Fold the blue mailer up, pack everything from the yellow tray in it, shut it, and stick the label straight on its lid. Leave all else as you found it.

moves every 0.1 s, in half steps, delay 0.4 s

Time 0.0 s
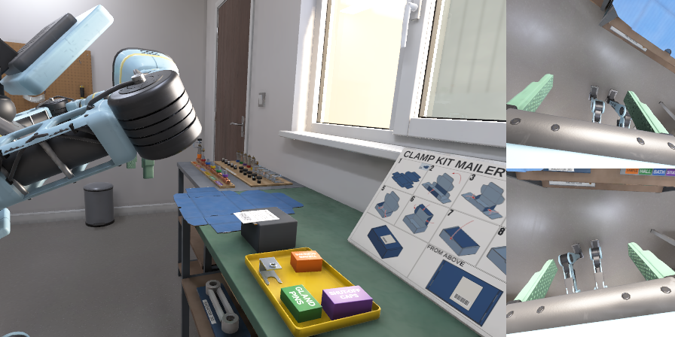C511 R437543420500600500563500422110e470507353 L399558521500600500562500422110e323516527

hold
R500494500e507520511 L500494500e505514506
R498478498e517542531 L500478498e513536509
R500464500e514544543 L500462500e517538508
R502456500e506530540 L500454502e522530500
R500456500e500502526 L498456500e526526498
R500464500e497476506 L500466500e520514494
R500480500e497474494 L500482500
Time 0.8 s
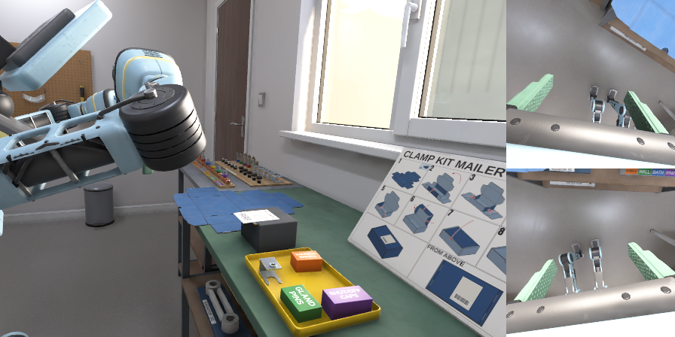C511 R437540420500600500563500422110e472511356 L399555520501600500562500421110e324519528

R502496500e500492496
L500502500
hold
hold
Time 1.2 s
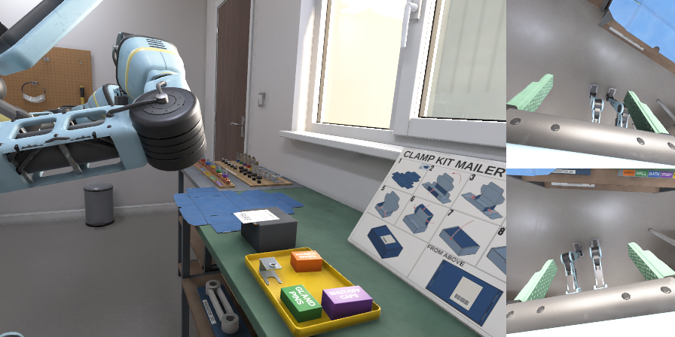C511 R437531420500600500563500422110e472512361 L399546521501600500562500422110e329524527

hold
B501501499
B503504497
B505509495
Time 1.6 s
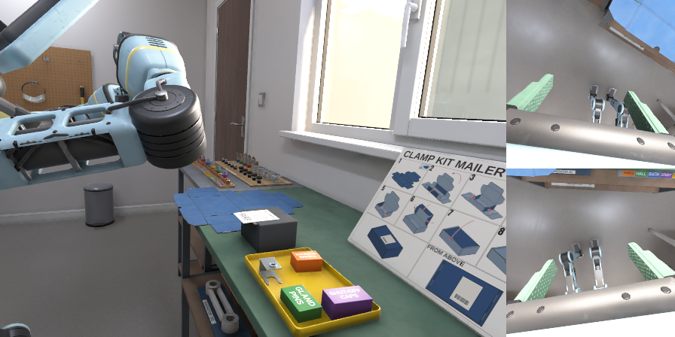C511 R437531420500600500563500422110e472511361 L399546521500600500562500422110e329524527

B508514492
B511518489
B514522486
B517526484
B519529482
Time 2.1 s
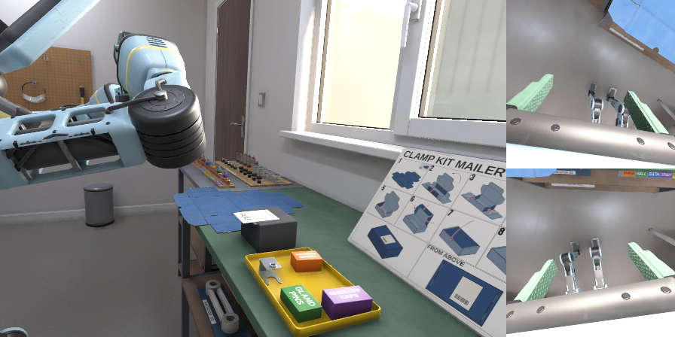C511 R437531421500600500562500422110e472511362 L400546522500600500561500421110e330524529

B520531481
B522534479
B523536478
B524537477
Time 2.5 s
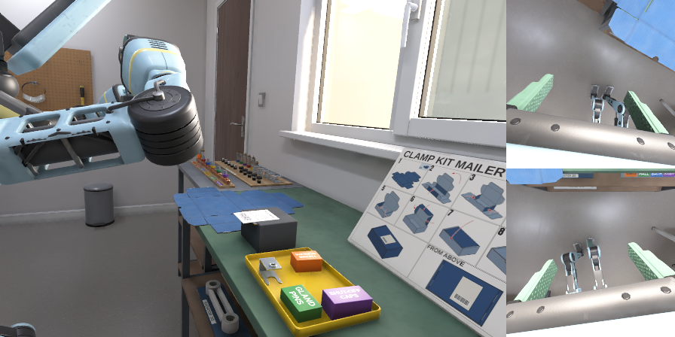C511 R438531430500600500559500419110e469511369 L405546532500600500558500418110e336524544

B524537477
B524536477
B523536477
B522535478
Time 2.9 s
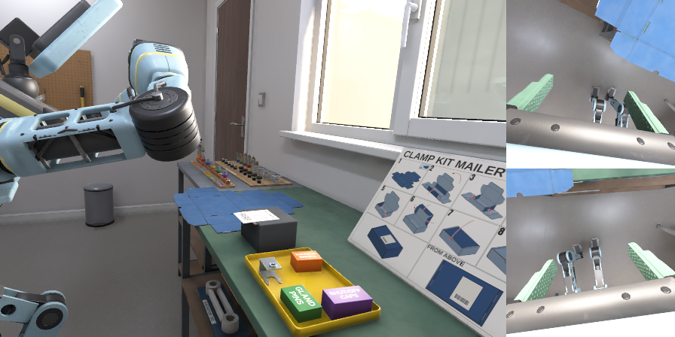C511 R438531439500600500554500416110e467511376 L412546543500600500553500415110e343524558

L500500500 B521533479
B520530481
B518527483
B515524485
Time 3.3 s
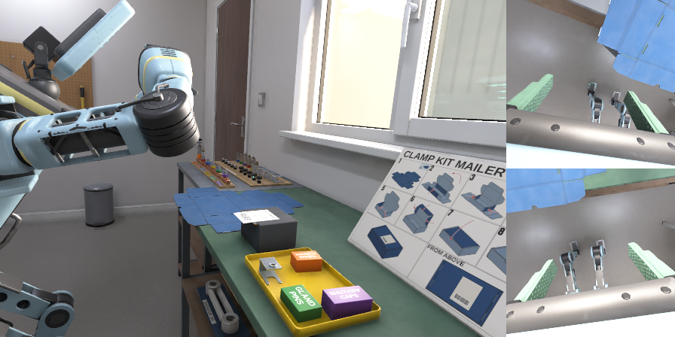C511 R441531452500600500547500412110e464511389 L422546558500600500546500411110e356524580

B512520488
B510516490
R500500498 B507511493
B504507496
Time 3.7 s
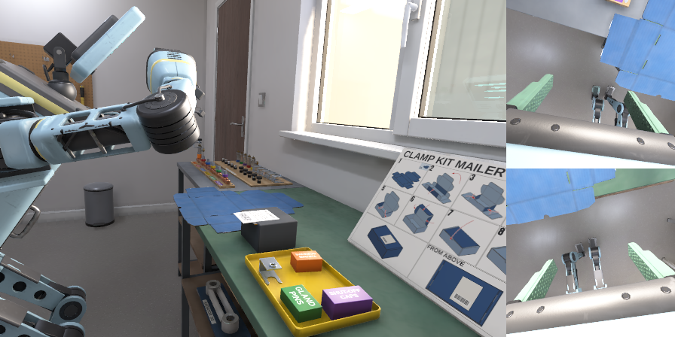C511 R443531462500600500542500409110e462511396 L431546568500600500541500409110e365524593

hold
hold
hold
hold
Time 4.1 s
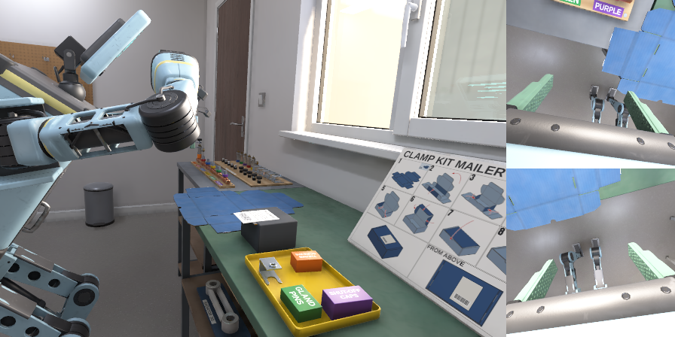C511 R444531466500600500540500408110e462511399 L434546573500600500539500408110e369524598

hold
hold
hold
R492500503502500504460 L500502498500504500460
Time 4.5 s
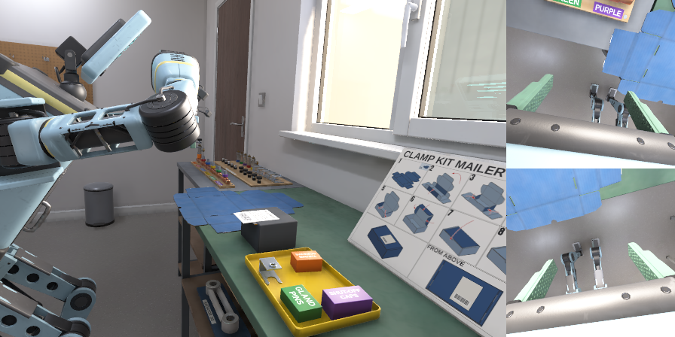C511 R444531466500600500540500408110e462511400 L435546573500600500539500408110e369524598

R458502524514496525460e497496488 L501508486500530500460e496482500
R422500543526492548460e496496480 L502516474500556500460e494468501
R406488551534492559471e501514488 L503516470500568500468e494464501
R408472553534496563500e506536499 L503518470500568500500e498468498
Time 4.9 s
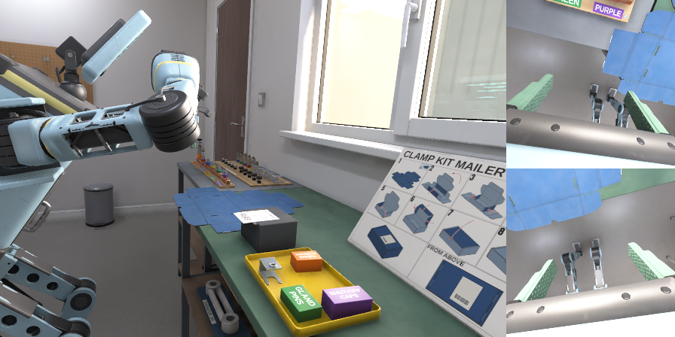C511 R444531466500600500540500408110e462511400 L435546573500600500538500408110e369524598

R416456552534502563500e509556509 L503520470500568500500e502482498
R424442549532508563500e507560513 L503520468500570500500e510500497
R436432548530512564500e505558510 L501520468500570500500e516510497
R450422549530516564500e503550506 L503518470498570500500e514510495
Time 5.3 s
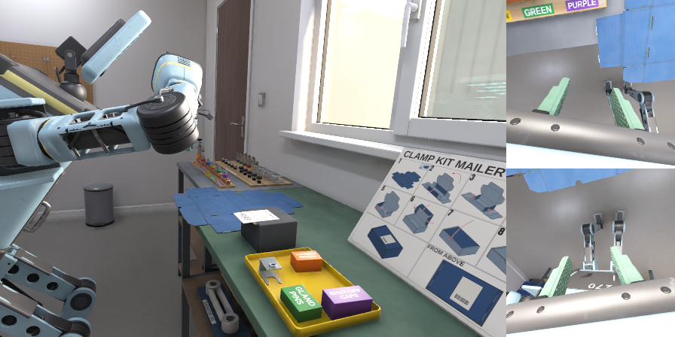C511 R425529477460589520536536414060e462514398 L435550567500600500492500400060e368517598

R470416549526522564500e500544504 L503520470498570500500
R488410549524526564500e500544500 L501518470500564500500
R509410549522530562500e498538500 L500510482500540500500
R525414550518532561500
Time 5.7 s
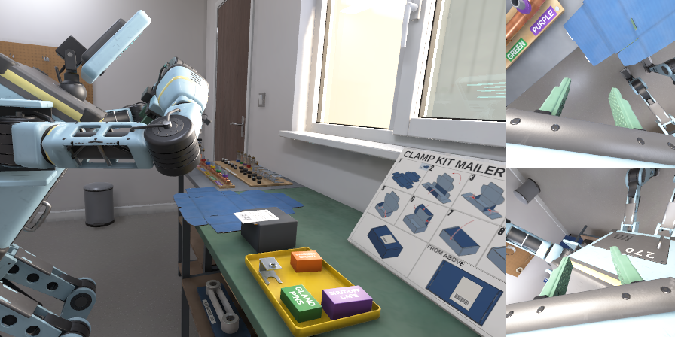C511 R411514487428556542505565424060e463526400 L436554560500600500443500418060e370518597

R545422550513536559500
R563432548509538559500 L500502500
R578444545507542558500
R582458541503540554500
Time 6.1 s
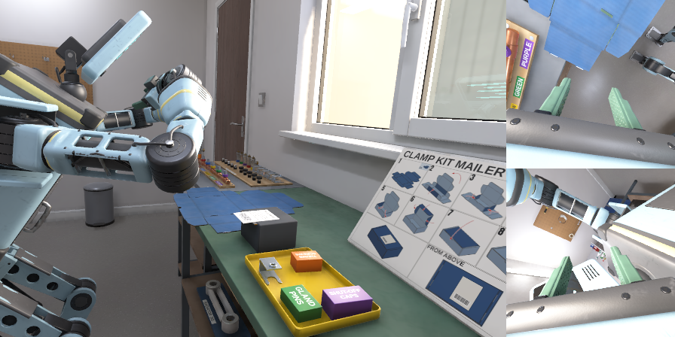C511 R412495498424513564459567438060e463533400 L436557556500600500420500440060e372519597

R552476523501524532500
R519494508501510510500
hold
hold
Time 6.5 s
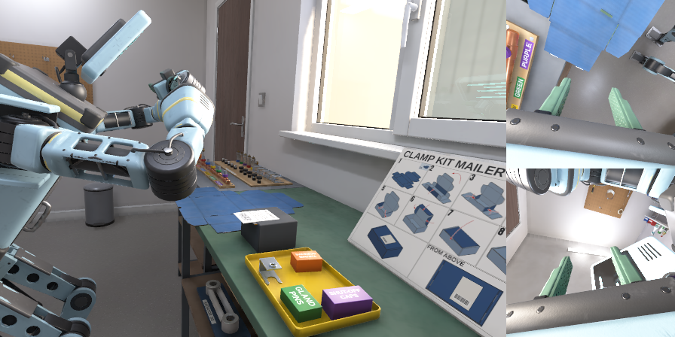C511 R425484507444484581423546456060e463536399 L436557556500600500420500439060e372519597

R531472505509508527500 L499508490500530500500
R565448512515518557500 L496516478500558502500
R592458518514526567500 L494520474502568502500
R606480520508530566500 L494520474500568502500
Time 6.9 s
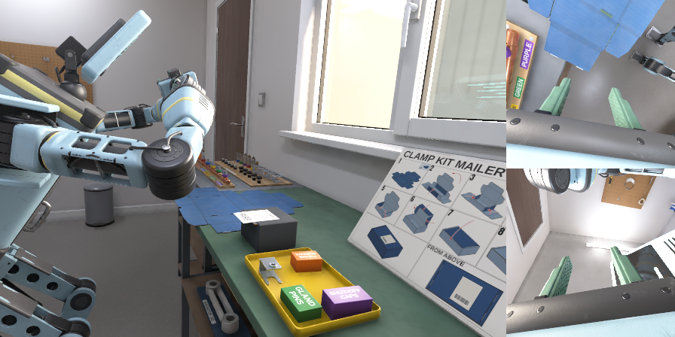C511 R430482509452478585416539462060e462534396 L436557556500600500420500439060e372519597

R612510520498534562500 L494518474500568502500
R616538519488538561500e495420464 L494520474500568502500e510506495
R616566513479540558500 L494520474500568500500e508504495
R611590510471540555500 L496518476500570500500e511510493
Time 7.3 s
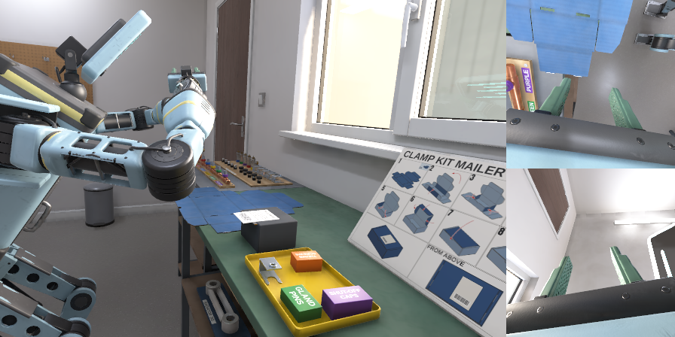C511 R448474513483456588402499481060e462533395 L435561551499600500402499482060e374522595

R597610503463538552500 L496518476500570502500e511510493
R580628495456536550500 L494520474500568502500e513508491
R561638482450532547500 L494520474500568502500e513510491
R544646474446528545500 L496520474500568502500e513510491
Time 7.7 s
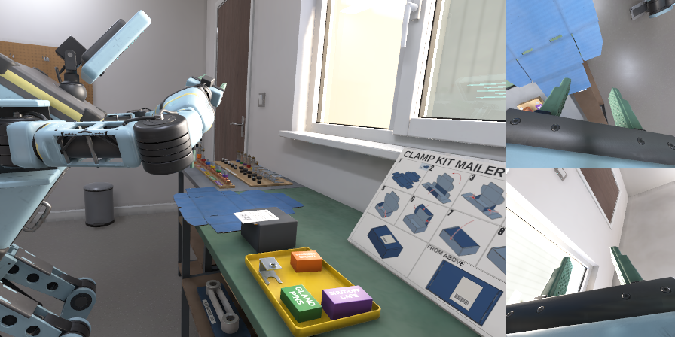C511 R470484516521467592408461507060e461521390 L433564546499600501404499527060e376523595

R525648462444522543500 L496518476500568502500
R508646451442518542500 L496518478500564502500
R489636441439514540500 L497512486500540500500
R476624432439510540500e489472515
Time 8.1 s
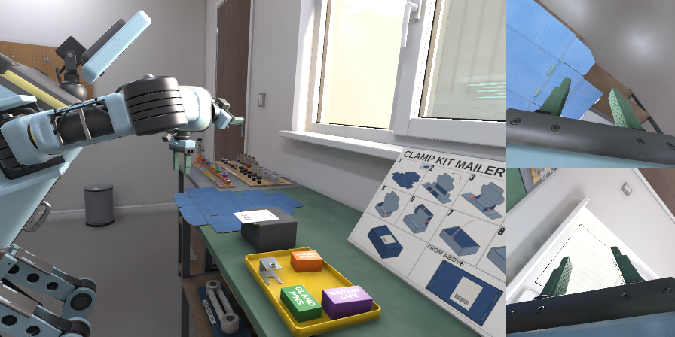C511 R487517513551517585437441550060e457500389 L432569540498600503435497576060e379526592

R461616421439504540500e510522499
R450612412438500542500e521550492
R439594405438494542500e516538497
R429578402438490542500e508518503 L500500500
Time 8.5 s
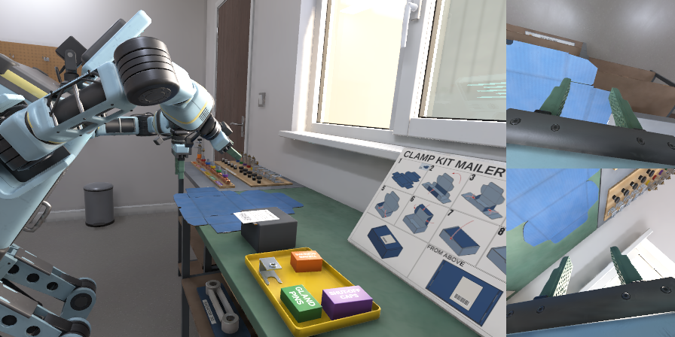C511 R486546500547564560460455580060e453489392 L432572537499600503461496592060e380527591

R424558399440488542500e510524501
R426544398442486542500
R454524434462490528500
R482508476
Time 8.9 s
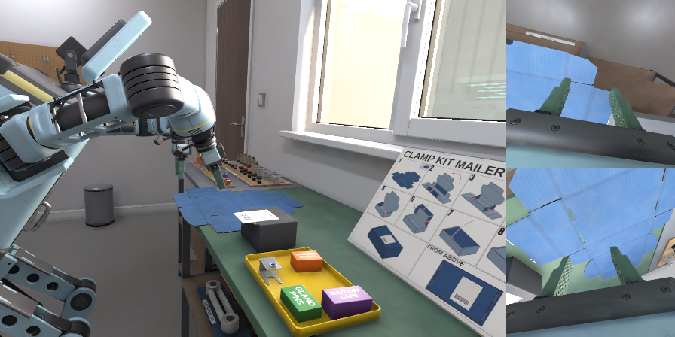C511 R473566479522595524466485593060e456496391 L432571537499600503461496592060e380527591

hold
R500498500500500500500
R502504502 L502504500
R512536503 L512534505
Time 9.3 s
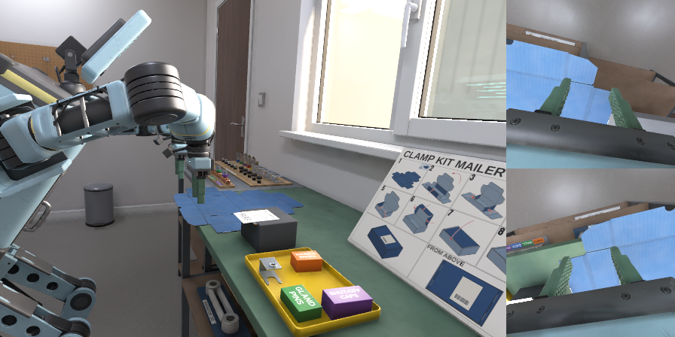C511 R463572465502600497460503592060e457499391 L432571537499600503461496592060e380527591

R525570506 L525570510
R527578506 L527576512
R518566504500502500500e509526515 L521564508500502500500
R508548501 L510548503e504516496
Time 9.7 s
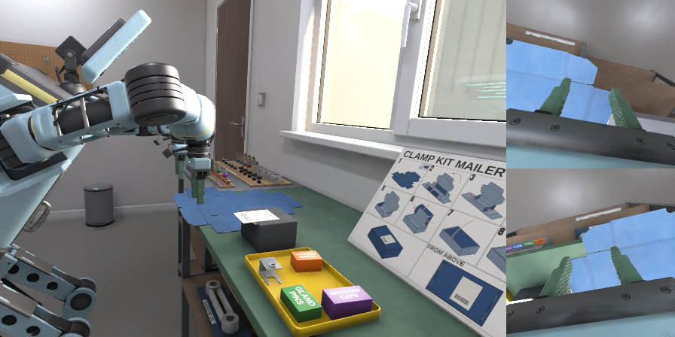C511 R463573465502600497460503592060e457500391 L432572537499600503461497592060e380527591

R504536500 L502538502500500500500
R502522500 L500520502
hold
hold
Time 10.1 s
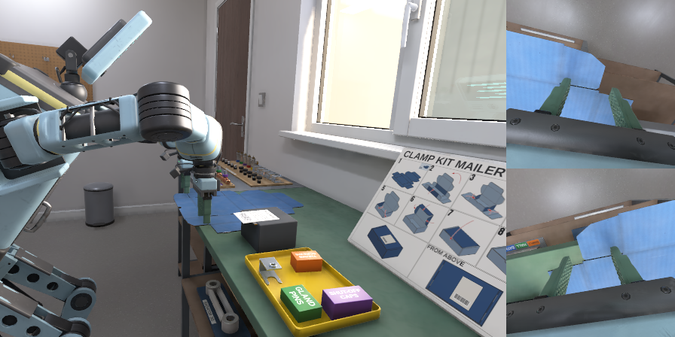C511 R468589466501600497461504592060e460507395 L437588539498600503462496592060e381535590

R500506500 L500502500
R498496498500500500500 L498492498498500500500
R482496496519500508500 L483494490479500492500
R465498493537500515500 L466500481463500485500
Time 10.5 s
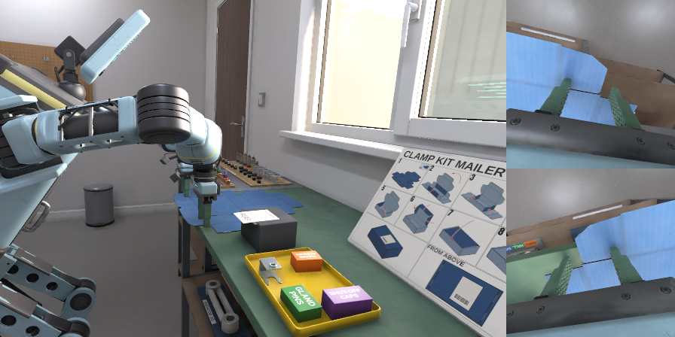C511 R468590466501600499461502592060e461509395 L437590539500600503461498592059e381536590

R470504497529500511500 L474508480471500489500
R480510506 L495510484
R485516515 L508508483
R482516522 L508502483500500500500
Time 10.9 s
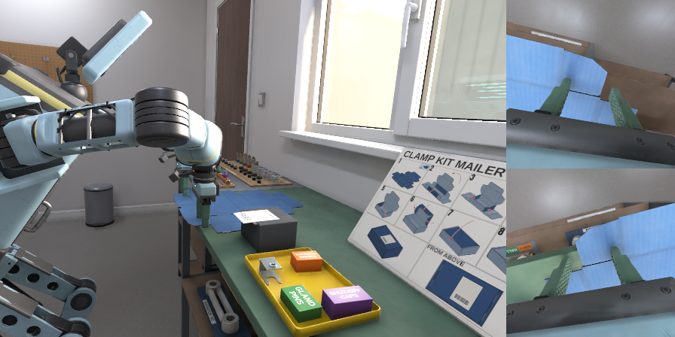C511 R466590466496600508461491592060e460510391 L435589538503600492461509592060e378537593

R482514522 L505500489
R484510520 L502498498
R487504515 L500490500
R493494511 L502482496
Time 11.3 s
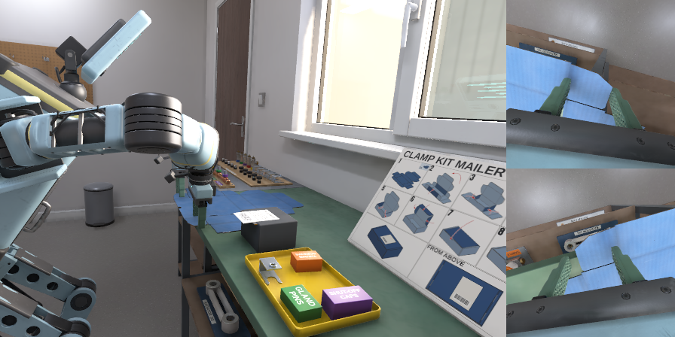C511 R463589466495599514461485591064e459512385 L434590533507598483462518591060e373541595

R493482511e498492496 L503474492
R493470513e496482500 L505470488
R492464519506500503500 L506466481496502498500e510484497
R488462525508500503500 L508464477492502497500
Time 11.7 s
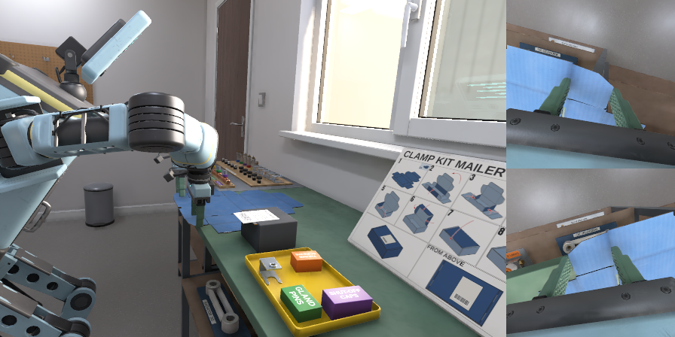C511 R462589468494599514461484591062e459512386 L434589533507598484462517591061e374540595

R487462531512498505500 L511464471489500495500
R486470527515498507500 L510472473486500495500
R502472500519500508500 L502472500481500492500
R512480473523500510500 L488480525477500490500
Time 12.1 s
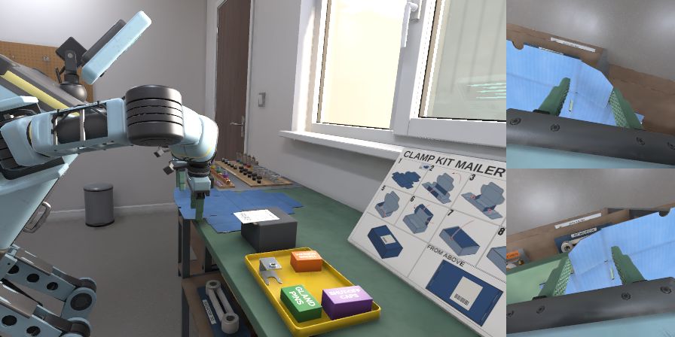C511 R461582470493598517462482591061e458508386 L435581531508598483462519591060e376536594

R517502462527502510500 L483504538475500488500
R515522466527500510500 L485524534473500488500
R508522479517500506500 L492522521481500494500
R503508494
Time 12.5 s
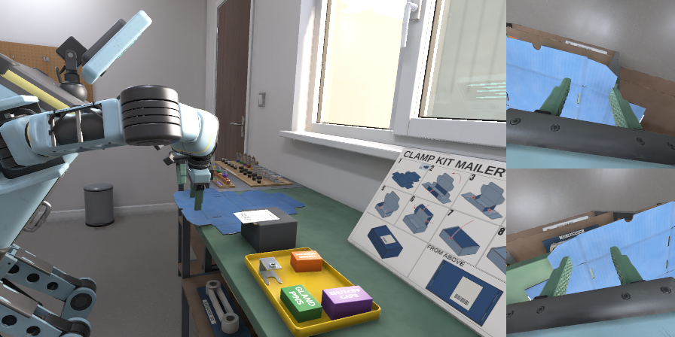C511 R460576471487595530463467587060e457511379 L435576530513595470464533587060e371537597

hold
hold
R508492497488498495500 L506492499515500507500
R515488493473496488500 L512488499527498512500
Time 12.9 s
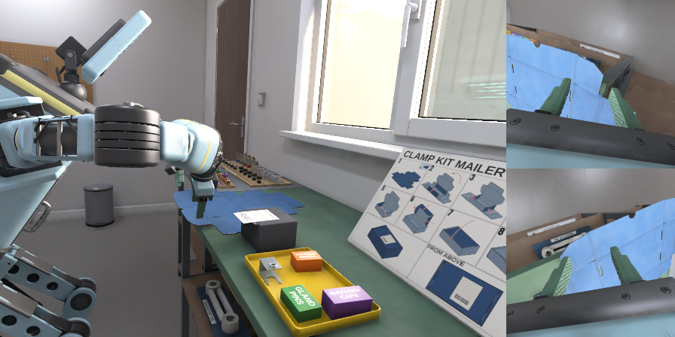C511 R462579466483589542465455582060e453517369 L433579535518589458466546582060e360541601

R521508490462496483500e519460558 L518506500538496517500e571468469
R523534490456498482500e523464570 L518534500544496520500
R525546490456498482500 L518546500544496518500
R523550490462496483500 L516546501538496517500
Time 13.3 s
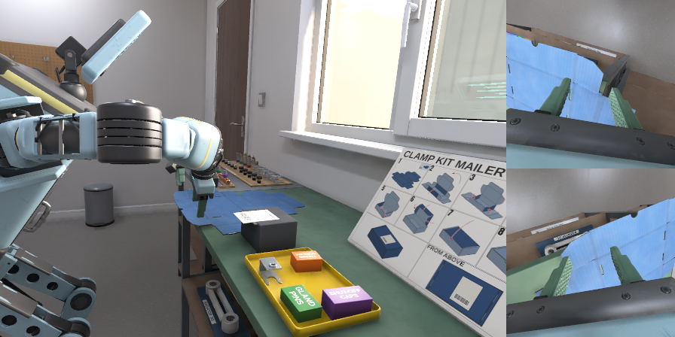C511 R464578465486593533462464585060e455514373 L434578535514593467463536586060e366539599

R514546495475498488500 L510544501525498510500
R506540497487498493500 L504540500512498505500
R502524500 L500524500
hold
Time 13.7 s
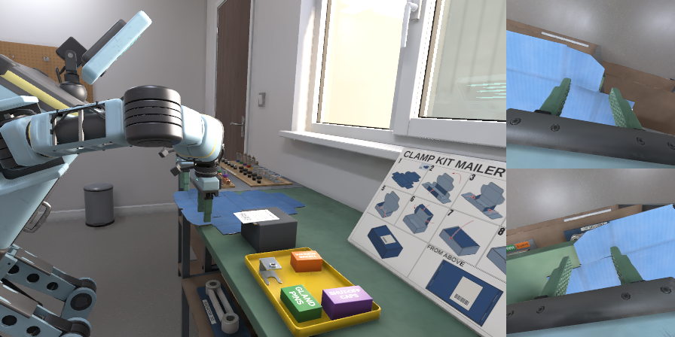C511 R469585463497600506458494590060e458509385 L438585535502600494458506591060e378536592

R500518498
hold
R500516498
R500506498 L500504500
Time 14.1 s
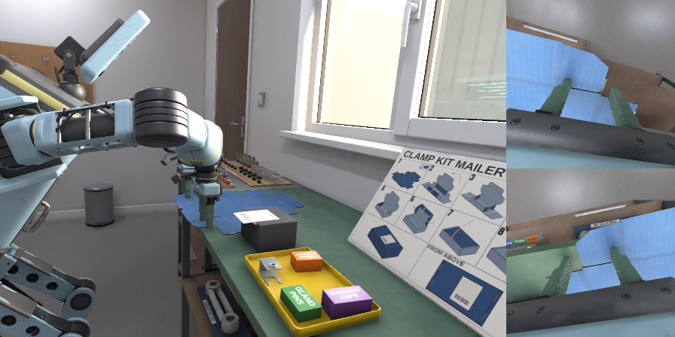C511 R470590463502600498457503590059e460510392 L439590535500600503457497590059e384537588

R498496498498500500500 L498496498498500500500
R488496497509500505500e494494480 L481496488481502492500
R476498496517500508500e490502459 L464500479464502483500
R478502500515502507500 L472504480471500487500e447518533
R489506509508500503500 L495508484
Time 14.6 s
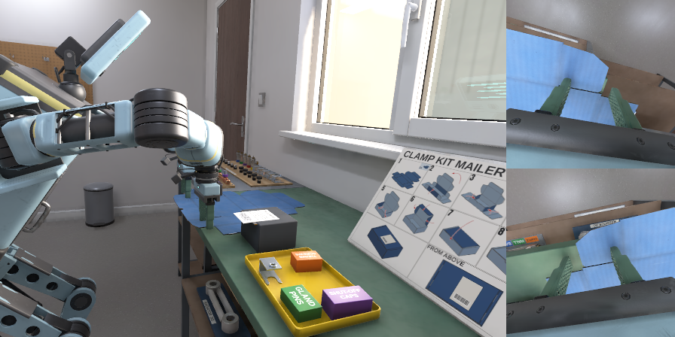C511 R470590463501600498457502590060e460511391 L439590535499600502457498590060e384537588

R495506516 L508506483
R492506517 L508506481
R492506517 L508502481
R497502510 L506498483
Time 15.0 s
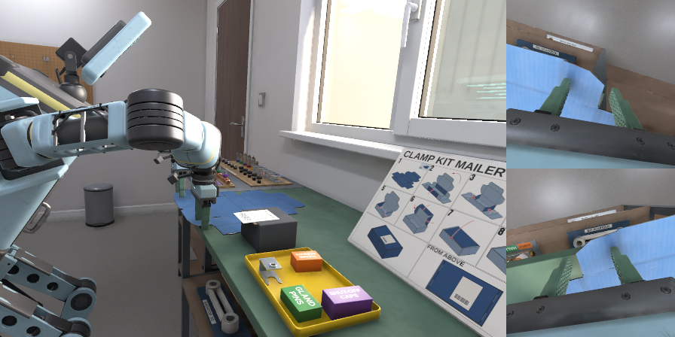C511 R466590462497600506457493590060e459511386 L433590532507598484458517589060e374541594

R498494504506500503500 L506492483
R500484502508500503500 L506482483
R498476500508500503500 L508470481494502497507
R496468502511500505500 L510458477
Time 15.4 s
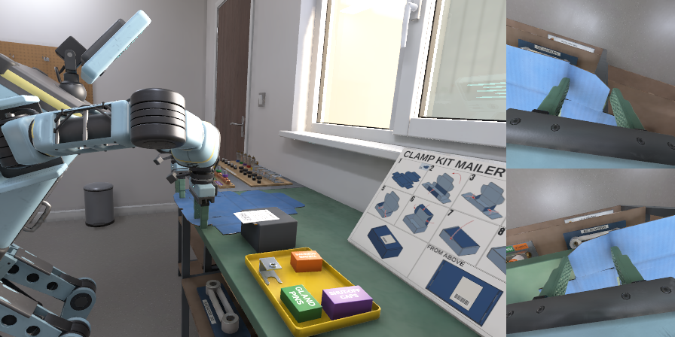C511 R465590466497600507457493590061e460511389 L434590530507599486457516589063e377540593

R495464507512500505500 L513446471495502494500
R493462513512500505500 L510452475496502496500
R492464523513500507500 L510464481492500497500
R490468523513500507500 L508470483488500495500
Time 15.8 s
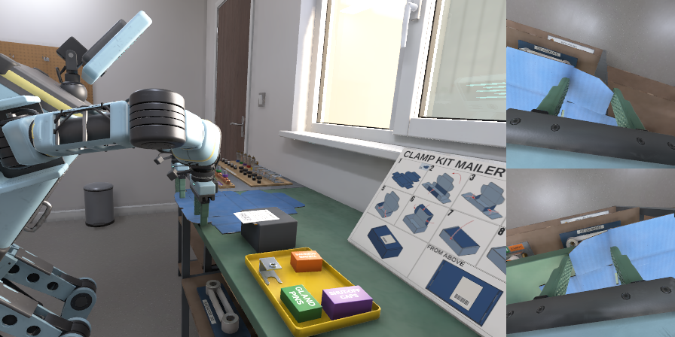C511 R465586467494599511457487589060e459510385 L434589530506599484457517589064e377539593

R500478498517500508500 L500472502483500492500
R514488473521500510500 L488482525479500490500
R519508462525500512500 L483504536475500488500
R515526466525500512500e476536440 L483524534475500488500
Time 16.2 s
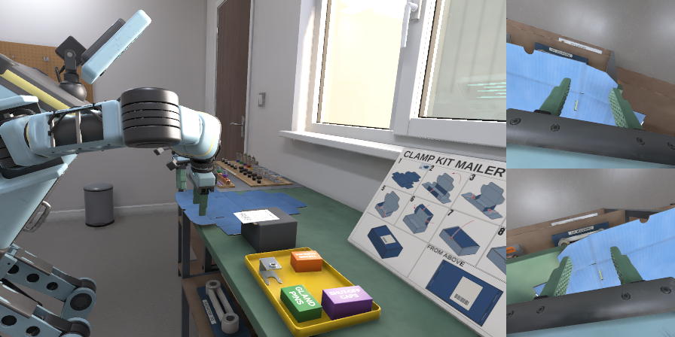C511 R463578470490597521458477588060e458510383 L437579524510597479459523588060e379537591

R510522479517500506500 L490522523483500492500
hold
hold
hold
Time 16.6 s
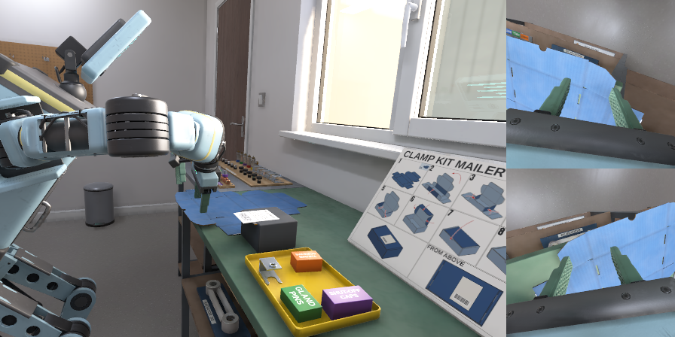C511 R465577466484593534460462583060e455515373 L435576528516593466461538584060e369539597

R504492498486500495500 L506492501513500507500e527478491
R508488497473500488500 L510488503527498514500
R514508495462498483500 L516506505538498519500
R515534493458498480500 L519534508544498522500
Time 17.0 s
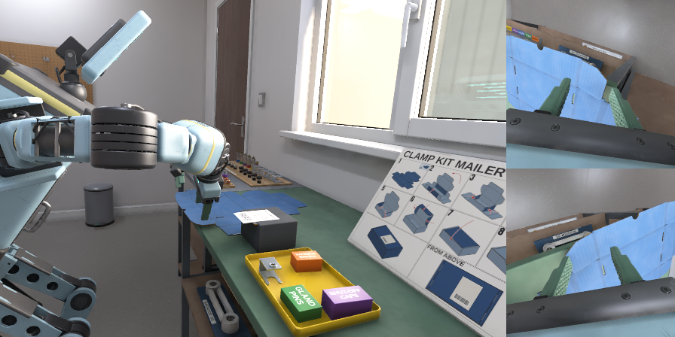C511 R466579463481589541461455580060e453518368 L434579531520589459463546581060e363542600

R518546494458498480500 L517546508542498520500
R514550495462498481500e521484572 L515548507538498517500
R508546495475500488500 L510544503525498512500
R504540498487500493500 L504540502512500505500
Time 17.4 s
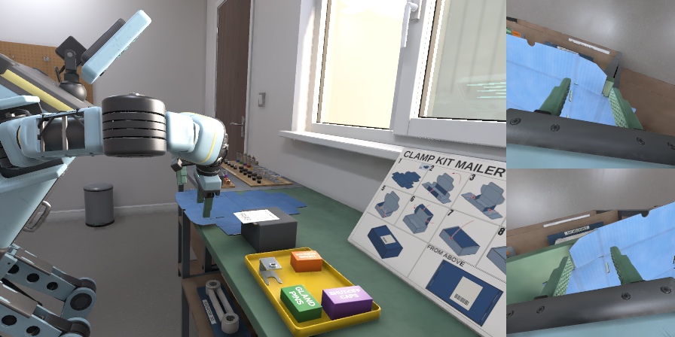C511 R468579462488596525458472586060e455513375 L436578531512596475459528587060e372537596

R500524498 L500524500504500502500
hold
hold
R500506498 L498504500
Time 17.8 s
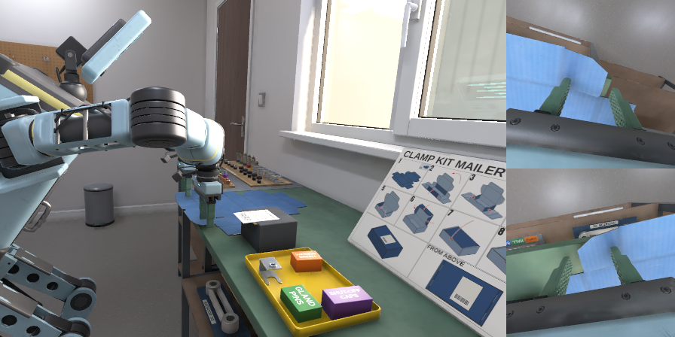C511 R471590461501600498455503589060e460510390 L439589533499600502456497590060e386537586

R500496498498500502500 L496494498500500502500
R496496500509500505500 L483494492492500497500
R490498503519502506500 L470500485481500492500
R488504505515502507500 L480506484483502492500e472508521
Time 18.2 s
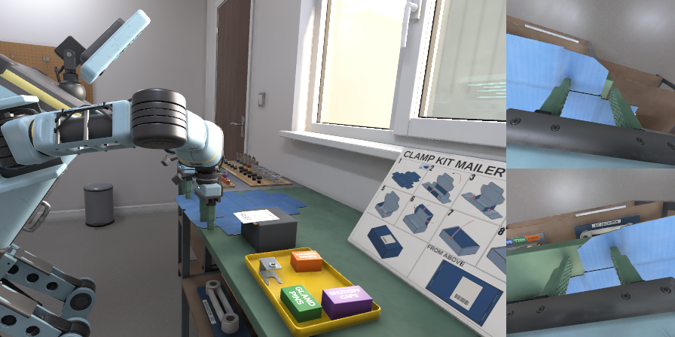C511 R471590461502600498455502589060e460511389 L439590533499600503456497590060e386537586

R493506511506500503500 L497508486
R494506517502500502500 L508506483498500498500
R492506521 L510504481
R492504519 L509502485
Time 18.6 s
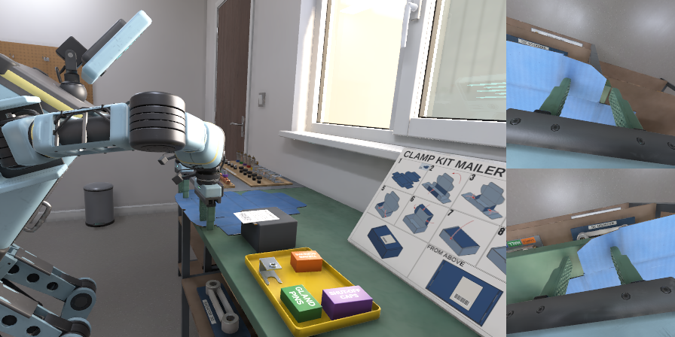C511 R470590461498600504456495590060e459512386 L436589531502600496456504590060e382539589

R495502512504498502500 L505500491
R497494508506500503500 L504492496494500499500
R497484508508500503500 L504482496492500497500
R497474508510500503500e495492486 L503474492489500495500
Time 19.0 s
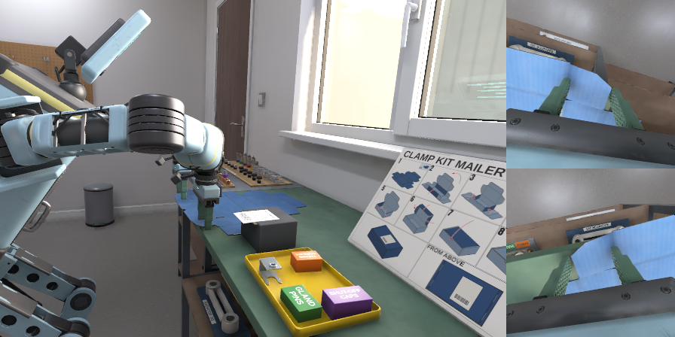C511 R468590464497600506456493590062e460513387 L437590528504600493456508590061e383539588

R495468511512500505500e492486483 L503470490489502495500
R491464515515500507500 L507466485488502495500
R490462519515500507500 L508462481487500493500
R488462525515498507500 L512460475485500491500
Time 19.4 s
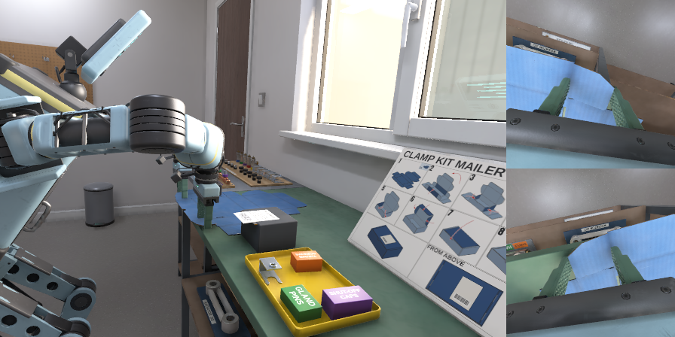C511 R468588464495600509456490589061e459512385 L437587527505599490456511589061e382538589

R488468523515498507500 L510468477485500493500
R500476500517500508500 L500478502483500492500
R514486475521500510500 L488488525479500490500
R519508464525500512500 L483508536475500488500
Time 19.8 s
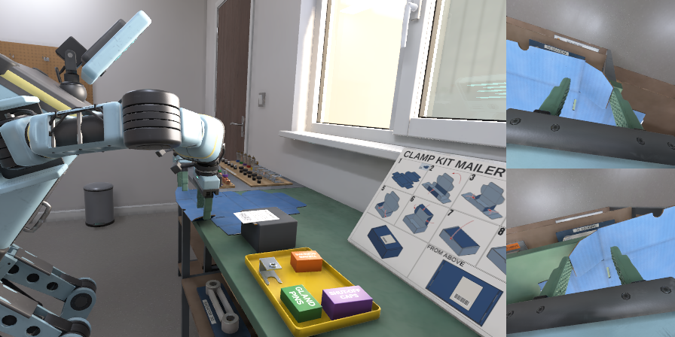C511 R467580467491598518457480588061e458511383 L438580524509598482457520588061e381537590

R517524466527500512500 L485524534475500486500
R510522479517502508500 L490520521483500492500
L497508506
R502500500
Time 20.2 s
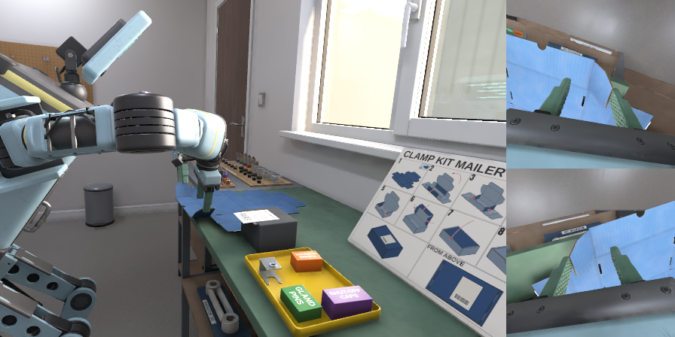C511 R467576466485594531458465584060e455515373 L437576526515594469459535584060e371540596

R502500500500500500500
hold
R500502498502500500500 L498502500498500500500
R500516496509498505500e495508492 L496516500489498495500e477508508
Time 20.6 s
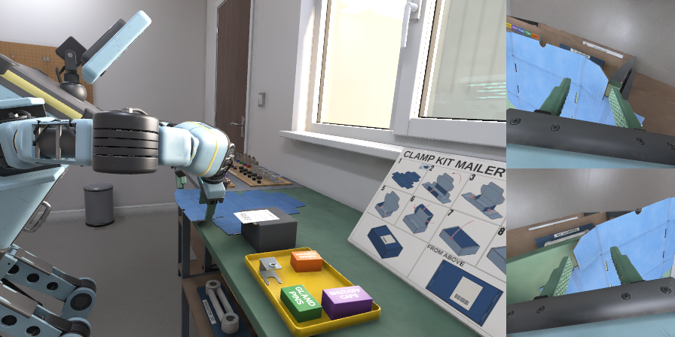C511 R469580462480589541461455580060e453519368 L436579529520589460461545580060e365543599

R500532498515496509500 L494530499485496491500
R495528509513496507500 L501528490487498493500
R490514519508498503480 L508514481492500497480
R490500521506500503500 L512500479494500497500
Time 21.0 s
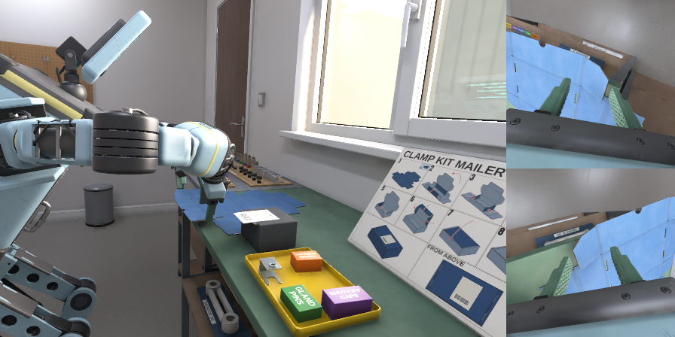C511 R469580462480588542461453579060e452520367 L436580529521588458461547579060e363544600

R490494519506500503462 L510494481494500497464
R493492515 L507492487
R495494509502500500500 L503494492498500498500
R498498502502502498500 L502498496500498496500
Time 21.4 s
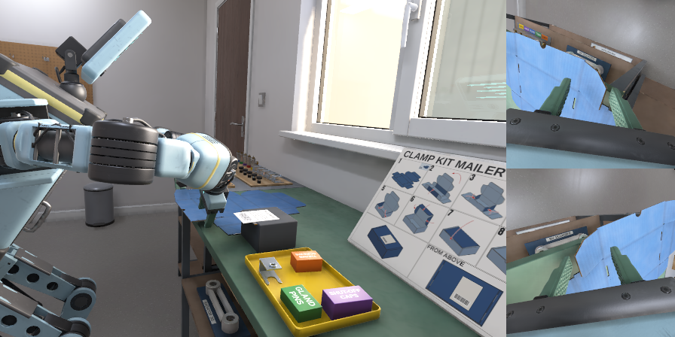C511 R468585465475584549461445574049e453524368 L436584527525584451462555575046e361547599

R500502500504504496500 L500502500502496496500
hold
hold
hold
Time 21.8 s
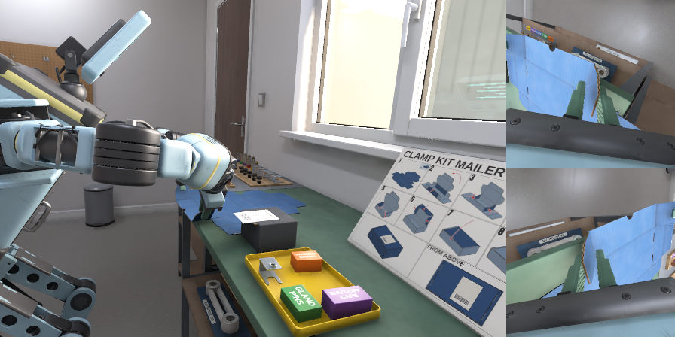C511 R466583467474582551462443573019e453524368 L437583524527582449463558573018e362548599

R500502500500500500482 L500502500500500500482
hold
R500500500 L500500500
hold
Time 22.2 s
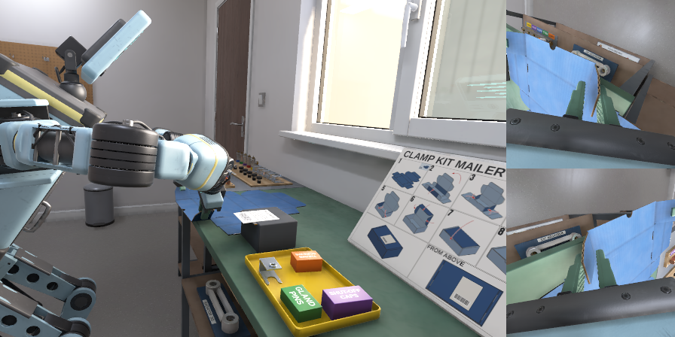C511 R466584467476582553462442572019e453524367 L437583524529582450463557573018e361548599

R502502498
hold
hold
R508492503497522512500 L507490513491482509500
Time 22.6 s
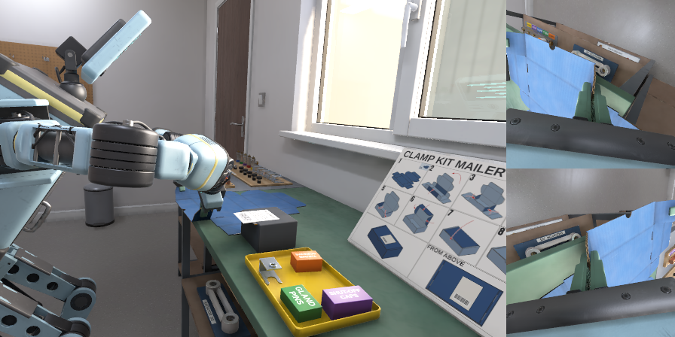C511 R466584467476581553462442572003e453524367 L437583524529582450463558573002e361548599

R513482509496542524500e500486502 L514482525482466518500
R517478510495554529500 L517480531482454520500
R519480506492558525500 L515482531486448519500
R516484503490558523500 L511484531490446523500
R518488498488560523500e495474492 L509488533490446525500
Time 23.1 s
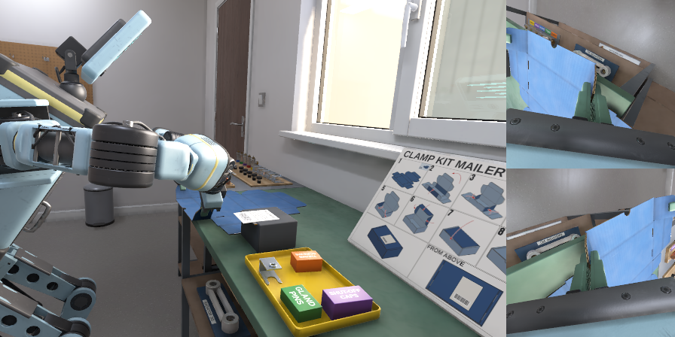C511 R467582468476580556477440576005e453523367 L439581526529579447453560564005e360548600

R518492494486560525500e496472498 L507492535493446529500e497482506
R515494491482560528500e498472500 L503496536493446533500e499478506
R515498487479560530500e498472504 L501498534493444535500
R515502485477558532500e501474508 L497502534494446539500
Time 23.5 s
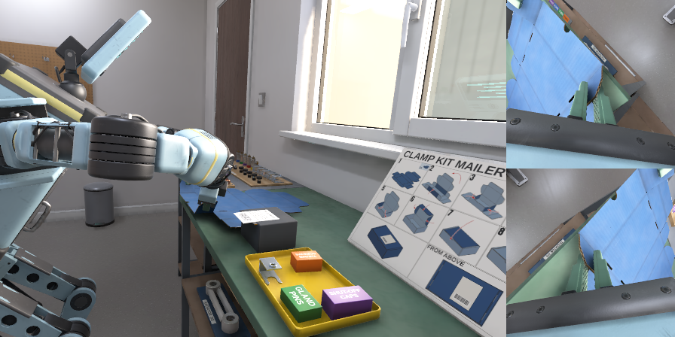C511 R469578471481578559513442581012e452521367 L441578530534578447430558541012e359547600

R509502487477556534500e501474508 L497504528494448541500
R499502494477552536500 L497504514492450541500
R494504501479548536500 L496506502488454541500
R492504503479544538500 L496504500486456541500
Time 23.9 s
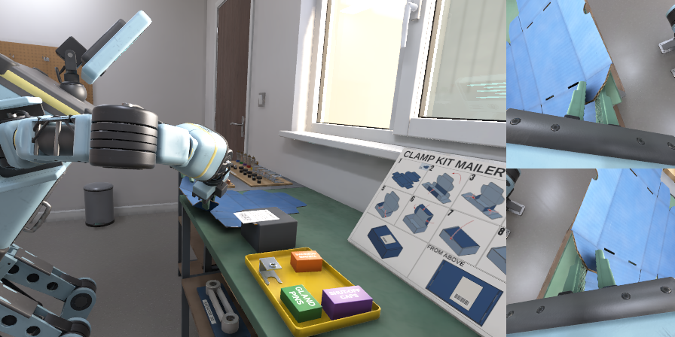C511 R471578470485581557557460572008e452517368 L442577535532581450408540506008e359544601

R492506503482542540500 L496506496486456541500
R492506503481542538500e508484521 L495506494486458541500
R492504505481542538500e508482523 L497504492486460541500
R493502507481542538500 L497502492486460541500
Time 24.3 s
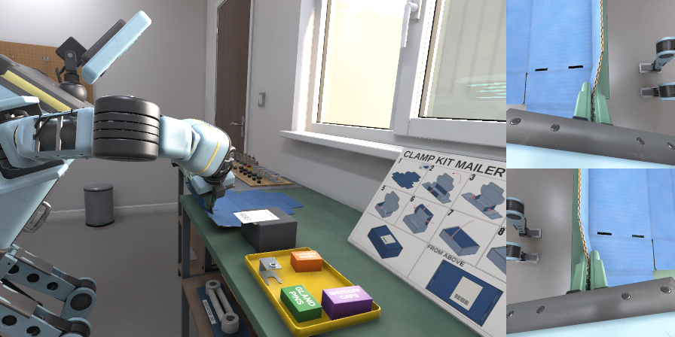C511 R471578469482583552583485553003e453514369 L441577538525583451404515477003e360544601

R493504507481542538500 L499504490486460541500
R493502509483540538500 L501502490484460540500
R495502509484540540500 L503502490484458540500e514494495
R497504510482540540500e510514517 L503502490484458542500
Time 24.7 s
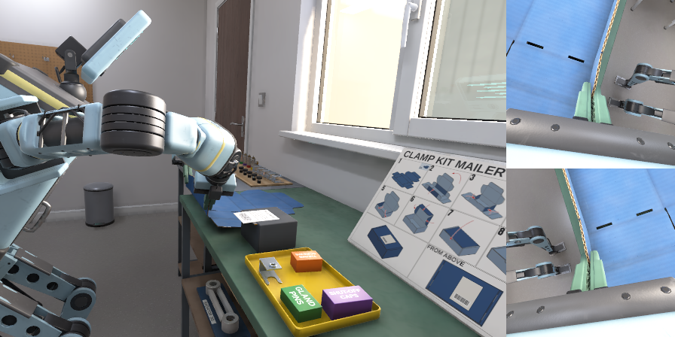C511 R469579468473584548596516525003e454512373 L440578538516584448416484448002e362543600

R499508510479540538500 L507504491486460541500
R503508512477538538500e515524527 L509506493486462543500
R505508514476534540500 L514508495486466547500
R507512513474532543500e516530541 L516508497486470549500
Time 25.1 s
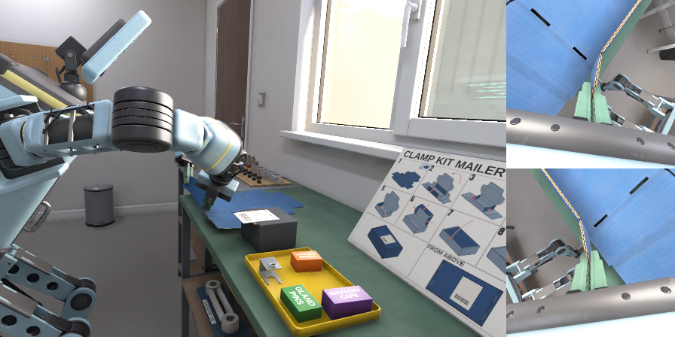C511 R469579469464583543590543492003e456511378 L440579536507583445444458429003e366542599

R511514513472526545500e517542549 L518510498487474551500
R513512511474520545500e515552551 L518508500486478547500
R507512507485514530500e509540531 L512506501489486529500
R500512504497506506500 L504504500494494505500
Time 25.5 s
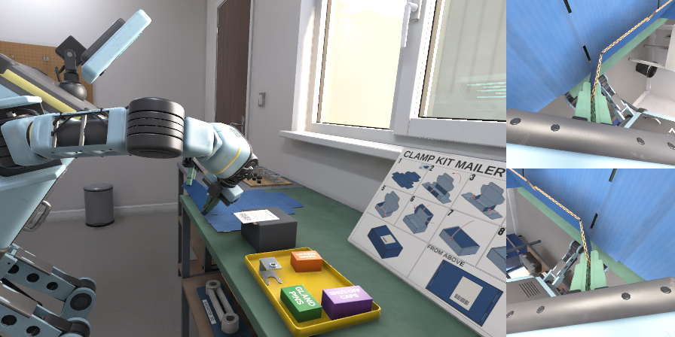C511 R469581471452579537569560460003e459515385 L442581535492579440481440423003e372542595

R491510495516492482500 L492504497500506474500
R487506489535480461500 L484500497501520448500
R485502487544470450500e479498424 L482496498504530433500
R489500487541462448500e478498434 L484494501506536433500
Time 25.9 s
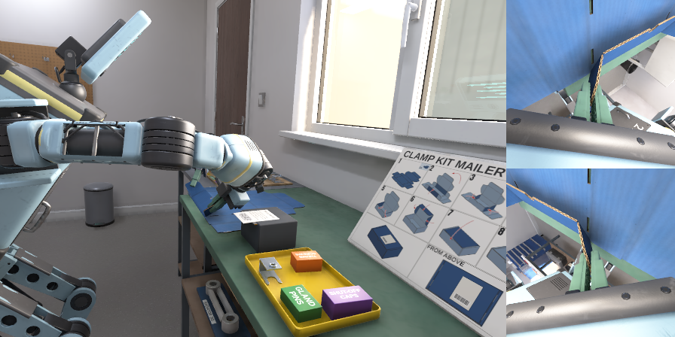C511 R471581473439572532550567445005e462523394 L445581536480573434505434425005e381543589

R493496489537452448500e484502455 L488494503508548439500
R497498492530444451500e490500475 L492498505513556447500
R502500496522438454500 L498500504516560454500
R506498499518434456500 L502498504518566458500
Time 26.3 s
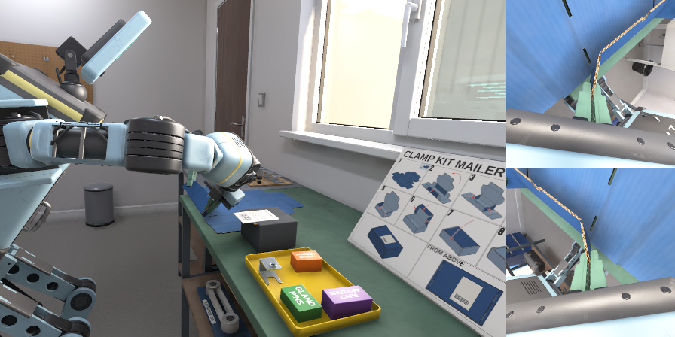C511 R469582471454578542575560472003e460522383 L442581536499578438468441426002e372544595

R509498505514432459500 L508500501519570464500
R511500511512428461500e513496531 L514500501519572466500e537490485
R509502515509426465500e516492543 L518502496518572472500e544486480
R508502519507426469500e517496551 L520504494516574476500e550490473
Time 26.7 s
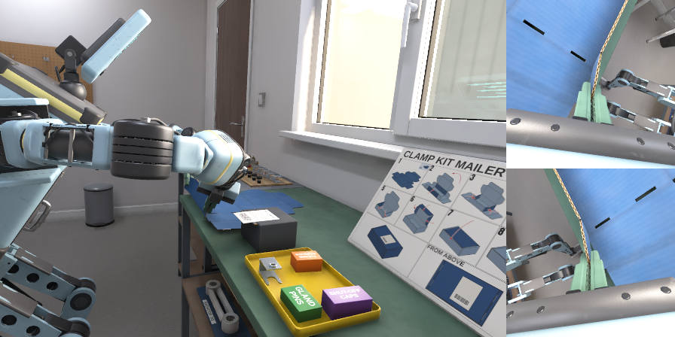C511 R469581469463582544593532518003e457523376 L441580537507582443422469445003e366545598

R506504524504424476500e520498560 L521506490514576481500e557490465
R507508528502424480500e519500571 L523506488513576485500
R505508528499424484500e517502579 L523506484511574491500
R501506528497424486500e513498581 L520506480512574495500
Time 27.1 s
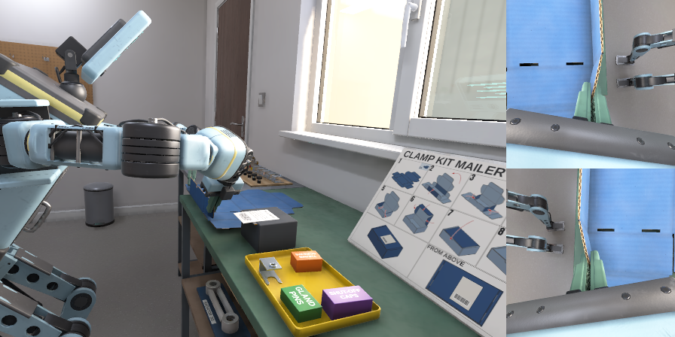C511 R473581470465588532570502571003e460523383 L444581538499588452400498499003e374543594

R497506528495424488500e510496585 L518506478510576497500
R495504531493424493500e504494588 L518502478510576499500
R495506529491424495500e500496590 L518504476508576501500e560468436
R494504527491430495500e497496581 L518502478508570501500e551456441
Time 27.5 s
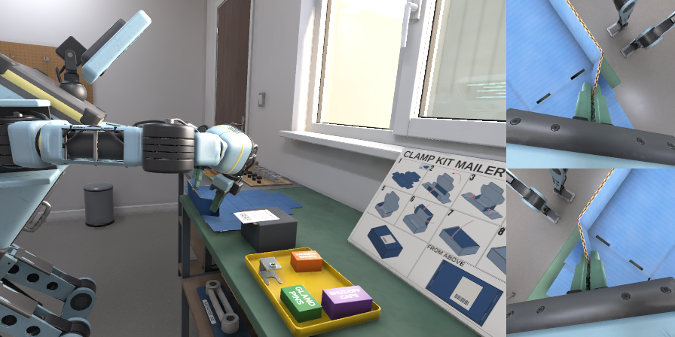C511 R474583475462592512519495598003e463524398 L448582536482592465416505554002e387541585

R497504514496460496500 L509500487506540499500e525464470
R498504502500496496500 L502498498504504496500e496478504
R499504488506536495500 L493500509499464490500
R500506478510564495500 L487500515497436488500
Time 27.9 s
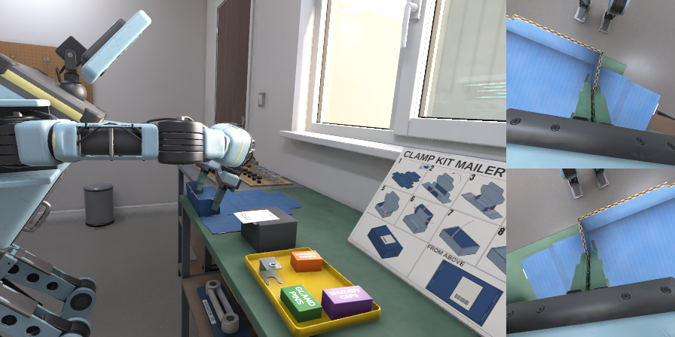C511 R473583480466593490469499595003e464523412 L451583532468593482453501588002e397537574

R500506474512576497500e500504408 L483500516495424488500
R498506474514578497500e493498406 L484500518497422488500
R500506476512578497500e485498405 L486498517497422488500
R502506478512574497521e482496417 L488500517497426490521
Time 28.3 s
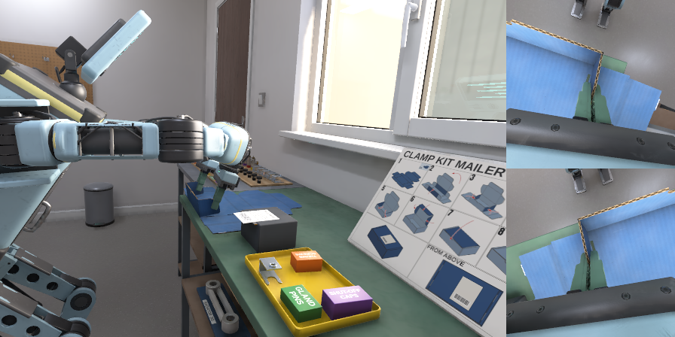C511 R473583479469595497482497598003e464523408 L450583533476595479442503581002e394533579

R503506488506550499500e488498453 L493502511500452496500e462510528
L499502506502482500500
hold
hold
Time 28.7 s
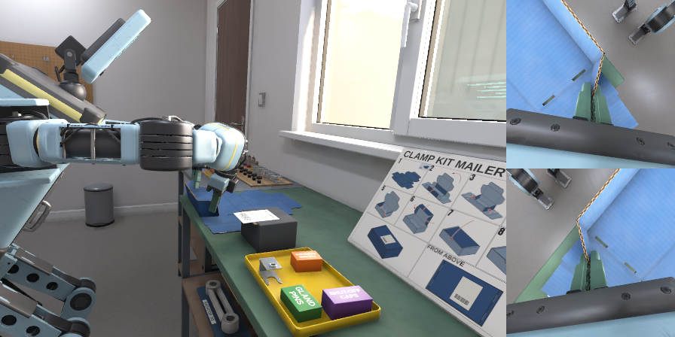C511 R473583474475595520530488595003e462523392 L447583536498595467411513543003e382535590

hold
hold
hold
hold
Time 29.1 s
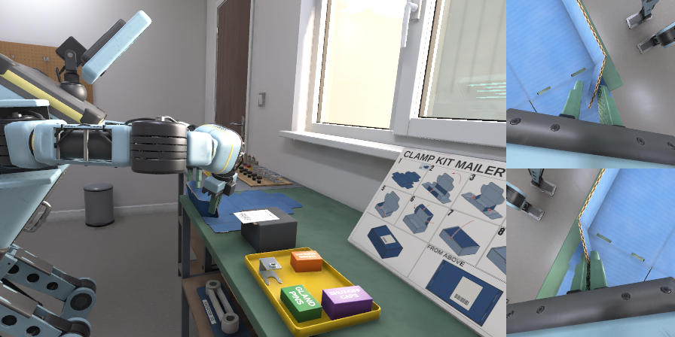C511 R473584473478594526544486589015e460523386 L446583537503594467406514530024e377536593

hold
R512458483498508500500 L501458514500494502500
R525424468496518500536 L504424526500482504536
R532438475492540505500 L513438529503460508500
R535480491487560509500e498478502 L521480528503440516500e506478497
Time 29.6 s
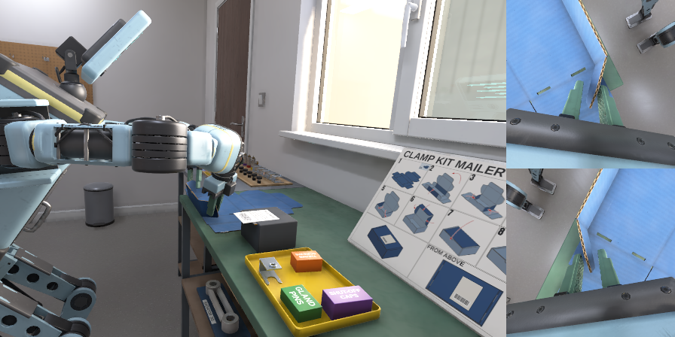C511 R473584473478594525544487589024e461522386 L446583537503595468406514530024e377536593

R540502500485570509500e501482512 L529502527504428518500e508482495
R538506502485574509500e503486516 L528506525505426516500
R536506503487574509500e504488518 L526506524505428516500e506488495
R536508503487572507500e504488522 L526508526503426516500e515496491
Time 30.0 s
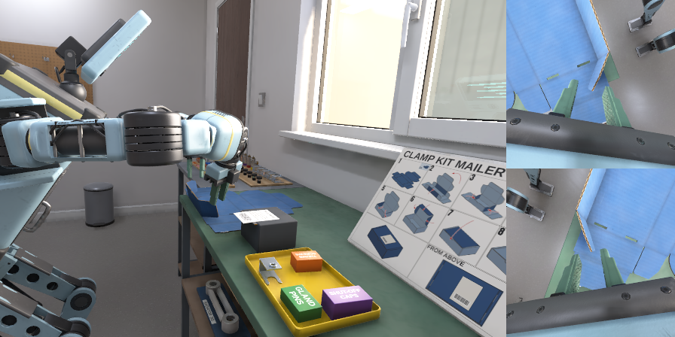C511 R478573468482595525562492578045e459517383 L448572542505595470401509509053e377530594

R535512505485572507500e502490526 L528512524505428516500e519498486
R537510509487572507500e507488531 L532510521505428516500e524492482
R537514511487574507500 L534514519507426513500
R537516515484574505500 L536516517507426513500
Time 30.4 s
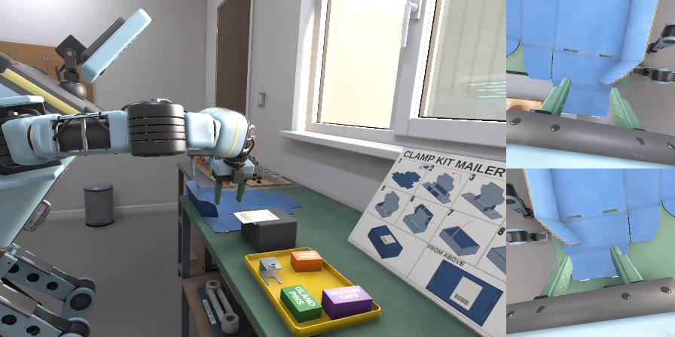C511 R487574468488597522594503534060e460514387 L454573548508597476410497456060e379528592

R536522521484574503500 L539520512509426513500
R536526525486572501500e508500562 L543526510509428511500
R537530529486572499500e507502572 L549530506511428509500
R537532533484572499500e504506582 L550530501513428509500
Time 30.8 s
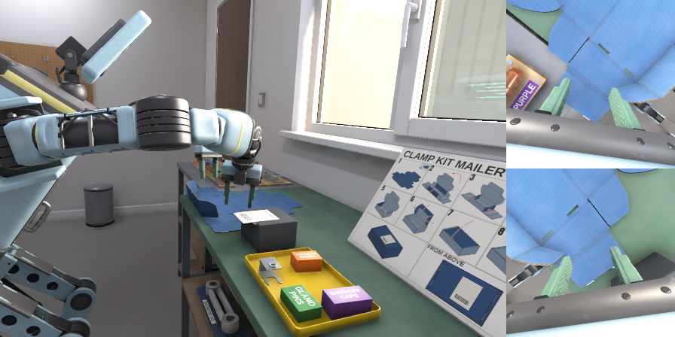C511 R495576471494599516597509479060e461513396 L461576553508599485448492415060e385527587

R533536533486568499500 L546534500513432509500
R529536529488560499500 L540538500511440509500
R518538518492538499500 L526538502507462505500
R509538509496520498500 L514536499504482502500
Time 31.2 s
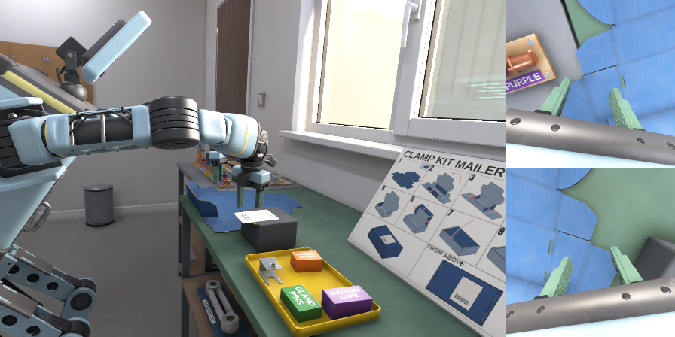C511 R503582476500600506572504430060e463513411 L471582554504600496501496400060e396527576

R504524502 L504524502502492500500
hold
hold
R502508502 L504504500
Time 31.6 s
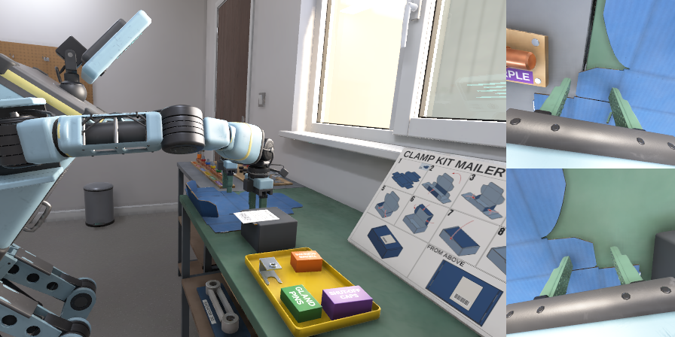C511 R508589482501600498543497410060e462518422 L478589554499600503536503407060e403530567

R502498504498500500500 L504494502500502500500
R501496514508500503500 L502494504491500495500e492492519
R498498522517500506500 L498498504481498492500
R498502520514500505500 L498504498483498494500
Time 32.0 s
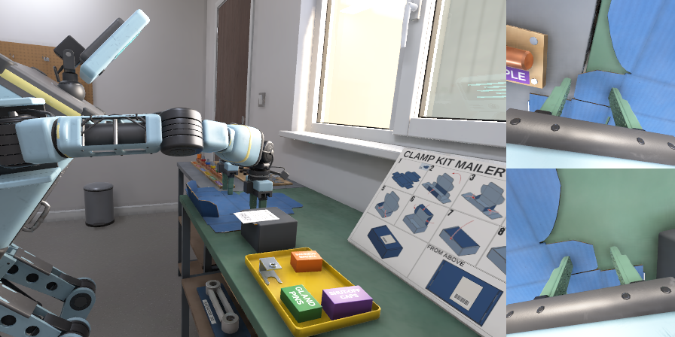C511 R508590482501600498539498408059e462519423 L478590554499600503539503408059e403531565

R495506516508498503500 L503508490492500497500
R493506515 L508506483
R490504519 L510504479
R492504519 L507502485
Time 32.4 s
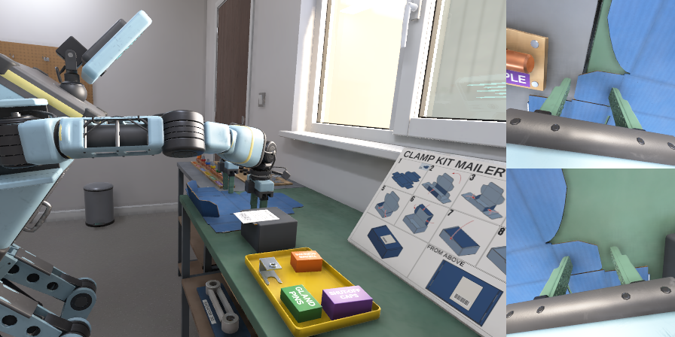C511 R508590484498600504539504408060e462520423 L479589555502600496540495408060e401531569

R495502512 L503500492
R495494511506500501500e500490496 L503492492496502498500
R495484511510500503500 L503482490492502497500
R493472513511498505500 L505472488489500495500
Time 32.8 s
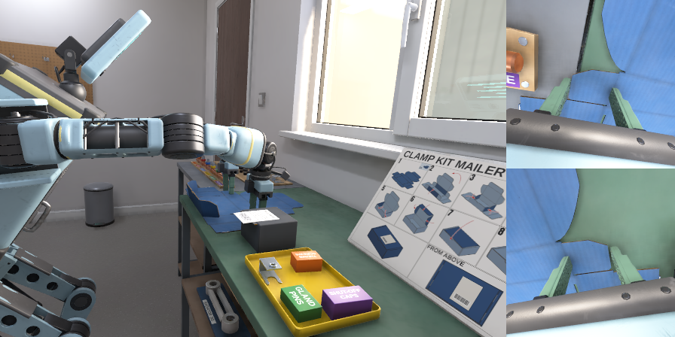C511 R507590487497600506539507408062e462521424 L480590552503600493540493409061e402532568

R491466515512498505500 L507468485487500493500
R490462521514498505500 L508464479485502493500
R488462525517498506500 L510460473485502493500
R485464532517498508500 L513464467483502494500
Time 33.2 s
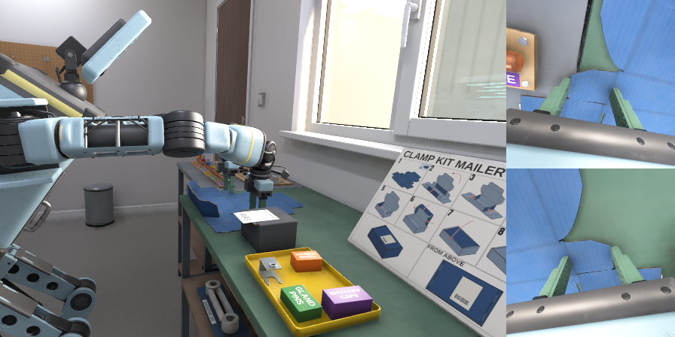C511 R508589488497600508539509408062e462520424 L480588553503600492540491409062e401531569

R485470530517500508500 L513470469481500494500
R495482509521500508500 L503482492479500492500
R508496479523500510500 L492494519477500490500
R515514466519500508500 L485514534481500492500
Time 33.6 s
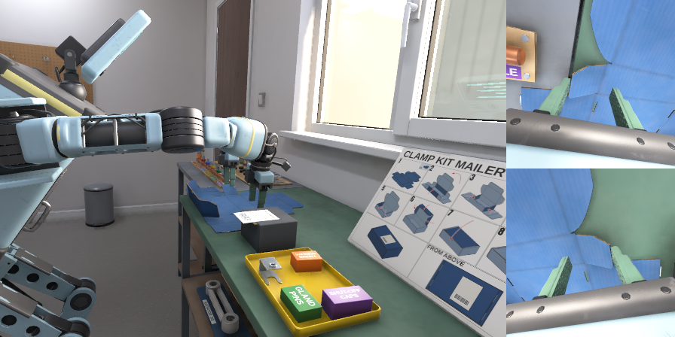C511 R506579491493598517539519410061e462517421 L481579550508598483539482410061e400528570

R513526469512498505500e503518468 L485528532488500495500e473520533
R508522481 L492522519494500497500
R503508492502500502500
L500500500
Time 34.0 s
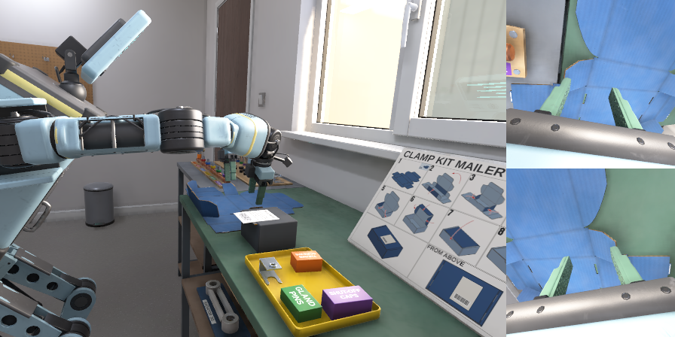C511 R506576491488595529537532413060e463518416 L481576549512595471538469413060e398530574

hold
R500502500 L500504502
R502518498502502502500 L500518504496502498500
R502534498508502503500 L502532502492502497500
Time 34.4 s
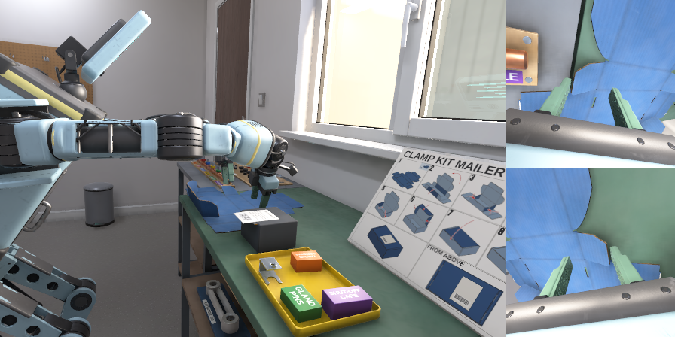C511 R508580487485593535537538415060e463521411 L479580554515593466537462415060e394532579

R499528506517500506500 L507526493485502493500
R494510517521500508480 L510510481479500492480
R492496519523500508500 L508496479475500490500
R494490517521500508460 L506490483479500492465
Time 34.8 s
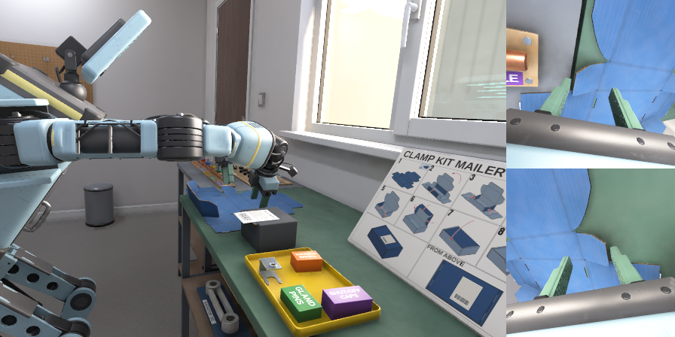C511 R508581486485592535536538415060e464522411 L479581554515592465536461415060e394534579

R495490512513500507472 L505492488488500495500
R497494508 L505494489
R496500504500498502500 L502500496498502502500
R498504502498496504500 L498502498498504504500
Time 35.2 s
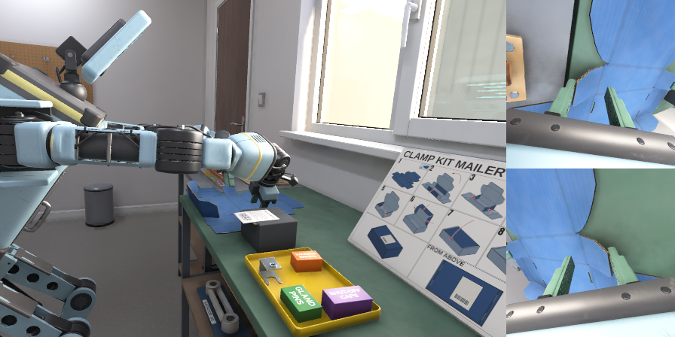C511 R507584489480585548533552421046e464528408 L481584551520585452533448421040e392539579

R500504500498496504500 L498502500498504504500
hold
hold
R498498500500500500482 L500500498500500500482
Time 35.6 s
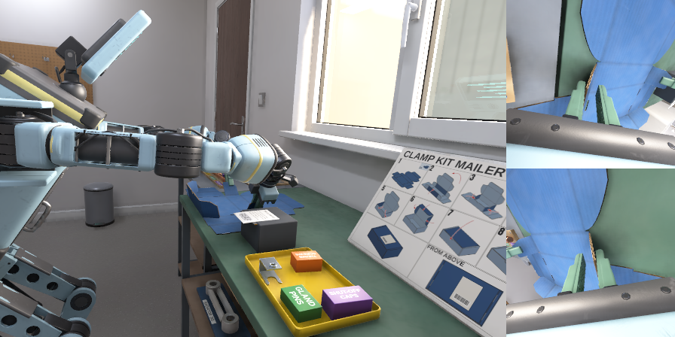C511 R506583491477582552532557425018e464529408 L481583549521582447532443424018e393540579

hold
R500500500
hold
hold
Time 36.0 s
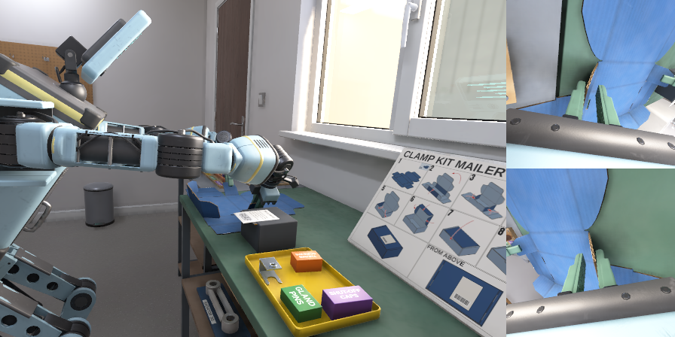C511 R506584491474582551532557425018e464530410 L481583549519582446531443424018e394540577

hold
R491490495511484487500 L488498499503516484500
R481480490524468474500 L476488500503532468500
R473478488525456472500e497500450 L466482503503544464500e461510538
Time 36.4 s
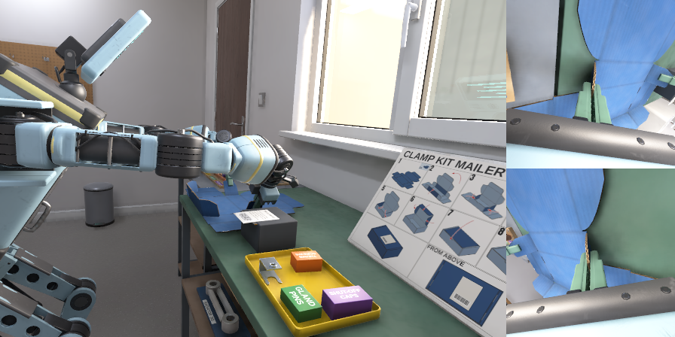C511 R506584491475582551532557425003e464530410 L481582549519581445531442425002e394539578

R473480490520450472500 L465482507507552465500e472500527
R477484492516448472500 L469486513509552469500
R481488492513446471500 L470488519511554471500
R485492491511446469500 L470492521513554471500
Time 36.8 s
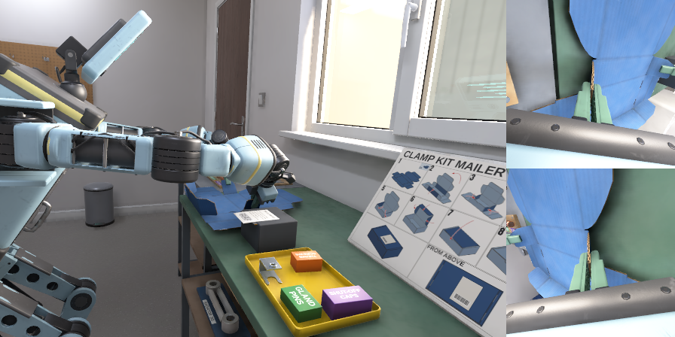C511 R502580490476578558552561440007e463530401 L477580549525578442506439421006e387542584

R489494489509448467500 L472494523517552470500
R491496489507448465500 L476498526519552470500
R495498488506448461500 L478500528523554470500
R497500490506450459500e502490502 L480502526525552470500
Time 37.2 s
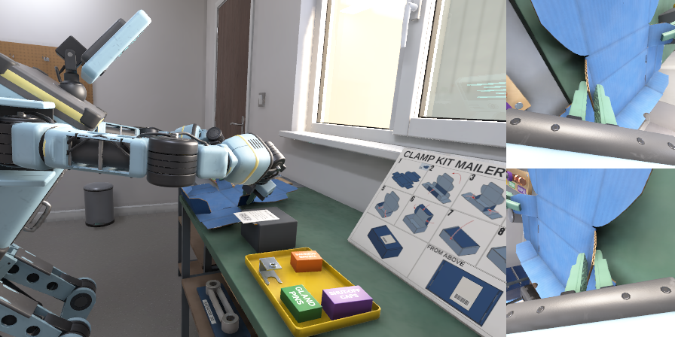C511 R498577490472575560580553471015e463531398 L472576551523575438465447423014e382543588

R496500496506450459500 L486502521525550468500
R493500509508452459500 L493502511523548464500e495492507
R495504512508454459500 L495504509523546464500
R495504512508456457500 L497502508523544464500
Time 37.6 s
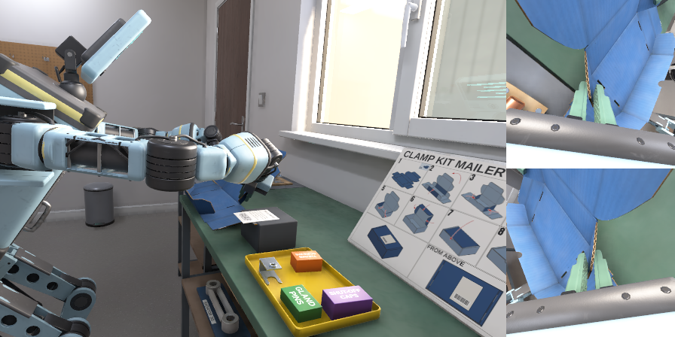C511 R496576489473577558595531503003e463531397 L468575555522577440431468435003e379543590

R493504515508456457500 L499504506523542466500
R495504516508460457500 L500504504523540466500
R496506518508460455500 L500506504525540466500
R496506518508462455500e500498496 L500506504525538466500
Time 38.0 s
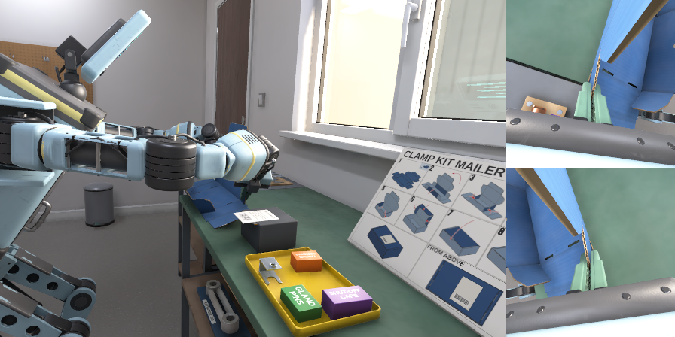C511 R496576490476579556595506532003e463532397 L467575558524579444411495455003e377543592

R496506518508462455500e502496500 L500508502527538465500
R496506518508464455500e499500494 L502508500525538466500
R494508517508464455500e497506488 L502510498525538464500
R491510513510462455500e497508484 L499510494525538464500
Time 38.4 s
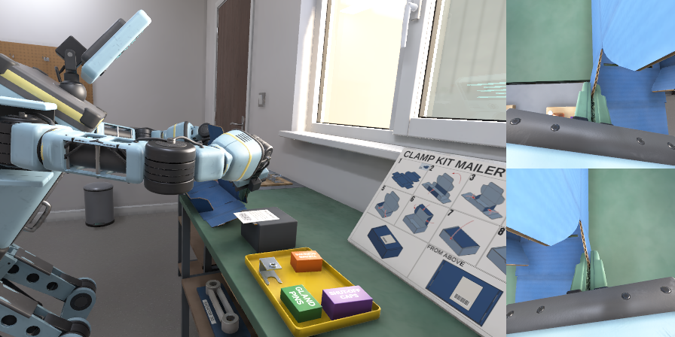C511 R495577493485581557575472560003e462533396 L466576561531581450405529489002e374544594

R489510511510462455500 L497512490525538464500
R489512507512464455500 L495516488525534462500e467514513
R486514505514468453500 L493518489524532460500e457514516
R482516502516472450500 L489518487524530456500
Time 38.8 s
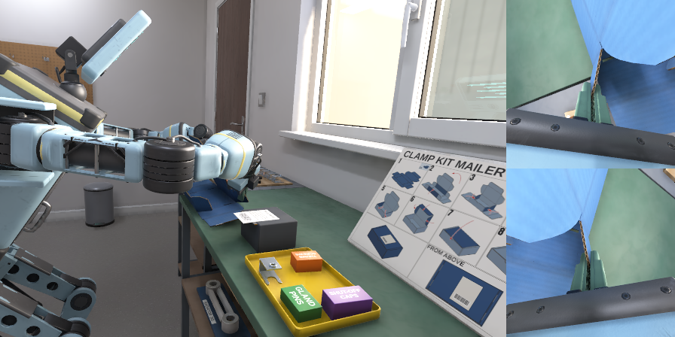C511 R494578495497582557543450575003e462532394 L466577561539582458417551522002e370545596

R482516500516474454500 L487516487524526458500
R486510499512482473500 L491510491514516473500
R494500503506492495500 L498508496501506494500
R507498505500508526500 L506504503482490520500
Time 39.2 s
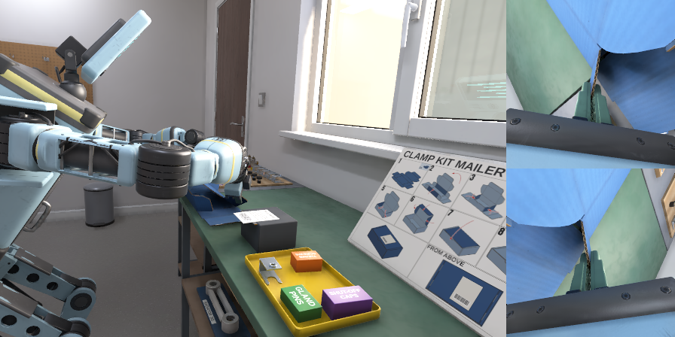C511 R492581496513576563505436576004e460535387 L465581559555576465442565549003e361548599

R516490505497522553500 L513496509466476541500
R518484502496534565500 L515488513458466550500
R514484497494540567500e509488531 L509484511459460552500
R508488495494546563500e509486527 L503486508462452550500
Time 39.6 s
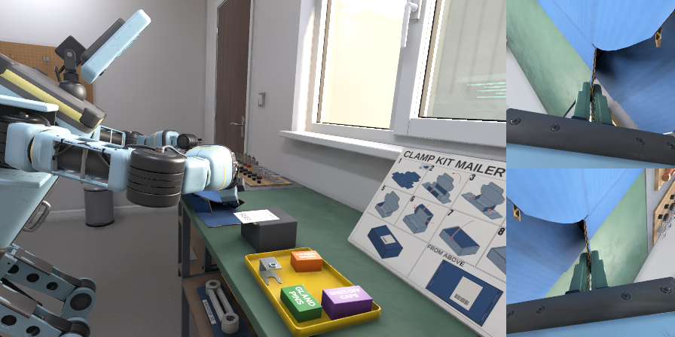C511 R490582495516573566497434575005e459536384 L464581558559573465449567554004e357550600

R504490496491552559500 L501488506466444547500
R498492496491558553500 L498492502468440545500e508482499
R494496497490564549500 L494498499472436543500
R490502499490566543500 L491502493475434538500
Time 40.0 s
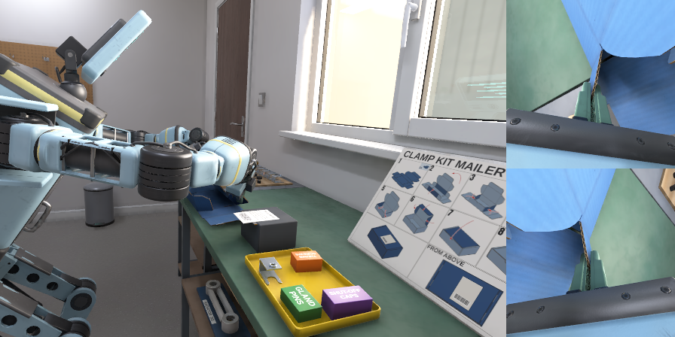C511 R494579495496579562545446571003e461535391 L466579560542579455418554518003e366548597

R486506501490568539500 L491506489479430536500
R482510506489570533500e502472498 L493508485483428532500
R479512508490572527500 L492510481486428527500
R477512510490568521500 L492510477492430521500
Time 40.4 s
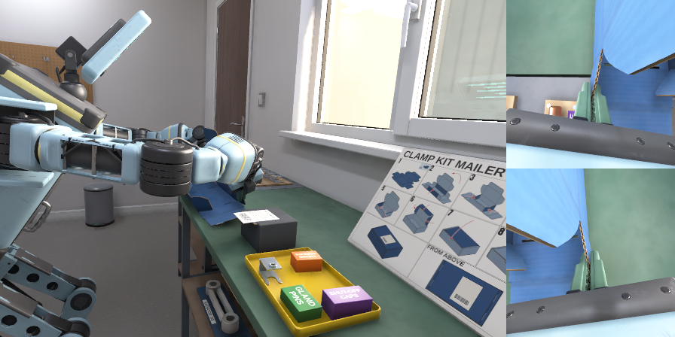C511 R494578493491579560587476544003e462533392 L465578562537580453408525469003e368545597

R479512512490566517500 L494510476496432518500e500486502
R479512516489564513500 L498510476499436514500
R480510518489564509500e508496541 L500510476501436512500
R482510518489566507500 L502508474503434512500
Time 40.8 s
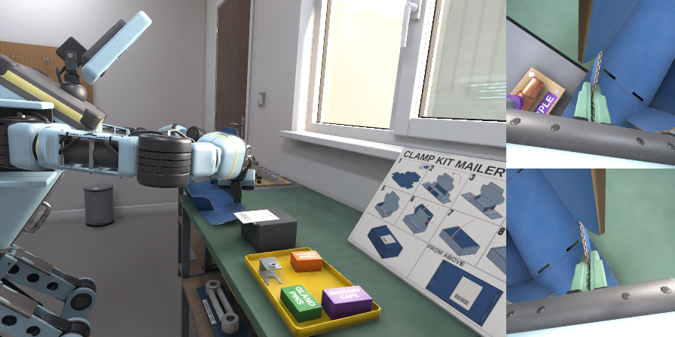C511 R490580493506583556599501487003e462528390 L462580559544583467441499419002e364545599

R482510520489570507500 L504506474503430512500
R482506522489574507500 L506504473505426510500
R482506524488574505500 L506504473507426507500
R486504517492558505500e499492576 L506502479507442505500
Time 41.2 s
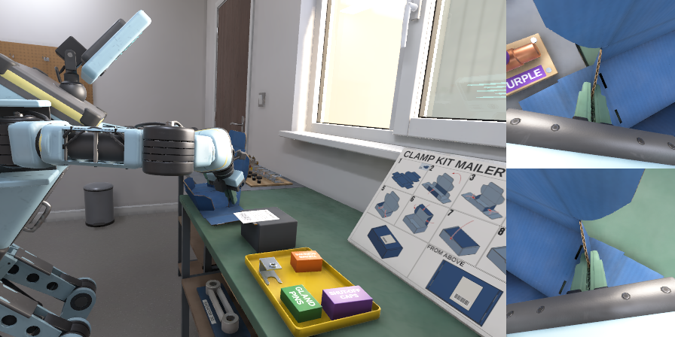C511 R487582496526587541580505440003e463525397 L461582555546588490488495401002e368543597

R495504509 L505502489502474502500
R506500499505488506500 L504500504496512498500
R513500491511452505500 L503500516491548495500e457496532
R517500486512432505500 L502502522489568491500e441498540
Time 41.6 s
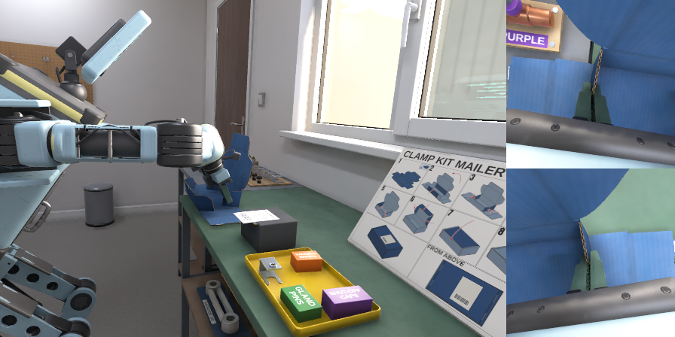C511 R483584500539590517540500408003e463524414 L462583550538591516539500408002e381544589

R515498487514430503500 L502502520487570491500e447502533
R513500487514432503500 L502502518487570491500
R513498487514434503500 L499500516489568491500
R511498487512438503522 L497500514489564493521
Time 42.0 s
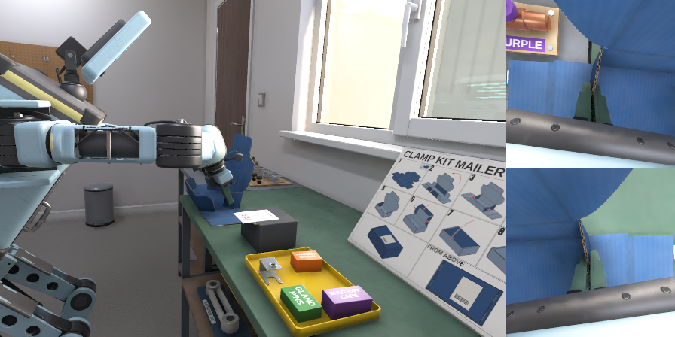C511 R485584499532590528558504419003e464524409 L462583552541591504518496402002e378543591

R505498491510458501500 L499498508491544495500
hold
hold
R500500498500500500500 L498500502500500500500
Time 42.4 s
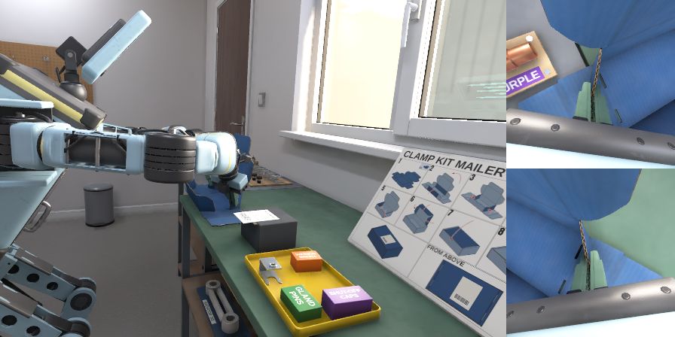C511 R489584495511588547590511458003e463529396 L462583557541588475468489406003e368544597

hold
L500502500
hold
hold
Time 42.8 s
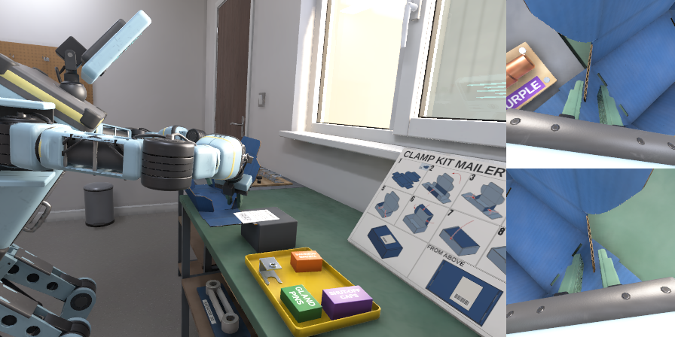C511 R489584494504586551595513470025e462531393 L462583558539586467455487412023e367545597

R498464476498496498500 L484462518502506500500
R494434452496488496540e492464461 L467432535506518499540
R487450447493466491540e490470461 L459448534512538497540
R480492456489444485540 L458492522518558498540
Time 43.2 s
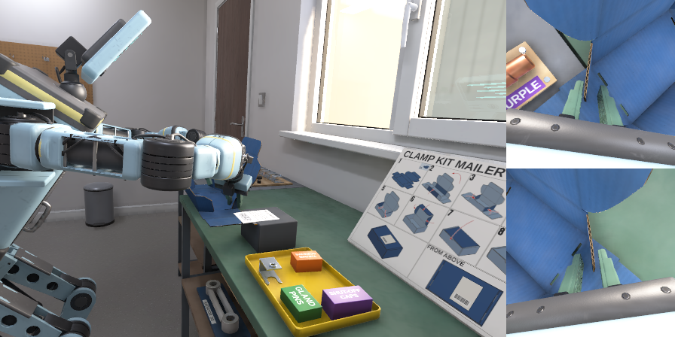C511 R489584494504586551595513470025e462531393 L462583558539586467455487412023e367545597

R480516462484434481540 L461514516522568498540
R481526468482434482530 L463524511524566498537
R481544486476446482500 L474546496530554503500e516498495
R479562510470462483500e513500555 L490564479533538509500e535502485
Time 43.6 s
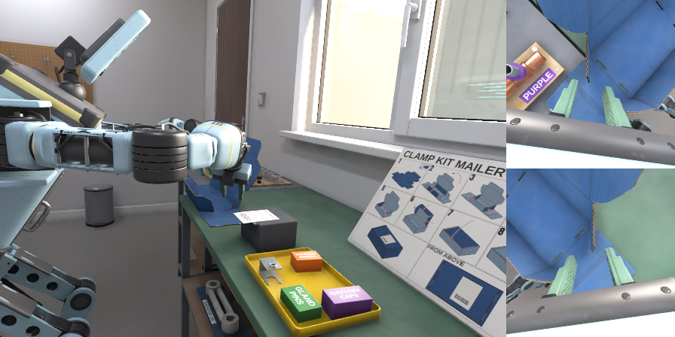C511 R486575484498588547600505493060e460526386 L454574564531589465433495426053e363540600

R474552543477480490500e515498571 L512550453523520508500e548506475
R472526569489494495486e511500573 L526524433510506503486
R471510573e506502568 L529508427
R472502571e504500564 L528502429
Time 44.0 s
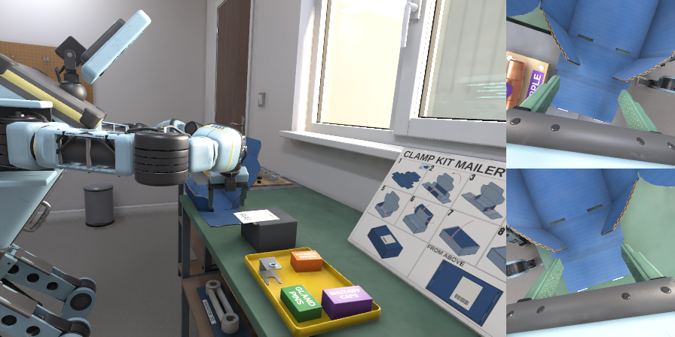C511 R482582480494595532595496531090e461527388 L448582564518595473410504456090e364540600

R472500569e502500562 L528502431500500500500
R474500565e499502558 L526500435
R484498542e499500536 L516498456
R497498508 L503500492
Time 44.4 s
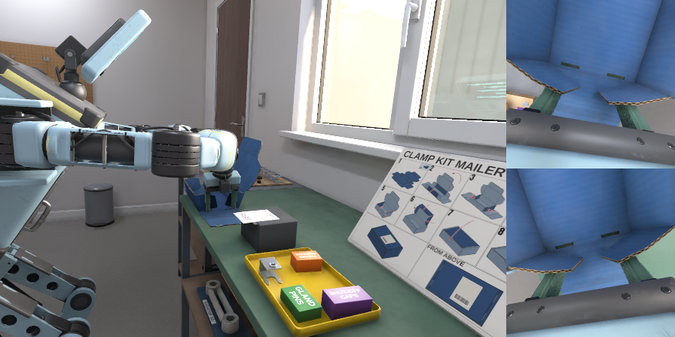C511 R476588496496597524593495536076e464527407 L454587549514597480408505462076e377541592

R516498458 L484500542
R532498417500502502500 L468500583500498500500
R539498402498514502500e496496412 L461498596500486504500
R536494410494528505484e493488428 L464492588501472508484
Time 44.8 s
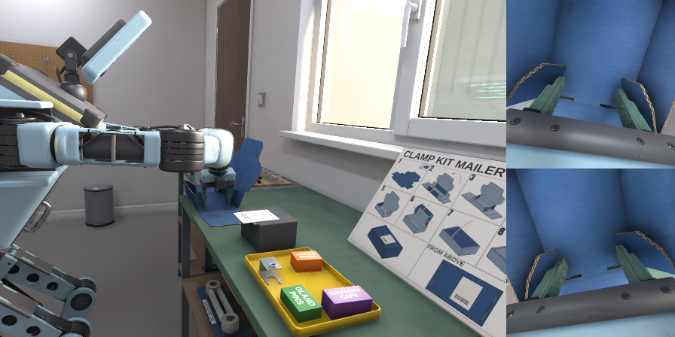C511 R472588504496597524593495536076e464528414 L457587540514597480408505462076e382542588

R528490433491548507500e494484454 L474488569503452512500
R518488452487562509500e496480478 L480488548505438516500
R515488464485570509500 L487488535505430516500
R513492469485572509500 L487492531505428516500
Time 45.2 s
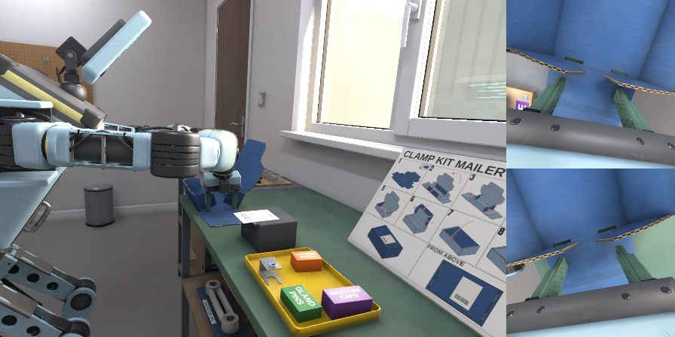C511 R480587486497597523596497526071e463527398 L450586558513597481412503452072e371541596

R510498473487570507500 L488496527505430514500
R510500477488572505500 L490500525507428511500
R508504481488572503500e501488506 L492504521507428509500
R506508483488572503500e501488510 L494508517507428509500e504496500
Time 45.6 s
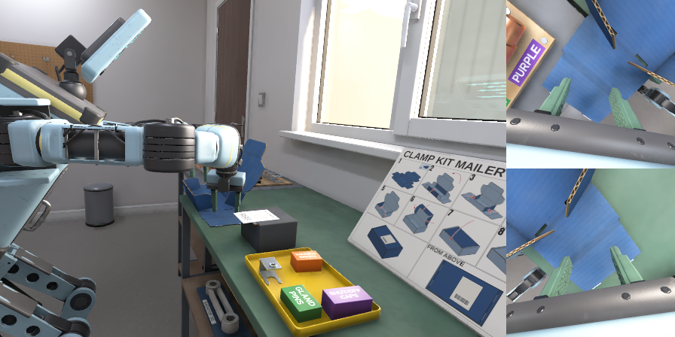C511 R484585477500599513597503476060e462523395 L447584567509599490446497416060e369538597

R506514483488572503500e501496510 L493514515507428509500e508496497
R506518483490568503500e501500508 L495518514507432507500
R503528490492550501500 L495530511505448506500
R501536494496530500500 L497536506502468504500
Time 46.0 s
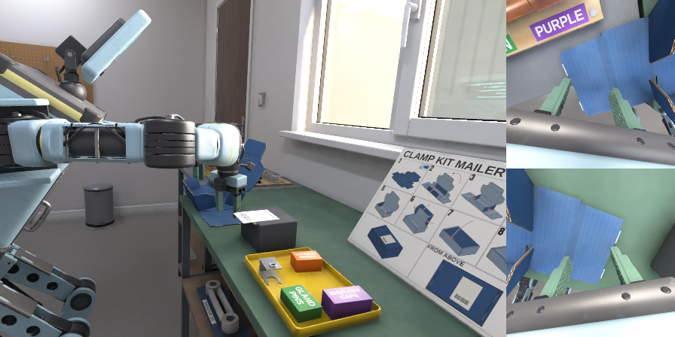C511 R485585473502600505576502434060e463522396 L445585572505600498491498400060e369538597

R500526498498514500500 L498526502
R502518498 L500518502502496502500
hold
hold
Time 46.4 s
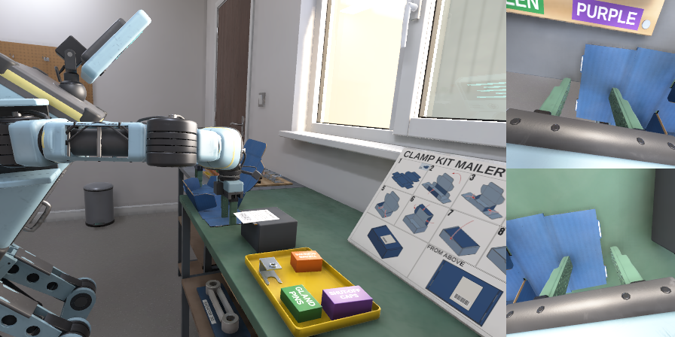C511 R486590470502600497539497408060e463523398 L444590574499600503536503407060e371539596

R506508501508498503500 L500508498492498497500
R509498505517498506500 L499500492481496494500
R505498510514498505500 L501500488486498495500
R497502512508498503500 L505500486494500497500
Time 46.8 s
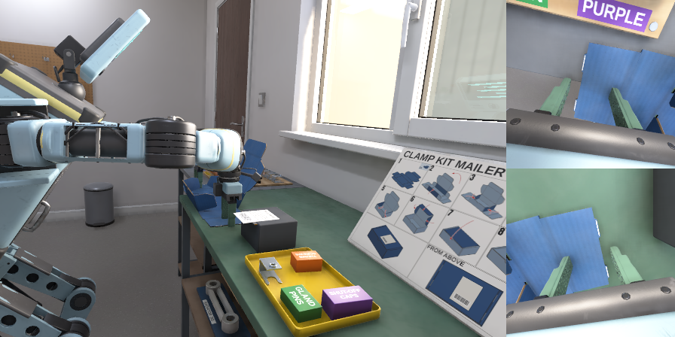C511 R486590470501600498537498407060e463523398 L443590574500600502537502407060e371540596

R492506517 L506504481
R488506523 L508504477
R492504519 L506504483498502500500
R495502511 L505500489
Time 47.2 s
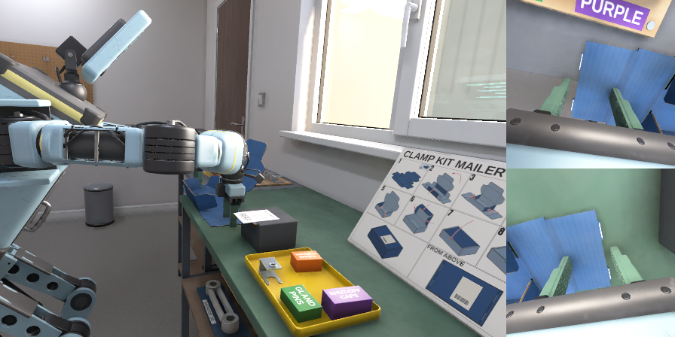C511 R487590471497600508538508408061e463525395 L444590572503600493539492408061e368541598

R495494511506498501500 L505494491494502499500
R495484511508498503500 L505484491492502497500
R493474513512500505500 L505474488489502495500
R491466515514500505500 L505466484487502493500
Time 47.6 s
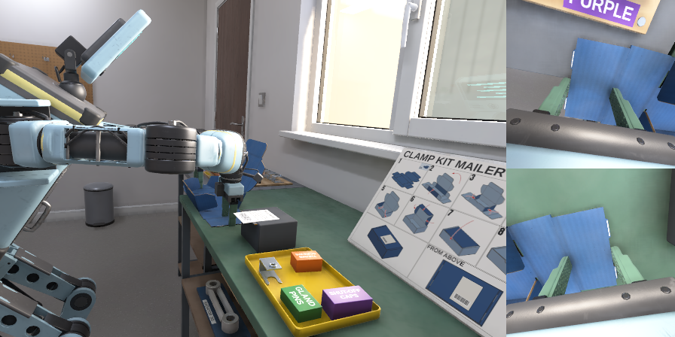C511 R486590473497600506538507408062e463525397 L445590570503600494539493408062e370541597

R490460523517498506500 L508460477483502492500
R487456529519498508500e500490496 L513456469481502492500
R483458538521498508500e500492498 L516458460479502492500
R482466540519498508500e500496502 L516466460481502492500
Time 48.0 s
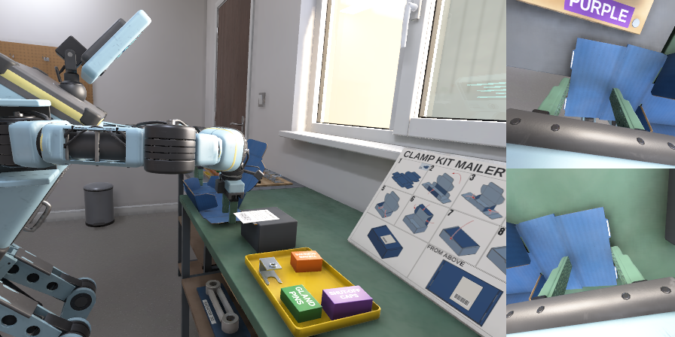C511 R485585474495599512538513408063e462524395 L445585570505599489539488409062e368540597

R491474515511498505500 L507476485489502495500
R506484481500500500460 L494484517500500500460
R515494448487500493460 L476494548512500505460e483482512
R520510430477500490460 L464508564519500508460e469482517
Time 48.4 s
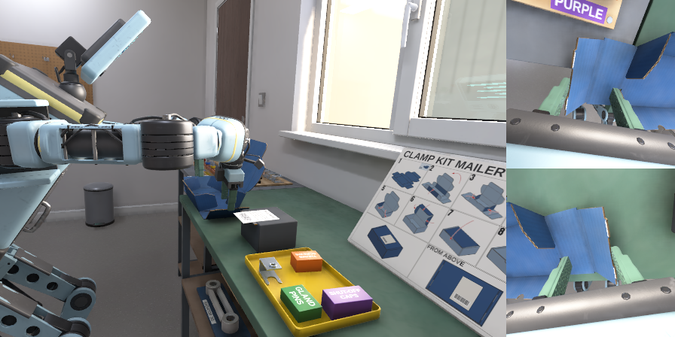C511 R483576479491597522538524410061e462521394 L447576564510597478538476411061e369539597

R524528430477500490464 L464526568517500506460
R524540438481500492500 L471540561
R516556460486500495500 L484558540
R506564483e502518504 L494566517498500500500
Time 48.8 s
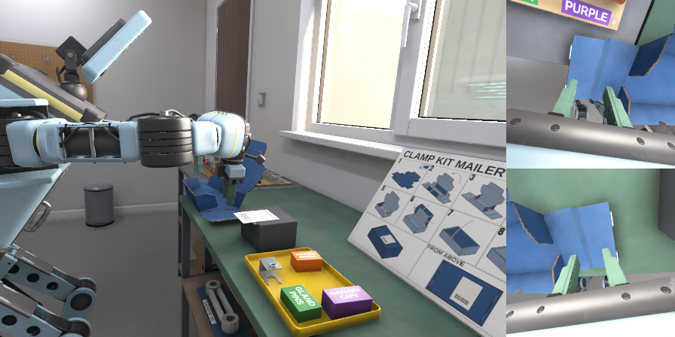C511 R486575470494599514538515409022e461519390 L443575573506599485538484409026e366536600

R502544496 L498544504
R500514500 L500514500498500498500
hold
L498500500500500500500
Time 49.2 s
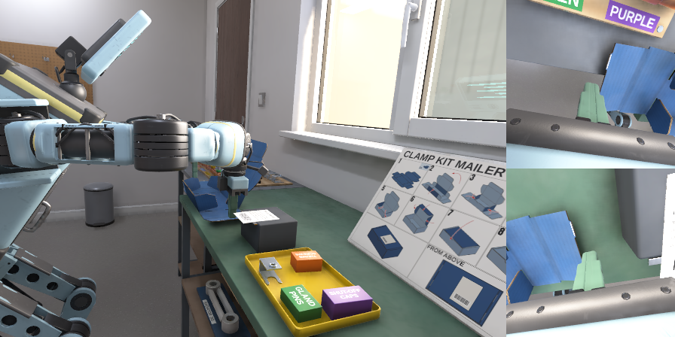C511 R489586461498600503539504408000e461523388 L438586581505599488538487409000e360540601

R500500502 L502500498
R499502510504498502500 L507502485498500500500
R498502520510498503500 L509502471496498498500
R494492523517500506500 L509492469496498498500
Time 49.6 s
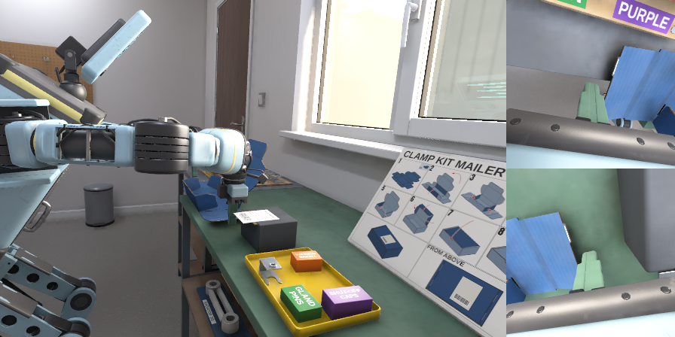C511 R489588461498600504539504408000e461523388 L438588582506599487538486409000e359540602

R492478521519500508500 L510476475496500498500
R488466525 L512462473
R485460534506498501500 L515460466
R482458542504498502500 L517462462498500498500
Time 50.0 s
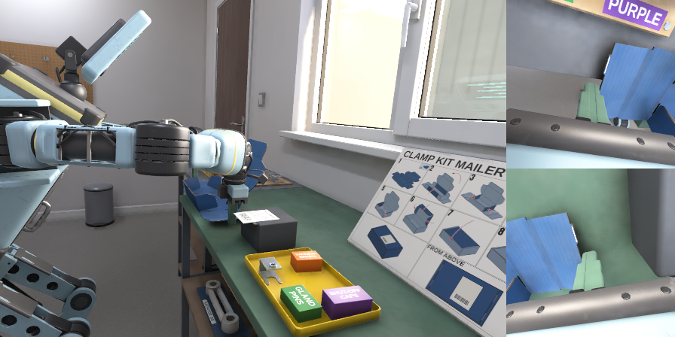C511 R489588464497600509539509409000e461524388 L440588578506599485539484409000e361541601

R480460546506500503500 L520460456496500496500
R479460550511500505500 L521458450489500495500
R479462550517500506520e503490516 L521462450483500494520e517490492
R482476542529500513500e499510492 L518478458469500487500
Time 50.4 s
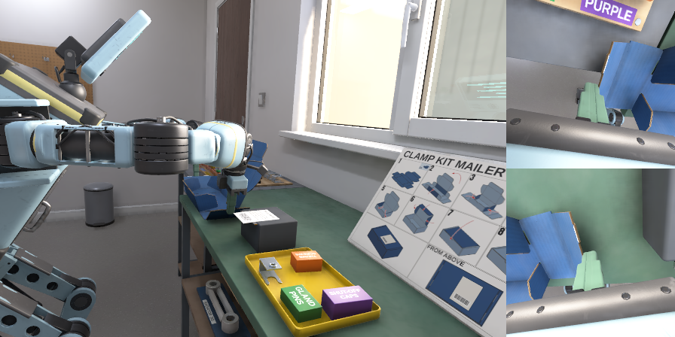C511 R487580469494599516539517410000e461523388 L442580573507599484539483409000e364539600

R487490531544500518540e493534463 L515494468456500482540
R490504521550500521540e490552453 L510506477450500479536
R492506519550500521528e486556453 L510506479450500479500
R490510527546500520500e489556473 L512508473454500480500
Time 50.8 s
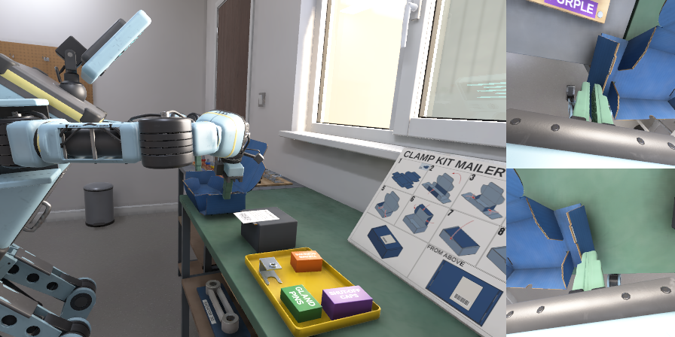C511 R482572480487595529538531413013e462521391 L447571562513595471537468413019e368538598

R486506539540500516500 L517506462460500482500
R479504552529500511500 L521504448471500487500
R473504561519500506500 L527504439481500494500
R474510563502500502500 L528508437498500500500
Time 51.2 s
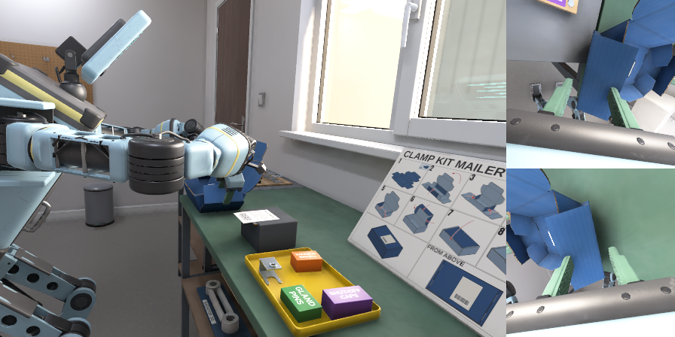C511 R480573485473575560530566431056e459533383 L449572556526575439530434431055e360547600

R477514552490500497500 L523514450511500505500
R495510514 L504510496508500503500
R516506472500500500500e496496480 L486504543500500500500
R528504451504502502500 L476502570496498498500e462494520
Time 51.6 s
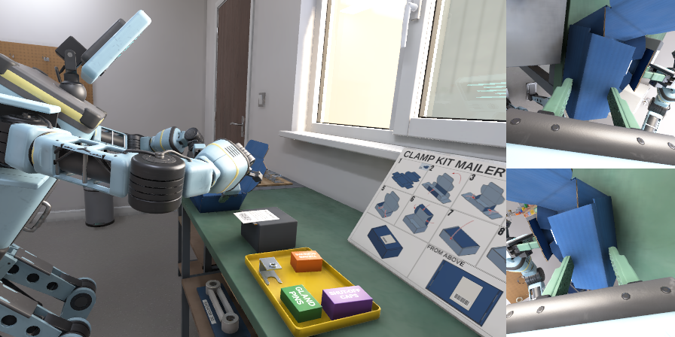C511 R475573496469564571526577442056e459539385 L453573546530564429525423442055e361552598

R531504447504502502497 L477498572498500498504e464488519
R531506449504500502500 L480484562512512495500
R528506451 L484468546528526493500
R517504468 L488454527541536492500
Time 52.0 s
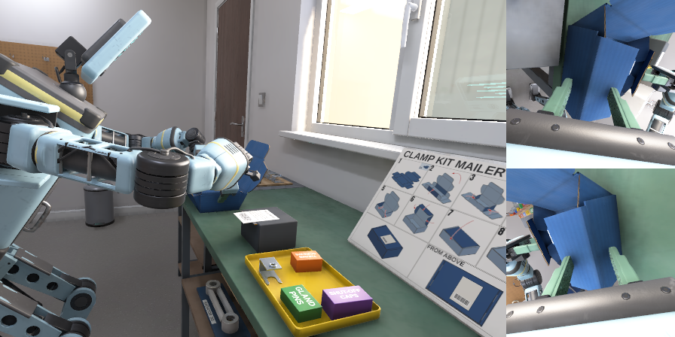C511 R475575496470566569526575439056e461538389 L453574547530566431526425439056e363552597

R507502487500500500500 L491450513549540491500
R502502498 L495448509551544489500
L496450504549546489520
L501460494545548490500
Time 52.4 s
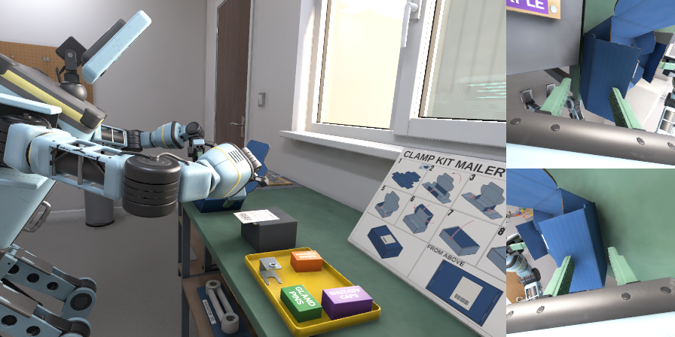C511 R481575486469564571525577441053e458539381 L449568559522576439511436424060e362545600

L506472483539552492500
L510486473532558495500e546468474
L513498465528560497500e547474470
L514502461526560498500e541472470
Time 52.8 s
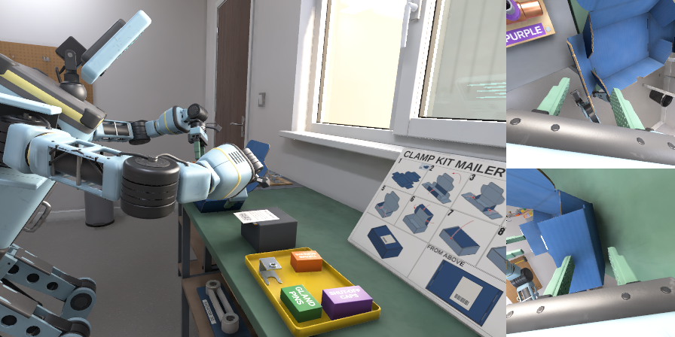C511 R481575486469564571525577442053e458539381 L448558560514591461482464409071e369537598

L516504460524562498500e537464470
L517510462524562496500e535470471
L515524470522558496527e528476475
L512556495516546497500e507498493
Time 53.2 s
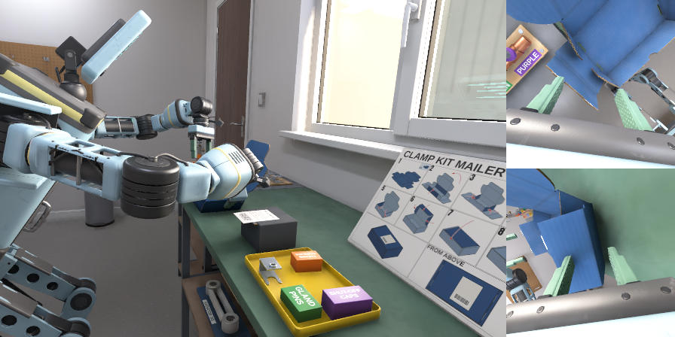C511 R481575486469564571525577442053e458539381 L451556553504598482438488423080e382528591

L508580519508530495500e491526509
L502560520502516498500
L501520508
hold
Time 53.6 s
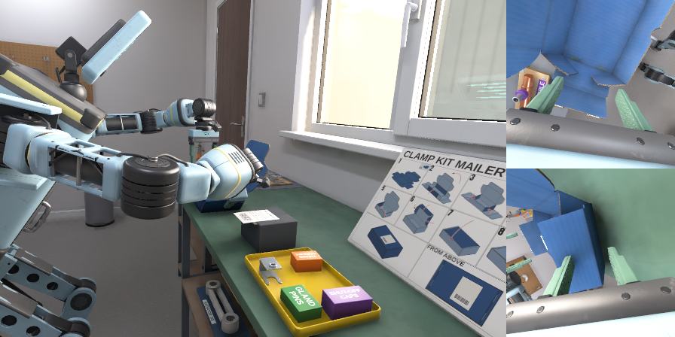C511 R481575485469564571525577442053e458540381 L454560547502600496413500451088e387523586

hold
hold
hold
L500512500500498500500
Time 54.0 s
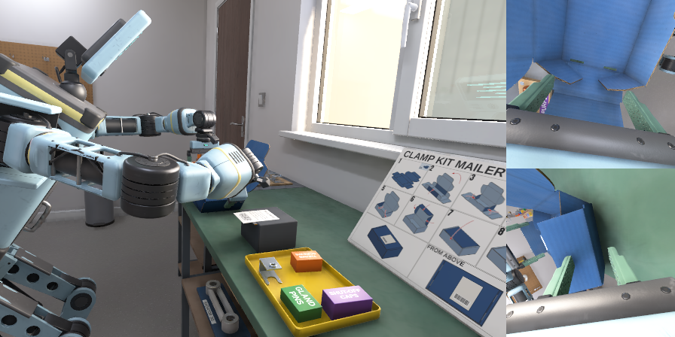C511 R481575486469564571525577442053e458539381 L454570550503600498408502461107e386527587

L500522500
L498524502
L500516500
L499514494
L501516488500500498480
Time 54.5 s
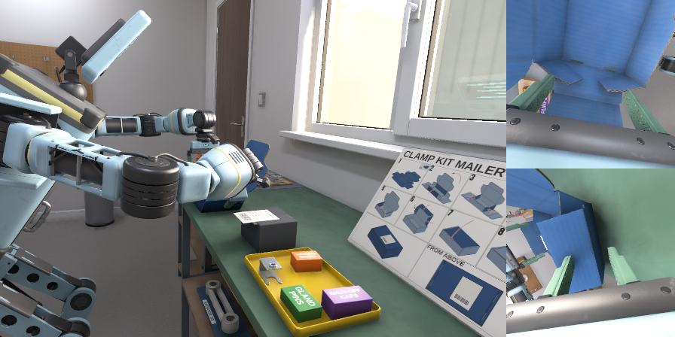C511 R481575486469564571525577442053e458539381 L454572550503600498408502460107e385528587

L501518486
L503522484500500500469
L503520486
L501518490500500500491
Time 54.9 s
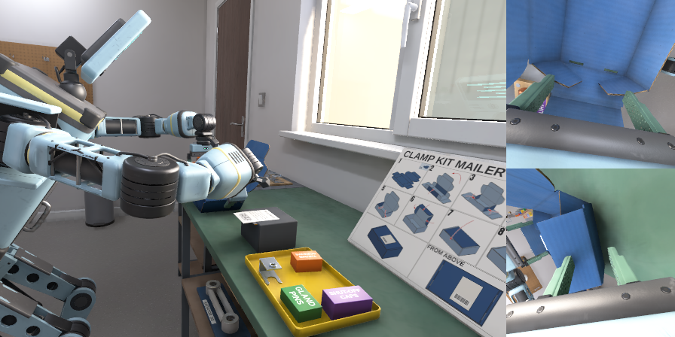C511 R481575486469564571525577442053e458539381 L454573550503600498408502460106e385529587

L500520496500500502500
L498520498498500504489
L496520498
hold
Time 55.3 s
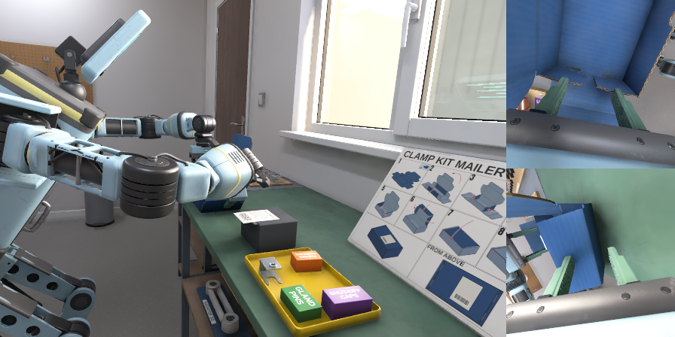C511 R481575485469564571525577442053e458539381 L455575547503600498408502460062e387530586

hold
R494500519500500500500
R487500537502500500500
R484500548
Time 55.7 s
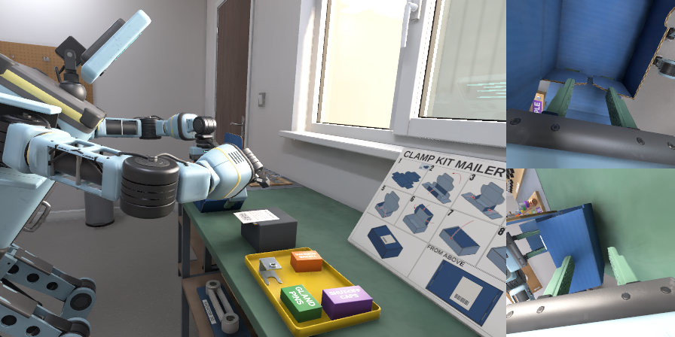C511 R481575485469564571525577442053e458539381 L455576546502600497408501460050e387530586

R486502545498498500489
R486502543494498499500
R486506539485500493500
R489510529471502487500e516454545
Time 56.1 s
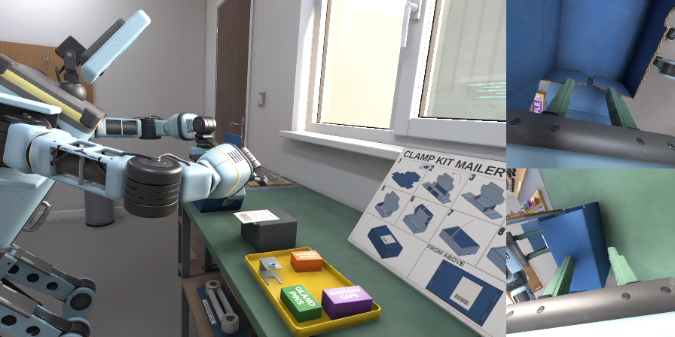C511 R479575492469563571525578443053e459540384 L455576546502600497408501460050e387530586

R494514517456500482500e515438553
R497516508450500479500e512438563
R498518504450500479486e509442572
R500522500448500479500
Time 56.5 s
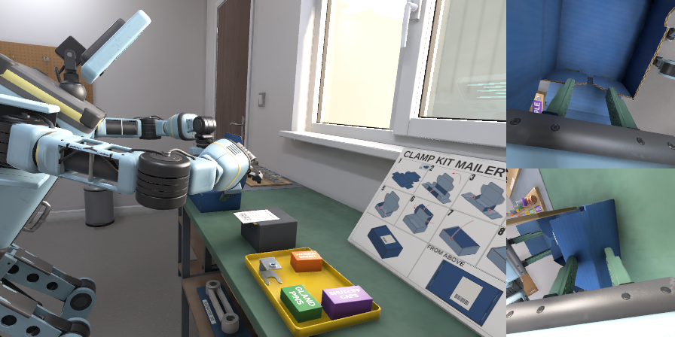C511 R476575499471569566528572437043e461539391 L455576546502600497408501460049e387530586

R502522498448500479490
R502522496450500479490
R501520494454500480490
R502516496471500489490
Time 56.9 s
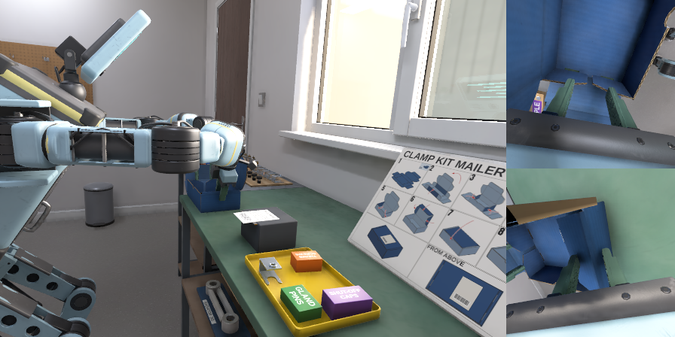C511 R476579499486594531538534414029e464523408 L455576546502600497408501460050e387531586

R502514496490500497491
R502514496498500502491
R502514496500500502492
R502514496500500502492 L498514502500500502500
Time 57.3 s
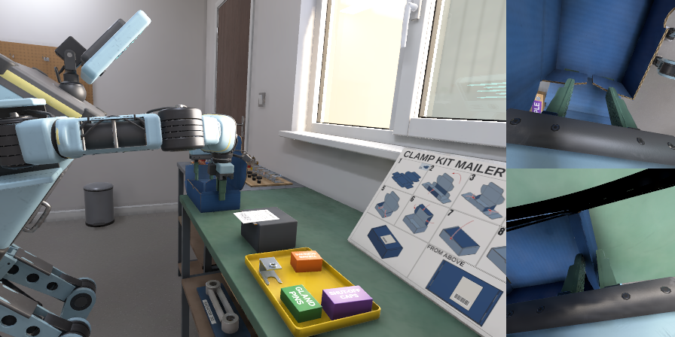C511 R476580498501600500540500409017e462516423 L455576546502600497409501460050e387531586

hold
hold
hold
hold
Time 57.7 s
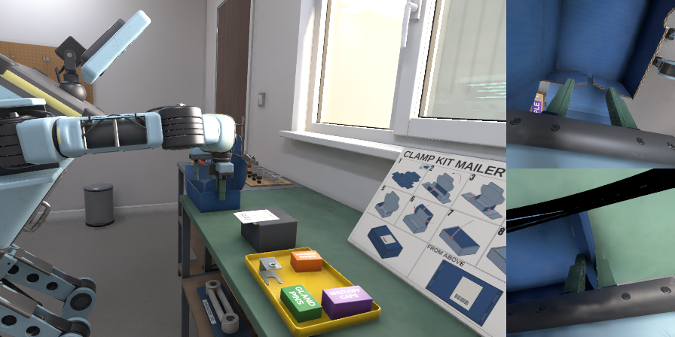C511 R476581498501600500541500409017e462516423 L455576546502600497409501460050e387531586

hold
hold
hold
hold
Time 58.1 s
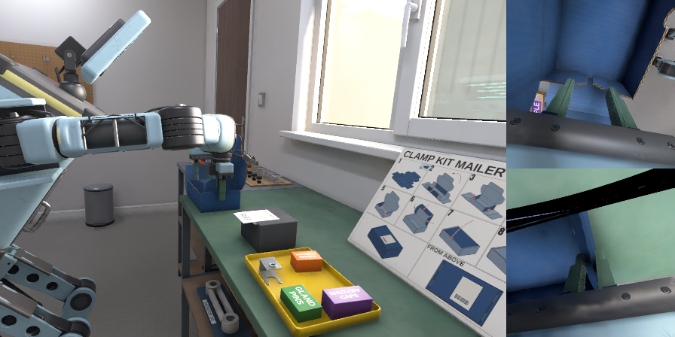C511 R476581498501600500541500409016e462516423 L455576546502600497409501460050e387531586

hold
hold
hold
hold
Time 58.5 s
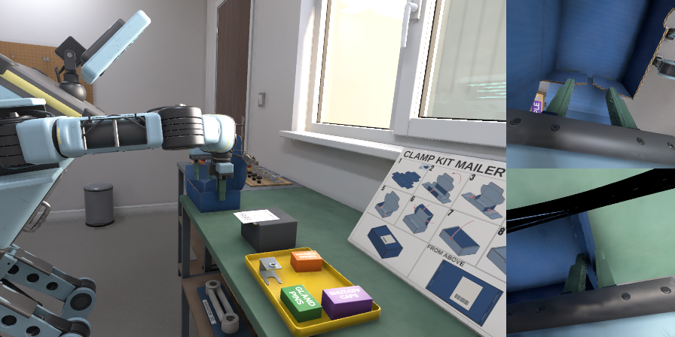C511 R477581498501600500541500409016e462516422 L455576546502600497409501460050e387531586

hold
hold
R500510498
hold
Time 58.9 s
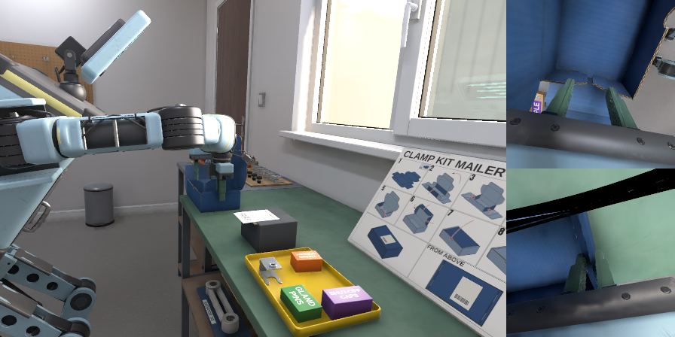C511 R477581498501600500541500409015e462517422 L455576546502600497409501460050e387531586

hold
hold
hold
hold
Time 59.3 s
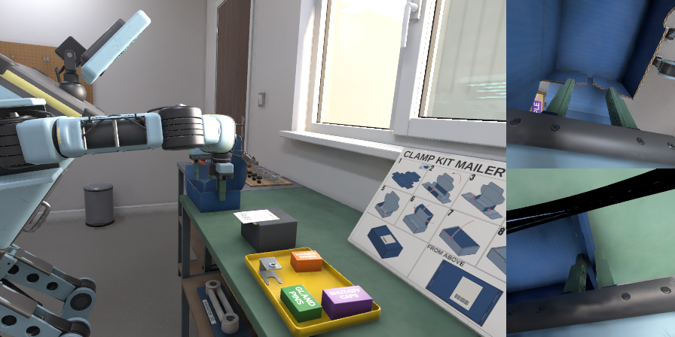C511 R477581498501600500541500409015e462517422 L455576546502600497409501460050e387531586

hold
hold
hold
hold
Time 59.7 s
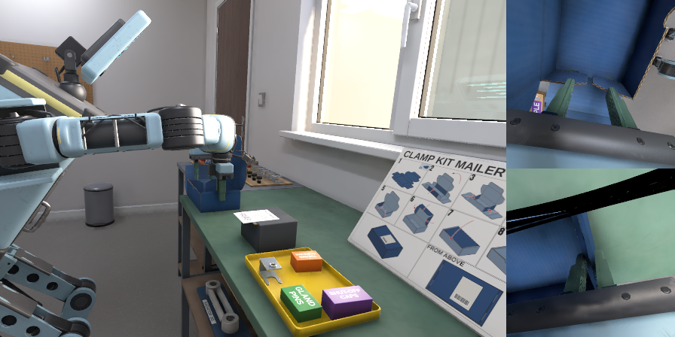C511 R477581498501600500541500409015e462517423 L455576546502600497409501460050e387531586

hold
hold
hold
hold
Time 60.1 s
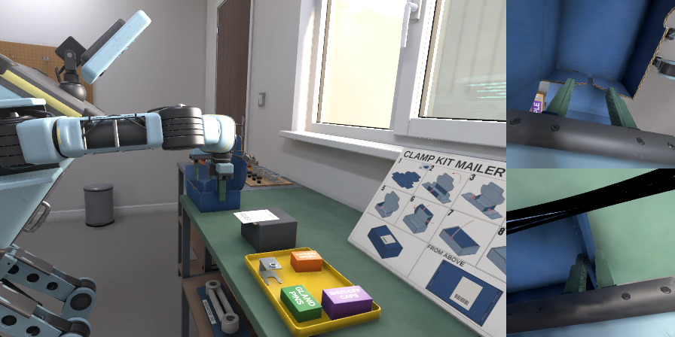C511 R477581498501600500541500409015e462517423 L455576546502600497409501460050e387531586

R500504498 L498466502500496502505
R500500498 L494422505500490502480e500456500
L495406507500476500500e496446502
L491426511498462502460
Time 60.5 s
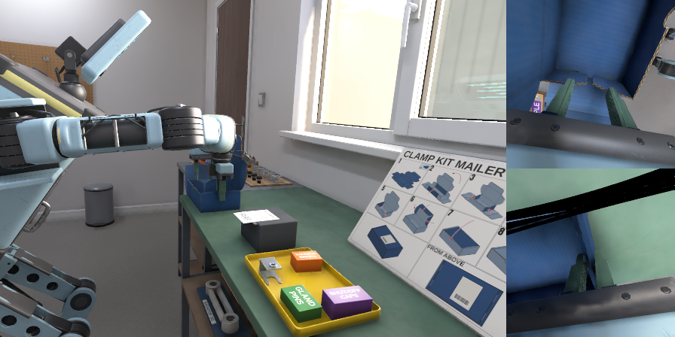C511 R477581498501600500541500409014e462517423 L455576546502600497409501460050e387531586

L488460521496450502462
L489486531496444502500
L487504535496442502500
L487508533496440502500
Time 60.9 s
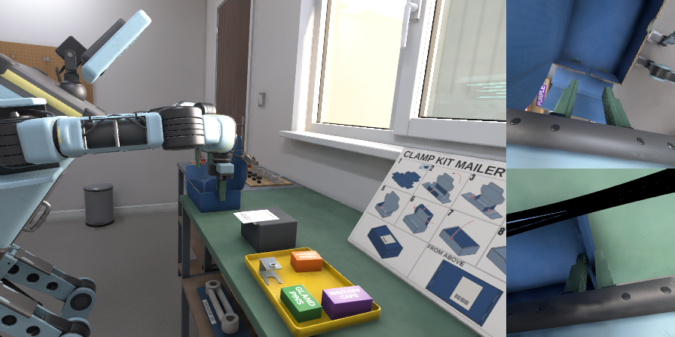C511 R477581498500600500540500409014e462517422 L453559548501600496417499444023e386522586

L487508533496440502500
L487506535496440502500e472500521
L487508533498442502500
L487512531500442504500
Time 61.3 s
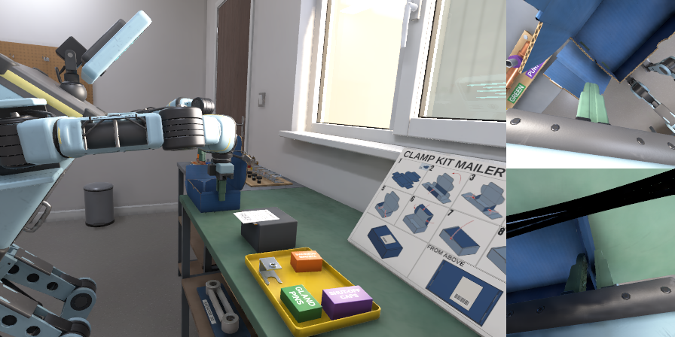C511 R477581498500600500541500409014e462517422 L451558554502600494443497418000e383522589

L485516530502440504500
L484518526507440505500
L484522524507442505500
L488528517505446506500e487504507
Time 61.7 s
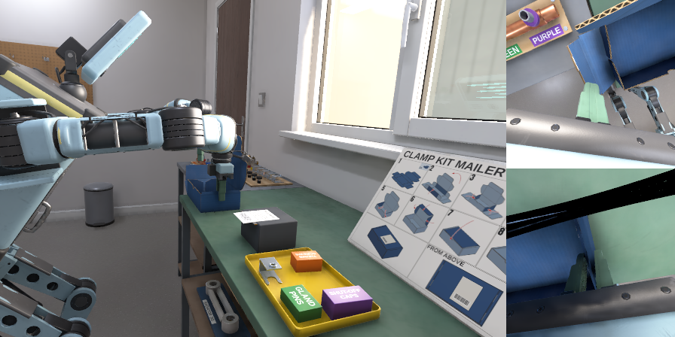C511 R477581498500600500541500409014e462517422 L448560561503600493485494401000e377523593

L496536500492464499500
L508540481475486490520
L514530473460496484500
L513512471450500479540
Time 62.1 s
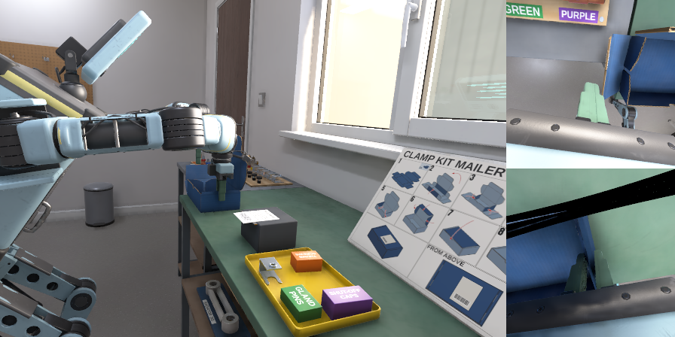C511 R477581498500600500541500409014e462517422 L445564567501600498529498404000e374524596

L512508473445500475540
R500500500500500500490 L510510477445500475529
L512510477445500475500
L516510474448500477496e466546505
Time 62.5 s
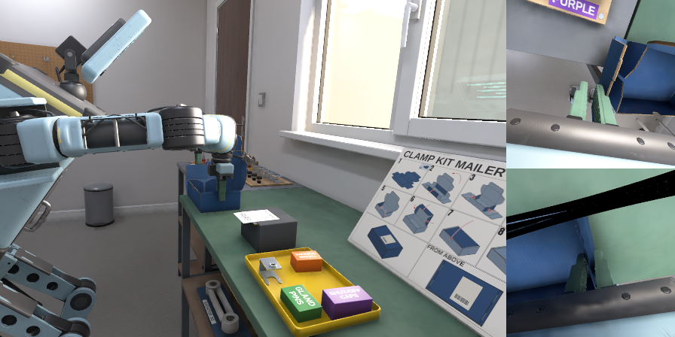C511 R477581498500600500541500409013e462516422 L446571562512595472538469413026e367532599

L521512468460500482500
L527510461475500488496
L526506455
L524506458502500502495
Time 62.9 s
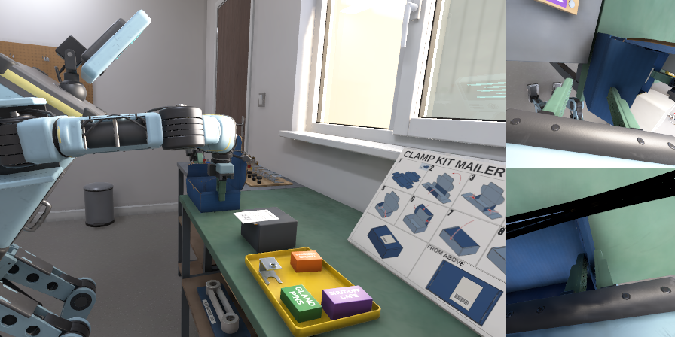C511 R477581498500600500541500409013e462517422 L449573557528573437529432433050e358543602

L519510464521500510500
L512516477540500516500
R498500502 L507518487550500521500
L501518492555500525488e560446476
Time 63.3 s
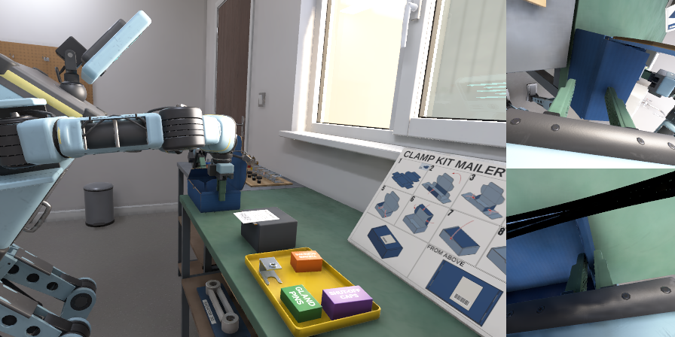C511 R477581498500600500540500408012e462517422 L454574548531564430526424441042e362547599

L498520500557500525500e564446470
L496522504557500525490e565452462
L495522509557500525486
L497520508552500523490
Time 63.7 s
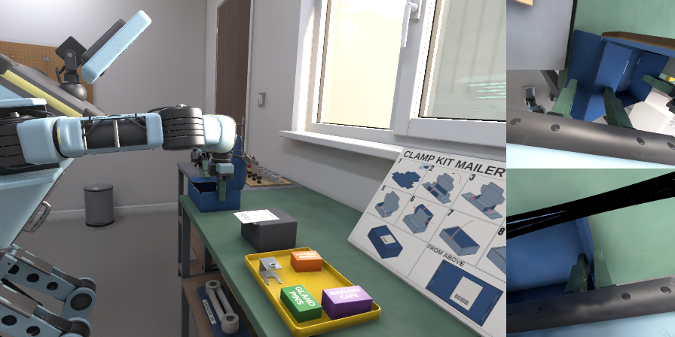C511 R477581498500600500540500408012e462517422 L456577545519588456535452420031e373538595

L497518508534500515491
L497516508513498507492
L497516508502498502493
R500500502 L497516508500498502493
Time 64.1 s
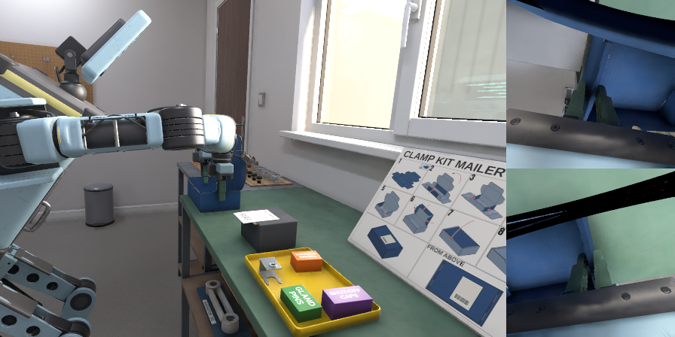C511 R477581497500600500540500408011e462517422 L455579546503600495540494408016e386529586

L497516506500498502493
hold
L497516506502498502500
hold
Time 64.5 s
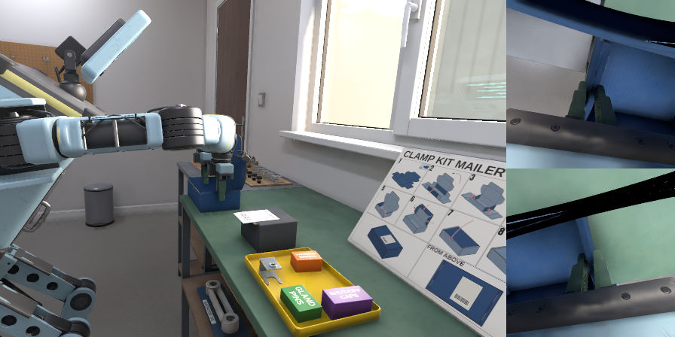C511 R477581498500600500540500408011e462517422 L455580546501600499540499408014e388528585

hold
hold
L497508506
L497502506
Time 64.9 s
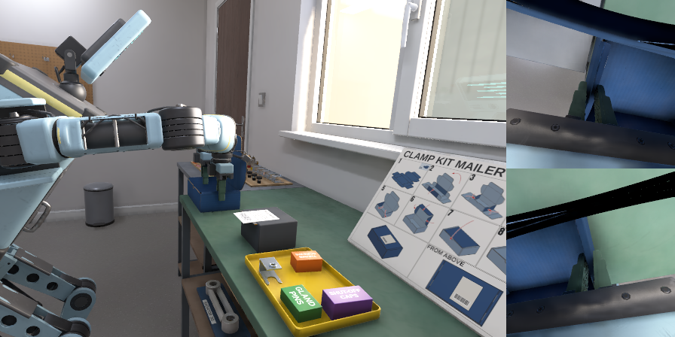C511 R477581497500600500540500408010e462517422 L455580546501600499540499408013e388528585

hold
R500500498500498498516 L498502504502502500512
R506502495495484488500e498488504 L499506510512514499500
R509504491490470479523 L497510516524530494511e504490498
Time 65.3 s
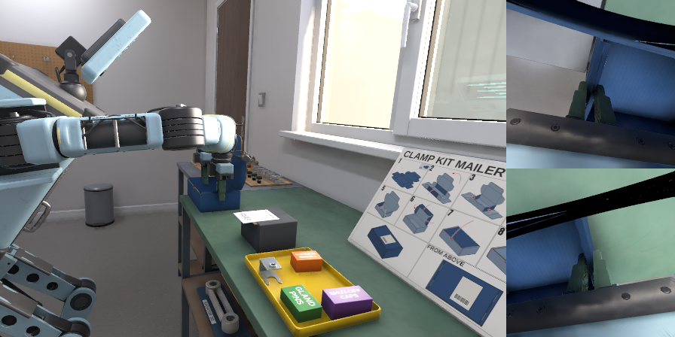C511 R477581498500600500540500409010e462517422 L455580547501600500540500408013e388528585

R509504493490460475500 L499506516525540490500
R510496497494454474508 L503498512523544486509
R512500495496454474500 L503498512521546486500
R510496499498454474508 L505496510521548486508
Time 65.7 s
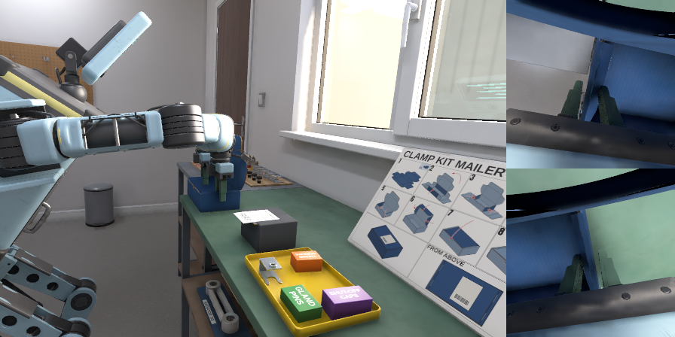C511 R477581497506600498547495412032e462515423 L455581548502600505533505406032e388528585

R512494497496454474500 L505496512523546488500
R510494499492454475508 L505496508525546488508e489486509
R510494499487456473500 L505494510529544491500
R508494501485458473508 L507494507531544493508
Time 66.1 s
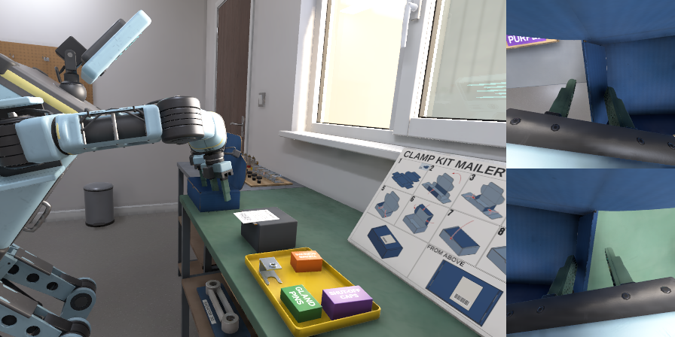C511 R479581497525597500571481432051e461512422 L456580550517597518502518402051e386526587

R510492501483458471500e493474507 L507492509533544493500
R508492503481458472504e493476509 L507494505534542495504
R508492501478458474500e495482507 L507494507534542501500
R508496501474456478500e495486509 L507496505533544507500
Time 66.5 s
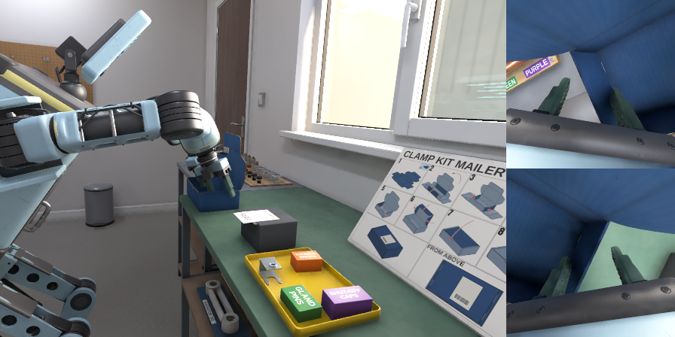C511 R481579498544590507585461465071e461508420 L458578550535589528469539414071e384523589

R508498499468456483500e493484513 L505498508533542513500
R508500497467462487500e492482517 L501500508532538517500
R509500491475478492500 L499500512523524512500
R511504487 L497502516513508507500
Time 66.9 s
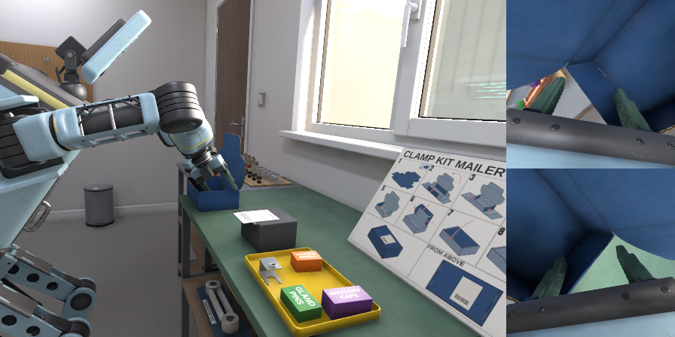C511 R481577501556582513583444498076e459504422 L460577548547582533445556438076e384520588

R511512485 L496512518
R509522485492500497500 L494520517
R509528485 L495526516
R509532487 L495530514
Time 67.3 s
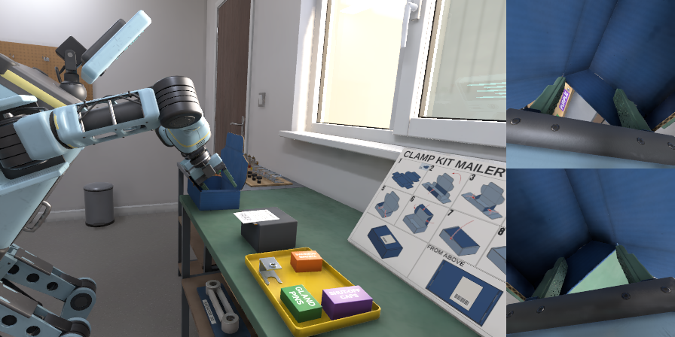C511 R480577502557581513578441521076e458502425 L461576547548581533432559456075e385518587

R511530487 L497528514
R511524487
hold
hold
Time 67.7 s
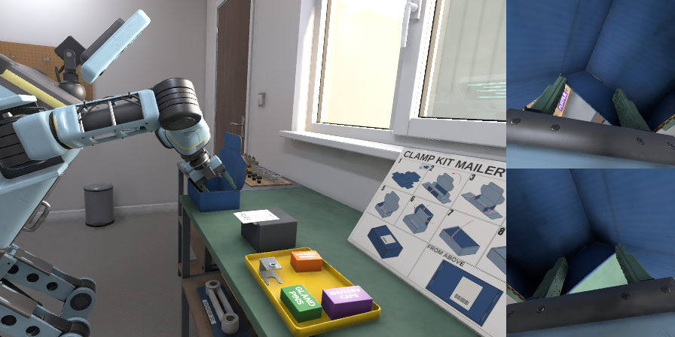C511 R480579502558581513578441521075e459503425 L460579547548581534432559456075e385519587

hold
R511530489 L497528512503498506500
R511538489492502503500 L497536512505500508500
R509546489490502503500 L499544512
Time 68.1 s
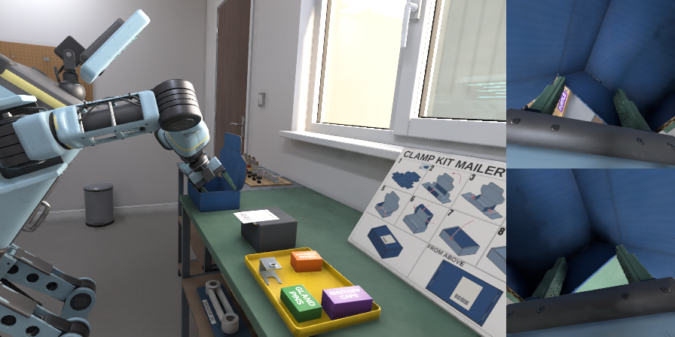C511 R480580502559580513577440522076e459504425 L460579547549580535432560458075e386520587

R509550489490502503500 L499550512503500510500
R509548489490500505500
L497546512
hold
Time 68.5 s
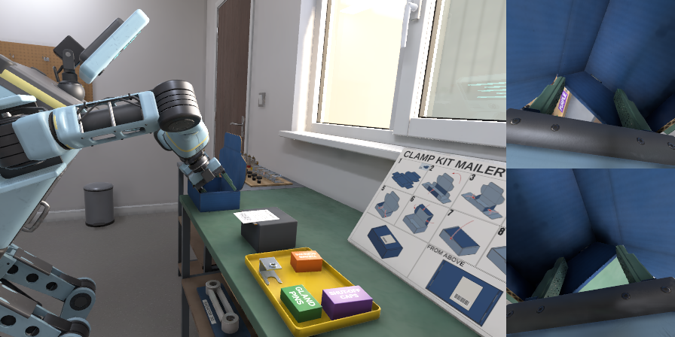C511 R480580502560579512576439522076e459505426 L460580547550579537433562460076e386521586

hold
hold
R508526501497498514508 L504526504493502511508e502498498
R505506512501496516500 L512508495489502509500
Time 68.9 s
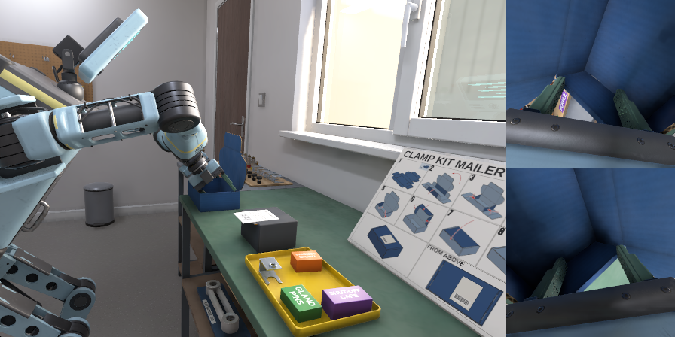C511 R480581502563577512574436523078e459505428 L460580547551577538433563461076e387521586

R503482516509496515500e500486482 L513486489484504503500
R493458513516498519500 L507464485480504500500
R489432489517504537500 L495442492472500503500
R489424463515510555500 L486436497463500509500
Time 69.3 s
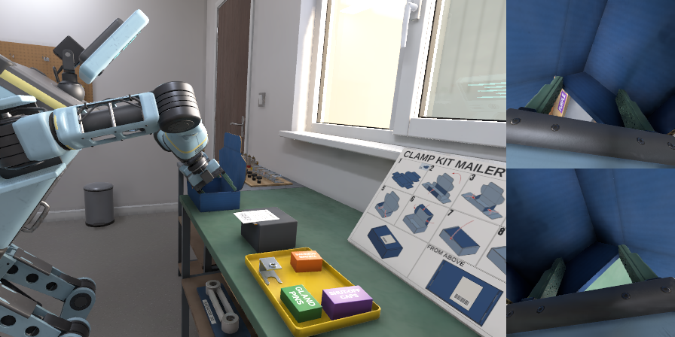C511 R480581503559579513576439523086e459505426 L461581547549580535432560459084e387520586

R492442430500520562500 L475442512455504514500
R491474402482530562500 L462456524451508517460
R493492382477538552500e499502442 L445470535451510519500
R502498369482542540500e495502426 L434482542451510519500
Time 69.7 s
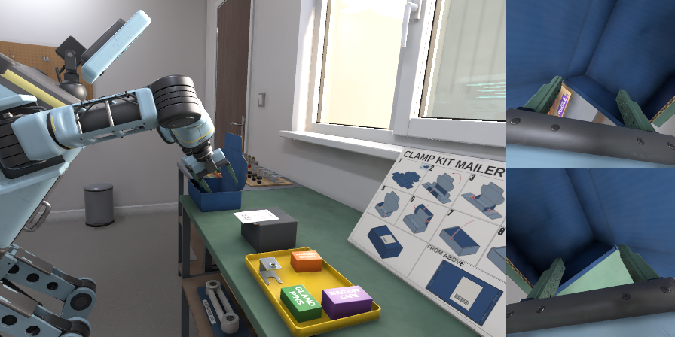C511 R479568501538590521590458514086e460501414 L461570545547586518430549448084e381517590

R512502364488542523500e490506409 L428486545453512518500
R516502364493542513500e480506395 L426486547453514518500
R518504366495542507500e474512394 L426486547451512519500
R522502369496540502500e466512397 L430486543455512518500
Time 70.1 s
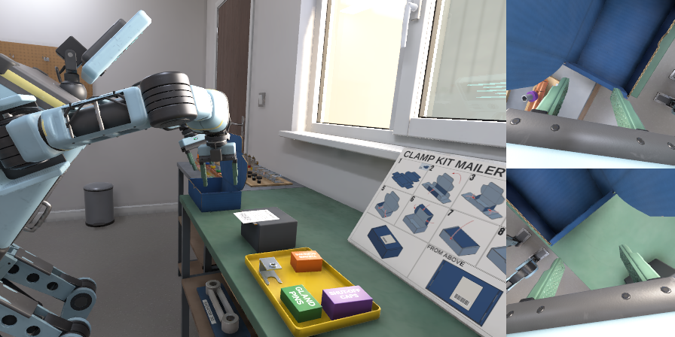C511 R478565481508600505600492496086e460501404 L452563551537592487422523441058e369518598

R522504369498540500500e458516397 L456490528473508511500
R522504369500540500500e455528402 L485496507490504505500
R522504369500540500500e454540410
R524502369498540500500e450542418 L502502498
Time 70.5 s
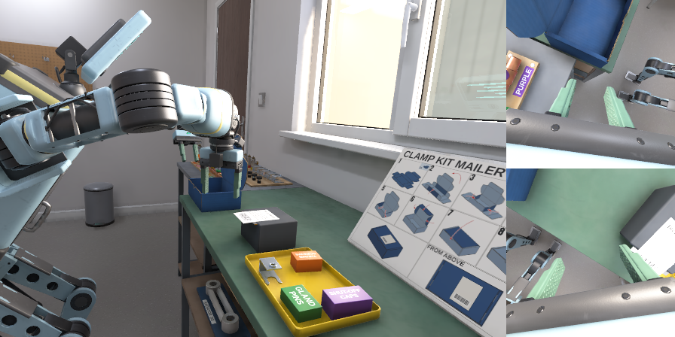C511 R482565448500600500592500462086e454504376 L434559562521584450416489447044e348524606

R522504371498540500500e449534430
R522506371498540500500
R520510374500538500500
R520516372500538500500
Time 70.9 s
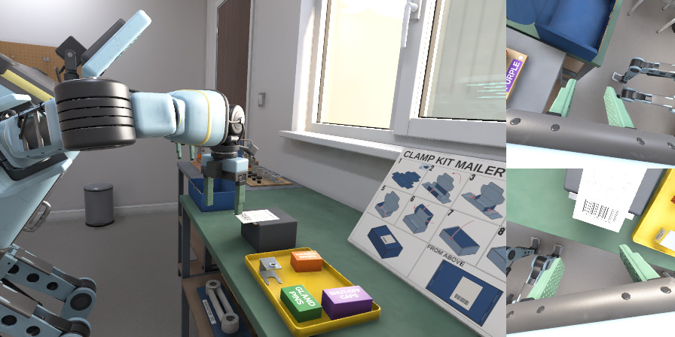C511 R486565424500600501579500439086e446509360 L432558563519582446415485449044e346525606

R523524375498536500500
R523528375498534500500
R521534378498534500500
R518534386500532500500
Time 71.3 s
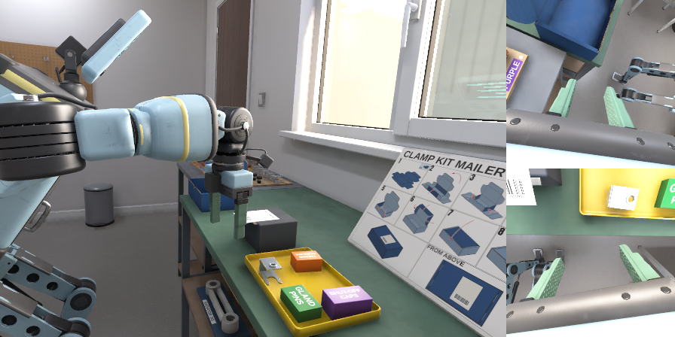C511 R492567392500600501555501416086e432519343 L432559563519582446415485449044e347525606

R512522429500518500500
R504506476
hold
hold
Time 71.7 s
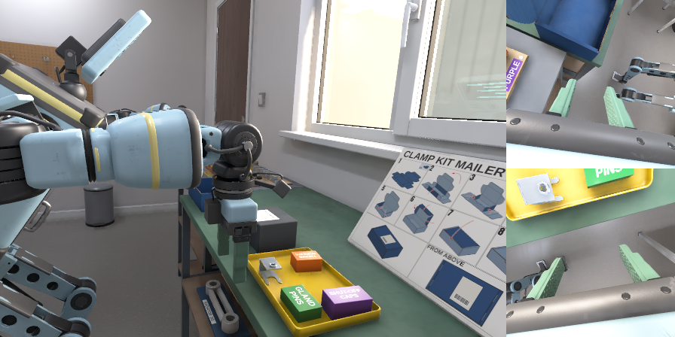C511 R496574366500600501532501405086e424524338 L432559563519582446415485449044e347525606

hold
hold
B503498502
B511491508
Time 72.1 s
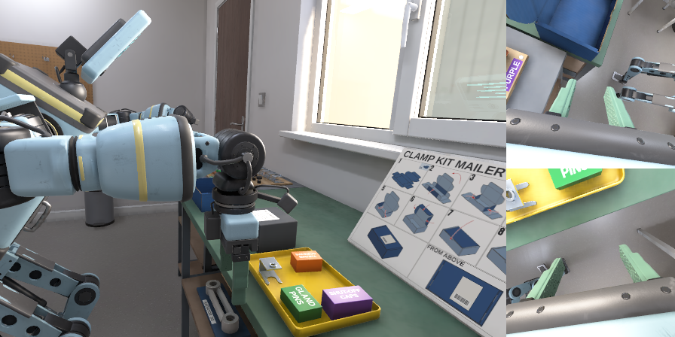C511 R497575363500600500530500404086e424524337 L432559564518582446415485449044e347525606

B521483515
B529476520
R506506499 B532474522
B529477520
B521483515
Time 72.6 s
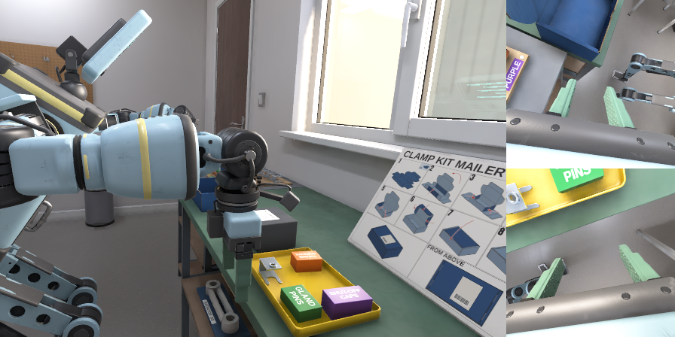C511 R499574364500600500531500405086e427524338 L433558564519582446416486448044e348525606

B510492508
hold
hold
hold
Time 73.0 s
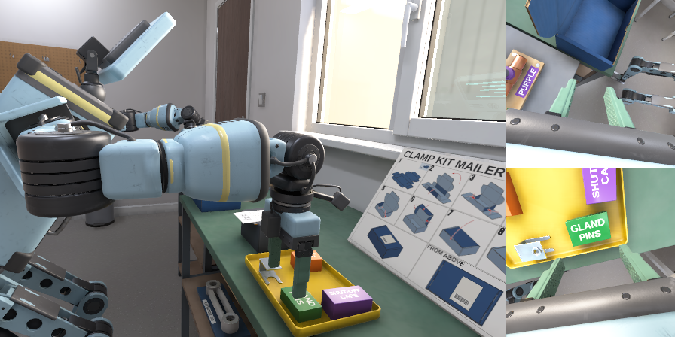C511 R522575370500600500536500407086e450524339 L443559565522582447419485443044e354525602

hold
hold
hold
hold
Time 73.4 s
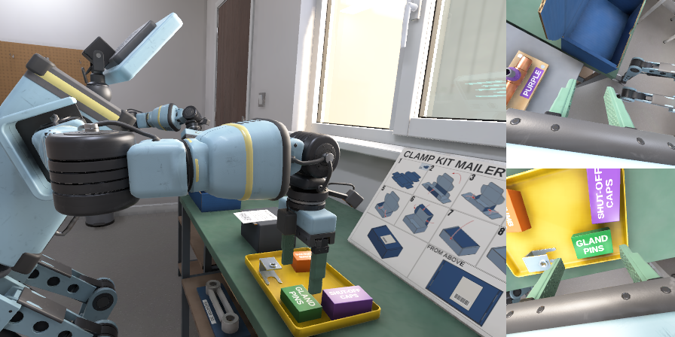C511 R526575372500600500538500407086e455524340 L444559566523582447420485442044e355525601

hold
R504508500
R508518497500502500500
R508522497
R508522497
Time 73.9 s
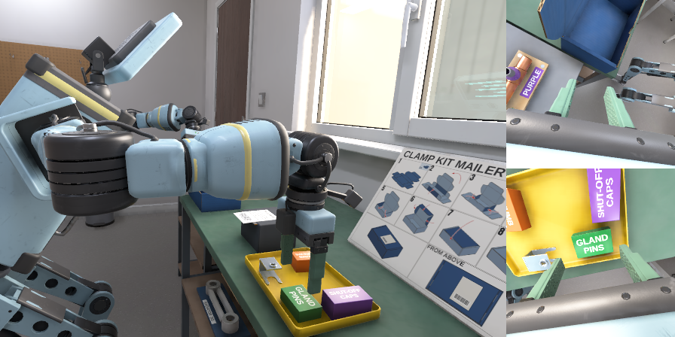C511 R526575372500600500538500407086e455524340 L444559566523582447420485442044e355525601

R506530499
R502538500
R500540500
R500536498
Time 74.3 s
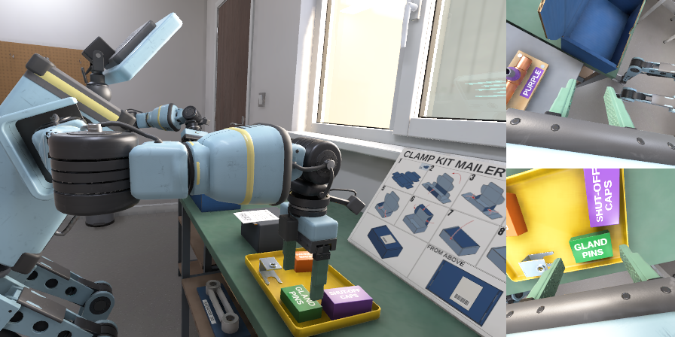C511 R527578371500600500537500407086e456524340 L444559566523582447420485442044e355525601

R500522500
R500508500
hold
R500500500500502500496
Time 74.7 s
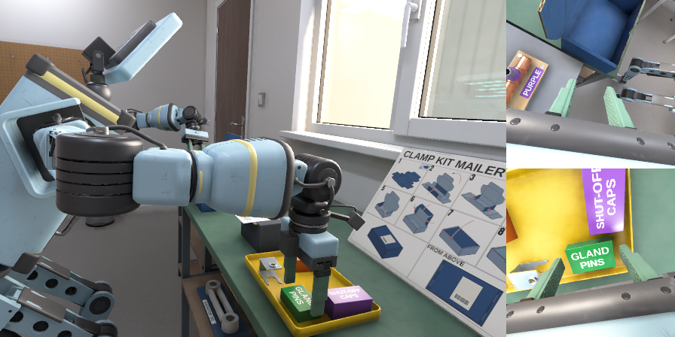C511 R528586371500600500537500407086e457525341 L444559566523582447420485442044e355525601

hold
R500500500500500500496
hold
R500500500500500500496
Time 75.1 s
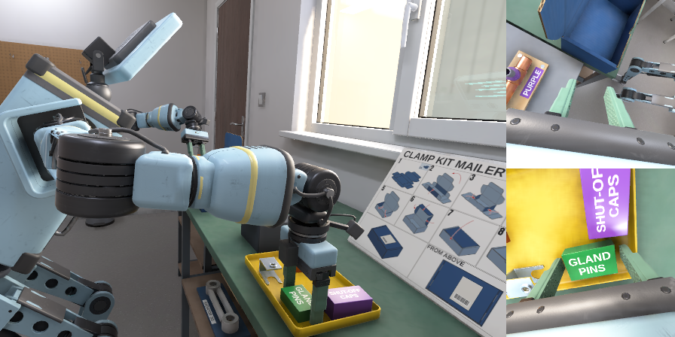C511 R528588371500600500537500407086e457525341 L444559566523582447420485442044e355525601

hold
R500500500500500500496
hold
R500500500500500500496
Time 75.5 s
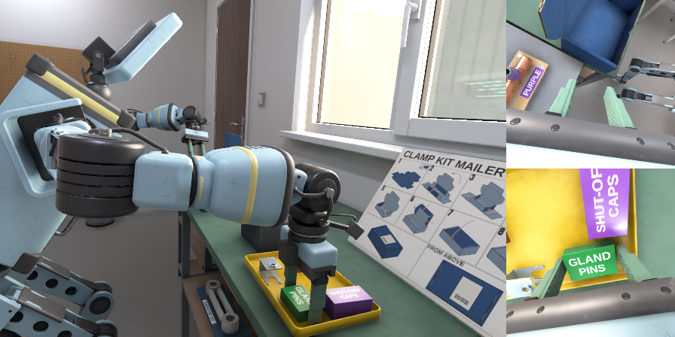C511 R528589371500600500536500407078e457525341 L444559566523582447420485442044e355525601

hold
hold
hold
R500464500500500500506
R498428502
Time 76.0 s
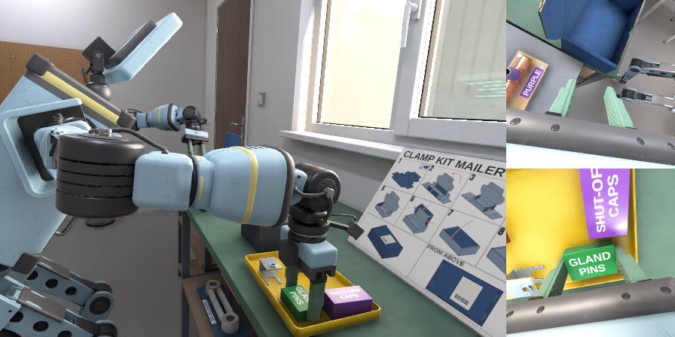C511 R528589371500600500536500407069e457525341 L444559566523582447420485442044e355525601

R492418517500494500500
R481428538498488500500
R469454573498478500500
R455480605500468500500
R448494615500464502500e518488516
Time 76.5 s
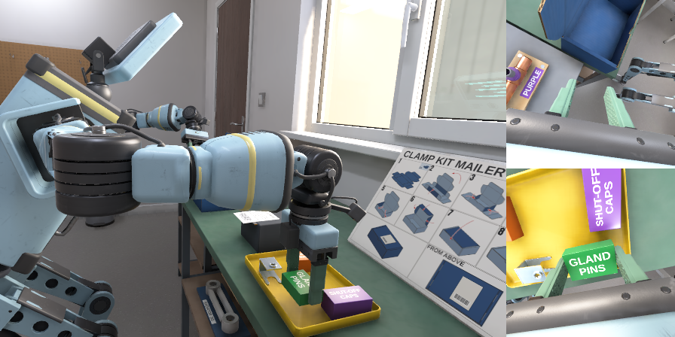C511 R527577372500600500538500407069e456524341 L444559566523582447420485442044e355525601

R447496617500464502500e524482524
R450496615502464500500e531480531
R450498615502464500500e535480535
R448496613502466502500e540476544
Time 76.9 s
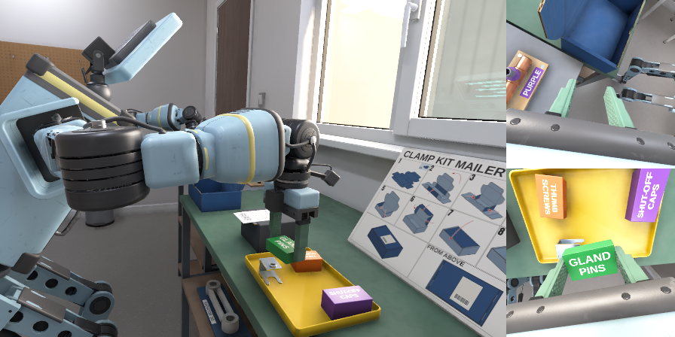C511 R520570389501600499554499416069e458523342 L444559566523582447420485442044e355525601

R448496613500466502500
R450496613500466500500
R450496615502464500500
R448496615502464500500e545472578
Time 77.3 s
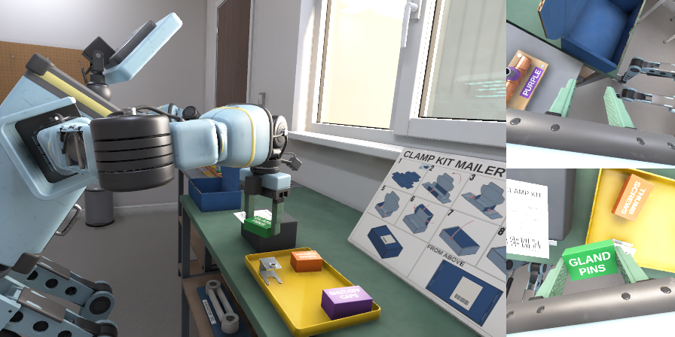C511 R508569414501600500574499433069e464519348 L444559566523582448420485442044e355525601

R448494613500466500500
R450494613500466500500
R448496615502466502500
R450498613502466502500e528484610
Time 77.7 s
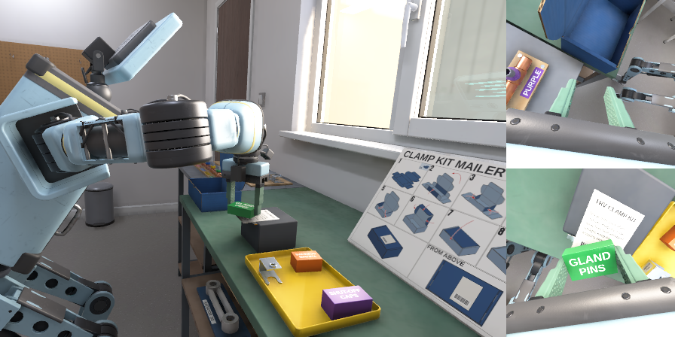C511 R497569439500600500589500455069e475514362 L444559566523582448420485442044e355525601

R450498613500466500500e520480613
R452498615500468500500e513486615
R453498617502470500500e505494618
R457500616502472500500e495496621
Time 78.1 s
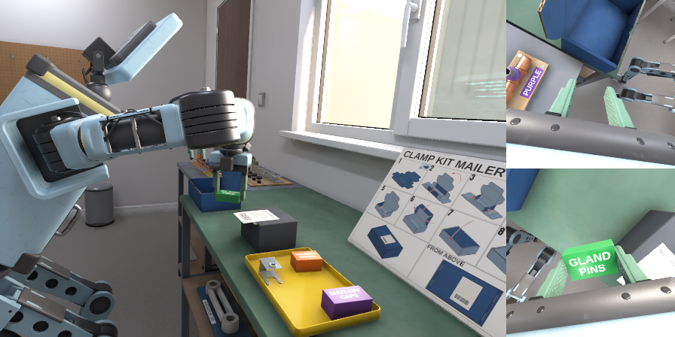C511 R484568466500600500599500483069e485508389 L444559566523582448420485442044e355525601

R458502616502472500500e487502620
R460504616502474500500e479508618
R460506616502476500500e470512615
R461506618500476500500e458510616
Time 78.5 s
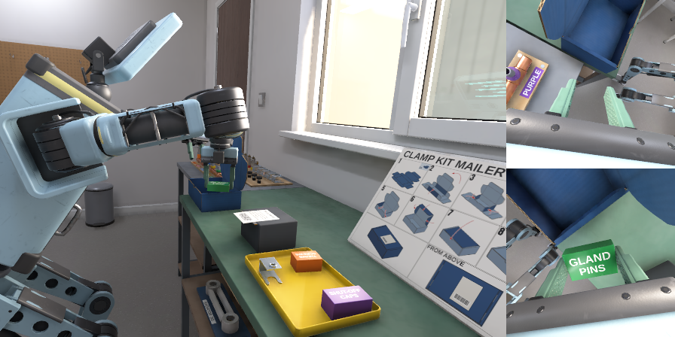C511 R475567488500600500600500503069e486506409 L444559566523582448420485442044e355525601

R463506618500476498500
R463504618502478498500
R466506608502478500500
R480504566502486500500
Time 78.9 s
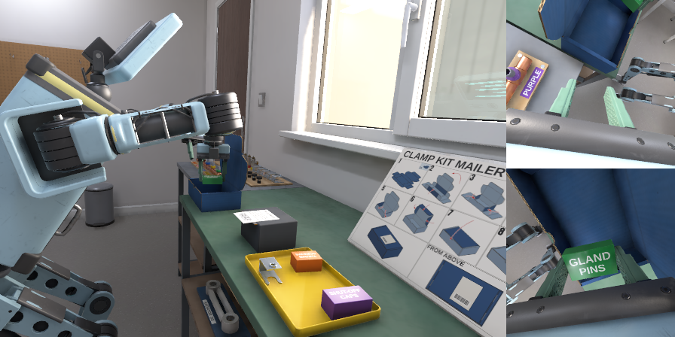C511 R465569517499600499597501525069e479508442 L444559566523582448420485442044e355525601

R496502522
hold
hold
hold
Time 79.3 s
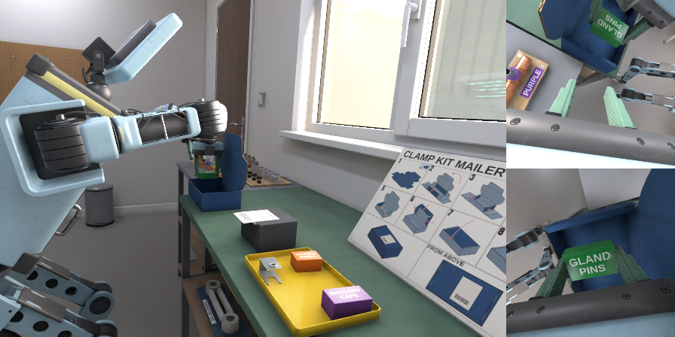C511 R457570539500600499592501539069e467512462 L444559566523582447420485442044e355525601

hold
R502516500e500504502
R502536500500502500500e500510504
R500558500
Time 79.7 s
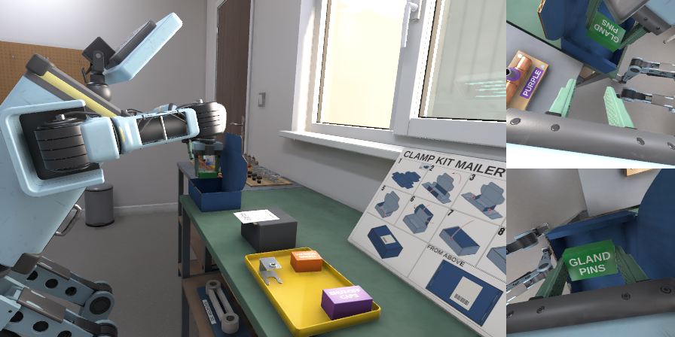C511 R458570539500600500592500539069e467512462 L444559566523582447420485442044e355525601

R500568500
R500558500
R500542500
R500530500
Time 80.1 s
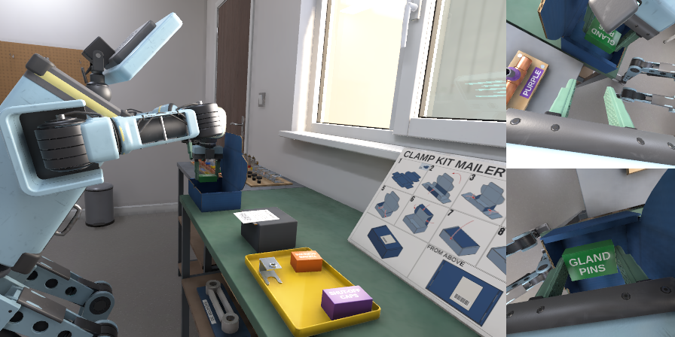C511 R458575539500600500592500538069e467513462 L444559566523582447420485442044e355525601

R500524500500500500510
R500512500500500500507
R500504500
hold
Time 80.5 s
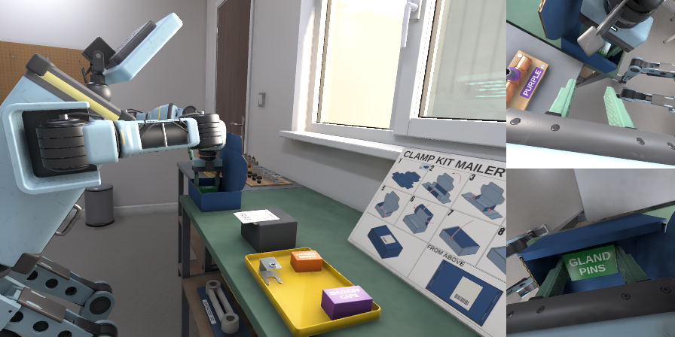C511 R458587539500600500592500539069e468520463 L444559566523582448420485442044e355525601

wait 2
R500462500
R500426500e498452496
R500410498
R503416490500500500515
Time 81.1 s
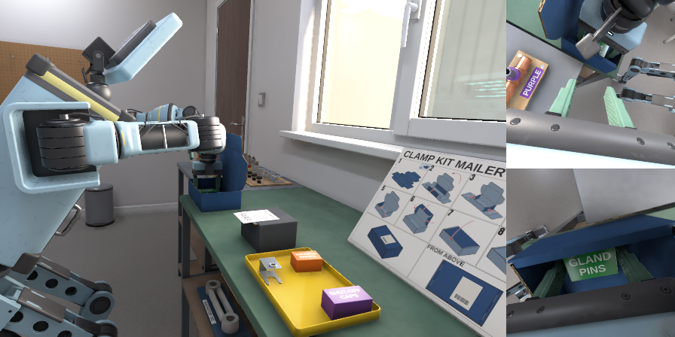C511 R458589539500600500592500539076e468522463 L444559566523582447420485442044e355525601

R516440454
R528464413500502500500
R536482388e561472394
R539492380498502500500
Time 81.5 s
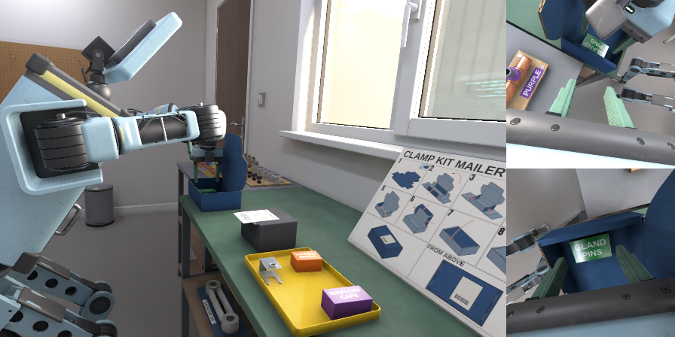C511 R458572538500600500592500539077e468512461 L444559566523582447420485442044e355525601

R539496378498502500500
R539496378
R541496380500502500500e527494379
R545496379e517496378
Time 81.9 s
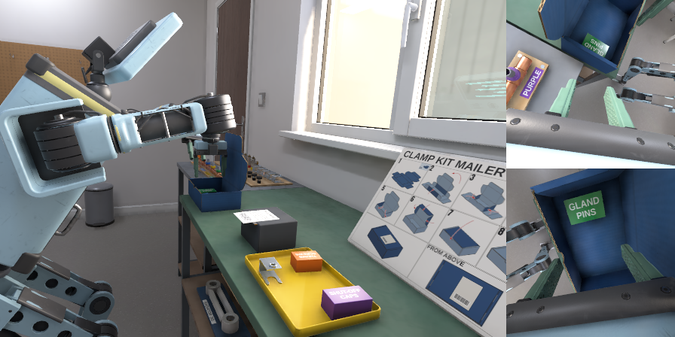C511 R465567516500600500593500537091e480507440 L444559566523582447420485442044e355525601

R549498381498504500500e509502377
R554500385e499506382
R562500386498502500500
R564500388498502500500
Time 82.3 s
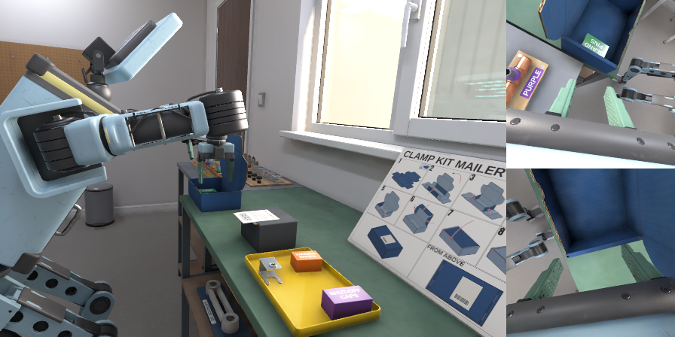C511 R473566493501600501593499536091e486507420 L444559566523582447420485442044e355525601

R566500389498504500500
R568502391500504500500e471514404
R568502393500504500500
R568500393
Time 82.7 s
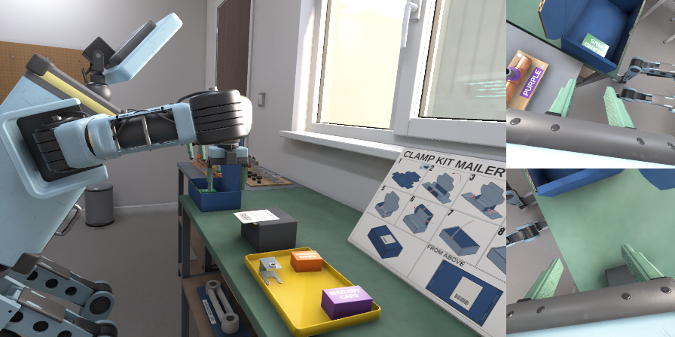C511 R486565468500600500594500534091e486508394 L444559566523582447420485442044e355525601

R568500393498504500500
R568500393e466514441
R568500391498504498500e467508449
R568502391
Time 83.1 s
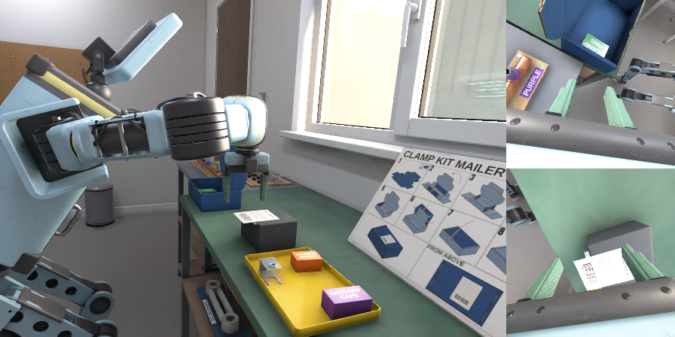C511 R500565445500600501595500532091e480512372 L444559566523582447420485442044e355525601

R568508391500502498500
R568514393500504500500
R567518395
R567522395
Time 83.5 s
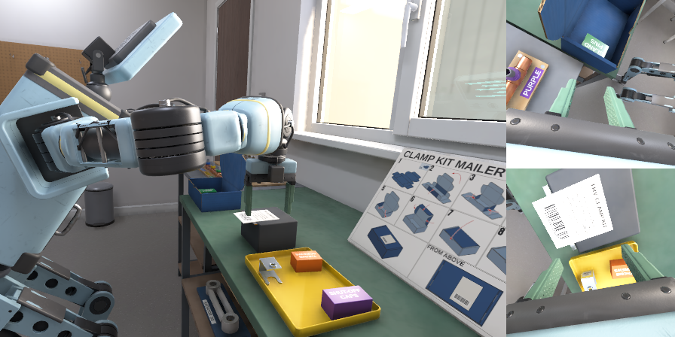C511 R517565419500600500596500529091e471517357 L444559566523582447420485442044e355525601

R567526395498502498500e498504498
R567530395e507502507
R567530397e514504519
R562528406500502498500e522506526
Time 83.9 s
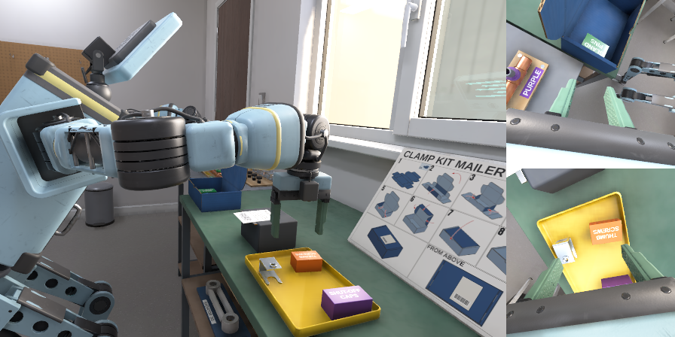C511 R532569395499600501596501528091e468520352 L444559566523582447420485442044e355525601

R539516440
R514506481
hold
hold
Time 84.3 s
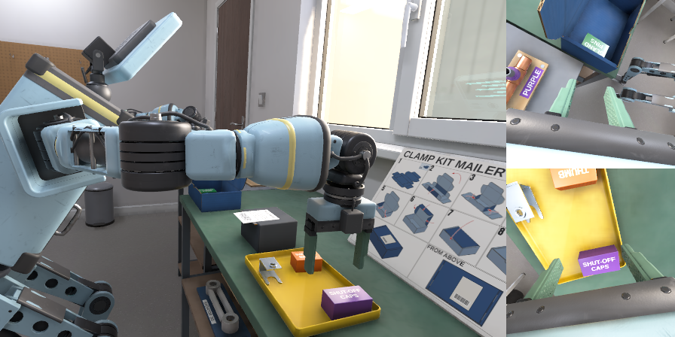C511 R546575373499600500596501526091e471521355 L444559566523582448420485442044e355525601

hold
hold
R500498502
R502500504
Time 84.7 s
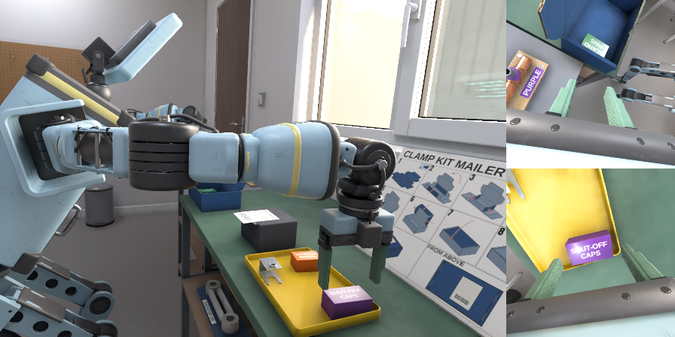C511 R548576370500600500597500526091e472521356 L444559566523582448420485442044e355525601

hold
R500500502
hold
hold
R500508500
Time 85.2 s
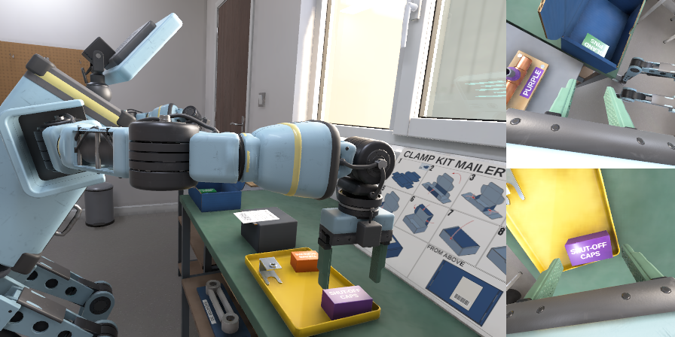C511 R548576371500600500597500526091e472521357 L444559566523582447420485442044e355525601

R500516500
R500524500
R500528500500498500500
R498530500
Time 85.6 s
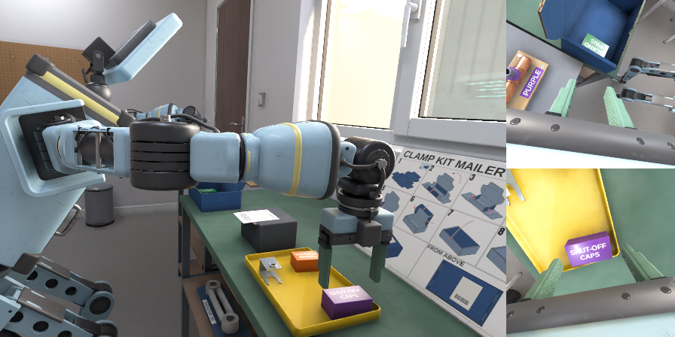C511 R548576371500600500597500526091e472521357 L444559566523582447420485442044e355525601

R500530500
R500520500
hold
R500500500
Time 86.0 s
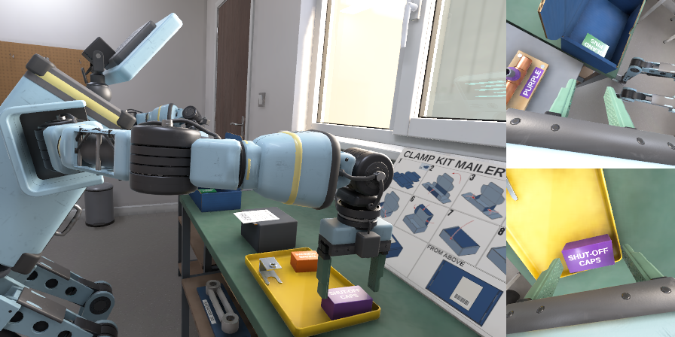C511 R548582371500600500596500527091e472523357 L444559566523582447420485442044e355525601

R500500498500500500496
hold
R500500500
R500500500500500500496
hold
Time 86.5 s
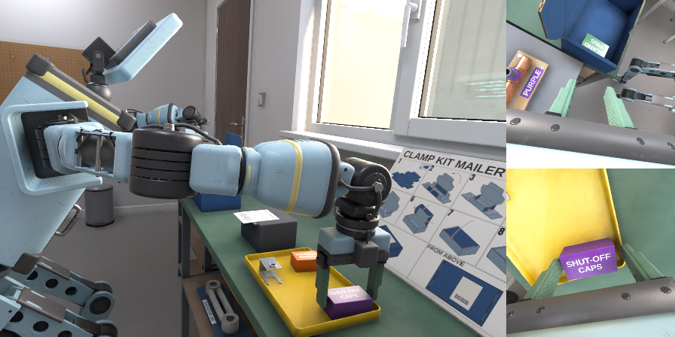C511 R548585371500600500596500527091e472524357 L444559566523582447420485442044e355525601

R500500500500500500496
hold
R500500500500500500496
hold
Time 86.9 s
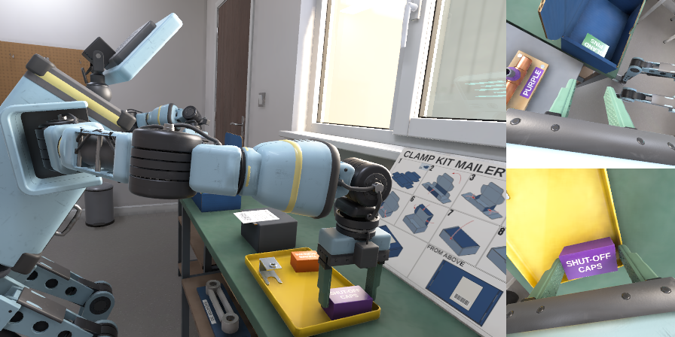C511 R548585371500600500596500527083e472524357 L444559566523582447420485442044e355525601

R500500500500500500496
hold
hold
R500500500500500500496
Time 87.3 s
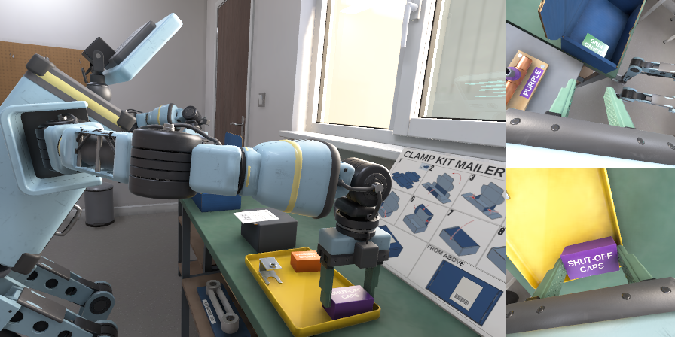C511 R548585371500600500596500527075e472524357 L444559566523582447420485442044e355525601

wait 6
R500464500
R498426502
R491412511
R482422526e491472495
R463444560e485478485
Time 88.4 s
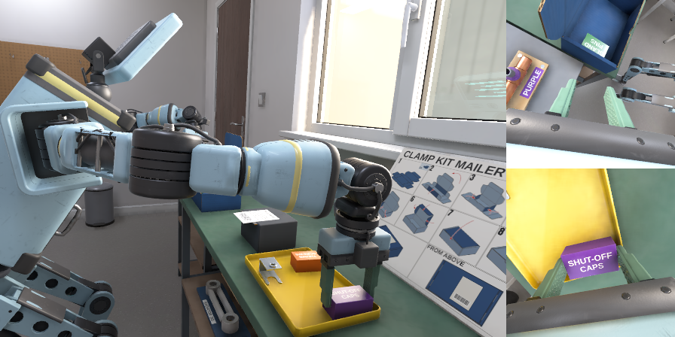C511 R548585371500600500596500527074e472524357 L444559566523582447420485442044e355525601

R444466590500498502500
R435480602500496502500
R432484607
R432488609502498502500
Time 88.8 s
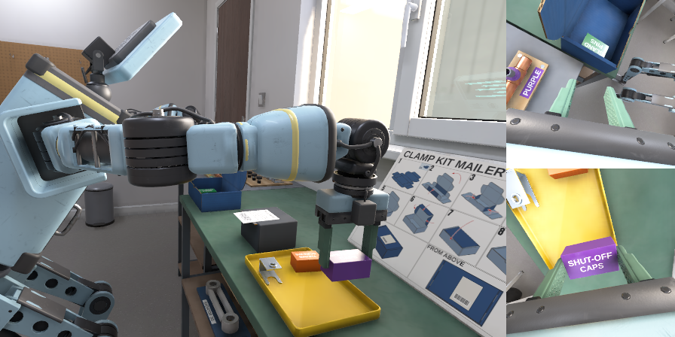C511 R545567375501600500596499527074e471519355 L444559566523582447420485442044e355525601

R432490609502496502500e507488511
R432492609e514486519
R432494609500498502500e521488528
R432500609500496502500e525486536
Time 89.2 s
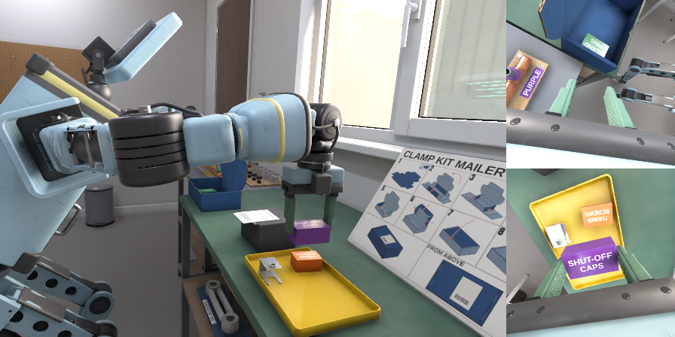C511 R531562397500600499596500529074e468518352 L444559566523582447420485442044e355525601

R432502611e528482544
R434500609502498500500e531480553
R432500609e534482563
R432500609502496502500e532478569
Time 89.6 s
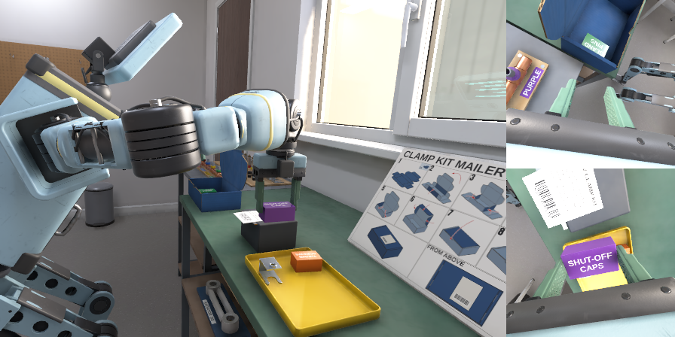C511 R514561423500600499595500531074e473515359 L444559566523582448420485442044e355525601

R433502607
R433502607
R432502607500498500500
R434502609500496500500e521480602
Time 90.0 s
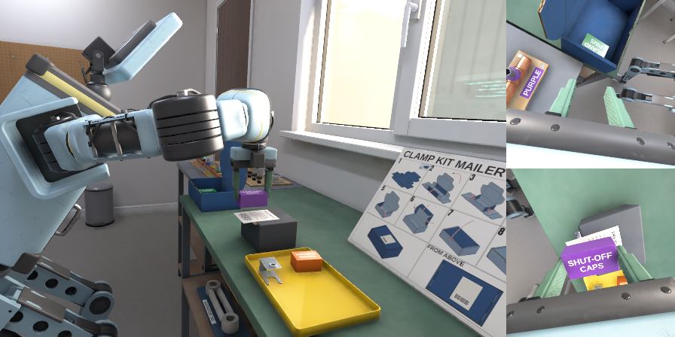C511 R501561444501600500595500533074e478512368 L444559566523582448420485442044e355525601

R438502610e514478605
R446506611502498502500e508490610
R450510615502496502500e501496616
R457512616e493500617
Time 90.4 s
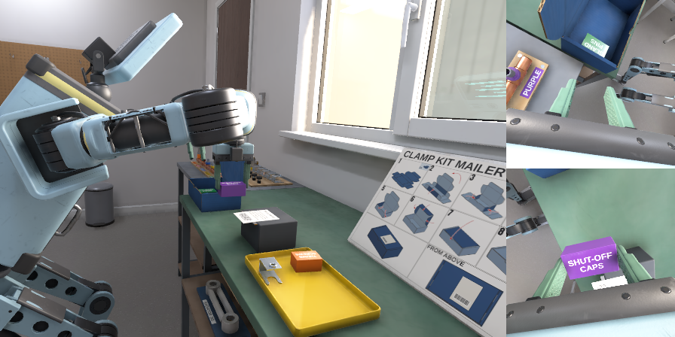C511 R486561467500600499594500535074e484508387 L444559566523582448420485442044e355525601

R463514618500498500500e483502620
R467516620500498500500
R472516613
R484510568502498498500
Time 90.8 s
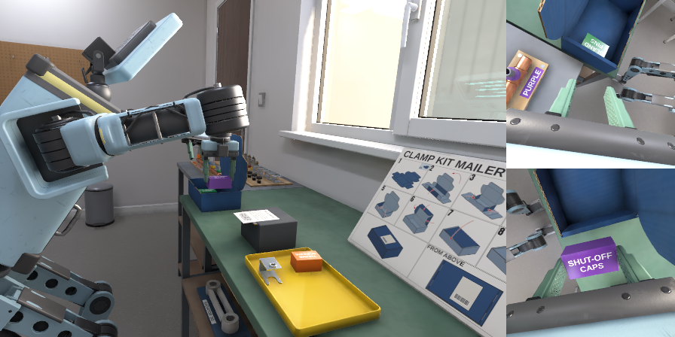C511 R473563494500600500593500537074e485505418 L444559566523582448420485442044e355525601

R496504522
hold
hold
hold
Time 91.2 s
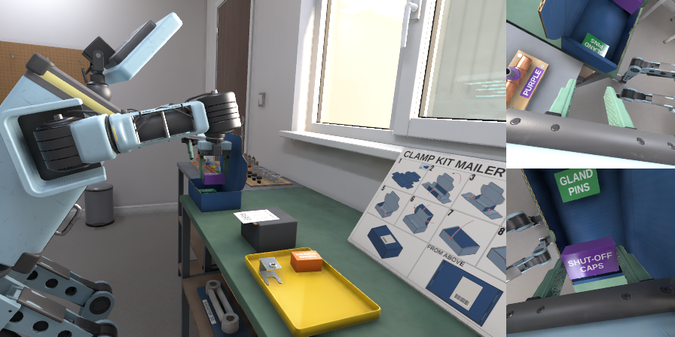C511 R467567516500600499592500538074e480507440 L444559566523582447420485442044e355525601

hold
R504516498
R508534495
R506556495e506522497
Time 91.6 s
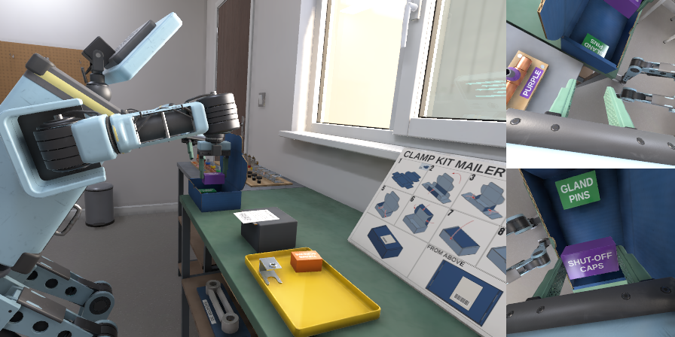C511 R467567516500600500592500538074e480507440 L444559566523582448420485442044e355525601

R502568498
R500560500
R500542500
R500530500
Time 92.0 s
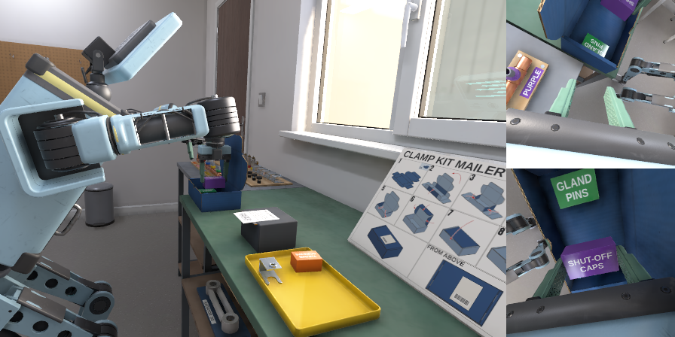C511 R468573516500600500592500538074e481511440 L444559566523582448420485442044e355525601

R500524500500498500510
R500514502500498500508
hold
R500500500
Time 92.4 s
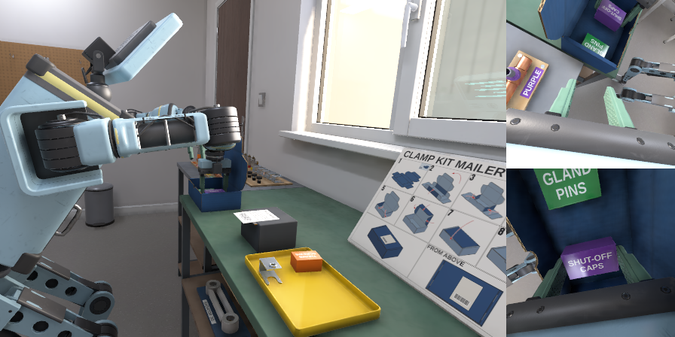C511 R468584516500600500592500538074e481516441 L444559566523582448420485442044e355525601

hold
hold
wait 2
R500460500
R500422496e497456490 Le500502500
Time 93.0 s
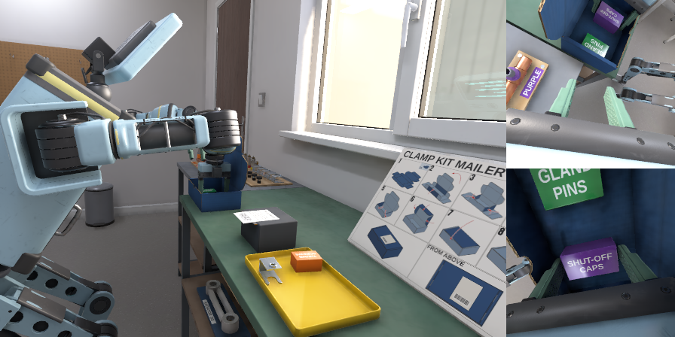C511 R468586516500600500592500539082e481517441 L444559566523582447420485442044e355525601

R504412482500502500500e500448478
R510426461500502500496e508456455
R521452422500504500500e521474420
R530478389e526486391
R541492374500504502500e523496375
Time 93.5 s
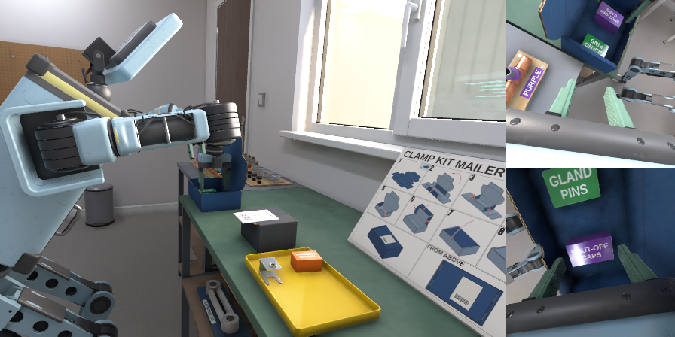C511 R469573514500600500592500538082e481510438 L444559566523582447420485442044e355525601

R547494375500506500500e514502370
R555498378498506500500e503504377
R564498384498504500500e493506384
R572500387498504500500e488516389
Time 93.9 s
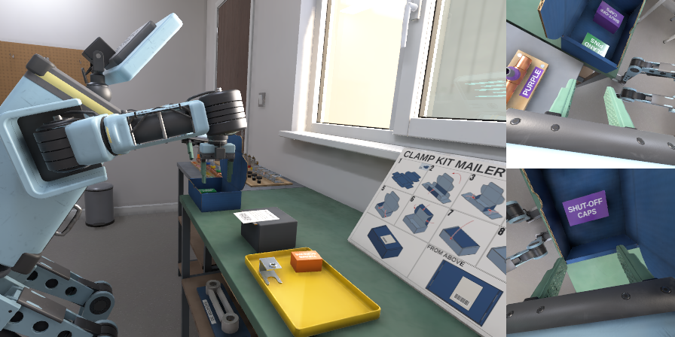C511 R475566493500600501593500536078e486506416 L444559566523582447420485442044e355525601

R580498392500506500500e483520399
R583502394500506500500e478518410
R583502394498504500500e475516420
R583500394498504500500e473514430
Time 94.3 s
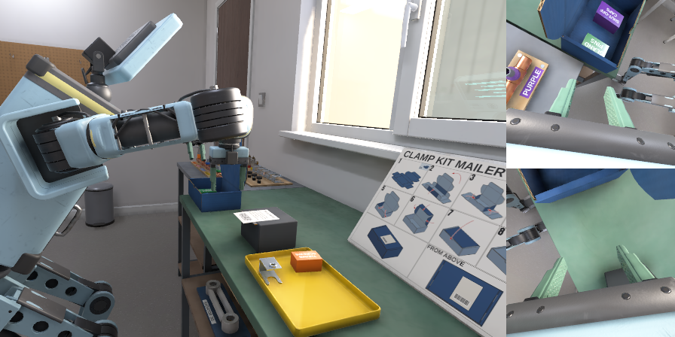C511 R486565471500600500594500533078e486507396 L444559566523582447420485442044e355526601

R581498396500506498500
R583500394500506498500
R583502394498506500500
R583502396498504500500e483508471
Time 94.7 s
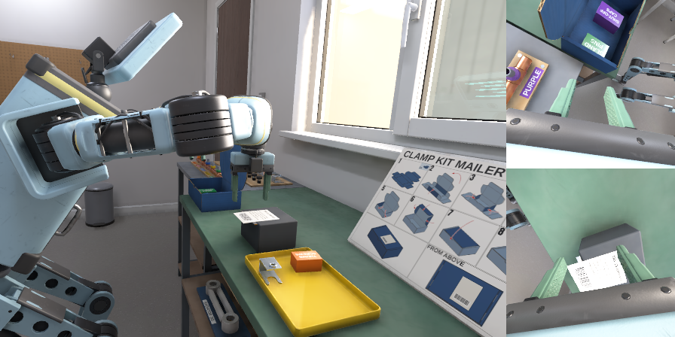C511 R504565448499600500596500529078e481511375 L444559566523582447420485442044e355525601

R581510398498504498500e488508479
R570542411500506498500e493518485
R556572429500508498500e497524490
R532556459498506498500
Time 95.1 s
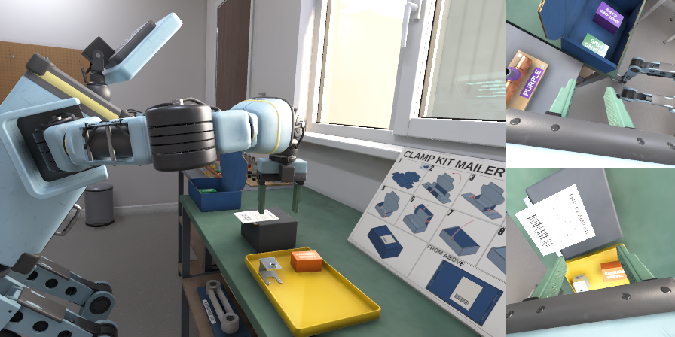C511 R522565425499600500597501525078e476515364 L444559566523582447420485442044e355525601

R511518489
hold
hold
hold
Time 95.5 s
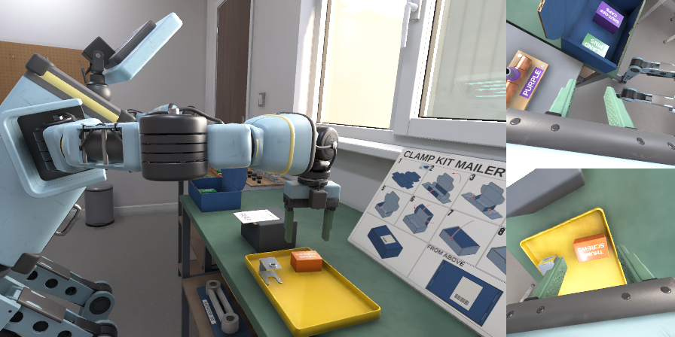C511 R537576406500600500598500521078e474519360 L444559566523582448420485442044e355525601

hold
R498508502
R496516502500502500500
R496524500
R496526500
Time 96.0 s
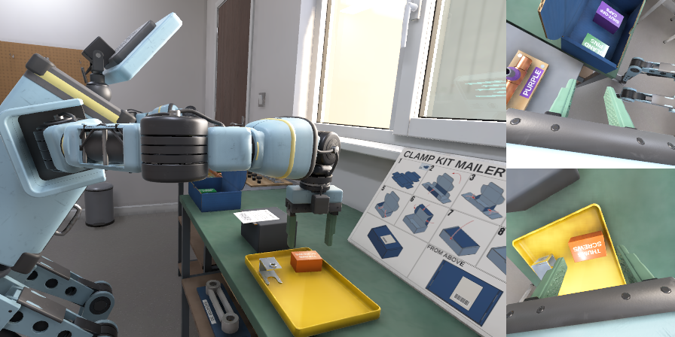C511 R537576407500600500598500521078e474519360 L444559566523582447420485442044e355525601

R498530500
R500532498
R502520500
hold
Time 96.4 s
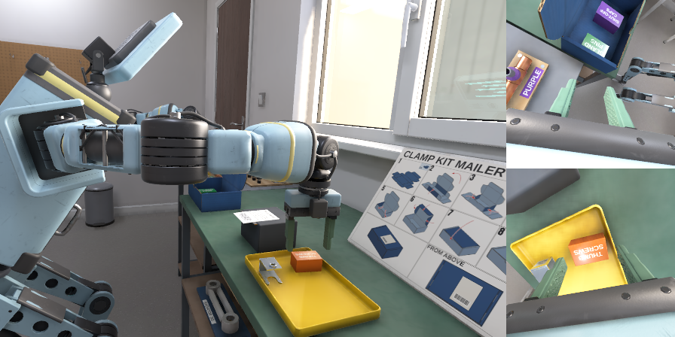C511 R536579407500600500598500520078e474520360 L444559566523582447420485442044e355525601

hold
R500500500500500500496
hold
R500500500500500500496
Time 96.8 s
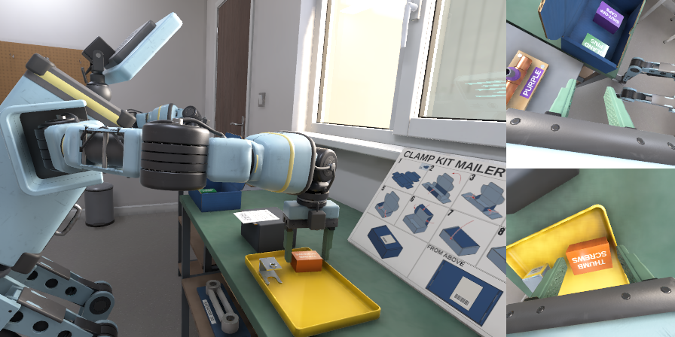C511 R536585407500600500598500520078e474522360 L444559566523582447420485442044e355525601

R500500500500500500496
R500500500500500500496
R500500500500500500496
R500500500500500500496
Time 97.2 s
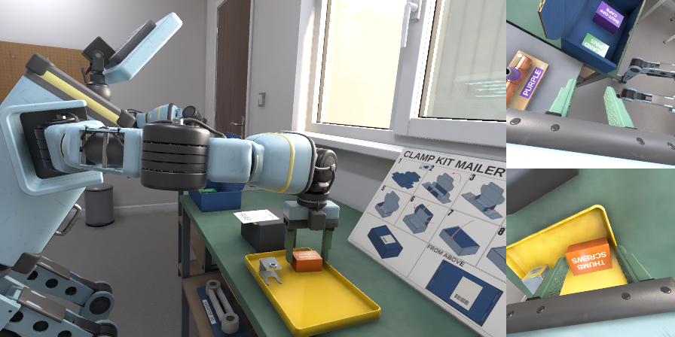C511 R536585407500600500598500520072e474522360 L444559566523582447420485442044e355525601

R500500500500500500496
R500500500500500500496
R500500500500500500496
hold
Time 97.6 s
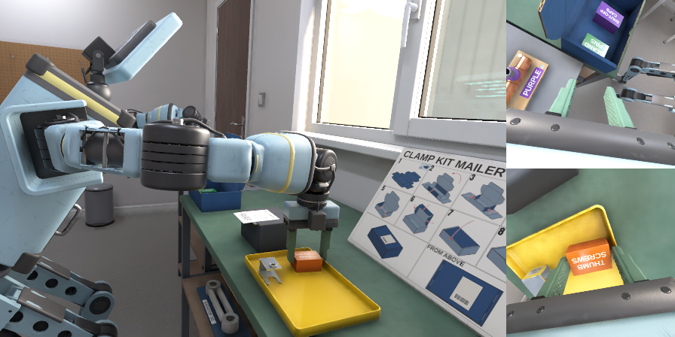C511 R536585407500600500598500520066e474522360 L444559566523582447420485442044e355525601

R500500500500500500496
hold
hold
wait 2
R500458500
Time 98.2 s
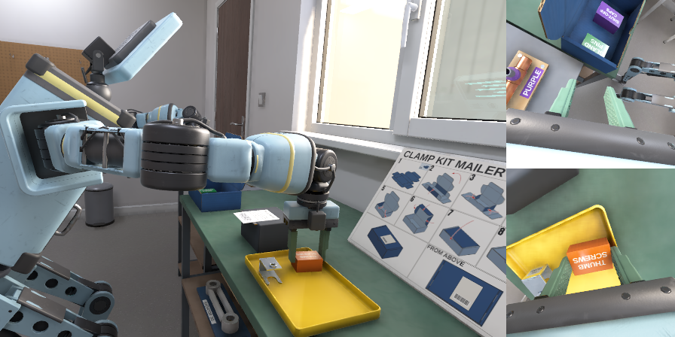C511 R536585407500600500598500520059e474522360 L444559566523582447420485442044e355525601

R498416500e496472498 Le498500500
R496396502e496464500
R491404511
R468430543500498502500
R443456576500496502500
R427480597500494500500e507486515
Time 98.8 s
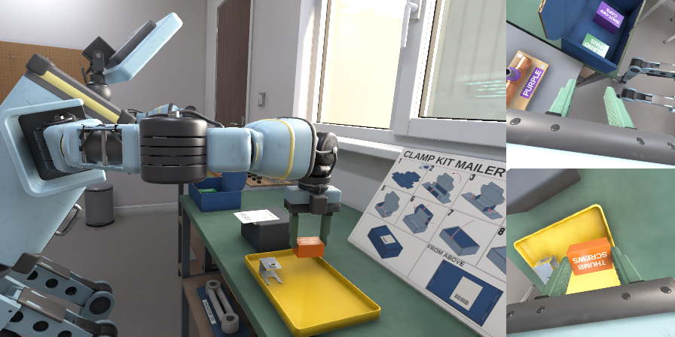C511 R536574407500600500598500520059e474519360 L444559566523582447420485442044e355525601

R421496604500494500500e512482525
R421504604500494502500
R419504606502492502500
R419504606502492502500
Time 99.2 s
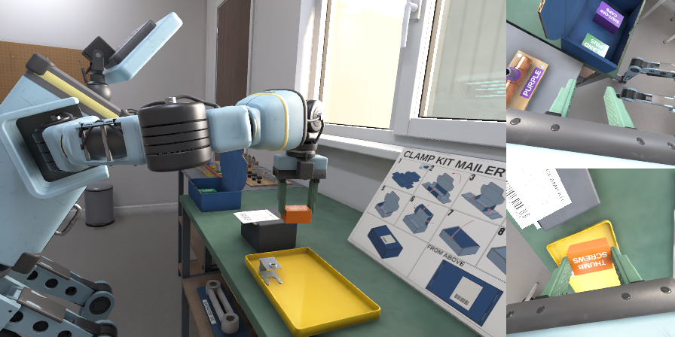C511 R527560418500600500598500522059e474515361 L444559566523582447420485442044e355525601

R421502604500494502500e526484562
R419502604500494500500e525478570
R419502606502494500500e523480578
R421502606502494502500e520478589
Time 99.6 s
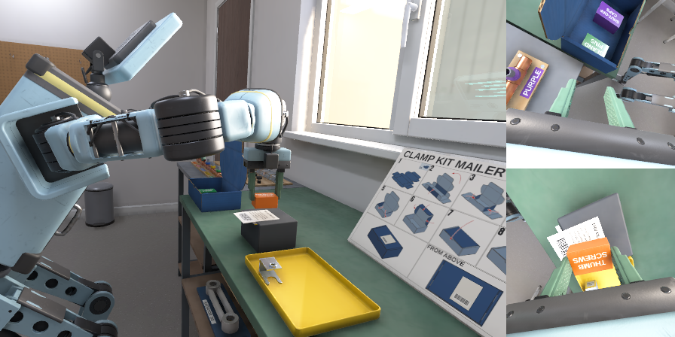C511 R507561443500600500596500527059e479511371 L444559566523582448420485442044e355525601

R423504605500494502500
R430504611500494500500
R436506614502494500500e505490616
R443508618502494500500e497494619
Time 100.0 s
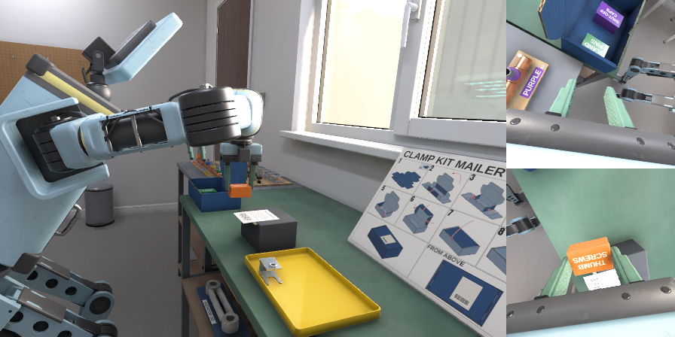C511 R492561463500600500595500531059e484508384 L444559566523582448420485442044e355525601

R449510619e487496622
R455512623500496500500e478504627
R461514622e469510621
R463514624502496500500e459512618
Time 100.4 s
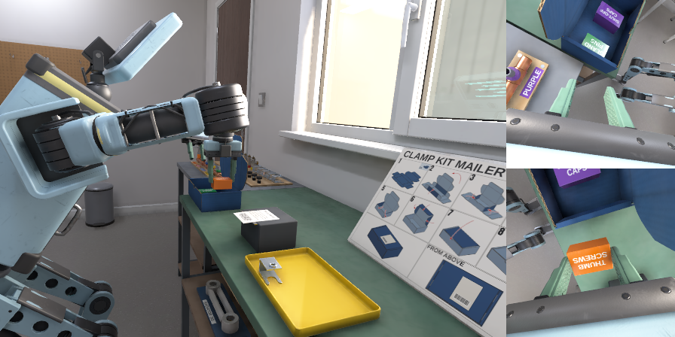C511 R477562487500600500594500535059e486504407 L444559566523582448420485442044e355525601

R464512614
R479508572
R494502525
hold
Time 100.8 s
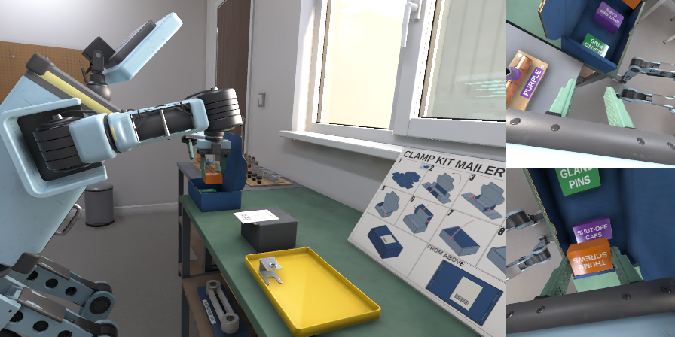C511 R467565514500600499593500537059e481505435 L444559566523582448420485442044e355525601

hold
hold
hold
R502518500
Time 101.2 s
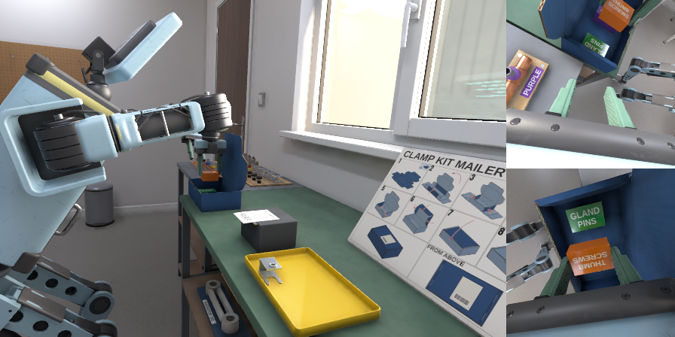C511 R463566527500600500592500538059e474507450 L444559566523582448420485442044e355525601

R502538498
R500560498
R500566500e504532504
R500558500e502526504
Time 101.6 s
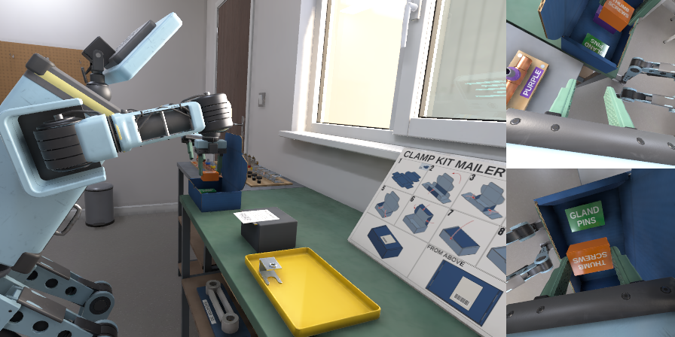C511 R463567527500600500592499538059e475507450 L444559566523582447420485442044e355525601

R500542500e500516504
R500530500
R500522500500500500510
R500514500500500500507
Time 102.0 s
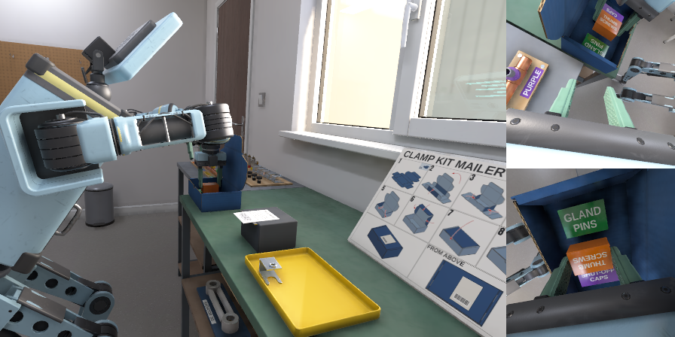C511 R463581526500600500592500539059e476515451 L444559566523582447420485442044e355525601

hold
hold
hold
hold
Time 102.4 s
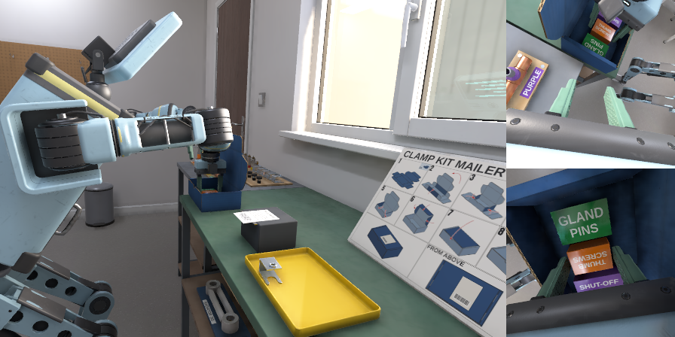C511 R463586527500600500592500539069e476517451 L444559566523582447420485442044e355525601

hold
hold
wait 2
R500462500
R502424498
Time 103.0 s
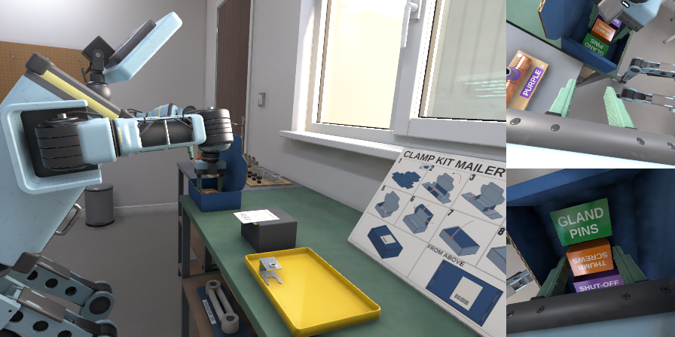C511 R463586527500600500592500539066e476517451 L444559566523582447420485442044e355525601

R505412486500504500500
R509426465500510502497e511452463
R523452428500520502500
R534480392500528500500
R539494376500532500500
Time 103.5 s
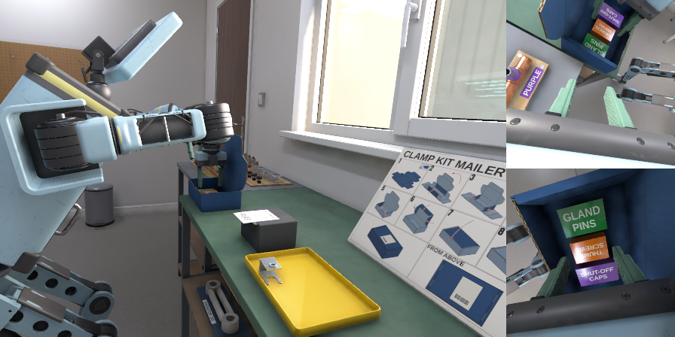C511 R463575526500600500592499538066e476513450 L444559566523582447420485442044e355525601

R541496374498534502500e529488377
R541496378498534502500e517488378
R543496378498536500500e509494375
R545498377498538500500e501504375
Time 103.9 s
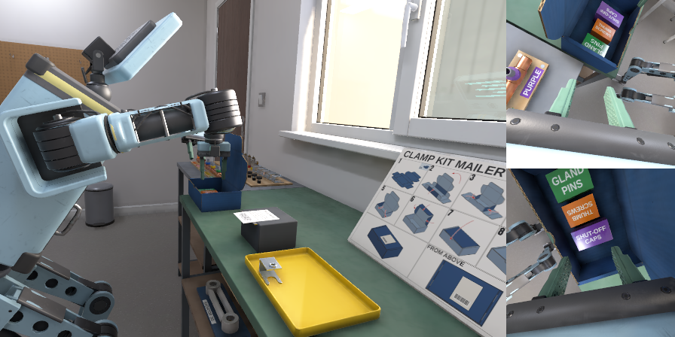C511 R470566505501600501598499519063e484506428 L444559566523582447420485442044e355525601

R547500377498542500500e491506376
R549500377500542500500e481510377
R551500381500542500500e473516382
R553500381498544500500e468524388
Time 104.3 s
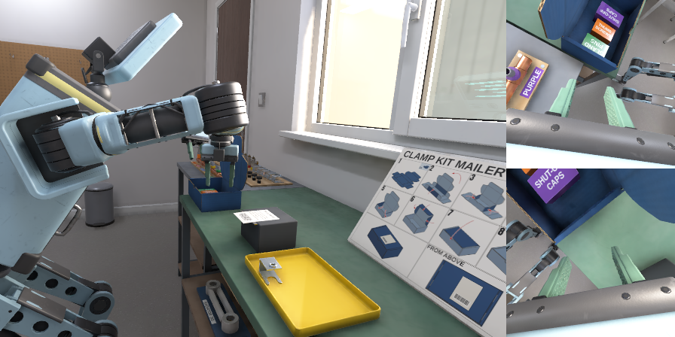C511 R478565482500600500600500496063e486504408 L444559566523582447420485442044e355525601

R551502379498544502500e460526397
R551502379498544502500e453524400
R551500379498544500500e450526410
R553498381498544498500
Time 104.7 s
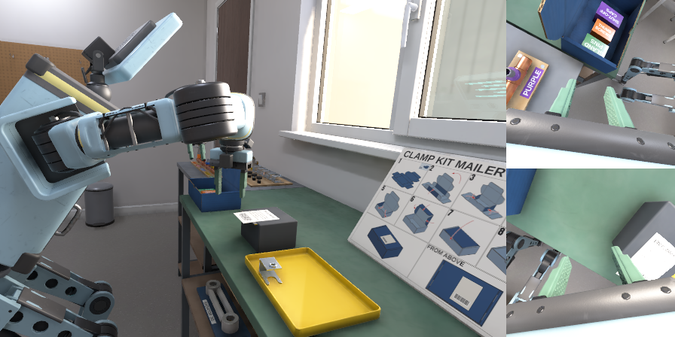C511 R489565455500600501593500464063e482506381 L444559566523582447420485442044e355525601

R551500381500544500500
R551506383500546500500
R550516385498548500500
R546544393498556500500
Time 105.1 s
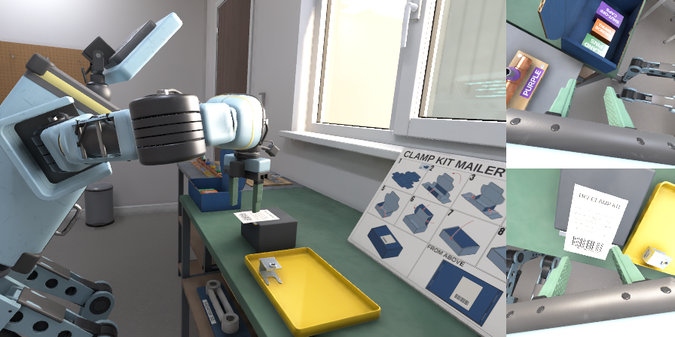C511 R502565425500600500574500432063e470514355 L444559566523582447420485442044e355525601

R538566412498558500500
R522550452498536498500
R507518485500512498500
hold
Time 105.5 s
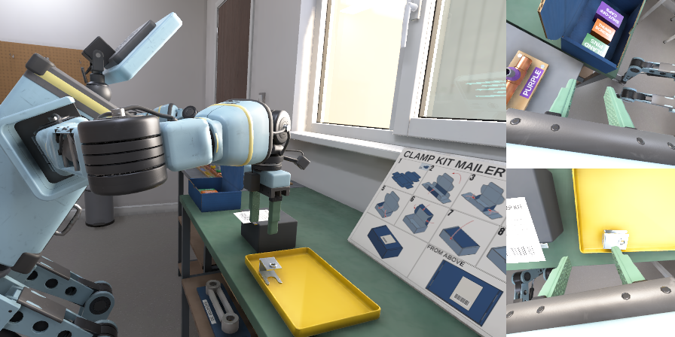C511 R511568404500600501548501412063e462519346 L444559566523582447420485442044e355525601

hold
hold
hold
R500508502500496500500
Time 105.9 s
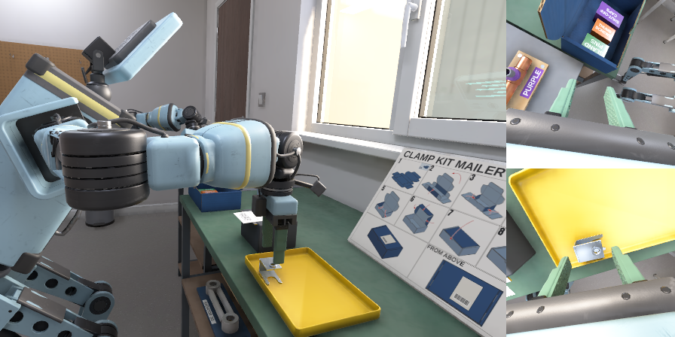C511 R515576394500600500528500404063e458523342 L444559566523582447420485442044e355525601

R500516502500494500500
R498522502500494500500
R498526502
R500532500500498500500
R500532500
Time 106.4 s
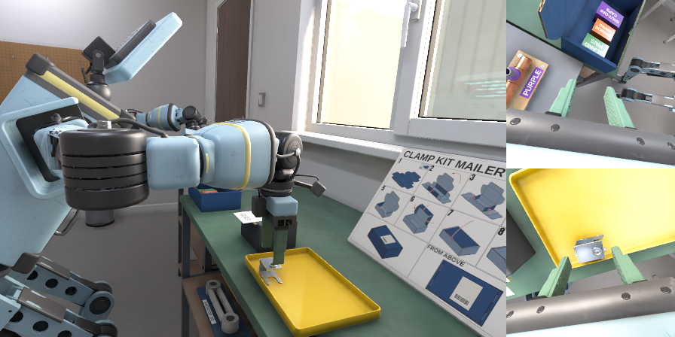C511 R515577395500600500529500404063e458523342 L444559566523582447420485442044e355525601

R500520500
hold
hold
R500500500500500500493
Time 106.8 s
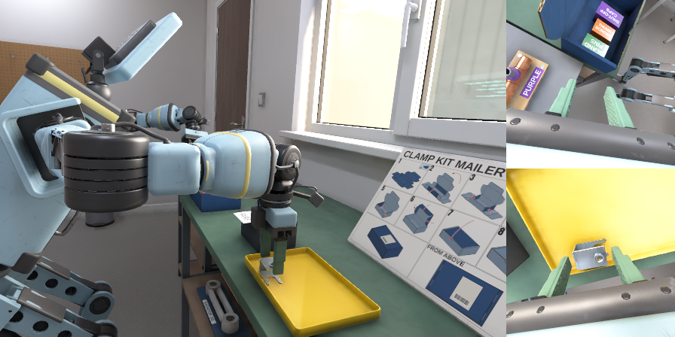C511 R515584395500600500532500405063e458524342 L444559566523582447420485442044e355525601

hold
R500500500500500500493
R500500500500500500493
hold
R500500500500500500493
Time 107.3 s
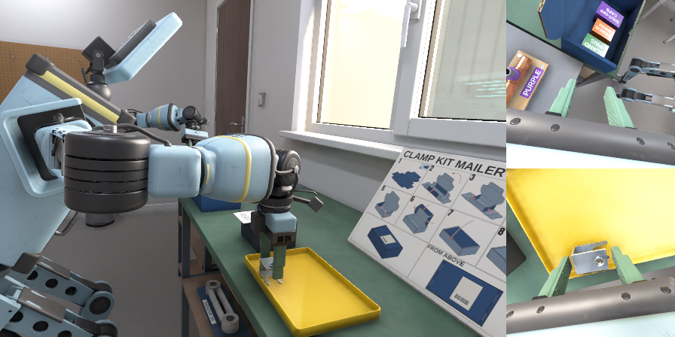C511 R515585395500600500532500405056e458524342 L444559566523582447420485442044e355525601

hold
hold
hold
R500500500500500500493
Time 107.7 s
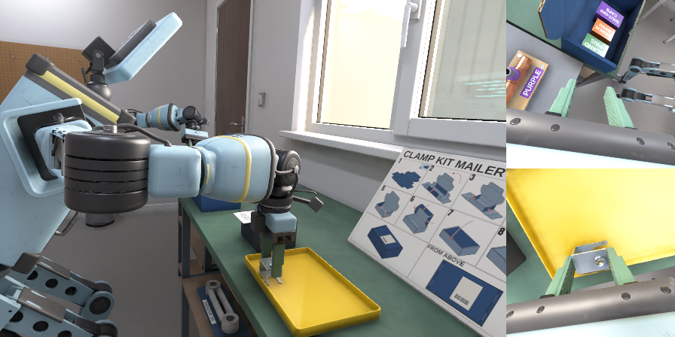C511 R515585395500600500532500405048e458524342 L444559566523582447420485442044e355525601

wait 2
R500462500
R500422500
R498402502
R495408511500496500500e507476507 Le500500502
R484428540500482500500e516470517
R469448573500468500500
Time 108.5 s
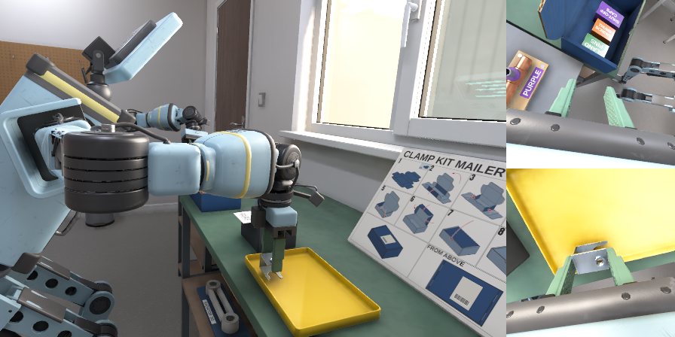C511 R515580395500600500532500405048e458524342 L444559566523582447420485442044e355525601

R457474600498458500500
R454494611500454502500
R450502615500450502500
R450502615500450500500e546468562
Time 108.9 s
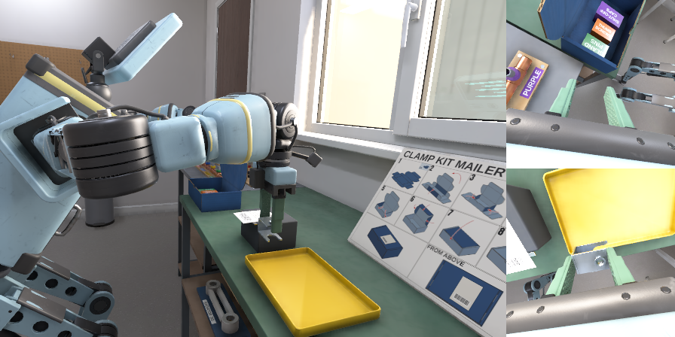C511 R511561403501600500544500410048e461518345 L444559566523582448420485442044e355525601

R450502615502450500500e544466568
R450502615502450500500e546470580
R452502615502450500500e544476586
R452502615500450500500e541474595
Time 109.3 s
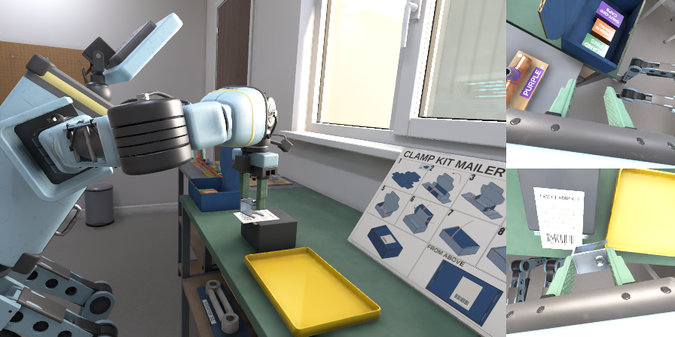C511 R501560427500600499573499431048e471512357 L444559566523582448420485442044e355525601

R450502615500450500500e536476603
R450502615502452500500e530484608
R454502615502452500500e524492608
R456506614502450500500e517494615
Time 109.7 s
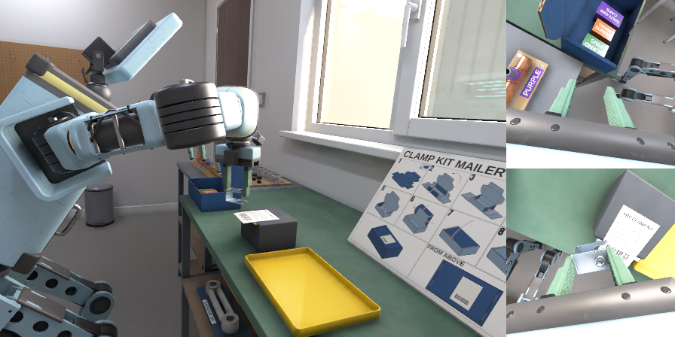C511 R490561452500600499593499463048e480506376 L444559566523582448420485442044e355525601

R460512616500452500500e509498616
R464514616500454500500e501504616
R469518617500452500500e493514619
R474520611502456500500e486518612
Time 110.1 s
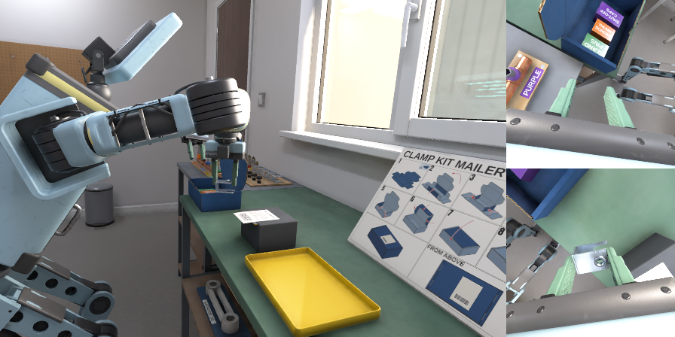C511 R480562477500600500600500500048e485503400 L444559566523582448420485442044e355525601

R486514570502474500500e488510567
R498504522502492500500e496502518
Re502502496
hold
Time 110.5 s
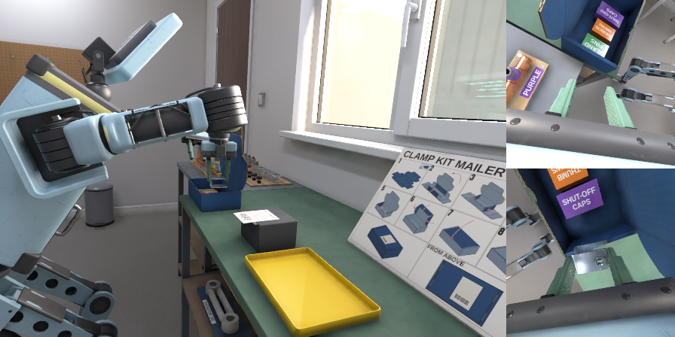C511 R472566503500600499594501535048e484506426 L444559566523582448420485442044e355525601

hold
R500518498
R502538498500498500500
R502558498
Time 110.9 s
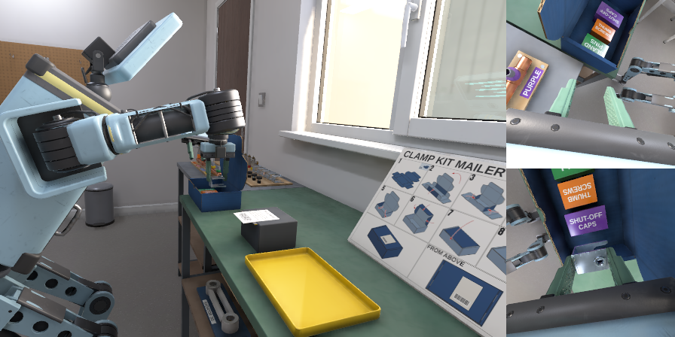C511 R472566505500600500592500539048e483506429 L444558566523582448420485442044e355525601

R502566500
R500556500e503524508
R500542500
R500528500
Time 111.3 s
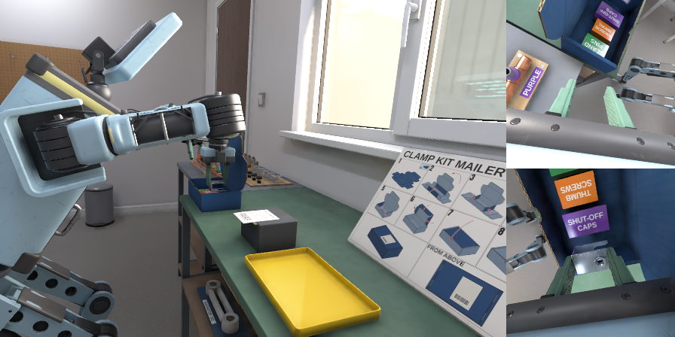C511 R472574505500600500592500539048e484510429 L444559566523582447420485442044e355525601

R500524500500500500510
R500514500500500500506
hold
R500500500
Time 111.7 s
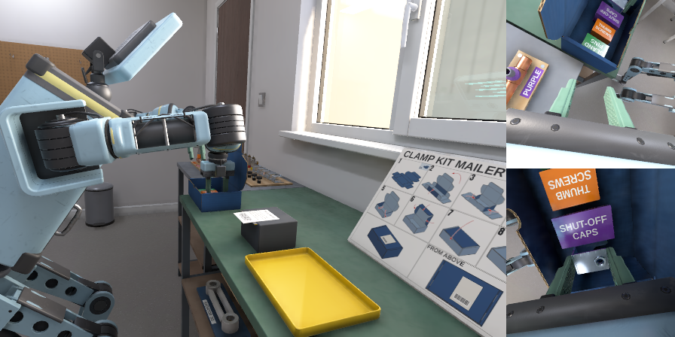C511 R472584505500600500592500539048e485515430 L444559566523582447420485442044e355525601

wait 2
R500466500 L503480492514506503500
R500432500 L509460485529512507500
R502418496e493452493 L510450481535516509500
R503422488500500500490 L510452481535516509500
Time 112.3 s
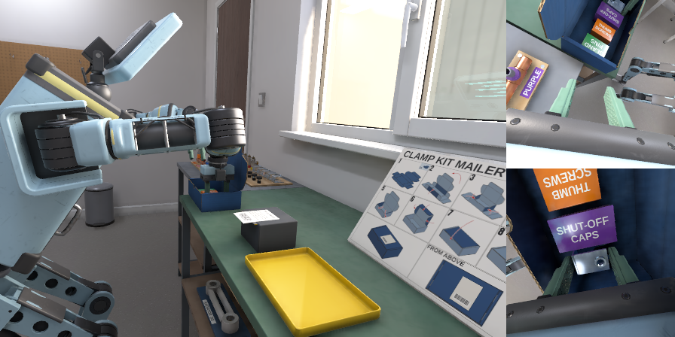C511 R472586505500600500592500539054e485516430 L444559566523582447420485442044e355525601

R513420467504500502500 L510450483535514509500
R523420442508502503500 L509452485533514509500
R529422423511504505500 L505470489520508504500
R531424419511504505500e501478398 L502490496508504501500
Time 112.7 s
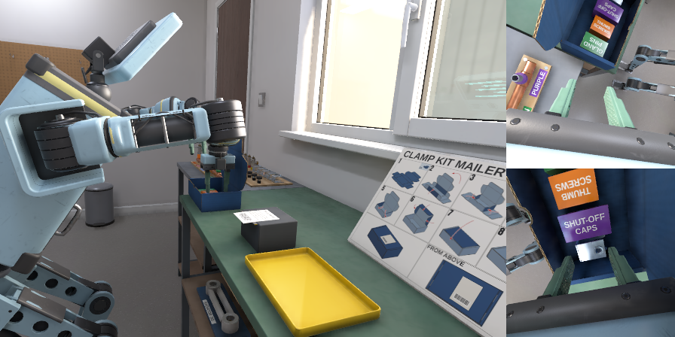C511 R473572505500600500592500539054e484508428 L446550563515592463415492447044e366517599

R531426421511502505500e495480400 Le500490496
R527432427511502505500e490486413 L500502500
R518458452
hold
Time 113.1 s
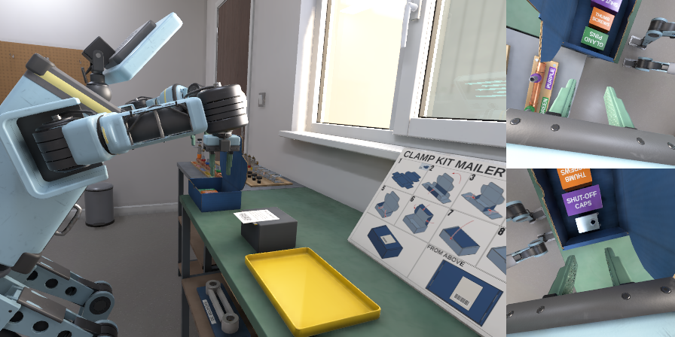C511 R477557494498600506593500538044e486504414 L448543560509598481412498453044e373511596

hold
hold
hold
hold
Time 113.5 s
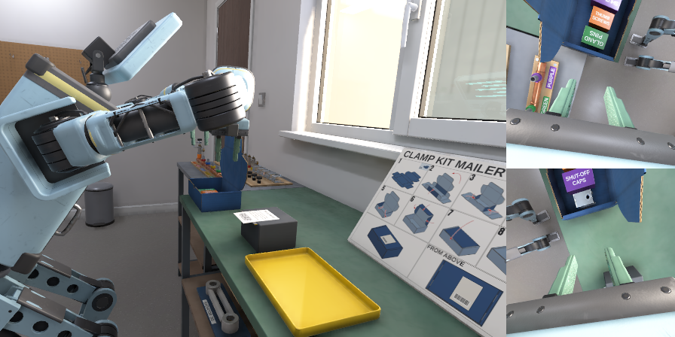C511 R482543479495599513593500536044e484500395 L447543560508598481412498453044e373510596

R500500500 B498502499
B493508496
B485516491
B478523487
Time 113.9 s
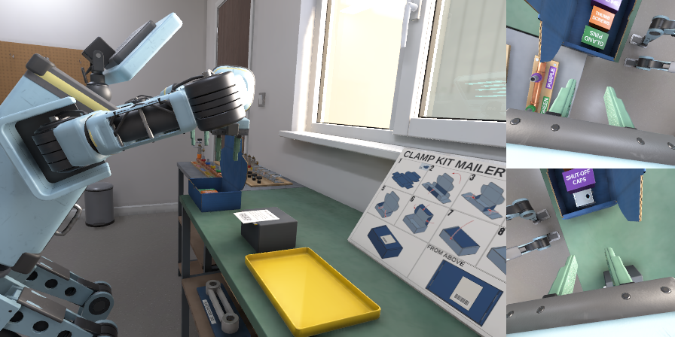C511 R482543479495599513593500536044e484500396 L447543560508598481412498453044e373510596

B474529485
B472531483
B471531483
B473529484
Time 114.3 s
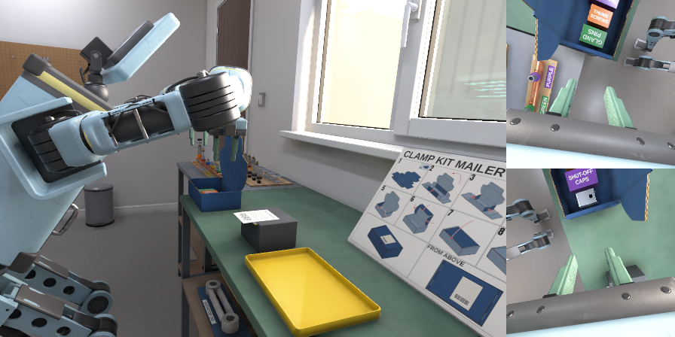C511 R479544479495599513594501535044e479500395 L445543560507598481411498455044e370510597

B478524487
B484517490
B492509495
hold
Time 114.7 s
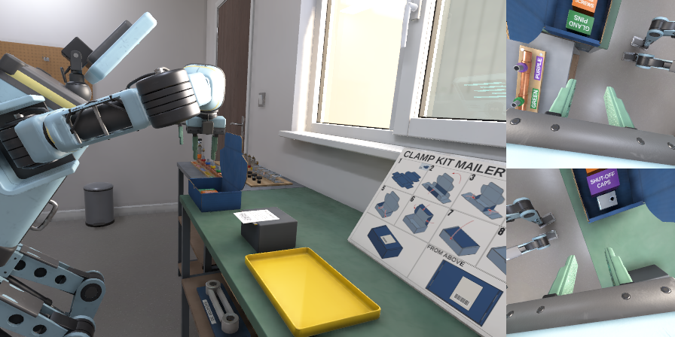C511 R461543479496599513595500530044e455500396 L432543562507598480409498460044e358510603

hold
hold
hold
hold
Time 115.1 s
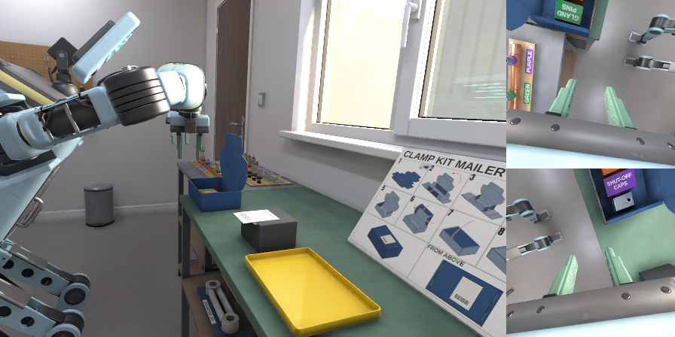C511 R453543480496599513596500527044e447500396 L426543564507598480408498462044e355510606

hold
hold
R543498506500496500500 L551498491504496502500
R586496514500492500500 L603494482508492501500
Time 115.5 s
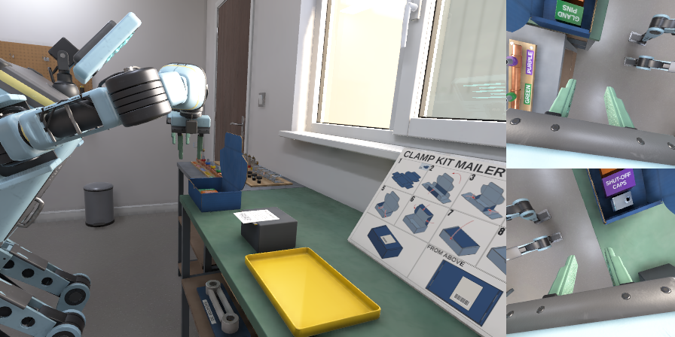C511 R454543479496599513596500528044e448500396 L426543563506598480408498462044e355510606

R608498516500492500500e510508539 L627496482508484501500
R604498521502496500500e508504547 L626496494504472500500
R595494529504506500500e507502556 L621494507498460496500
R588494538506518499500 L614496516493454493500
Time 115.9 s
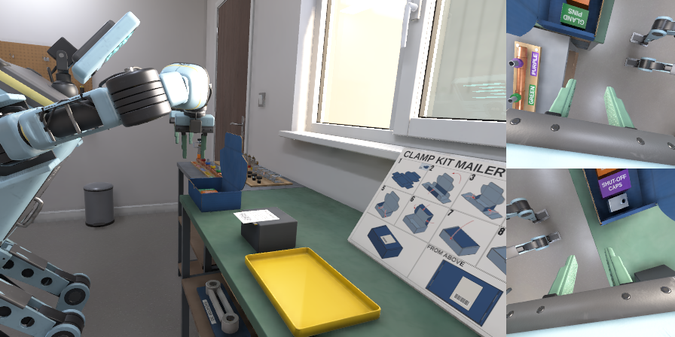C511 R459543481496599513596500530044e448501397 L433542562506598482408499460044e359509604

R587496548508532499500 L576498513495466494500
R586500556510542501500 L531500505500486496500
R556498543508532499500
R522498518
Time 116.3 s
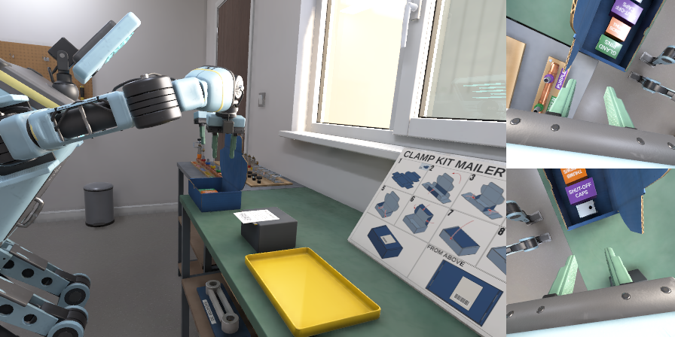C511 R481542486495599515596501529044e450502408 L460541562510598485420499440044e379506588

hold
hold
hold
R500500502
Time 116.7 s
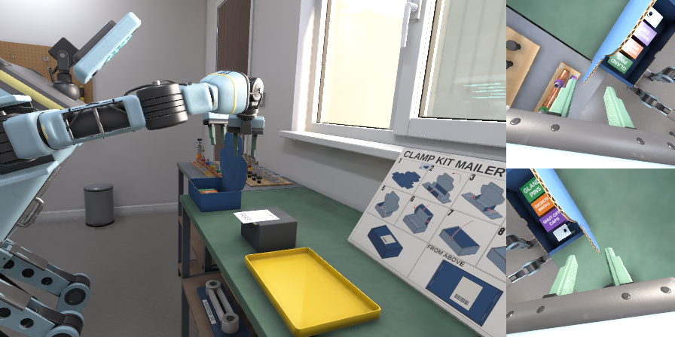C511 R495542496498598521600501506044e450504424 L467541563514598485427500432044e385506582

R500506504 L502506500
R503524510 L508522495
R503540514 L511540493e508514497
R503552514 L509552493e506518501
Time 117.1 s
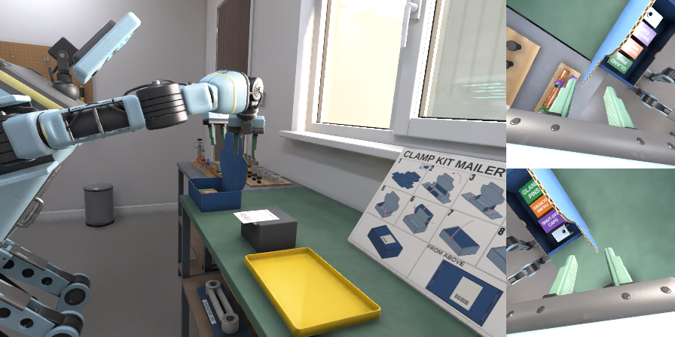C511 R496542495499598521600500506044e451504423 L467541563514598485427500432044e385506582

R499548510498500500476e502516504 L505548491500500500475e501520506
R492526503e502504496 L495526492
R486504497500498500463 L489506493500500500460
R486498495 L487498493500500500469
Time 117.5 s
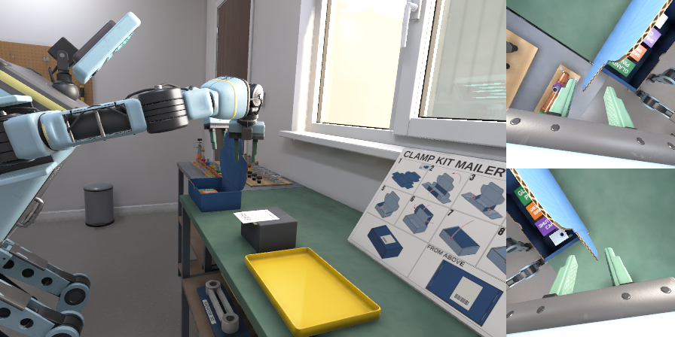C511 R496549498499598521600500506044e451508425 L469549562514598485427500432044e386509582

R488500497 L489500493
L496500496
R498500500
hold
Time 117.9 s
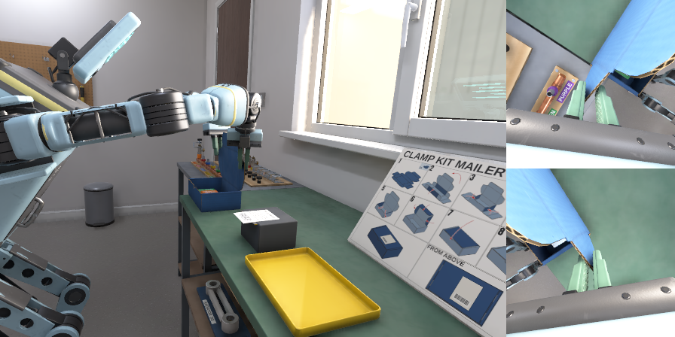C511 R494553498498598520600500507003e452508423 L467552560514598485427500432005e385511584

hold
R492500503500526500500 L495500492500474500500
R484500503500552500500 L491500487500448500500
R478500506502562500500e498484480 L490500483500438500500
R479500508502562500500e495478486 L490500481498438498500e491484509
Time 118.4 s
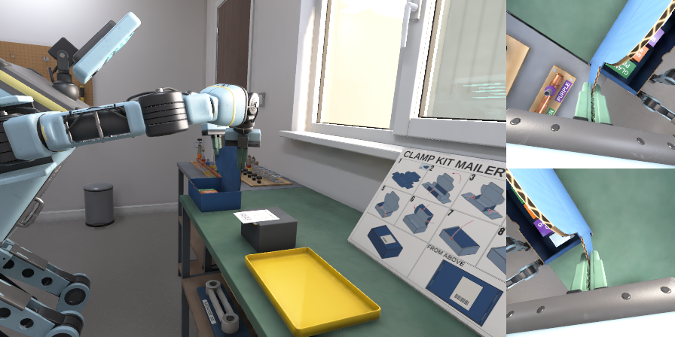C511 R493553498498598520600500507003e452508422 L466552560514598485426500432002e384511584

R479500510502562498500e495480490 L492500479500438498500e488482503
R479500510504562498500e495480494 L492500479500438496500e496484498
R477502510506562495500e493480495 L492502477499440492500e494488503
R477504510509560493500e494478497 L492504477501440488500e496486500
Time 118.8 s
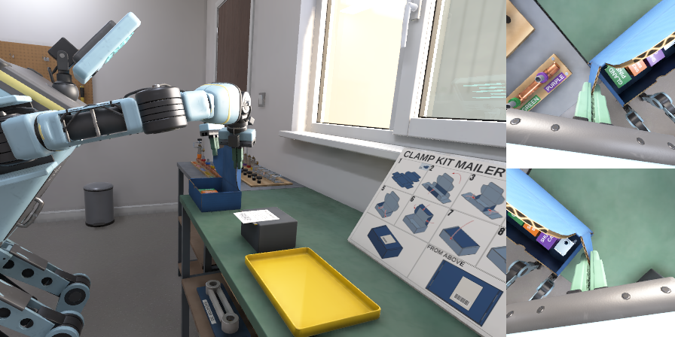C511 R489553498508598520594500465003e451505418 L464552557520598492461501408002e381509587

R475506510511558489500 L492506477501442484500e494486501
R475508508515556485500 L490508477500444478500
R470516507520550476500 L484514477503450468500
R468524501525540466500 L478522478508460457500
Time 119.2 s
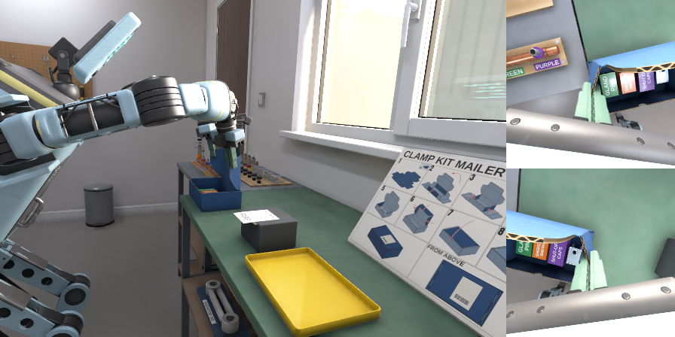C511 R485553500521596517568498427003e450501417 L463553552527596504505502400002e380506587

R467530493526522457500 L472530482516478450500
R469538487523508450500 L471536487521492448500
R473542486521500448500 L473540492525500447500
R477544486519496448500 L477542494527504449500e510532501
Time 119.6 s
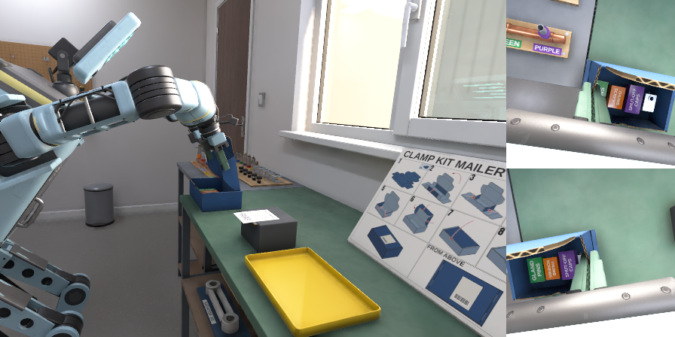C511 R479556501546587518537500407003e449497415 L459556547545587519541499409002e378504589

R483546488515494446500 L482544498531506449500
R487546489511492447500e514554539 L484542499534506451500
R491532493507494463500 L490526499523504468500
R496512496
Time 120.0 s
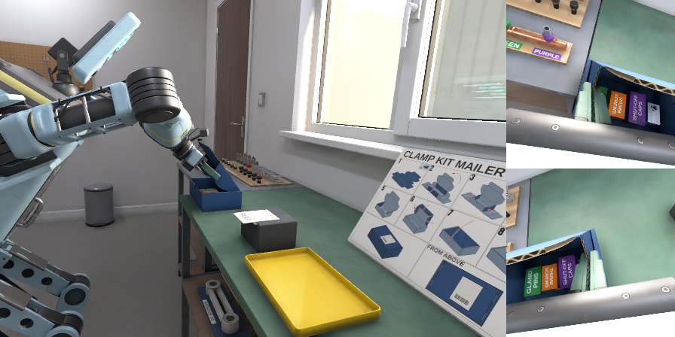C511 R473565499575558531537502407003e450502413 L453564544574559532541498409002e376509592

L502498500502500498500
hold
hold
L502498502500498500514
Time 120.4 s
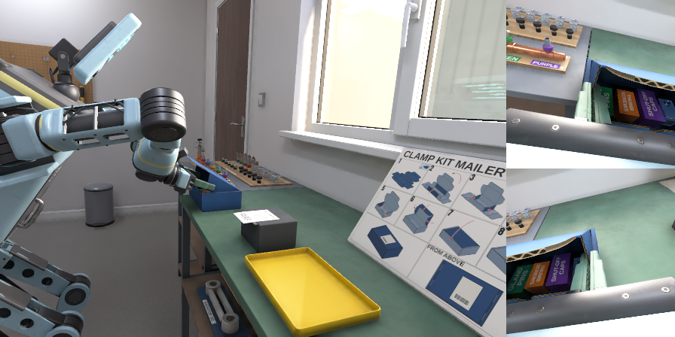C511 R470571497586534538541497409003e452509419 L450571544587535536537503407002e380517590

hold
R502500500500500500500
hold
L496500498
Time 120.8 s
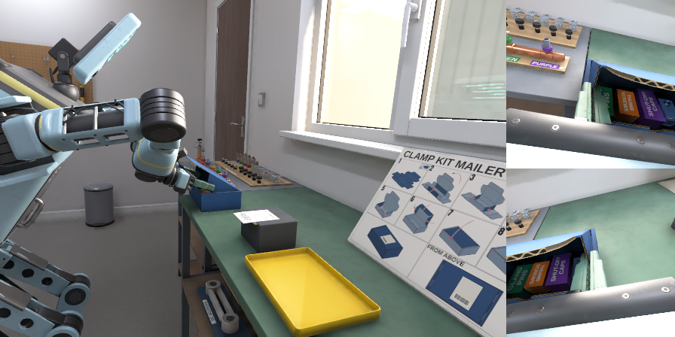C511 R470571497586534537541497409003e452510419 L450570544587535536537503407007e380517590

L477492490e502492496
L454482482500502500500e496484502
L452478498503518510500e457468532
L462480526506536522500
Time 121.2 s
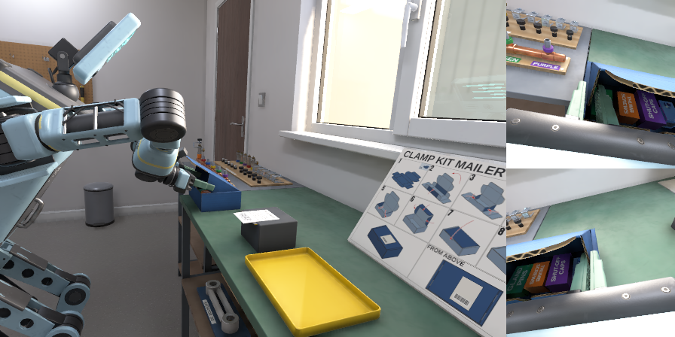C511 R470571497586534537541497409003e452510419 L450570544587535536538503407016e380517590

L471480539511550527500e365466587
L477482538513560529518e347490582
L486482525518564524500e367494558
L495482514522564518500e404490531
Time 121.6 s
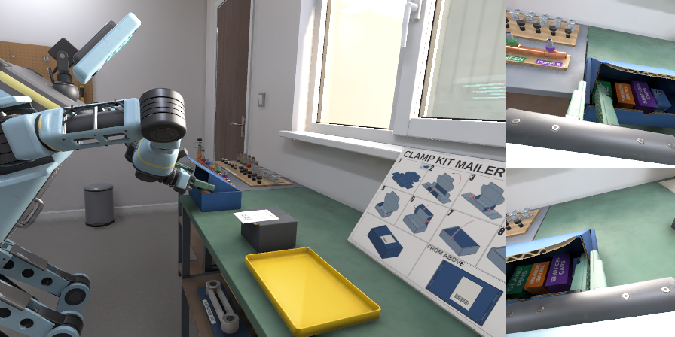C511 R470571497586534538541497409003e452510418 L441566544588541525524508403016e371511597

L500484502523562508500e433494518
L504484498520564498500e453486508
L506484495517564484500e464486503
L509482491512562473500
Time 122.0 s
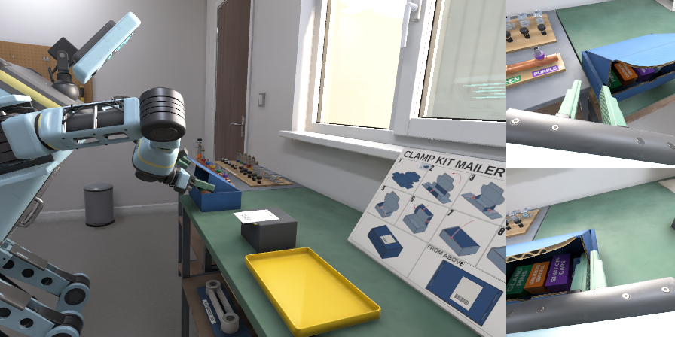C511 R470571497586535537541497409003e452509419 L438562550583555492477521405034e343508610

L509488487505558465500
L511486487498556458500
L509490485496554454500e515536507
L505492484494554452500e521562510
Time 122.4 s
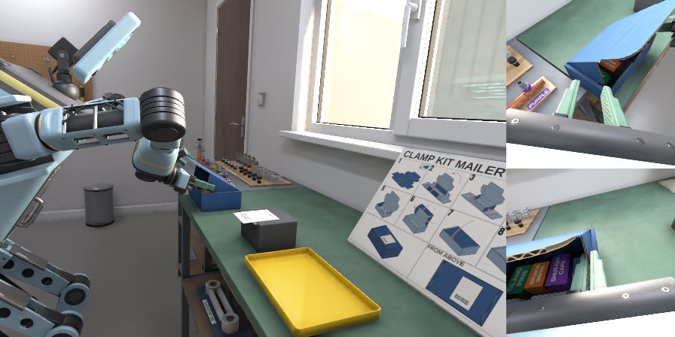C511 R470571497586535537541497409003e452509419 L438559550578552465444534425034e336506611

L503492486492552453500e529568507
L501492486490550453500e546556498
L501492484488550453500e563548486
L501492484488550453500e574546479
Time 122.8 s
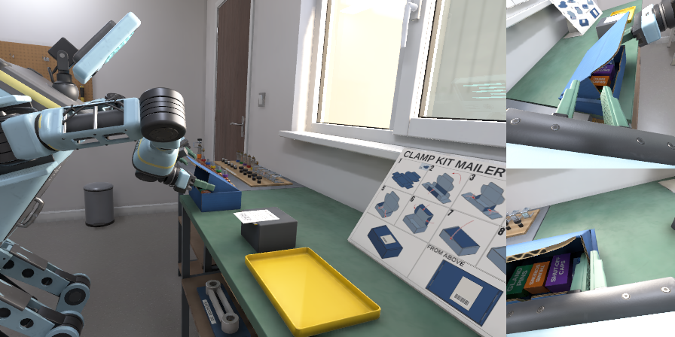C511 R470571497586535537541497409003e452509419 L441556546567524430432557454034e338511611

L502490478490548455500e576544473
L501492470492542461500e577536467
L504492459494528474500
L508490453497512490466
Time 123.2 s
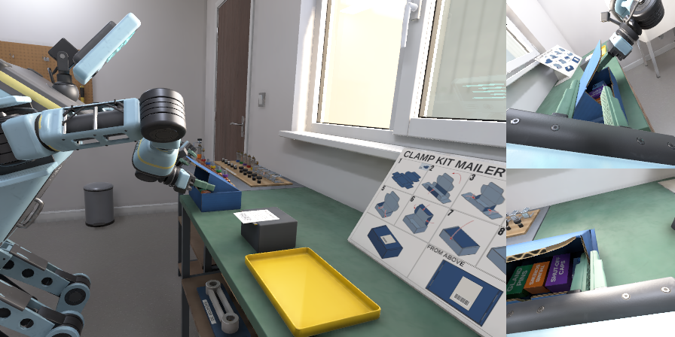C511 R470571497586535537541497409003e452510419 L441555544545501410440575471034e347520610

L505496467
L501498488
hold
hold
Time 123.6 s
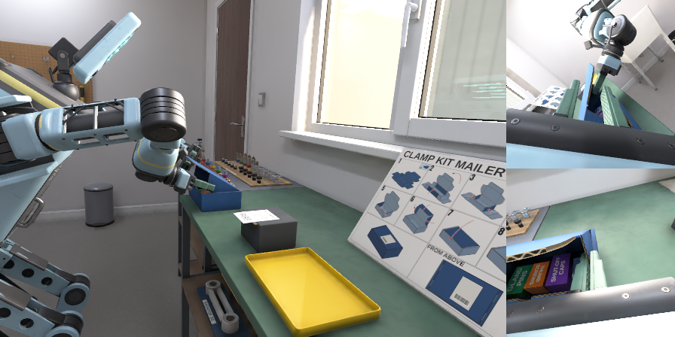C511 R470571497586535537541497409003e452509419 L442553536518488402454587481026e363527603

hold
hold
hold
R500500500500500500514
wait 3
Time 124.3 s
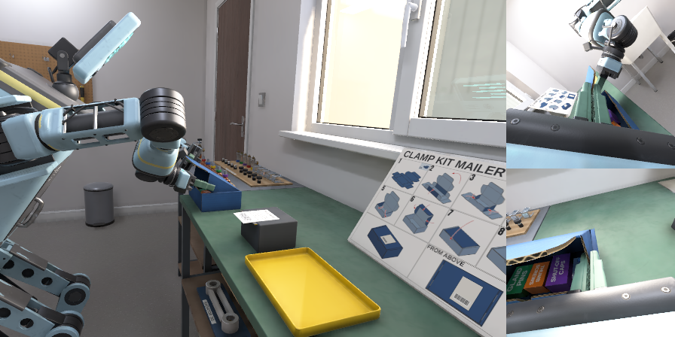C511 R470571497586534537541497409003e452509419 L442553534518488402454587481002e364527603

R489496495
R464486485
R459476470498498504500
R483466447490494517500
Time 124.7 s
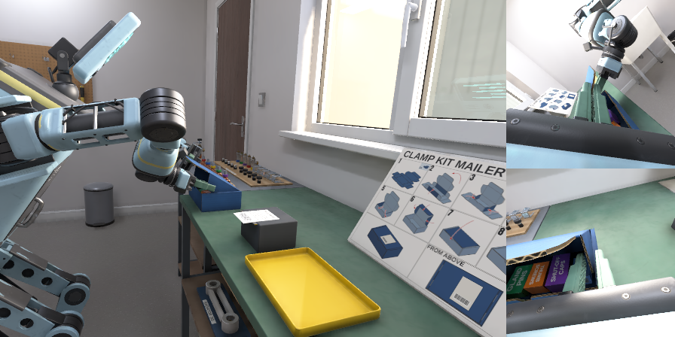C511 R470571497586535537541497409017e452509419 L442553534518488402454587481002e364527603

R506460439478484528540e476454370
R510460453467468533540
R504466474463456534540
R501468486465454529540
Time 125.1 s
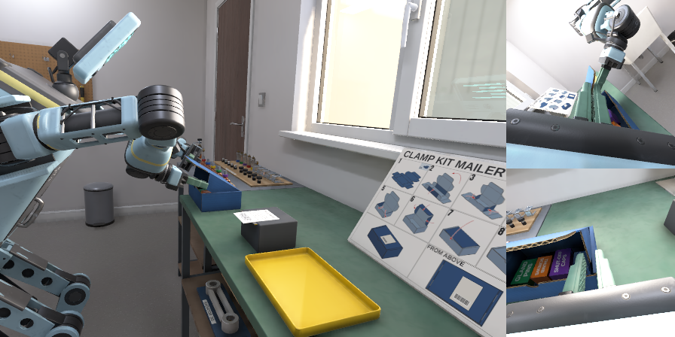C511 R465566490583540538543496410017e451505411 L442553534518488402454586481002e364527603

R499472490468456527540
R498476496472456523540e476472476
R496482504476456520535e497506484
R495486509480452518500e513536491
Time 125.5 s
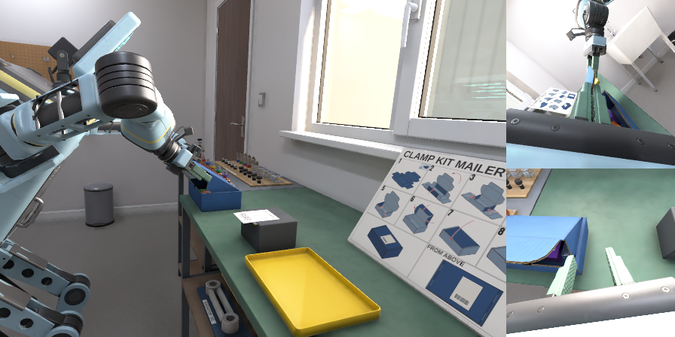C511 R466558483559568543568488428061e442494387 L442553534518488402454586481002e364527603

R493490515482446518500e526556502
R490492523484438518500e534564519
R487496529486432519500e536560537
R485498537490428519500e534542559
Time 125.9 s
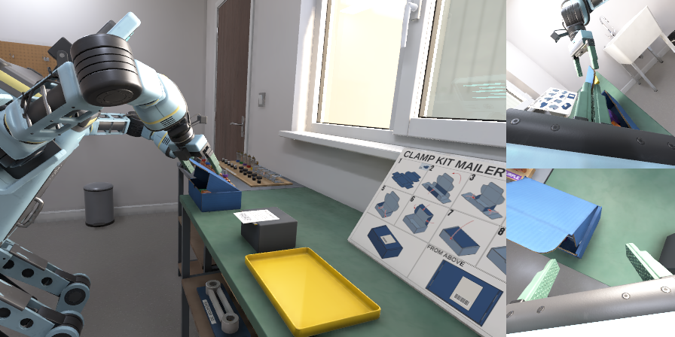C511 R465554483532584545589489456110e440494383 L442553534518488402454586481002e364527603

R480500546492426517500e529524576
R475500557493424515500e527516598
R469506575497432508500
R461514600502450500500
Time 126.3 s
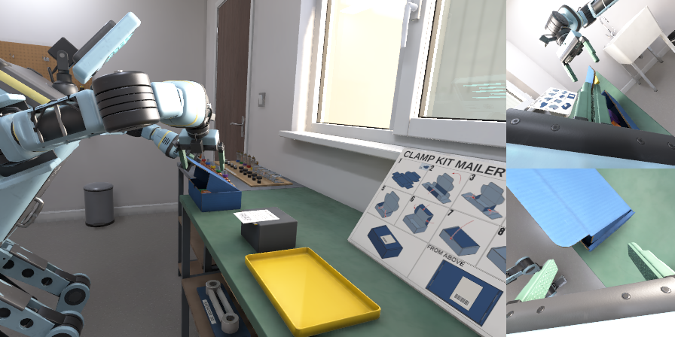C511 R463552488501590543600500498110e446503387 L442553534518488402454586481002e364527603

R454522615505464493500e504512614 L500504500506500483500
R451522619509470489500e496510611 L496512498518500456500
R463530596507478491500e490510585 L496518498528500435500
R483546554503488494500 L498522498532500429500e494508505
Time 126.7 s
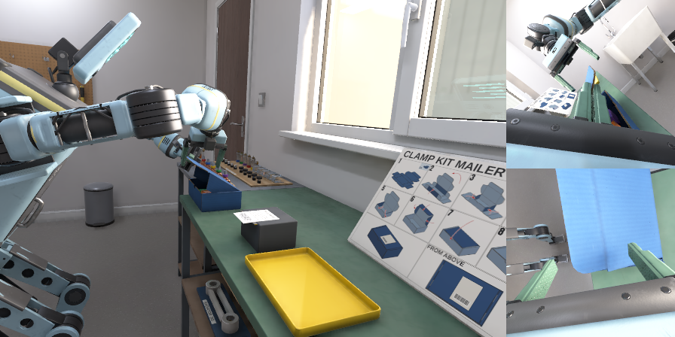C511 R456554506472590532585509551110e452509413 L442553534518488402454586481002e364527603

R500540520 L500518500531500427500e492504505
R503516506 L504514502531500427500e488500505
L504516500529502427500e490504505
R500510498500500502500 L506514501531502425500e490500505
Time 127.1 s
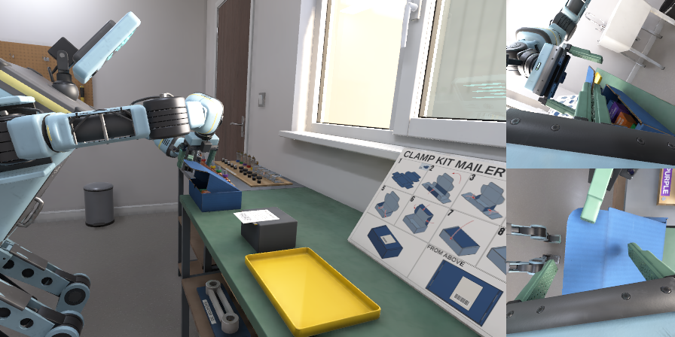C511 R448561526471591530576503566110e451512432 L441557534515498401492600497002e363528603

L510514501531502427500e490502505
L512510503531502427500e490504505
L512510505531502427500e485508507
L514508505531502427500e483510508
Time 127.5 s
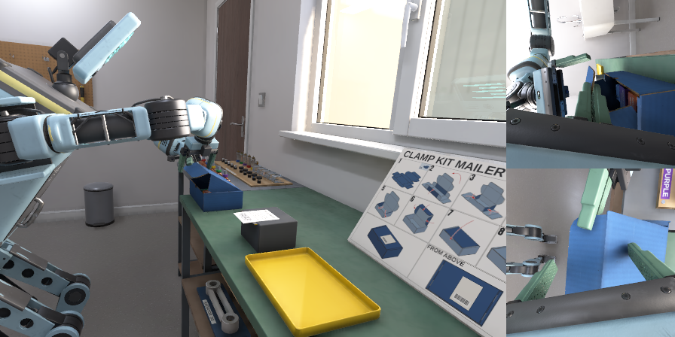C511 R448562527472590532576500565110e451512432 L442561534519512403544588519002e361529605

hold
L498496498495502511500
L489488495478500546500
L487486493473500559500
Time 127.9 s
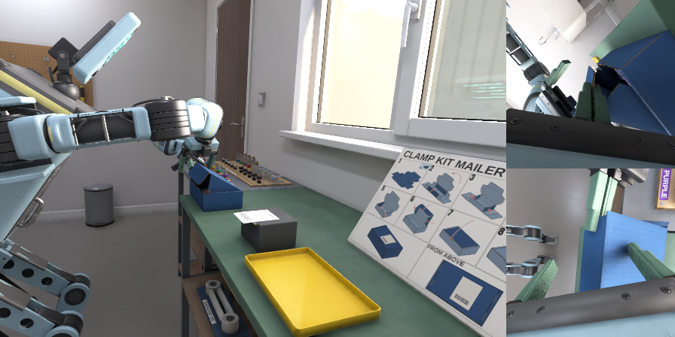C511 R448562527472590533576499566110e451513432 L445564535527521406578553534002e359530606

R498498496 L487484493474500563500e517486492
R496480496 L489484495472502563500e513488493
R496470500489510491460 L492490497478502548500e510496495
R501474508477526470460 L496498498490500523500e504498498
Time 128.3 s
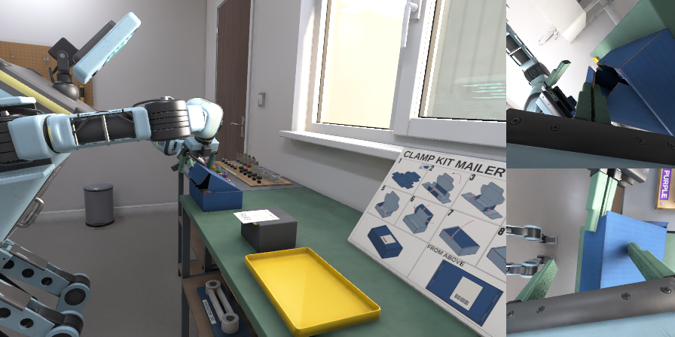C511 R448562527472590533575499566110e451513432 L444562535524518404567568529002e359530606

R501482512470538457460
R503484512468542453460
R505498510472534460472 L498504500
R507520507484520475500
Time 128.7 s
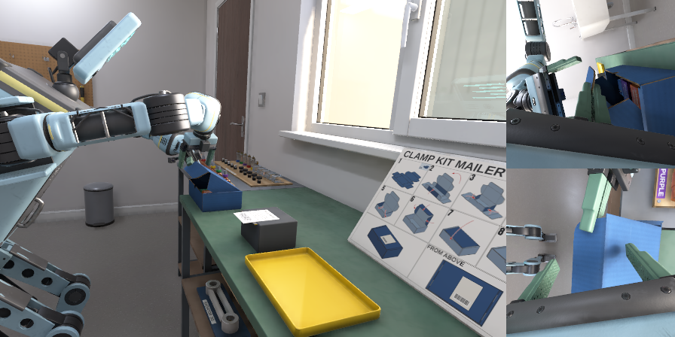C511 R448558527479593529579499561096e450509433 L442560534518511402541590517002e361528605

R508528503493510491500 L500502500500500500522
hold
hold
hold
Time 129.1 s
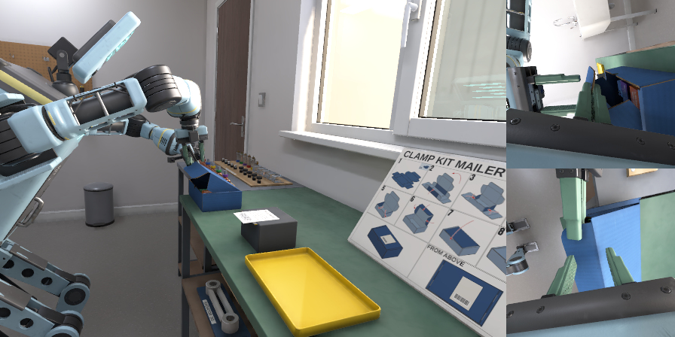C511 R449557529516598508590482540047e440494448 L442560534518511402540590517002e361528604

R500502500
hold
L496498522
L492494561
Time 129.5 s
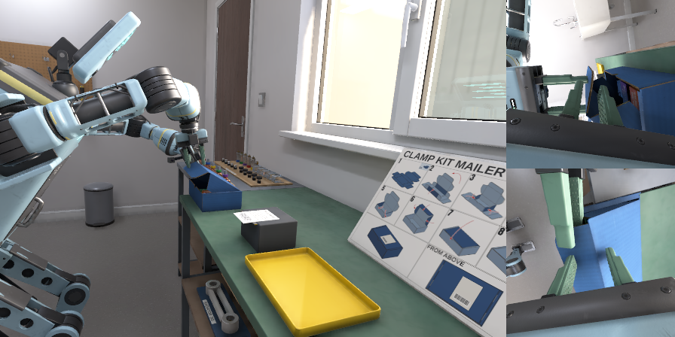C511 R449559529517598507591481538047e440494449 L442560534518511402540590517024e361528604

R500502500500500498500 L510496583511498489476
L548504582529496469500
L581510573542492454500e538484480
L599512567547490447500e548486474
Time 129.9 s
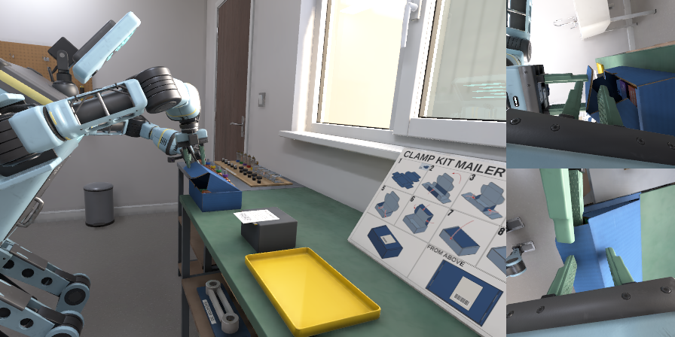C511 R449559529517598507590482538047e440495449 L441560540518511402540590517024e359528606

L602512563549490447500e549492469
L604514561551492445500e553500465
L597522525548500449500e556506457
L579536463541514460500e565512446
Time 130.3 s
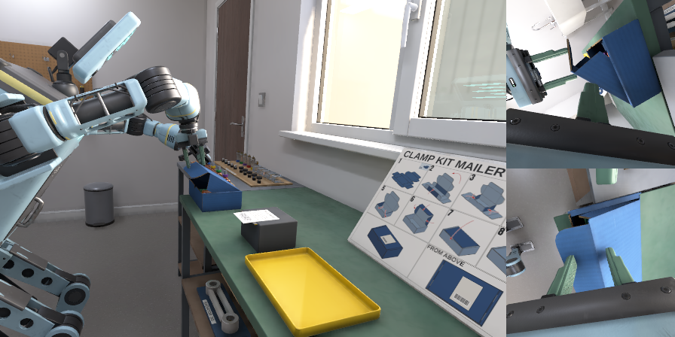C511 R449559529518598507590481538047e440494449 L456561556529529409562566541000e365526602

L563544416535526469500e570514433
L551550395532530475500e571514425
L535548404524528482500
L516550430517524488500
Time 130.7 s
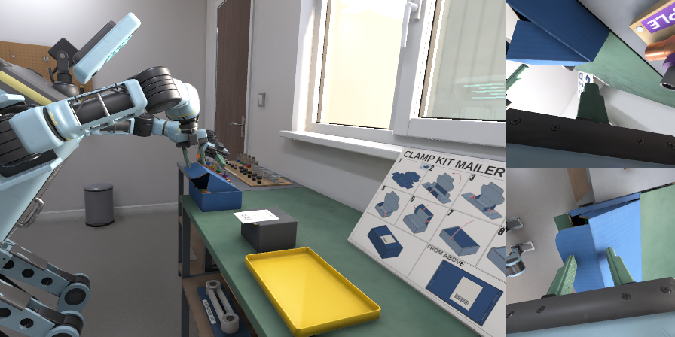C511 R449559529518598507590481538047e440495449 L476566561542545421580523555000e378527593

L505536463509516493500
L501518486
hold
hold
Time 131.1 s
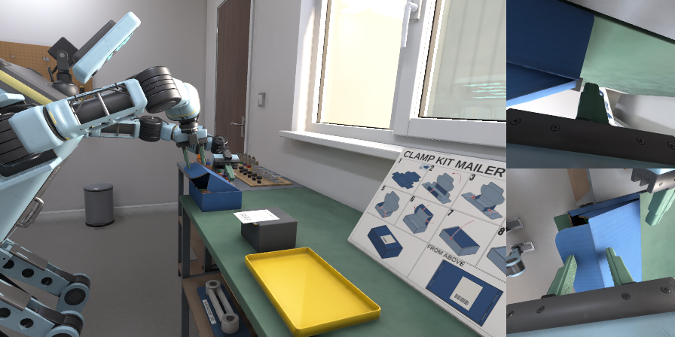C511 R449559529518598507590481538047e440494449 L483577541532554422592502539000e390531578

hold
hold
R510504503508500481500 L494500499500502500500
R518508504515500466500 L488500497
R521510506513500471500
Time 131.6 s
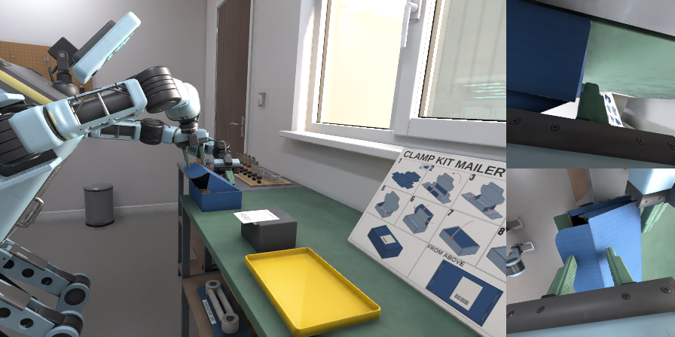C511 R449559529518598507590481538047e440494449 L483579540530555422593500536000e391532576

R523514508507502485500
R525518508500502500500
R523522508495500512500
R519522506492500519500
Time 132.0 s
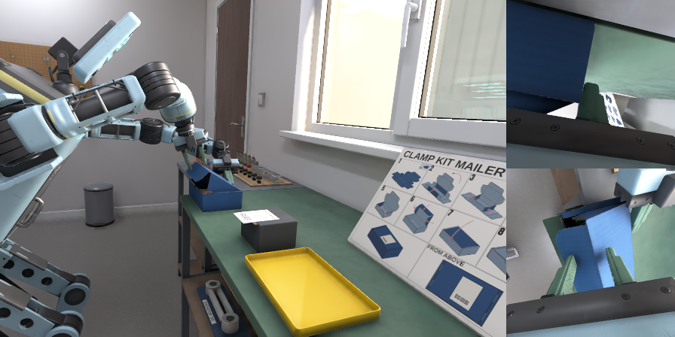C511 R452561530533593514586464537047e439492447 L482579540530555422593500536000e390532578

R514522503492500517500
R504522500498502502500 L498500496
R496524496505502488500e498490496
R491526495506500483497
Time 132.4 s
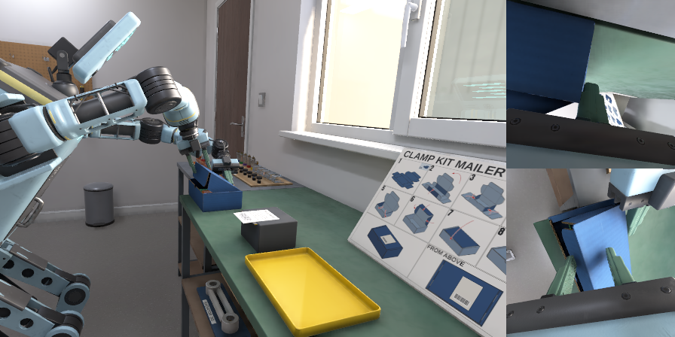C511 R455564531529595513587469537047e440495448 L482579540530555422593500536000e390532578

R489524495503500490508
R483520494495500512500
R477518490489500531532
R473518488486500539500
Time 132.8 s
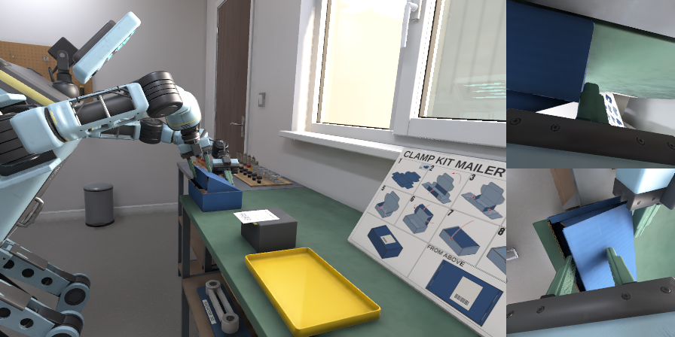C511 R455568531531594513587466537048e440496449 L482579540530555422593500536000e390531578

R475518490485500537500
R483520494488500527500
R492520497492500519500e501524512
R496516498495500512500e499512508
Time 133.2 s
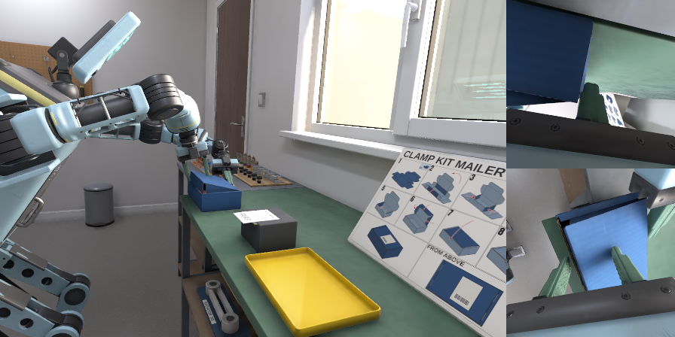C511 R450572529516598507591482538077e442501450 L482579539530555422594500535000e390531578

R498514498497500508500
R498510498
R498504498
R496490498
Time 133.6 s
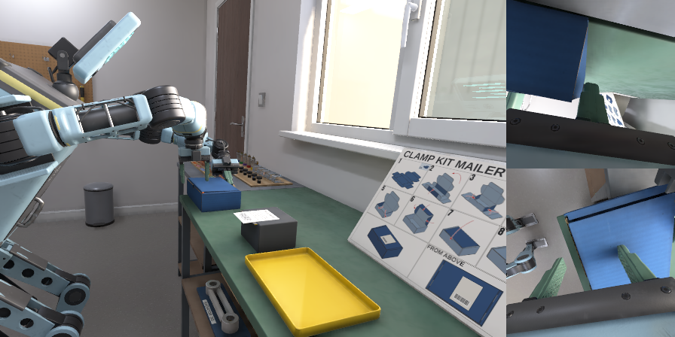C511 R448575528503600501592497539081e443505451 L482579539530555422594500535000e390531578

R494472497
R496450498503500494500
R498440500507500485500
R498458500
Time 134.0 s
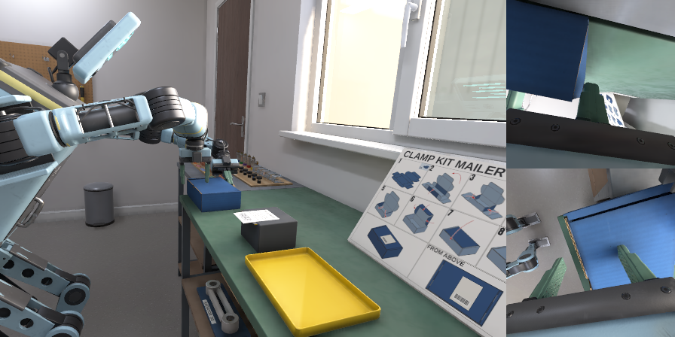C511 R448575528501600501592499539080e442506452 L482579539530555422594500535000e390531578

R498486500502500496500
hold
R502500500
hold
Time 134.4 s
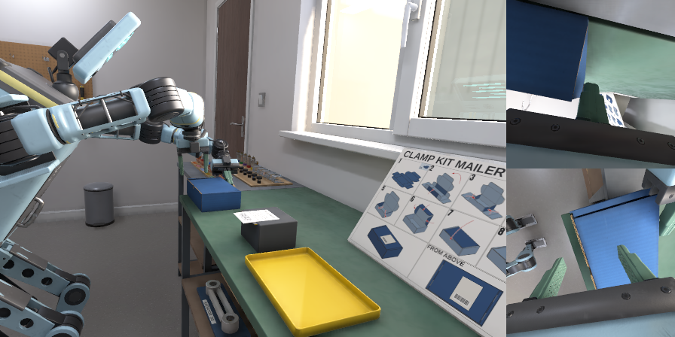C511 R447565528507600503592492539080e442500450 L482579539530555422594500535000e390531578

hold
R528494455505496489460e515480444 L493466513513504489500
R558488408512492479460e528466387 L486436525526510478500
R572482385518490474460e527466357 L478428528537520470500
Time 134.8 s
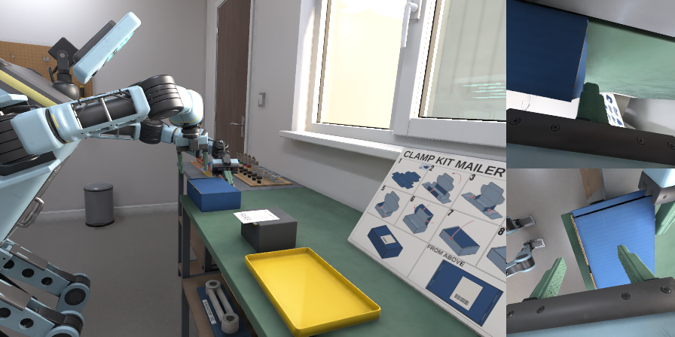C511 R448564528508600504592491539080e442499449 L482579539530555422594500535000e390531578

R570484393520488472470e517480358 L472446523543530468500
R574488407523484468500e507492361 L465452533545536466500
R575490421525482462500e502510367 L452458545545538468500
R569490439526482459500e503538381 L433466560542534472500
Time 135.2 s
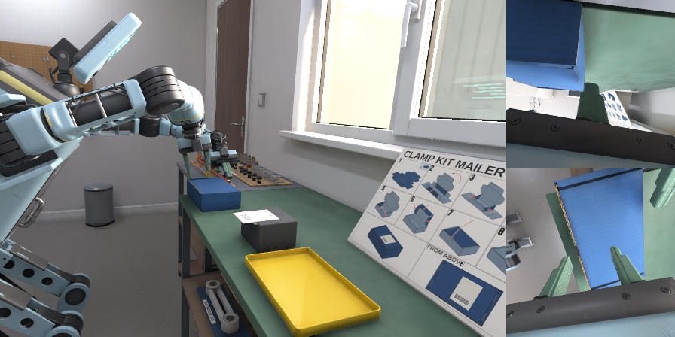C511 R456563515518598510589479541053e445495437 L480570543532561428594485529000e387524583

R560492456526482459500e501552400 L416478574534530479500
R557494469528482457500 L407484583530528481500
R554492477528482457500 L407486583529526483500
R552492479528482457500 L407484581529526483500e402484545
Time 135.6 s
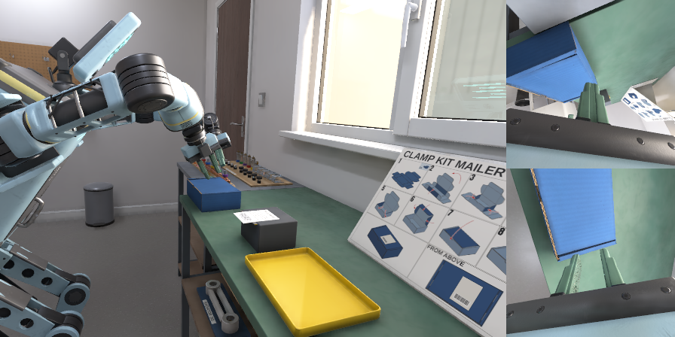C511 R472560496539586531574450545031e447494407 L471560551532575442590457494000e378510590

R548492479526484459500 L405486581529526483500e399496541
R529496487516490474500 L407486581529526483500e397518540
L415486578529524485500e407530533
L446490549517516492500
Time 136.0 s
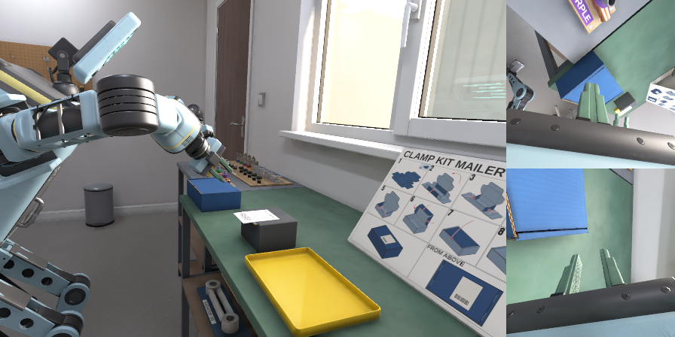C511 R485558489558558557544419538031e446509383 L448556571534583456577448462000e353503605

L481498516
hold
hold
hold
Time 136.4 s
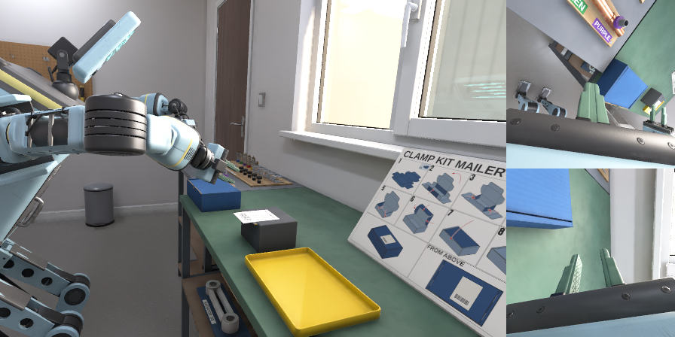C511 R489558488561547563533412534031e445514378 L432553585537586466564449442000e336507611

hold
B500500496
B500501484
L500500500 B500502468
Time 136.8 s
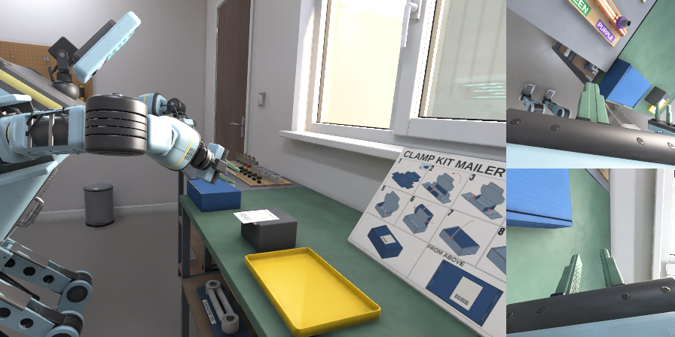C511 R489558488561548563533412534031e445514378 L431553586536587466563450441000e334507611

B500503453
B500504442
B499504435
B499504432
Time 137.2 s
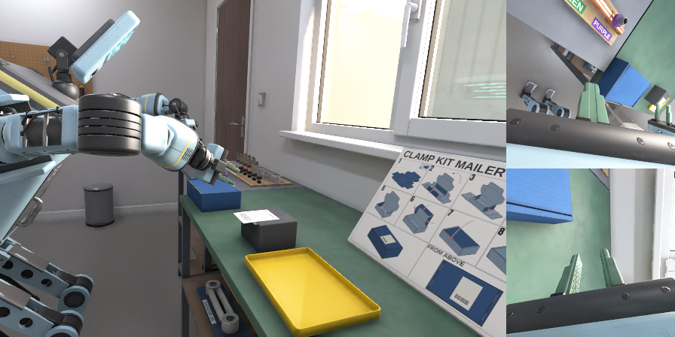C511 R490558481564548560535412533031e440514373 L437553581534587464560450438000e341507611

B499504435
B500504443
B500503455
B500502468
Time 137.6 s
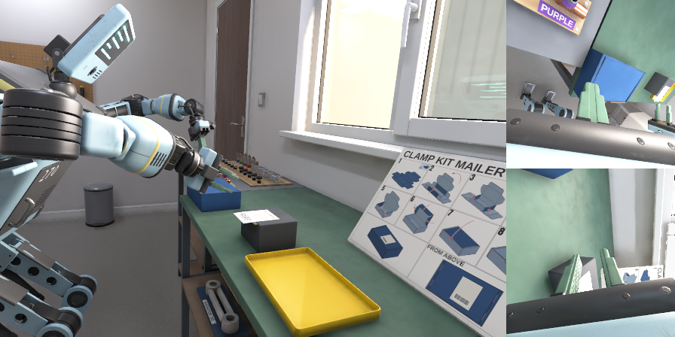C511 R489558455573548549540412526031e426514360 L453553563528587459550450429000e360507609

B500501485
hold
hold
hold
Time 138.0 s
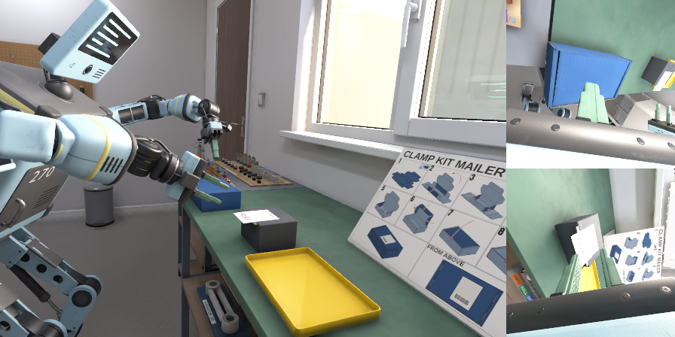C511 R485558431580548537543412520031e405514346 L467553543521587455538450422000e384507603

hold
R499504494 L502520496
R497506490 L503536492
L503528494500502500500
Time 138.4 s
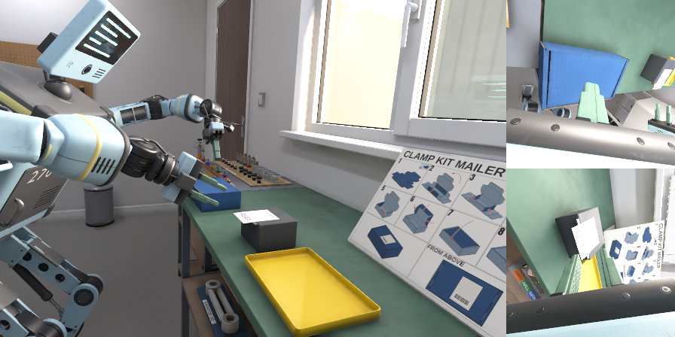C511 R484558429580548536543412519031e402514344 L468553541520587455537450421000e388507601

R500502498500500498500 L502508498
hold
hold
R512524505502500498500
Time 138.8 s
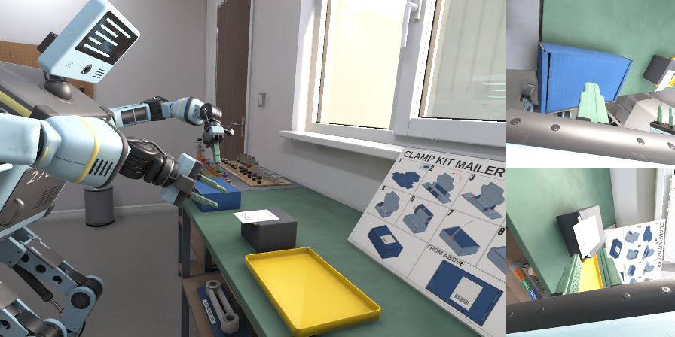C511 R484559427581548535544412519031e402514343 L468558540520587454536450421000e388509601

R523550512503500494500
R530556515503500494500
R529544513502500496500
R529528513502500496500
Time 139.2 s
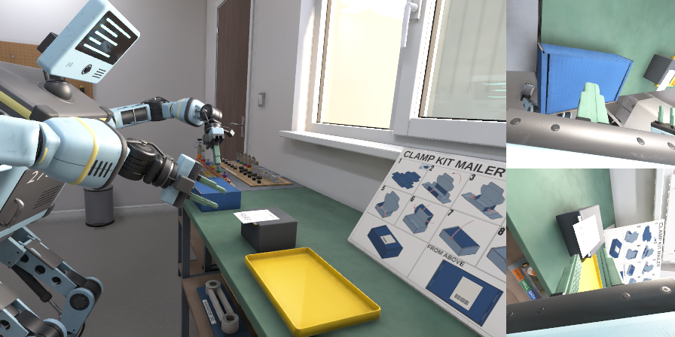C511 R485560428581546536542411519031e402516343 L468558540520587454536450421000e389509601

R531514513
R531506513500500500500
R527504514500500500470
R517500506
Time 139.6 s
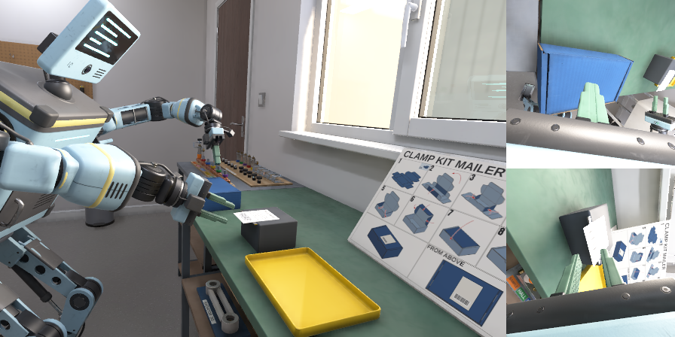C511 R491570431583543536539410517031e406524347 L468558540520587454536450421000e389509601

R504498502
R500496498
hold
hold
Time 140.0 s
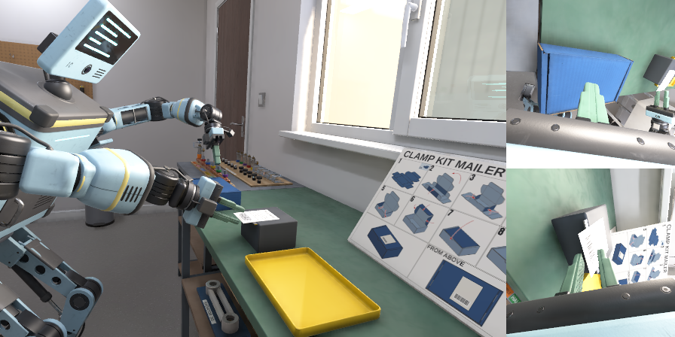C511 R497571434583542537538409517015e410526351 L468558540520587454536450421000e389509601

R489492495e498482498
R483476494
R477450490
R477432494
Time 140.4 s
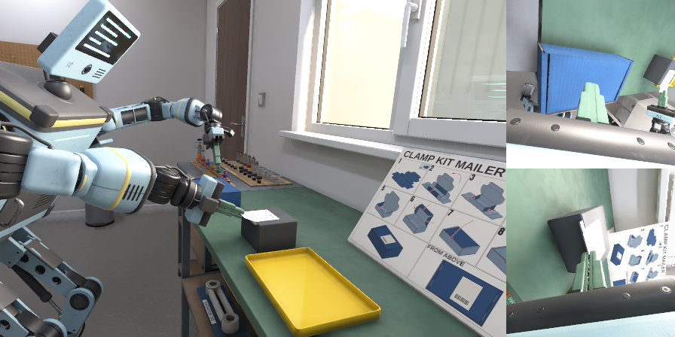C511 R498570434584541537537409516000e411526351 L468558540520587454536450421000e389509601

R471434517500500498500
R466444545502500496500
R461470582503498492500e531494533
R458494606505498488500e550514558 Le502502500
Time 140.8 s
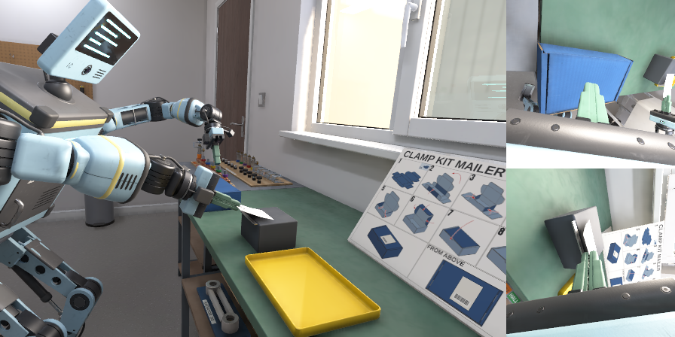C511 R494562432583542536538409517000e409521349 L468558540520587454536450421000e389509601

R457506620507498487500e559526577
R457506620507500487500e561530591
R455510619505500488500e555532597 Le498492498
R455512621505500489500e550534606
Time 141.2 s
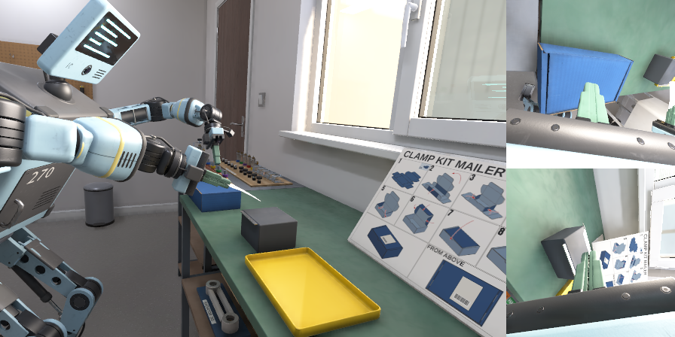C511 R485553448585536538533407515000e413517355 L468558540520587454536450421000e389510601

R457512618505500489500e542532611
R457518618503500492500e533532617
R457518616503500494500e521534623
R457518616503498494500e511530619
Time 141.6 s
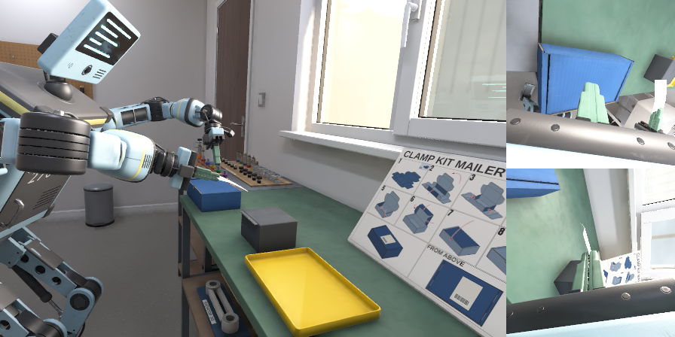C511 R475555474588526540524404511000e425523377 L468558540520587454536450421000e389508601

R457524616503498494500e501532620
R460522608501500494500e492528613
R474512567
R490502521
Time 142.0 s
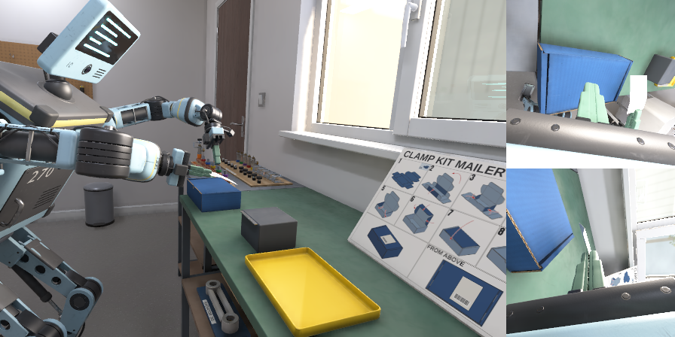C511 R466559500589520541519402508000e430530403 L468558540520587454536450421000e389508601

hold
hold
hold
hold
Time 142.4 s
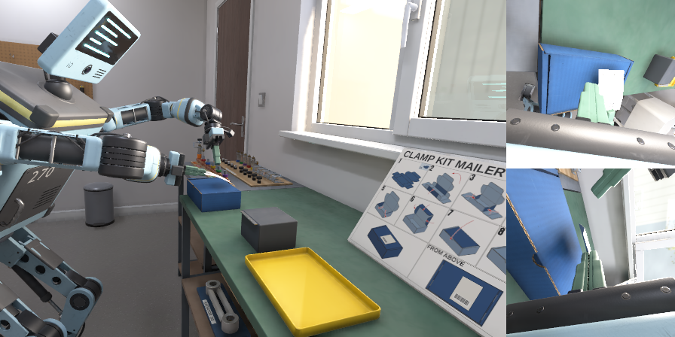C511 R460562515590517540516402508000e429534419 L468558540520587454536450421000e389508601

R498508498502498500500
R494518499502496500500 L503502494
R494522499500496500500 L519516462504498502500
R498524498 L536530430510498503500
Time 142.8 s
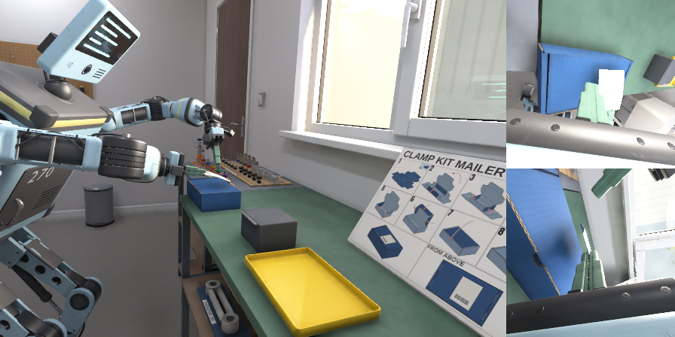C511 R460562515590518541516402508000e429534419 L468558540520587454536450421000e389508601

R502524498 L540538416511500505500
R502526498 L537542424508500503500
R500524500 L522544454506498501500
R498522502 L508546483
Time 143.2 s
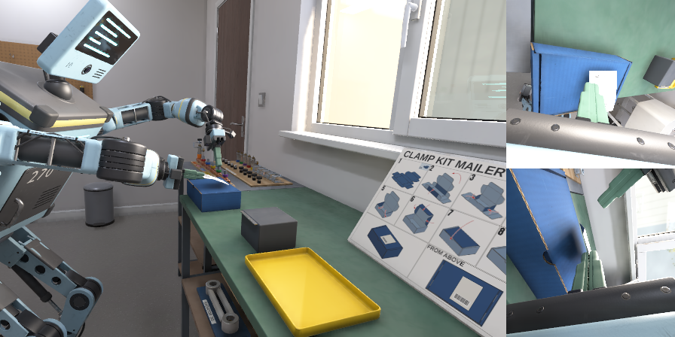C511 R459565515589517543515401507000e429536418 L471560535520588456537452420000e391508599

R498514502 L502540498500500500500
L500528500e504506498
Re500492504 L500514500
hold
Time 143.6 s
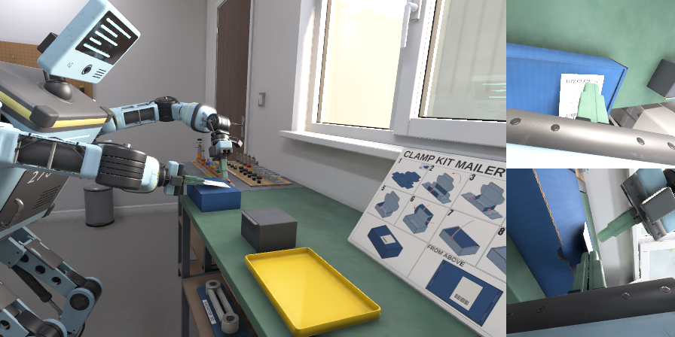C511 R459571514589517543515401507000e428541418 L477571521518591462538458418000e406508587

hold
hold
hold
R500496498500500500512
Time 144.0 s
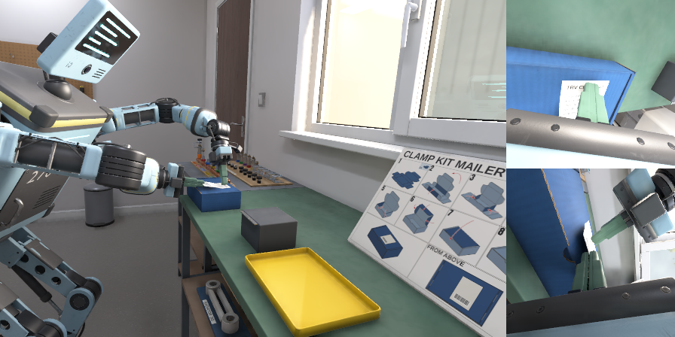C511 R459571514589517543515401507000e428540419 L477574521518590461538457418000e406509587

R496494498
R479492490498500502500
R460494482499500506500
R458494478497500508500
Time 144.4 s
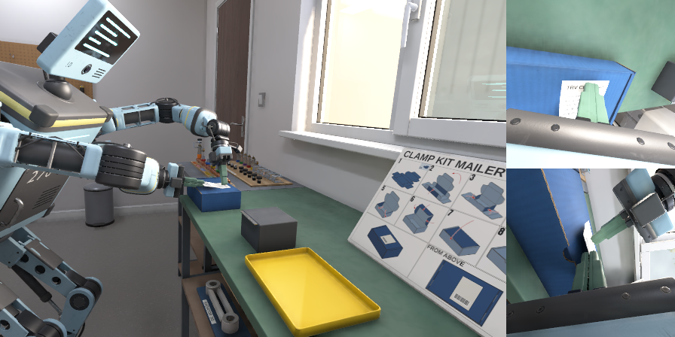C511 R459572514589517543515401507000e428540419 L477574521518590461538457418000e406509587

R460500480495500511500
R473524488490502521500
R488546497487502529500e498504504
R505544506488502525500
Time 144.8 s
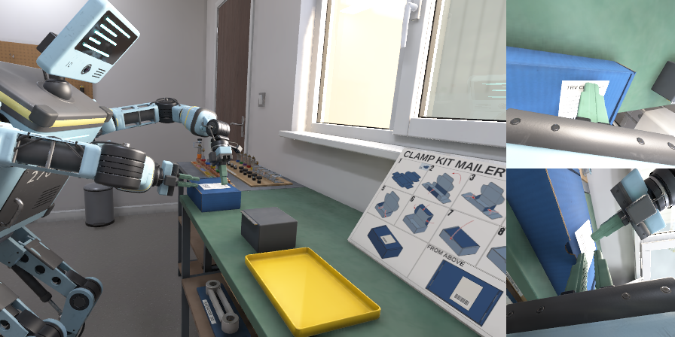C511 R453570512588520543518402508012e429540417 L477574521518590461538457418000e406509587

R515530509493502515500 L498508500
R512516505497500508500 L485508493
R506504501 L471510487
L460512482
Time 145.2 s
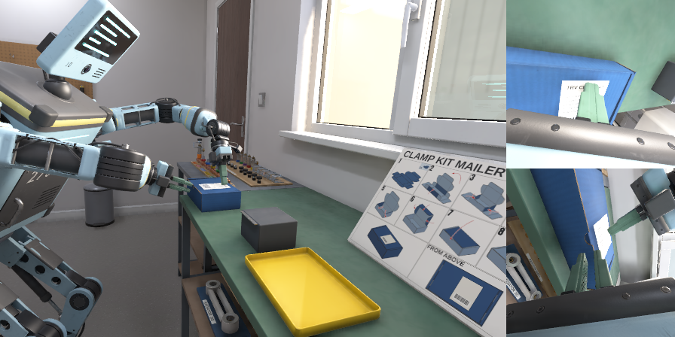C511 R448576510584537540534407516012e429540416 L477574521518590461538457418000e406509587

L458512480
L456512478
L456512480
L456510480
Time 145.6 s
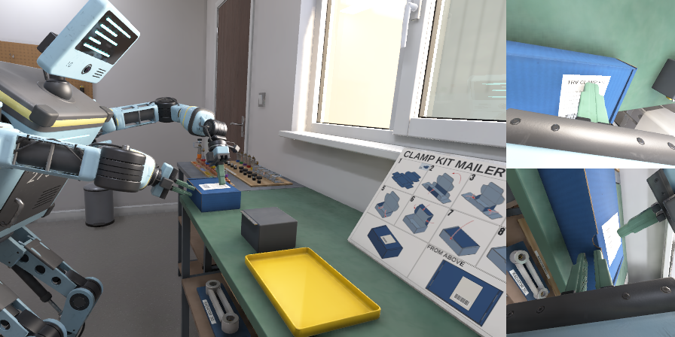C511 R450579510582543539539409518012e429541417 L474574520520590462538457418000e404508588

L456510480
L456510480
L460510482
L471510487
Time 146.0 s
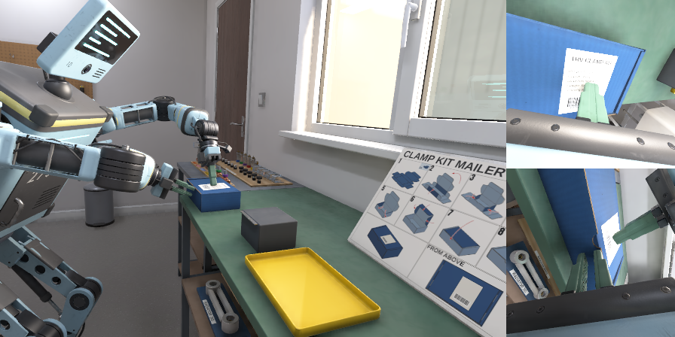C511 R450579510582543539539409518012e429541417 L466574516520590462538457418000e402507590

Le502494496
hold
hold
hold
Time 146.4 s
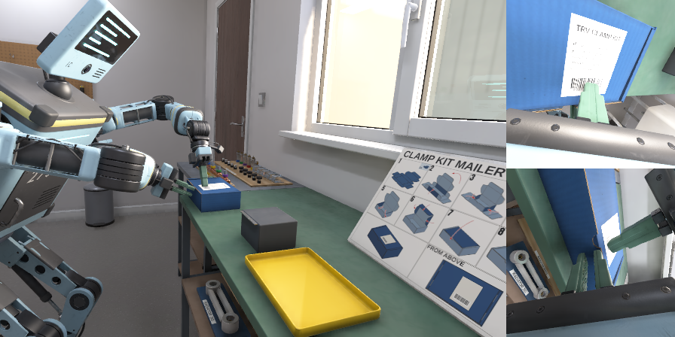C511 R450579510582543539539409518012e429541417 L460574513520590462538457418000e400506592

R490488483500502502500 L490468505
R480476462501504506540 L483432516500500502540
R497462446501506516540 L472430543504498498540e452502541
R524454436500510524540 L456454570508498497540e435522556
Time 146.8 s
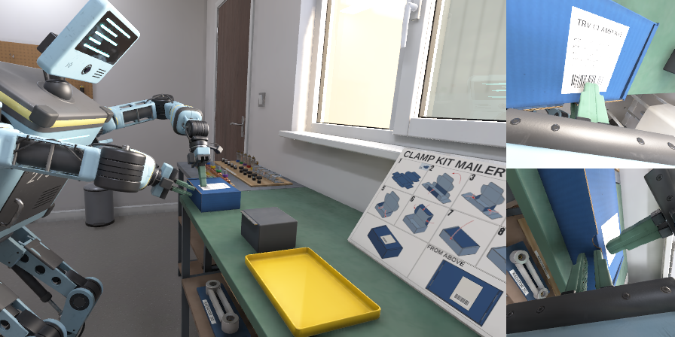C511 R450579510582543539539409518012e429541417 L459574513519590462538457418000e400505591

R540450432501512528540 L454468585508496495540e427532557
R540450434503510530527 L454470585508496495540e421536556
R538450432503510530500 L452470585508498495527e422542547
R538448432501512530500 L452468585508498495500e419540542
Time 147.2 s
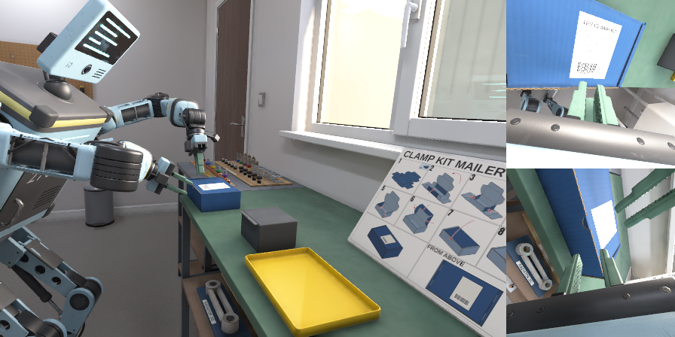C511 R449573501579549536547413516036e430539411 L454563519520591464538459417022e395504596

R538450434501512530500 L452470585508496495500e421536533
R538450432501512530500 L452470585508496495500
R538450432503512530500 L451470583508498495500
R534454437503510528500 L455470578508498495500
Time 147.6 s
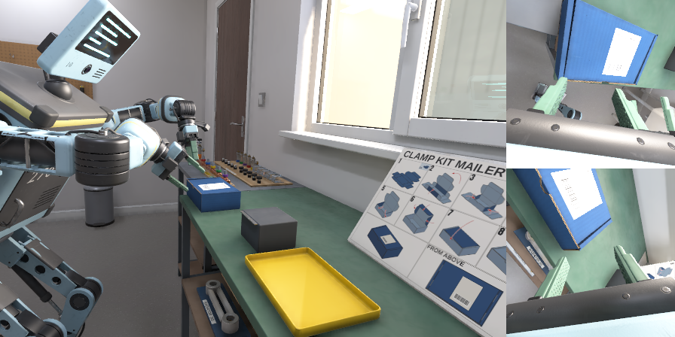C511 R458562487569565530566425510071e430531395 L444556538525592469538462416070e378512607

R521470462501506516500 L472482549
L492494517
hold
hold
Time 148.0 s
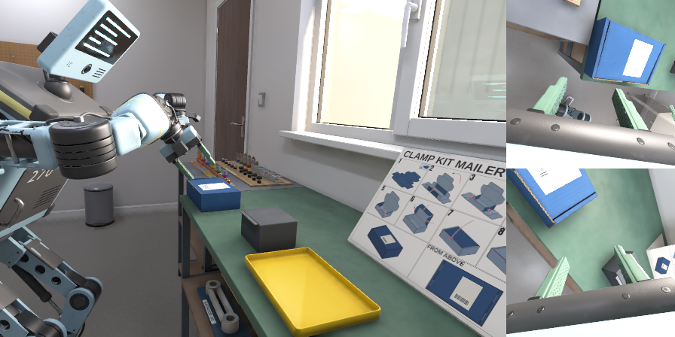C511 R467549471554581525583444502071e427523382 L433548558530592476539465415070e356521614

hold
hold
hold
hold
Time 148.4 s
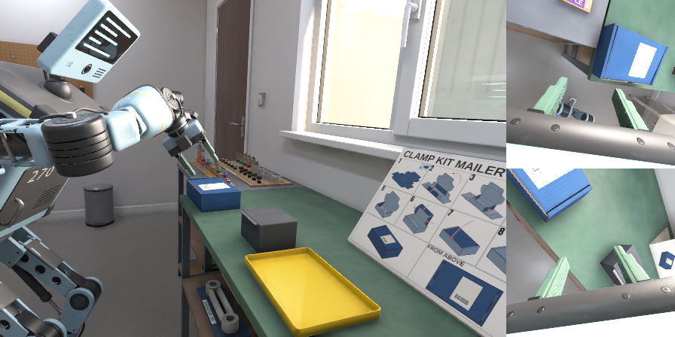C511 R468548469552582525584446501071e427522381 L431548560530592476539465415070e354521615

R500500498
hold
hold
hold
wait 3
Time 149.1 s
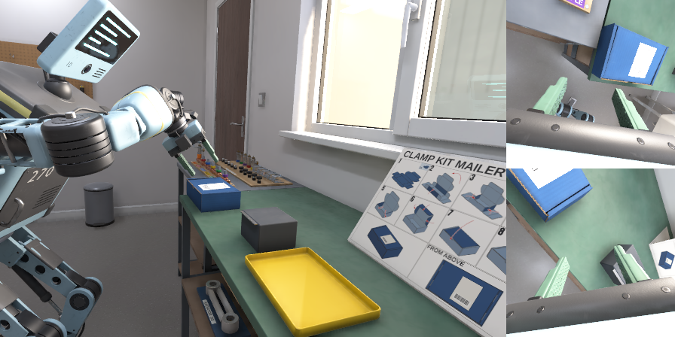C511 R468548469552582525584446501071e427522381 L431547560530592476539465415070e355521614

hold
hold
hold
hold
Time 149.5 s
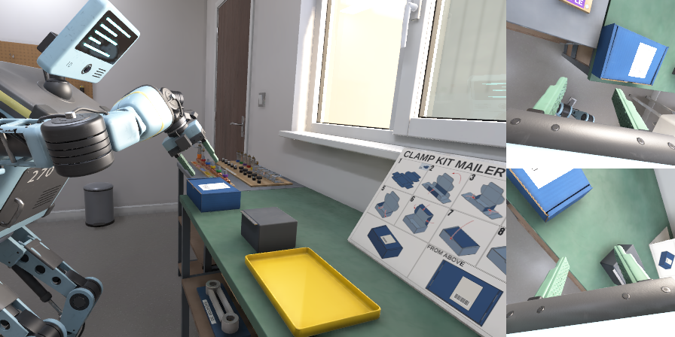C511 R468548469552582525584446501071e427522381 L431547560530592476539465415070e355521614

hold
hold
hold
hold
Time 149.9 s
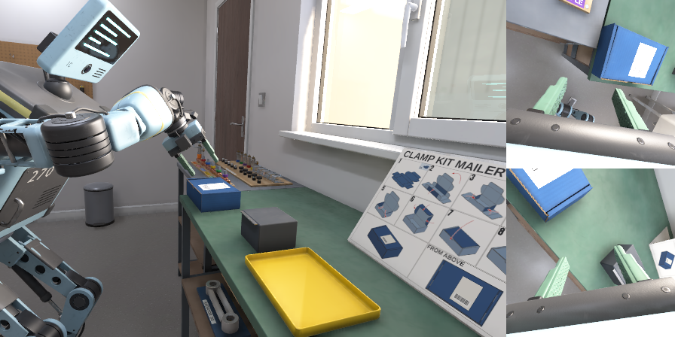C511 R468548469552582525584446501071e427522381 L431547560530592476539465415070e355521614

done
